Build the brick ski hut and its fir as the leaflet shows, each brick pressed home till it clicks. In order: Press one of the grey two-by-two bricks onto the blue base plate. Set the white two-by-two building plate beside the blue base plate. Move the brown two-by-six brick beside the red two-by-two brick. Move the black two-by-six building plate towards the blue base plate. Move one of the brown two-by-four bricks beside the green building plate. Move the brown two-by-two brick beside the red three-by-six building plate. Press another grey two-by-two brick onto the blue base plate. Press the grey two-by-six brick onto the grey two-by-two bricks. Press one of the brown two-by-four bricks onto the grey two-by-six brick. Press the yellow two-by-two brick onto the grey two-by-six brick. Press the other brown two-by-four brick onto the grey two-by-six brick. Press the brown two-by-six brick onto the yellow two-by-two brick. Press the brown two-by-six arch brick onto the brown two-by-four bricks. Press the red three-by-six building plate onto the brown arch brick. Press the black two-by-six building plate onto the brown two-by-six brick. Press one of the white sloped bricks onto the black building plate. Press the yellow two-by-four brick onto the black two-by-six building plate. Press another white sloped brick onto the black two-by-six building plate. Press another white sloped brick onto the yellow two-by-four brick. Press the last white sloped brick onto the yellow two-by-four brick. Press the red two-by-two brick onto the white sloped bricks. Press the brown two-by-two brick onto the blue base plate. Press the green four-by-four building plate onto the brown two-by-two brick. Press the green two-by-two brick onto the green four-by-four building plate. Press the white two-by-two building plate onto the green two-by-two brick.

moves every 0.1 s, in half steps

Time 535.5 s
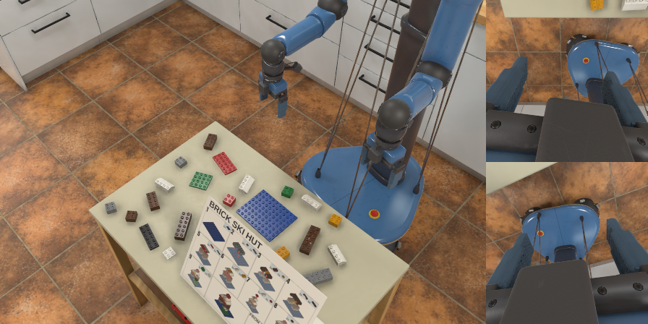C551 R513794547500600500445500583094e565738608 L583773456500600500445500583094e627738519

hold
R503492503 L498500509
R509478505 L494502519
R516460509 L485508540
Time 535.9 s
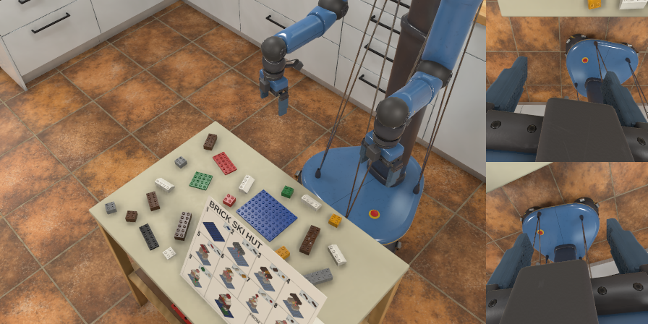C551 R515791548500600500445500583094e566738609 L582773459500600500445500583094e628738520

R525440514 L478512566
R525438514 L471514585
R519454512 L466516596
R510476507 L465518595
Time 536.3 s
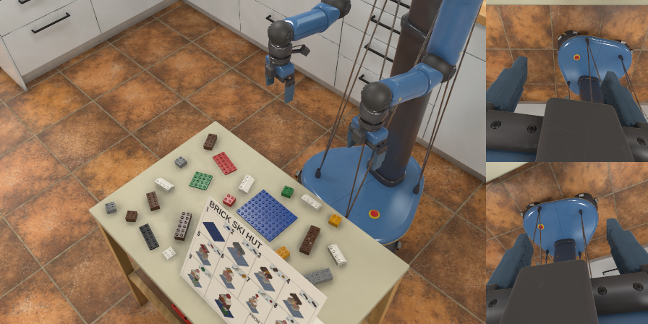C551 R519779551500600500445500583094e568738611 L575777478500600499445501583094e633739528

L467518586
L475514566
R499500499 L485508543
L493504523
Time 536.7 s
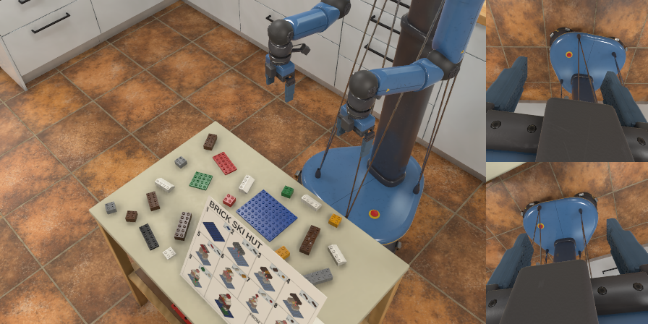C551 R519779551500600500445500583094e568738611 L571779491500600500445501583094e637739531

hold
hold
hold
E490500
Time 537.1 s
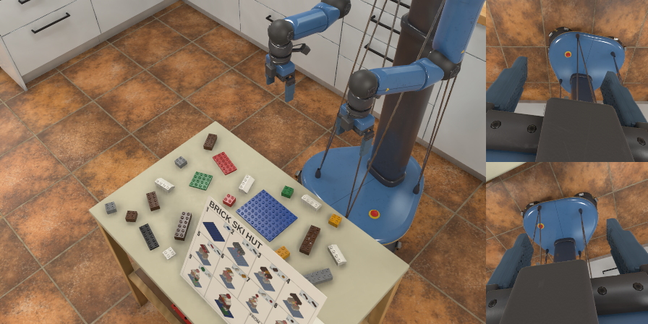C551 R519779551500600500445500583094e568738611 L571779492500600500445500583094e638739531

E464502
E431503
E404504
E394504
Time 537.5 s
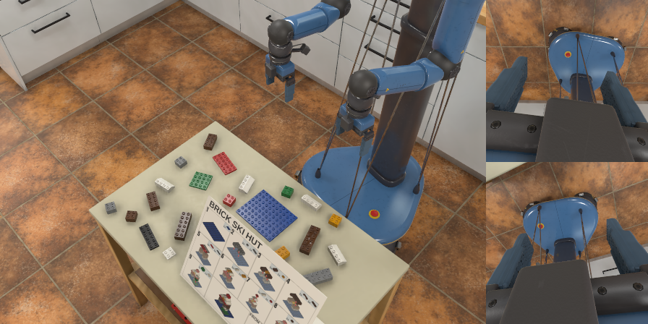C551 R519779551500600500445500583094e568738611 L571779491500600500445500583094e638739531

E405504
E434503
hold
hold
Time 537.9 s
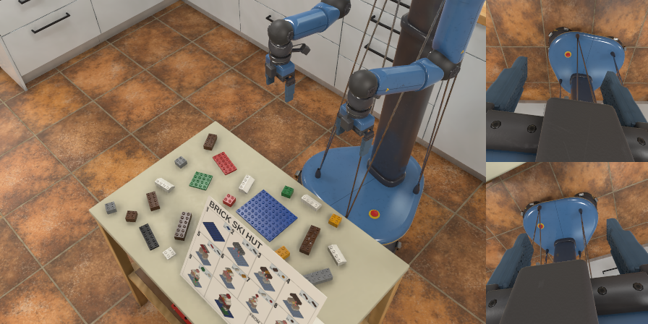C551 R519779551500600500445500583094e568738611 L571779491500600500445500583094e638739531

hold
hold
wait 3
B500499501
B499497504
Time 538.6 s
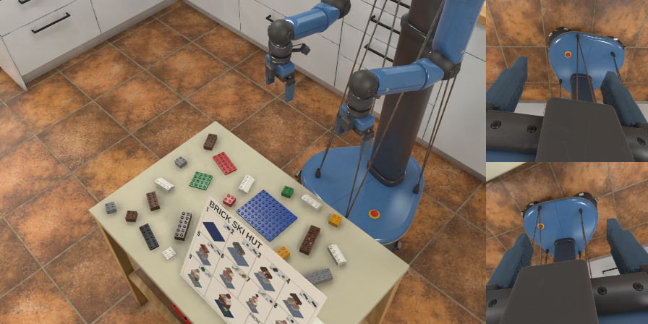C551 R519779550500600500444500583094e568738611 L571779492500600500445500583094e638739531

B497494507
B496490511
L499498504 B495487515
B494484518
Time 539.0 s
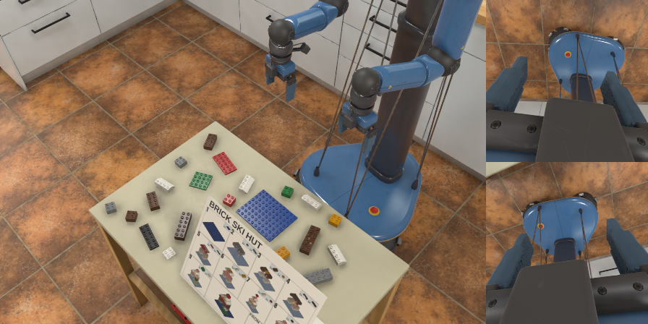C551 R520779551500600500441500581094e567738613 L573779494500600500441500581094e638739536

B493482521
B492479524
B491477528
B490474531
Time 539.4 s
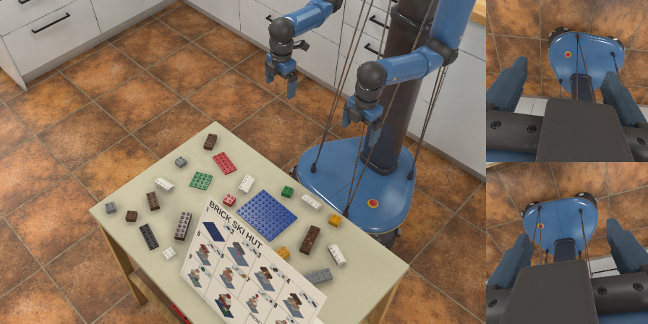C551 R520779553500600500435500576094e563738619 L578779501500600500435500576094e640739547

B490471534
B489468536
B488466539
B487464542
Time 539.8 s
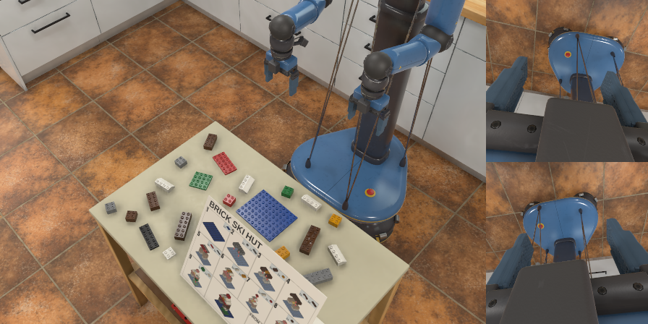C551 R521779557500600500427500568094e555738626 L584779511500600500427500568094e640739563

B486462545
B486459547
B485457549
B485456551
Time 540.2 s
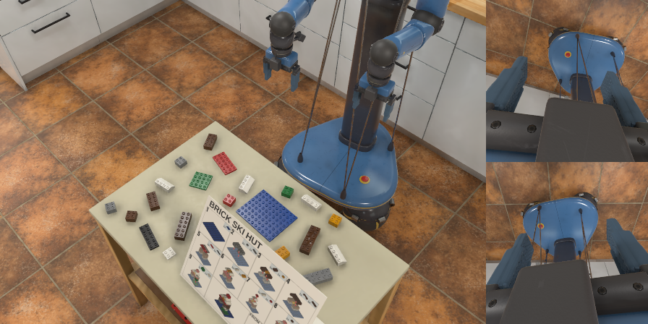C551 R521779561500600500417500556094e545738634 L590779525500600500418500557094e638739584

B484455552
B484453554
B484452556
B484451557
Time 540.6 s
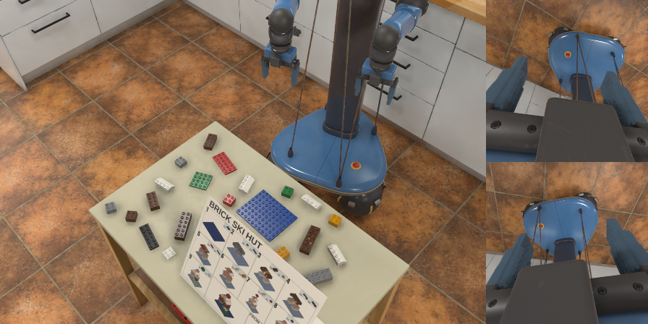C551 R520779565500600500409500542094e532738642 L595779542500600500409500542094e632739608

B483450558
B482449559
B482448559
B483448560
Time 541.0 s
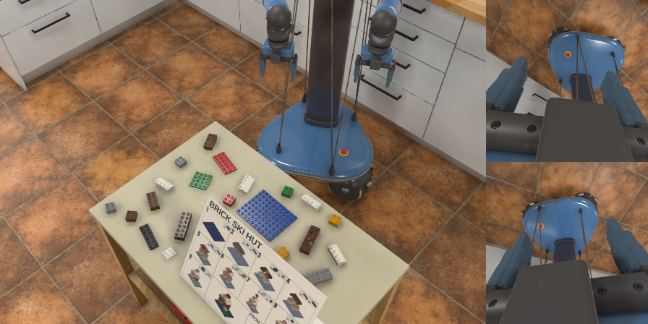C551 R518779570500600500403500525094e516738647 L596779561500600500403500525094e621739632

B483448560
B482448560
B482448560
B483449560
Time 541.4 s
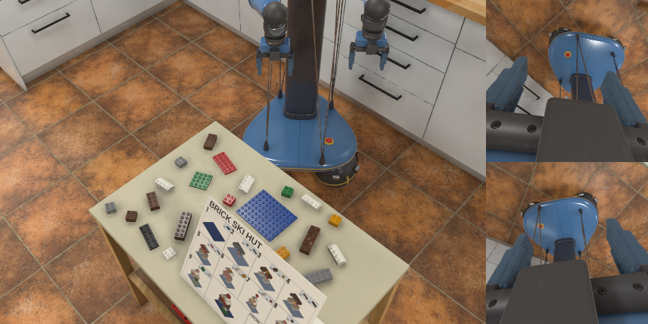C551 R516779575500600500400500506094e500738650 L594779580500600500400500506094e605739655

B483449559
B483449558
B483450557
B483452556
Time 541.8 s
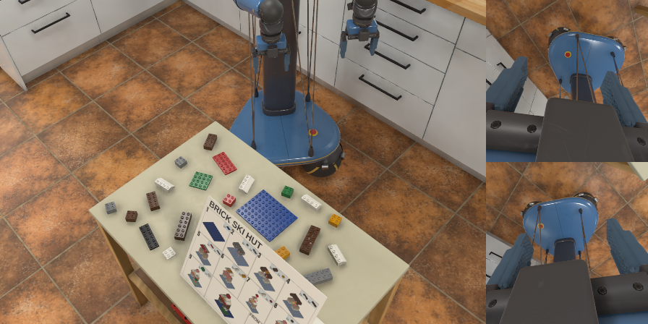C551 R513779578500600500401500488094e483738650 L588779597500600500401500488094e586739673

B484453555
B484454554
B485455552
B485457550
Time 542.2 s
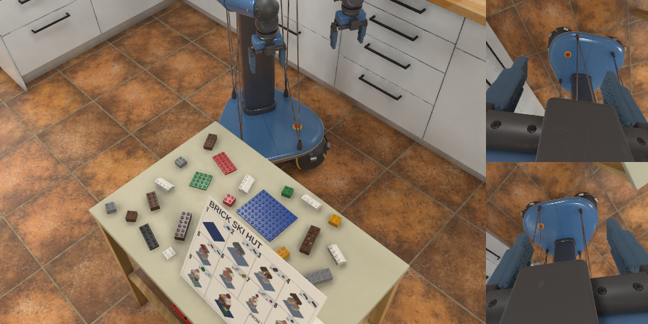C551 R509779581500600500404500472094e468738647 L581779612500600500404500472094e566739687

B486459547
B486461545
B487463543
B487466540
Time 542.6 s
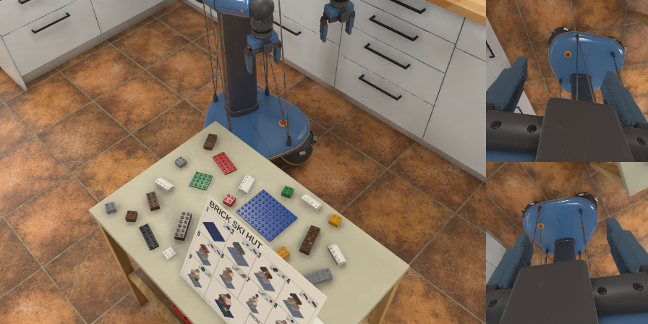C551 R506779583500600500409500459094e456738642 L573779624500600500409500459094e547739696

B488468537
B489470535
B490473532
B491476529
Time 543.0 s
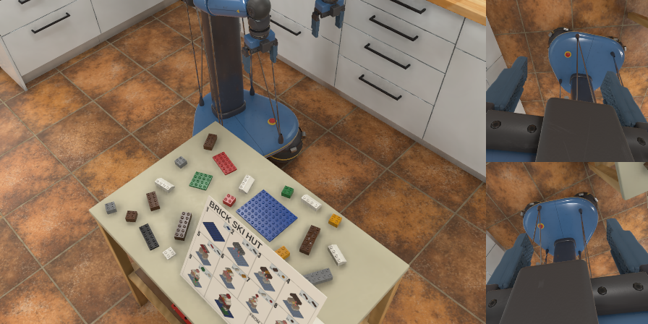C551 R504779584500600500413500450094e447738638 L566779632500600500413500450094e532739701

B492478525
B493481522
B494484519
B495487516
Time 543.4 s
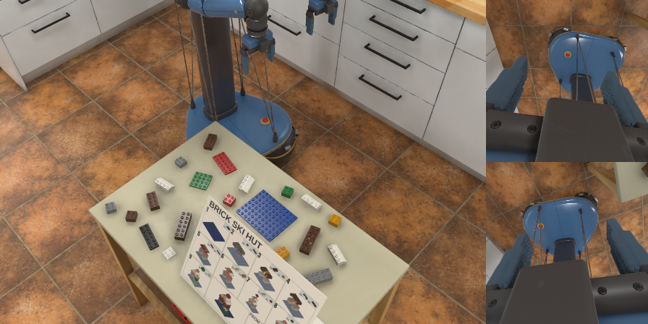C551 R502779585500600500417500444094e442738634 L561779636500600500417500445094e522739703

B496489512
B497492509
B498496505
hold
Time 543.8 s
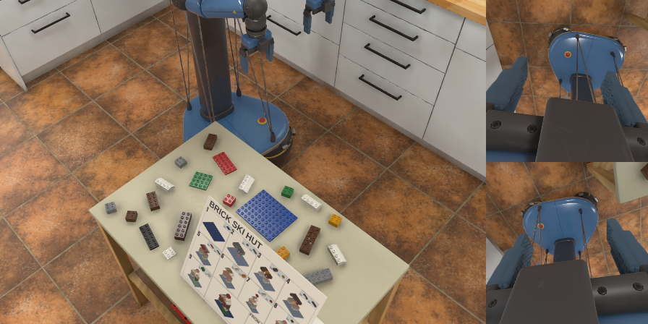C551 R501779585500600500418500442094e440738633 L559779638500600500418500443094e518739704

hold
hold
B499498503
B497492510
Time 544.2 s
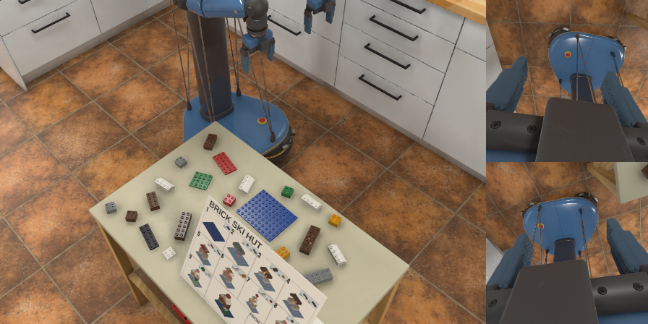C551 R502779585500600500419500442094e440738633 L559779638500600500418500442094e518739704

B495484520
B493476530
B491469539
B489463546
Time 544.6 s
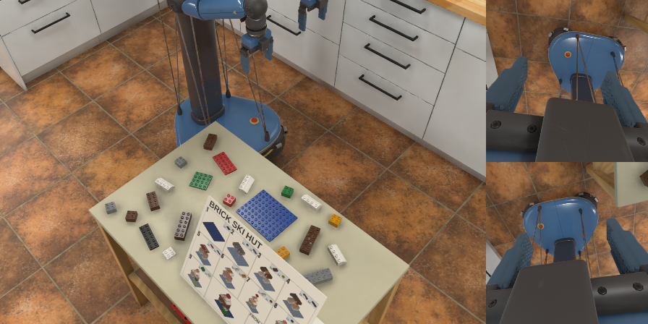C551 R501779586500600500425500434094e435738627 L552779644500600500425500434094e506739705

B488459552
B487456556
B487454559
B487453560
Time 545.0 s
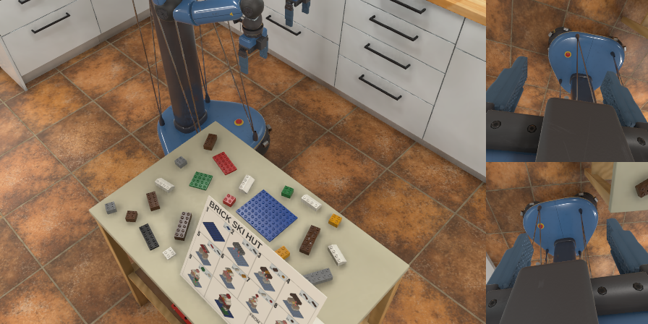C551 R498779586500600500438500422094e427738616 L539779653500600500437500422094e484739705

B487454560
B487456557
B488459552
B490464546
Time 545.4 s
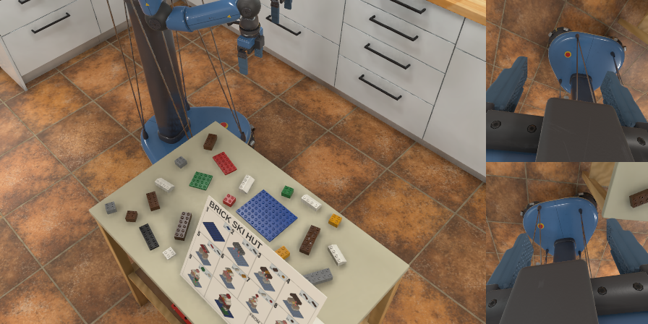C551 R496779586500600500452500412094e420738604 L525779659500600500451500413094e461739701

B491470540
B493476532
B495483522
B497491512
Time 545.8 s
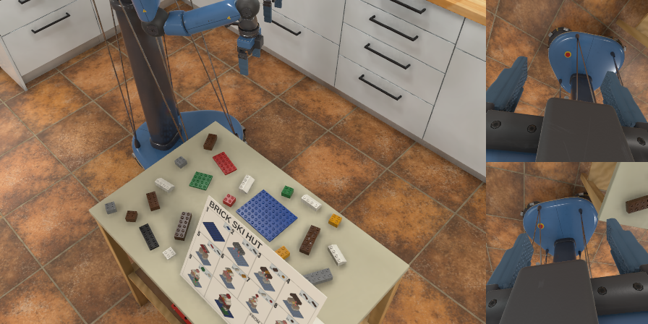C551 R495779586500600500460500409094e418738596 L517779661500600500459500409094e449739697

hold
hold
hold
hold
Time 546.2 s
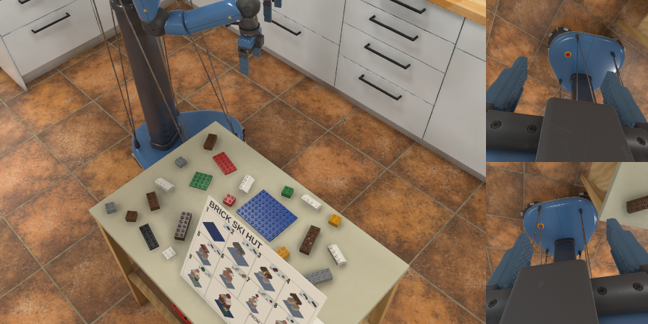C551 R496779587500600500460500408094e418738595 L518779662500600500459500409094e448739697

hold
hold
R498502499 L498500499
R500508500e500510500 L500508500e500510500
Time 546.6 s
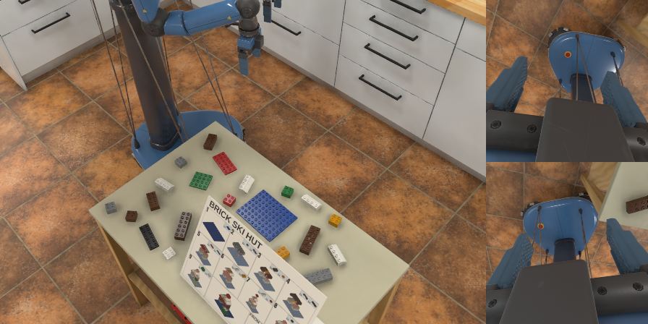C551 R495780586500600500460500408094e418738595 L517779661500600500459500409094e448739697

R502520501e500522500 L502520501e500522500
R502530501e500532500 L502532501e500532500
R500538500e500538500 L500540500e500538500
R498548499e497542500 L498548499e499542502
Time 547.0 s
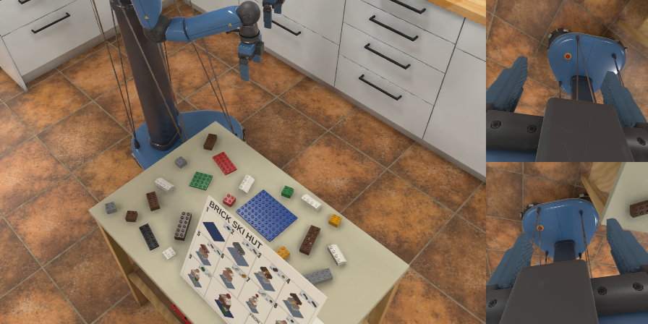C551 R496787586500600500460500408094e418745595 L518788661500600500459500409094e448745697

R498550499e497542500 L498548499e499542502
R500546500e500540500 L499546502e499540502
R500542500e500540500 L499542502e499540502
R502540501e500540500 L500540500e500540500
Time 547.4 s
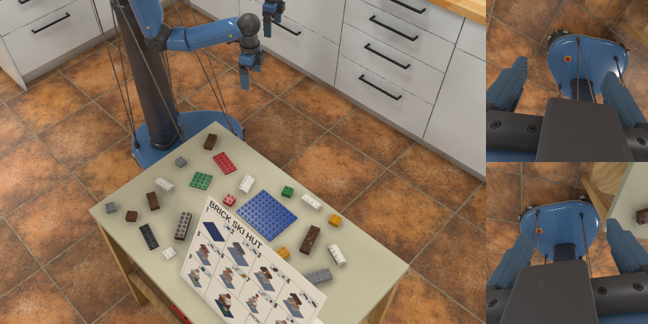C551 R495798586500600500460500408094e418754595 L517798661500600500459500409094e448754697

R499538502e500540500 L500538500e500540500
R500538500e500540500 L500538500e500540500
R500538500e500540500 L500538500e500540500
R500538500e500540500 L500538500e500540500
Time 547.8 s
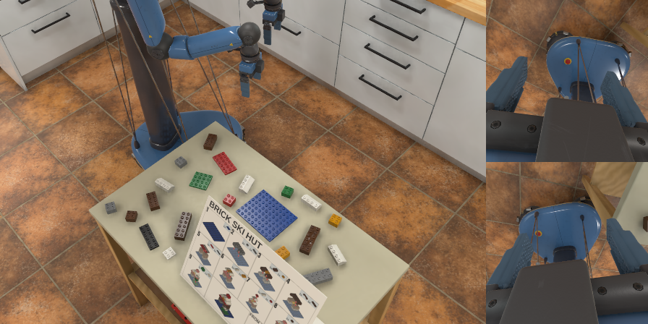C551 R495806586500600500460500408094e418763595 L518807661500600500459500409094e448763697

R500540500e500540500 L500540500e500540500
R500538500e500540500 L500538500e500540500
R500536500e500540500 L500536500e500540500
R500538500e500540500 L500538500e500540500
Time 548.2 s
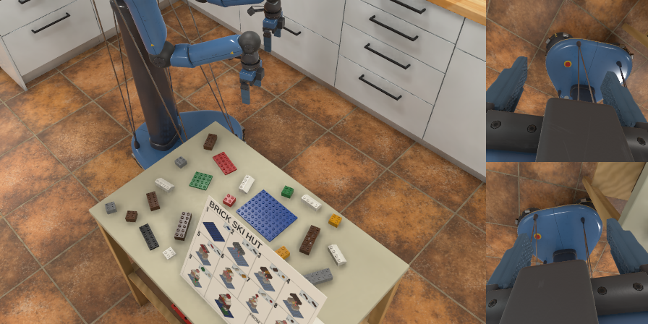C551 R495815586500600500460500408094e418772595 L518815661500600500459500409094e448772697

R500540500e500540500 L500540500e500540500
R500538500e500540500 L500540500e500540500
R500538500e500540500 L500538500e500540500
R500538500e500540500 L500538500e500540500
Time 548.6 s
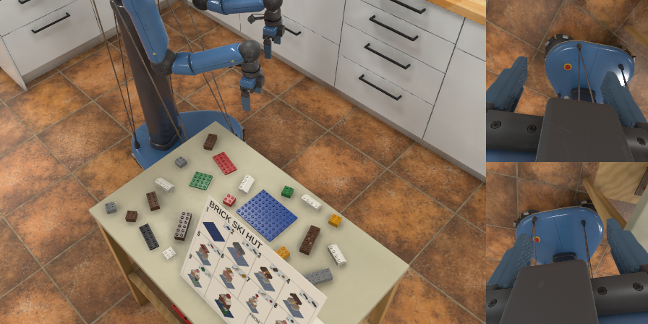C551 R496824586500600500460500408094e418780595 L518824661500600500459500409094e448781697

R500534500e500540500 L500532500e501540498
R500522500e503536500 L500522500e503536500
R500510500e503520500 L500512500e501520498
hold
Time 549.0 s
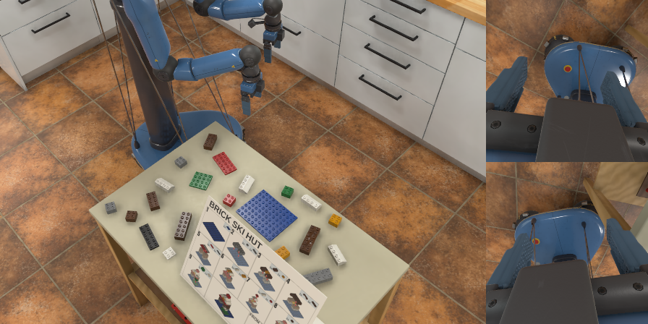C551 R496828586500600500460500408094e418788595 L518828661500600500459500409094e448788697

hold
hold
R498500499
R496496483
R495490464500498497500
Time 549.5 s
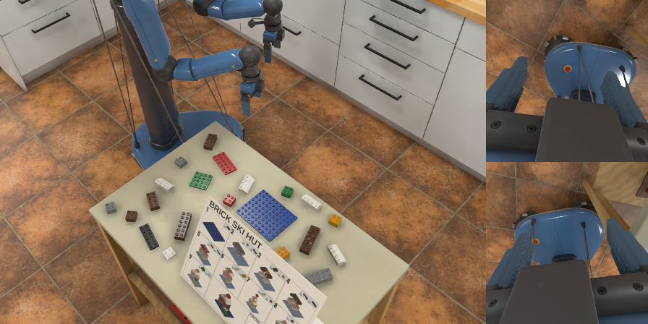C551 R495828585500600500460500408094e418787595 L518828661500600500459500409094e448788697

R491480434497498495500
R487472406495496493500
R484466391497496492500
R484464382497496492500
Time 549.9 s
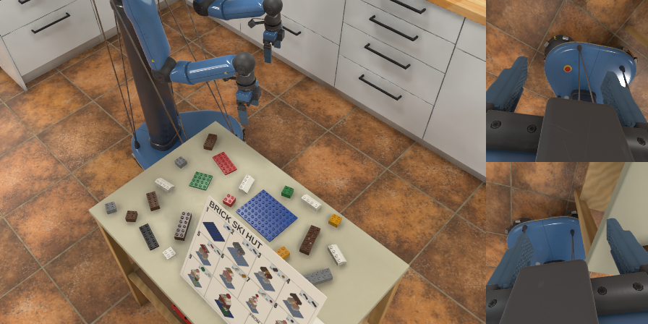C551 R493822566506600498462501407094e418787593 L518828661500600500459500409094e448788697

R483464379495496493500
R483464379495496493500
R485464381497496492500
R485464381497496492500
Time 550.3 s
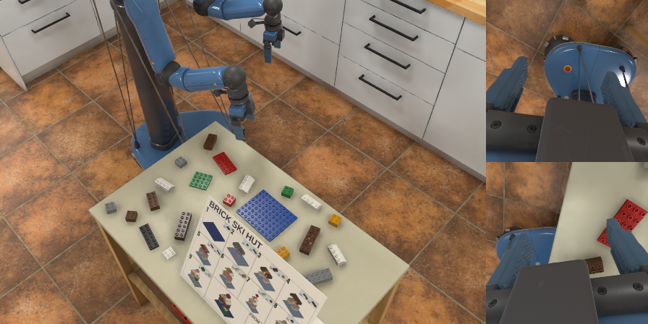C551 R489814540512599497465501406094e422786585 L518828661500600500459500409094e448788697

R483462379495496493500
R482462381494496492500
R482462381495496490500
R482462381497494492500
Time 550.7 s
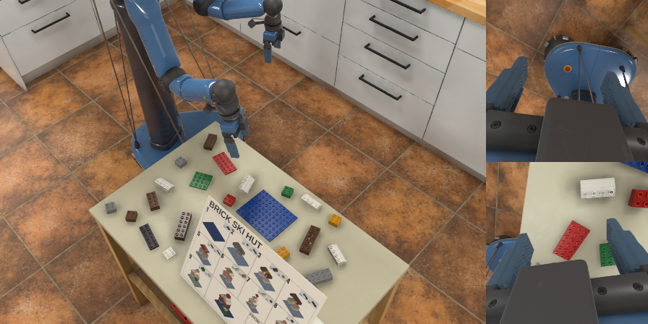C551 R485806513519598495468501405094e428782572 L518828661500600500459500409094e448788697

R477462384497496492500
R468462387497496492500
R455460394495496490500
R442458399495496490500
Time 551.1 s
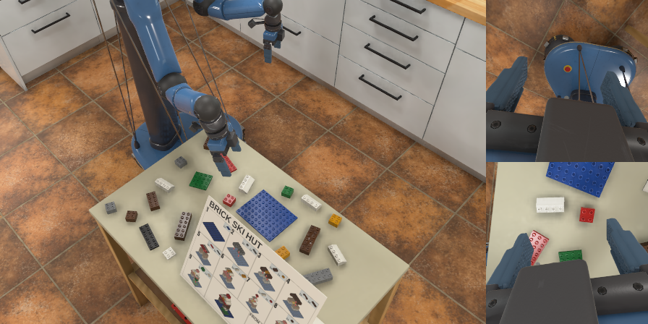C551 R478797488525597493472501404094e429775556 L518829661500600500459500409094e448788697

R430458407495496490500
R422458413497496492500
R417458419497496492500
R414458422498494490500
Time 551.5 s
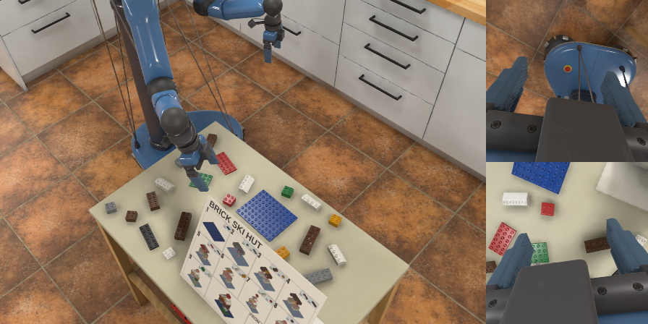C551 R462788469532594492475500403094e423768542 L518828661500600500459500409094e448788697

R414460425498494490500
R411460425497496492500
R411460425497496492500
R413458424498496490500
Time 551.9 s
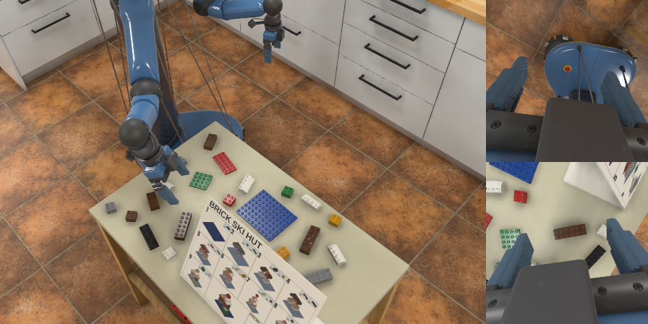C551 R442779452539592492480501402094e413758529 L518828661500600500459500409094e448788697

R413458424498496490500
R411458425497496492500
R416460426497496492500
R423464433497496492500
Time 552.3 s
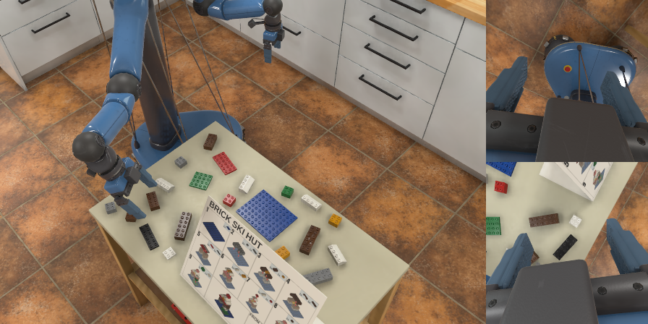C551 R423771435546588493483501401094e401739516 L518828661500600500459500409094e448788697

R443472453498498493500
R464482471
R486492485
hold
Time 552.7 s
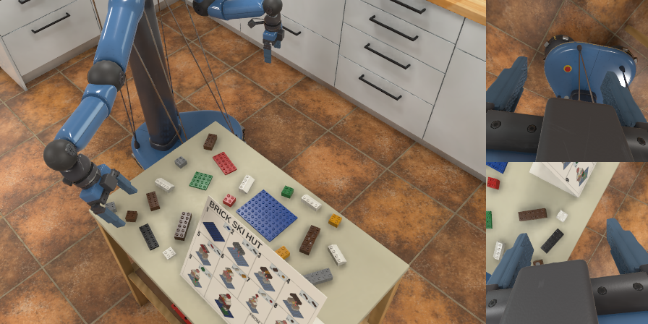C551 R414766428550587493484501401094e395724511 L518828661500600500459500409094e448788697

hold
hold
hold
hold
hold
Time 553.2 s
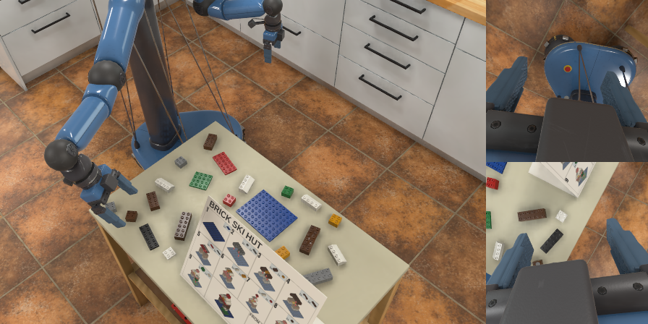C551 R414766427549587493484500401094e396725511 L518828661500600500459500409094e448788697

hold
hold
R492510512499496502497
R483526525500492506490
R469550545501488511500
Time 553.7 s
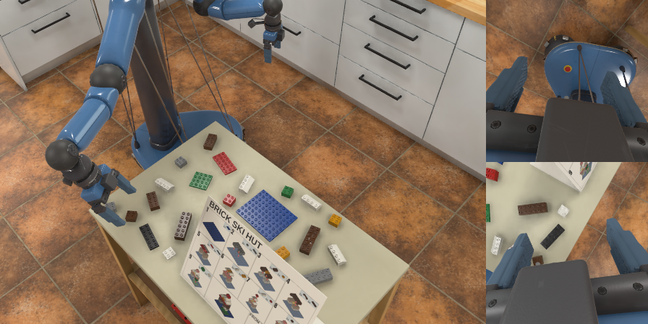C551 R412770431547588494488500401094e395729512 L518828661500600500459500409094e448788697

R457568561501482517482
R451580571501478520500
R447582576500476521483
R446586577500476521500
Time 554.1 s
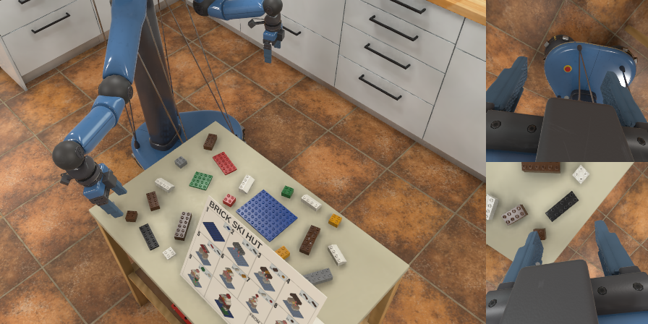C551 R401788447533594501505499400067e394748522 L518828661500600500459500409094e448788697

R447586576500476521492
R445586575499476523500
R445584575497478521491
R445584575496478520500
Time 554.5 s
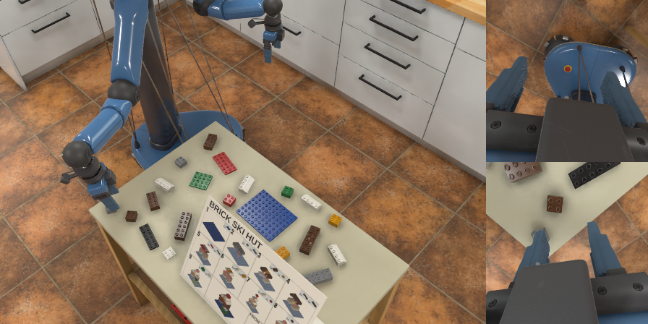C551 R389807464517598503522499403050e395764536 L518828661500600500459500409094e448788697

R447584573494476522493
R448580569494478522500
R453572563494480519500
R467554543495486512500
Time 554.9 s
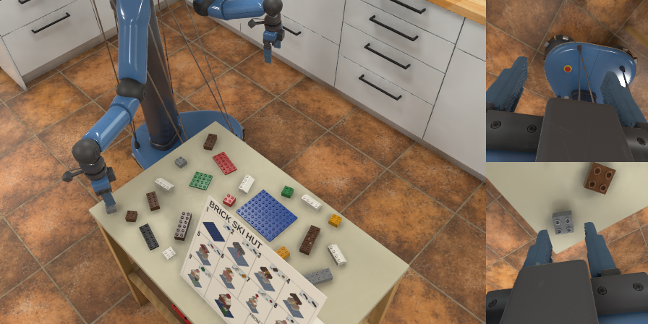C551 R378824478502600500538499408043e396776553 L518828661500600500459500409094e448788697

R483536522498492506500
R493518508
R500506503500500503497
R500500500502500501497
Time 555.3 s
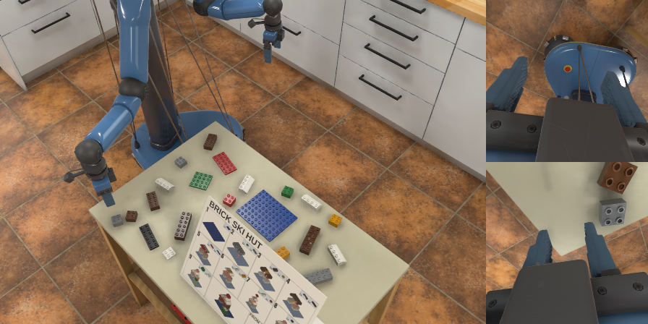C551 R377828480500600500540500408043e396778557 L518828661500600500459500409094e448788697

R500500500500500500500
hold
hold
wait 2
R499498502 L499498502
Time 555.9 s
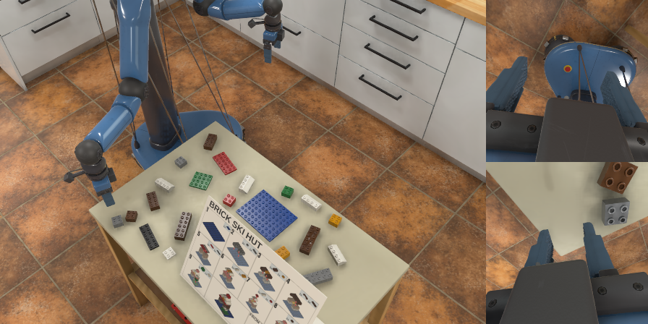C551 R376828480500600500540500408040e396778557 L518828661500600500459500409094e448788697

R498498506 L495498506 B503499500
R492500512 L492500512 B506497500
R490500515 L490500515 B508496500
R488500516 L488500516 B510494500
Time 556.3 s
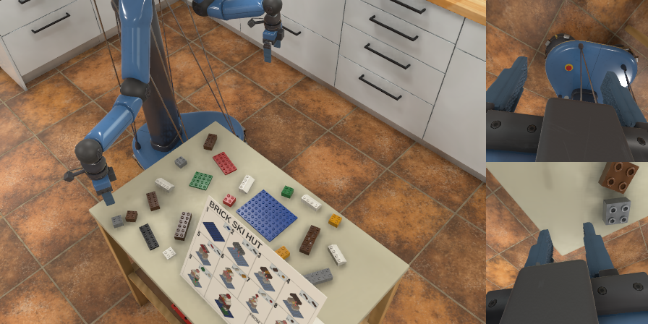C551 R376827480500600499540499408040e398779557 L517828662500600500459500409094e447788696

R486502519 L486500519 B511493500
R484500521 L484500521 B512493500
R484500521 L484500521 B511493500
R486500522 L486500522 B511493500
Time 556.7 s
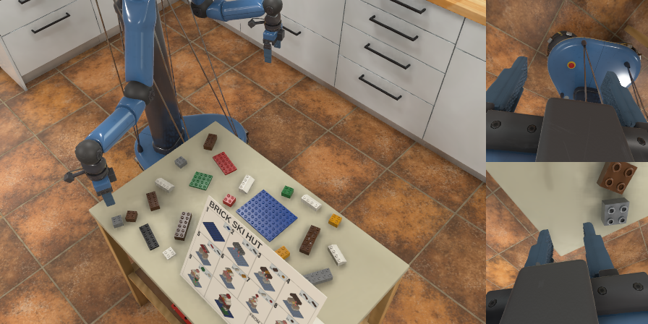C551 R377827480500600499540499408040e401780555 L518828661500600500459500409094e446787693

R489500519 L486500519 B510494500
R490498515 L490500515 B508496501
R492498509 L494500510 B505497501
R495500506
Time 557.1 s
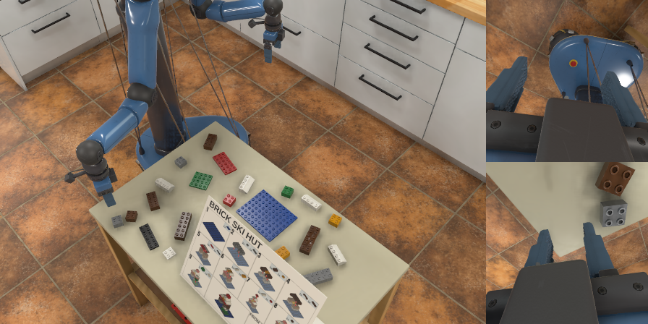C551 R377827479500600500540500408040e403781554 L518828661500600500460500409094e445787690

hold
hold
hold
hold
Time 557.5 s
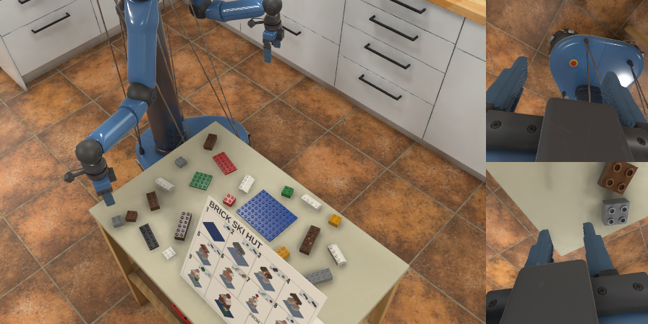C551 R377827480500600500540500408040e403781554 L517828662500600500460500409094e445787690

R503500497
R508498485500502500500
R514498469500504500500
R525496445500506500500
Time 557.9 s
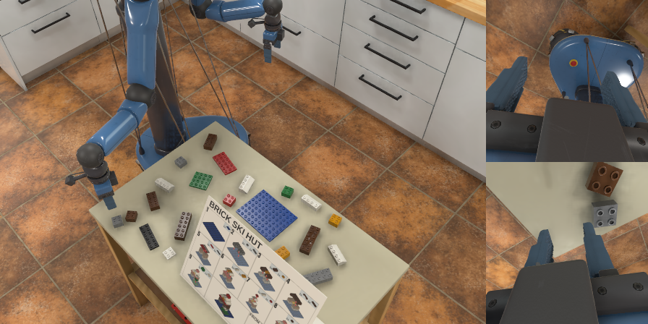C551 R379827475500600500538500408040e403780552 L518828662500600500460500409094e445787690

R534496428500506500500
R527500439500506500500
R516506464
R508504485
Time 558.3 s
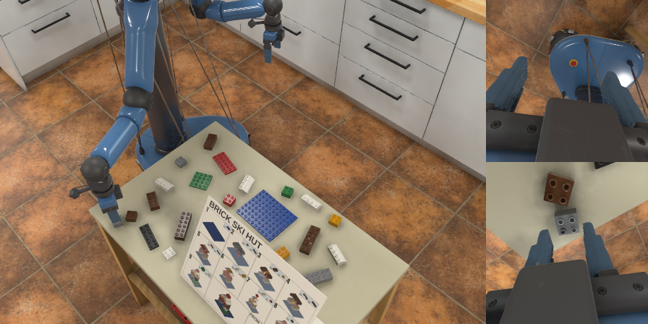C551 R384828464500600500535500406040e403775541 L518828661500600500460500409094e445787690

hold
hold
R500500500
R500504500
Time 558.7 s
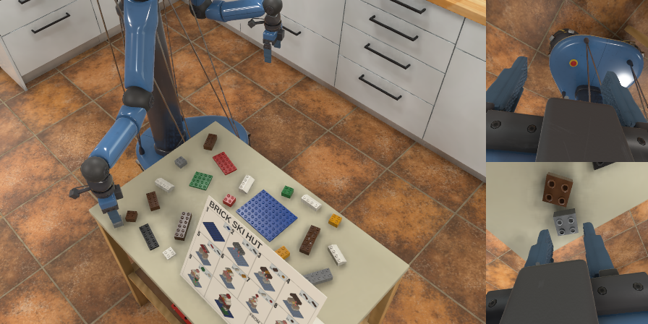C551 R384828464500600500535500406040e403775541 L518828662500600500460500409094e445787690

R497514500500502500500
R496524502
R497526503
R499524502
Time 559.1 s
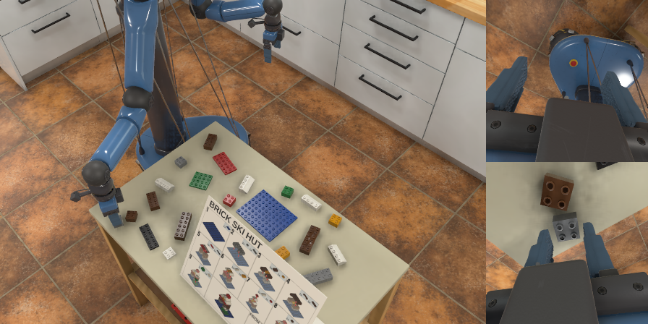C551 R384833464500600500534500406040e403775541 L518828662500600500460500409094e445787690

R500518500
R500510500
R500504500
R500502500500500500460
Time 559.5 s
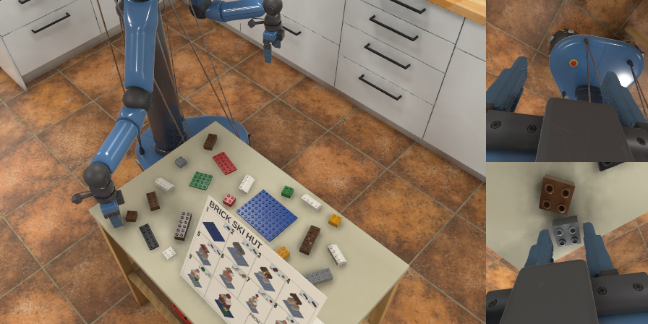C551 R384835464500600500534500406040e403775542 L518828662500600500460500409094e445787690

R500500500
hold
hold
hold
hold
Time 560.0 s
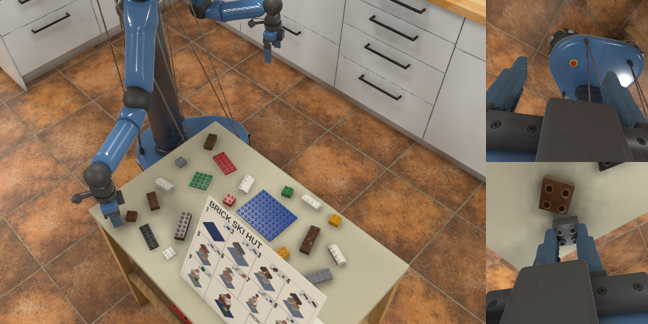C551 R384835464500600500534500406025e403775542 L518828662500600500460500409094e445787690

hold
hold
R500496500
R500484500
R504470501
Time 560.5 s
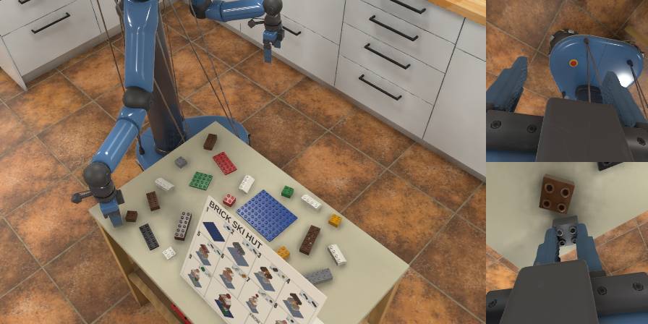C551 R384834464500600500534500406024e403775542 L518828662500600500460500409094e445787690

R527450502500498500500
R554440502500494500500
R584456502502492501500
R606482503502490501500
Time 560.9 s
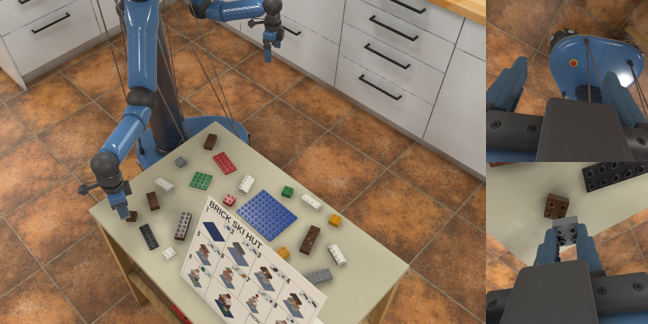C551 R395823464500600500538500407024e407776542 L517828662500600500460500409094e445787690

R616496504500488500500
R616500504501488498500
R615498502501490498500
R616498504498490499500
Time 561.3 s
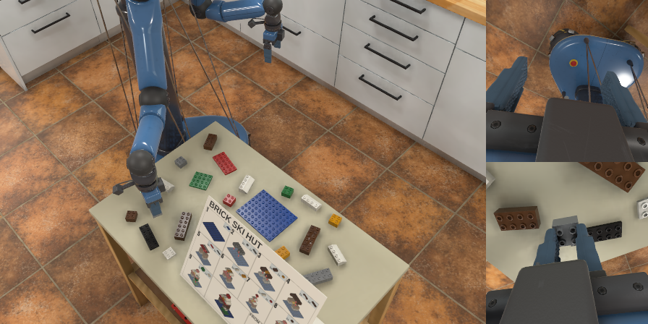C551 R421823465499600500546501411024e417777544 L518828662500600500460500409094e445787690

R616498504498488499500
R616498504501488498500
R616498504501488498500
R616498504498488499500
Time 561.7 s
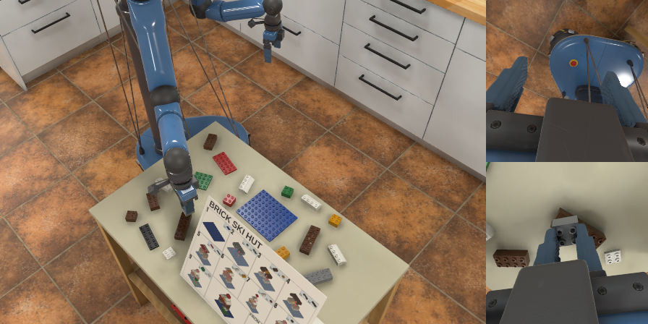C551 R447822466499600500553501415024e426775542 L518828662500600500460500409094e445787690

R615496502498488499500
R614498504501490498500
R616498504501490498500
R616496504498488499500
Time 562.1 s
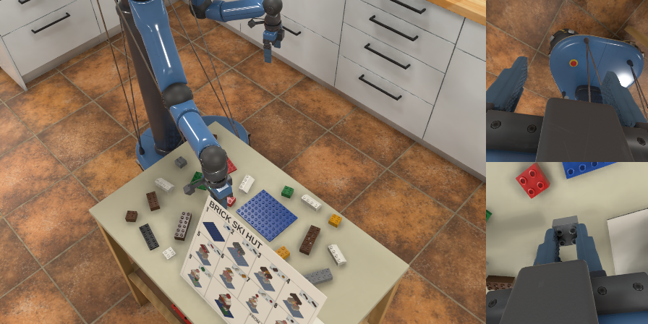C551 R472822467500600501560501420024e438770538 L518828662500600500460500409094e445787690

R616496504498488499500
R614500504500488500500
R601514503500490500500
R584530502498492499500
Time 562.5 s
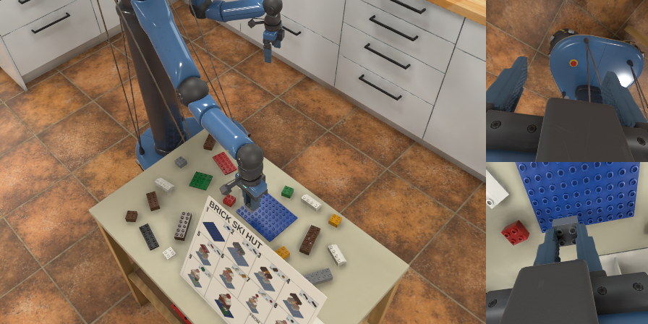C551 R497823468499600500567501426024e452760533 L518828662500600500460500409094e445787690

R547536501
R516532500
R500518500
R498504499
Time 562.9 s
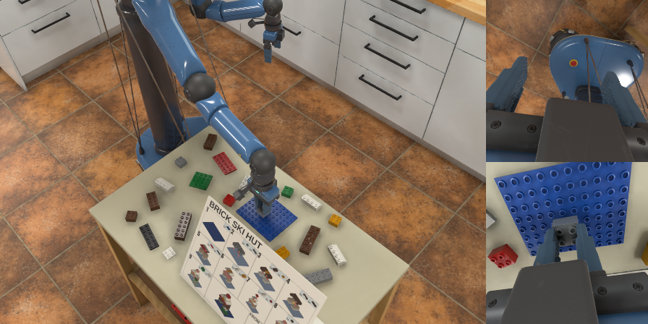C551 R503830468500600500568500427024e456755531 L518828662500600500460500409094e445787690

hold
hold
hold
hold
R498500499
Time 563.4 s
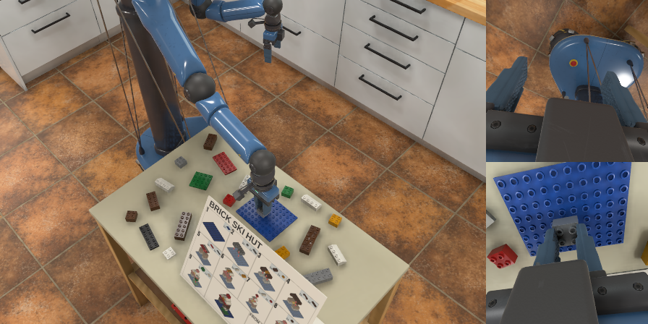C551 R503830468500600500568500427024e456755531 L518828662500600500460500409094e445787690

R497500497
hold
hold
hold
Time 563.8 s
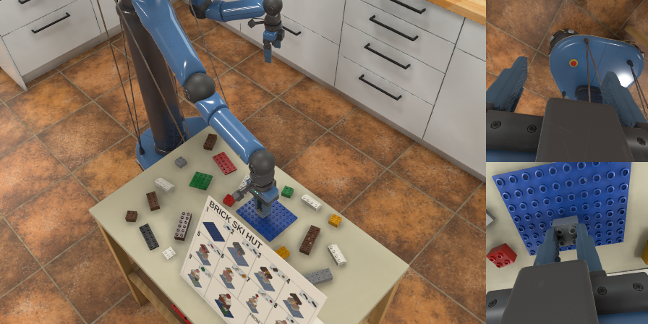C551 R503830467500600500568500427024e456755530 L518828662500600500460500409094e445787690

R492494509
R480486520
R463476536
R452468548
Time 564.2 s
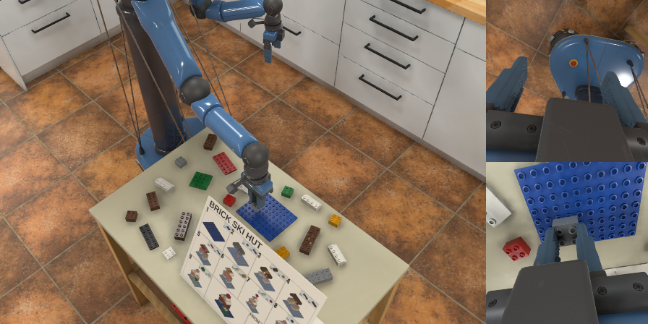C551 R497826473500600499568499427024e451763536 L518828662500600500460500409094e445787690

R463452548
R486438541503500500500
R502482525
R505548510
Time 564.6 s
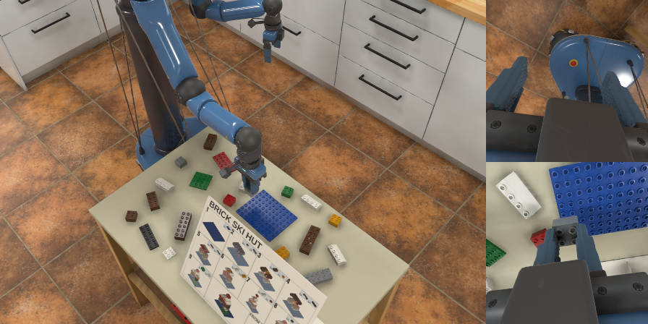C551 R494820480500600500568500427024e447770543 L518828662500600500460500409094e445787690

R504568501
R501548498
R500520500
R499504502
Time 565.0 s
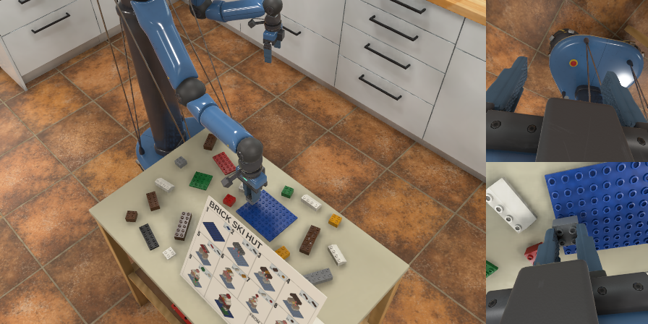C551 R495829480500600501568500427024e446771544 L518828661500600500460500409094e445787690

hold
hold
R501508498
R501514498
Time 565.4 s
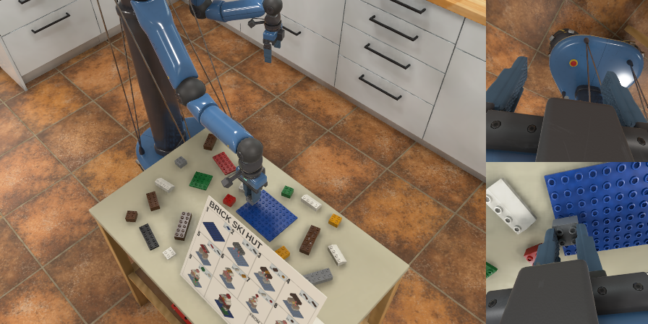C551 R495830480500600500568500427024e446771544 L518828662500600500460500409094e445787690

R500512500
R500508500
R499504502
R499502502
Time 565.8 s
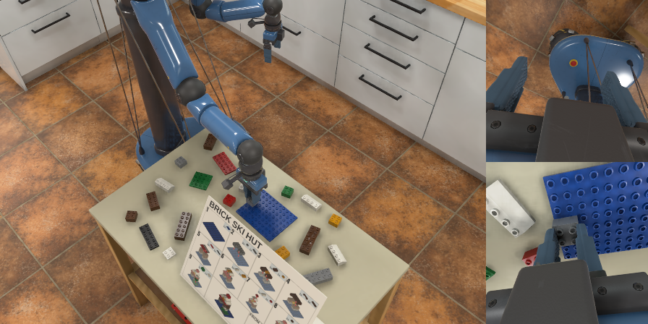C551 R495832480500600500568500427024e447771544 L518828662500600500460500409094e445787690

R500504500
R500504500
R500510500
R499518502
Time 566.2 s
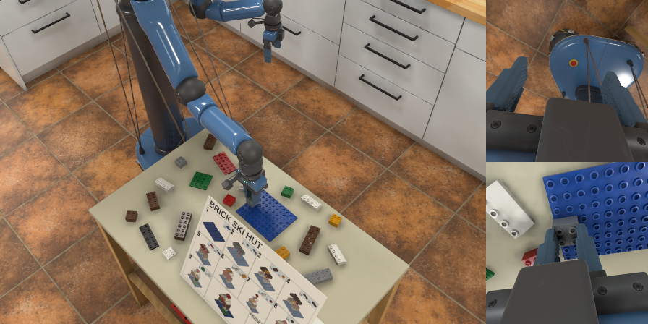C551 R495833480501600500568500427024e447770544 L517828662500600500460500409094e445787690

R499528502
R499538502
R499540502
hold
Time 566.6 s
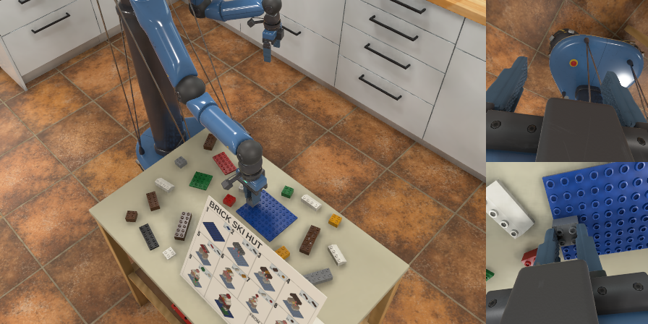C551 R495833480501600499568499427024e447770543 L517828663500600499460500409094e445787690

hold
R499522502
R499504502
R499496502
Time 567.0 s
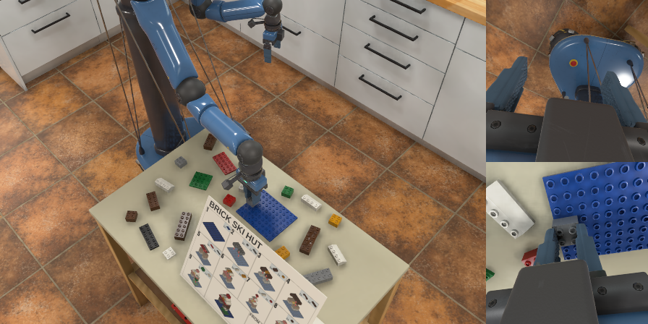C551 R495833480500600500568500427024e447771544 L518829661500600500460500409094e445787690

R500490503
R500488503
hold
hold
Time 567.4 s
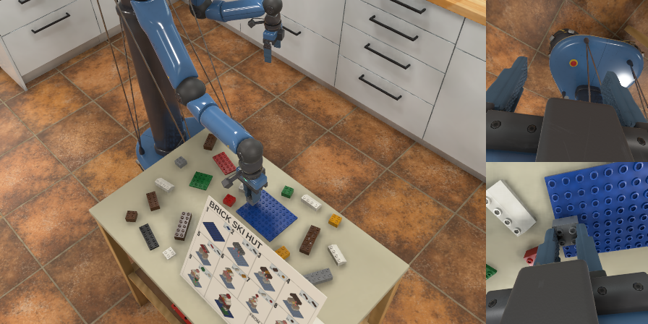C551 R495831481500600500568500427024e447771544 L518828662500600500460500409094e445787690

hold
hold
hold
R500500500
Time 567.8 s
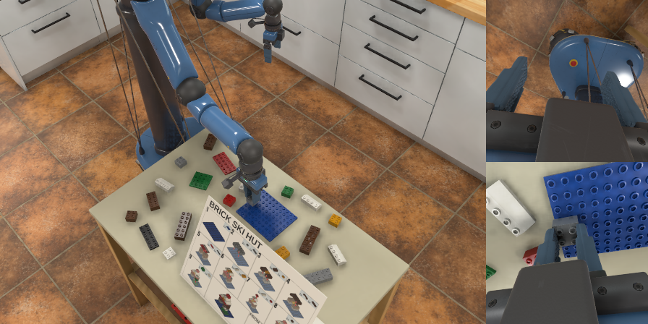C551 R495831480500600500568500427024e447771544 L518828662500600500460500409094e445787690

R500502500
R500504500
R500504500
R500504500
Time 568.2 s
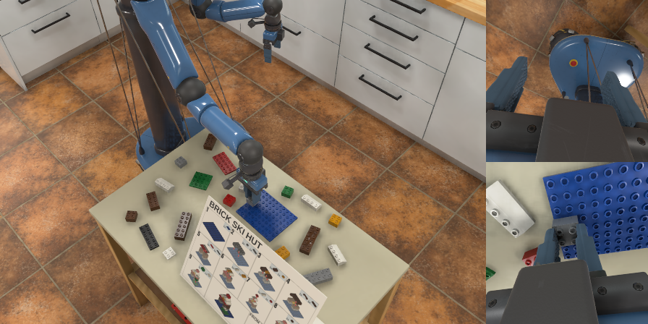C551 R495832480500600500568500427024e447771544 L518828662500600500460500409094e445787690

R500504500
R500504500
R499504502
R499510502
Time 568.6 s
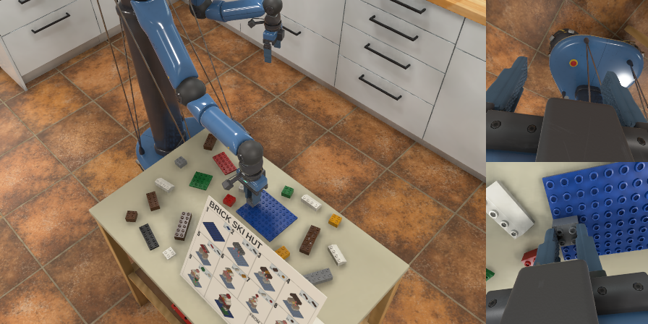C551 R495833480500600500568500427024e447770544 L518828662500600500460500409094e445787690

R499518502
R499530502
R499538502500500500500
R499532502
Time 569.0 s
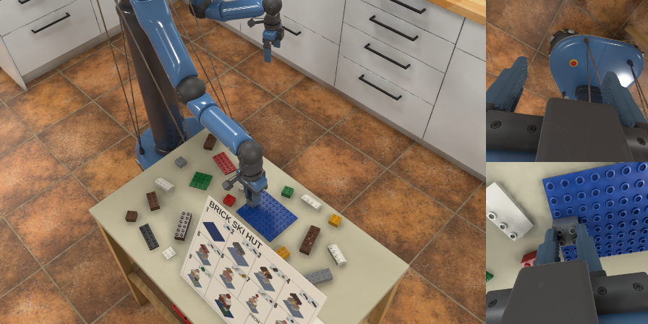C551 R495834480500600500568499427024e447770543 L517828662500600500460500409094e445787690

hold
hold
R500516500
R500502500
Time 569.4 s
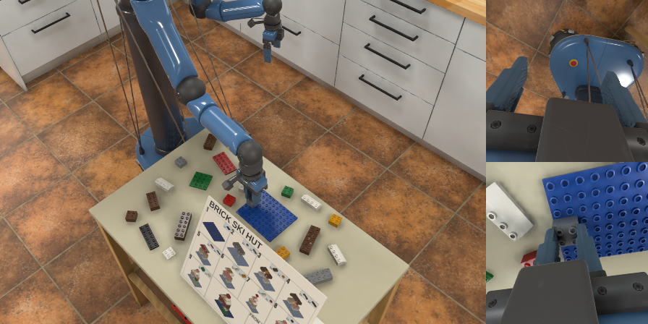C551 R495834480500600500568499427024e447770544 L517829662500600500460500409094e445787690

R500500500
R500500500500500500511
hold
hold
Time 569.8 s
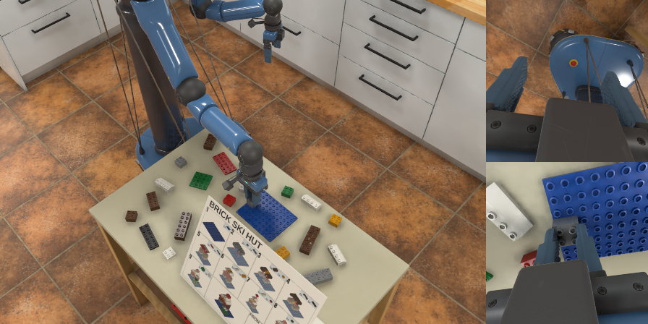C551 R495834480500600499568499427031e447771544 L518828662500600500460500409094e445787690

hold
R500498500
R498486499
R494472495501506498500
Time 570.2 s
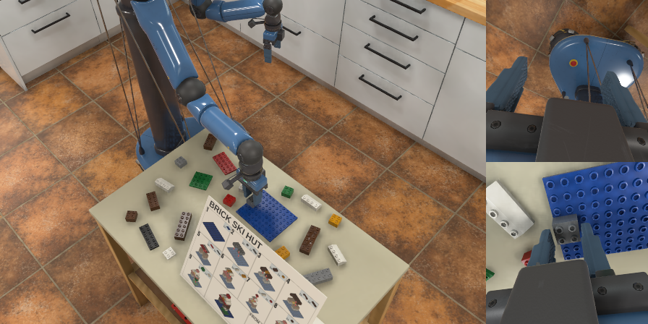C551 R495832480500600500568500427035e446771544 L518828662500600500460500409094e445787690

R473472473507526492500
R449480450512546484503
R432488432514558478500
R427492423512566474505
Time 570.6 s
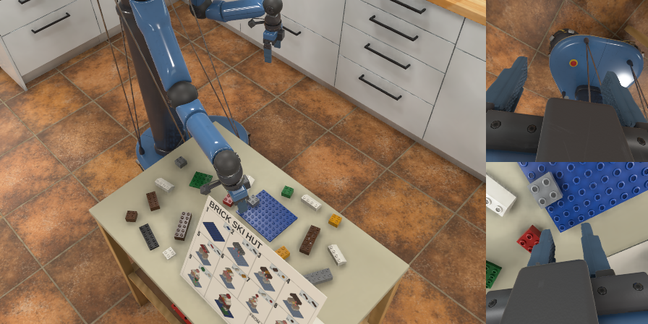C551 R483828468515599506537500407038e440769538 L518828662500600500460500409094e445787690

R425492418508568473500
R424492420504568471500
R425490418499568470500
R425490416497568470504
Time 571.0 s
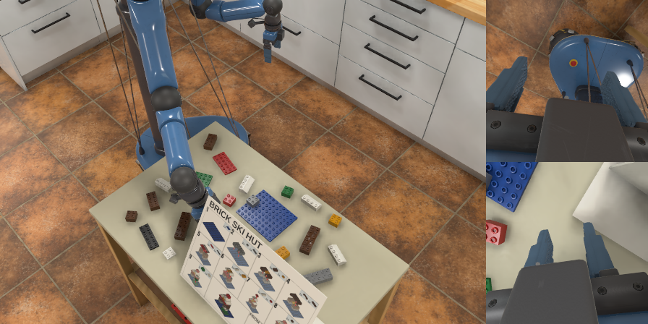C551 R467826450537593494485500401044e428768531 L518828662500600500460500409094e445787690

R423490411493568472500
R422490410488568474500
R419490410486568477500
R418492412483566477503
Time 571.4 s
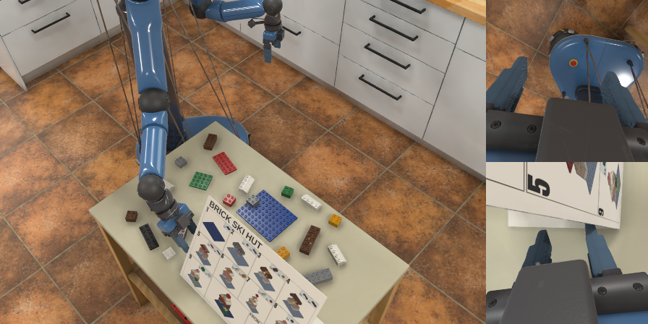C551 R449824430544583465438500422047e419768530 L518828662500600500460500409094e445787690

R425506421482560481500
R438522435482550487500
R465530461490530494500
R488530487496512499500
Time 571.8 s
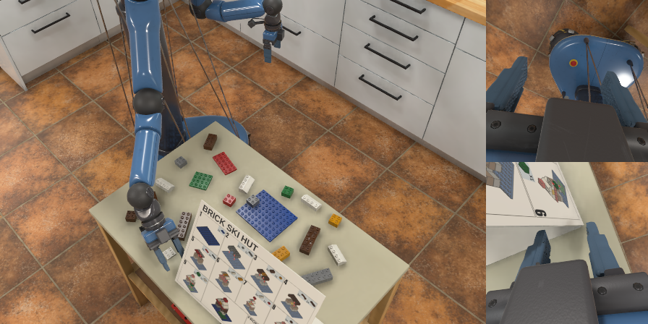C551 R438828418538574445417501445047e415767529 L518828662500600500460500409094e445787690

R498518499
hold
hold
hold
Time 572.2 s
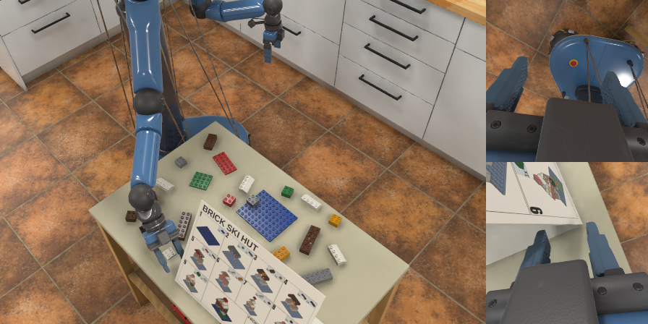C551 R438830418537574444417500445047e415767529 L518828662500600500460500409094e445787690

hold
hold
R503500500
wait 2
R500500500
hold
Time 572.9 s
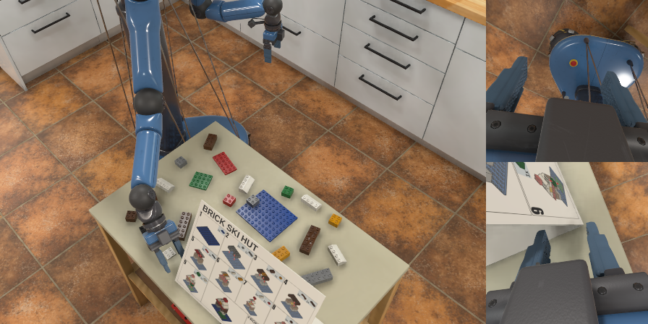C551 R438830418537574444417500445047e415767529 L518828662500600500460500409094e445787690

hold
R494500510509500505500
R485500524522500514500
R472500542537500525500
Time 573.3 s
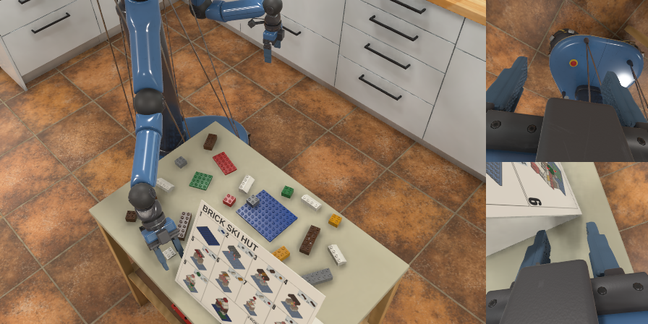C551 R436830422531583453417500445047e415767528 L518828662500600500460500409094e445787690

R464500553549500532500
R469504545540500527500
R479506527525500517500
R490506515513500509500
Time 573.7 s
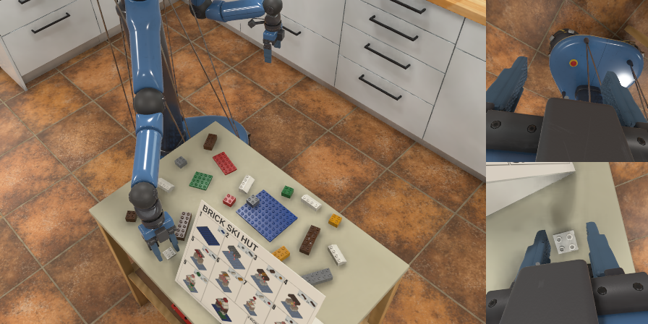C551 R430831430516596476417500445047e417763523 L518828662500600500460500409094e445787690

hold
hold
hold
R503512508500490500500
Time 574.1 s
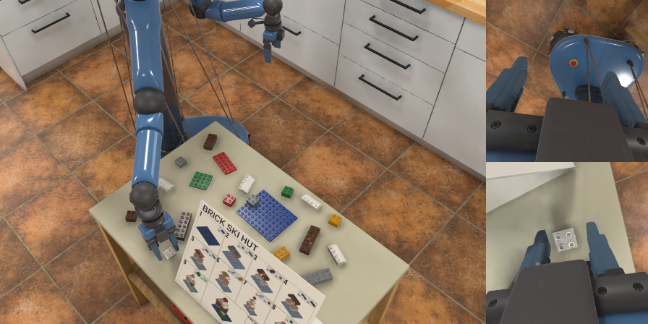C551 R430831431515596477417500444047e417762523 L518828662500600500460500409094e445787690

R507526517500482500500
R504530514500486500500
R500524506
R500516500
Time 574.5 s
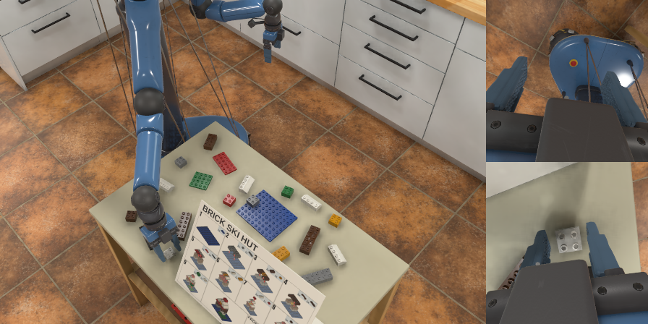C551 R431837433517596478422500437047e417762523 L518828662500600500460500409094e445787690

R500510500
R500504500
R500502500
hold
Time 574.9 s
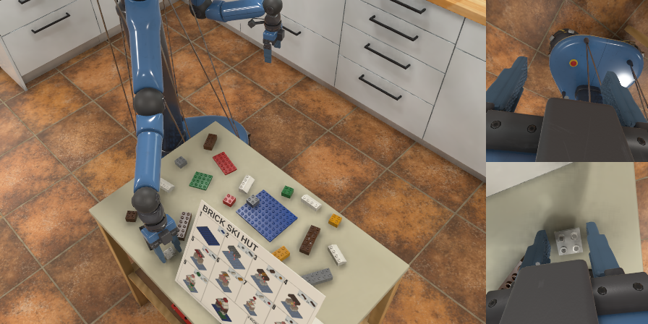C551 R431839433517596478422500437047e417762523 L518828662500600500460500409094e445787690

R500500500500500500460
R500498500500500500460
R500498500500500500460
hold
R500500500500500500460
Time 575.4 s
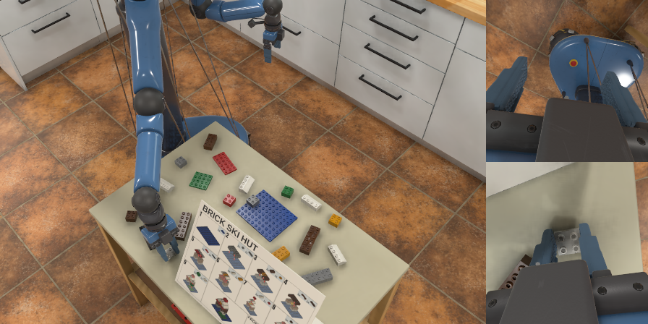C551 R431839433517596478422500437031e417762523 L518828662500600500460500409094e445787690

hold
R500492500
R500480500
R510462506
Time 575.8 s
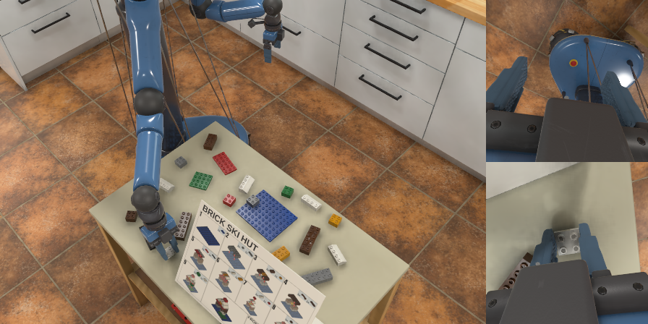C551 R431835433517596478422500437030e417762523 L518828662500600500460500409094e445787690

R527444518500502500500
R552450532500504500500
R577476546500504500500
R593496555500504500500
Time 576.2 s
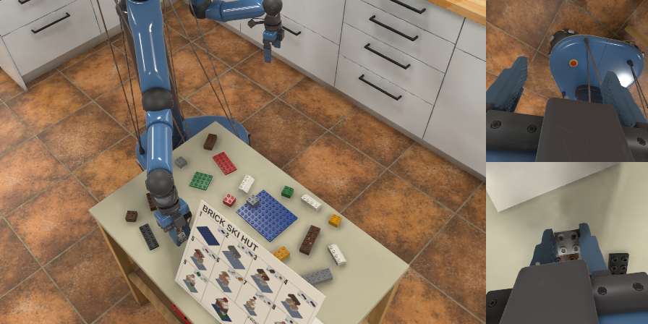C551 R444827441516596477420499440030e421769532 L518828662500600500460500409094e445787690

R597504556501506498500
R597506556501506498500
R594506556500506500500
R587516552500504500500
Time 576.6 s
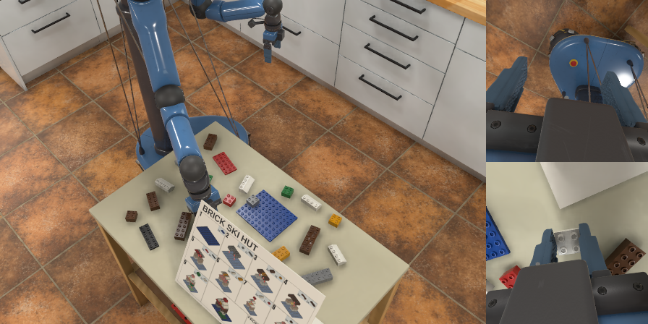C551 R465829453515596477418499443030e429775541 L518828662500600500460500409094e445787690

R572532542501504498500
R549540529
R521536513
R506528502
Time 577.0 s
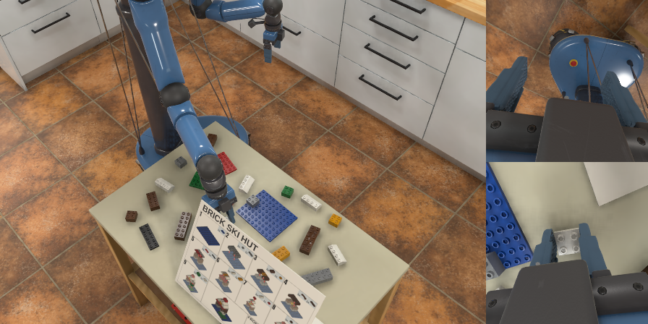C551 R474837458515596477417500445030e433776545 L518828662500600500460500409094e445787690

R500516500
R500506500
R499504502
hold
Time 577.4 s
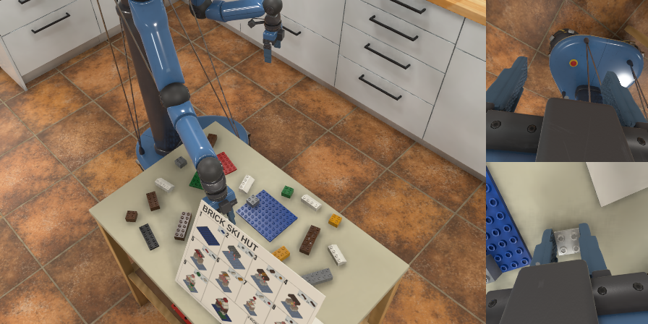C551 R474839458516596477417500445030e433776545 L518828662500600500460500409094e445787690

hold
R498500499500500500513
hold
hold
hold
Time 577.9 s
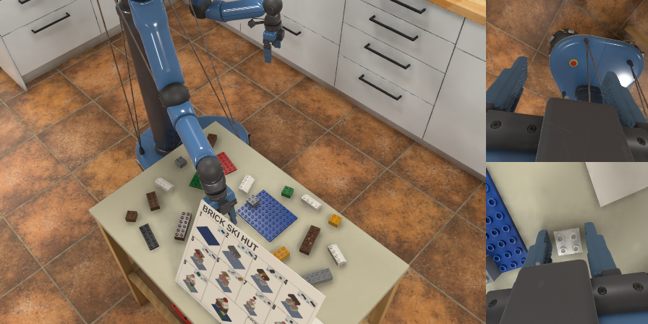C551 R474839458516596477417500445043e433776545 L518828662500600500460500409094e445787690

R500498500
R500484500
R496468502502504501500
R473452500505518504500
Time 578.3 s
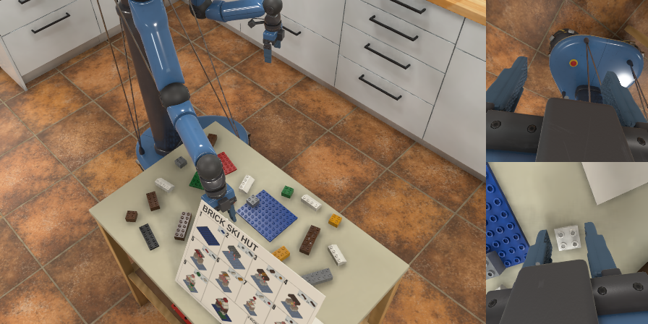C551 R473834458514596478415500447043e433776545 L518828662500600500460500409094e445787690

R443446501510534506503
R412464503519552506500
R391492503526566507504
R388506503527568505500
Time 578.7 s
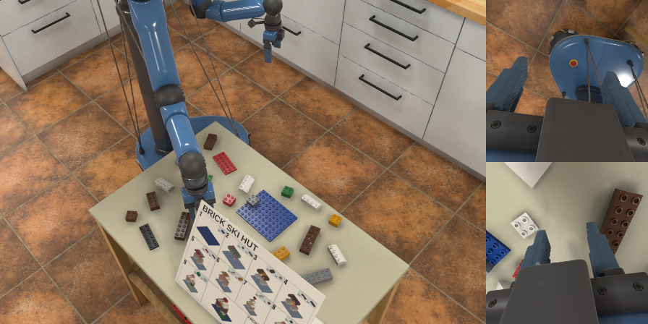C551 R453828459502599489401501486047e429775542 L518828662500600500460500409094e445787690

R401508504524562503500
R432510504517542502500
R463510502510522501500
R486508501504510501500
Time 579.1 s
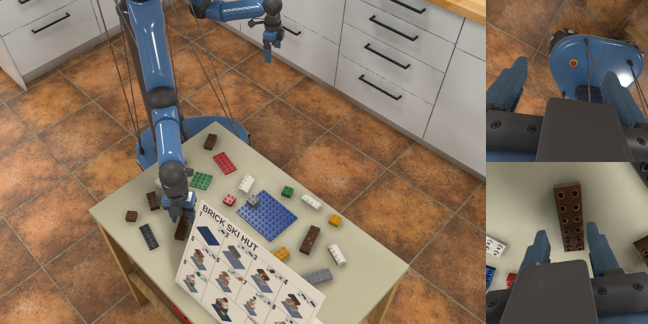C551 R440831459500600500401500514047e424773538 L518828662500600500460500409094e445787690

hold
hold
hold
R494512498498504499500
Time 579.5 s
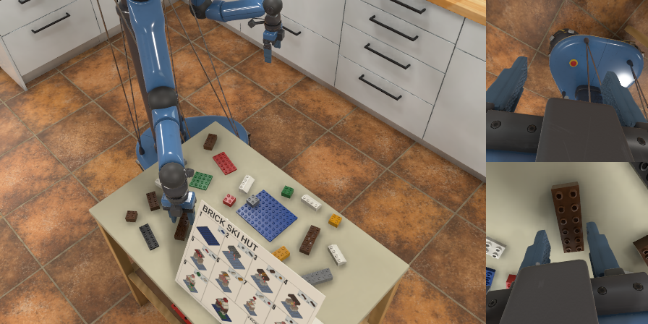C551 R440831459500600500401500515047e424773538 L518828662500600500460500409094e445787690

R490524494498508499500
R493528496500506500500
R500522497
R500516500
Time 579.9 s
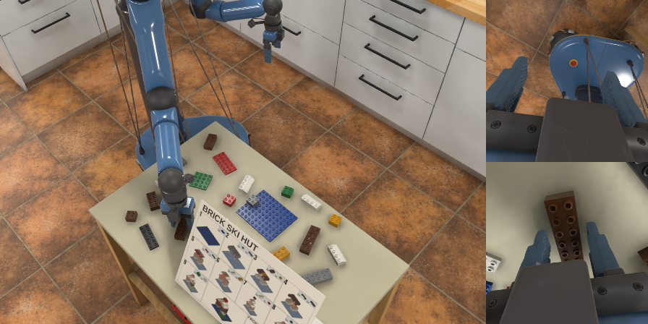C551 R438837458500600500402500519047e424773537 L518828662500600500460500409094e445787690

R500510500
R500506500
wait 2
R500500500500500500460
R500500500500500500460
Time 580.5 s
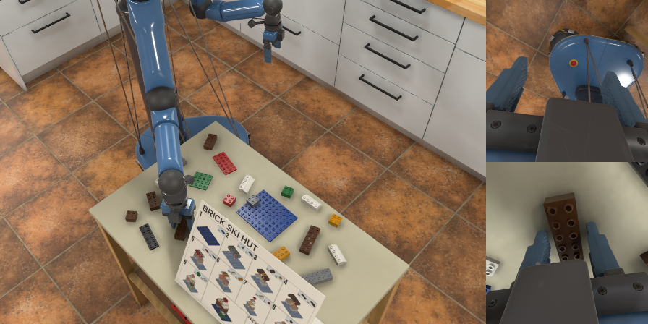C551 R438838458500600500402500519047e424773537 L518828662500600500460500409094e445787690

R500500500500500500460
hold
R500498500500500500460
hold
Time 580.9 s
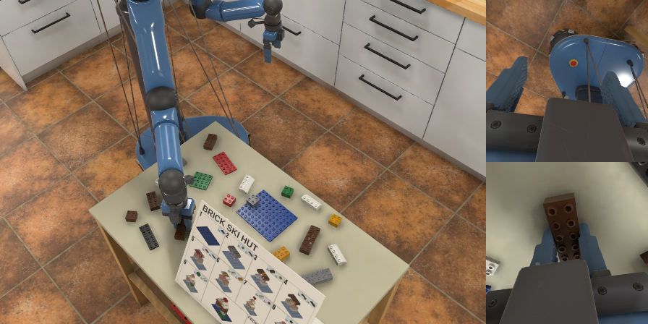C551 R438838458500600500402500519030e424773537 L518828662500600500460500409094e445787690

R500496500
R502486501
R506474508
R532478531500498500500
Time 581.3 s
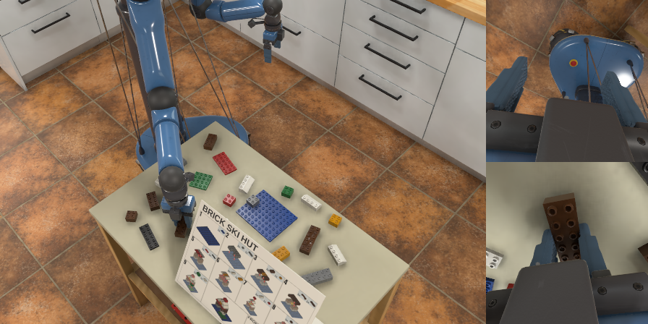C551 R440834460500600499402500519030e424773538 L518828662500600500460500409094e445787690

R558490556500496500500
R571500568500496500500
R568506565500496500500
R548514545
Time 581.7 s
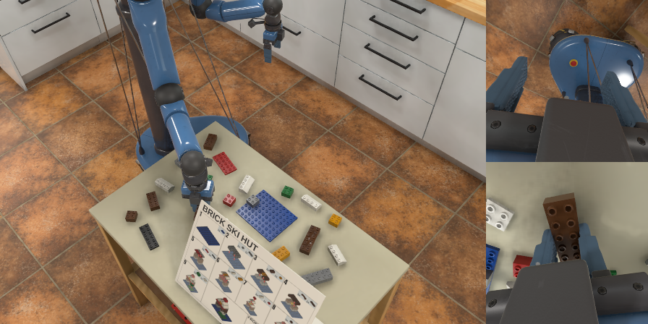C551 R454835473500600499401500515030e427778548 L518828662500600500460500409094e445787690

R524518524501498498500
R508516509
R502510501
R501506498
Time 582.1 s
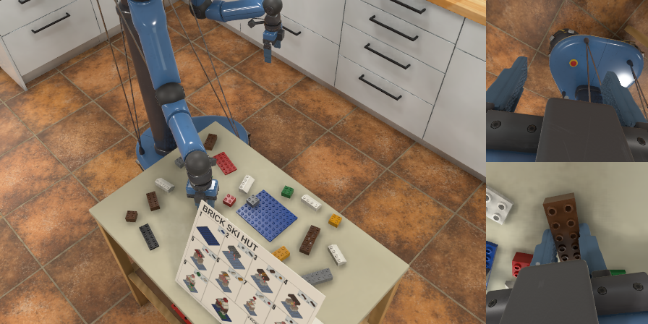C551 R456838475501600500401501515030e428779550 L518828661500600500460500409094e445787690

hold
hold
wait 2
R499500502500500500513
hold
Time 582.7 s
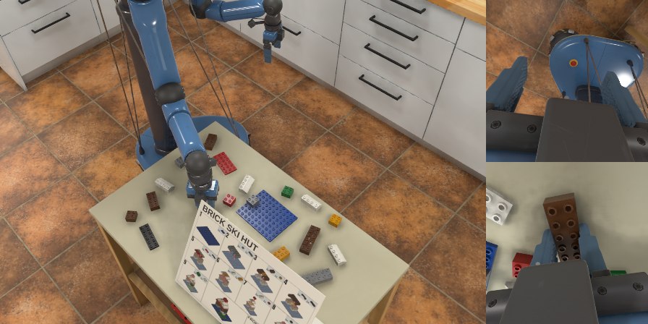C551 R456838475500600500401501515030e428779550 L518828662500600500460500409094e445787690

hold
hold
hold
hold
R498490499
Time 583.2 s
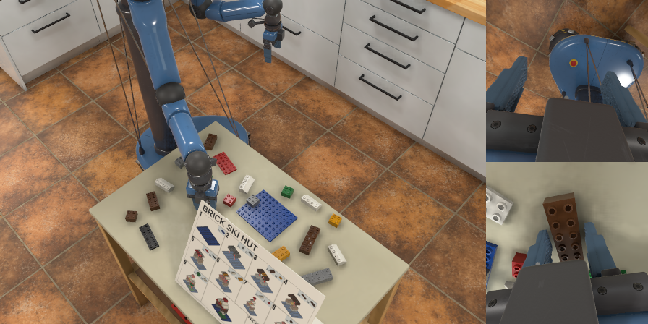C551 R456838475500600500401500515043e428779550 L518828662500600500460500409094e445787690

R498474499
R484458491500492500500
R457446476502480501500
R428458461502470501503
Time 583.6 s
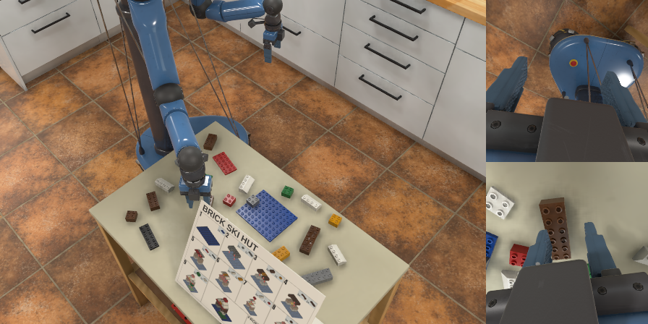C551 R450828471500600500400500505043e427779548 L518828662500600500460500409094e445787690

R406486447500462500500
R394506442500456500500
R393512440500454500500
R396512443499454502500
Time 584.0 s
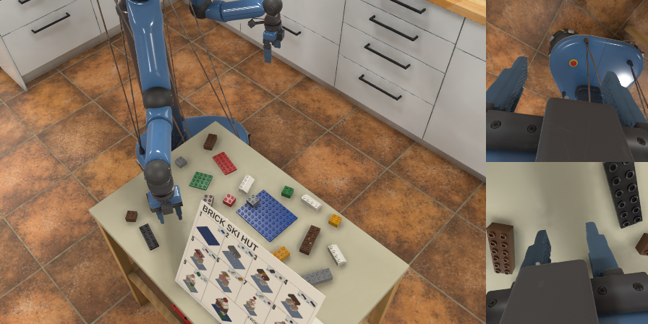C551 R427829459501600500404501472046e420775539 L518828662500600500460500409094e445787690

R400510444499456502500
R419510456499466502500
R450512472499478502500
R475512486500488500500
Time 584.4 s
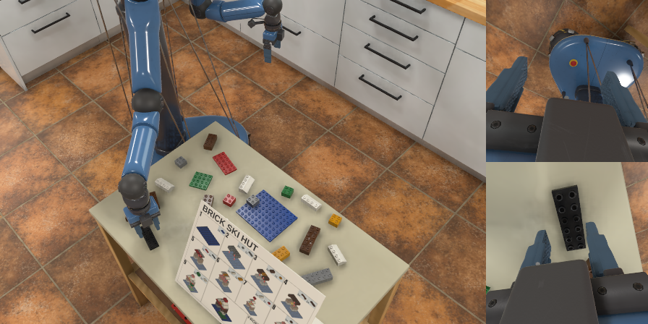C551 R412832451500600500413500451046e413769531 L517828662500600500460500409094e445787690

hold
hold
hold
hold
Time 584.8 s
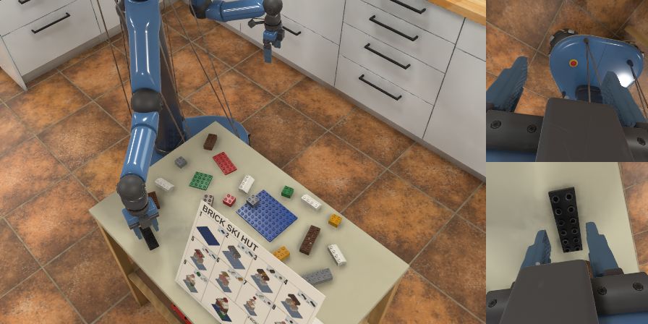C551 R411832450500600500413500450046e413768530 L518828662500600500460500409094e445787690

R498514499
R498526499
R498526499499502502500
R500522500
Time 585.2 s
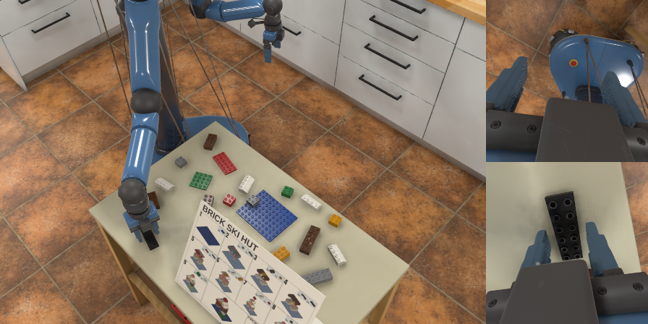C551 R411837450500600500413500451046e413768529 L518828662500600500460500409094e445787690

R502516501
R500510500
hold
R500502500500500500460
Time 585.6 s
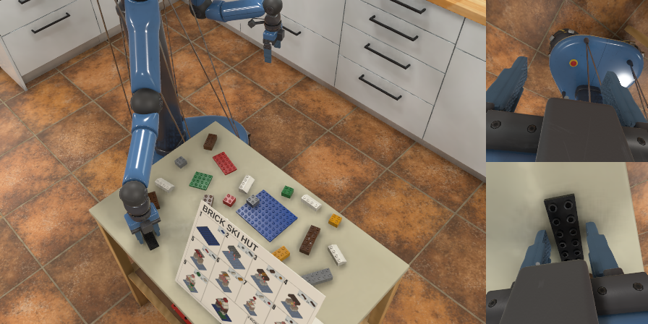C551 R411840450500600500413500451046e413768529 L518828662500600500460500409094e445787690

R500500500500500500460
R500500500500500500460
hold
hold
R500500500500500500469
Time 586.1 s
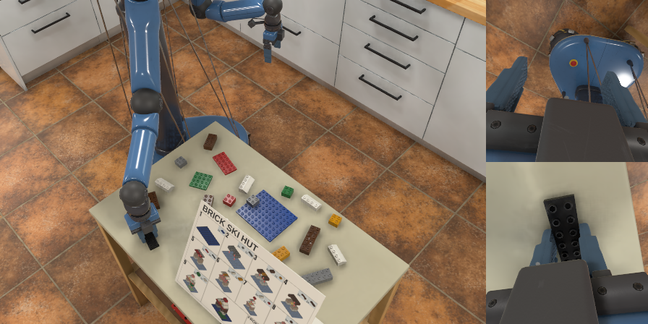C551 R411840450500600500413500451031e413767529 L518828662500600500460500409094e445787690

R500496500
R502482501
R509470508
R542470528
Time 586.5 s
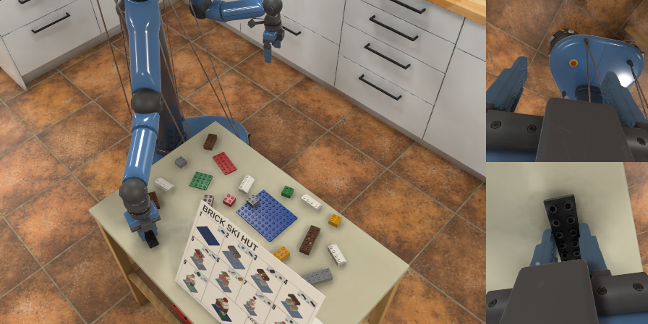C551 R412836450500600500413499451031e413769530 L518828662500600500460500409094e445787690

R576478550
R596482563
R605484568
R605486568
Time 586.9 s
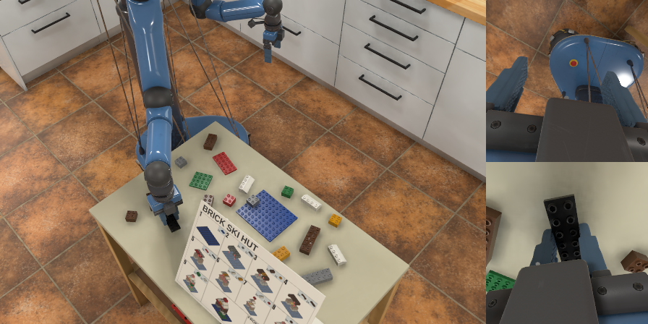C551 R431832463499600499413499451031e421776543 L518828662500600500460500409094e445787690

R604488570
R604488570
R604486570
R605486568
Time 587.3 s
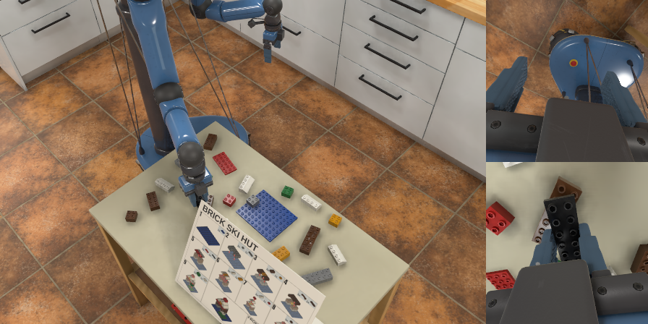C551 R454829478499600499413499451031e427781553 L518828662500600500460500409094e445787690

R605486568
R605486568
R602486568
R602486568
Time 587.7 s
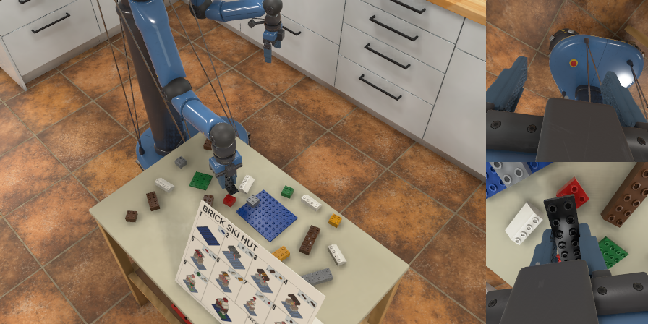C551 R477825494499600499413499451031e433782559 L518828662500600500460500409094e445787690

R604488567
R605494568
R599506566
R580538551
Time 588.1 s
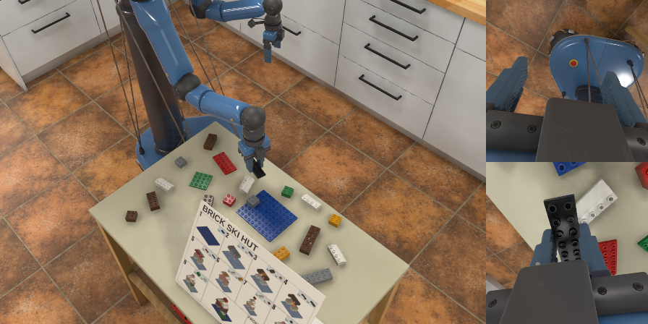C551 R500825508499600499413499451031e442780562 L518828662500600500460500409094e445787690

R555568535
R528566517500498497500
R507548504
R498528499
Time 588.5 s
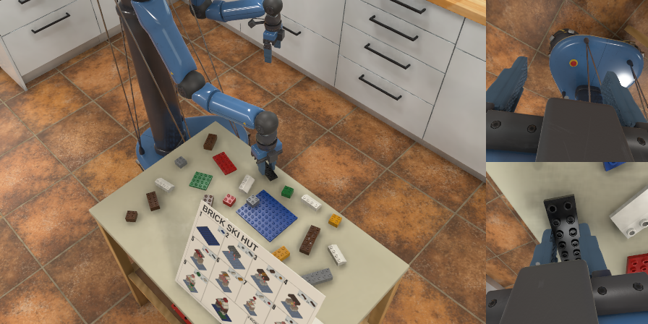C551 R507838513500600500413500450031e444780563 L518828662500600500460500409094e445787690

R498514499
R500506500
R500504500
hold
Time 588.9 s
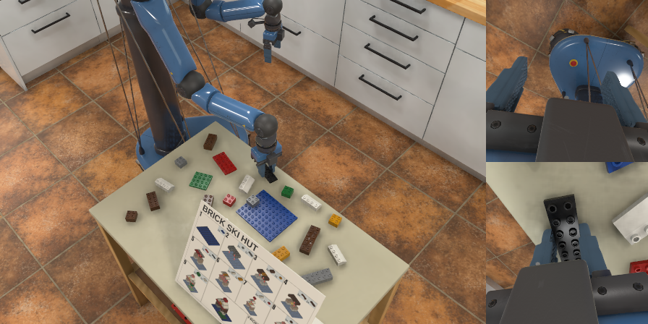C551 R507840513500600500413500450031e444780563 L518828662500600500460500409094e445787690

hold
R500500500500500500513
hold
hold
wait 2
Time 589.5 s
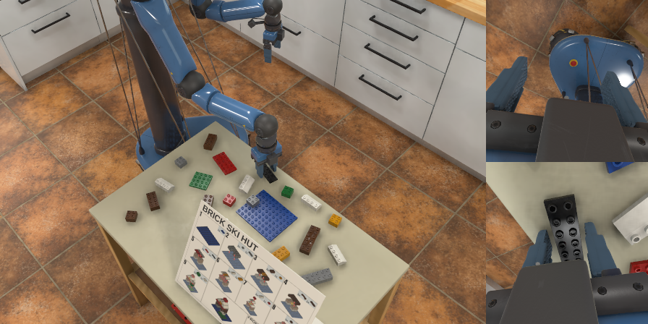C551 R507840513500600500413500450044e444780563 L518828662500600500460500409094e445787690

hold
R500492500
R498478499
R486458495500502500500
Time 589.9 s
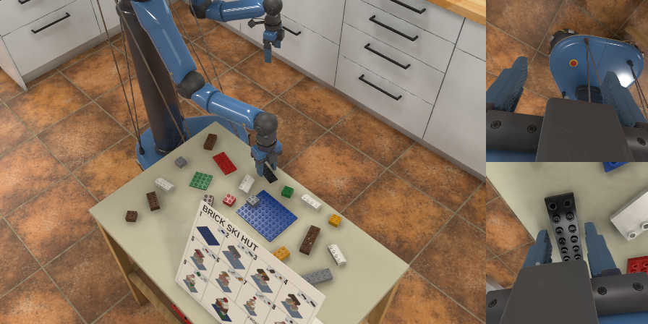C551 R507836513500600500413500451044e444780563 L518828662500600500460500409094e445787690

R460442488
R429448481500504500500
R403474471500506500500
R389496466500506500500
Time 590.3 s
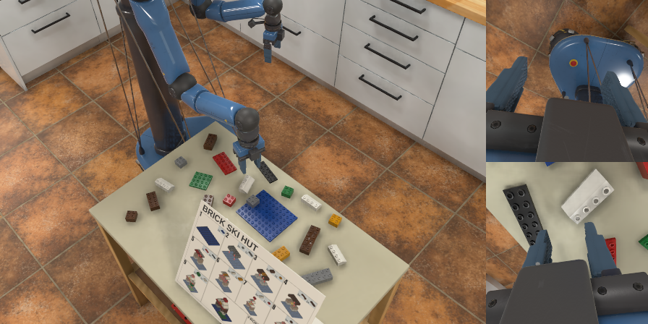C551 R490828508501600499411500454044e437782565 L518828662500600500460500409094e445787690

R384502465502506501500
R384502465502508501503
R384502465499508502500
R384504465499506502500
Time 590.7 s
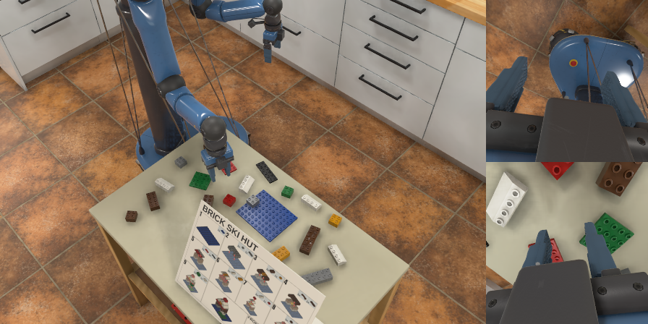C551 R464828500501600500409500458047e426785568 L518828662500600500460500409094e445787690

R386502466500506503500
R384502465502506501500
R386502464500506500500
R386502464499506502500
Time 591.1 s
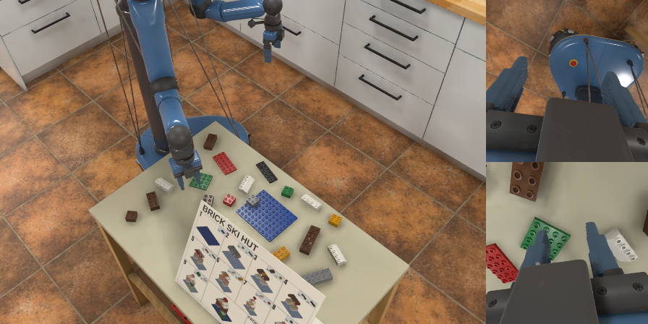C551 R439829493501600500407501462047e420786568 L518828662500600500460500409094e445787690

R386502464499506502500
R389502466499508502500
R393502467
R415504473500504503500
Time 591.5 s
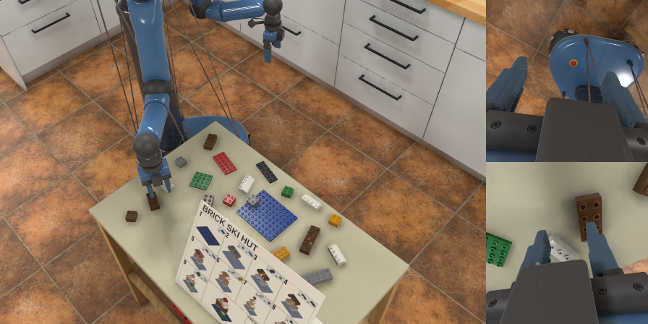C551 R416829486501600500406501466047e415785565 L518828662500600500460500409094e445787690

R446510482500504503500
R474510490
hold
hold
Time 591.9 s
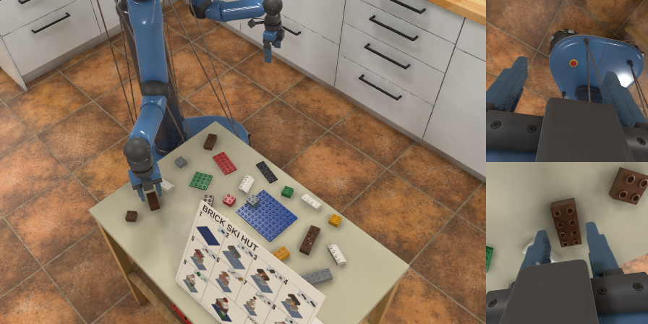C551 R411831484500600500405500468047e413785563 L518828662500600500460500409094e445787690

R500500500
hold
hold
R500512500500498500500
R500526497
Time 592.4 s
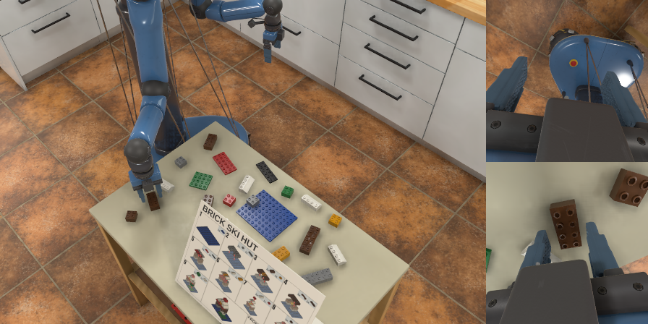C551 R411833484500600500406500467047e414785563 L518828662500600500460500409094e445787690

R498528499500498500500
R500522500
R500516500
R500510500
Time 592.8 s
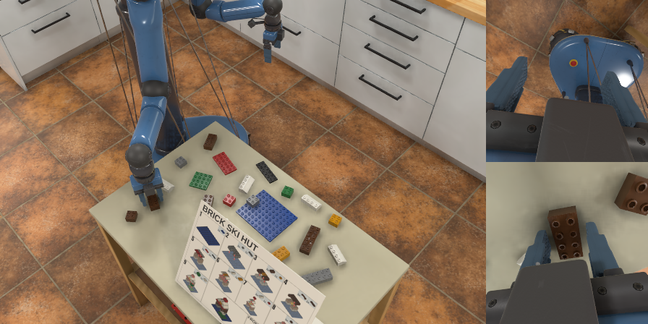C551 R411837484500600500406500466047e414785563 L518828662500600500460500409094e445787690

R500506500
R500502500500500500460
R500500500500500500460
R500500500500500500460
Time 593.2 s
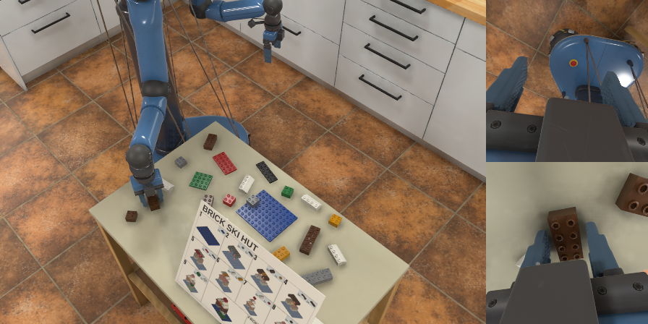C551 R411838484500600500406500466047e414785563 L518828662500600500460500409094e445787690

hold
R500498500500500500460
hold
R500496500
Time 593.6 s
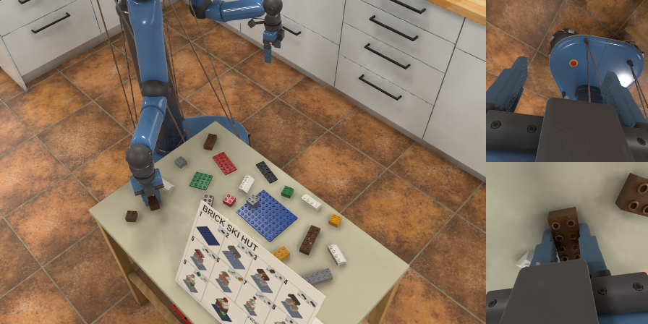C551 R411838484500600500406500466030e414785563 L518828662500600500460500409094e445787690

R500486500
R504472501498502499500
R524454503500510500500
R549444505500520500500
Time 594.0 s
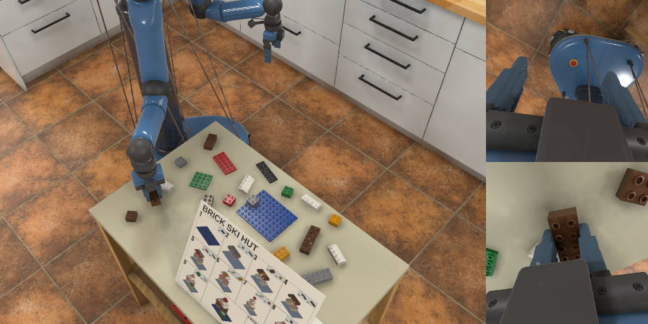C551 R414830484500600499404499472030e414785563 L517828662500600500460500409094e445787690

R577464506500534500500
R597496508501544498500
R593524507501542498500
R575540505501534498500
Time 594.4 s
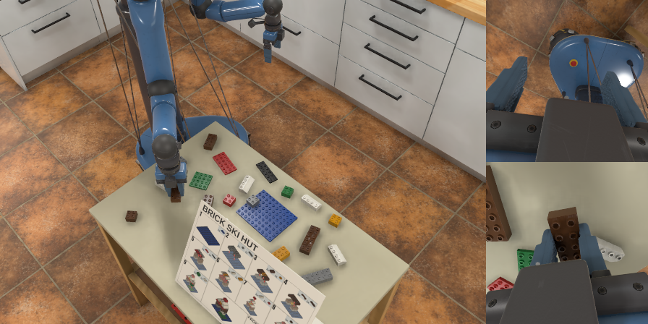C551 R433831486499600500400499501030e418785563 L518828662500600500460500409094e445787690

R543542503498520499500
R514534502
R502522501
R500512500
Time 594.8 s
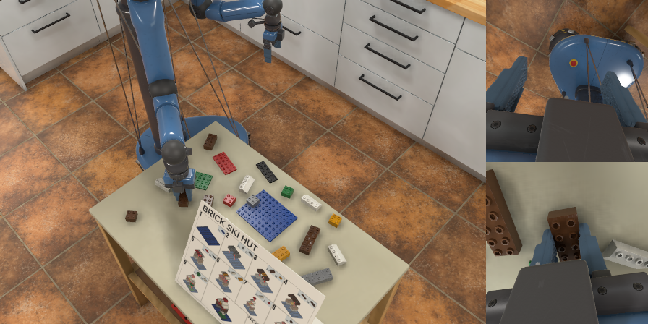C551 R437837486500600499400500507030e420785564 L518828662500600500460500409094e445787690

R498506499
hold
R500500500
hold
R499500502
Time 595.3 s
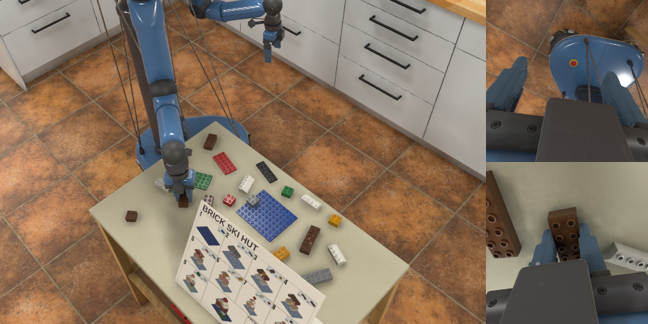C551 R437838486500600499400500507030e420785564 L518828662500600500460500409094e445787690

hold
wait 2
R500500500500500500513
hold
hold
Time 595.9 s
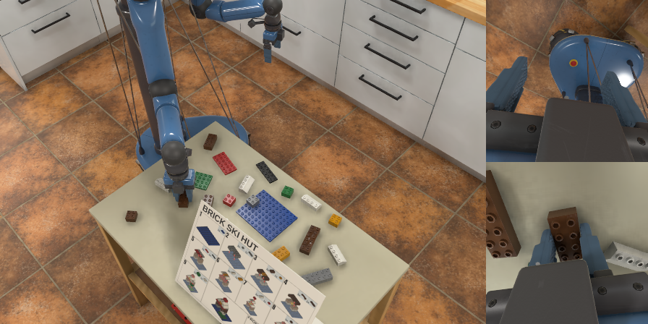C551 R437838486500600499400500507040e419785564 L518828662500600500460500409094e445787690

hold
hold
hold
R500492500
R500478500
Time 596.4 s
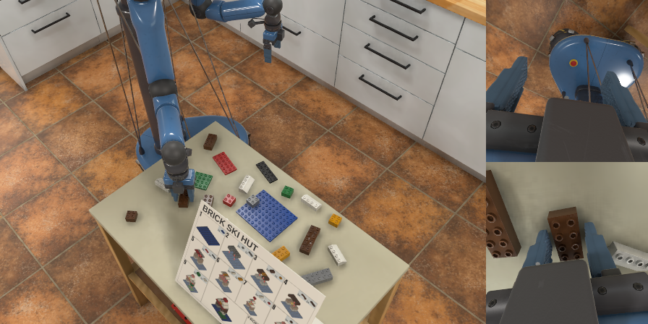C551 R437837486500600499400500507043e419785564 L518828662500600500460500409094e445787690

R487460494
R464444487500496500500
R436450476501490498503
R410478463503488500500
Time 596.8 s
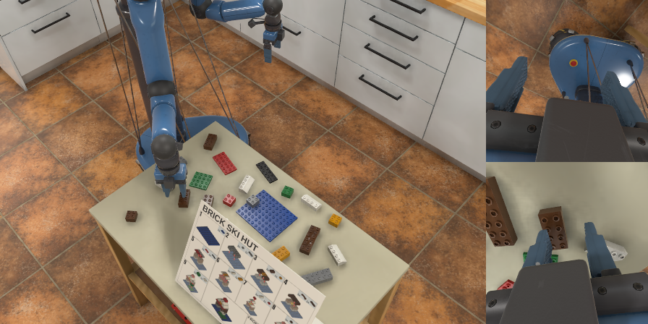C551 R429827483501600499400501503043e418784561 L518828662500600500460500409094e445787690

R397500457502486501500
R392508456499486502500
R395508459499486502504
R402506460500486500500
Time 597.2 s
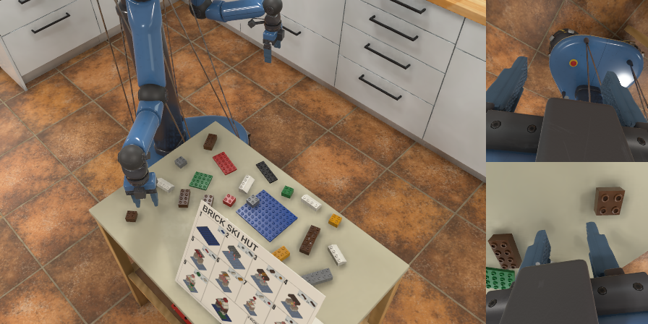C551 R406828473500600500400500492047e412781552 L518828662500600500460500409094e445787690

R424508468500488500500
R453512480
R477512490499498502500
hold
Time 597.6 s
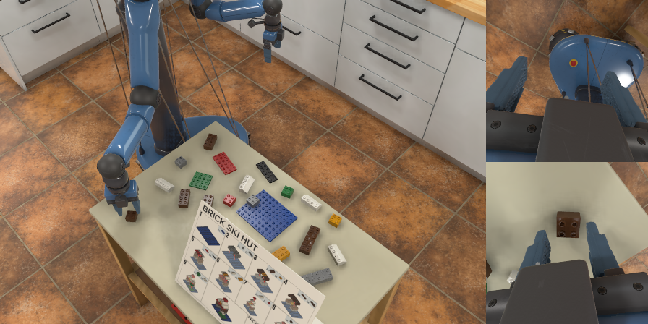C551 R394831468501600500401501487047e407779547 L517828662500600500460500409094e445787690

hold
hold
hold
R500506500500512500500
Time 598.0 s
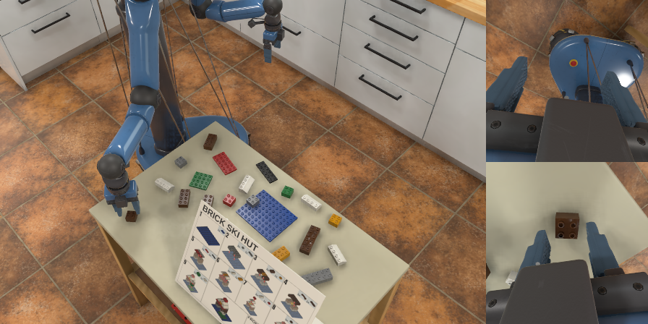C551 R394831468500600500401500487047e408779547 L518828662500600500460500409094e445787690

R502512501500526500500
R500516503500530500500
R500516503500528500500
R502518501500518500500
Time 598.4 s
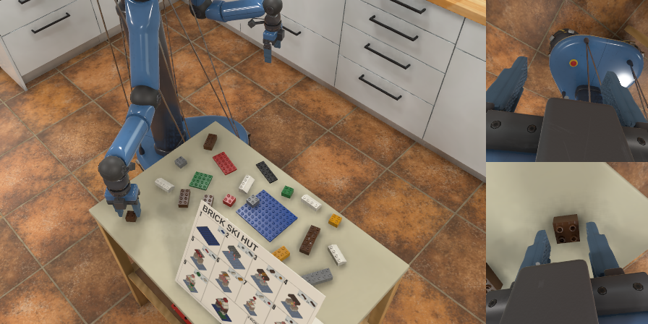C551 R394834469500600500400500507047e408779548 L518828662500600500460500409094e445787690

R502520501
R500516500
R500510500
R500506500
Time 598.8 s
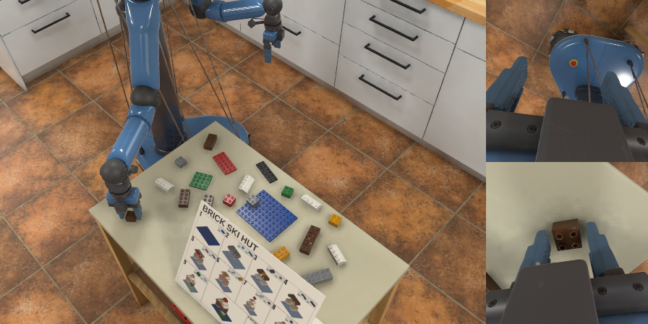C551 R395837469500600500400500510047e408779548 L518828662500600500460500409094e445787690

R500504500500500500460
R500500500500500500460
R500498500500500500460
R500500500500500500461
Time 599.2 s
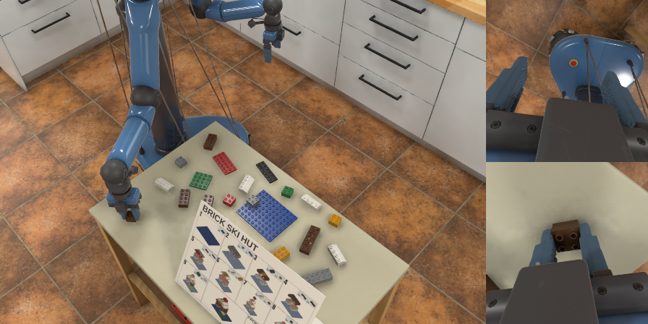C551 R395838469500600500400500510031e408779548 L518828662500600500460500409094e445787690

R500500500
hold
R499496502
R502484501
R506468502
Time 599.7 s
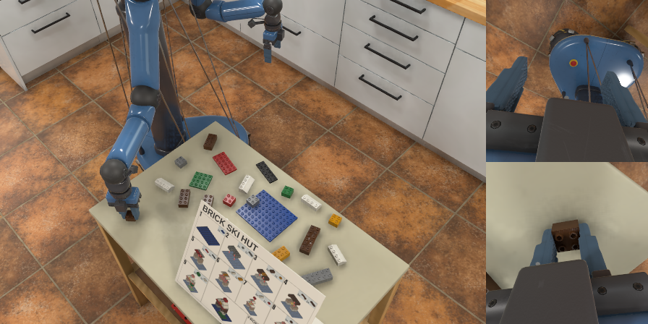C551 R395836469500600500400500510030e408779548 L518828662500600500460500409094e445787690

R528450511500498500500
R554442523502496501500
R583462533502492501500
R605488541500490500500
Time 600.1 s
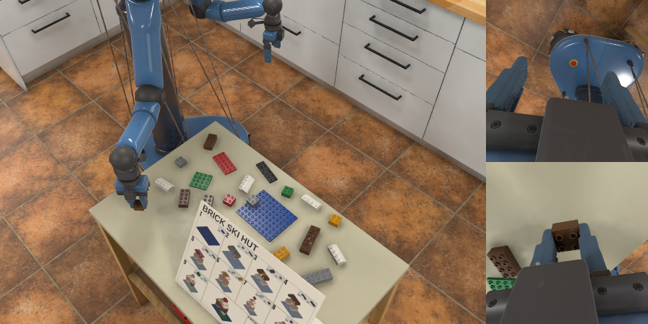C551 R406826473500600500400500506030e412781552 L517828662500600500460500409094e445787690

R612502545501490498500
R612504545501492498500
R612504545501492498500
R612504545501490498500
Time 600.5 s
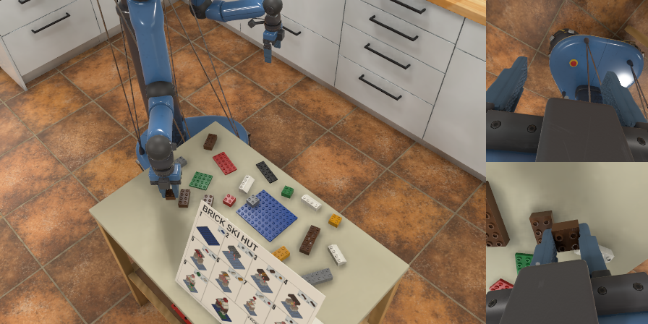C551 R431827483499600500400499500030e419784561 L518828662500600500460500409094e445787690

R612504545498490499500
R614504546498490499500
R614504546501490498500
R611508544501490498500
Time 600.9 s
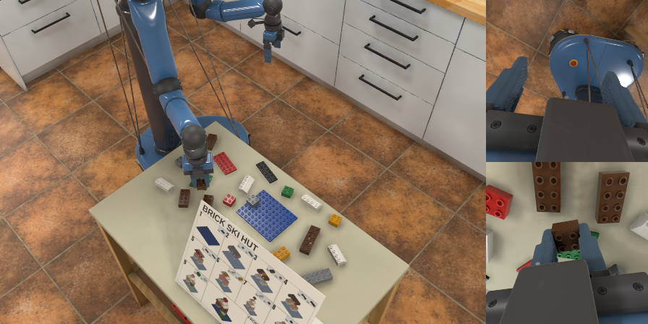C551 R455828494499600500400499492030e424785565 L518828662500600500460500409094e445787690

R599520539501492498500
R583534533501494498500
R549538519
R519534506498498499500
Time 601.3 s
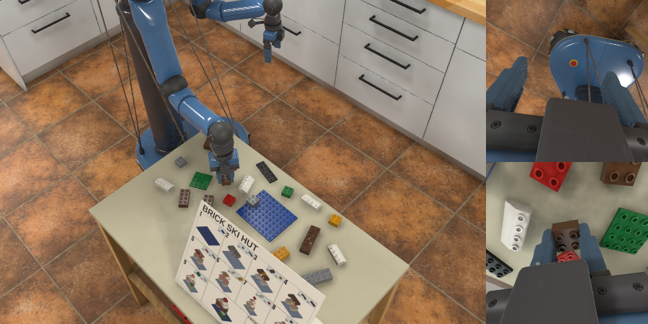C551 R473834501499600500401499487030e428785566 L518828662500600500460500409094e445787690

R503524500
R498514499
R498506499
R500504500
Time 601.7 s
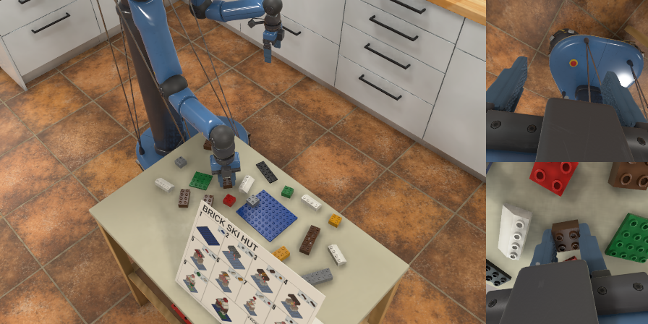C551 R473838501500600500401500487030e428785567 L518828662500600500460500409094e445787690

hold
hold
R500500500500500500513
hold
hold
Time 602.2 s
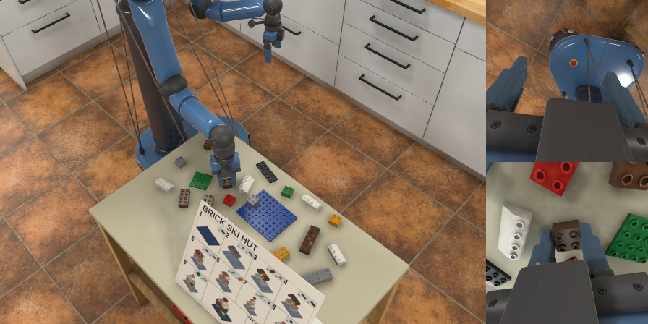C551 R473838501500600500401500487041e428785567 L518828662500600500460500409094e445787690

hold
hold
hold
R500492500
R499478502
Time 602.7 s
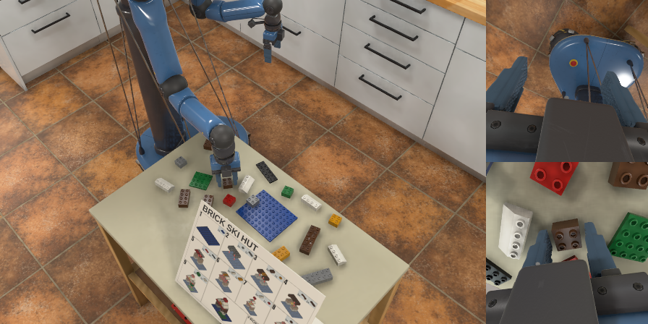C551 R473837501500600500401500487043e428785567 L518828662500600500460500409094e445787690

R500468521
R501466557
R511472587
R531482601
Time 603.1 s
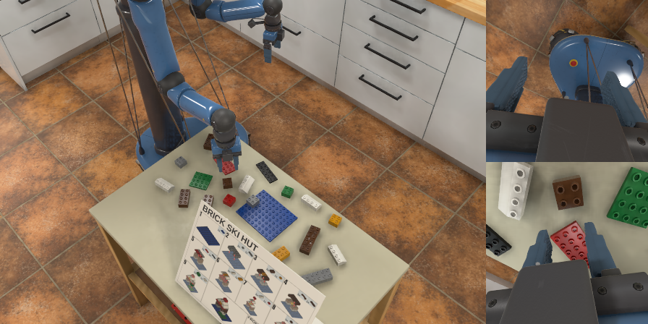C551 R475830514500600499401500487043e425786573 L518828662500600500460500409094e445787690

R542490601
R544492595
R538494576
R525496551
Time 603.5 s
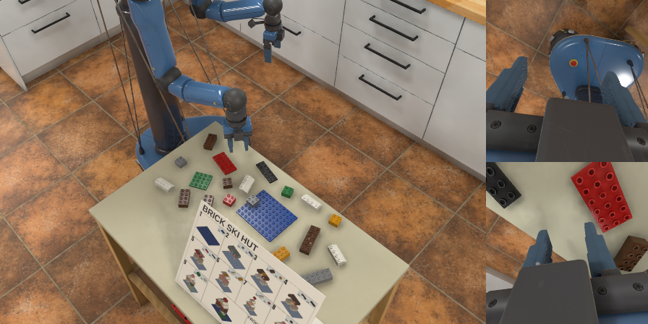C551 R484828533500600499401500487043e422787581 L518828662500600500460500409094e445787690

R513498527
hold
R500500503
hold
hold
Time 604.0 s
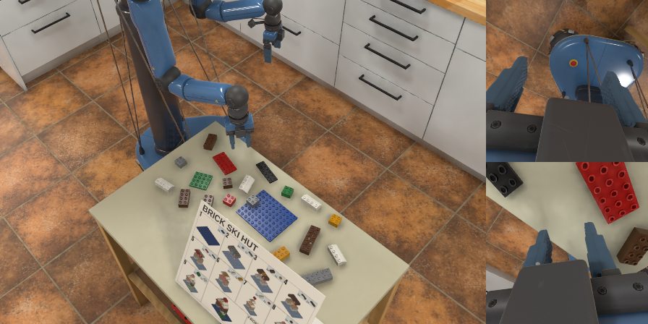C551 R485828535500600499401500487043e422788581 L518828662500600500460500409094e445787690

E508500
E532500
E563500
E588500
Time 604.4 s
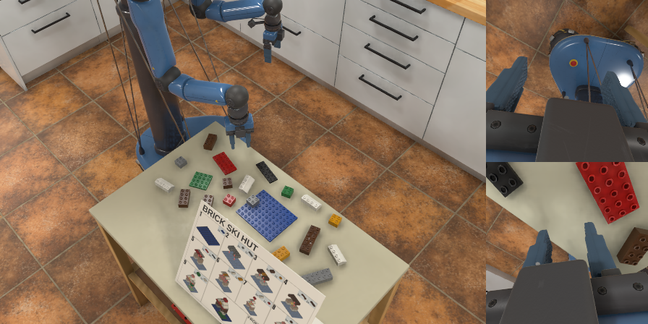C551 R485828535500600500401500487043e422788581 L518828662500600500460500409094e445787690

E595500
E581500
E551500
hold
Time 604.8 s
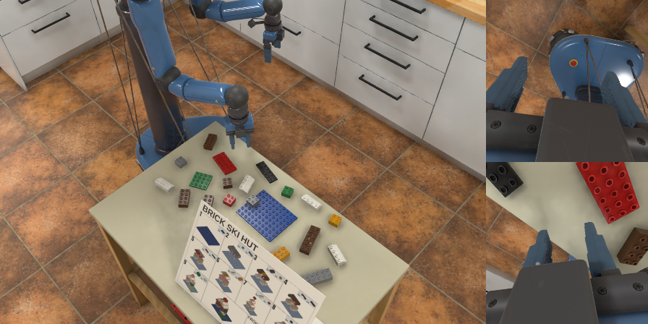C551 R485828535500600500401500487043e422788581 L518828662500600500460500409094e445787690

hold
hold
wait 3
R500498500 L500498500
R500488500e502490499 L500490500e500490500
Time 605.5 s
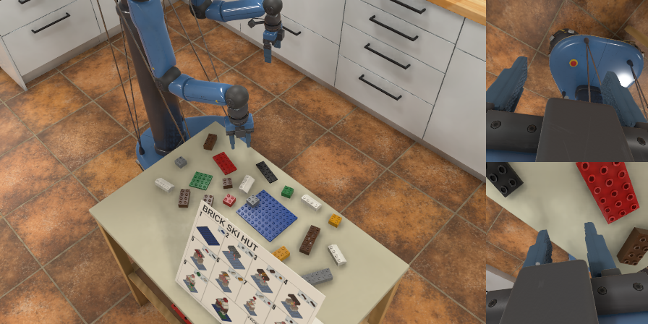C551 R485828535500600500401500487043e422788581 L518828662500600500460500409094e445787690

R500474500e500474500 L500474500e500474500
R500460500e502462499 L500458500e500462500
R500450500e502458499 L498450501e502460499
R500452500e502460499 L500452500e502460499
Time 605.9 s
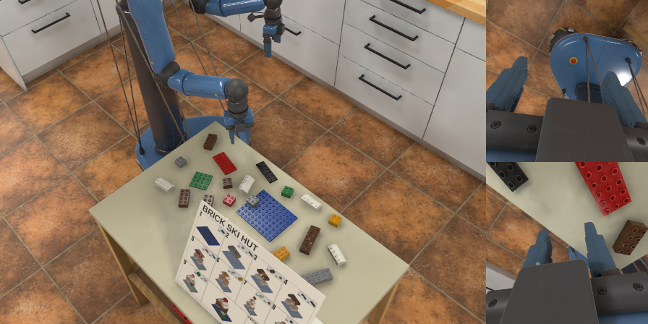C551 R485820535500600499401500487043e422780581 L517820662500600500460500409094e445780690

R500458500e500460500 L500458500e500460500
R500460500e500460500 L500460500e500460500
R500460500e500460500 L500460500e500460500
R500464500e500460500 L500464500e500460500
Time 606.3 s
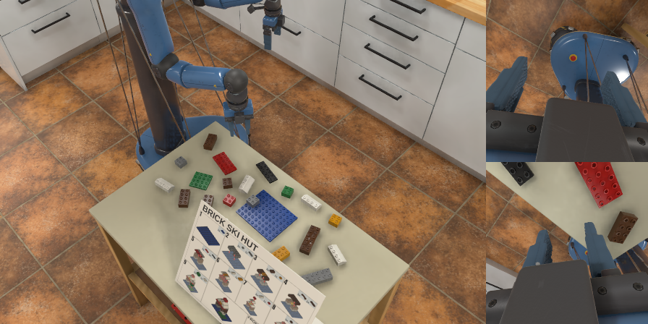C551 R485810535500600499401500487043e422771581 L518811662500600500460500409094e445771690

R498476501e496462501 L500476500e496460501
R498490501 L500490500
R500498500
hold
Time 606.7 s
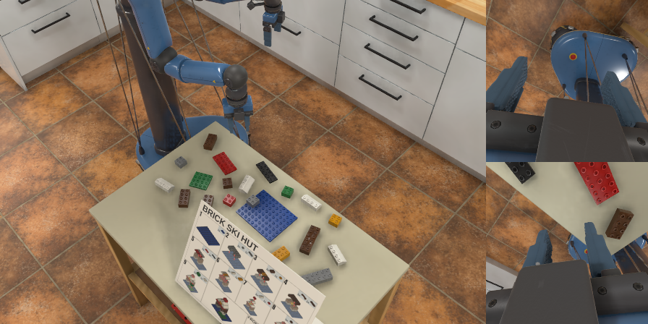C551 R484808535500600500401500487043e422767581 L518808662500600500460500409094e445766690

L500498500
hold
B500500499
B501503495
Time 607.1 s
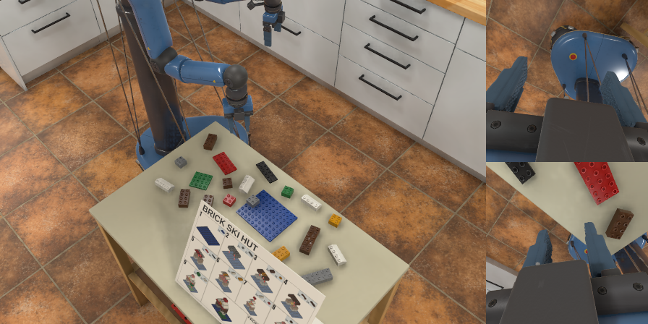C551 R484807535500600500401500487043e422767581 L518808661500600500459500409094e445766690

B503506489
B505510482
B508514475
B510517469
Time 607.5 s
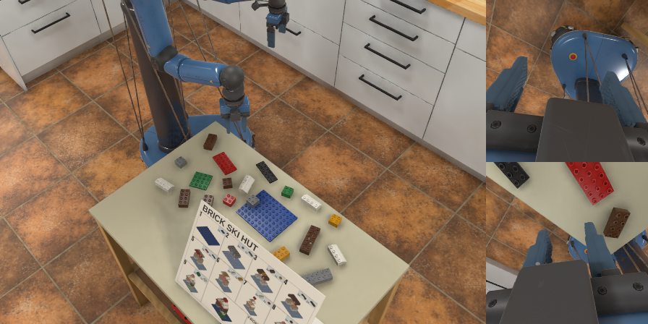C551 R482807535500600500400500493043e422767584 L523807658500600500454500411094e451766692

B512520462
B513524456
B515527450
B517529445
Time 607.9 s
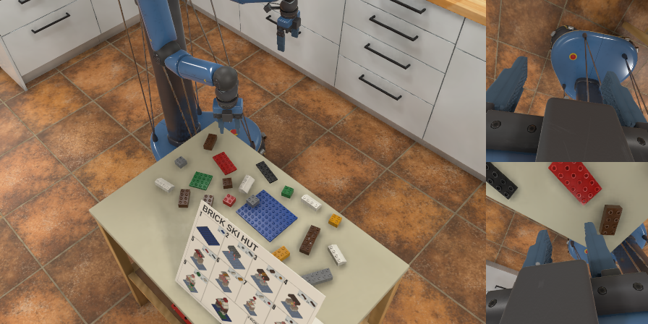C551 R476807534500600500400500507043e424767591 L534807651500600500442500419094e467766694

B519531440
B521534435
B522536431
B523538428
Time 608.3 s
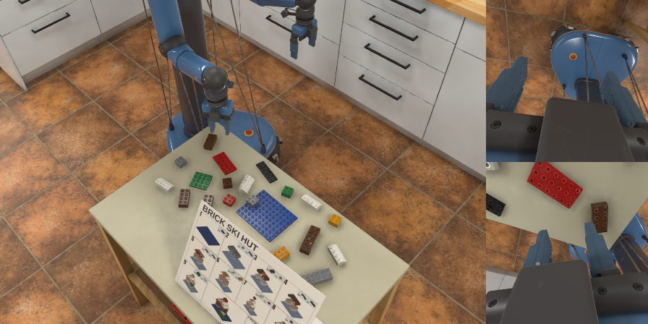C551 R467807534500600500404500528043e428767600 L548808636500600500426500432094e490766692

B524540425
B525541422
B526542419
B527542418
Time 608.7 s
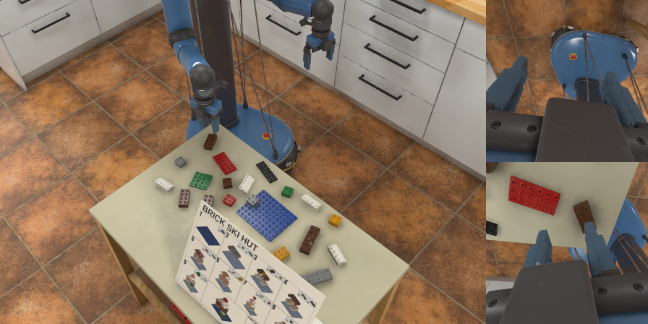C551 R458807537500600500413500550043e435767610 L561807617500600500412500452094e517766685

B527543418
B527543417
B527543417
R500500500 B527543418
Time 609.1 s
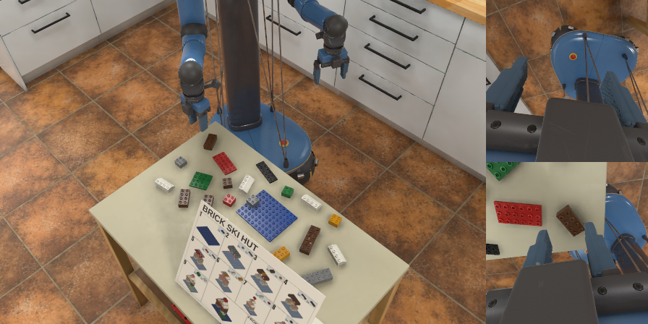C551 R448807542500600500429500570043e445767619 L569808593500600500403500476094e544766670

B526542420
B525541421
B525539424
B524538428
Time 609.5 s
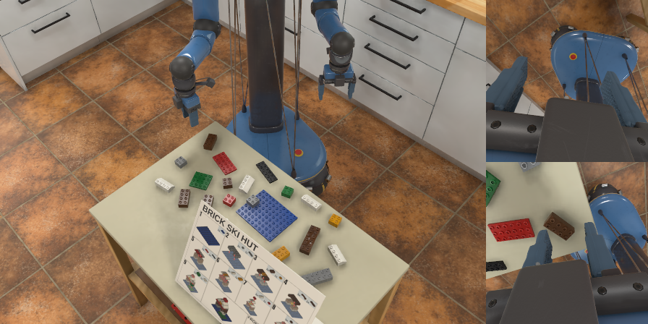C551 R441807548499600500448500585043e456767624 L570808569500600500400500500094e565766650

B522536431
B520534435
B519532440
B517529445
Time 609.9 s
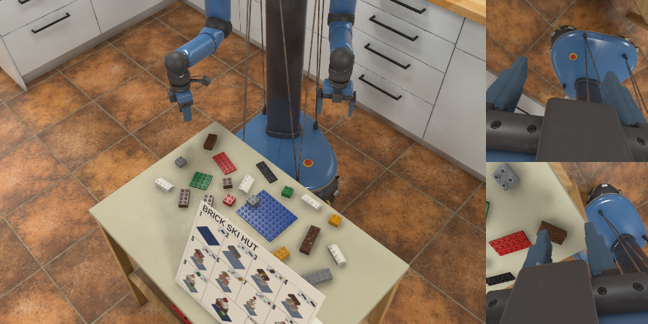C551 R437807555499600500465500594043e466767626 L567808550500600500402500519094e578766630

B515526449
B513523455
B512521462
B510517469
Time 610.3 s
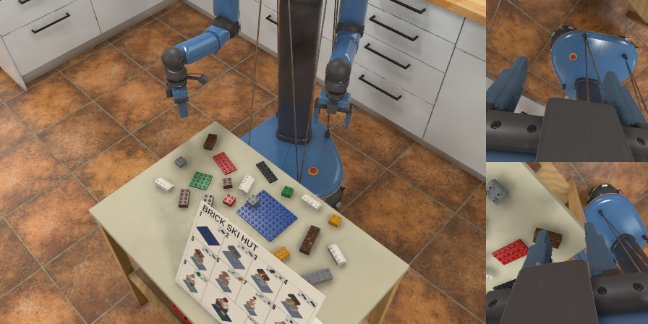C551 R434807560500600500478500598043e474767627 L563808538500600500405500532094e584766615

B507514475
B505510481
B503506488
hold
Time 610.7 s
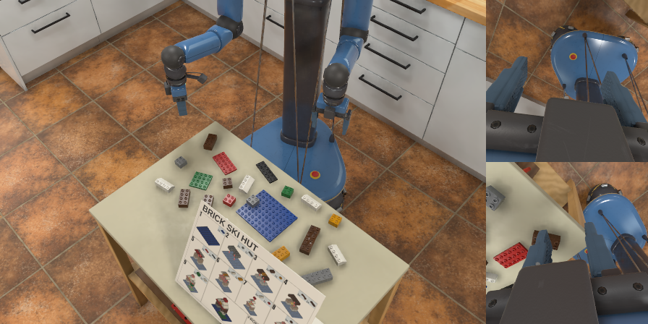C551 R433807562499600500483500599043e477767627 L561808534500600500407500537094e587766608

hold
hold
hold
hold
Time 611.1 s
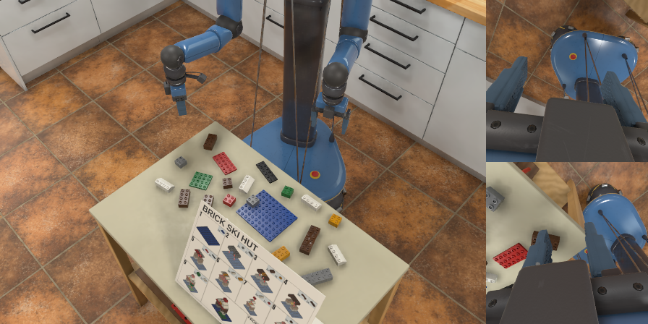C551 R433807562500600500483500598043e477767627 L561807534500600500407500537094e587766608

hold
B501502499
B506509494
B514520486
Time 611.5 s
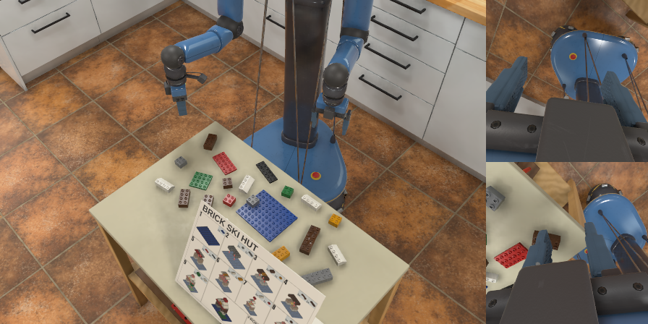C551 R434807562500600500484500599043e478767626 L561807532500600499407500538094e587766606

B522531479
B527539474
B532545470
B535549467
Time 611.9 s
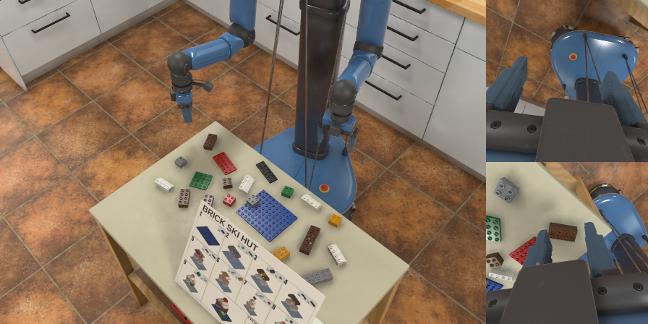C551 R440807551499600500492500600043e488767614 L565808511500600500411500545094e596766586

B536550465
B534548466
B532544469
B528538473
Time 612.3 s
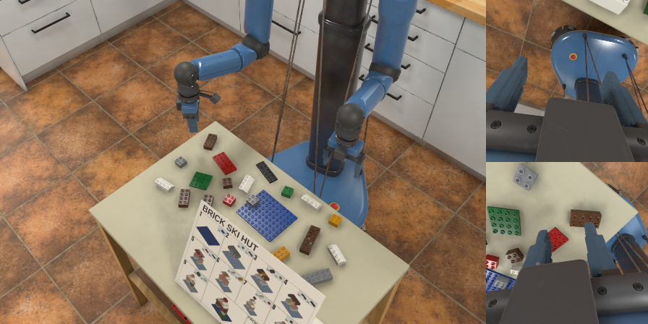C551 R446807540499600500502500600043e500767597 L566808487500600500416500554094e605766558

B522531478
B514521485
B507511493
hold
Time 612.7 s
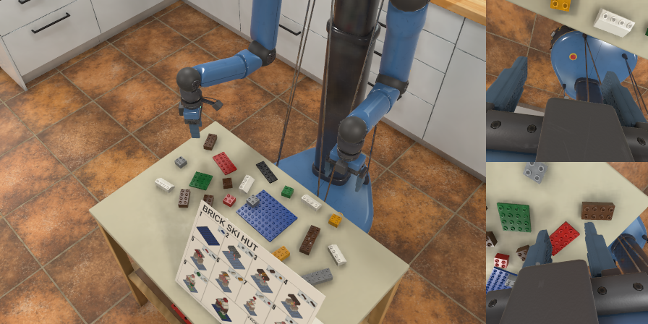C551 R448807534499600501506499600043e505767588 L566808478500600500418500557094e608766544

hold
hold
hold
hold
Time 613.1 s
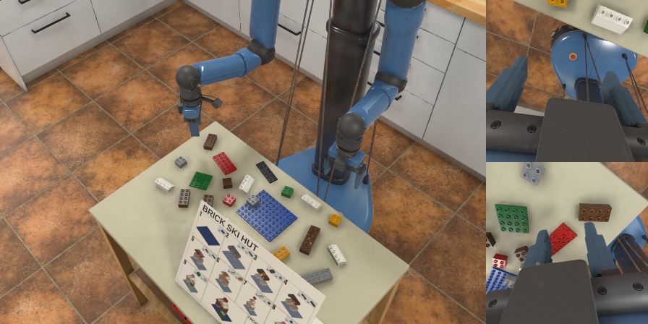C551 R448807536500600500506500600043e505767589 L565807479500600500418500557094e608766545

hold
hold
hold
hold
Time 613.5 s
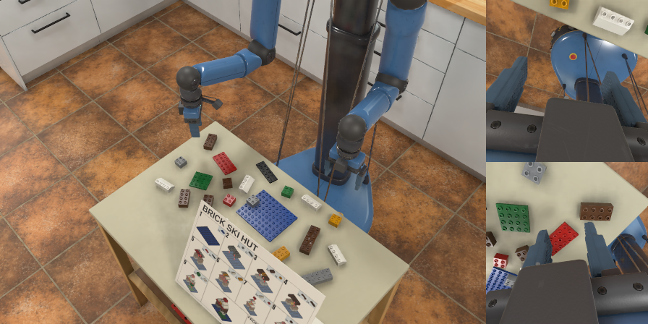C551 R448807535500600500506500600043e505767588 L565808479500600500418500557094e608766544

R498502501500498500500 L499500498500500500497
R491510493500492500500 L494504483500504500500
R483520487500480500500 L487510463500510500488
R465540477500462500500 L477518435500520500500
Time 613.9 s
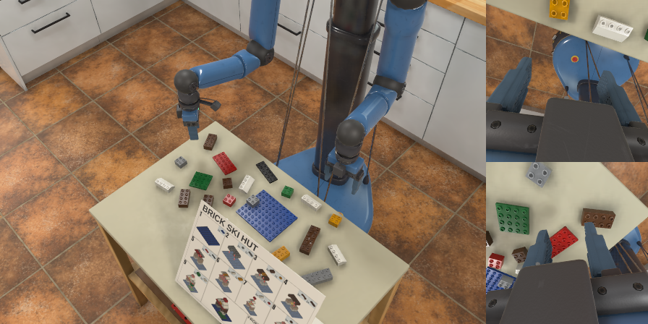C551 R445811534500600500495500600043e504766587 L563809473500600500421500562082e605767541

R448558468500446500500 L465524407500526500488
R442566465500440500500 L457528390500530500500
R444564466500442500500 L457530386500532500490
R462548476500458500500 L459530385498532501500
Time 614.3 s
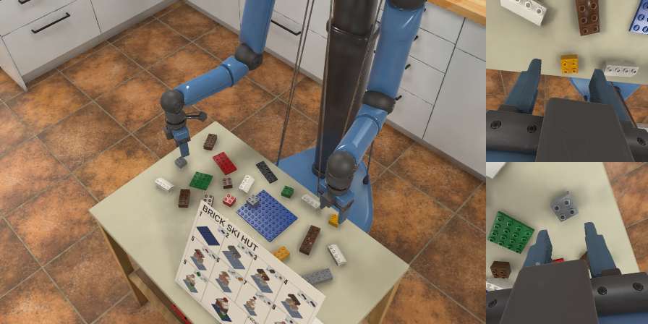C551 R433825526500600501454500589043e494764580 L554816449500600501438500578062e594766522

R481530488498478501500 L459528385498532501490
R493514497498492501500 L459528385498534501500
L459528389498532501491
R500500500 L462526402498528501500
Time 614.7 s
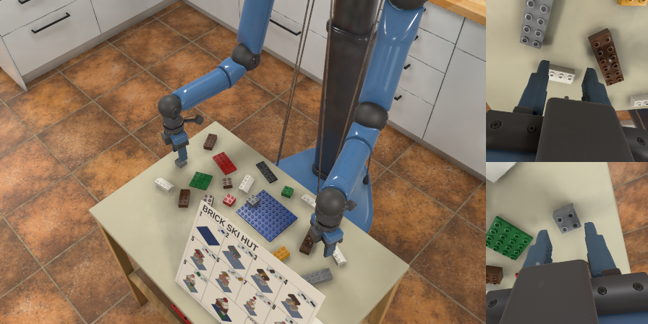C551 R432828526500600500449500586043e492763578 L545822425500600501458499591043e583758498

L466522413497526499500
L474520429497520499500
L483522452498512501500
L492518475498506501500
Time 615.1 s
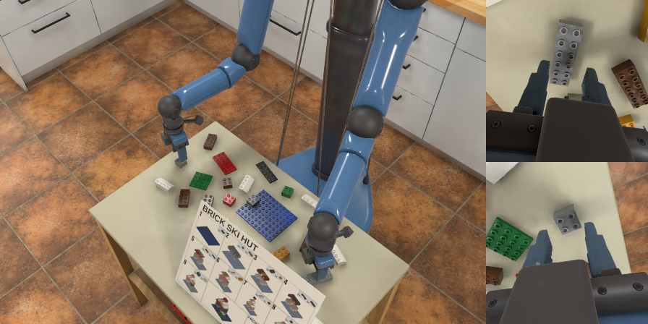C551 R431828525500600500449500586043e492763578 L540827411500600500471500596043e575746481

L498508492
hold
L500500500500500500500
hold
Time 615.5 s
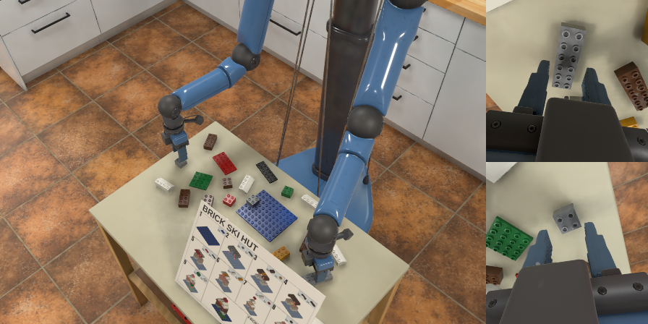C551 R432828526500600500449500586043e492763578 L540828411500600500471500596043e574744479

hold
R498506501500486500500
R497512499500474500500
R496516500500470500500
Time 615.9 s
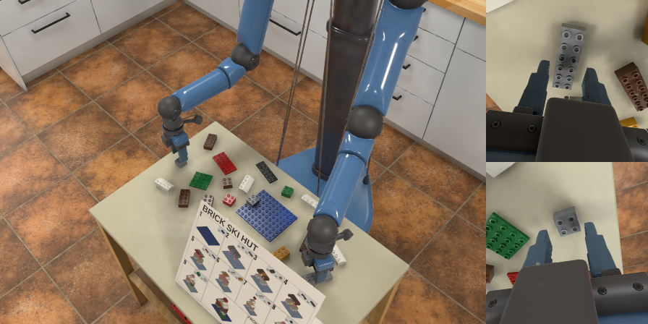C551 R431830525500600500438500579043e492763577 L540828410500600500471500596043e574744479

R496516500500472500500
R497518499500482500500
R499520498
R500516500
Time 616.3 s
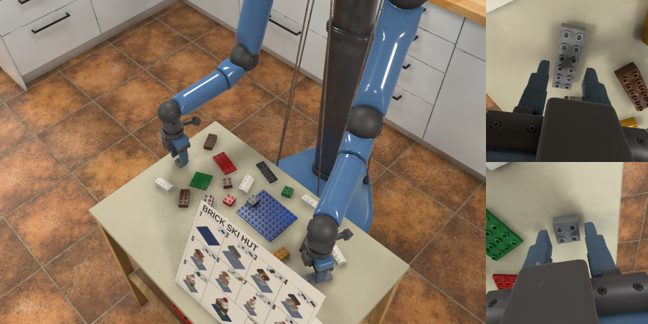C551 R431834525500600500430500571043e491763577 L540828410500600500471500596043e574744479

R500510500
R500504500
R500502500500500500460
R500500500500500500460
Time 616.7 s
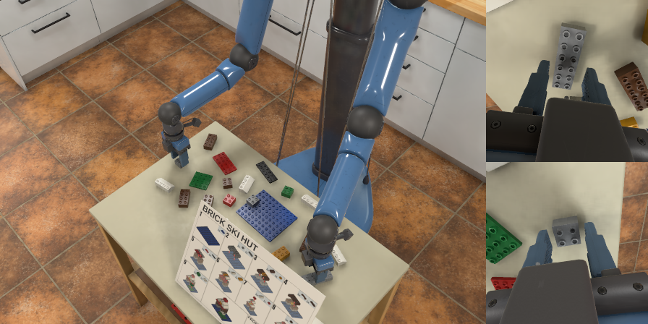C551 R431835525500600500430500571043e490763576 L540828411500600500471500596043e574744479

R501500502500500500460
hold
R500500500500500500472
hold
R500496500
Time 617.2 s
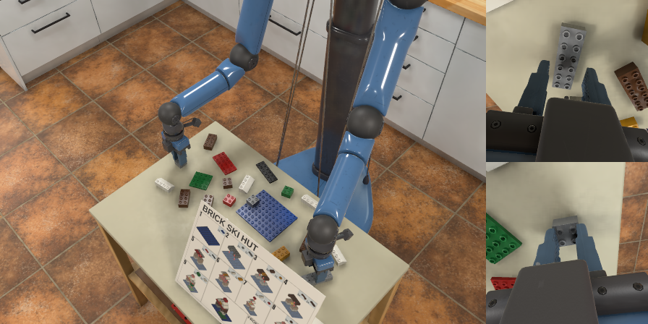C551 R431835525500600500430500571024e490763576 L540828411500600500471500596043e574744479

R502484499
R505468497
R521448485
R543440467
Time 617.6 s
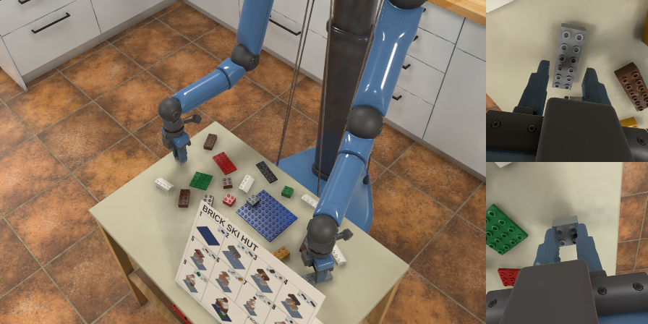C551 R433828524500600500430500571024e492763577 L540828411500600500471500596043e574744479

R567458448
R585482435500502500500
R592494428
R594498427
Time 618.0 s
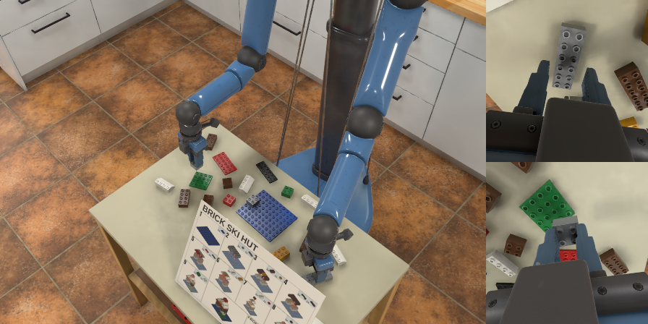C551 R450822510499600500431499572024e497764575 L540828410500600500471500596043e574744479

R594498427
R591498426499502498500
R591498426
R594498427
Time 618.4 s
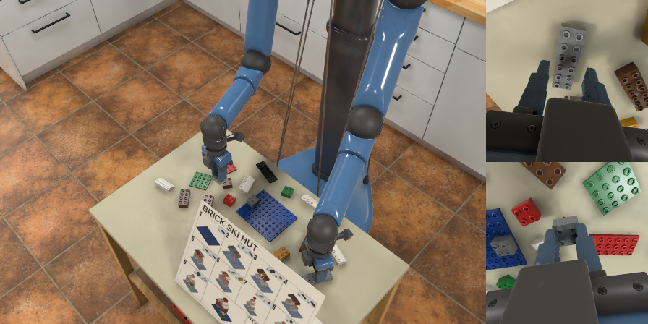C551 R470822494500600500431499573024e501763568 L540828411500600500471500596043e574744479

R594498427
R591498426500502500500
R592498428
R590500429
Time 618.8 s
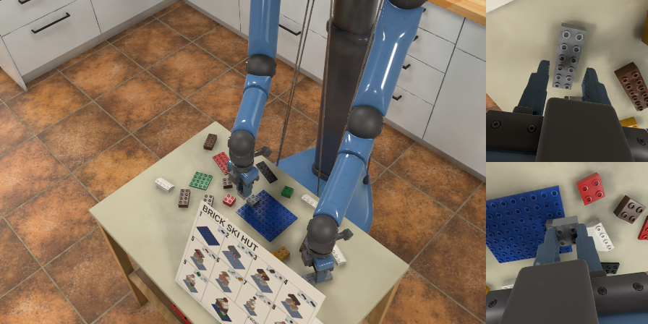C551 R491822478499600501432499573024e505759557 L540828410500600500471500596043e574744479

R580514435
R567528448
R540534469
R514532489
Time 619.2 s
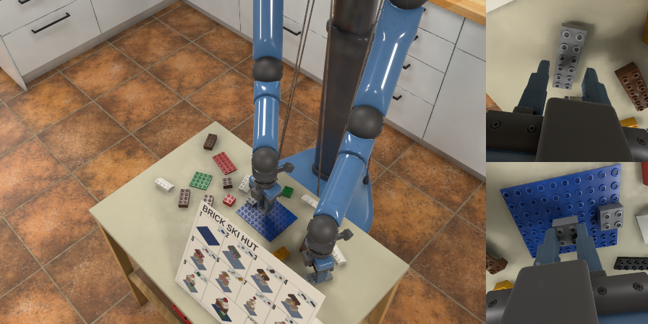C551 R505827467499600501432499573024e509752545 L540828410500600500471500596043e574744479

R500520500 L499498503
hold
hold
hold
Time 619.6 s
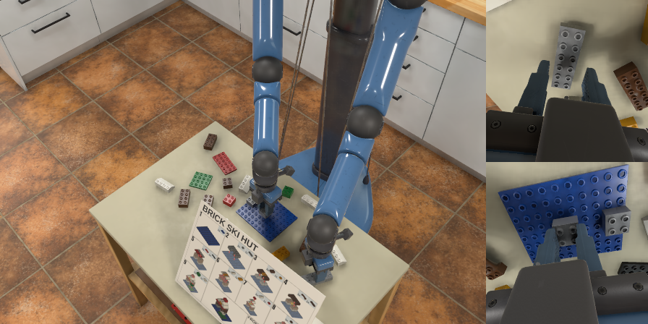C551 R505830467500600500432499573024e509752544 L540828411500600500471500596043e574745479

R503502505
R504506511499498498500
R503506510
R500504504500500500500
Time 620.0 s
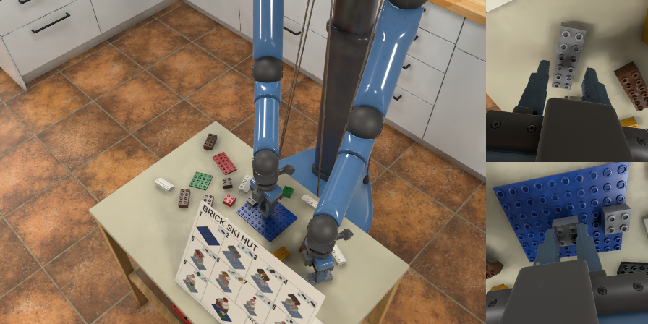C551 R506831469500600500431500573024e509753546 L540828411500600500471500596043e574745479

R500504500
R501506497
R502506499
R500504500
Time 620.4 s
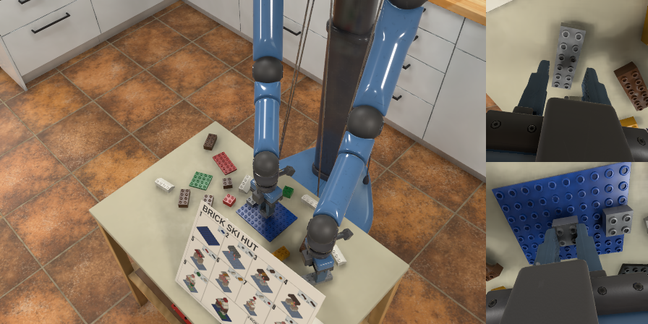C551 R506832468500600500431500573024e509753545 L540828411500600500471500596043e574745479

R499504503
R498504501
R500510500
R500516500
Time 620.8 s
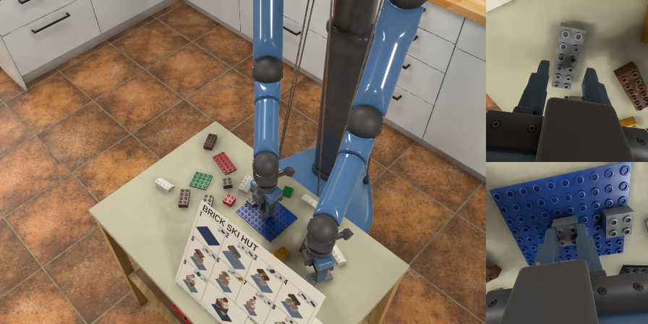C551 R506833468500600500431500573024e509752545 L540828411500600500471500596043e574745479

R501526502
R501530502
R501532502
hold
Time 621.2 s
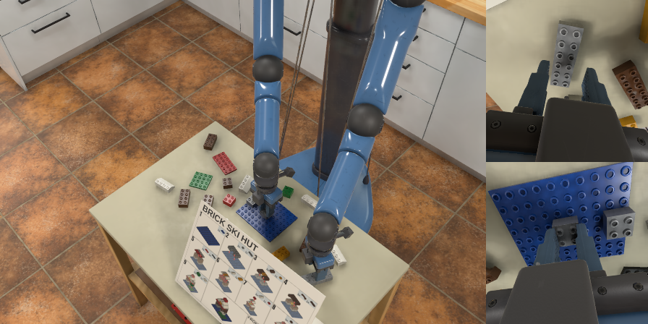C551 R506834468500600500431500573024e509751544 L540827412500600500471500596043e574744479

hold
L499518494
L499528494
L499530494
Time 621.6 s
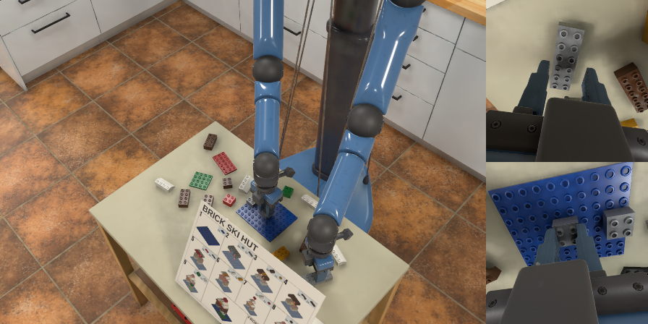C551 R506834468500600500431500573024e509752544 L540830411500600500471500596043e573743478

R501528502 L499526494
R500516500 L499520494
R500502500 L498516497
R500500500
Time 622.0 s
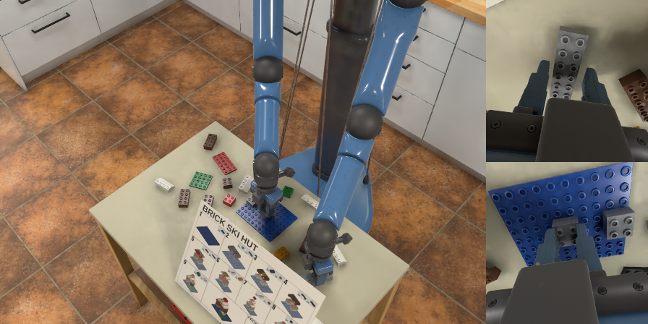C551 R506834468500600500431500573024e509753545 L540835411500600500471500596043e572741475

R500498500500500500511 L500500500500500500460
L501498502498500501460
L501498502498500501460
R501500502 L501500502500500500462
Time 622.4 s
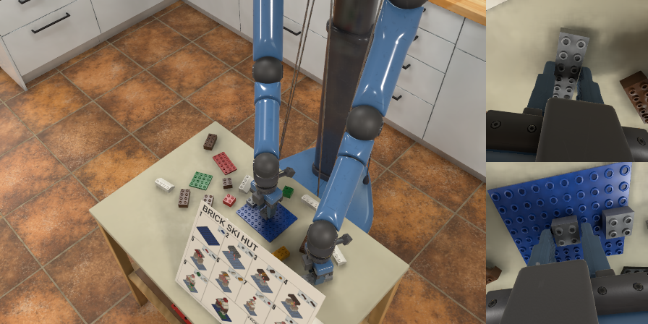C551 R506833468500600500431500573035e509753545 L540835411500600500471500596025e572741475

L500500500
hold
R500498500 L500498500
R499484503 L500484500
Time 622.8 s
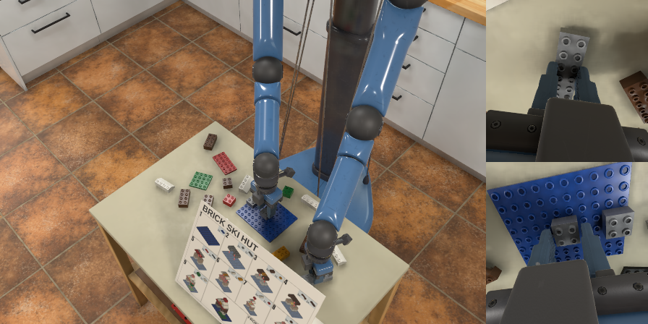C551 R506833468500600500431500573035e509752545 L540835411500600500471500596025e572741476

R495470510500498500500 L499468505500504500500
R479474536500494500500 L488454526500512500500
R463484562500488500500 L479446547500520500500
R448492585500484500500 L468458571500530500500
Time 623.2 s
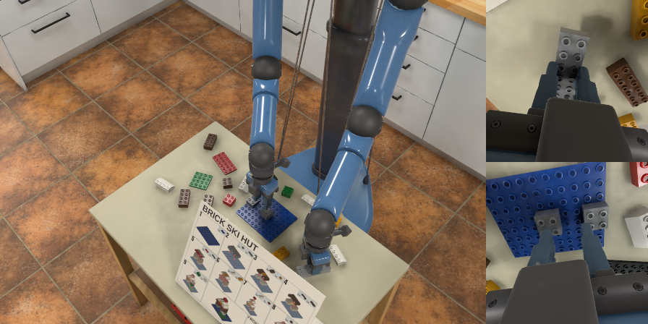C551 R502828475500600500428500569035e508758555 L538825415500600500479500598025e575749485

R439496597500482500503 L455482595500542500500
R436498604500480500500 L447500609502550499500
R436498606502480499500 L445504615502552499500
R435498605502480499500 L446504612500552500500
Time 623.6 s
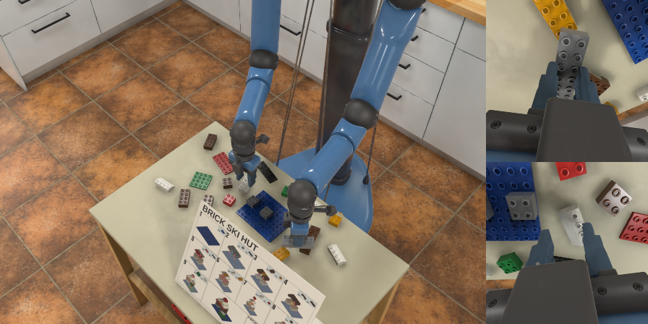C551 R488827498501600500419501558038e507765575 L527823438500600500514500599025e576758501

R436498604501480502500 L448504611500550500500
R436498606501480502500 L448504611503550501500
R435498605501480502500 L448504611503550501500
R435498605501480502503 L449502605500548500500
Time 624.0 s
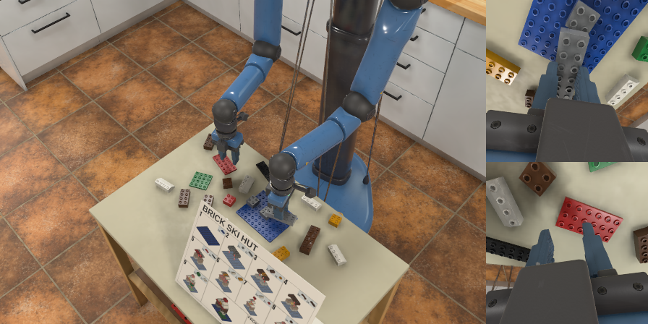C551 R474827520500600500411501545038e510767592 L515824463500600500551500586025e577762514

R435498605501480502500 L451502602500546500500
R437498601500482500500 L463508578501536502500
R439498597501482502500 L478514546501522502500
R452504576501486502500 L489512521503510501500
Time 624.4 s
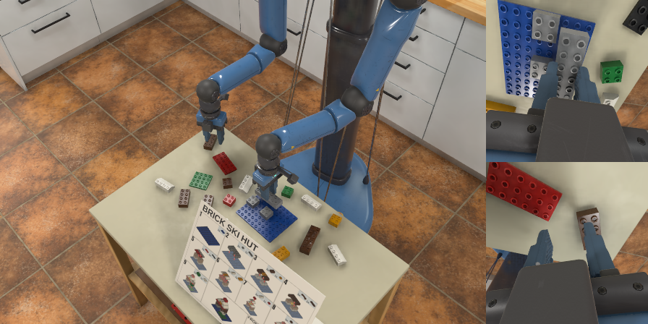C551 R460826543501600499405501532041e517767599 L507826480500600499572501569025e577763520

R471512545503492501500 L497506507
R486512520503496501500 L500502500500500500500
R494506506
hold
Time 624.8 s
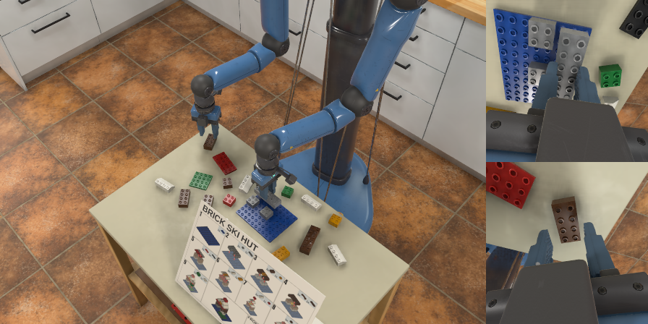C551 R456828549500600500404500528041e518767599 L507827480500600500573500568025e577763520

hold
L499500498
L497506495
L496514493
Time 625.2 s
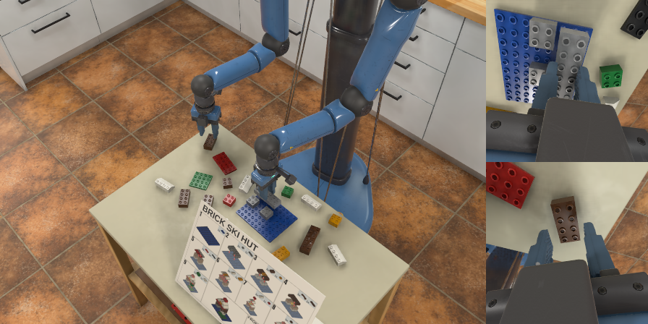C551 R456828549500600500404500528041e518767599 L507827480500600500573500568025e576763519

L497516495
L498512497
L500510500
L500508500
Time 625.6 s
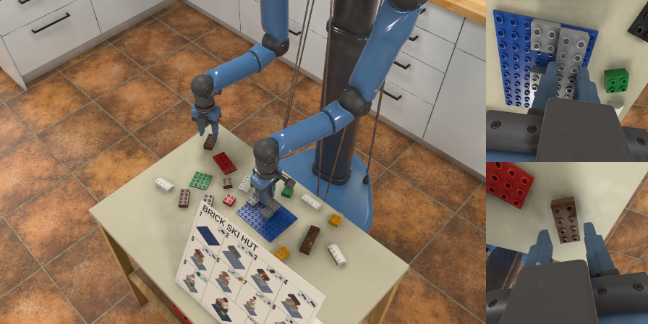C551 R456828549500600500404500528041e518767599 L506830479500600500573500568025e575762519

L500508500
L500506500
L500504500
L500502500
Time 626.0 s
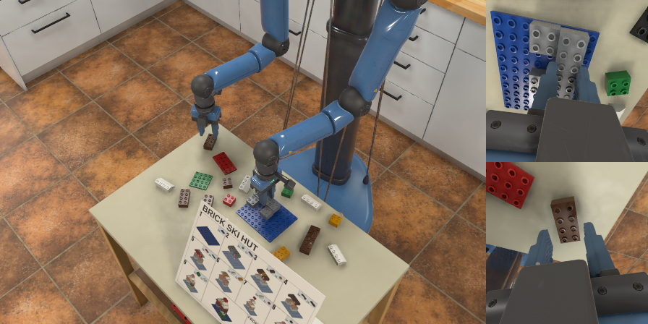C551 R456828549500600500404500528041e518767599 L506832479500600500573500568025e575762519

L500502500
L500504500
L500510500
L500518500
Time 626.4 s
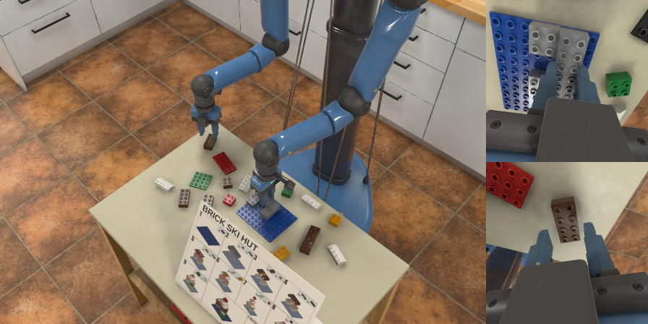C551 R456828549500600500404500528041e518767599 L506832479500600500573500568025e575762518

R500500500 L500528500
L501538502
L501538502
hold
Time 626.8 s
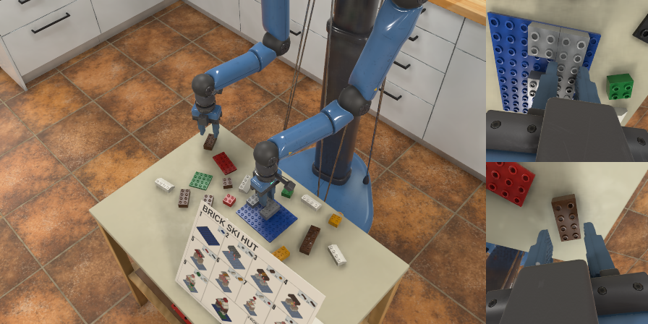C551 R457828549500600500404500528041e518767599 L506834479500600499573500568025e574762518

hold
R498514497
R498526497
R497528495
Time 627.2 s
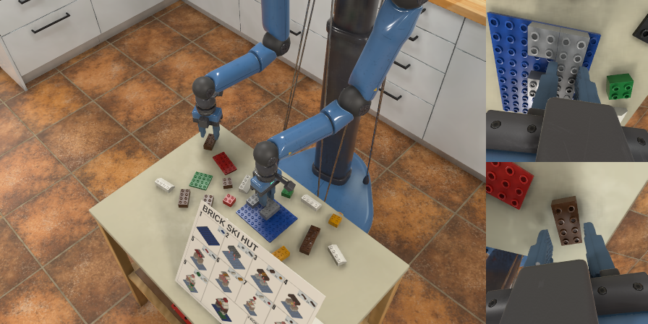C551 R457831549500600500404500528041e518767600 L506834479500600499573500568025e574762518

R495524496 L501528502
R495518496 L500516500
R496512498 L500502500
R498506497 L500498500
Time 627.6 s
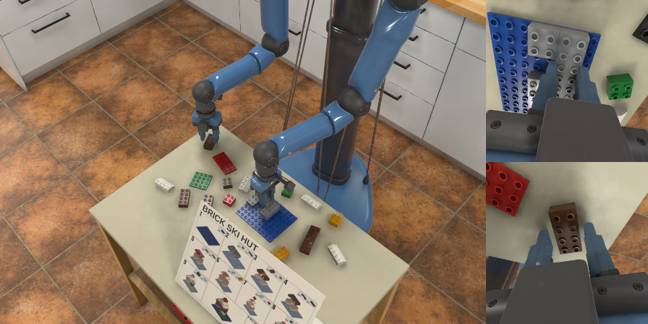C551 R456835549500600500404500528041e517767599 L506834479500600500573500568025e575762518

R500502500500500500460 L500498500500500500511
hold
hold
hold
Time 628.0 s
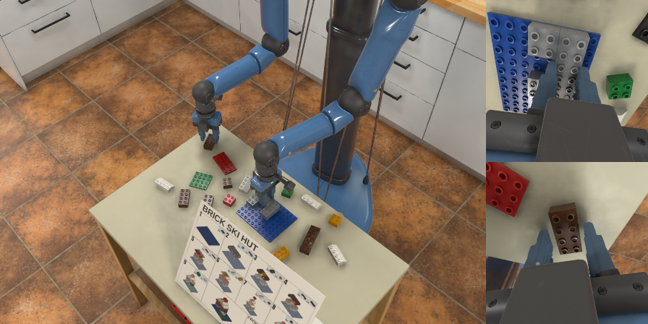C551 R456835549500600500404500528037e517767599 L506833479500600499573500568033e575762518

hold
hold
hold
hold
R500498500 L500498500
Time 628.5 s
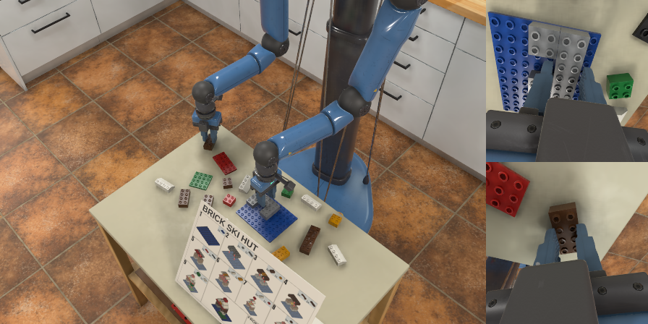C551 R456835549500600500404500528024e518767599 L506833479500600500573500568036e575762518

R500484500 L500488500
R503466493500502500500 L506476499
R518448473500508500500 L535476488500496500500
R535442446500512500500 L567480479502492499503
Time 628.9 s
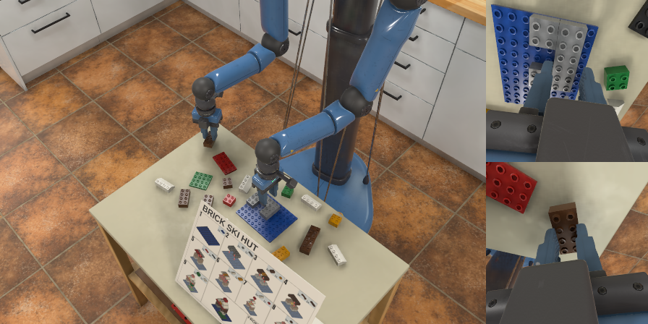C551 R458828546500600500405500531024e517767600 L509829478500600499572500569036e578763519

R549460419500518500500 L589486470500490500500
R560486401500522500500 L600492465500488500500
R565498395499524498500 L602496464500488500500
R566500393499524498500 L602496464500488500500
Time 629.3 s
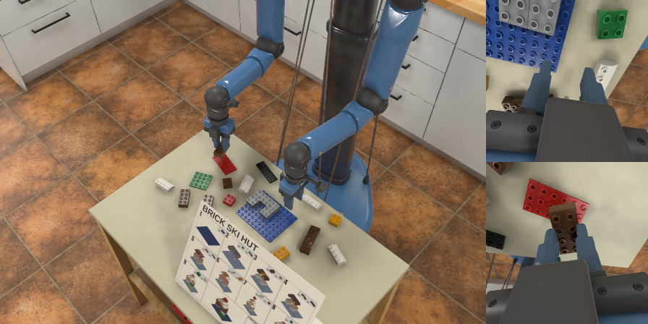C551 R470823526499600500411499545024e512767595 L530827471499600500566500575039e590766524

R566500393499524498500 L603496466500488500500
R566500393499524498500 L600496465499488498503
R564500394497524499500 L594496467499490498500
R564498394497524499500 L585498470499492498500
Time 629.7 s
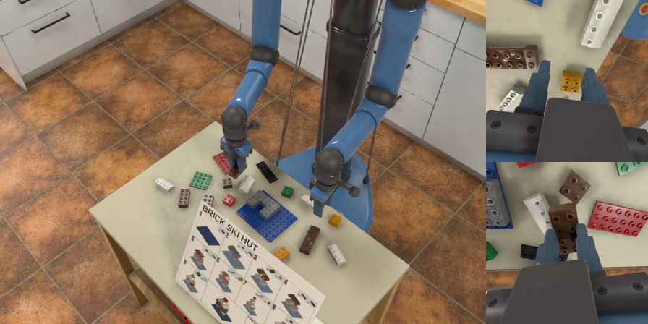C551 R484823503500600500420499561024e507766580 L552826463499600500559501581042e598767529

R564498396499524498500 L558506479499494498500
R556500408500522500500 L529512490502496499500
R538508435500514500500 L510510497
R521514464499508498500
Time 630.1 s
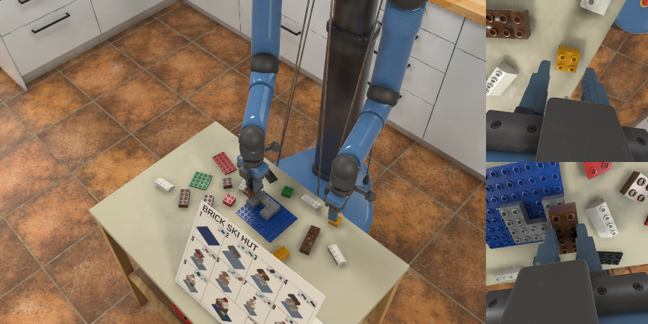C551 R496823484499600501431499572024e507761563 L560828460499600501556500583042e599767530

R508510486
hold
hold
hold
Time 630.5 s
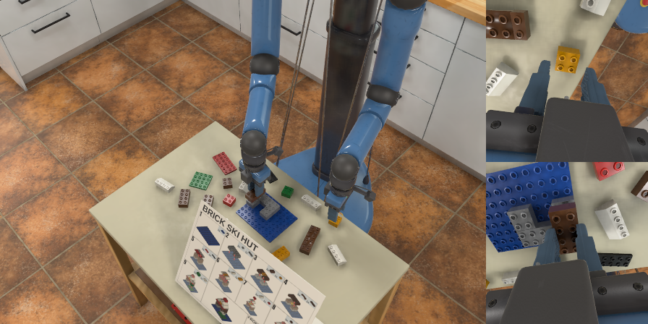C551 R497824482500600500432500573024e507761561 L560828461500600500556500583042e599767530

R503506501
R504512502
R502512503500498500500
R501508502
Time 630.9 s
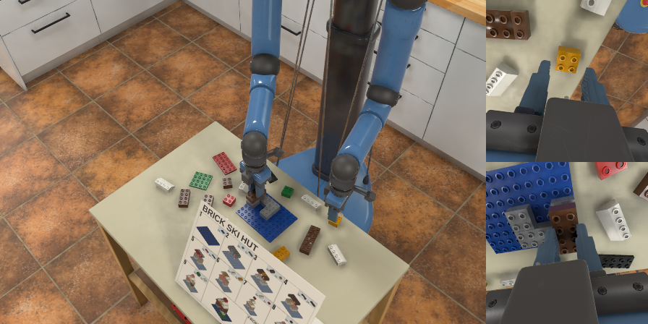C551 R498826483500600500431500573024e508761561 L560828460500600500556500583042e599767530

R500506500
hold
R500502500
R500504500
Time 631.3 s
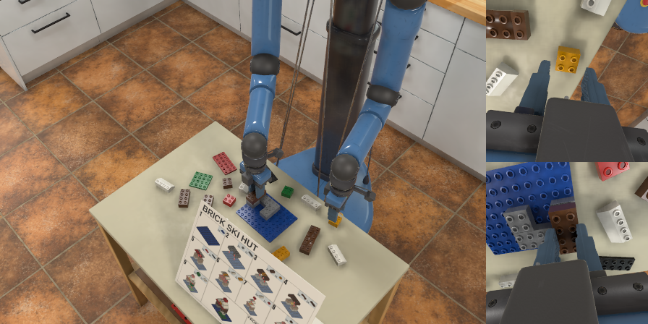C551 R498827482500600500431500572024e508761561 L560828460500600500556500583042e599767530

R500510500
R500518500
R500530500
R498538501
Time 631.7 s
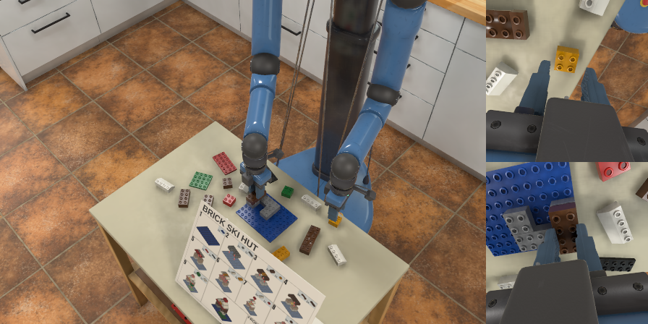C551 R498829482500600500431500572025e507760561 L560827461500600500556500583042e599767530

R499534503
R499532503
hold
hold
L500514496
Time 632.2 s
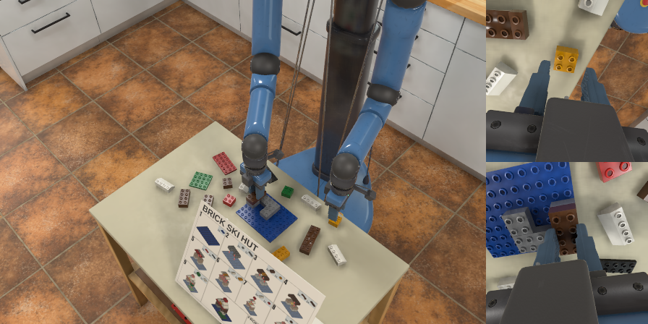C551 R498829482500600500431500572024e507760560 L561827461500600500556500583042e599767530

L500526496
L500530496
R501530502 L497524495
R501516502 L498518497
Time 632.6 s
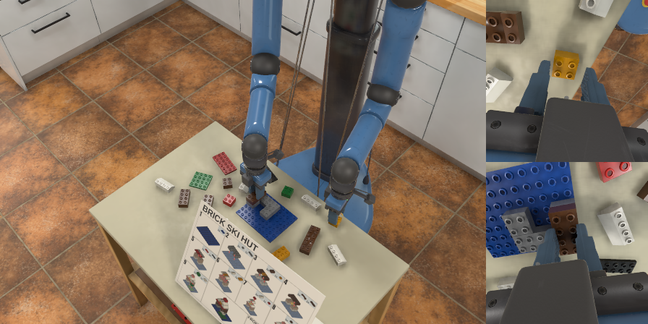C551 R498829482500600500431500572024e507760560 L561833461500600500556500583042e599767530

R500502500 L498514497
R500500500
R500500500500500500511 L500502500499500498460
hold
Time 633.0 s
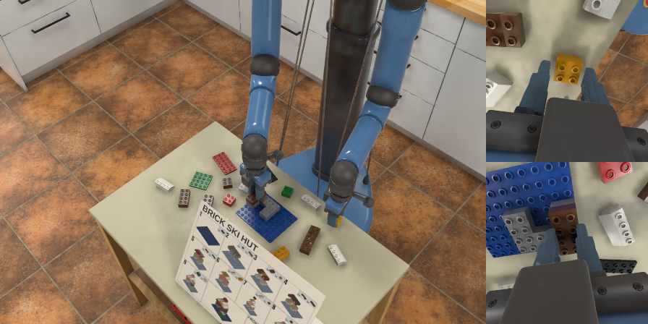C551 R498829482500600500431500572024e508761561 L560835460500600500556500583042e599767530

hold
hold
R500500500 L499500498
hold
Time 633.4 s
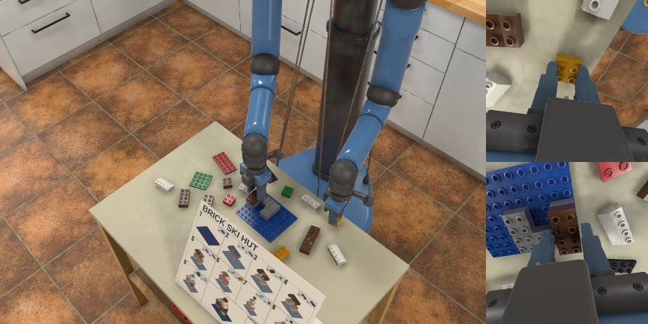C551 R498829482500600500431500572035e508761561 L560835460501600500556500583025e599767530

R500498500 L500498500
R500486500 L501486502
R491474501500498500500 L497470502
R460478503500486500500 L479450508500502500500
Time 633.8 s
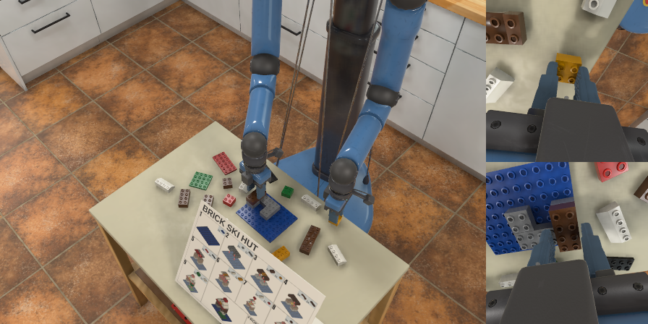C551 R497826482500600500431500572035e507761562 L560831460500600500556500583025e599767530

R423486504500474500503 L455438515500504500500
R399496503500466500500 L424454525500508500500
R388502504500462500500 L401478534501512502500
R384504505500460500500 L393492536501512502500
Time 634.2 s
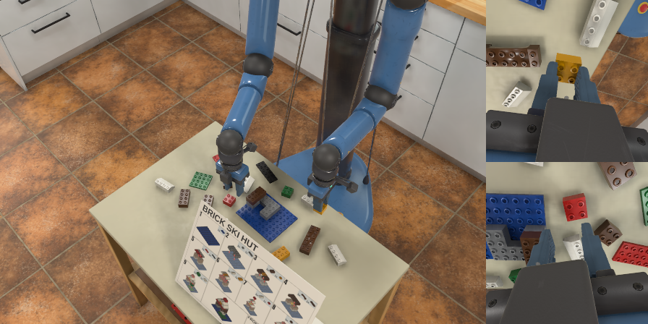C551 R477824483500600500415500553038e501759559 L545822466500600499561500579025e596767528

R385504504501460502500 L392494537501512502500
R386502505501460502500 L392494537501512502500
R388502504500460500503 L393494536501512502500
R395502505500464500500 L399494533500512500500
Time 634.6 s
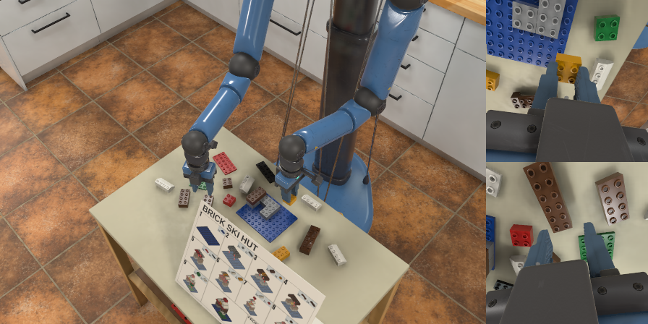C551 R452825484501600500403501525041e489754553 L521820474500600500568500573025e585765522

R406504503499468503500 L409496531500510500500
R434510502499478503500 L438504521501508502500
R466512502500488500500 L468512512
R491508501 L489510504
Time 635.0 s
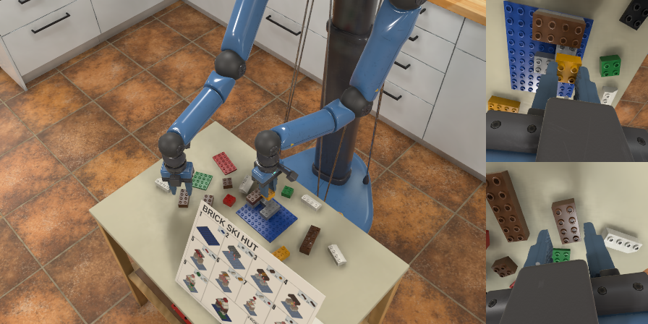C551 R436828485501600500400501508041e480748548 L507821479500600500572500569025e576763519

hold
hold
hold
L498508501
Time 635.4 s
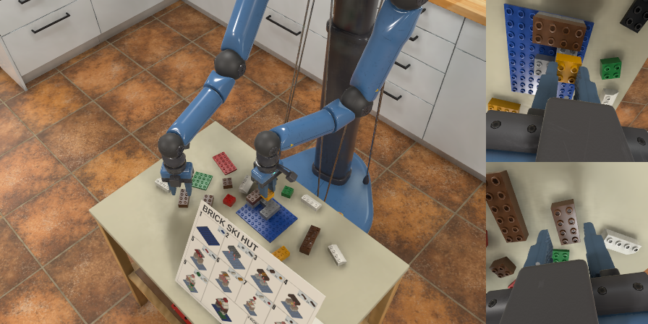C551 R437828485500600500400500508041e480748548 L507822479500600500572500569025e576763519

L497516499
L498516501
L498512501500502500500
L499512503
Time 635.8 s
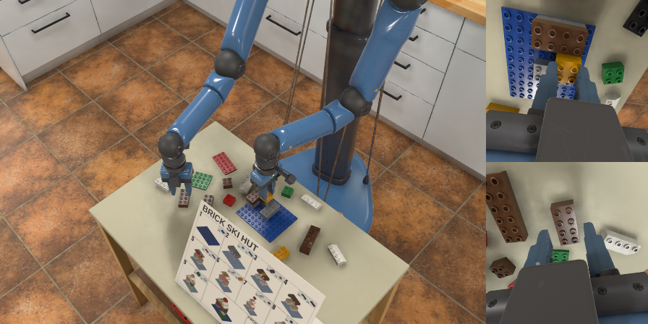C551 R437828485500600500400500508041e480748548 L506825479500600500573500569025e576763519

L498508501500500500500
L500506500
L500506500
hold
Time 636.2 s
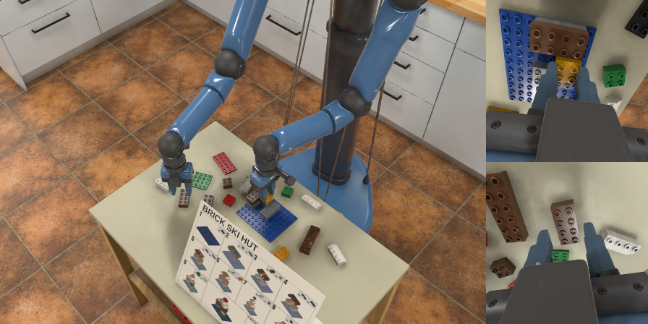C551 R437828485500600500400500508041e480748548 L506827479500600500573500569025e575762519

L501502502
L501502502
L500504500
L500510500
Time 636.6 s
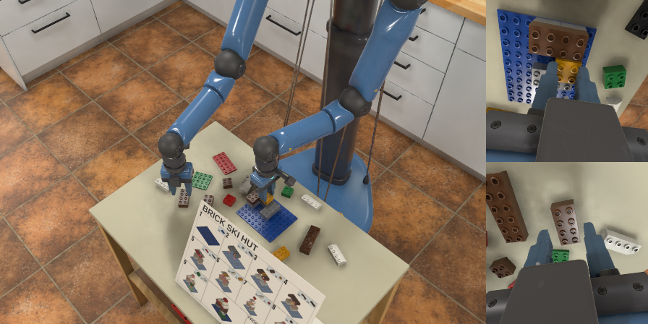C551 R437828485500600500400500508041e480748548 L506827479500600500573500569025e575762519

L500518500
L502528499
L502532499
L502534499
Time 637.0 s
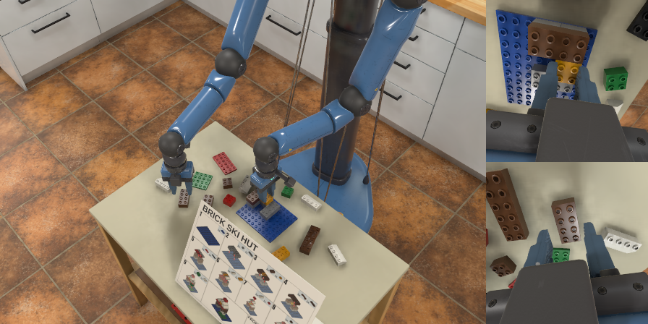C551 R437827485500600500400500508041e480748548 L506829479500600500573501569025e575762518

hold
hold
R495504496 L503516501
L500502500
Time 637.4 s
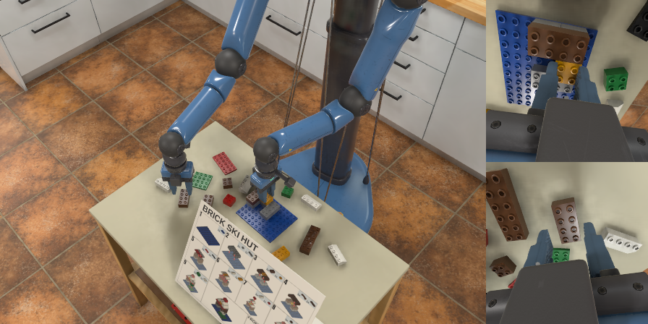C551 R437828485500600500400500508041e480748548 L506829479500600500573500569025e575762518

L500500500
L501500502500500500511
hold
hold
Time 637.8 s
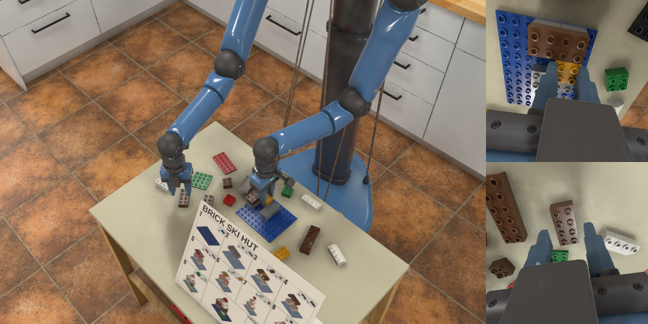C551 R436828485500600500400500508041e480748548 L506829479500600500573500569025e575763519

hold
hold
hold
R500500500500498500500 L499496498
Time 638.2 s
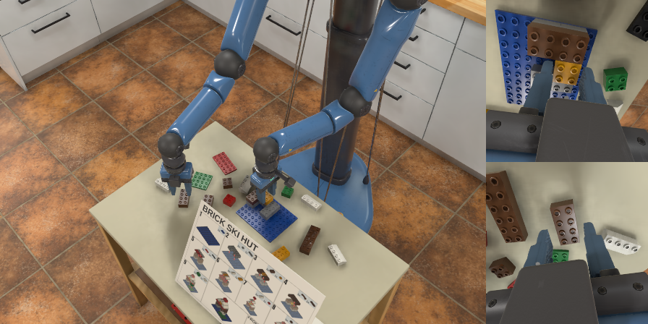C551 R436828485500600500400500508041e480748548 L506829479500600500573500569036e575763519

R500498500500490500500 L502484499
R500498500500478500507 L504472495500492500500
R501498502500460500500 L518476480500468500500
R501498502500442500513 L536488462500442500503
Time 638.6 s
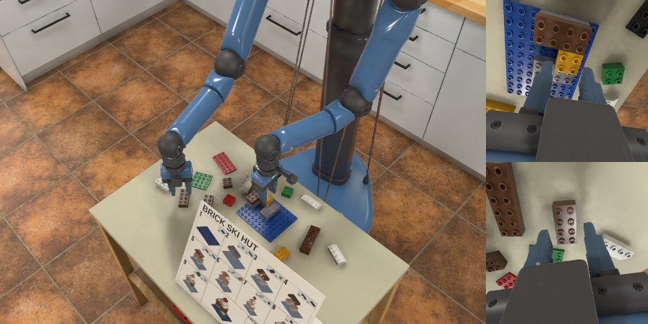C551 R436828485500600500400500490047e480748548 L508824477500600500565500576036e576763518

R502498499500430500500 L546498452500426500500
R502498499500424500506 L550500447500418500500
R500496500500420500500 L551502446500416500500
R500496500500420500506 L551504446500416500500
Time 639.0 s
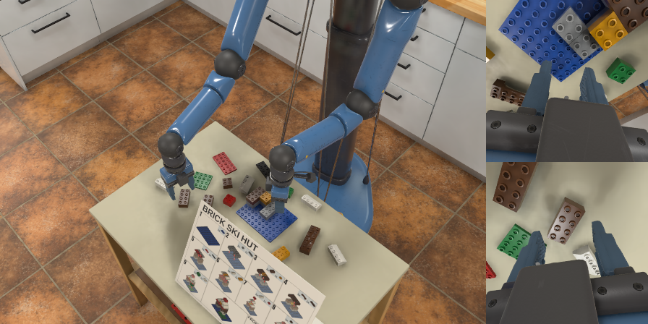C551 R437827485500600500422500438060e480748548 L518824466500600500510500600039e580763516

R500498500500420500500 L550502447499418498500
R500498500498420501506 L550502447499416498500
R501498502498426501500 L549502445500416500500
R501498502500436500500 L549502445500418500503
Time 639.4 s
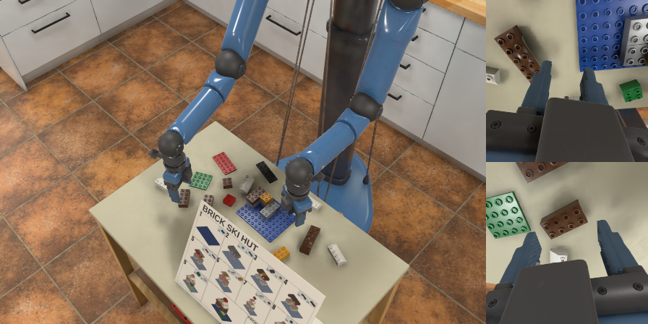C551 R437827485500600500469500405072e480748549 L529825454500600500448500586039e583763513

R500502500500454500500 L546502449499422498500
R500508500500474500500 L543504455499430498500
R500506500500490500500 L530510468500452500500
L516512484498474501500
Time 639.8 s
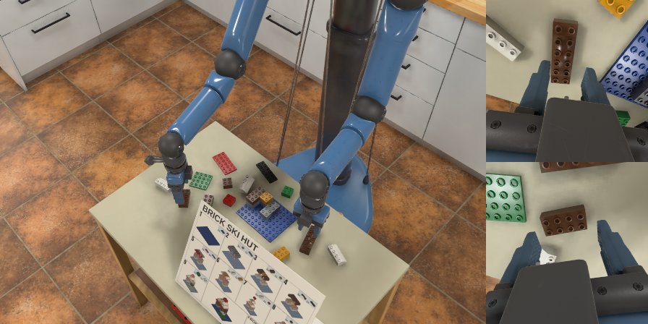C551 R437828485500600500493500400072e480748549 L538826444500600500413500550042e584762509

L506508494500488500500
hold
hold
hold
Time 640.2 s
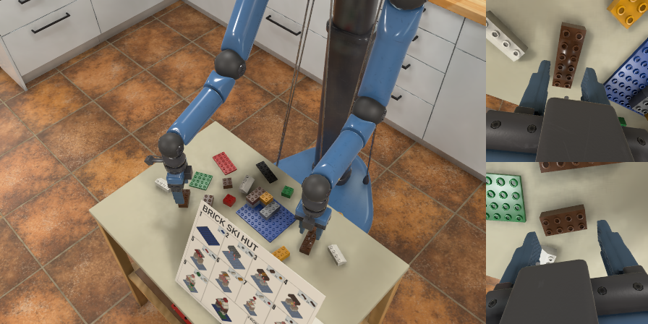C551 R437828485500600500492500400072e480748549 L539827443500600500411500545042e584762509

R500514504500498500500
R502526508
R503526505500498500500
R501522502
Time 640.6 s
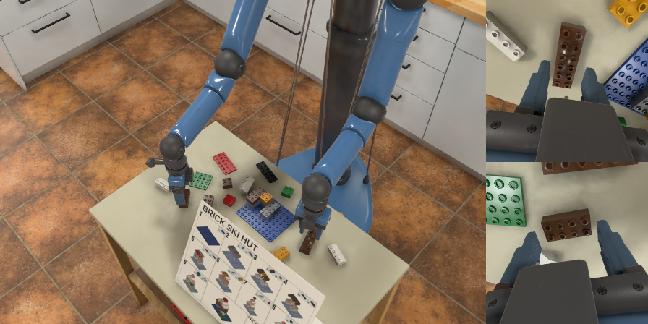C551 R437832486500600500494500400072e480748548 L539827443500600500411500545042e584762509

R501516502
R501512502
hold
R499502498500500500460
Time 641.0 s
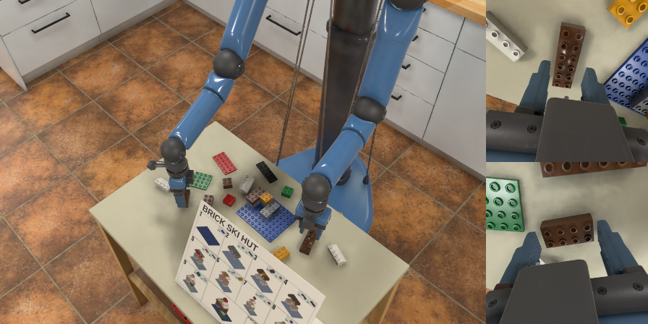C551 R437835486500600500494500400072e479747547 L539827443500600500411500545042e584762509

R499500498500500500460
R500498500500500500460
hold
R501500502500500500460
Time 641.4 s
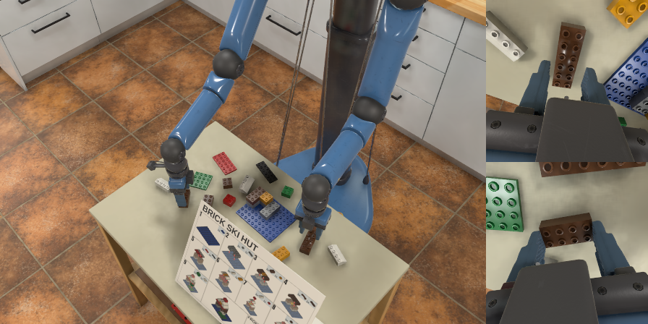C551 R437835486500600500494500400057e479746547 L539827443500600500411500545042e584762509

R500500500500500500460
R500498500500500500490
R501482502500500500490
R507464500500502500490
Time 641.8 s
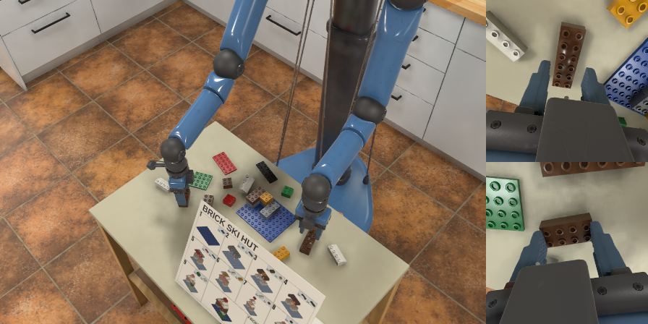C551 R437833486500600500494500400056e479747548 L539827443500600500411500545042e584762509

R529444494500510500500
R560434487500518500500 L501500502
R591450480500526500500
R611472475502532499500
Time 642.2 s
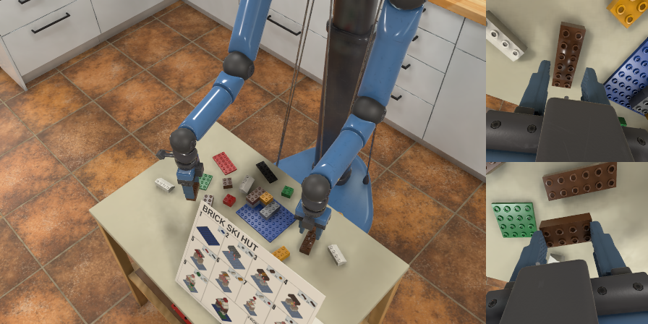C551 R449821483500600499481499402056e488753553 L539828443500600500411500545042e584762509

R620484474502536499500
R622486473500536500500
R622484473499536498500
R622484473499536498500
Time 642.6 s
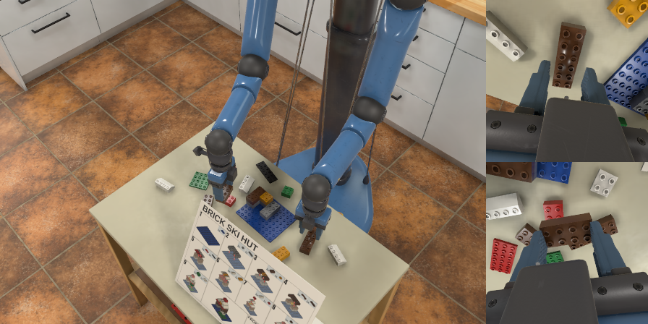C551 R476818477499600500455500411056e499757554 L539828443500600500411500545042e584762509

R620484474500536500500
R618488475502536499500
R611500475501534497500
R594516478499528498500
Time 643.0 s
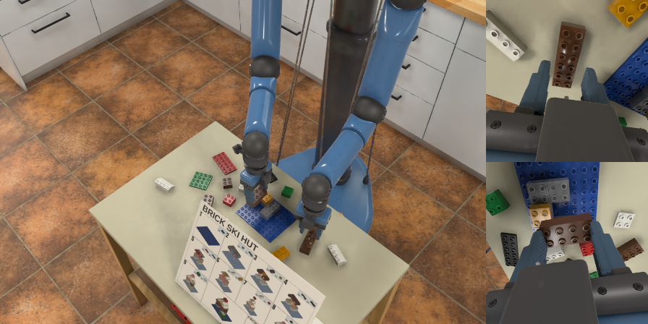C551 R501816472500600500433500426056e508756551 L539828443500600500411500545042e584762509

R557528487499516498500
R521534497499506498500
R503522501
hold
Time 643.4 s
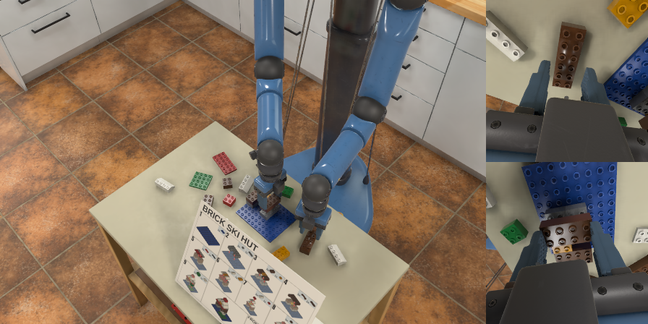C551 R509822470500600500427500431056e511755550 L539828443500600500411500545042e584762509

hold
hold
R499508503
R499516503
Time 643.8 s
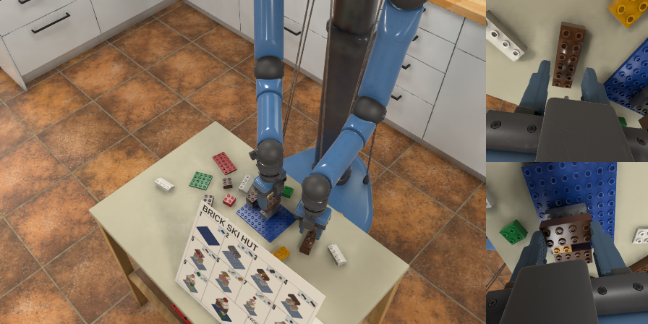C551 R509822470500600500428500431056e511755550 L539828443500600500411500545042e584762509

R499518503
R498514501
R498510501
R498508501
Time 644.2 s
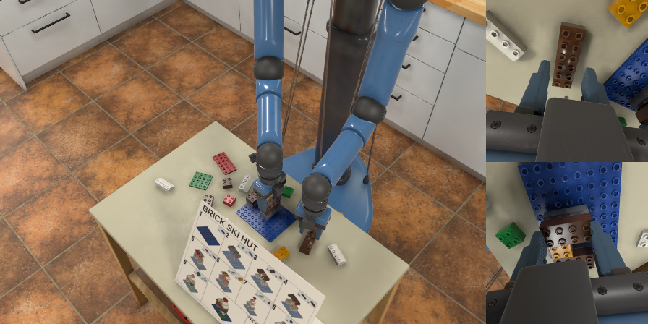C551 R509826471500600500428500431056e511755550 L539828443500600500411500545042e584762509

R500506500
R501506502
R500504500
hold
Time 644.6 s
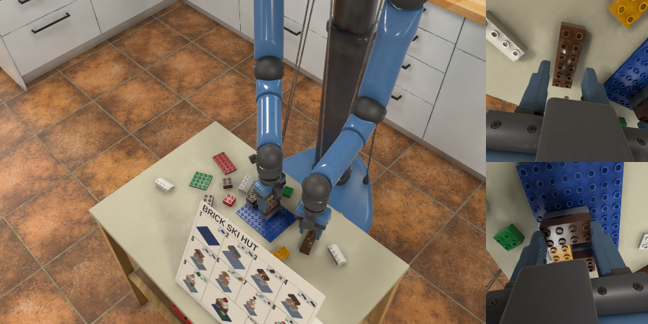C551 R509827471500600500428500431056e510755550 L539828443500600500411500545042e584762509

R500502500
R500504500
R500510500
R500518500
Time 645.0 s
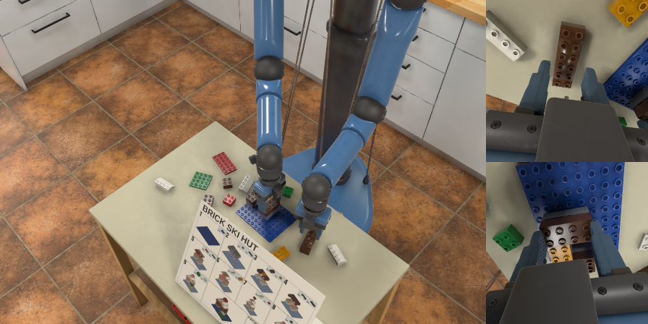C551 R509828471500600500428500431056e510755549 L539827443500600500411500545042e584762509

R500528500
R499538503
R499534503
R499532503 L499504494500500500500
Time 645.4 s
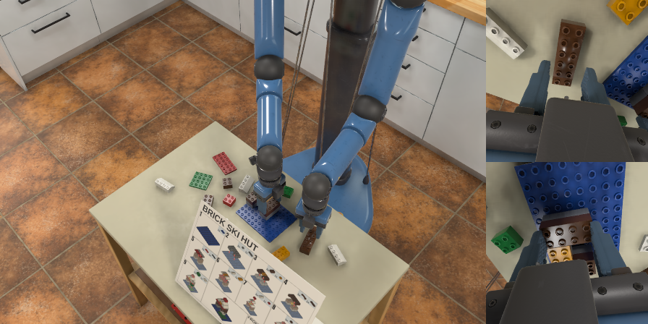C551 R509829471500600499428500431056e510754548 L539827444500600500411500545042e584762509

L499504494
hold
R499530503
R498516501
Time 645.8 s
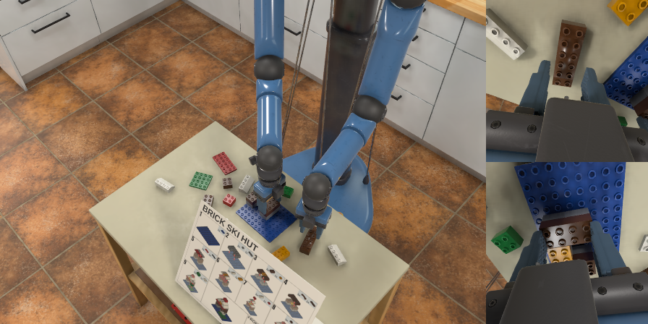C551 R509829471500600500428500431056e510755548 L539827444500600500411500545042e584762509

R498504501
R500500500 L498500497
R500500500501500502511
hold
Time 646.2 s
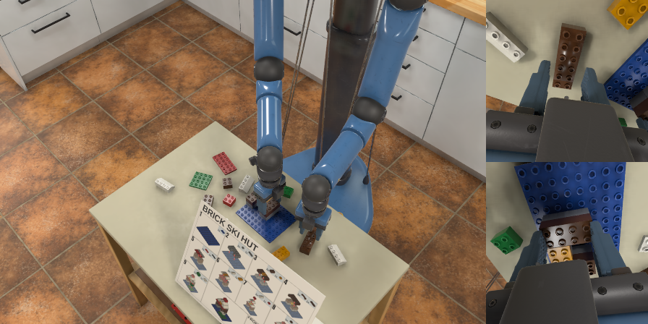C551 R509829470500600500428500431056e511755549 L539828443500600500411500545042e584763509

R499500503500500500500
hold
hold
hold
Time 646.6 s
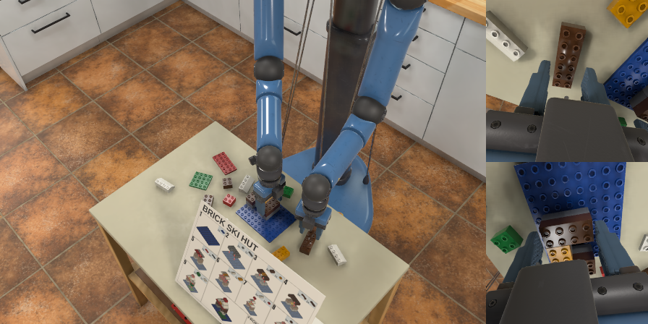C551 R508829471500600500428500431067e510755549 L539827443500600500411500545042e584762509

R500496500
R500484500
R492474502500506500494
R454478505500524500500
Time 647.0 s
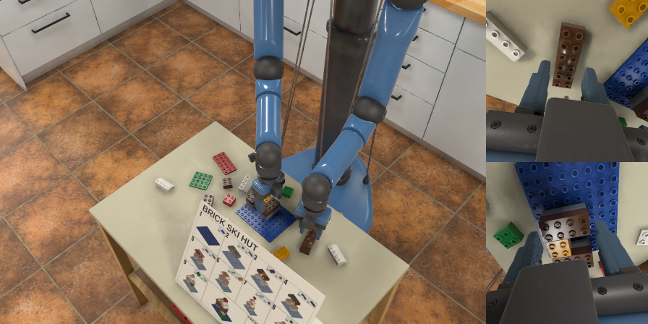C551 R507825471500600500425500434067e510755550 L539827443500600500411500545042e584762509

R414490508500542500488
R392500511500552500500
R383504512500558500485
R382506510500560500500
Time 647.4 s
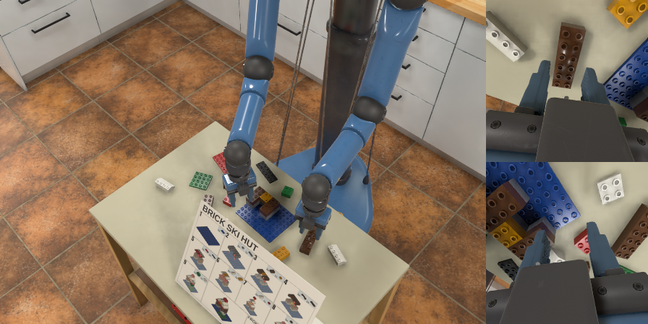C551 R482825473500600500405500470048e502755550 L539827443500600500411500545042e584762509

R382504510500558500494
R389504509501556502500
R400506509501550502500
R430508507500536500500
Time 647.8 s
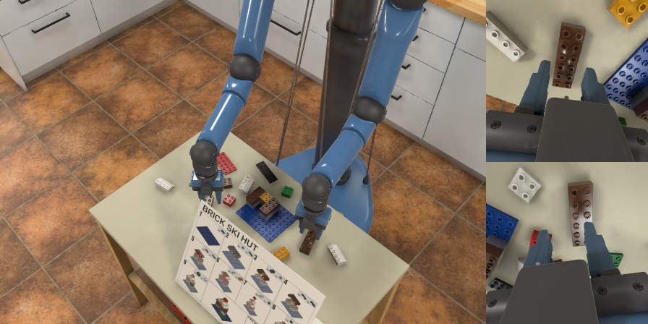C551 R459827475500600500400500509042e491751547 L539827443500600500411500545042e584762509

R461510505498520501500
R484506500
R496502500501502502500
hold
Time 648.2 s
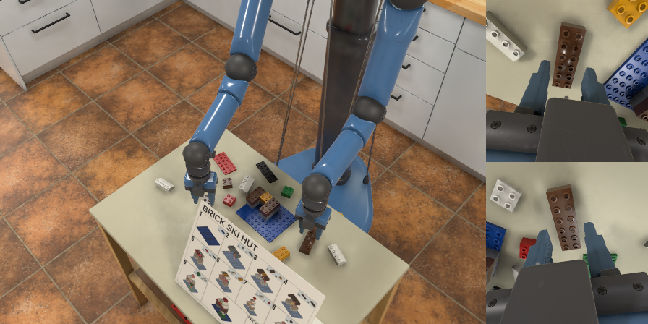C551 R456828475500600500401500516042e489749545 L539827443500600500411500545042e584762509

hold
R503512501
R503526501
R502528499
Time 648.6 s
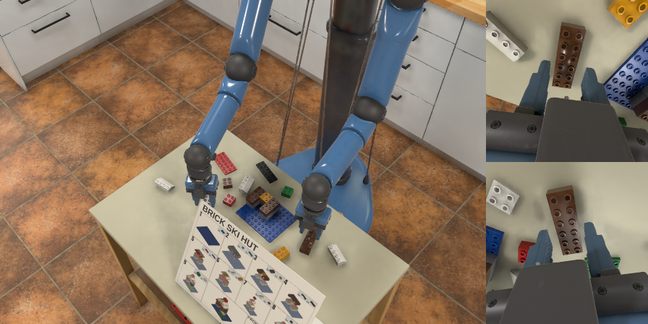C551 R456832475500600501401500515042e488749545 L539828443500600500411500545042e584762509

R500522500
R500516500
R500510500
R500504500
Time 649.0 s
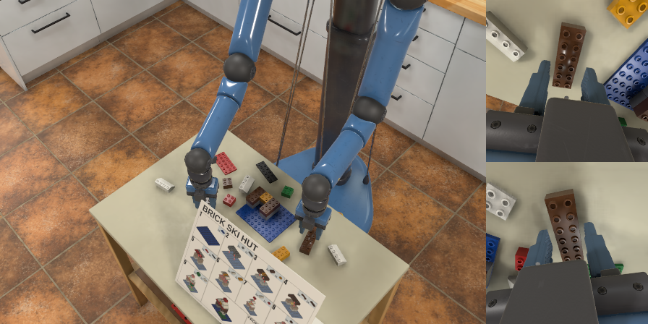C551 R456835475500600500401500515042e488747543 L539828443500600500411500545042e584762509

R500502500500500500460
R500500500500500500460
R500498500500500500460
hold
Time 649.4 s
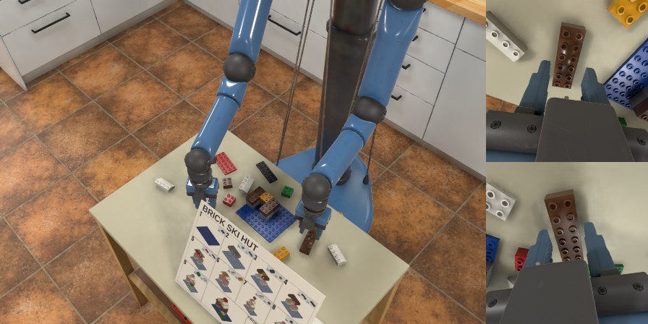C551 R456835475500600500401500515040e488747543 L539828443500600500411500545042e584762509

hold
R500500500500500500467
hold
hold
R500498500
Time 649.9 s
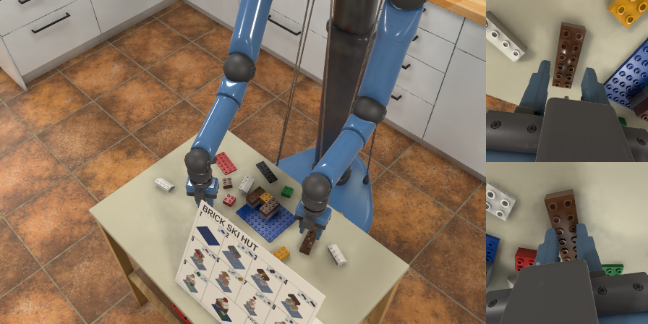C551 R456835475500600500401500515024e487747542 L539828443500600500411500545042e584762509

R501484502
R505466501500496500500
R530446503500484500500
R561434505500468500500
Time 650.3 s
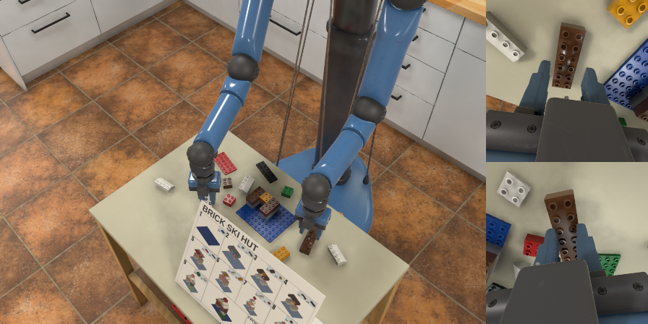C551 R461826475500600500400500507024e490750546 L539828443500600500411500545042e584762509

R594450509500452500500
R616474510500442500500
R623486510502436499500
R623488510502436499500
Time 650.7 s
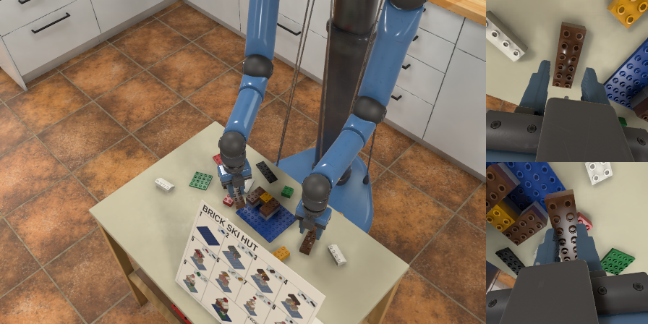C551 R485820478499600500407499463024e502757555 L539827443500600500411500545042e584762509

R618490510501438497500
R607492511499444498500
R573500505500460500500
R542510503502478499500
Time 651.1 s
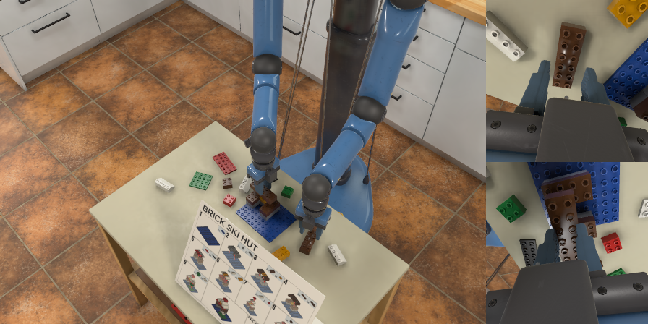C551 R505819479499600500426499433024e509760559 L539827443500600500411500545042e584762509

R519508500
hold
hold
hold
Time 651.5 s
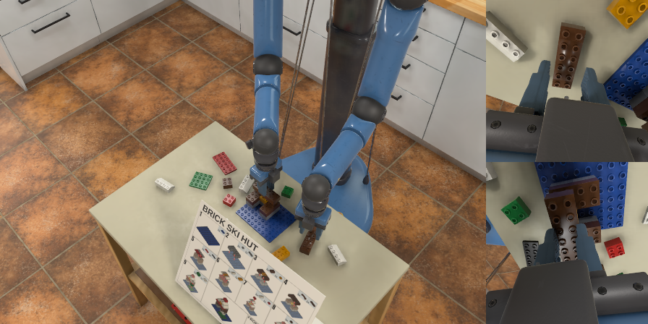C551 R506820479500600500427500432024e510760559 L539828443500600500411500545042e584762509

R500506500
R499512498
R499512498
R500508500
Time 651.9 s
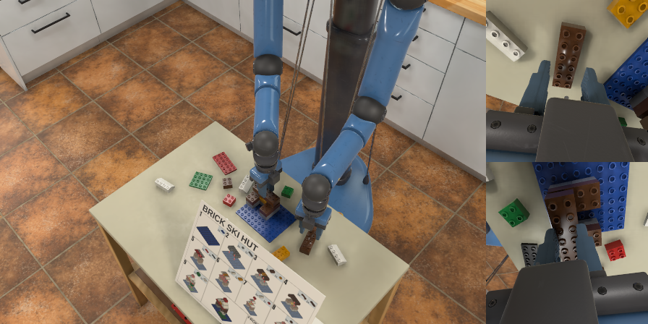C551 R506822479500600500427500432024e510760559 L539828443500600500411500545042e584762509

hold
R500504500
hold
R500504500
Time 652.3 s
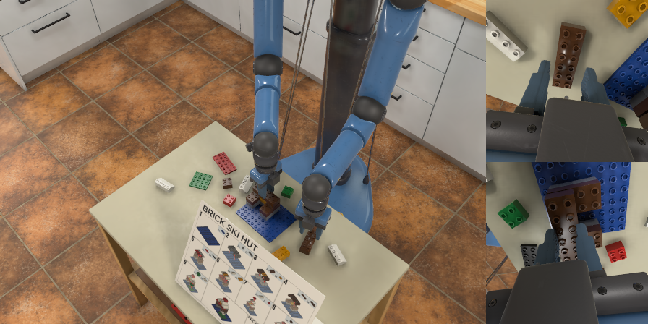C551 R506823479500600500427500432024e510760559 L539827443500600500411500545042e584762509

R500510500
R500518500
R500530500
R500538500
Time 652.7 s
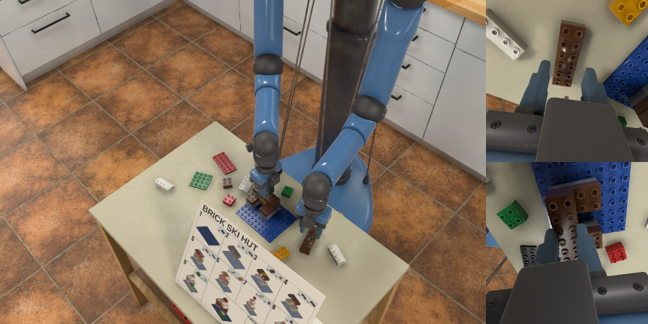C551 R506824479500600500427500432025e510759558 L539827444500600500411500545042e584762509

R499538503
hold
hold
R498516501
R500502500
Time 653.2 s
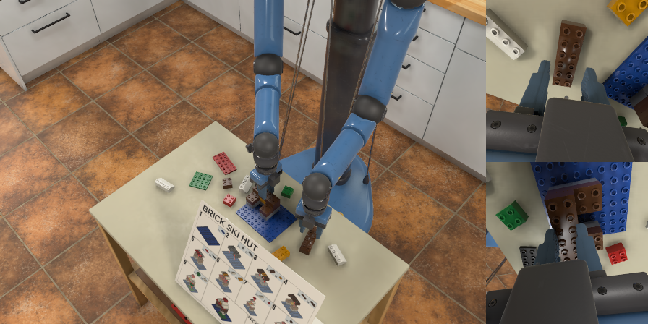C551 R506824479500600500427500432024e510760558 L539827444500600500411500545042e584762509

R500500500
R500500500500500500511
hold
hold
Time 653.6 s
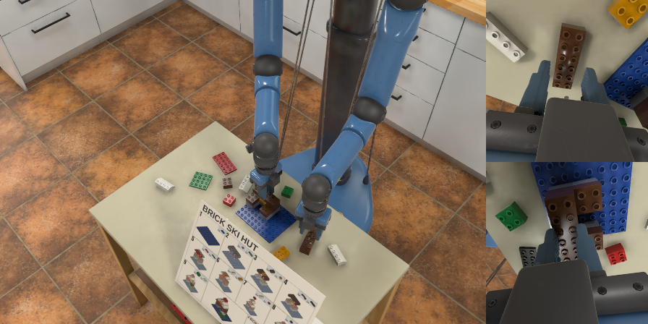C551 R506824479500600500427500432024e510760558 L539828443500600500411500545042e584763509

hold
hold
R500500500
R500496500 L500500500500502500503
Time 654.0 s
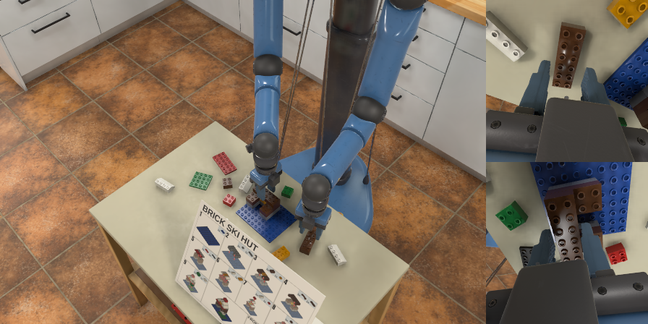C551 R506824479500600500427500432035e510760559 L539828443500600500411500545042e584762509

R499484503 L500500500500510500500
R495474508500500500504 L500498500500520500511
R474480534500504500500 L500498500500540500500
R451490562500508500509 L501498502500558500522
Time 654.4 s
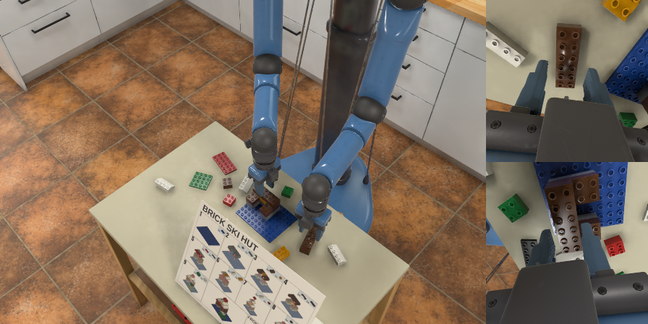C551 R504820482500600500426500433035e509761562 L539827443500600500420500560053e584762509

R435500581500512500500 L499498503500570500500
R430506589500512500505 L499496503500578500510
R429508592502512499500 L498496501500580500500
R431508591501512502505 L500498500500580500510
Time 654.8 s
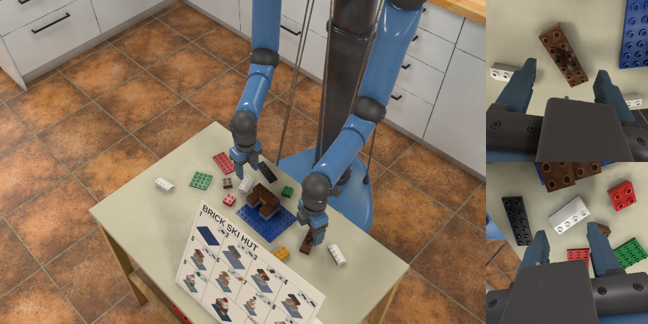C551 R489821501501600500420500439049e508766578 L539827443500600500465500594074e584762509

R428508590501512502500 L502498499500580500500
R430512589500512500503 L503496501500578500508
R439524577500510500500 L501498502500574500500
R449538563501508502500 L498500501500566500500
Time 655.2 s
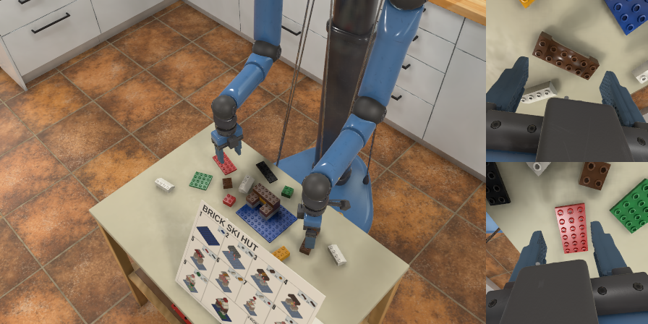C551 R474824520501600499416500447057e510767591 L539826443500600500524500597092e584762509

R471540536 L498504501498546501500
R489534513501502502500 L500508500498526501500
R498520501 L502508499500510500500
hold
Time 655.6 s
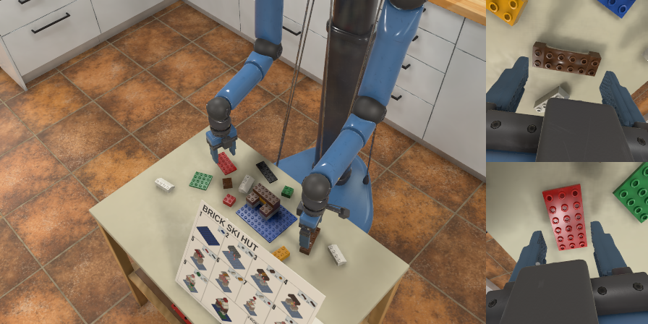C551 R470831525500600500414500448057e511767593 L539828443500600500546500589092e584763509

hold
hold
L500512500
L500526500
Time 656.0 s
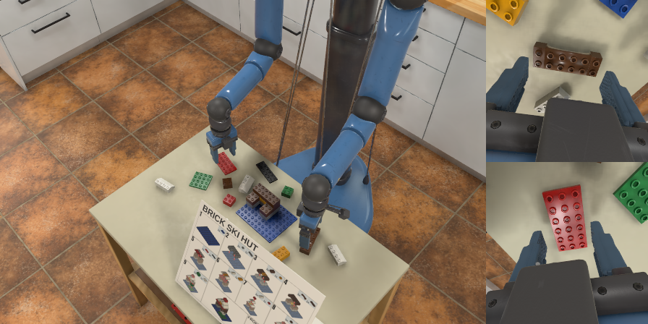C551 R470831525500600500414500448057e511767593 L539829443500600500546500589092e584762509

L502528499
L500522500
L500516500
L501510502
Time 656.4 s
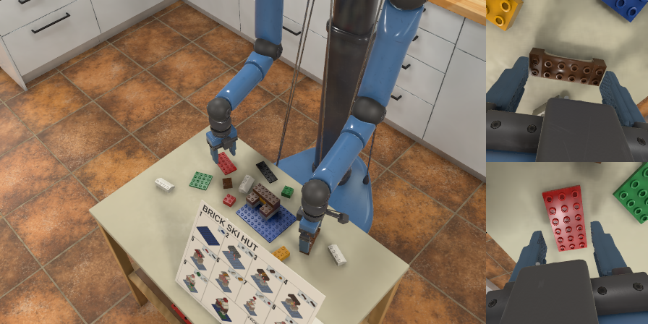C551 R470831524500600500414500448057e511767593 L539834443500600500546500589092e583762508

L501504502
L500502500500500500460
L500502500500500500460
L500500500500500500460
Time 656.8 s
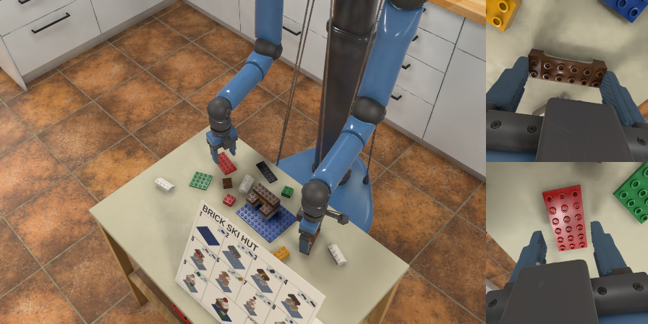C551 R470831524500600500414500448057e511767593 L539835443500600500546500589092e583762508

hold
L500500500500500500490
L500500500500500500490
L500496500500500500490
L500486500
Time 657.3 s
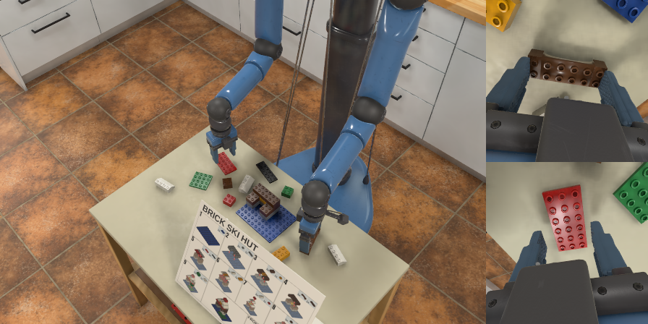C551 R470831524500600500414500448057e511767593 L539835443500600500546500589089e583762508

L497470502500498500500
L486446511500486500500
L471430525500472500500
L447438544500452500500
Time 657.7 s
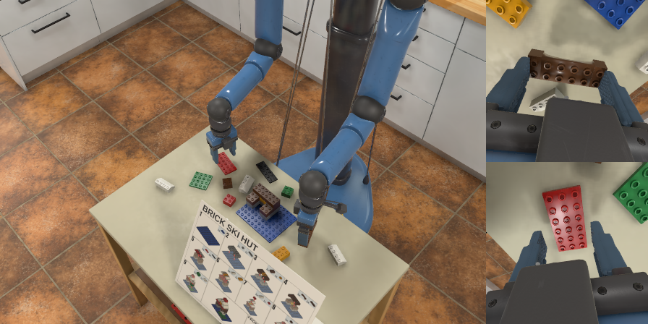C551 R470831524500600500414500448057e511767593 L536824446500600499536501593089e583763510

L425454557502434499500
L415464565502426499500
L414468566500424500500
L414470566501422502500
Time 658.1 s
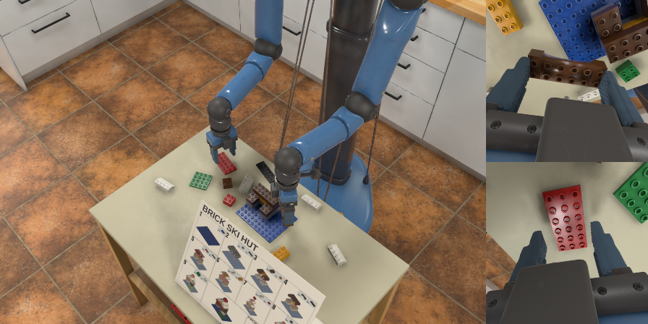C551 R470831524500600500414500448057e511767593 L518815459501600499483501598089e578762513

L414472563501422502500
L425490557501430502500
L438510549500444500500
L464524529500466500500
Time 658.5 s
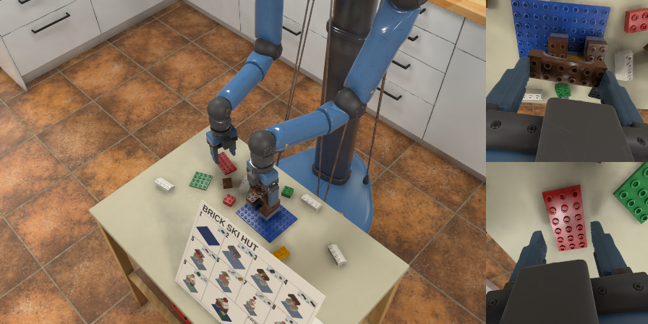C551 R470831524500600500414500448057e511767593 L502813472501600500436501577089e569760514

R500500500 L486526508501486502500
L498518501
hold
hold
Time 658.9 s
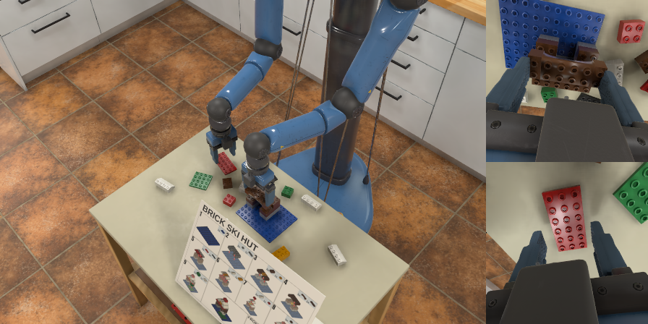C551 R470831524500600500414500448057e511767593 L500817473500600500431500573089e568759514

hold
L500508500
L502518499500502500500
L503518501
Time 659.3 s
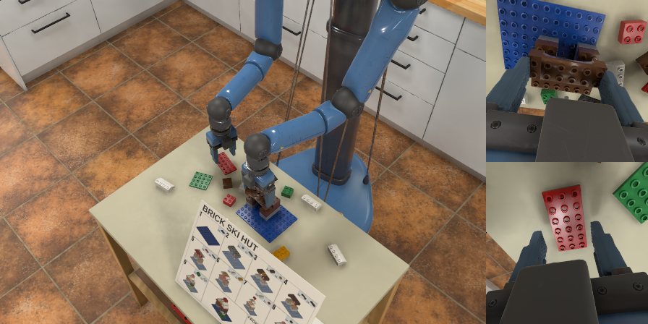C551 R470831524500600500414500448057e511767593 L500819473500600500432500573089e569759514

L504514502
L501510502
L500508500
L500506500
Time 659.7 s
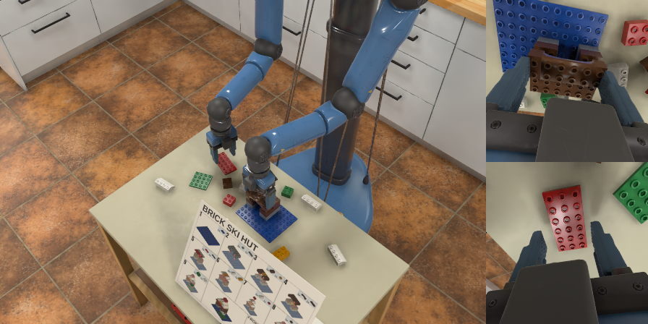C551 R470831524500600500414500448057e511767593 L500821473500600500432500573089e569760514

L500506500
hold
L500502500
L500502500
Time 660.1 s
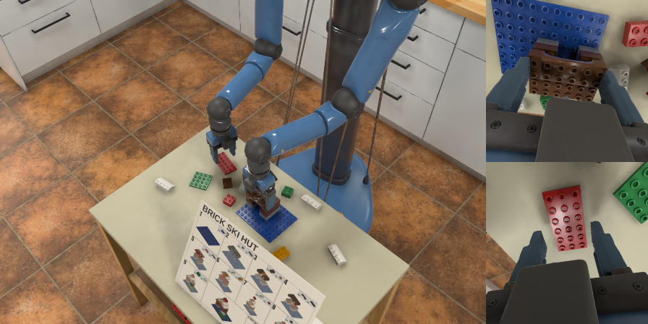C551 R470831524500600500414500448057e511767593 L500822473500600500432500573089e569760514

L501504502
L501510502
L501518502
L501526502
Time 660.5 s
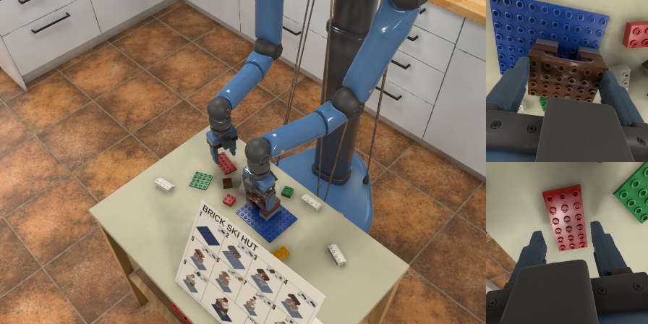C551 R470831525500600500414500448057e511767593 L500824473500600500432500573089e569759514

L501532502
hold
L503532501
hold
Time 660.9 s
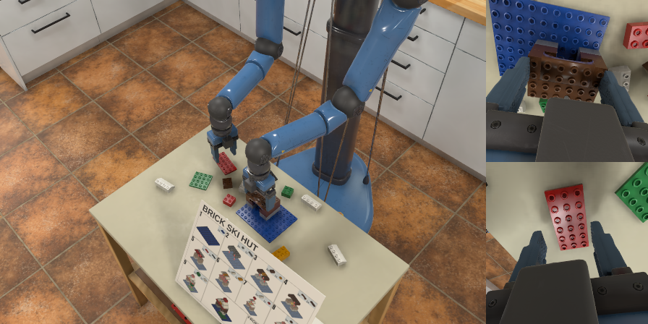C551 R471831525500600500414499448057e511767593 L500824473499600499432500573089e568759514

hold
R495514496
R495526496
R495530496
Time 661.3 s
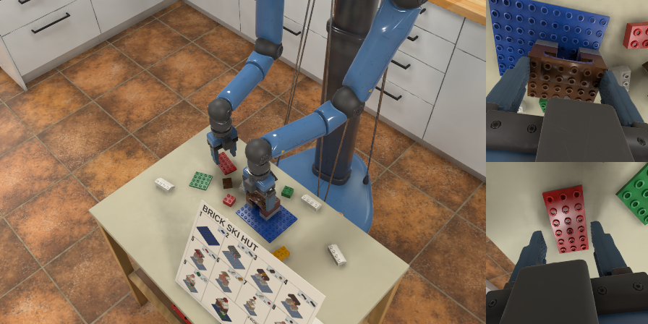C551 R470834525500600500414499448057e511767593 L500824473500600500432500573089e568759514

R495526496 L501530502
R498518497 L501516502
R498512497 L500502500
L500500500
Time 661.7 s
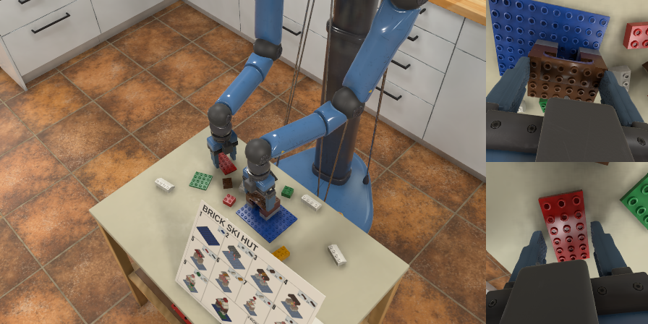C551 R470838524500600500414500448057e510767592 L500824473500600500432500573089e569760514

R499502498500500500460 L501498502502500499510
R501500502500500500460
R501498502500500500460 L501500502500500500500
R501500502500500500460 L500500500
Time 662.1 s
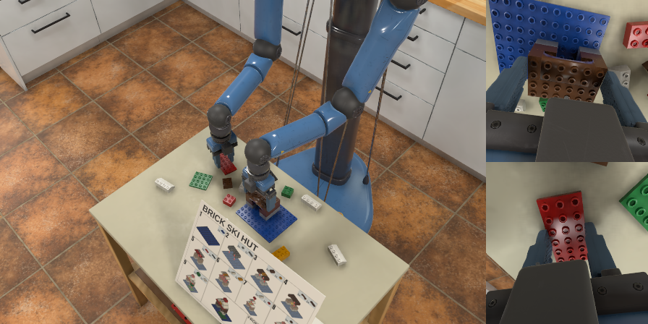C551 R470838524500600500414500448041e510767592 L500824474500600500432500573094e569760514

R500500500500500500490
R500500500500500500490
R500498500500500500490 L500498500
R500484500 L501486502
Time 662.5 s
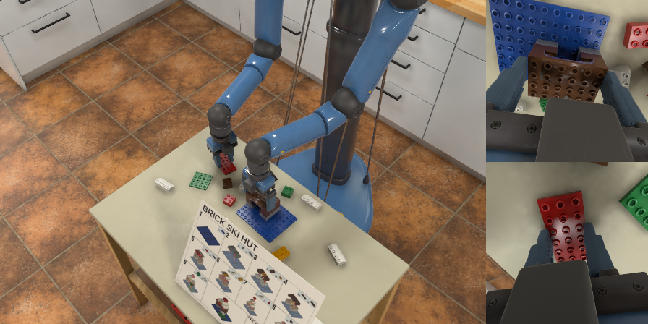C551 R470838524500600500414500448040e510767592 L500824473500600500432500573094e569760514

R504464495 L507476500
R515440475500498500500 L538480501
R528426450500494500500 L572488503
R544436422500490500500 L594498504
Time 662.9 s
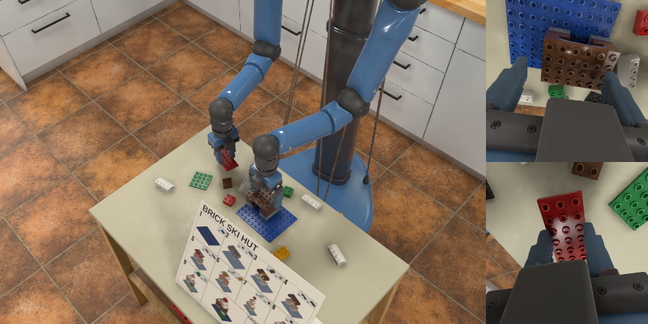C551 R473826519500600500415499447040e509767590 L508820474500600500432500573094e576762517

R555456401502488499500 L605506504
R557466393502488499500 L610508504
R559468392499488498500 L608508505
R558468395499488498500 L607510508
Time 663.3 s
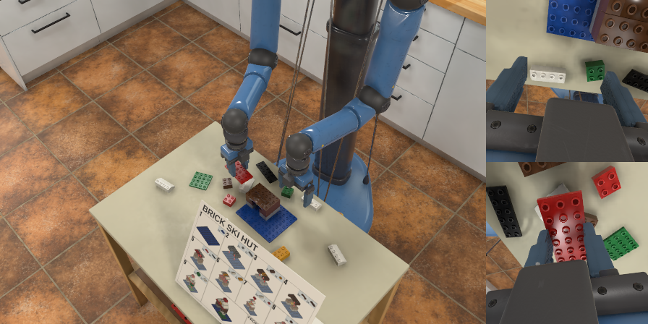C551 R485817496500600501421500439040e506764573 L532821475499600500432500573094e593767527

R556468396499488498500 L607512510
R555482401497488499500 L599514510
R548500413498490501500 L586514511
R529520447 L556518508
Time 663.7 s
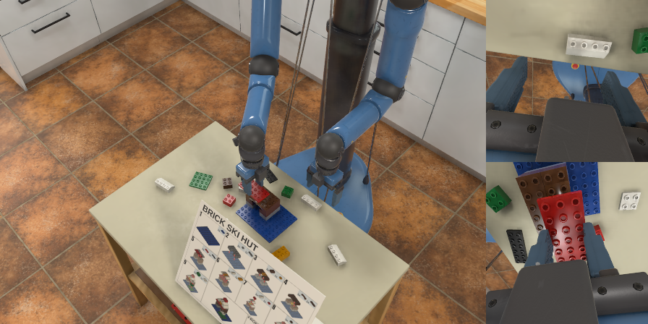C551 R497814475500600501426500433040e507757554 L553824477499600500432499573094e605767538

R509530480499498498500 L528518504
R499524498 L508512502
L501504502
hold
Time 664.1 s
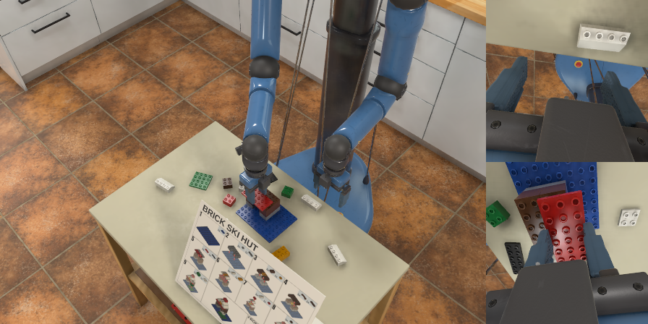C551 R498818472500600500427500432040e507756551 L557826478500600500432500573094e606767541

hold
hold
hold
R500506500
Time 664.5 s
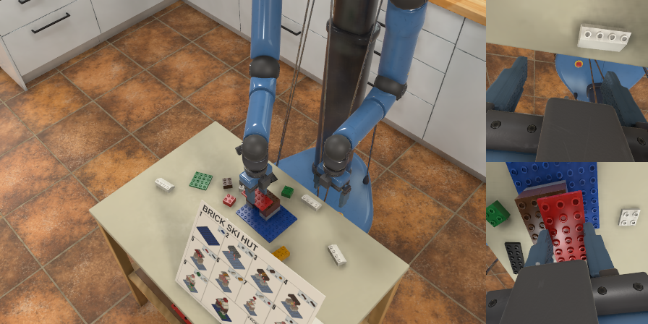C551 R499818472500600500427500432040e507756552 L557826478500600500432500573094e606767541

R501512502
R503512501
R502508499
R500504500
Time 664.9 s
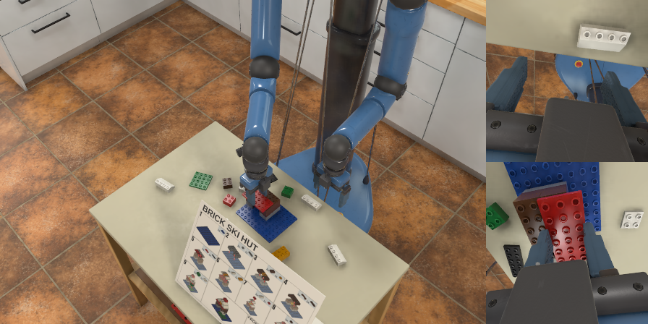C551 R499821472500600500427500432040e507756551 L557826478500600500432500573094e606767541

hold
R500504500
R500506500
R500510500
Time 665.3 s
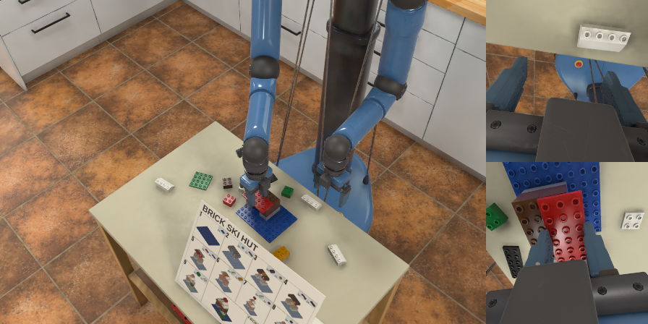C551 R499821472500600500427500432040e507756551 L557826478500600500432500573094e606767541

R500518500
R500528500
R501538502
R501536502498500501500
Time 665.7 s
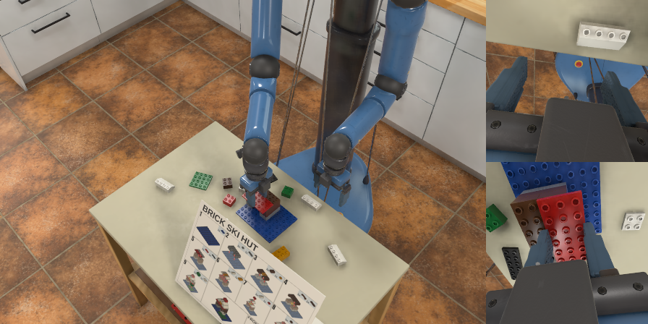C551 R499822472500600500427500432041e507755550 L557826478500600500432500573094e606766541

R499532503499500503500
R499532503499500503500
hold
hold
R500516500500500500500
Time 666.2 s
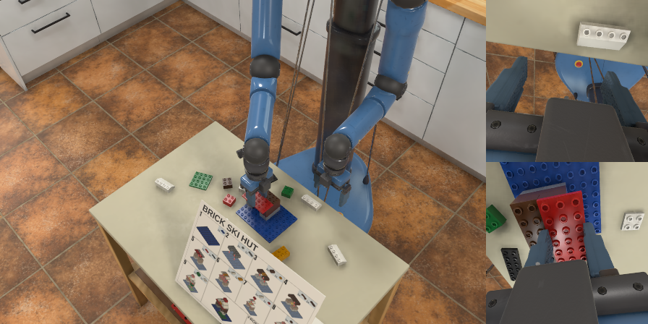C551 R499822472499600499427499432040e507756551 L557826478500600500432500573094e606767541

R500502500502500499500
R500500500
R500500500502500499511
hold
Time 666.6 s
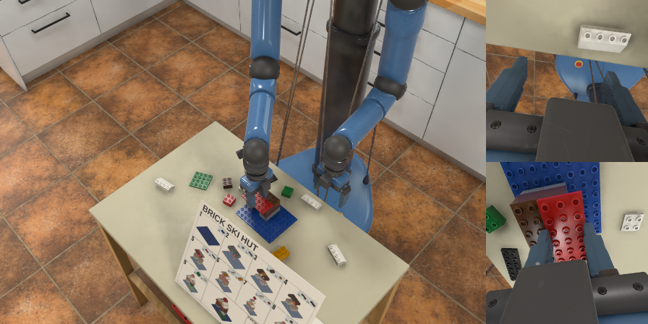C551 R499822472500600500427500432040e507756551 L557826477500600500432500573094e606767541

hold
hold
R500500500
hold
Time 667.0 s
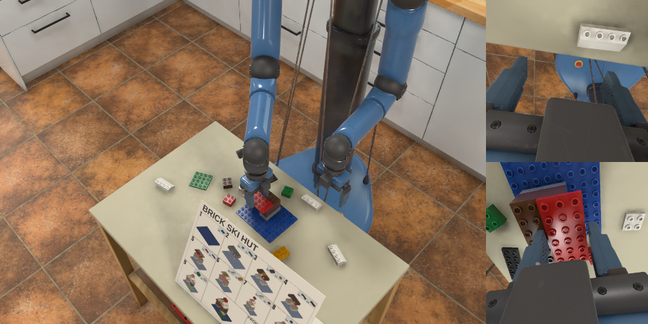C551 R499822472500600500427500432051e507756551 L557826478500600500432500573094e606767541

R500496500 L499500498
R502484503 L500498488500502500500
R503472512500506500506 L501498474500506500495
R513480546500528500500 L501500448500512500500
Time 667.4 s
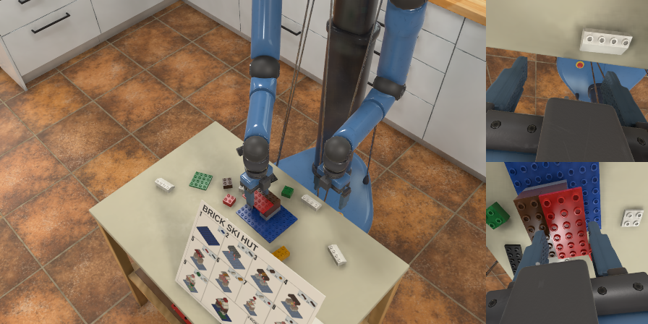C551 R499819473500600500425500433051e507757553 L557826475500600500434500575094e605767539

R523494582500552500513 L502500422500516500489
R529504606500566500500 L502498406500518500500
R531508614500574500520 L502496398499522498491
R532510611500580500500 L502496394499524498500
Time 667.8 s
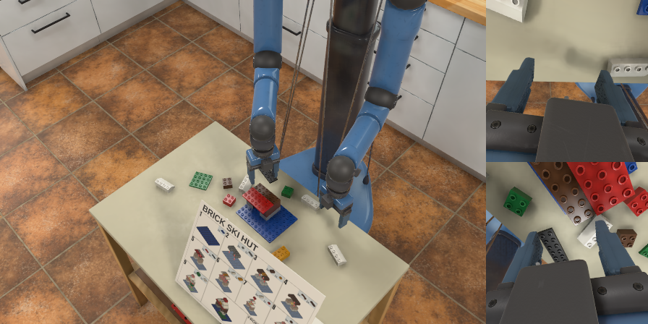C551 R505819494500600500403500474071e510765574 L557826455500600500445500584078e596767525

R526510601502584499508 L502496394500522500496
R516512577502586499500 L501498401498520501500
R509512550500586500508 L501500416497518499500
R501510525500588500500 L501506443499512498500
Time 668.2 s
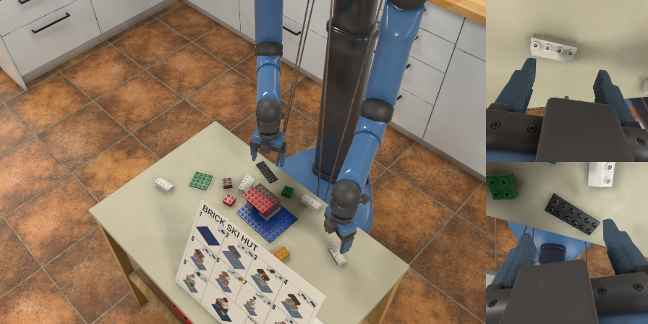C551 R509821511500600499407500538087e512767591 L558826434500600500459500591074e589763507

R493512509502586499506 L500512472
R491524501502580499500 L499510491498502501500
R492534498500570500500
R496538498500542500500
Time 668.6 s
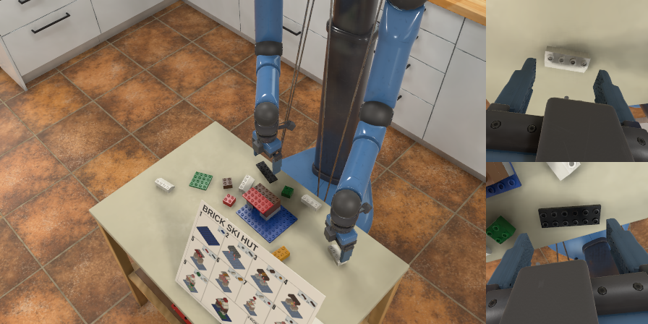C551 R507826512500600500445500584093e512767592 L558828430500600500462500592074e588761503

R500534500500516500500 L501498502
R500520500
hold
R500500500
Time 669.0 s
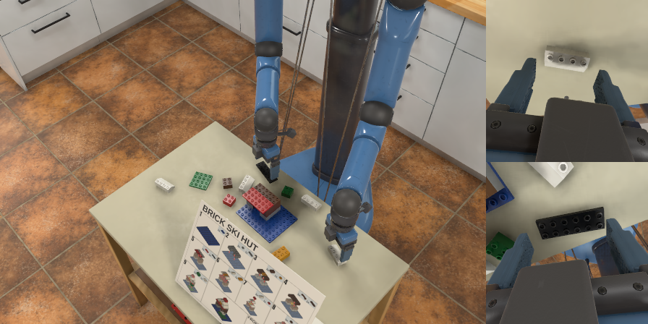C551 R507831512500600500452500587093e511767591 L558827430500600500462500592074e588761504

hold
R501502502
R500506504
R499512505500498500500
R499516505 L500500500
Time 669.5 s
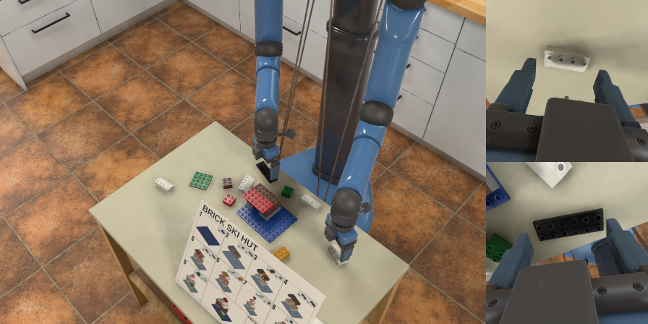C551 R507833513500600501451500587093e512767592 L558827430500600500462500592074e588761504

R500516504
R500516504
R501520502
R500516500
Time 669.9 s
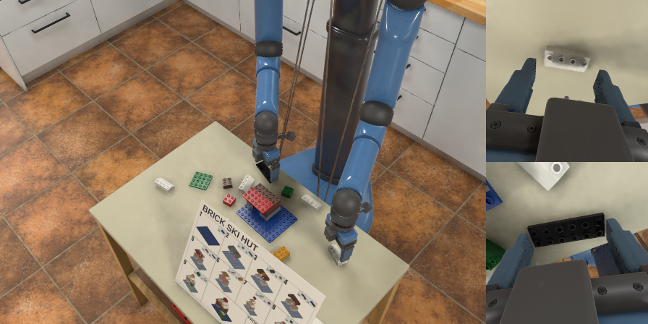C551 R507837513500600500451500587093e512767592 L558828430500600500462500592074e588761504

R500510500
R500506500
hold
hold
R500500500498498501460
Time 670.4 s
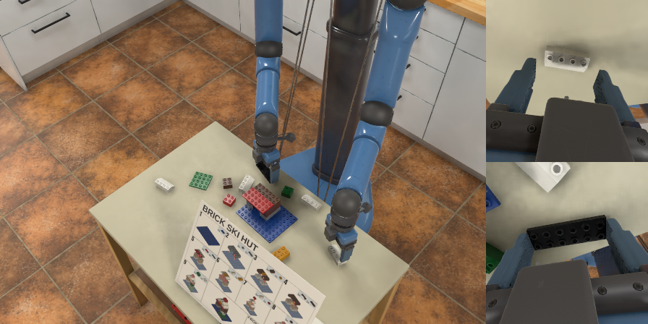C551 R507838513500600500451500587093e512767592 L558827430500600500462500592074e588761504

R500500500498498501460
R500500500500500500460
R500498500500500500460
R500496500500500500490
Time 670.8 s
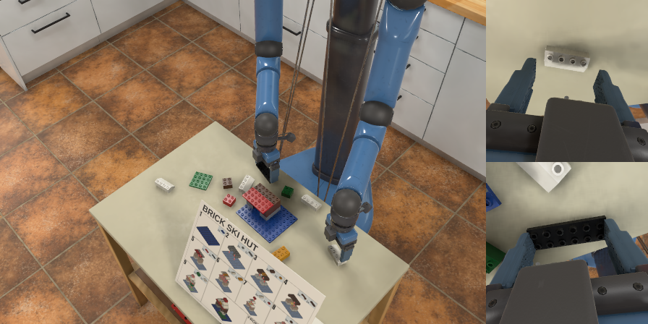C551 R507838513500600500450500587088e512767592 L558827430500600500462500592074e588761504

R500486500500500500490
R500472500500500500490
R501446497
R500424488500498500500
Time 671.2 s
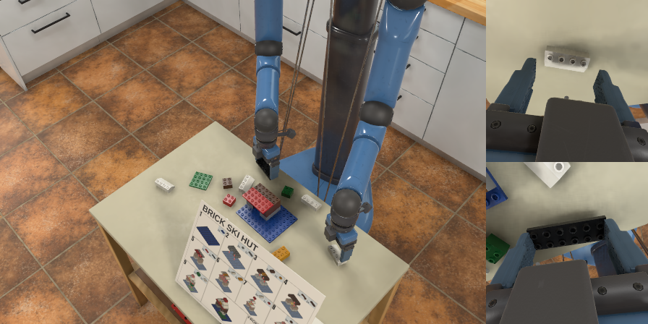C551 R507831513500600500450500587088e512767593 L558828430500600500462500592074e588761504

R500422461502492499500
R498432431502486499500
R498456408500482500500
R498482396500482500500
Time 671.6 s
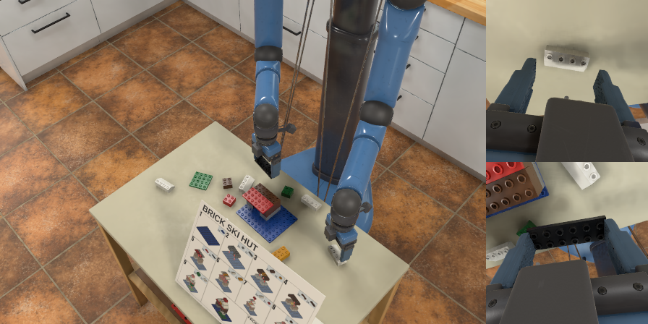C551 R507817499500600500442500581088e511766579 L558827430500600500462500592074e588761504

R499492398500482500500
R499496412500482500500
R500504442498488501500
R500510472497494499500
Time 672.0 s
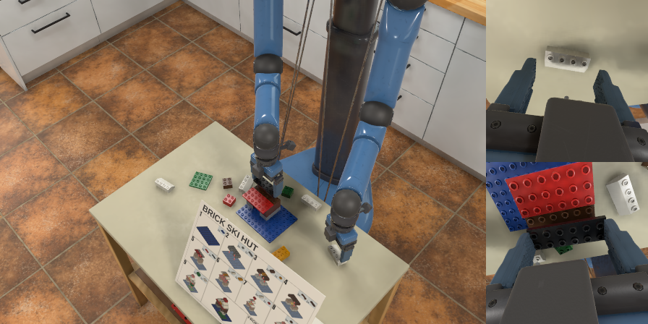C551 R507817480500600501433499574088e510760560 L558828430500600500462500592074e588761504

R499508491
hold
R500500500
hold
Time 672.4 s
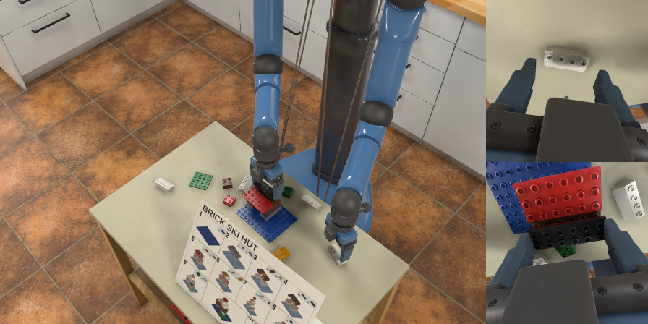C551 R506818479500600500432500573088e510760559 L558827430500600500462500592074e588761504

hold
R500506500
R501510497
R501508497
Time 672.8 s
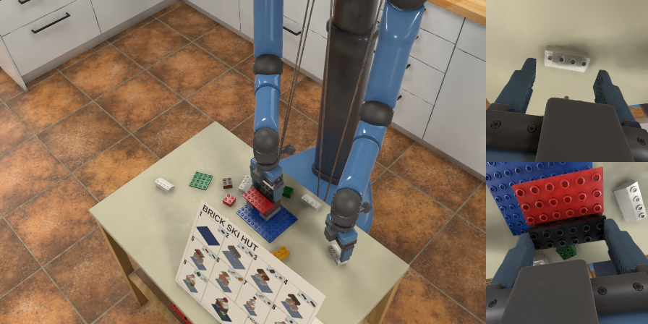C551 R507820479500600500432500573088e510760559 L558828430500600500462500592074e588761504

R500506500
R500506500
R500504500
R500502500
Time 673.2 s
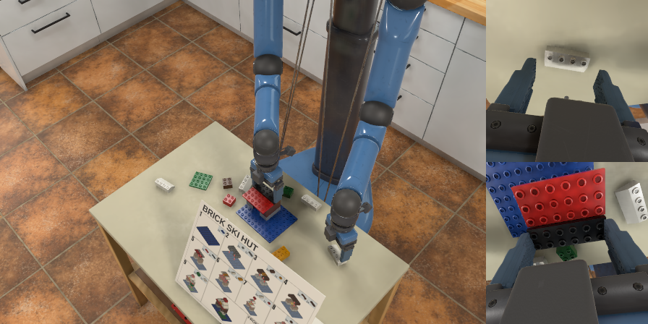C551 R507821479500600500432500573088e510760559 L558828430500600500462500592074e588761504

R500502500
R498504501
R500504500
R500510500
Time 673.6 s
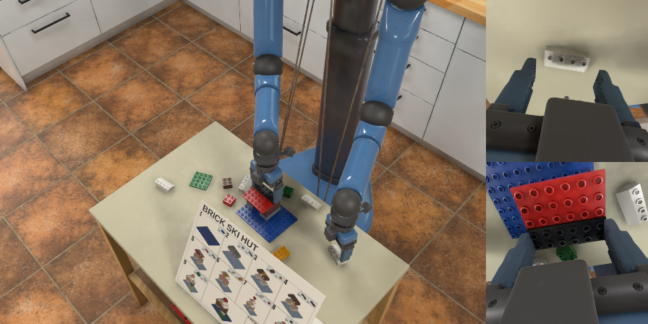C551 R506821479500600500432500573088e510760559 L558827430500600500462500592074e588761504

R500518500
R501528502
R501538502
R501538502
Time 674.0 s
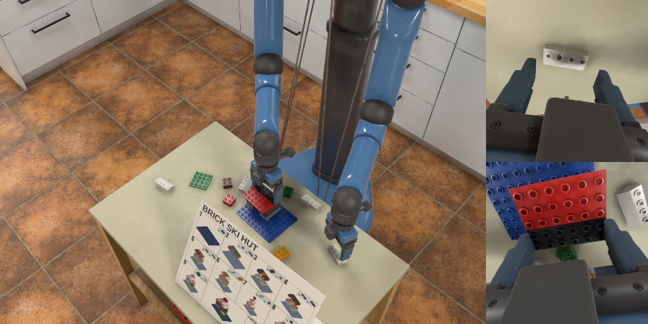C551 R506822479499600499432500573088e510759558 L558827431500600499462501592074e588761504

hold
hold
hold
L500516496
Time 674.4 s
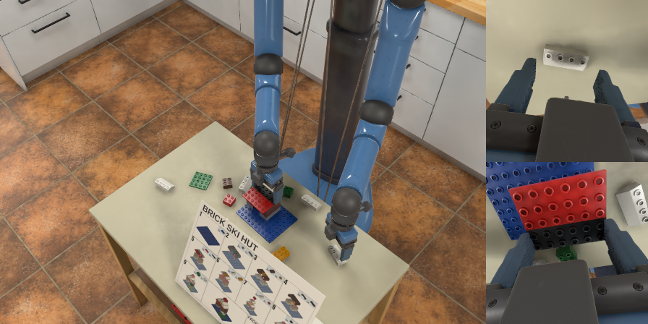C551 R506822479499600499432500573088e510759558 L558827430500600499462501592074e588761504

L499530494
L499530494
R501530502 L498524497
R500516500 L498520497
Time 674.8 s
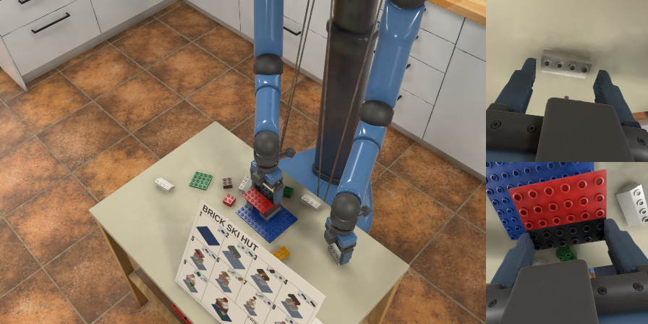C551 R506822479500600500432500573088e510759558 L558833430500600500462500592074e588761503

R500502500 L497514495
R500498500 L500508496
R500498500500498500510 L500502500500500500460
L501498502500500500460
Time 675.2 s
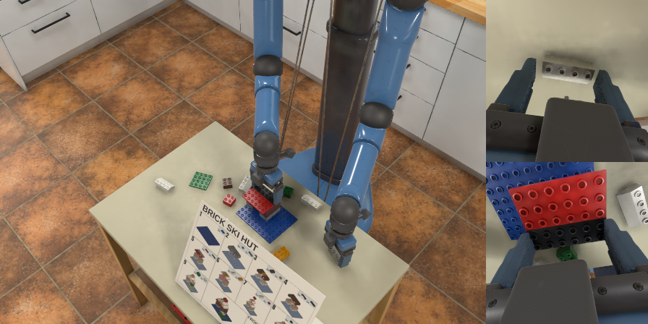C551 R506822478500600500431500573088e510760559 L558835429500600500461500592074e588761502

L501498502500500500460
hold
L500500500500500500460
L500500500500500500460
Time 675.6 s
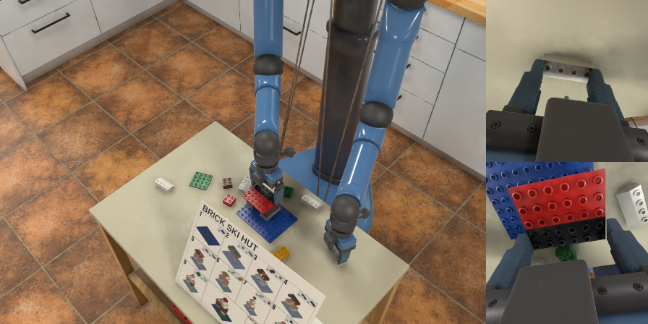C551 R506822479500600500431500573094e510760559 L558835430500600500462500592056e588761502

R500498500 L498498501500500500490
R500484504 L498484501500502500490
R497472514 L492470507500506500490
R481476546 L466462530500524500500
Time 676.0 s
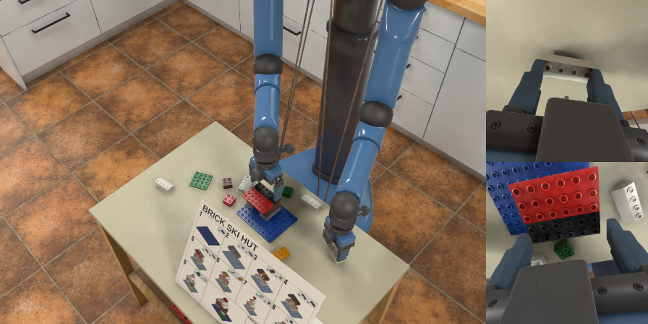C551 R506818481500600499431500573094e510760560 L556830431500600500466500594056e588761503

R464488584 L437462554500544500500
R456498608 L418464570500556500500
R454502617 L412464574500562500500
R453502619 L410466575500564500500
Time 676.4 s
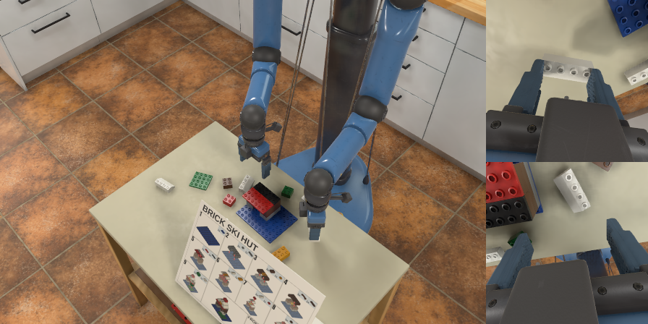C551 R496818504500600499431501573094e509766580 L538822446500600499509501600056e585763511

R454504614 L412468574503564501500
R460518604 L412468574503564501500
R467532588 L412468571501562502500
R478540553 L414468570500560500500
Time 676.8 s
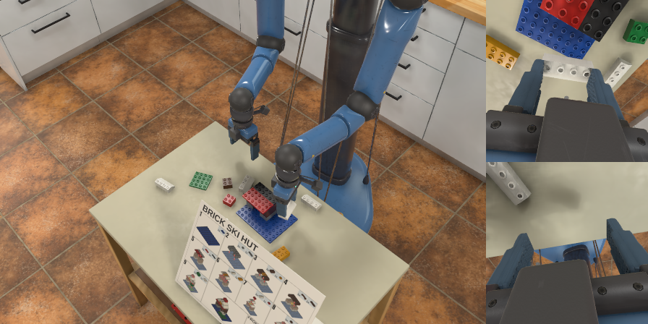C551 R488822525500600499431500573094e513767600 L519815462500600499554500584056e580763514

R491538520 L422472564500554500500
R498522504 L447488544503538501500
L472504524503522501500
L489506509
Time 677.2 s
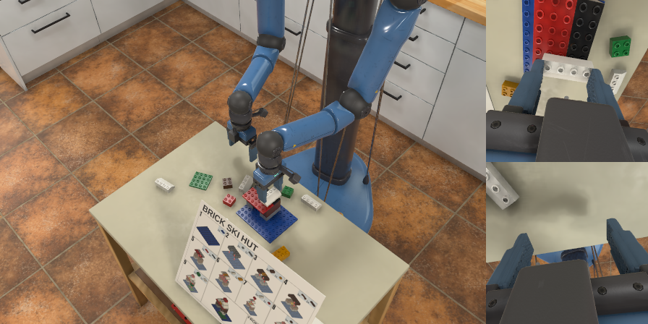C551 R487826526500600500431500573094e514767602 L508813471500600500574500568056e574762515

hold
hold
L500500500
hold
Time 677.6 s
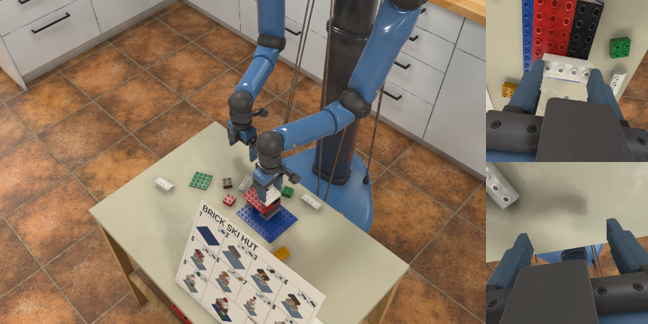C551 R487826526500600500431500573094e514767602 L508813471500600500573500568056e574762515

L499506498
R500500500 L498512497
L499510498
L500508500
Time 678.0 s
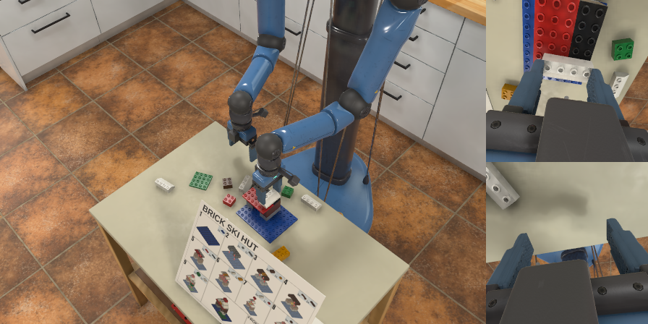C551 R487826526500600500431500573094e514767602 L508815471500600500573500568056e574762515

hold
L500504500
L500504500
L500504500
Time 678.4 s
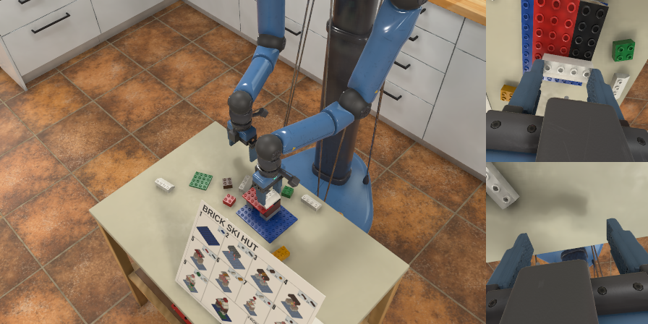C551 R487826526500600500431500573094e514767602 L508816471500600500573500568056e574762515

L500510500
L500518500
L502528499
L502536499
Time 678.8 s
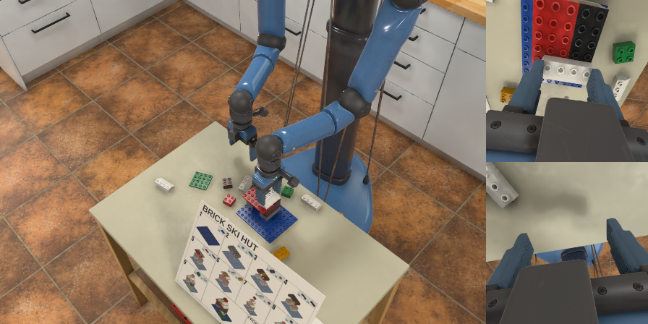C551 R487826527499600499431500573094e514767602 L508817471499600500573500568056e574761515

L503538498505500504500
L503540498510500508500
L503540498509500507500
hold
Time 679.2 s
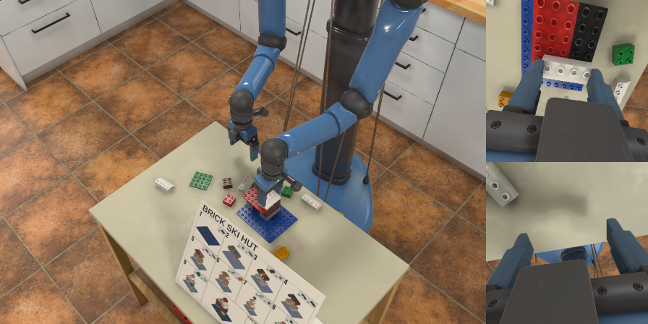C551 R488826527499600499431500573094e514767602 L508818470495600505573500568056e575761514

hold
hold
L500518500493500492500
L500504500488500488500
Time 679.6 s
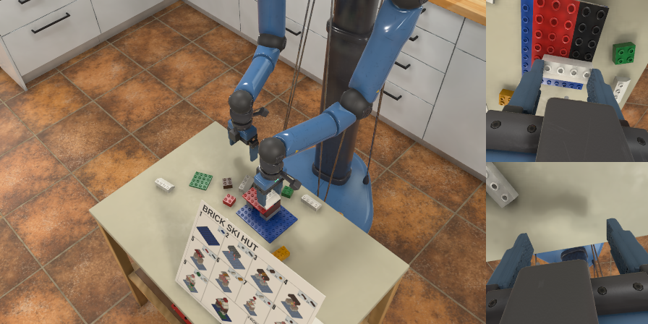C551 R487826527499600500431500573094e514767602 L508818470498600502573500568056e575762515

L500500500
L501500502498500497511
hold
hold
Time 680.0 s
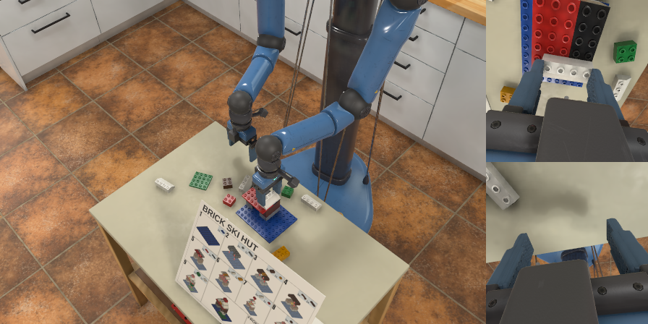C551 R487826526500600500431500573094e514767602 L508817471500600500573500568056e574762515

hold
hold
L499500498
R497500499 L499498498
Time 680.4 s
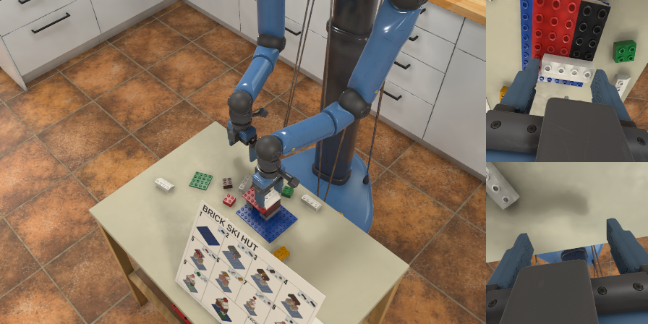C551 R487826526500600500431500573094e514767602 L508818471500600500573500568067e574762515

R484500496 L500488500
R465500488500498500495 L501478495
R435500474500494500500 L507484465500502500500
R407500462500492500491 L512496434500504500503
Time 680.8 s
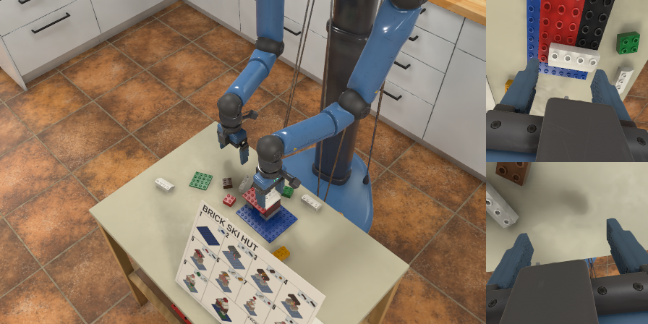C551 R476826522500600500429500571094e512767596 L509814466500600500574500567067e573761514

R390500457500492500500 L517510413500506500500
R384500455500492500488 L520520402500506500500
R384498455501492502500 L518524398500506500500
R383496456501490502496 L516528402500508500503
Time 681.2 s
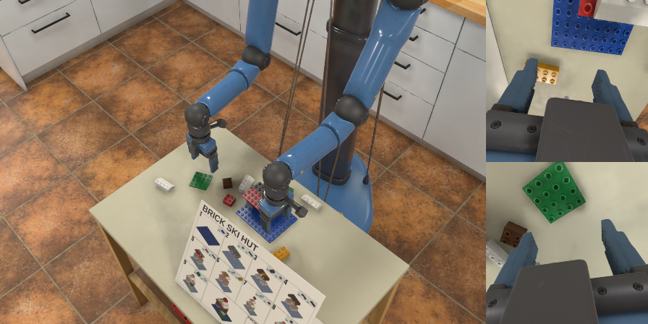C551 R451826512500600500425500566078e500765579 L513819444500600501577499563073e569756503

R383498456500490500500 L510534412498510501500
R384498455500492500496 L503540428498512501500
R388498458499492503500 L500534453
R397498461499492503500 L497524476498504501500
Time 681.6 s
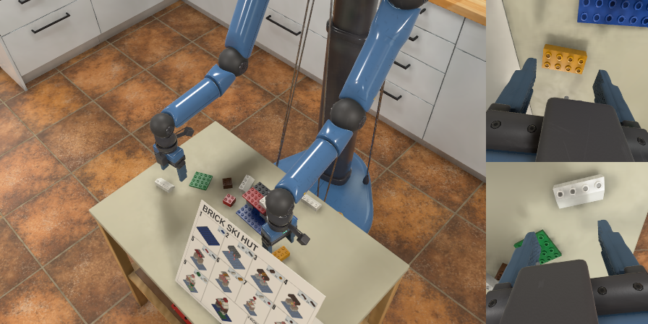C551 R426826503500600500421500561074e482756562 L514827431500600501581500558073e564748490

R431506474 L498512492
R463510485498496501500 L500504500
R488508496
hold
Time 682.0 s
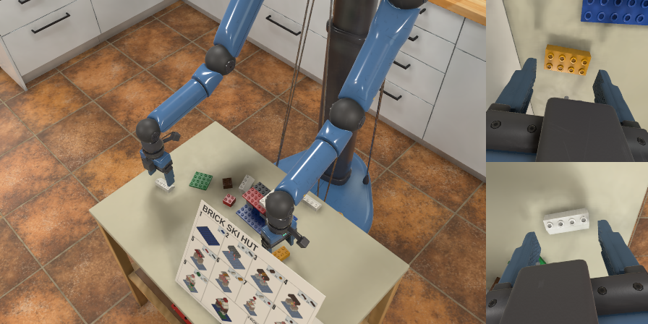C551 R418828500500600500419500559074e472748555 L514828430500600500582500558073e563747489

hold
hold
hold
hold
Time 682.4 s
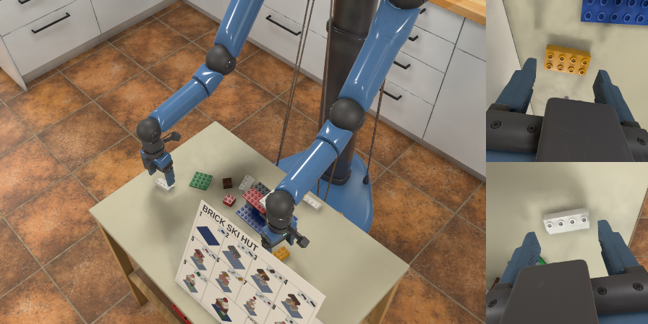C551 R418828500500600500419500559074e473748555 L514828430500600500582500558073e563747489

L502512499
L502524499
L501526497
L499522498
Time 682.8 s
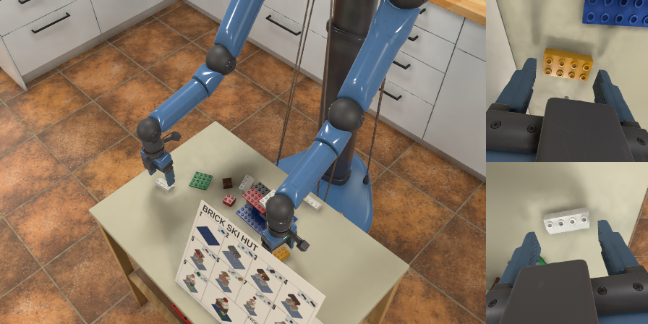C551 R418828500500600500419500559074e473748555 L514833430500600500582500558073e562745487

L500516500
L500510500
L501506502
L501502502500500500460
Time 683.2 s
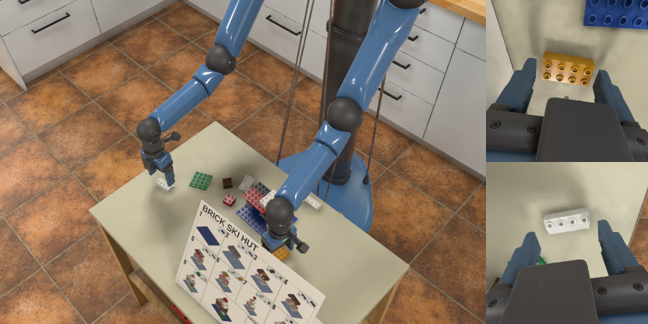C551 R418828500500600500419500559074e473748555 L514835430500600500582500558073e561743486

L500500500500500500460
L500500500500500500460
hold
hold
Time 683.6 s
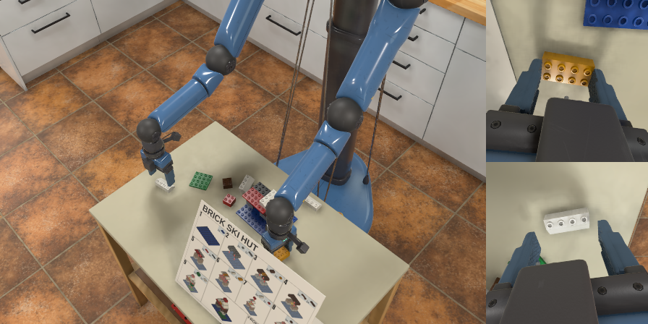C551 R418828500500600500419500559074e473748555 L514835430500600500582500558057e561743486

L500498500500500500460
L500498500500500500490
L500500500500500500490
L500498500500500500490
L500484500
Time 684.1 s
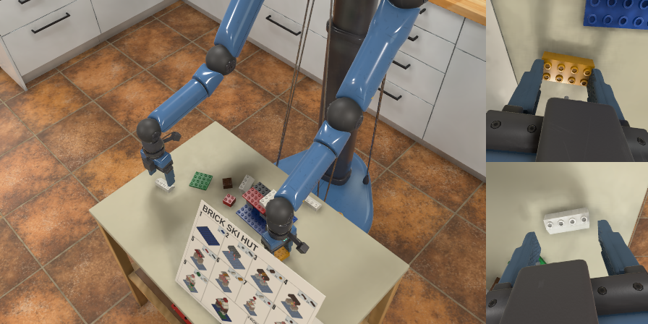C551 R418828500500600500419500559074e473748555 L514835430500600500582500558057e561743486

L500468504
L497446518500498500500
L491428536500496500500
L485430565502494499500
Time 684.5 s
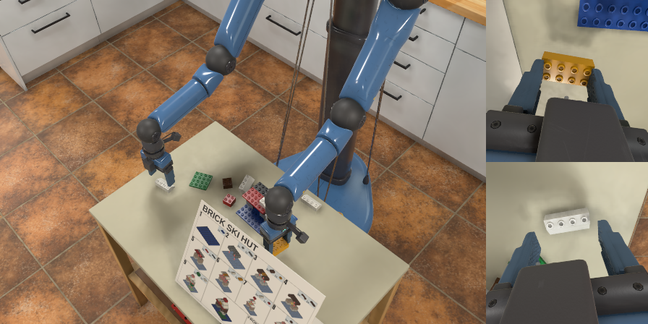C551 R418828500500600500419500559074e473748555 L513824433500600499581501559057e565750493

L481442589502494499500
L476450601502492499500
L476454603502492499500
L476456603500492500500
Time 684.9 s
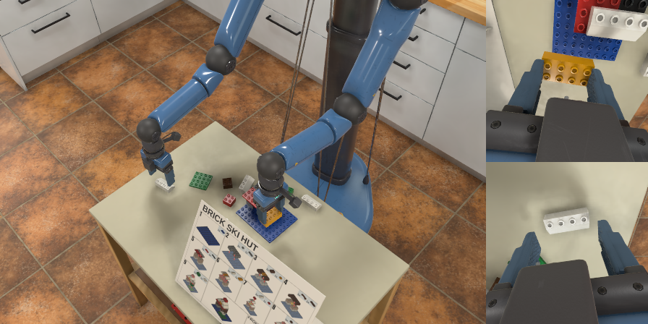C551 R418828500500600500419500559074e473748555 L508812454500600500577500563057e569757506

L478460602500492500500
L480478594502492499500
L481498581502494499500
L488516549
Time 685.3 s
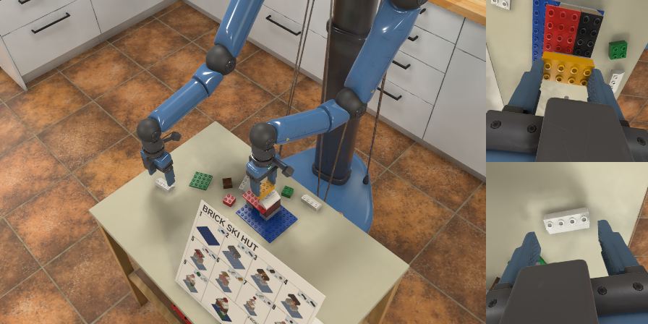C551 R418828500500600500419500559074e473748555 L503807474500600499574500567057e571760515

L496526516
L498520501
hold
hold
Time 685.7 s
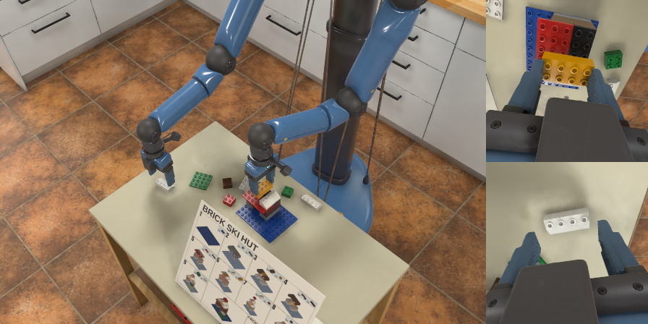C551 R418828500500600500419500559074e473748555 L503811476500600500574500568057e571761516

L501498502
L501500502
L501508502
L500516500
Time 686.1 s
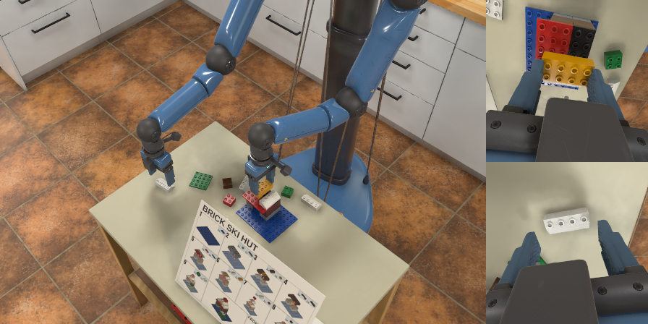C551 R418828500500600500419500559074e473748555 L503811476500600500574500568057e572761516

L502516499
L502514499
L502512499
L502508499
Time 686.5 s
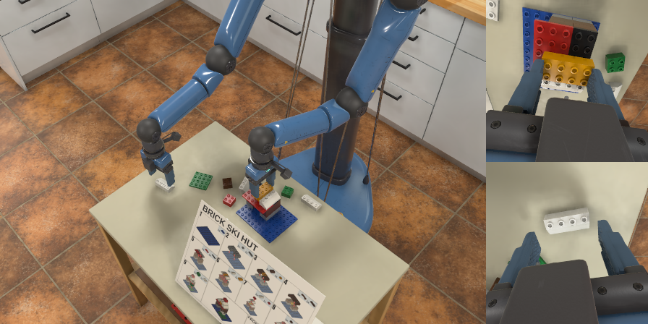C551 R418828500500600500419500559074e473748555 L503815476500600500574500568057e572761516

L500506500
L500504500
L500502500
L500502500
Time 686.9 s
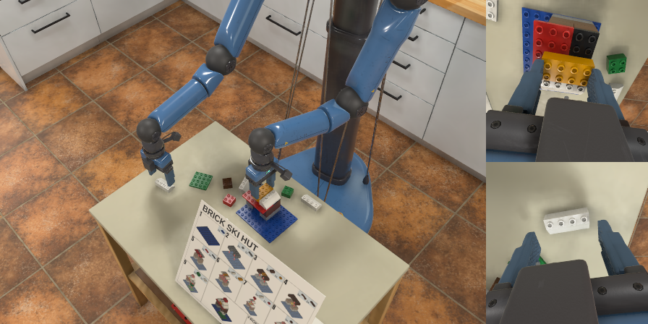C551 R418828500500600500419500559074e473748555 L503816476500600500574500568057e572761516

L500504500
L500504500
L500510500
L501518502
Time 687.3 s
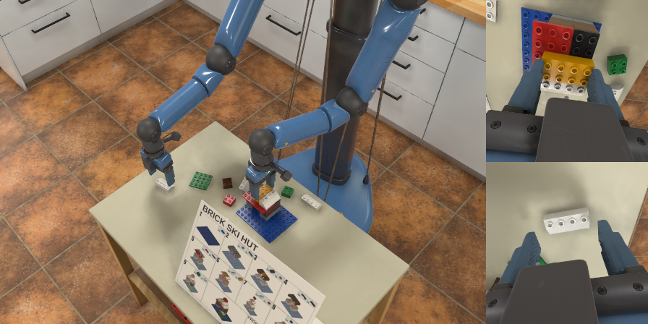C551 R418828500500600499419500559074e473748555 L503817476500600500574500568057e572761516

L501528502
L503536501
L503532501
hold
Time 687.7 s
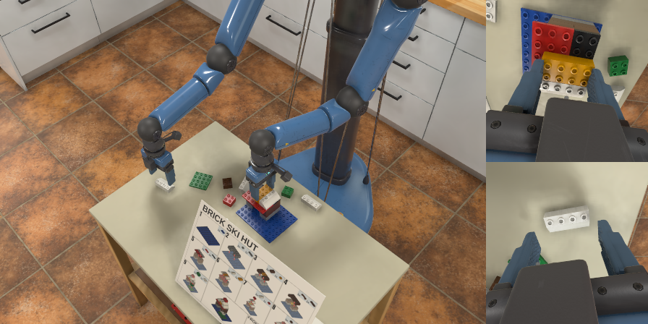C551 R419827501500600499419500559074e473748555 L503817476500600499574501568057e572761516

hold
R495516496
R495528496
R498530497
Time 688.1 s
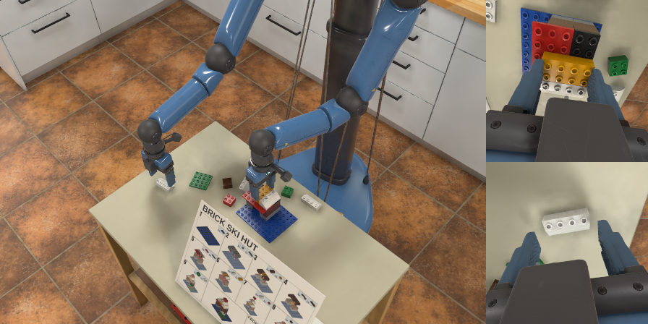C551 R418830501500600499419500559074e472747554 L503818476500600499574500568057e572761516

R499526498 L501528502
R498520497 L501516502
R497514495 L500502500
R498508497 L500500500
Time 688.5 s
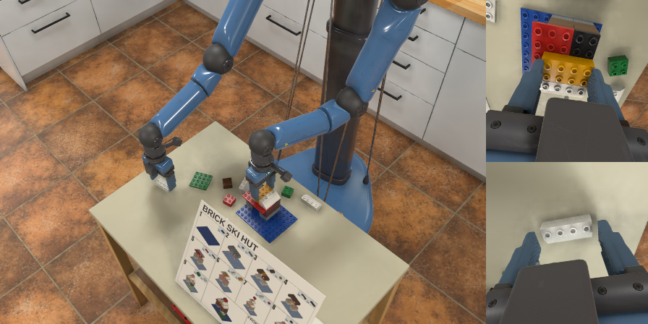C551 R418835500500600500419500559074e470746553 L503817476500600500574500568057e572761516

R500502500500500500460 L501498502502500499511
R501498502500500500460
R501498502500500500460
R501500502500500500460 L500500500
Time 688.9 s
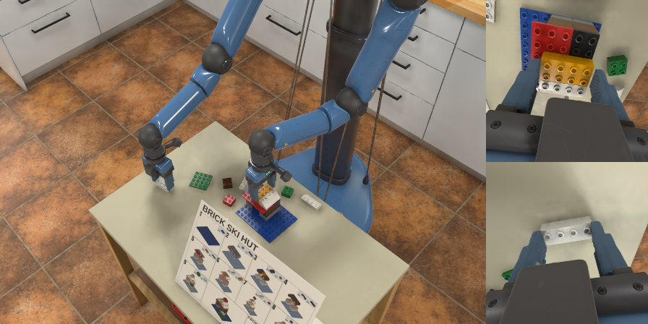C551 R418835500500600500419500559057e470745553 L503817476500600500574500568068e572761516

R500500500500500500490
R500500500500500500490
R500498500500500500490 L500496500
R503484501 L503482501498498501500
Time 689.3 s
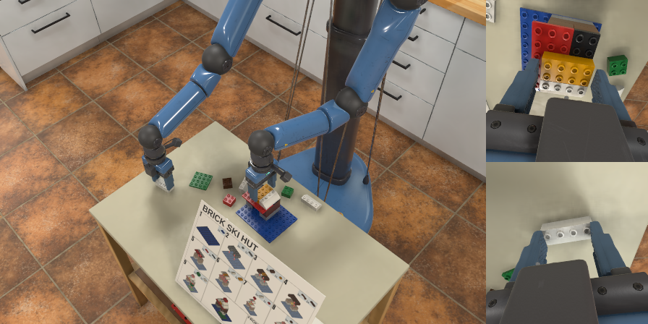C551 R418835500500600500419500559056e470746553 L503817476501600500574499568068e572761516

R512468497500494500500 L513472502498490501500
R549462489500476500500 L549482503500464500500
R586462481500458500500 L586498504500436500503
R611466475500446500500 L607508503500418500500
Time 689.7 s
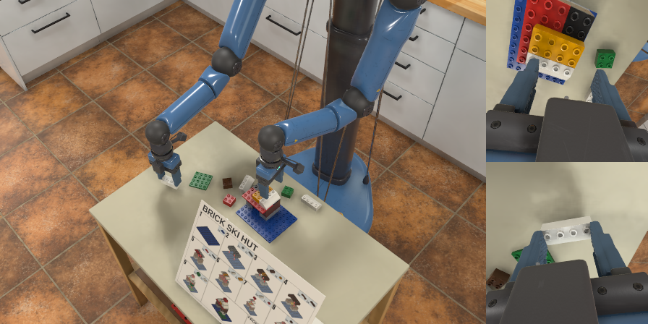C551 R428827498500600500410500544056e479753557 L513814476500600500553500585068e580764520

R621466472500442500500 L608512505500412500500
R622468473502440499500 L595514506500412500500
R621470472502440499500 L576514506500412500500
R618470471500440500500 L557514505502410499500
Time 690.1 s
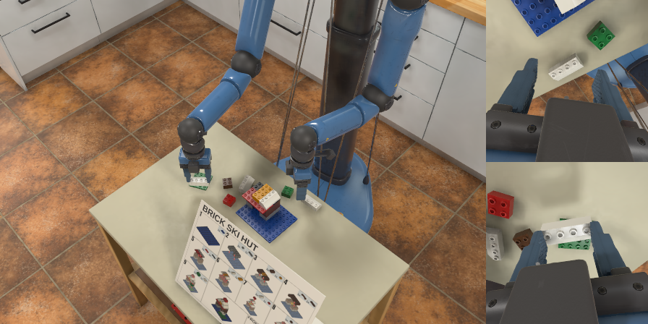C551 R454820492499600500400499501056e493759562 L534816477499600500488500599071e595767529

R619470473499440498500 L544516506502412499503
R622470473501440497500 L534526505499418498500
R621470472502440499500 L528538504499428498500
R616470472502442499500 L516542504500456500500
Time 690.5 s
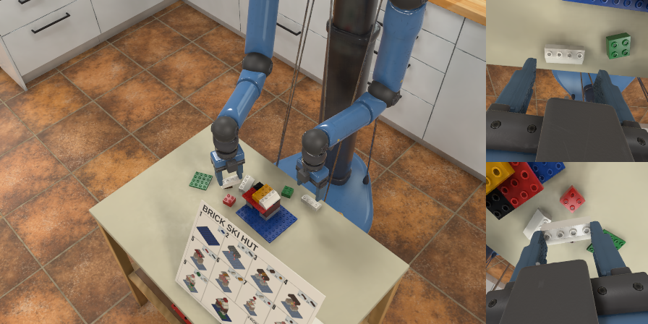C551 R480813486499600500410499457056e502761562 L542822479500600500432500574074e600767533

R606474474499448498500 L505538501500484500500
R573488482499464498500 L500522500
R540502490500480500500 L500508500500500500500
R517506497502490499500
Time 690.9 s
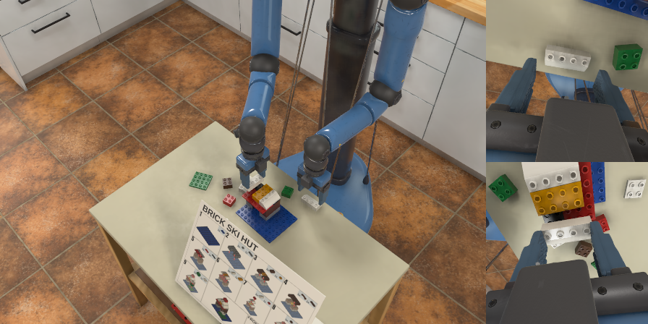C551 R497810482499600500426500433056e507760561 L543828479500600500427500569074e601767534

hold
R500500500499500498500
hold
hold
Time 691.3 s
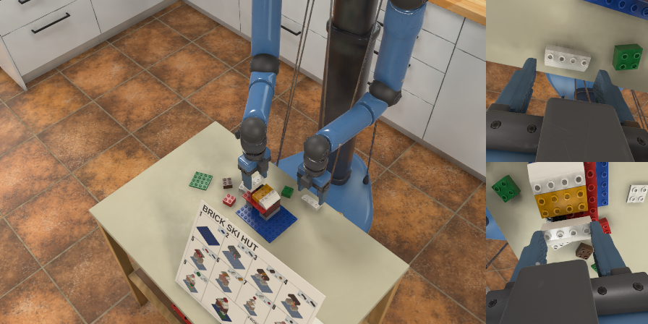C551 R498811482500600500427500432056e507760560 L543828479500600500427500569074e601767534

R502508499
R502516499
R502516499
R502514499
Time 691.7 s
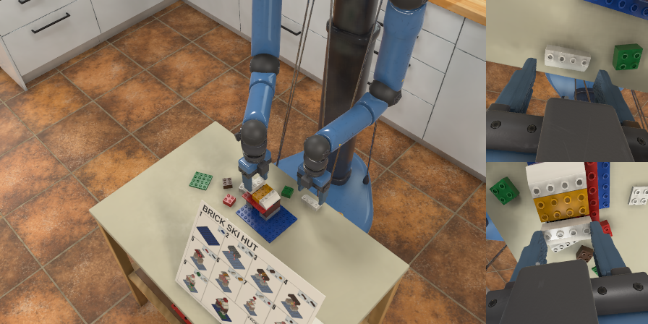C551 R498813481500600500427500432056e507760560 L543828479500600500427500569074e601767534

R502512499
R502510499
R502506499
R500504500
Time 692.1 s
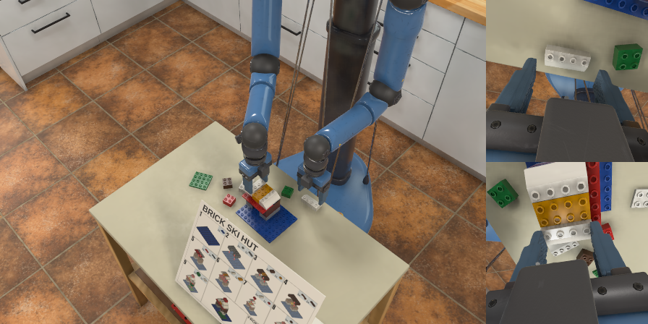C551 R498816481500600500427500432056e508760560 L543828479500600500427500569074e601767534

R500504500
hold
R500502500
R500504500
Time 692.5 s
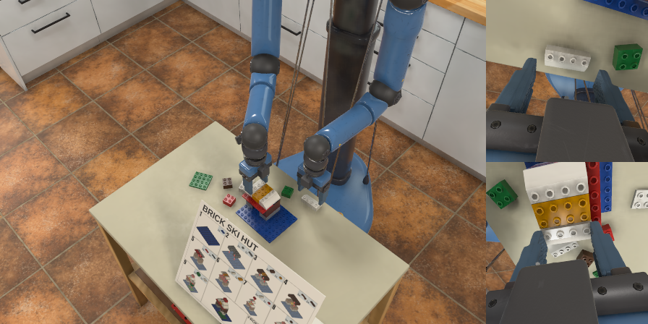C551 R498816481500600500427500432056e508760560 L543828479500600500427500569074e601767534

R501510502
R500518500
R499528503
R499538503500498500500
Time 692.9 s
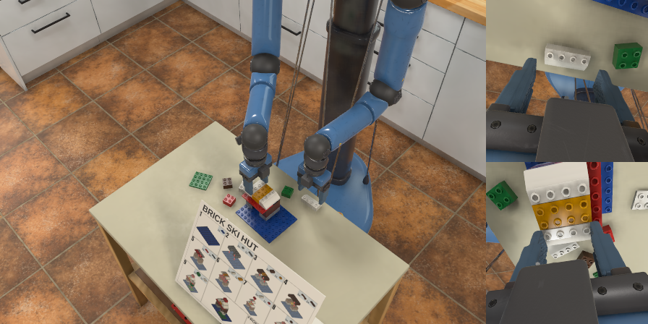C551 R498817481500600499427500432056e507760560 L543827479500600500427500569074e601767534

R499540503495498496500
R499538503492500491500
R499538503494500494500
R501538502499500498500
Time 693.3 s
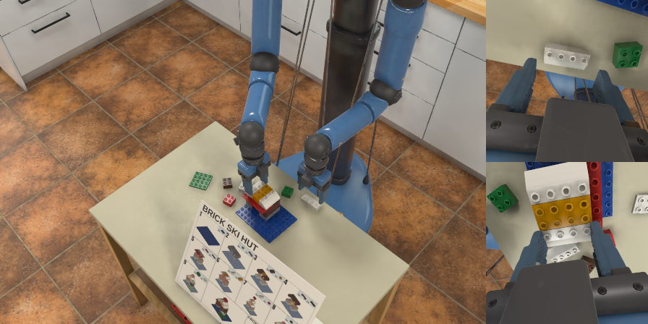C551 R498818481505600494427500432056e507761562 L543827480500600500427500569074e601767534

hold
hold
L497514495
L496526493
L497528495
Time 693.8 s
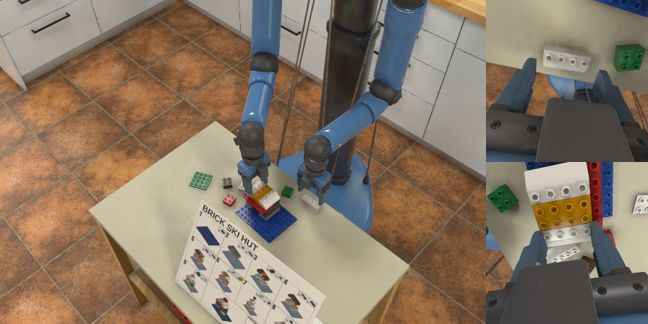C551 R498818481505600495427500432056e507761562 L543830479500600500427500569074e601767533

R500534500 L499526494
R500518500506500506500 L500520496
R500504500511500510500 L497512495
R500500500 L498506497
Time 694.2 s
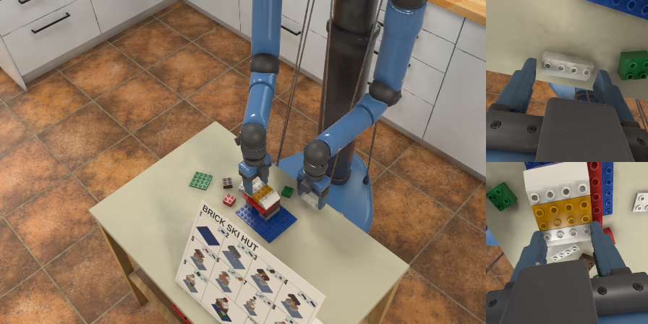C551 R498818481501600499427500432056e507761561 L543834479500600500427500569074e600767533

R500500500504500502511 L500502500500500500460
L501500502500500500460
L501500502500500500460
R501500502500500500500
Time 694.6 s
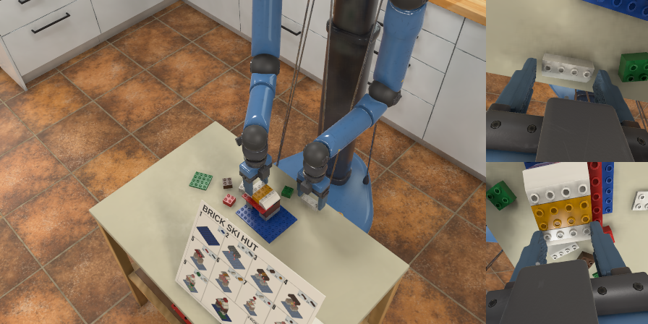C551 R498818481500600500427500432056e508760560 L543835479500600500427500569067e600767533

L500500500500500500460
L500500500500500500490
R500498500 L500498500500500500490
R500486500 L500486500500498500490
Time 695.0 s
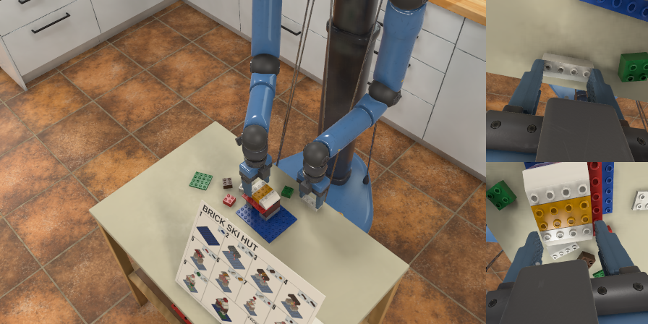C551 R498818481500600500427500432067e508760561 L543834479500600500427500569056e600767533

R498476508 L500470500500494500500
R493484542 L503456501500470500500
R488498577 L504446500500444500500
R485510600 L500442500500428500500
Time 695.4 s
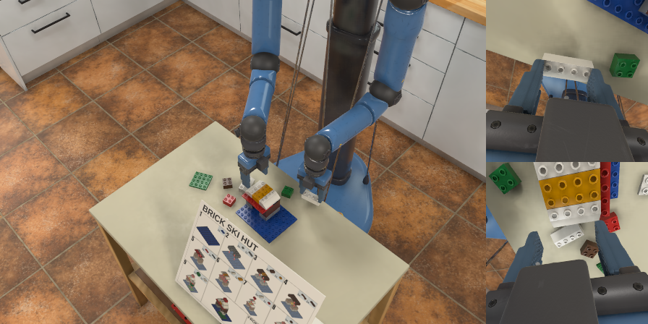C551 R497814490500600500427500432067e508763569 L543825478500600500414500550056e601767534

R483516611 L493442500500420500500
R478522611 L467444499500418500500
R476526608 L438446498500420500500
R471532595 L413452499502428499500
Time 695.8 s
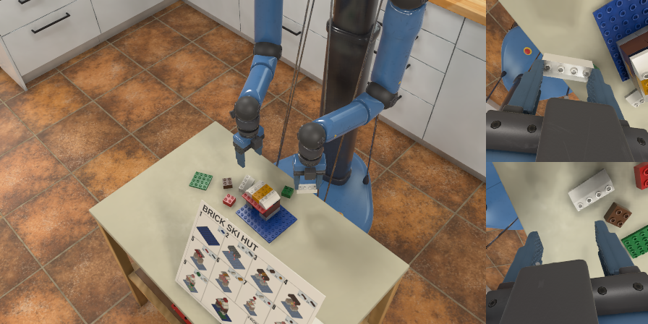C551 R492819514500600499427500432067e511767591 L536813478500600499400500492056e596767529

R466536579 L398460501502438499500
R475532552 L392462499500442500500
R488526526 L392466499498446501500
R495516508 L402484500501450502500
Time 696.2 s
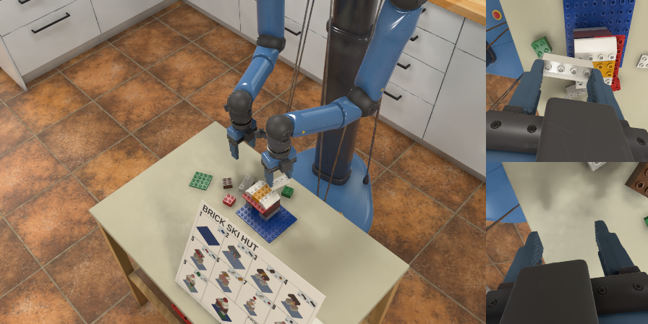C551 R487826526500600500427500432067e514767601 L513804478501600500414501449056e579764520

L417504501501458502500
L451520499499474503500
L483526499
R501498502 L500518500
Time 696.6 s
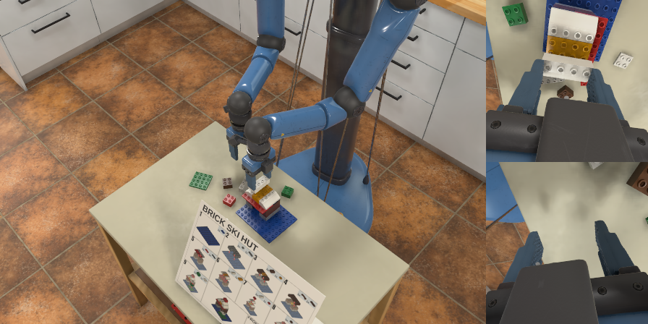C551 R487826526500600500427500432067e514767601 L501807478500600500426500432056e570760516

L504506502500500500500
hold
L500500500
L499502498
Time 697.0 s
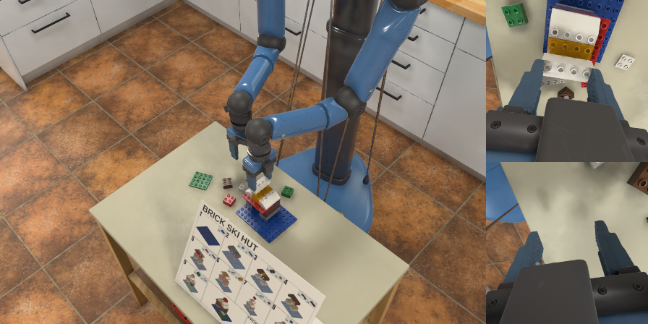C551 R487826526500600500427500432067e514767602 L501808478500600500426500432056e570761517

L500506500
L498510501
L498512501500502500500
L500508500
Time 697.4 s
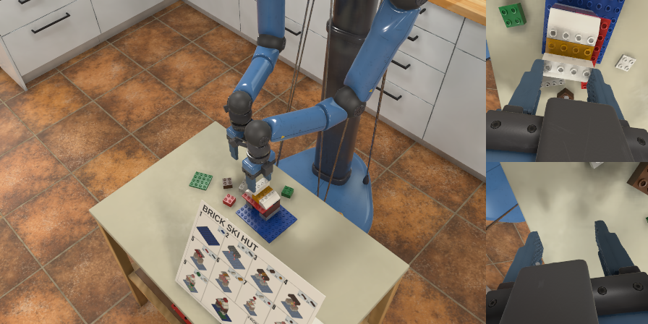C551 R487826526500600500427500432067e514767602 L501810478500600500426500433056e570761517

L500504500
L500504500
hold
L501504502
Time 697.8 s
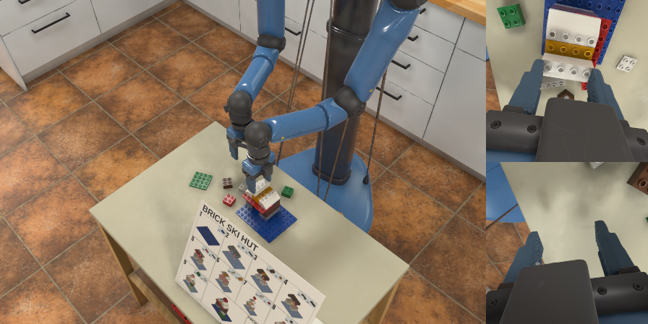C551 R487826526500600500427500432067e514767601 L501811478500600500426500433056e570761517

L501510502
L501518502
L501530502
L501538502
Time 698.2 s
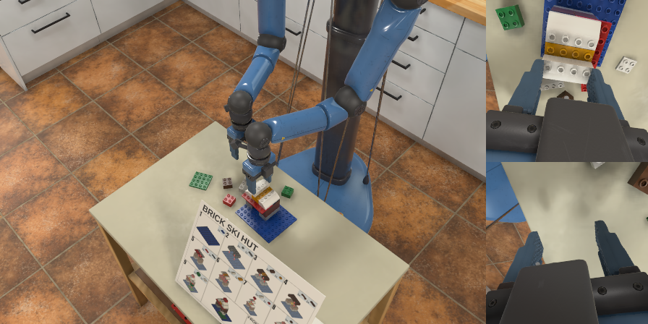C551 R487826526500600500427500432067e514767601 L501812478500600499426499433057e570760517

L501538502497500495500
L501540502491500489500
hold
hold
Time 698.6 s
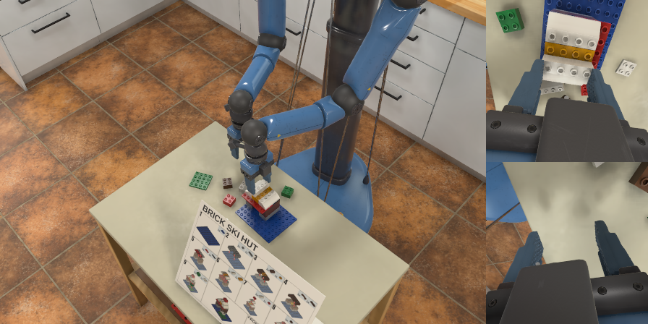C551 R487826527500600500427499432067e514767602 L500813478504600494426500433056e568760517

hold
L503518501507500503500
L500504500512500509500
L500500500
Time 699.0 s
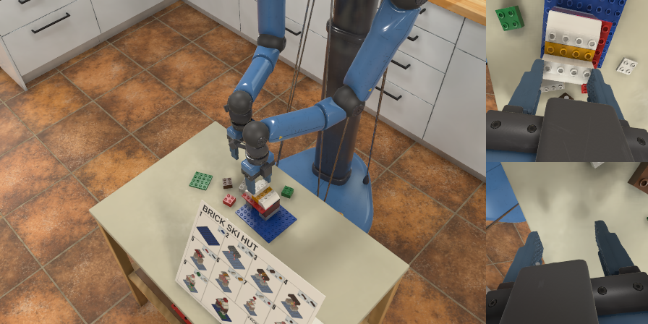C551 R487826526500600500427500432067e514767602 L500813478501600499426500433056e570761517

L501500502504500502511
hold
hold
L500500500
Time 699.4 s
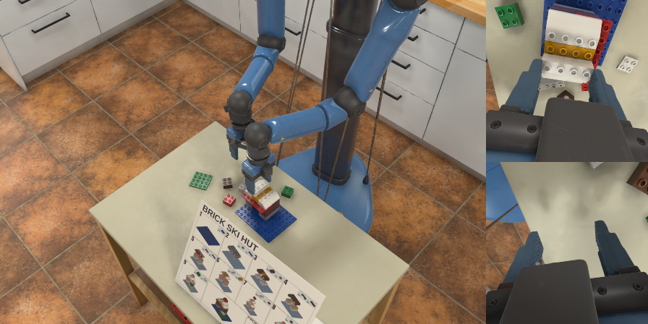C551 R487826526500600500427500432067e514767601 L500813479500600500426500433067e570761517

hold
hold
R501500497 L500498500
R500500493500496500500 L501484502
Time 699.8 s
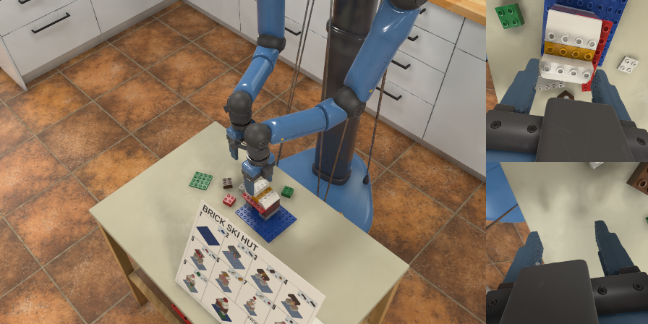C551 R487826526500600500427500432067e514767601 L500813478500600500426500433067e570761517

R502500487500494500500 L507470503
R502500485500494500500 L530462510
R501500483500492500503 L557466522
R504500472500488500500 L581496530
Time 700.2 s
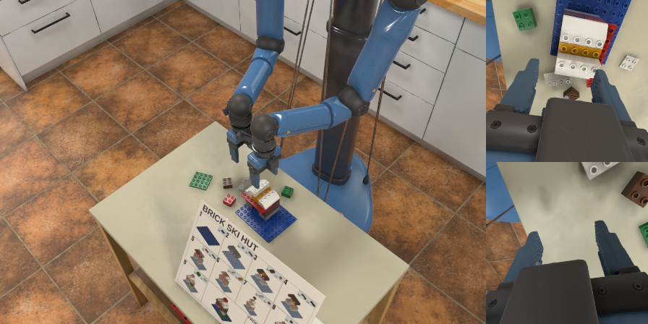C551 R487826523500600500431500428067e513767598 L507805481500600500426500433067e575763519

R506498459500484500500 L596528536
R505498455500482500500 L603544539
R504500453500482500500 L603546539
R503500454500482500500 L603546539
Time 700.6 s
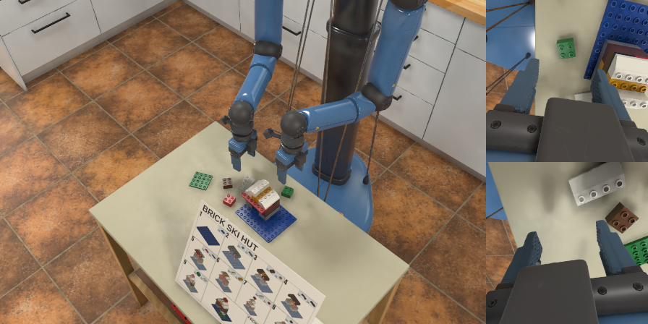C551 R488826513500600500441500420070e510767590 L528813489500600500426500433067e596767530

R503500454500480500503 L600546538
R504500453500480500500 L594542537
R504500456498482501500 L585538533
R502502468498488501500 L558534523
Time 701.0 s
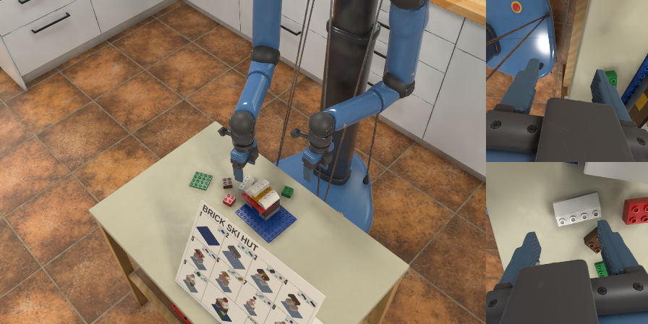C551 R489826503500600500453500412073e508766581 L549822497500600500426500433067e615765543

R501504483499494498500 L531528512
R501506490499496498500 L512516504
R498506489500496500500
R500504493
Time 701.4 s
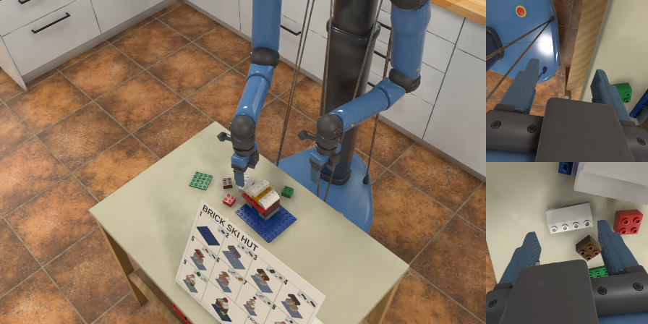C551 R489828500500600500457500410073e508765578 L553826499500600500426500433067e618764546

hold
hold
hold
R497512499500498500500
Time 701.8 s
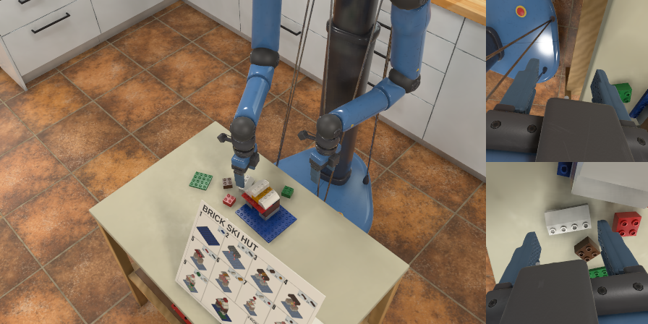C551 R489828500500600500457500410073e508765577 L553826498500600500426500433067e618764546

R496526498
R499528498
R500522500
R500516500
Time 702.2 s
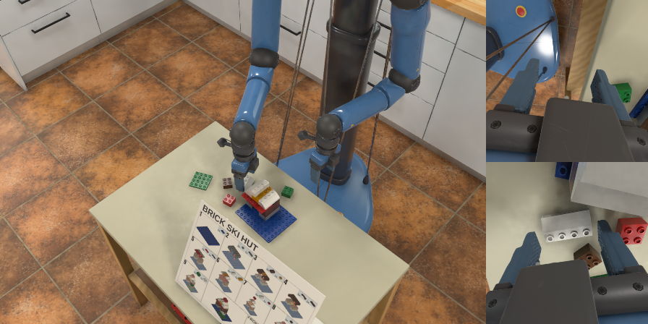C551 R489833499500600500458500409073e507765576 L553826498500600500426500433067e618764546

R500510500
R500506500
R500502500500500500460
R500500500500500500460
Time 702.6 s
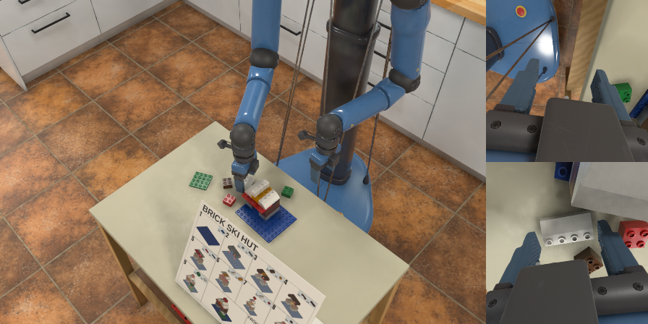C551 R489835499500600500458500409073e507765576 L553826499500600500426500433067e618764546

R500500500500500500460
hold
R500500500500500500460
R500498500500500500460
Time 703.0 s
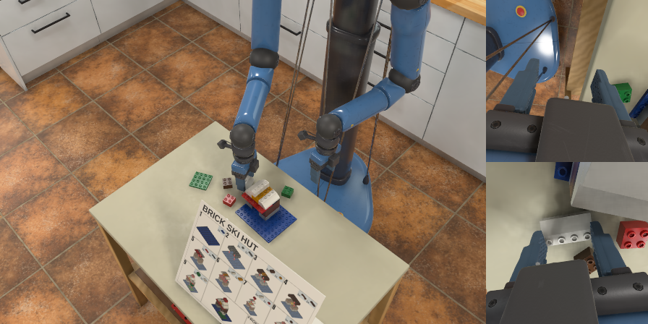C551 R489835499500600500458500409056e507765576 L553826498500600500426500433067e618764546

R500496500500500500490
R500482500500500500490
R500462500500500500490
R500430500
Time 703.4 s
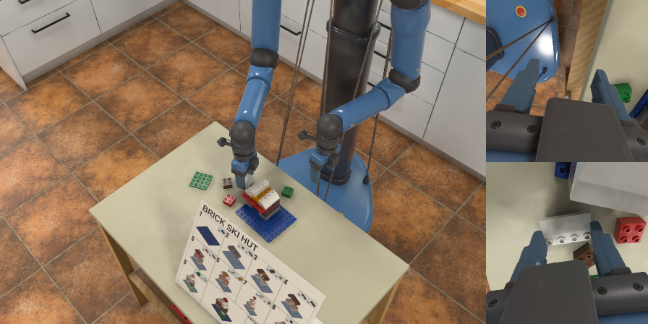C551 R489831499500600500458500409056e507765577 L553826498500600500426500433067e618764546

R502402496500504500500
R510390482500522500500
R521392462500540500500
R540418431502540499500
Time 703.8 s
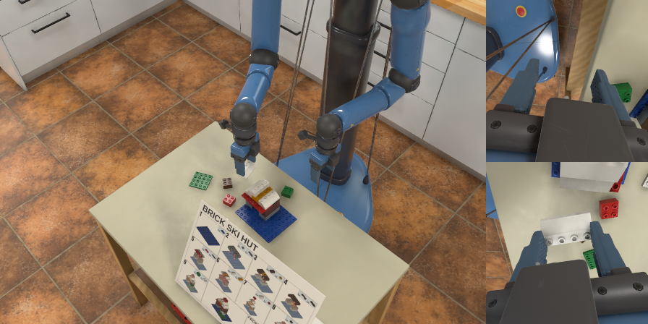C551 R491808495500600499444499417056e507764572 L553826499500600500426500433067e618764546

R556448410502532499500
R560476406500526500500
R554496416500522500500
R535516449499514498500
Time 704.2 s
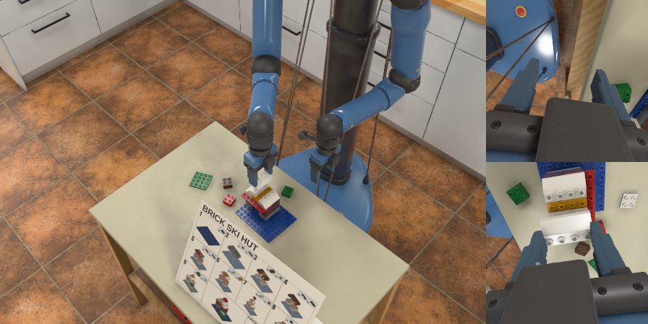C551 R503802476500600501428500431056e509757554 L553826498500600500426500433067e618764546

R513528483
R502522499
R498508501
hold
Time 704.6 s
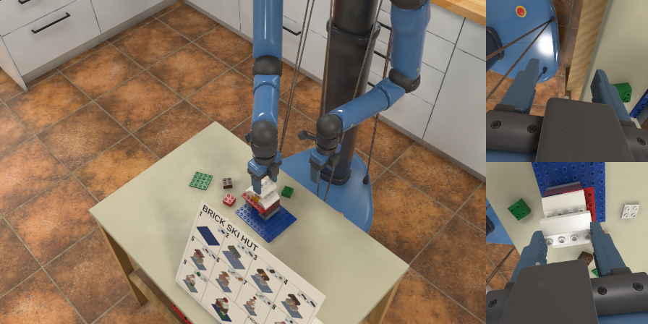C551 R505806473500600500426500433056e509757552 L553826499500600500426500433067e618764546

hold
R501510502
R500518504501500502500
R499518503
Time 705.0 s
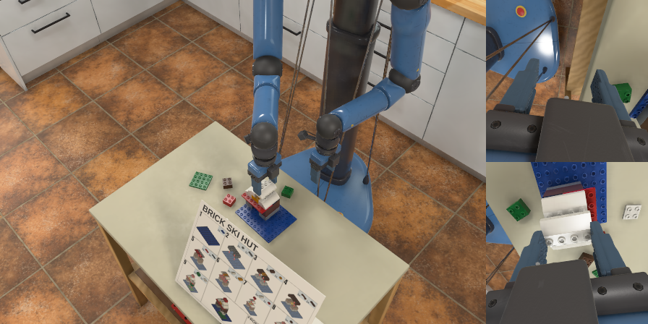C551 R505808474500600500426500433056e509757553 L553826498500600500426500433067e618764546

R498514501
R498512501
R498510501
R500506500
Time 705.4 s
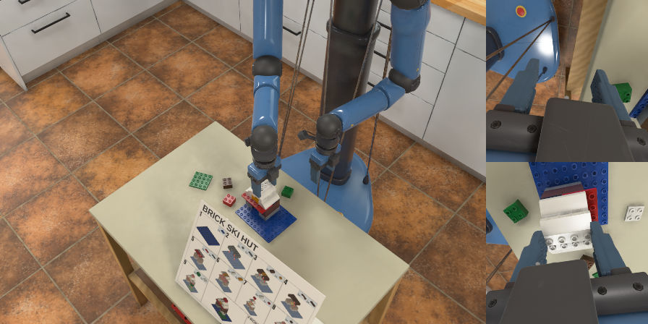C551 R505811474500600500426500433056e509757553 L553826498500600500426500433067e618764546

R500504500
R501504502
hold
R500502500
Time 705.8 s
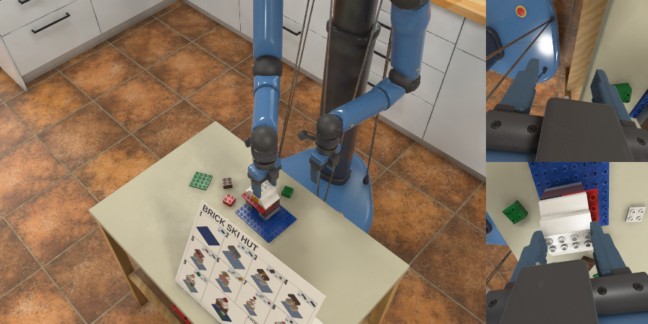C551 R505812474500600500426500433056e509757553 L553826498500600500426500433067e618764546

R500504500
R500510500
R500518500
R500528500
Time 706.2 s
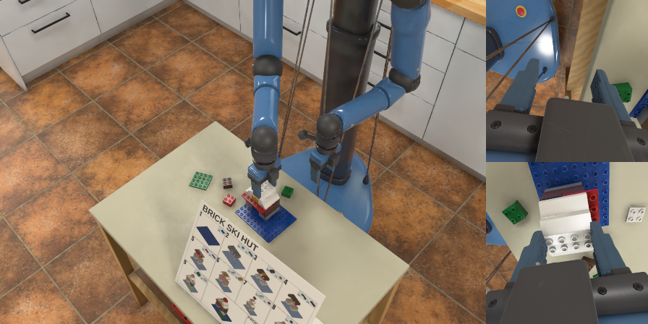C551 R505812474500600500426500433056e509757553 L553826499500600500426500433067e618764546

R500536500
R500536500507500503500
R498538501511500510500
R498538501509500507500
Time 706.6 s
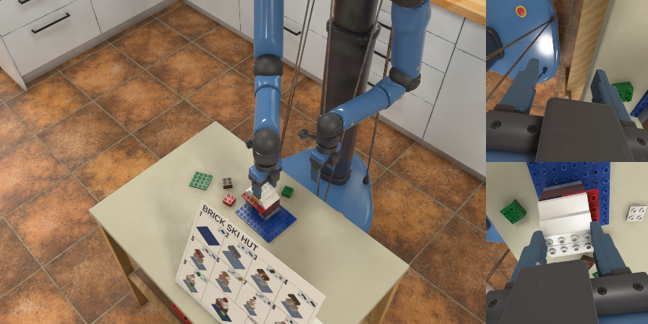C551 R505813474496600504426500433056e510755550 L554826499500600500426500433067e618764546

R498538501504500502500
hold
hold
R498518501495500496500
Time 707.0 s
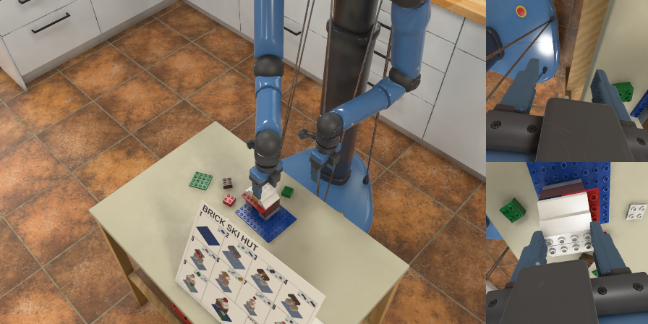C551 R505813474496600504426500433056e510755550 L553826499500600500426500433067e618764546

R498504501490500492500
R500500500493500492500
R500500500496500498511
hold
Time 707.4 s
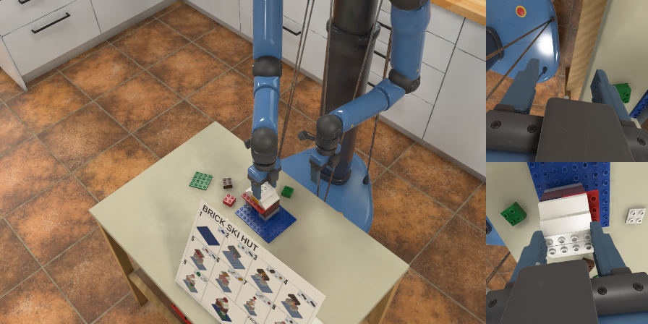C551 R505813474499600500426500433056e509757553 L553826498500600500426500433067e618765546

hold
hold
hold
hold
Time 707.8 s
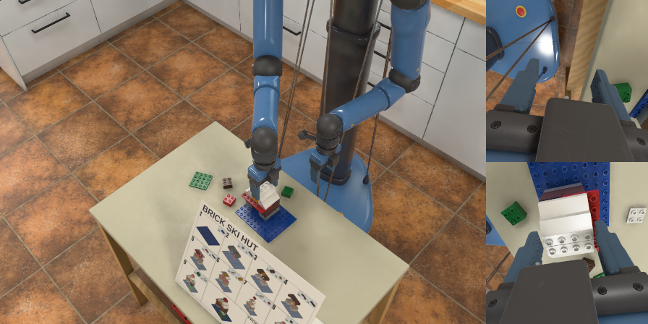C551 R505813474500600500426500433067e509757554 L553826498500600500426500433067e618765546

R500498500
R501488502
R497474502500500500495
R478464506502494499500
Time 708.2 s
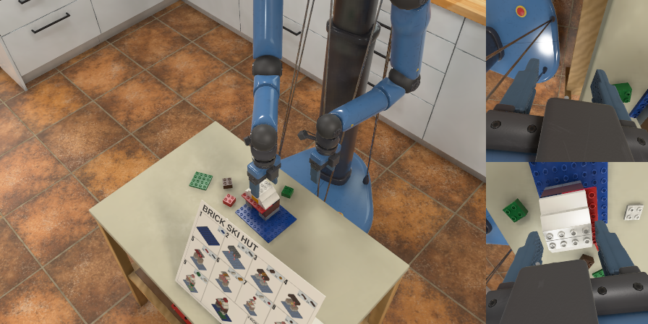C551 R504809474500600500427500432067e509757554 L553826499500600500426500433067e618764546

R458466511500488500487
R436498518500484500500
R418536523500480500479
R413554527500478500500
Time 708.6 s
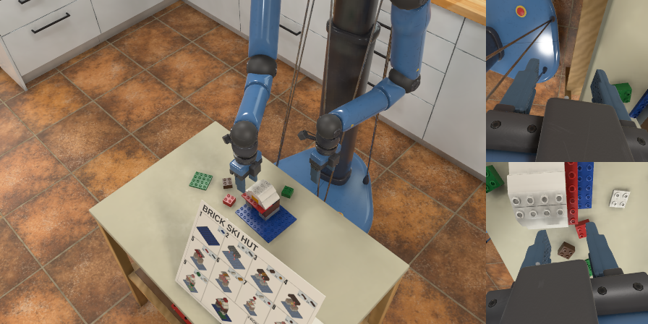C551 R489811478500600500436500423046e505758556 L553826498500600500426500433067e618764546

R418556526500478500495
R432562520500482500500
R452564513500488500500
R474550507
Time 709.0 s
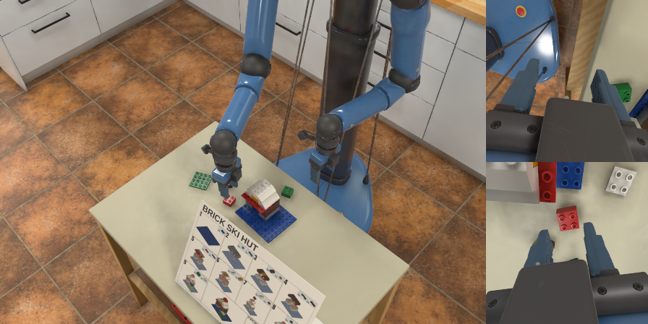C551 R475825482501600500446501416041e500759558 L553826499500600500426500433067e618764546

R492532502499498503500
R500516500
hold
hold
hold
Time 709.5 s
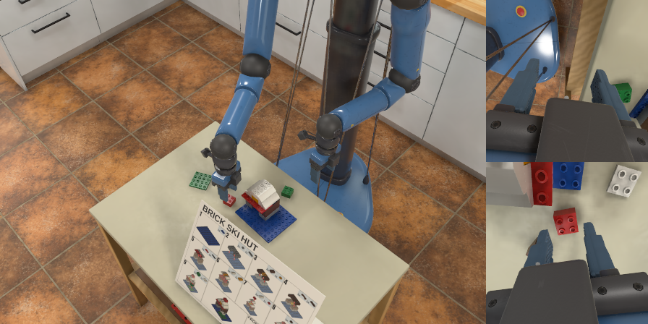C551 R475828482500600500446500416041e500758558 L553826499500600500426500433067e618764546

R499514503
R499526503
R500526500
R500522500
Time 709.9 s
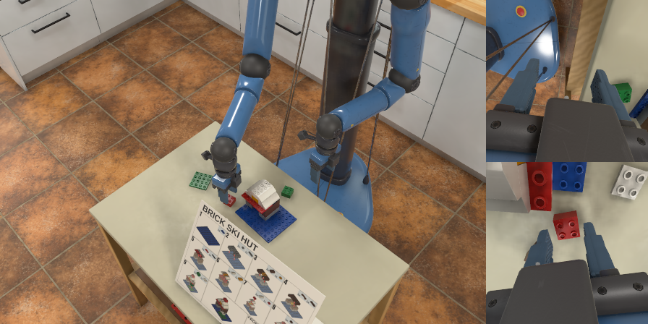C551 R475832482500600500446500416041e499758557 L553826498500600500426500433067e618764546

R501516502
R500510500
R500506500
R500502500500500500460
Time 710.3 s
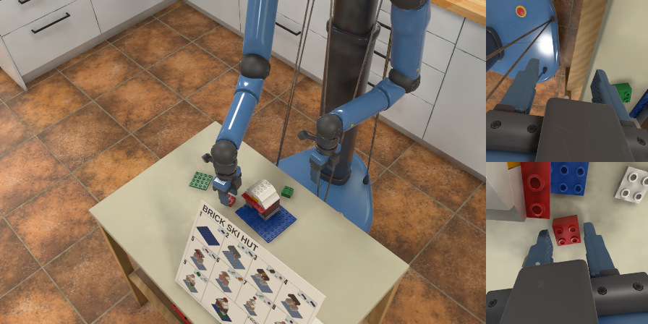C551 R475835483500600500446500416041e499758557 L553826498500600500426500433067e618764546

hold
hold
R500500500
hold
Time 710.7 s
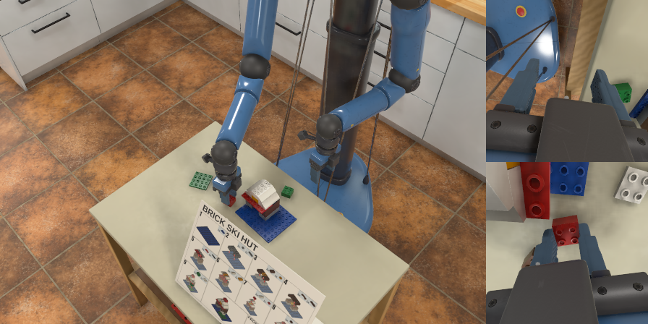C551 R475835483500600500446500416025e499758557 L553826498500600500426500433067e618764546

hold
hold
hold
R500496500
R500484500
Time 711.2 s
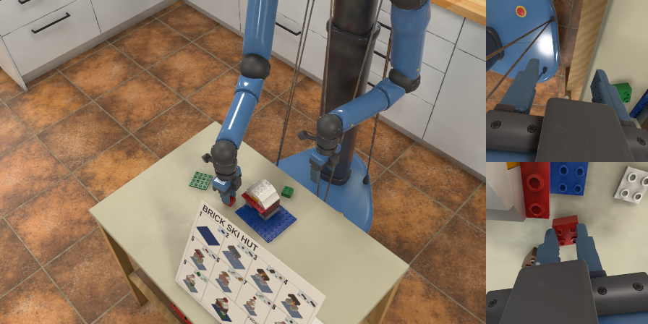C551 R475834482500600500446500416024e499758557 L553826498500600500426500433067e618764546

R500466500
R501436502
R504408502
R518394499502504499500
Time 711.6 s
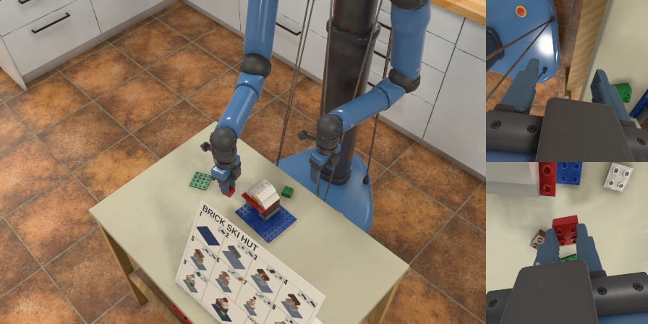C551 R476818483500600500446499416024e500759559 L553826498500600500426500433067e618764546

R536396494502510499500
R569420491500518500500
R598448488500524500500
R607472487502526499500
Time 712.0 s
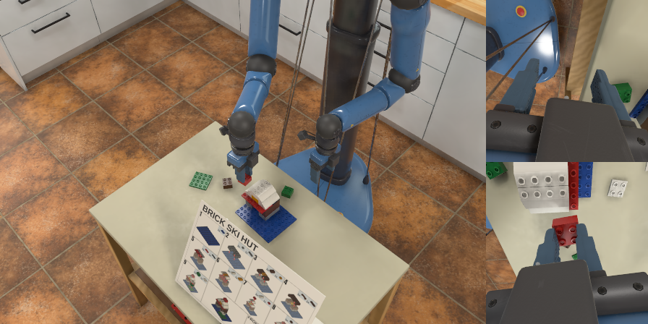C551 R492803480499600500434499425024e505759558 L553826498500600500426500433067e618764546

R600488489501524497500
R572502492499518498500
R539512495500510500500
R515510498
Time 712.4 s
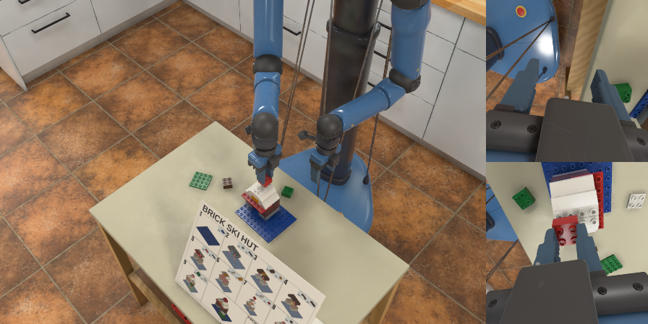C551 R506804479499600500426500433024e510759557 L553826498500600500426500433067e618764546

hold
R500500500499500498500
hold
hold
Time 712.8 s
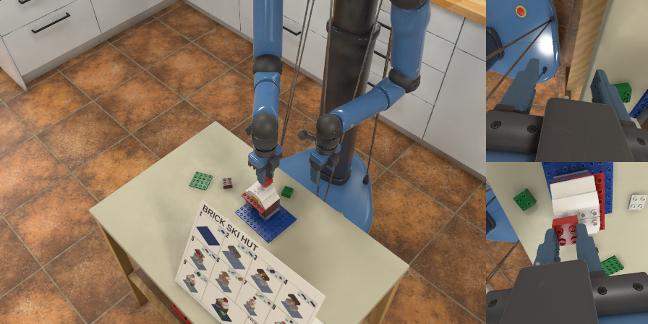C551 R506804479500600500426500433024e510759558 L553826498500600500426500433067e618764546

R500506500
R500512500
R500512500
R500508500
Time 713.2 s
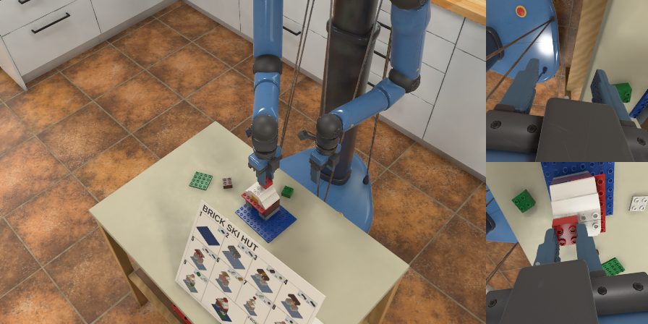C551 R506806479500600500426500433024e510759558 L553826498500600500426500433067e618764546

R501506502
hold
R500502500
R500504500
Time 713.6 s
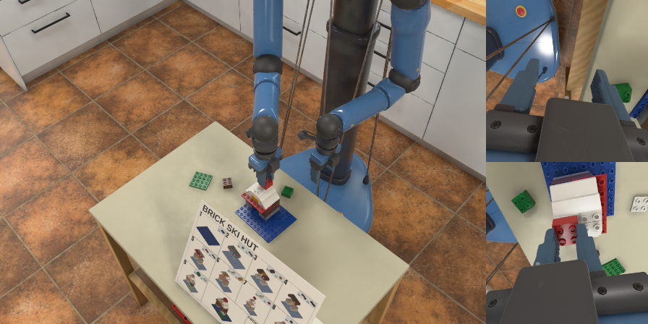C551 R506807479500600500426500433024e510759558 L553826499500600500426500433067e618764546

R498510501
R500518500
R500526500
R498530501
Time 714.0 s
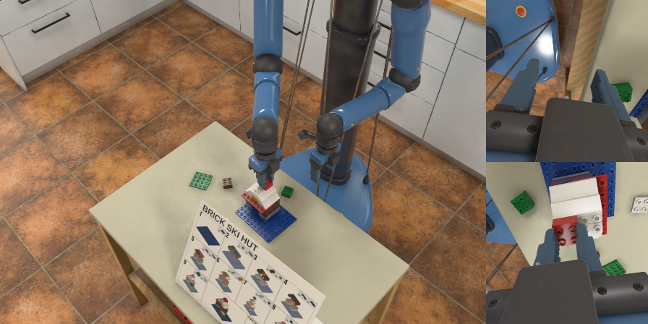C551 R506808479500600499426500433024e510759558 L553826499500600500426500433067e618764546

R498532501
R498532501
hold
L497500495
R498530501
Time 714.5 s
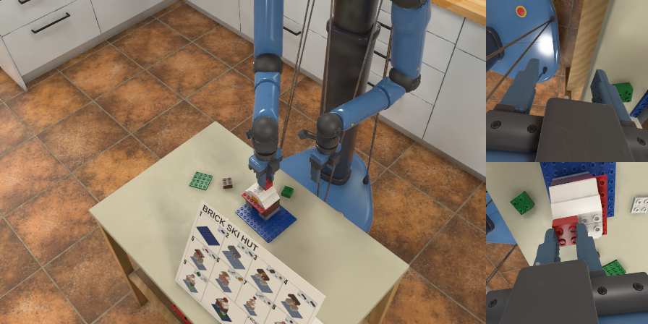C551 R506808479500600499426499433024e510759558 L553826499500600500426500433067e618764546

R498516501
R500502500
R500500500
R501500502503500501511
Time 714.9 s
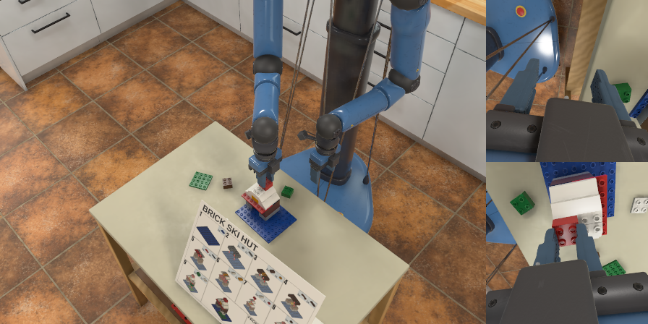C551 R506808479500600499426500433024e510760558 L553826498500600500426500433067e618765546

hold
hold
hold
R499496498
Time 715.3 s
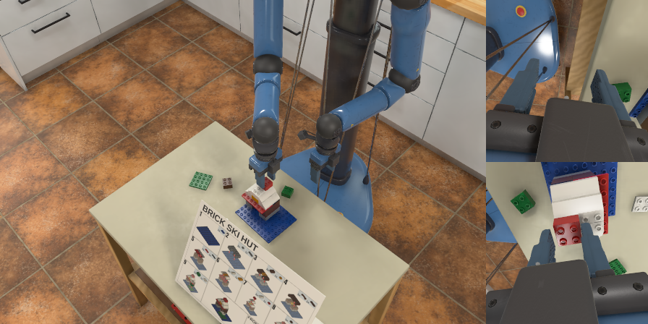C551 R506808479500600500426500433035e510760558 L553826498500600500426500433067e618765546

R498482501 L491500501
R493472511 L482500501500502500500
R474482546 L476500503500504500500
R455498581 L472500503500506500497
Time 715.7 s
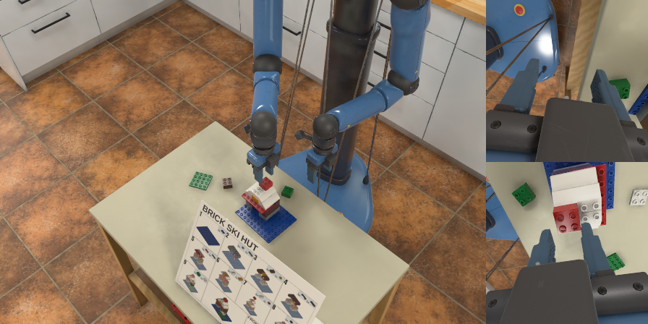C551 R503804483500600500426500433035e509761561 L550826499500600500425500434067e616765544

R445508603 L459500506500508500500
R440512611 L446500507500508500500
R438514610500500500500 L440500506500510500500
R439514609 L439498504500510500497
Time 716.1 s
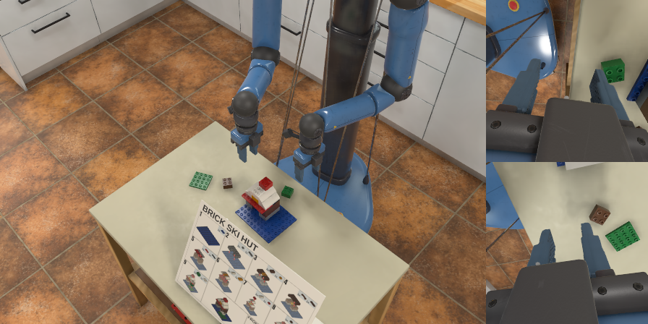C551 R490806507500600500426500433035e509766582 L539826500500600500421500439064e609767538

R439514609 L438498505500510500500
R439514609 L436500506500512500500
R439514609 L434500507501512502500
R440514611 L434500507501512502496
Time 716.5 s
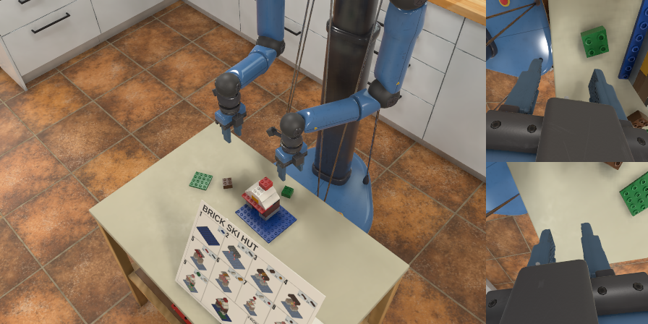C551 R477809531501600500426500433035e514767599 L525826501500600500416500446061e598767532

R440514611 L434500507500512500500
R439512609 L435498504500512500497
R439512604 L434498502500512500500
R446514596 L434500502501514502500
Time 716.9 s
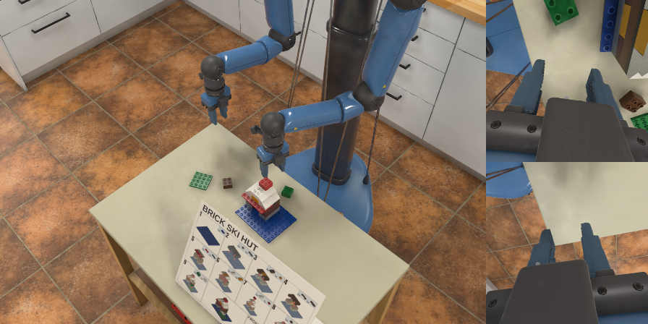C551 R464812554501600499426500433035e525766605 L510826502501600500411501454054e585766528

R461518568 L433500501501514502500
R478518537 L434500500500514500495
R490512515 L434498500498516501500
L435498497498518501497
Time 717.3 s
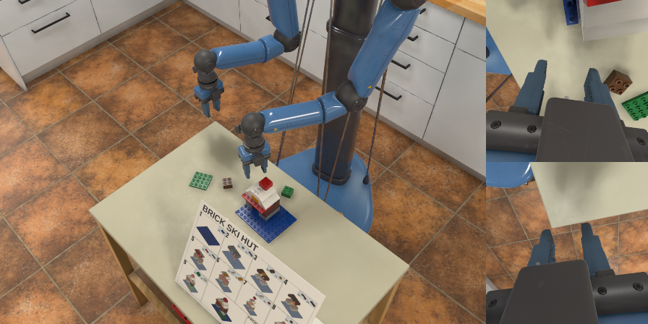C551 R459815564500600500426500433035e528765604 L495826502501600500406500465049e572762525

L437498496500518500500
L437498496501518502497
R497500499 L440500494501518502500
L446500495500516500500
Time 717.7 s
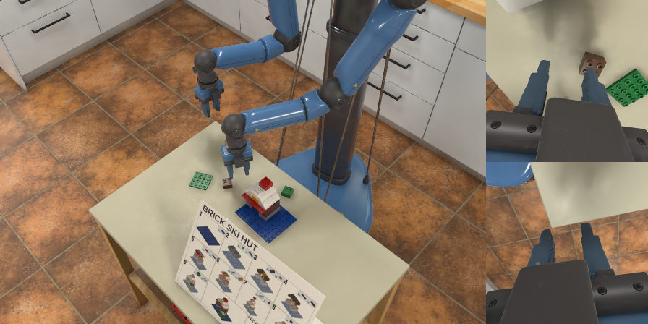C551 R459815564500600500426500433035e528765604 L482826501500600500402500478043e558756522

R500500500 L458500497500512500500
L470504497500508500500
L478506499501506502500
L486504499499504503497
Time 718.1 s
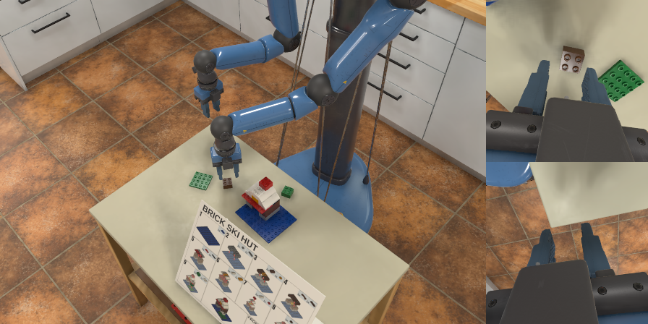C551 R459815564500600500426500433035e528765604 L474827501501600500401501486043e549751520

L493504500498502501497
L497500499500502500497
L500498500
hold
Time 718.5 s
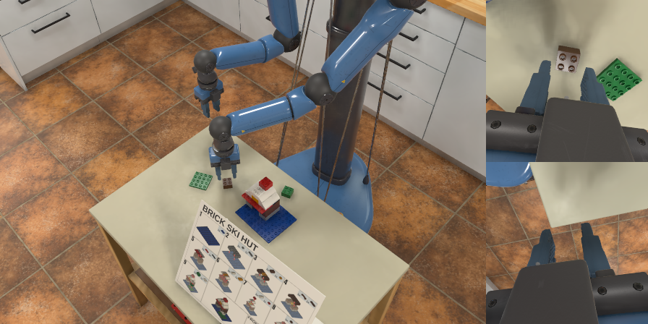C551 R459815564500600500426500433035e528765604 L473828501500600500401500487040e548750520

hold
L500500500
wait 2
L498512501
L498524501
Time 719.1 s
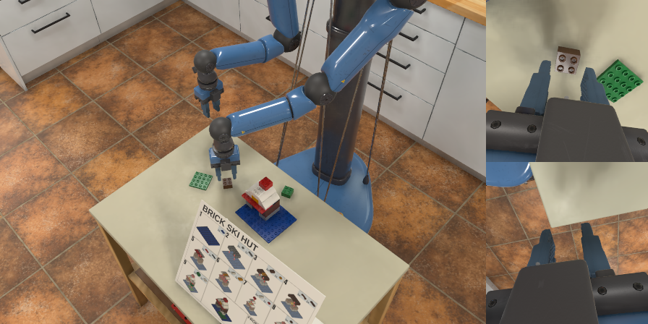C551 R459815564500600500426500433035e528765604 L473830501500600500401500487040e548750520

L500528500
L500524500
L500516500
L500510500
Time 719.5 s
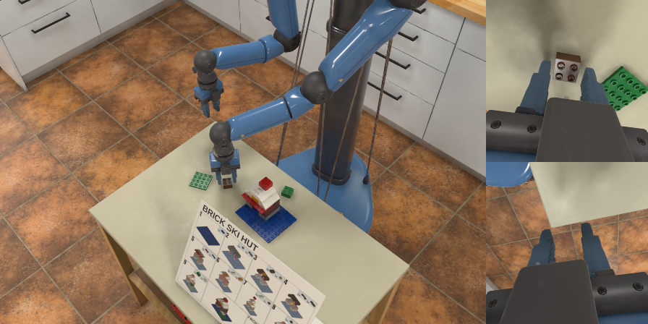C551 R459815564500600500426500433035e528765604 L473834501500600500401500487040e546748519

hold
L500502500500500500460
hold
hold
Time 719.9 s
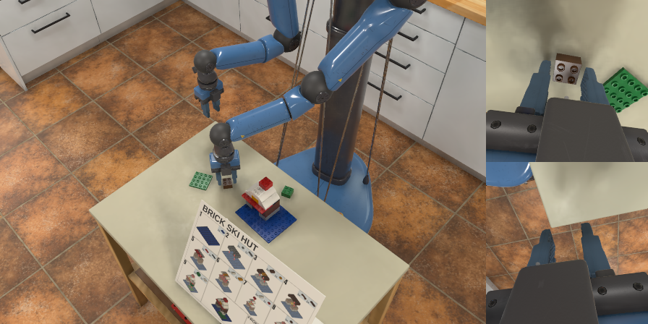C551 R459815564500600500426500433035e528765604 L473835501500600500401500487040e545747519

hold
hold
hold
L500498500
L500484500
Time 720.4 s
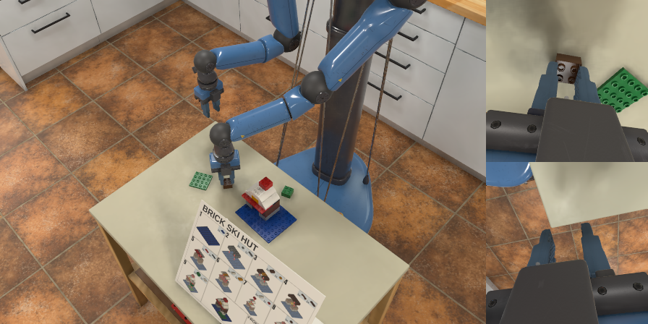C551 R459815564500600500426500433035e528765604 L473835501500600500401500487025e545747519

L500466500
L502440499
L502414496
L513400483500496500500
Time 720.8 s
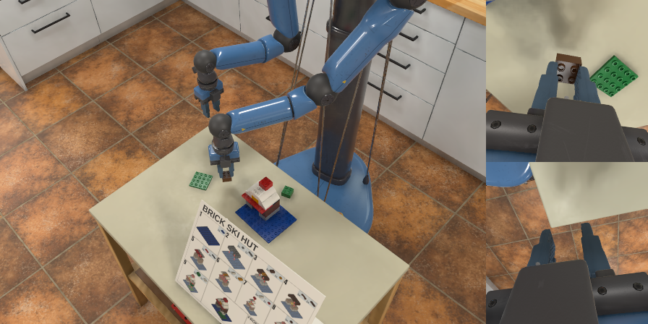C551 R459815564500600500426500433035e528765604 L473822500500600500401500487025e550751520

L523402465500490500500
L538422440501484497500
L552446420501480497500
L559472408500476500500
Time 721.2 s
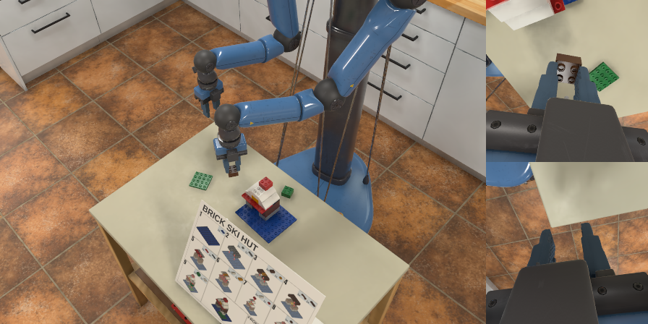C551 R459815564500600500426500433035e528765604 L481805488500600500403500476025e556754516

L563490404500474500500
L564496401499472498500
L561496403499470498500
L561498403499462498500
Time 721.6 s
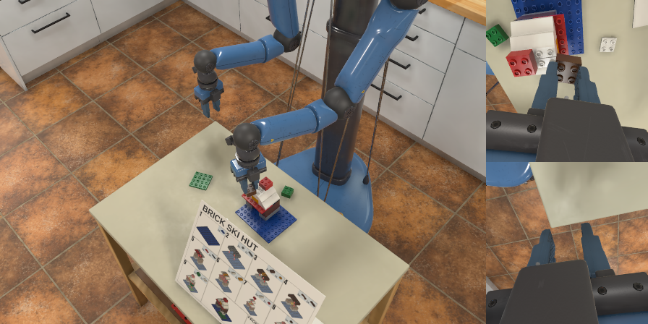C551 R459815564500600500426500433035e528765604 L495803467500600500410500456025e562755509

L556508408500456500500
L540546431500464500500
L525582457497476499500
L512598481497488499500
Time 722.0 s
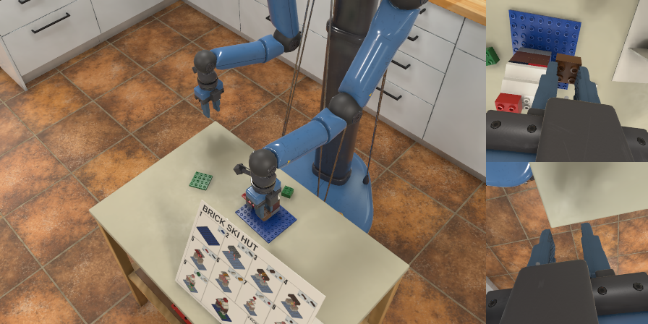C551 R459815564500600500426500433035e528765604 L504813451500600500425501434025e565754503

L502594496
L498570501
L499544503
L499520503
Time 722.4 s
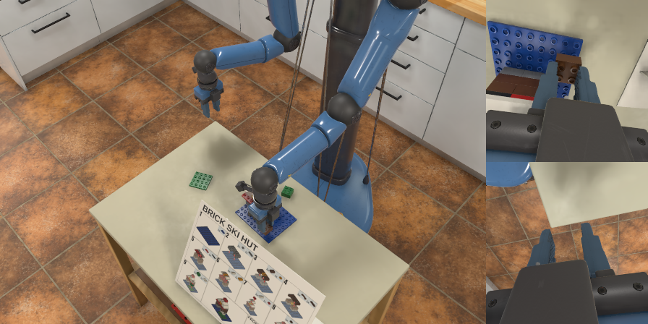C551 R459815564500600500426500433035e528765604 L504828450500600500426500433025e564753502

hold
hold
hold
hold
L497506499
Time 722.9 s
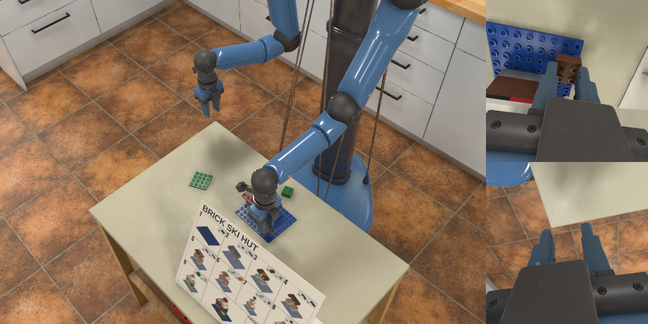C551 R459815564500600500426500433035e528765604 L504829451500600500426500433025e564753502

L497512499
L497510499
L499508498
L500506500
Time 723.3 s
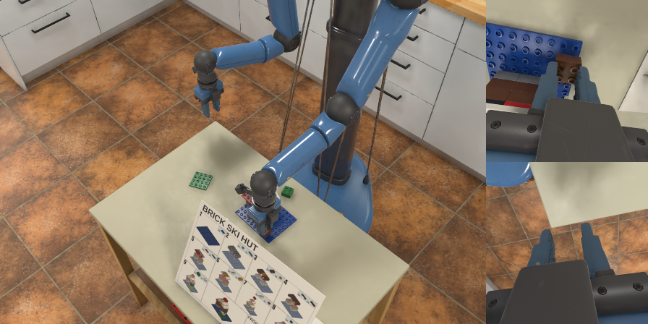C551 R459815564500600500426500433035e528765604 L504831450500600500426500433025e563753501

hold
L501502502
L500504500
L500510500
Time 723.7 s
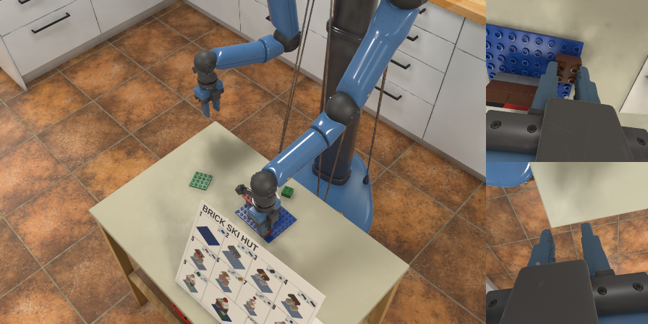C551 R459815564500600500426500433035e528765604 L504832450500600500426500433025e562752501

L500518500
L502530499
L503538501
L503540501
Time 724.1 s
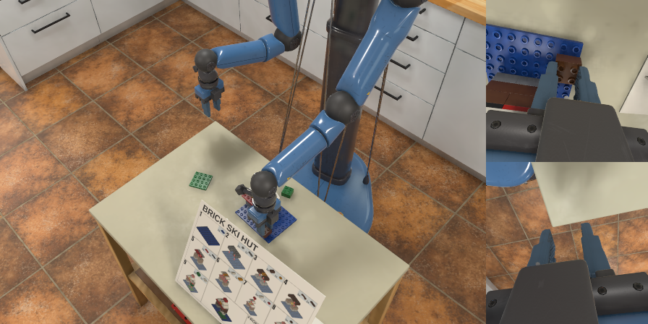C551 R459815565500600500426500433035e528765604 L504832450500600499426500433025e561751500

hold
hold
L503520501
L503504501
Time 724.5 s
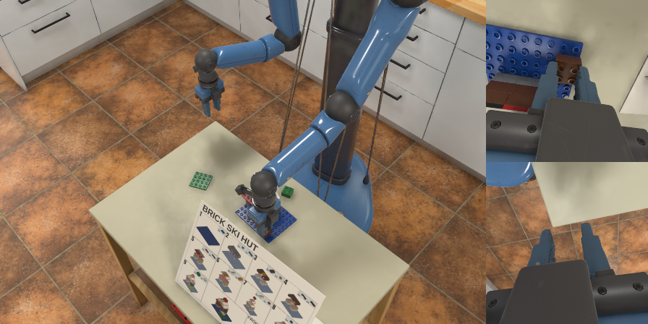C551 R459815565500600500426500433035e528765604 L504833450500600499426500433025e562752500

L501494502
L500488500
L501488502
hold
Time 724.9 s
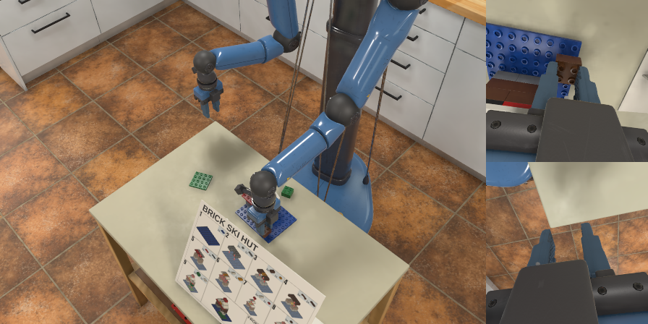C551 R459815564500600500426500433035e528765604 L504831450500600500426500433025e563753501

hold
hold
hold
hold
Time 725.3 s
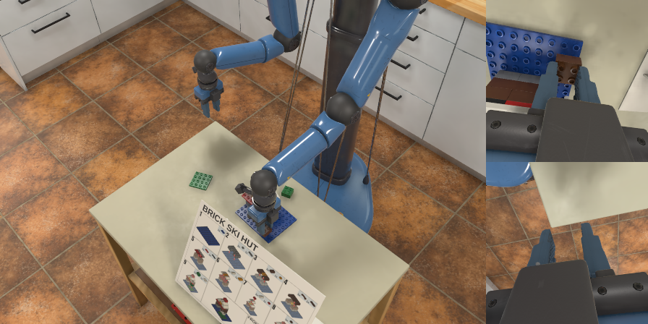C551 R459815564500600500426500433035e528765604 L504831450500600500426500433025e563753501

hold
L502498499
hold
hold
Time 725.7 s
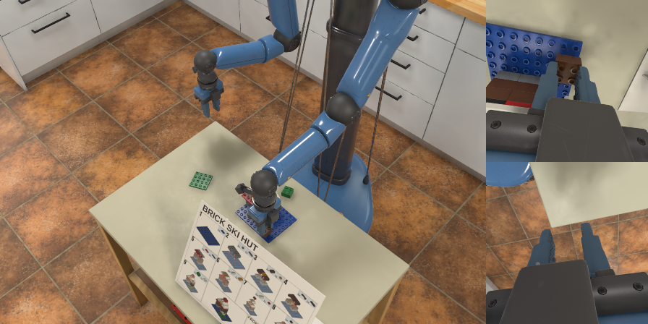C551 R459815564500600500426500433035e528765604 L504831450500600500426500433025e563753501

hold
L500502500
L500504500
L500504500
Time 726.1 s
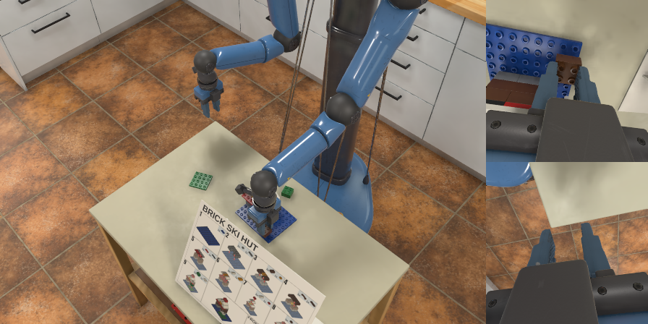C551 R459815564500600500426500433035e528765604 L504831450500600500426500433025e563753501

L501506502
hold
L500504500
hold
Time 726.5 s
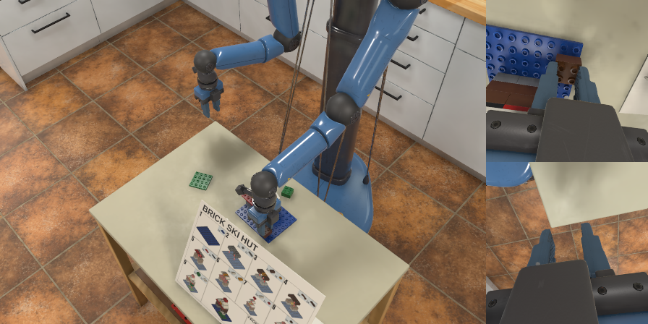C551 R459815564500600500426500433035e528765604 L504832450500600500426500433025e562752501

L500504500
L500510500
L500520500
L501528502
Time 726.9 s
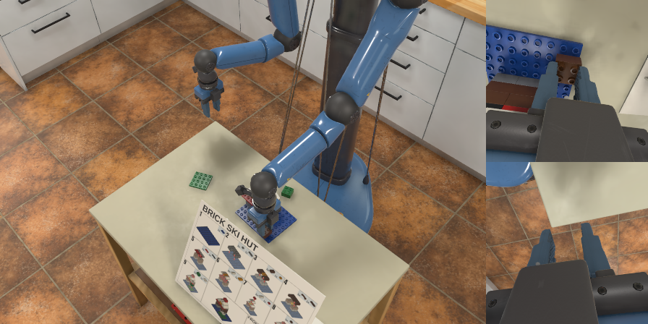C551 R459815565500600500426500433035e528765604 L504833450500600500426500433025e562751500

L501538502
hold
L501540502
hold
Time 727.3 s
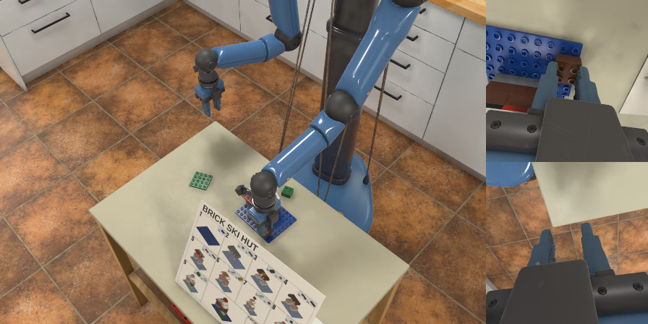C551 R459815565500600500426500433035e528765604 L504833450501600500426500433025e561751499

hold
L501522502
L501506502501500502500
L501498502
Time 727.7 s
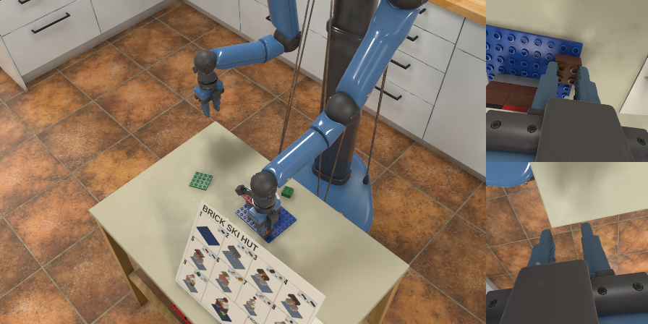C551 R459815564500600500426500433035e528765604 L504833450500600500426500433025e562752500

L500492500
L501490502
hold
hold
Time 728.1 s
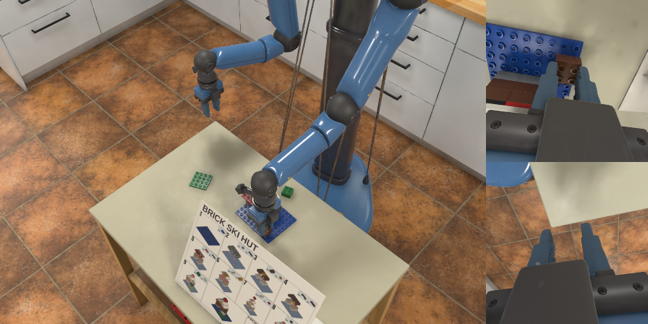C551 R459815565500600500426500433035e528765604 L504831450500600500426500433025e563753501

hold
hold
L500504500
L500504500
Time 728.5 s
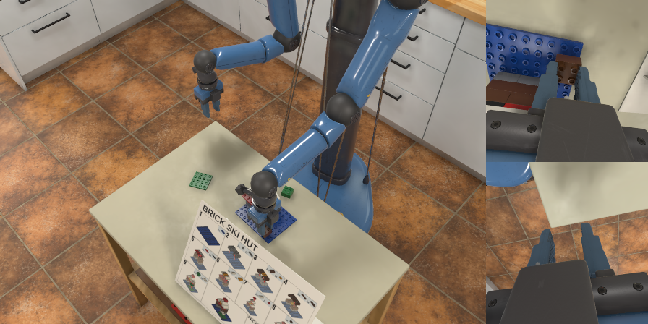C551 R459815564500600500426500433035e528765604 L504832450500600500426500433025e563753501

L500502500
L500502500
L500504500
L500504500
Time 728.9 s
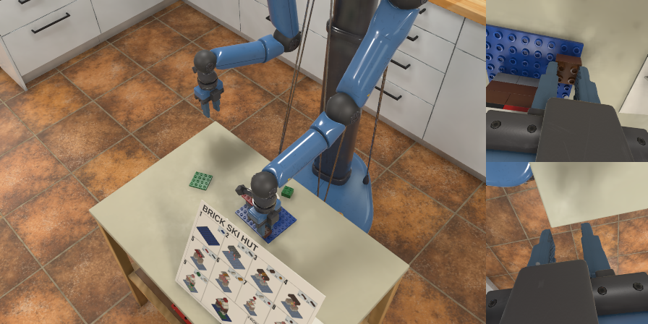C551 R459815564500600500426500433035e528765604 L504833450500600500426500433025e562752500

L500504500
L500510500
L501518502
L501526502
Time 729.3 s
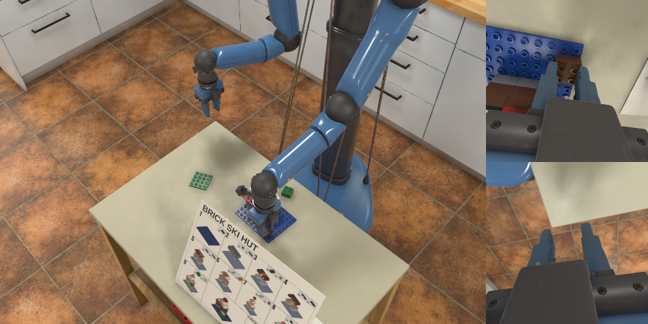C551 R459815565500600500426500433035e528765604 L504834450500600500426499433025e562752500

L501532502
hold
L503532501502500499500
hold
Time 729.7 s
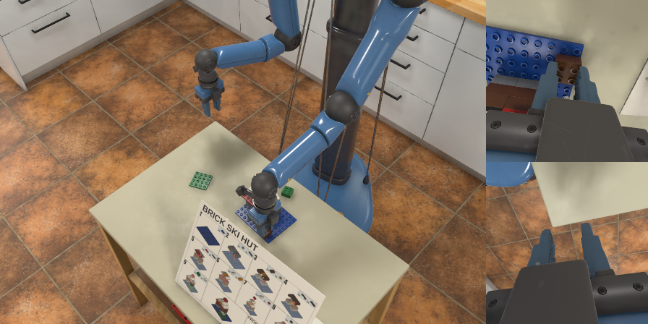C551 R459815565500600500426500433035e528765604 L504834450500600499426499433025e561751499

hold
L502516499
L502504499
L500500500
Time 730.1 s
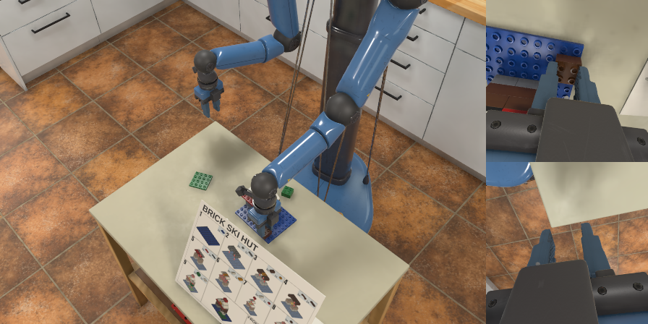C551 R459815564500600500426500433035e528765604 L504834450500600500426500433025e562752500

L500500500500500500511
hold
hold
hold
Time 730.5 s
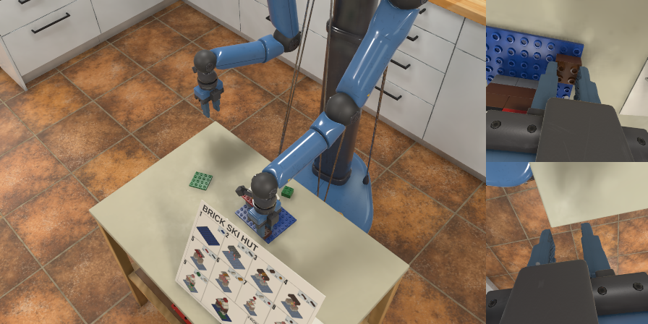C551 R459815564500600500426500433035e528765604 L504833450500600499426499433033e562752500

hold
hold
R499500498 L499498498
R501494490 L500486500
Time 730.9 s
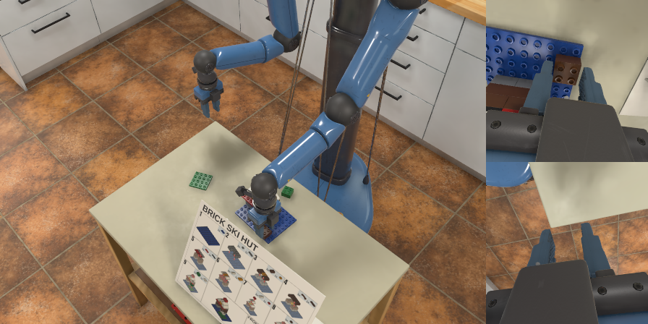C551 R459815564500600500426500433035e528765604 L504833450500600500426500433036e562752500

R503484477 L504472502
R501474460 L522458505
R500466446 L545444508
R503472454 L564436513
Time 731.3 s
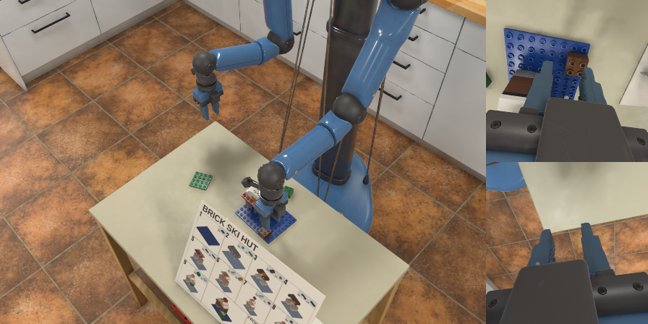C551 R459809555500600500426500433035e522766602 L510823451499600499426499433036e568756504

R503482470 L575432516
R501490486 L573436517
L563444516
L547460512
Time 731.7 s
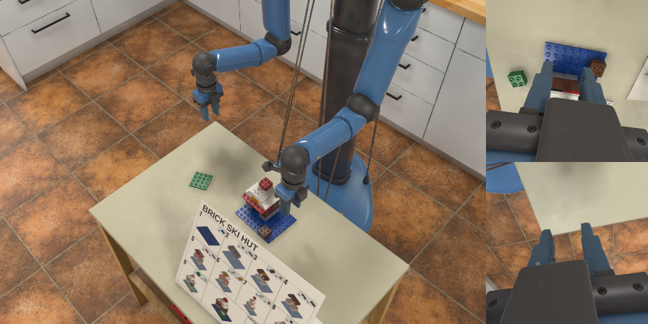C551 R459807552500600500426500433035e519767601 L525809455499600499426499433036e579762512

L529476506
L513490502
hold
L500500500
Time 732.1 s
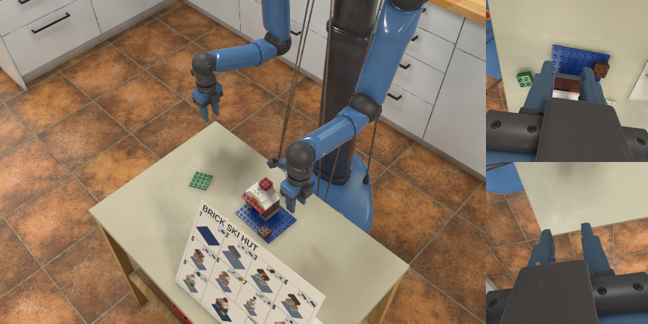C551 R459807552500600500426500433035e519767601 L528807455500600500426499433036e582763513

hold
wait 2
R500504500 L500504500
R500516500e500516500 L500516500e499516498
R500532500e500534500 L500532500e499534498
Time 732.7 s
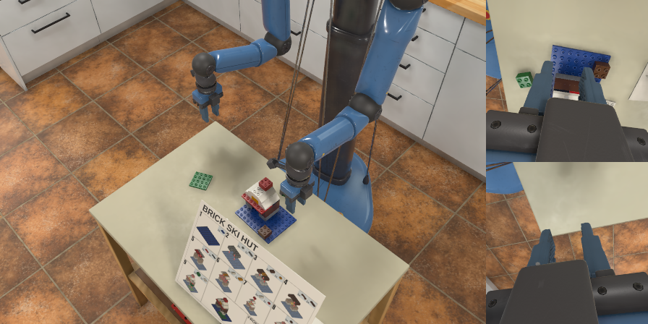C551 R459809552500600500426500433035e520768601 L528809455500600500426500433036e581764513

R500544500e501542502 L500544500e499542498
R500548500e501540502 L500548500e500540500
R500546500e501540502 L500546500e500540500
R500542500e501540502 L500542500e499540498
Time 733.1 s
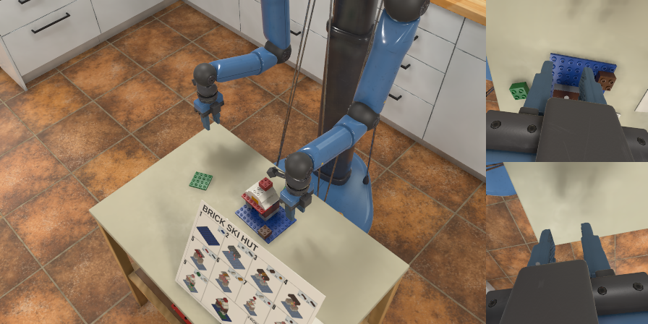C551 R459819552500600500426500433035e520777601 L528819455500600500426500433036e582773513

R500538500e500540500 L500538500e499540498
R500538500e500540500 L500538500e499540498
R500534500e500540500 L500534500e499540498
R500520500e499536498 L501520502e498534497
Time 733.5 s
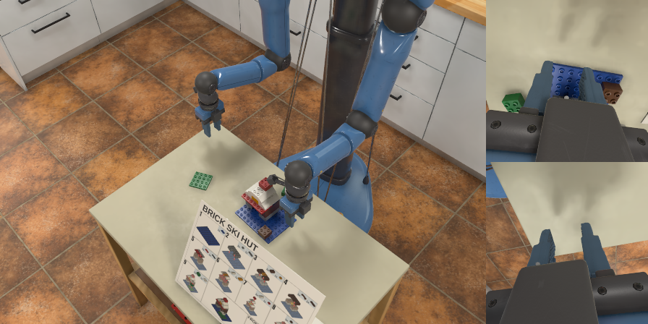C551 R459828552500600500426500433035e520786601 L527828455500600500426500433036e582782513

hold
L500500500
hold
hold
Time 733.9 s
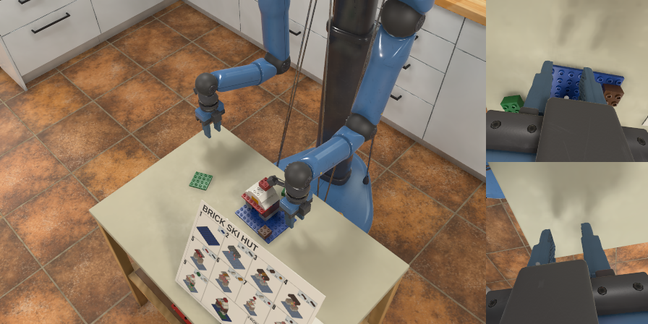C551 R459828552500600500426500433035e519788601 L528829455500600500426500433036e581784513

hold
R497502483500494500504 L516498500
R492502460500488500514 L539494500
R485500429500480500500 L570490500
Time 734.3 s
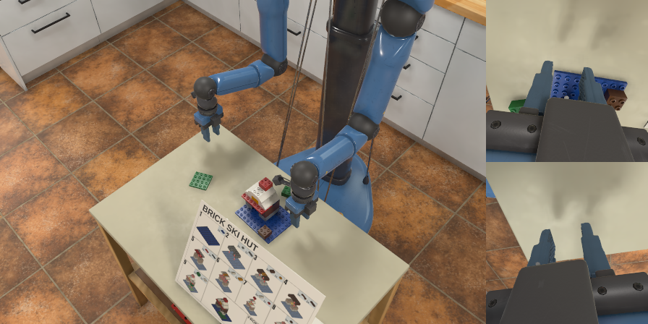C551 R458829546500600500430500428035e517788599 L533828455500600500426500433036e584785514

R481502402500472500525 L597488498
R477502383500466500500 L608486498
R475500377499464498518 L604488498
R477500381497466499500 L574498500
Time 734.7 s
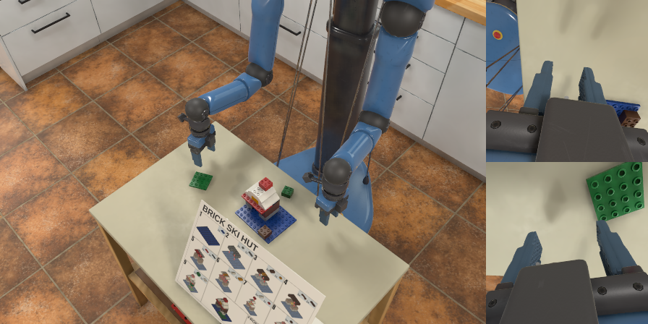C551 R453829520500600501451501413070e503787584 L556825455499600500426499433036e593788521

R479502391498470501503 L541508499501500497500
R484508423498478501500 L516508500
R489510455500488500500 L504502500
R496506481
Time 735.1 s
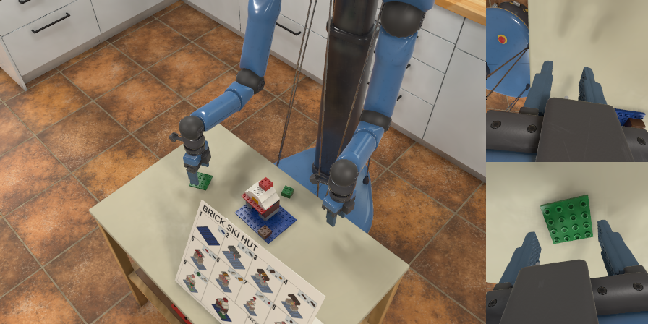C551 R450831505500600501464501407073e495784570 L559826455500600500426500433036e595788523

R499502498498498501500
R499500503
hold
R500502500
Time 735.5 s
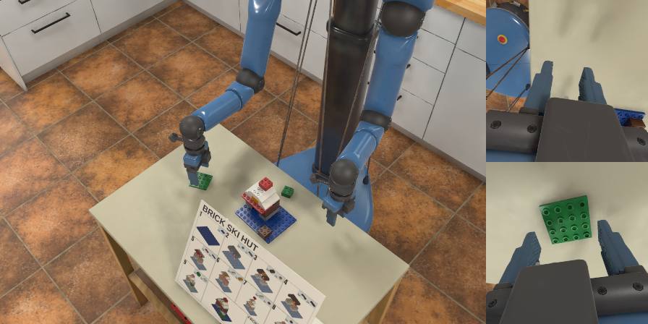C551 R450831505500600500464500407073e495784570 L559826455500600500426500433036e595788523

R500514500499498498500
R501524497499494498500
R502526499
R500522500
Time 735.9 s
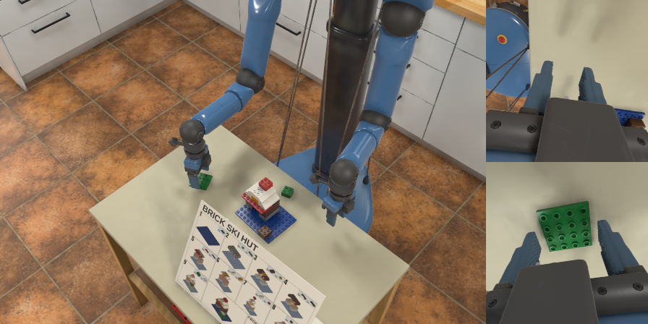C551 R450836505500600500467500406073e495784571 L559826455500600500426500433036e595788523

R501516502
R500510500
R500506500
R500502500500500500460
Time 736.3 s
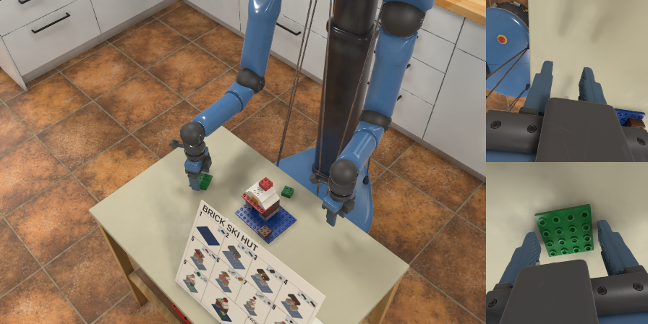C551 R450838505500600500467500406073e495784571 L559826455500600500426500433036e595788523

R500500500500500500460
R500500500500500500460
R500500500500500500460
R500500500500500500460
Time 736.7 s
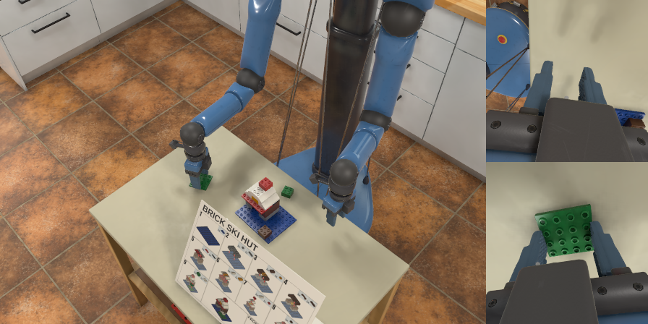C551 R450838505500600500467500406056e495784571 L559826455500600500426500433036e595788523

R500500500500500500490
R500496500500500500490
R501484502500500500490 L500500500
R503466498
R514444480500504500500
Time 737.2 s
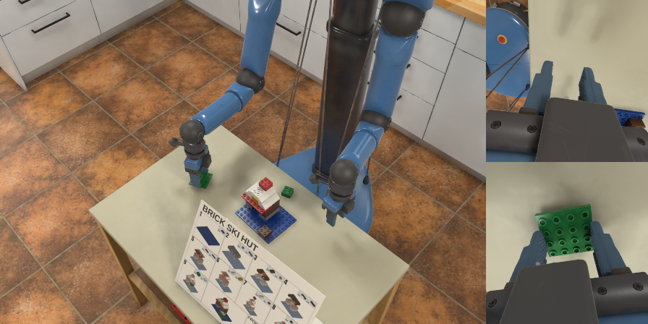C551 R450834505500600500467500406056e495784571 L559826455500600500426500433036e595788523

R529428459500508500500
R546436433500512500500
R558456414500516500500
R564466405502518499500
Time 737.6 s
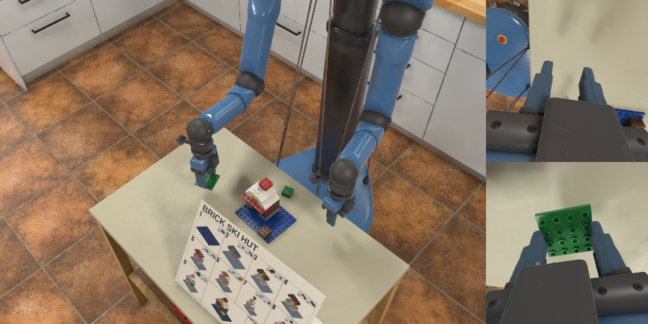C551 R459821491500600500458499409056e495780561 L559826455500600500426500433036e595788523

R567468406500518500500
R569468409499518498500
R573466412499518498500
R579462418500520500500
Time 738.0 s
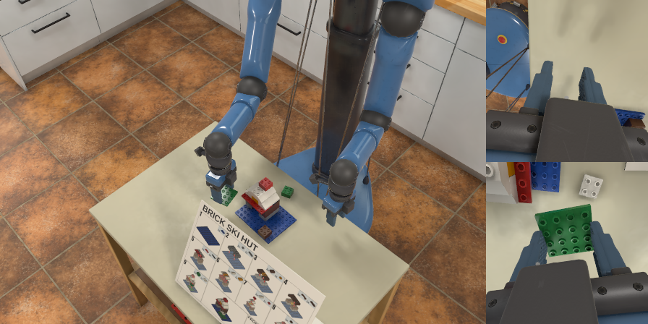C551 R475814471500600500446500416056e497773545 L559826455500600500426500433036e595788523

R583460424498522501500
R589460430497524499500
R591468438499524498500
R586504446500522500500
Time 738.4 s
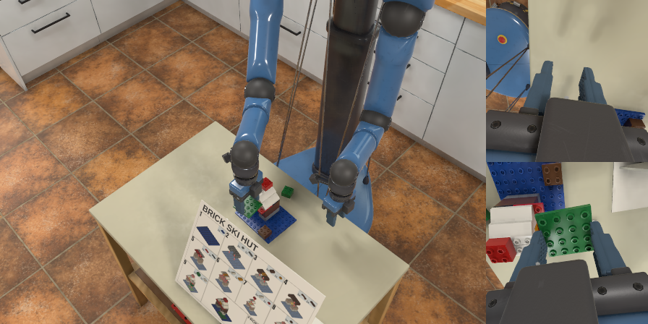C551 R494806455500600500432500427056e504764533 L559826455500600500426500433036e595788523

R575544455500518500500
R546576472499512498500
R517592490
R502576499
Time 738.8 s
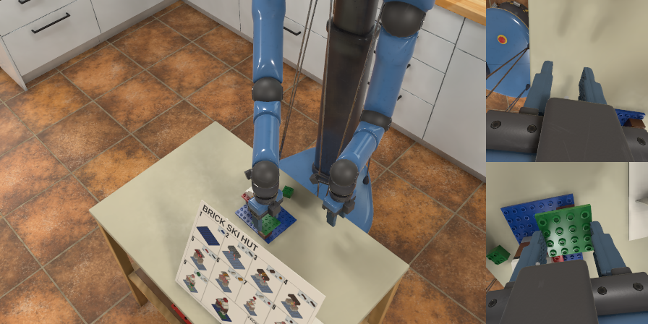C551 R505821448500600501425501434056e509760528 L559826454500600500426500433036e595788523

R497548502
R497522502
hold
hold
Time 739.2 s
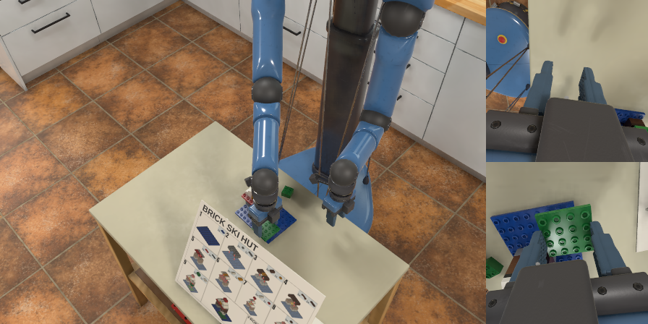C551 R505827449500600500425500433056e508759528 L559826455500600500426500433036e595788523

R497506507
R495510510
R495510508
R498506504
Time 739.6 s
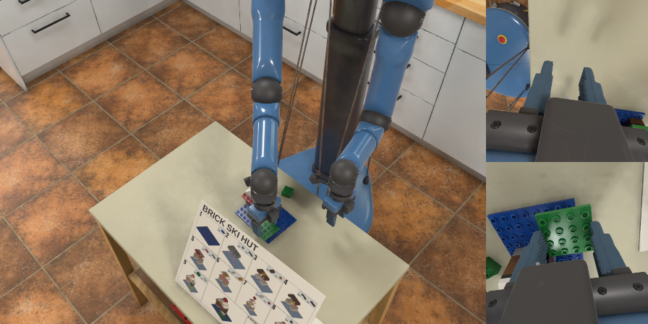C551 R504829450500600500425500433056e508761529 L559826455500600500426500433036e595788523

R498504501501500502500
R498504501
R500504500
hold
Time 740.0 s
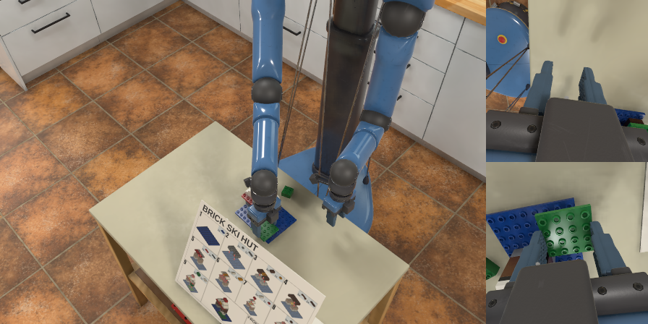C551 R504830450500600500425500433056e508761529 L559826455500600500426500433036e595788523

R500502500
hold
R500502500
R500504500
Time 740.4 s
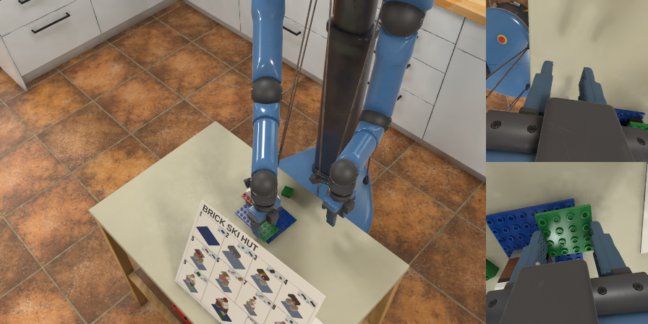C551 R504831450500600500425500433056e508760529 L559826455500600500426500433036e595788523

R500510500
R501518502
R501528502
R499534503
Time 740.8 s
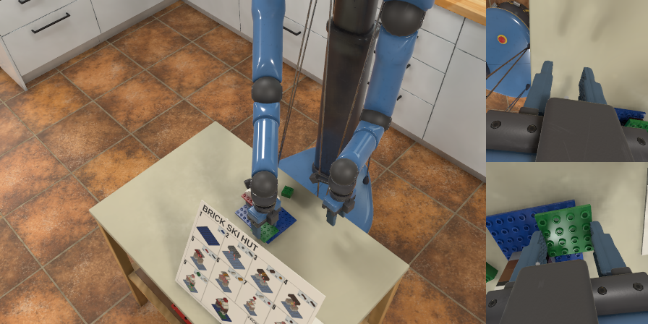C551 R504832450500600500425500433056e508760528 L559826455500600500426500433036e595788523

R499534503
hold
hold
R499516503
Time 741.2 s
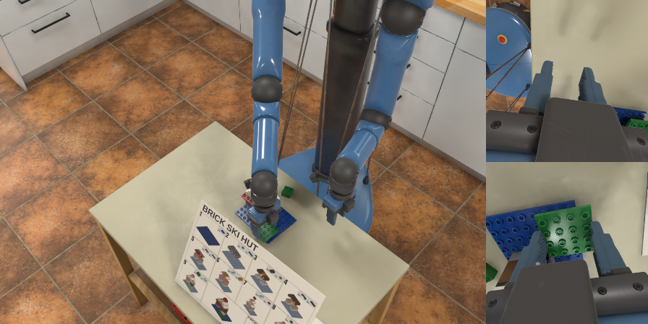C551 R504832450500600500425500433056e508759528 L559826455500600500426500433036e595788523

R498502501
R500500500
R500500500500500500511
hold
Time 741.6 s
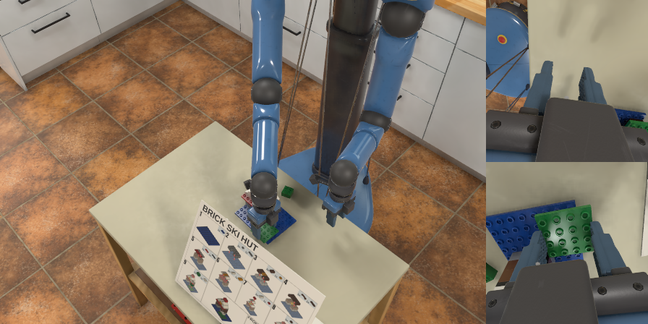C551 R504832450500600500425500433056e508760528 L559826454500600500426500433036e595788523

hold
hold
hold
hold
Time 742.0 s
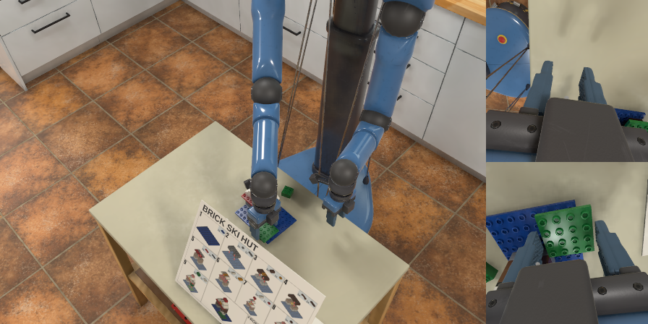C551 R504832450500600500425500433067e508760529 L559826455500600500426500433036e595788523

R500496500 L502500499
R502484503 L512498493
R509474507 L525496483
R531478521500496500497 L542492470
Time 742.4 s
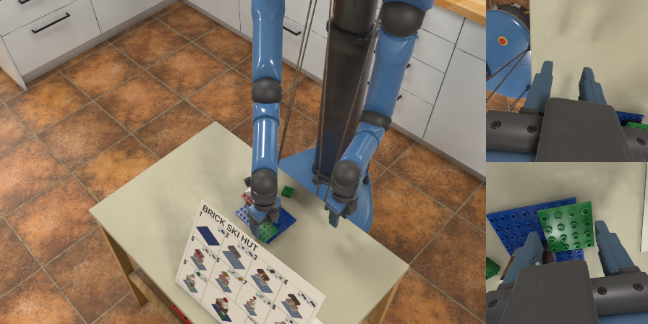C551 R505829451500600500425500433067e508761530 L562826453500600500426500433036e595788522

R556486539500492500495 L556492462
R573492552500490500500 L547500469
R584496559500490500500 L527508484
R587500562500490500496 L510508494
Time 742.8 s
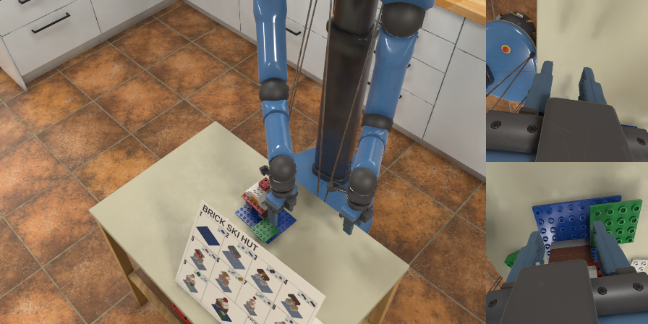C551 R520827461500600500430499428062e515771541 L571826446500600500426500433036e596787520

R585500563502488499492
R572500566502486499500
R556500569500484500493
R523500570500480500500
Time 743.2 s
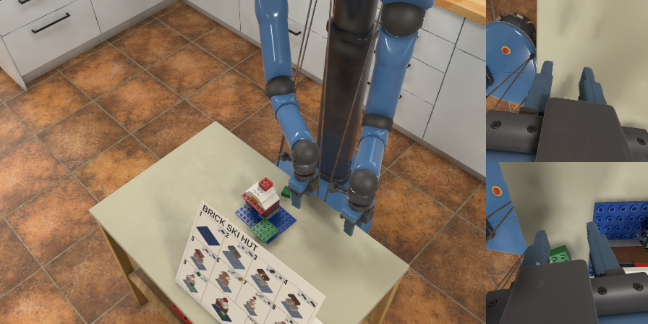C551 R535827476499600499438499421047e520778554 L571826446500600500426500433036e596787520

R490500569502478499495
R457500556502480499500
R436500541502482499500
R445506526502486499500
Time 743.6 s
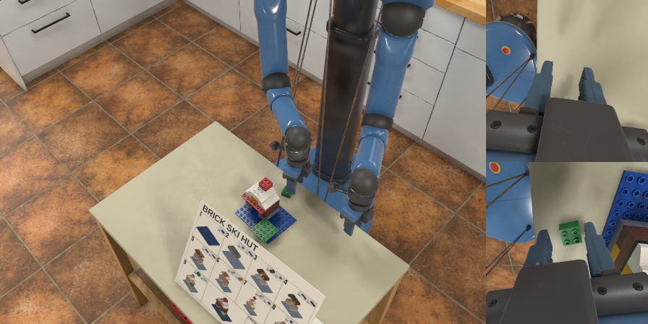C551 R528826488500600500451500413042e516784566 L571826446500600500426500433036e596787520

R469510514500492500500
R487506506
hold
R500500500
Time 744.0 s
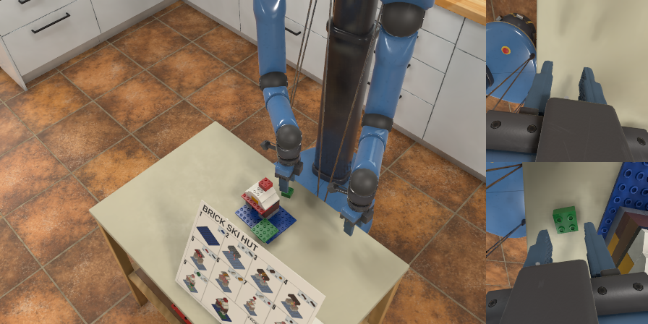C551 R524828490500600500454500411042e515784568 L571826446500600500426500433036e596787520

hold
R500502500
R503512501
R504524500
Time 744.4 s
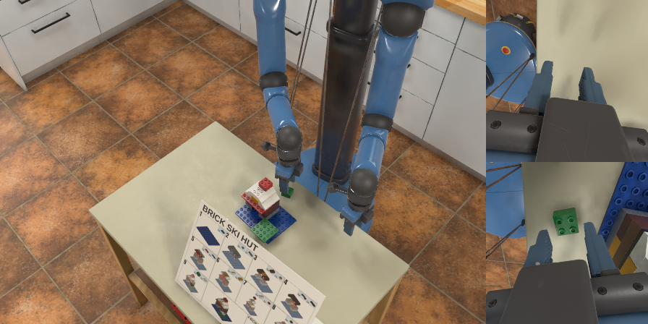C551 R524830490500600500454500411042e515785568 L571826446500600500426500433036e596787520

R503526501
R501524502
R500518500
R500510500
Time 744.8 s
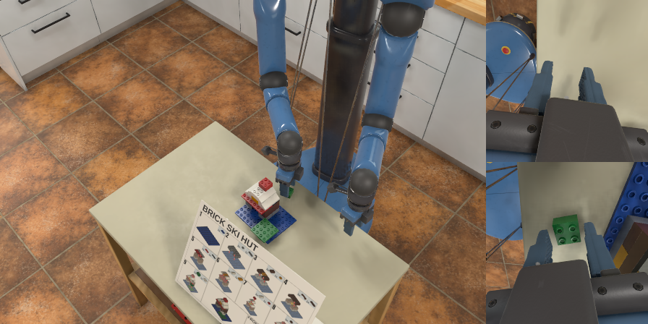C551 R524835490500600500454500411042e515785569 L571826446500600500426500433036e596787520

R500504500
R500502500500500500460
R500502500500500500460
R500500500500500500460
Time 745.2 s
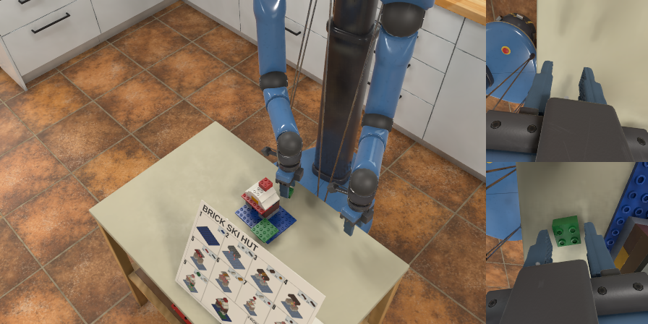C551 R524835490500600500454500411035e515785569 L571826446500600500426500433036e596787520

hold
R500498500500500500472
hold
R500496500
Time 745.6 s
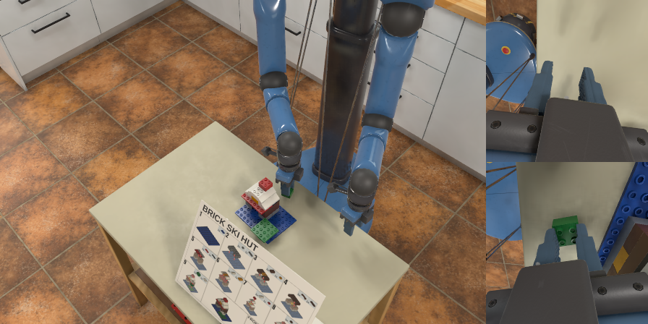C551 R524835490500600500454500411024e515785569 L571826446500600500426500433036e596787520

R502484499
R508468490500504500500
R531462463500516500500
R545464431500526500500
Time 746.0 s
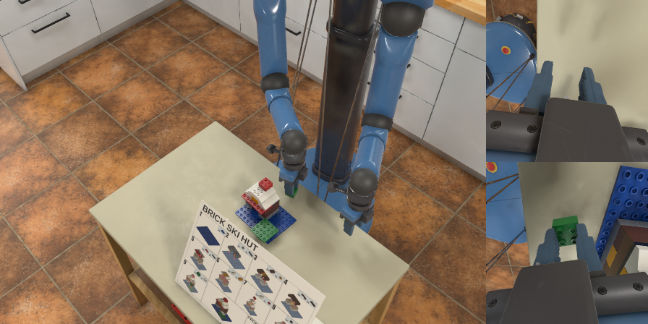C551 R529828484500600500447500415024e516783564 L571826446500600500426500433036e596787520

R515470409500528500500
R471476401500528500500
R433480407500524500500
R413482417500518500500
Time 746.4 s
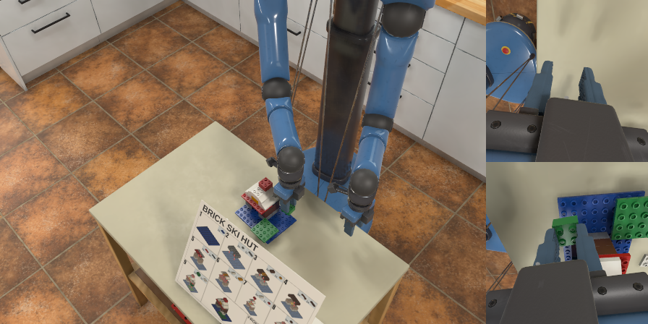C551 R521824464500600501432501427024e516774545 L571826446500600500426500433036e596787520

R407486423497514499500
R414488430498514501500
R439498453498510501500
R467506473498504501500
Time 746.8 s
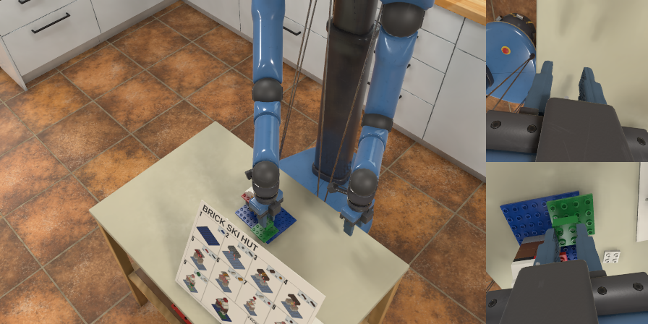C551 R505822451500600500426500433024e509763531 L571826446500600500426500433036e596787520

R488508491
hold
hold
hold
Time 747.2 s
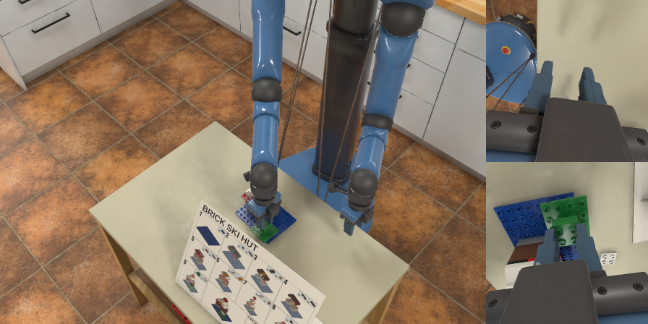C551 R504823450500600500426500433024e508761530 L571826446500600500426500433036e596787520

R500508500
R500514500
R500512500
R500508500
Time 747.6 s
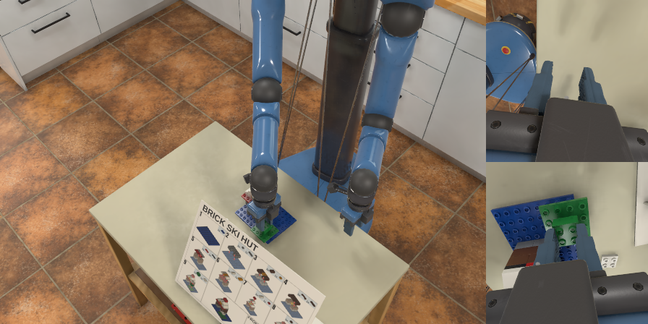C551 R504825450500600500426500433024e508761530 L571826446500600500426500433036e596787520

hold
R500502500
R500504500
R500504500
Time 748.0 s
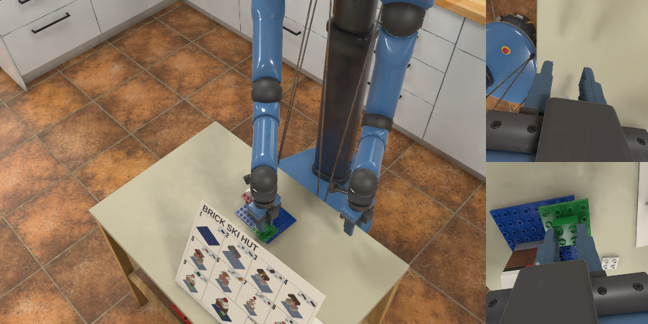C551 R504826450500600500426500433024e508761530 L571826446500600500426500433036e596787520

R500510500
R500518500
R500526500
R500532500
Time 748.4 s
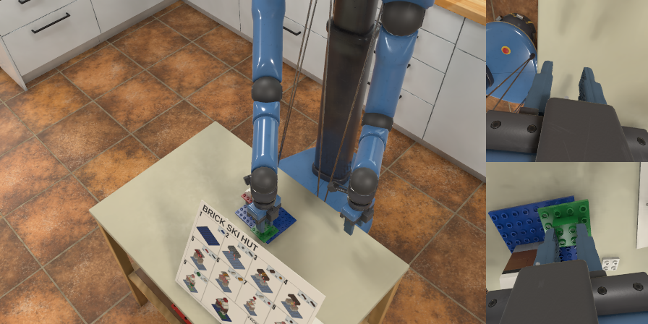C551 R504827450500600500426499433024e508760529 L571826447500600500426500433036e596787520

R499532503
R499532503
hold
hold
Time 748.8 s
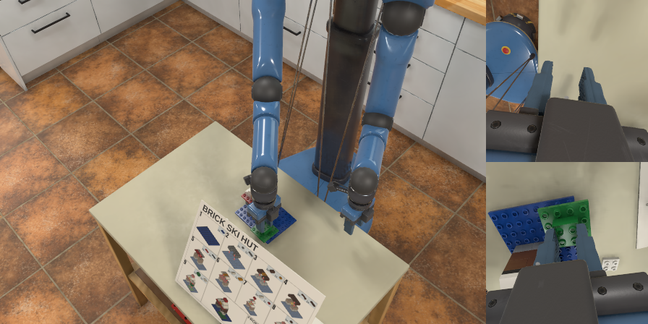C551 R504827450500600499426499433024e508760529 L572826447500600500426500433036e596787520

R500516500
R500504500
R500500500
R500500500500500500511
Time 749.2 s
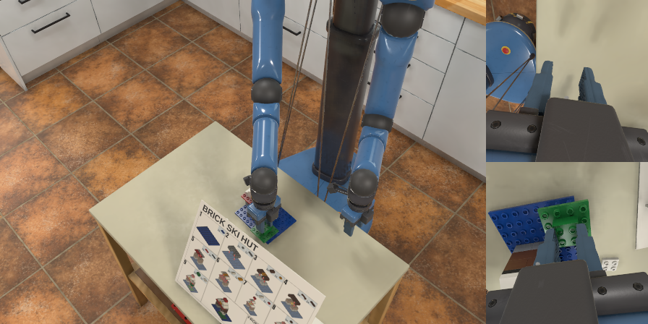C551 R504827450500600500426500433024e508761529 L571827446500600500426500433036e596788520

hold
hold
hold
hold
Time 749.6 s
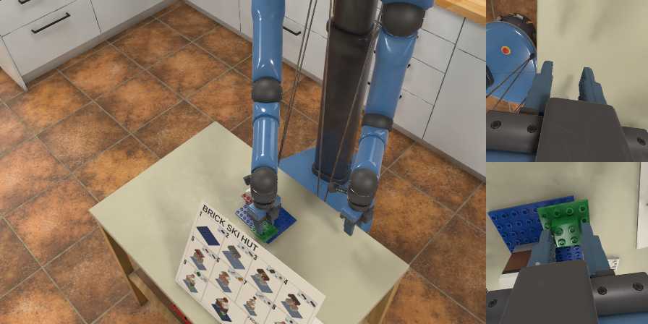C551 R504827450500600500426500433035e508761529 L571826446500600500426500433036e596787520

hold
R500496500
R498484501500502500500
R490472499500504500503
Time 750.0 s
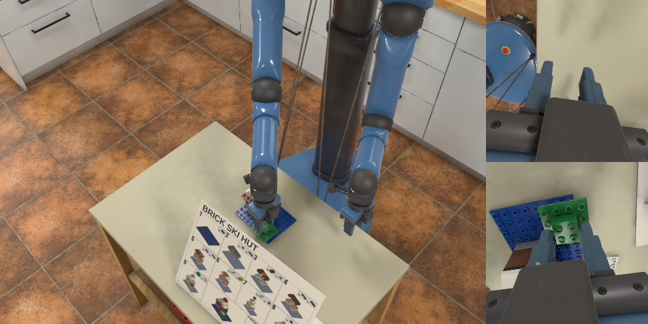C551 R503825450500600500425500434035e508761530 L571826446500600500426500433036e596787520

R455478487500510500500
R418490484500514500505
R400498511500514500500
R397504543500512500500
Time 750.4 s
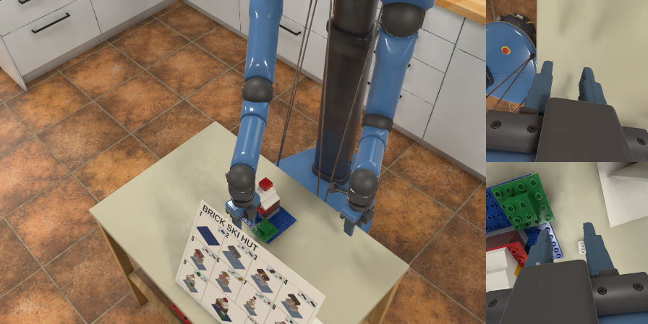C551 R486823451500600500419500441040e501759528 L571827446500600500426500433036e596787520

R406516557500510500500
R423526551500508500500
R456534531
R485534509500502500500
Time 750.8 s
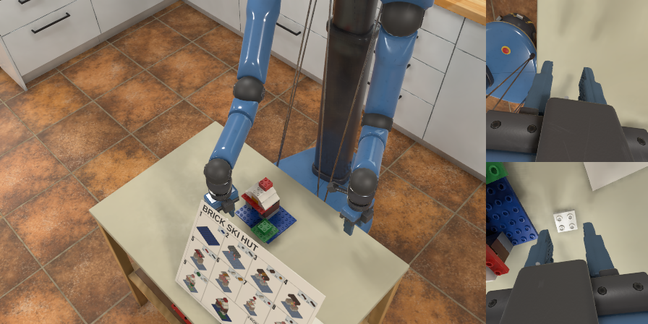C551 R472829459500600500416500445040e494765536 L571826446500600500426500433036e596787520

R497522499
hold
hold
hold
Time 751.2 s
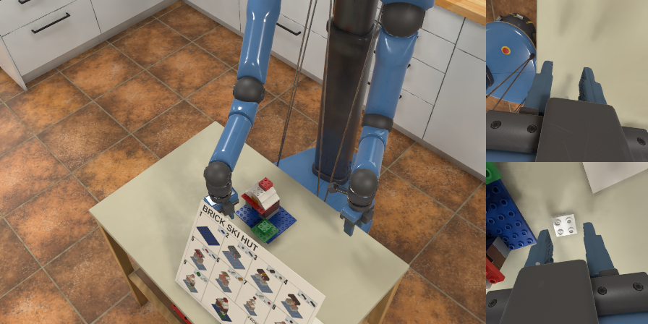C551 R472831459500600500416500446040e494765536 L571826446500600500426500433036e596787520

hold
hold
R502514503
R504526507500498500500
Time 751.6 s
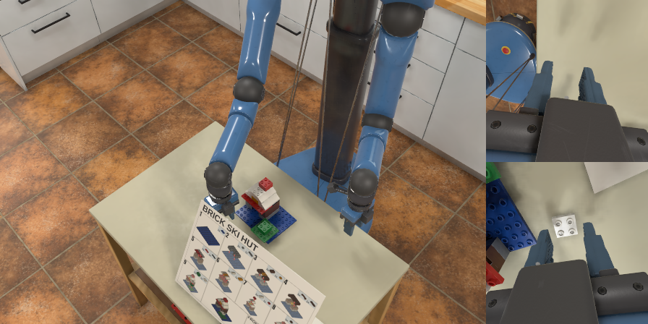C551 R472833460500600500416500446040e494765536 L571826446500600500426500433036e596787520

R503526505
R501522502
R500516500
R500512500
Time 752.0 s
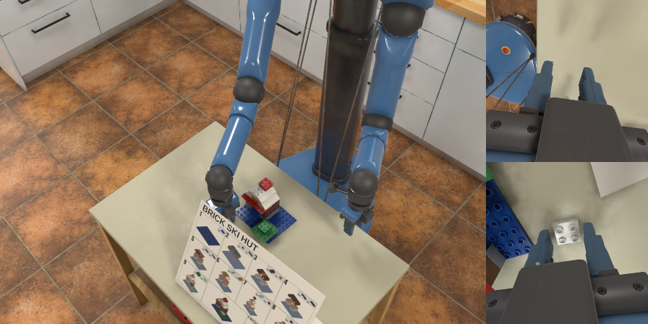C551 R472838460500600500416500445040e494765536 L571826446500600500426500433036e596787520

R500506500
R500502500500500500460
hold
hold
hold
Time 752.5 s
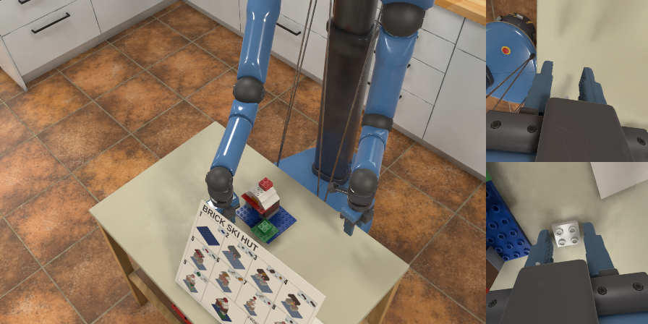C551 R472838460500600500416500445035e494764535 L571826446500600500426500433036e596787520

hold
hold
R501496502
R503482501
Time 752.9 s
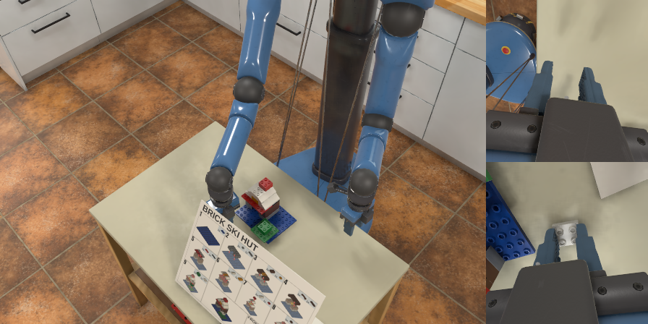C551 R472838460500600500416500445024e494765536 L571826446500600500426500433036e596787520

R508466498500498500500
R538452489500494500500
R571442478500490500500
R592438470501488502500
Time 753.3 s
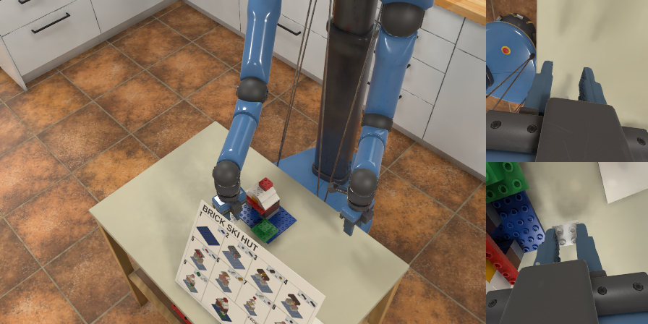C551 R480828458500600500419500441024e498766536 L571826446500600500426500433036e596787520

R599438466500488500500
R598452469500488500500
R586472472502490499500
R553502484502494499500
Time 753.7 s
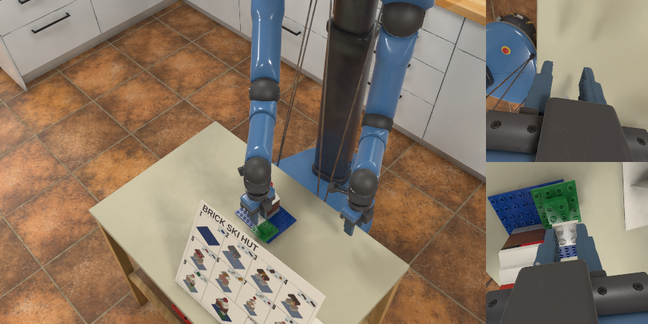C551 R501818451499600500424500435024e507762530 L571826446500600500426500433036e596787520

R519524493
R503522501
hold
R498500501
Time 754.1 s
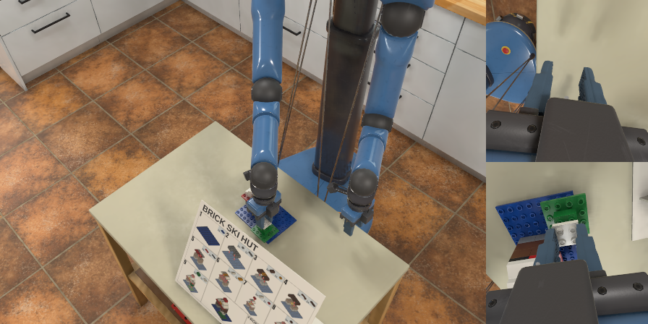C551 R504821450500600500425500434024e508761530 L571826446500600500426500433036e596787520

hold
R500500500
R502506499
R502512499
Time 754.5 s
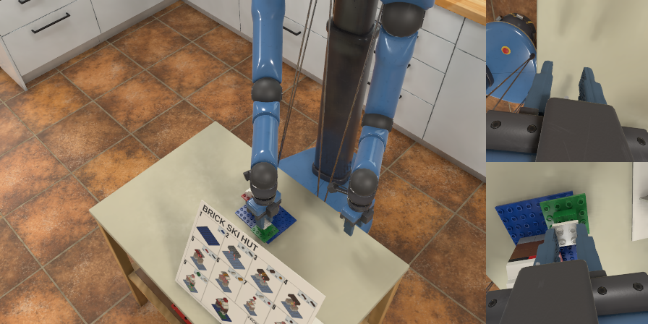C551 R504822450500600500425500434024e508761529 L571826446500600500426500433036e596787520

R500512500
R500508500
R500504500
R500502500
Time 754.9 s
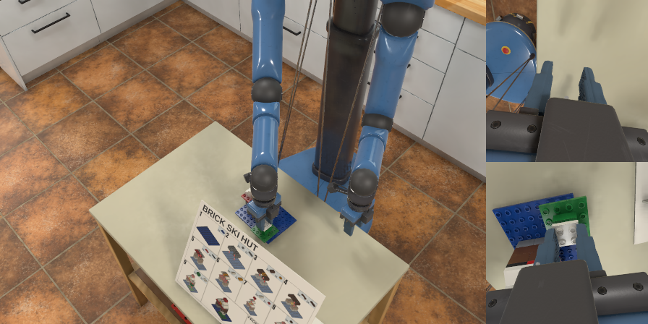C551 R504824450500600500425500434024e508761529 L571826446500600500426500433036e596787520

R500504500
R500504500
R500510500
R499518503
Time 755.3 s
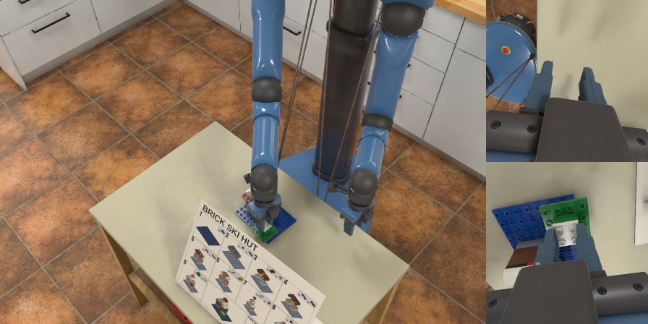C551 R504825450500600500425500434024e508761529 L571826446500600500426500433036e596787520

R499526503
R499532503
R499534503
hold
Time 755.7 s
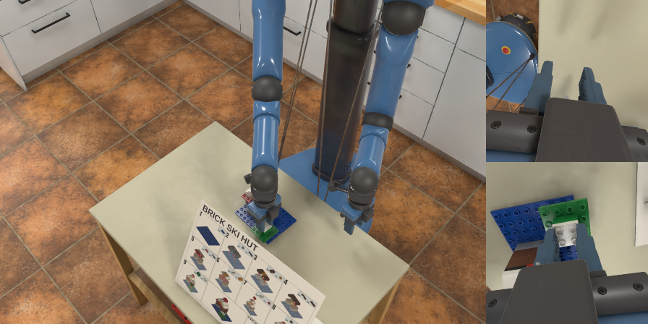C551 R504826450499600499425499434024e508760529 L572826447500600500426500433036e596787520

R499532503502500499500
hold
R499530503
R498516501
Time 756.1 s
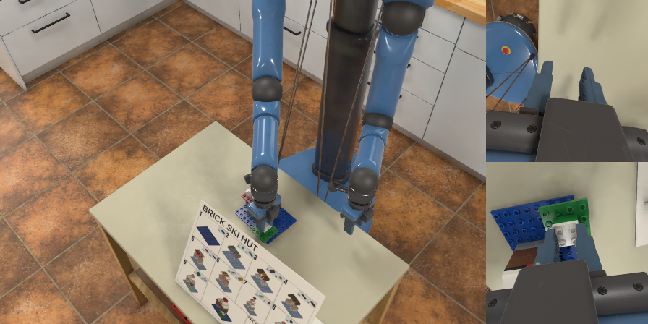C551 R504826450500600500425500434024e508760529 L572826447500600500426500433036e596787520

R500504500
R500500500
R500500500500500500511
hold
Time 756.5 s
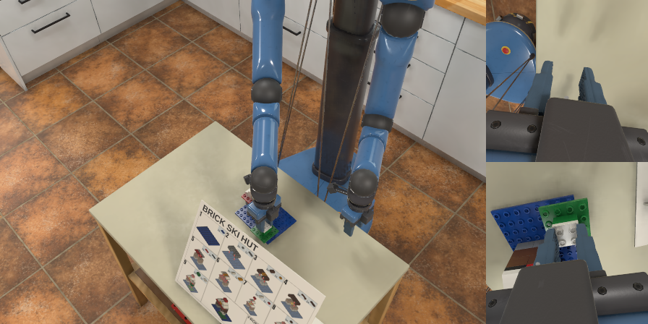C551 R504826449500600500425500434024e508761529 L571826446500600500426500433036e596788519

hold
hold
hold
hold
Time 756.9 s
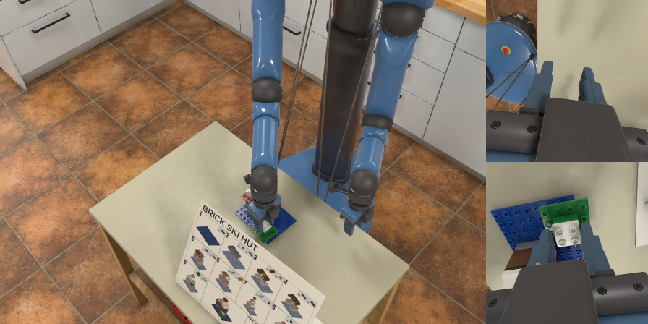C551 R504826450500600500425500434035e508761529 L571826446500600500426500433036e596787520

R500496500
R501482502
R496468505
R474456518
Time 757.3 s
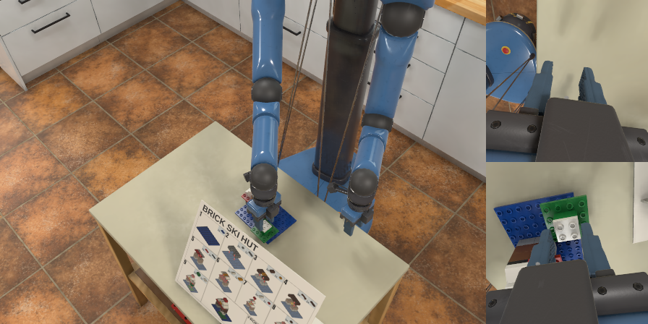C551 R504822450500600500425500434035e508761530 L571826446500600500426500433036e596787520

R447452536
R424476555
R410506568
R408522576
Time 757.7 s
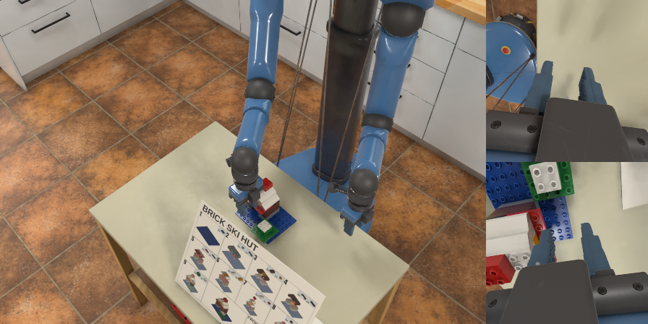C551 R488817461500600500425500434035e502769539 L571826446500600500426500433036e596787520

R414524582
R429526592
R443526600
R457524603
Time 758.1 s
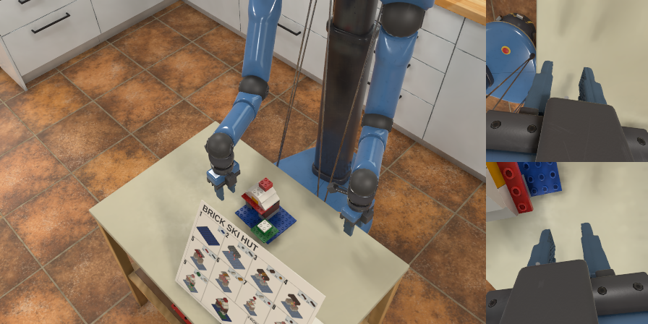C551 R472822481500600500425500434035e498778555 L571826446500600500426500433036e596787520

R470522597
R481518572
R488510542
R495504519
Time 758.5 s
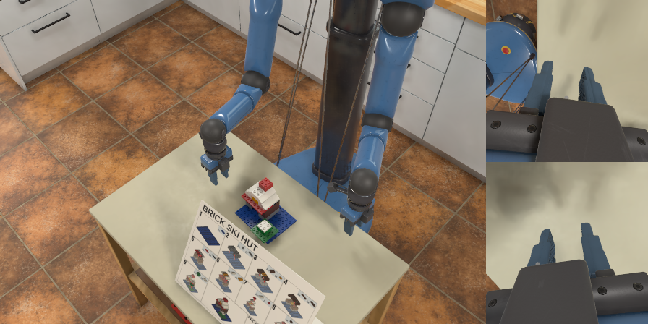C551 R467826497500600500425500434035e500784568 L571826446500600500426500433036e596787520

R499502505
hold
hold
hold
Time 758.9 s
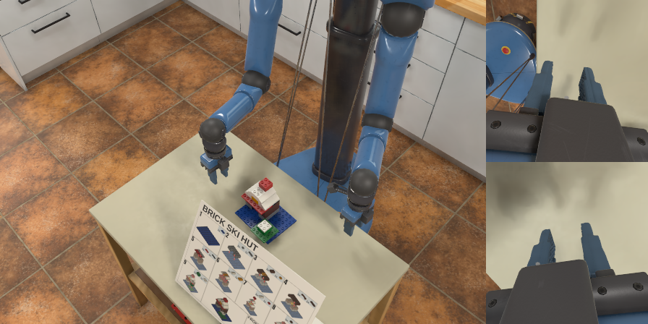C551 R467826498500600500425500434035e500784569 L571826446500600500426500433036e596787520

hold
hold
hold
hold
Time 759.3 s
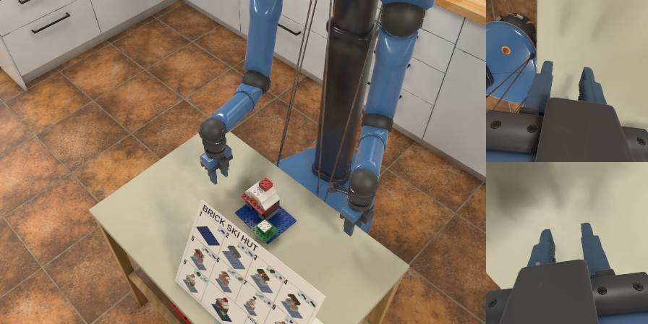C551 R467826498500600500425500434035e500784569 L571826446500600500426500433036e596787520

hold
hold
hold
hold
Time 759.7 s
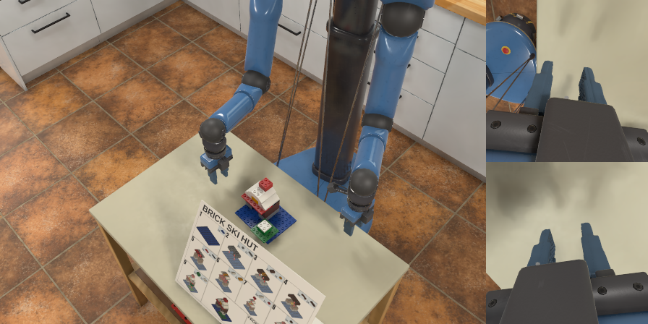C551 R467826498500600500425500434035e500784569 L571826446500600500426500433036e596787520

done
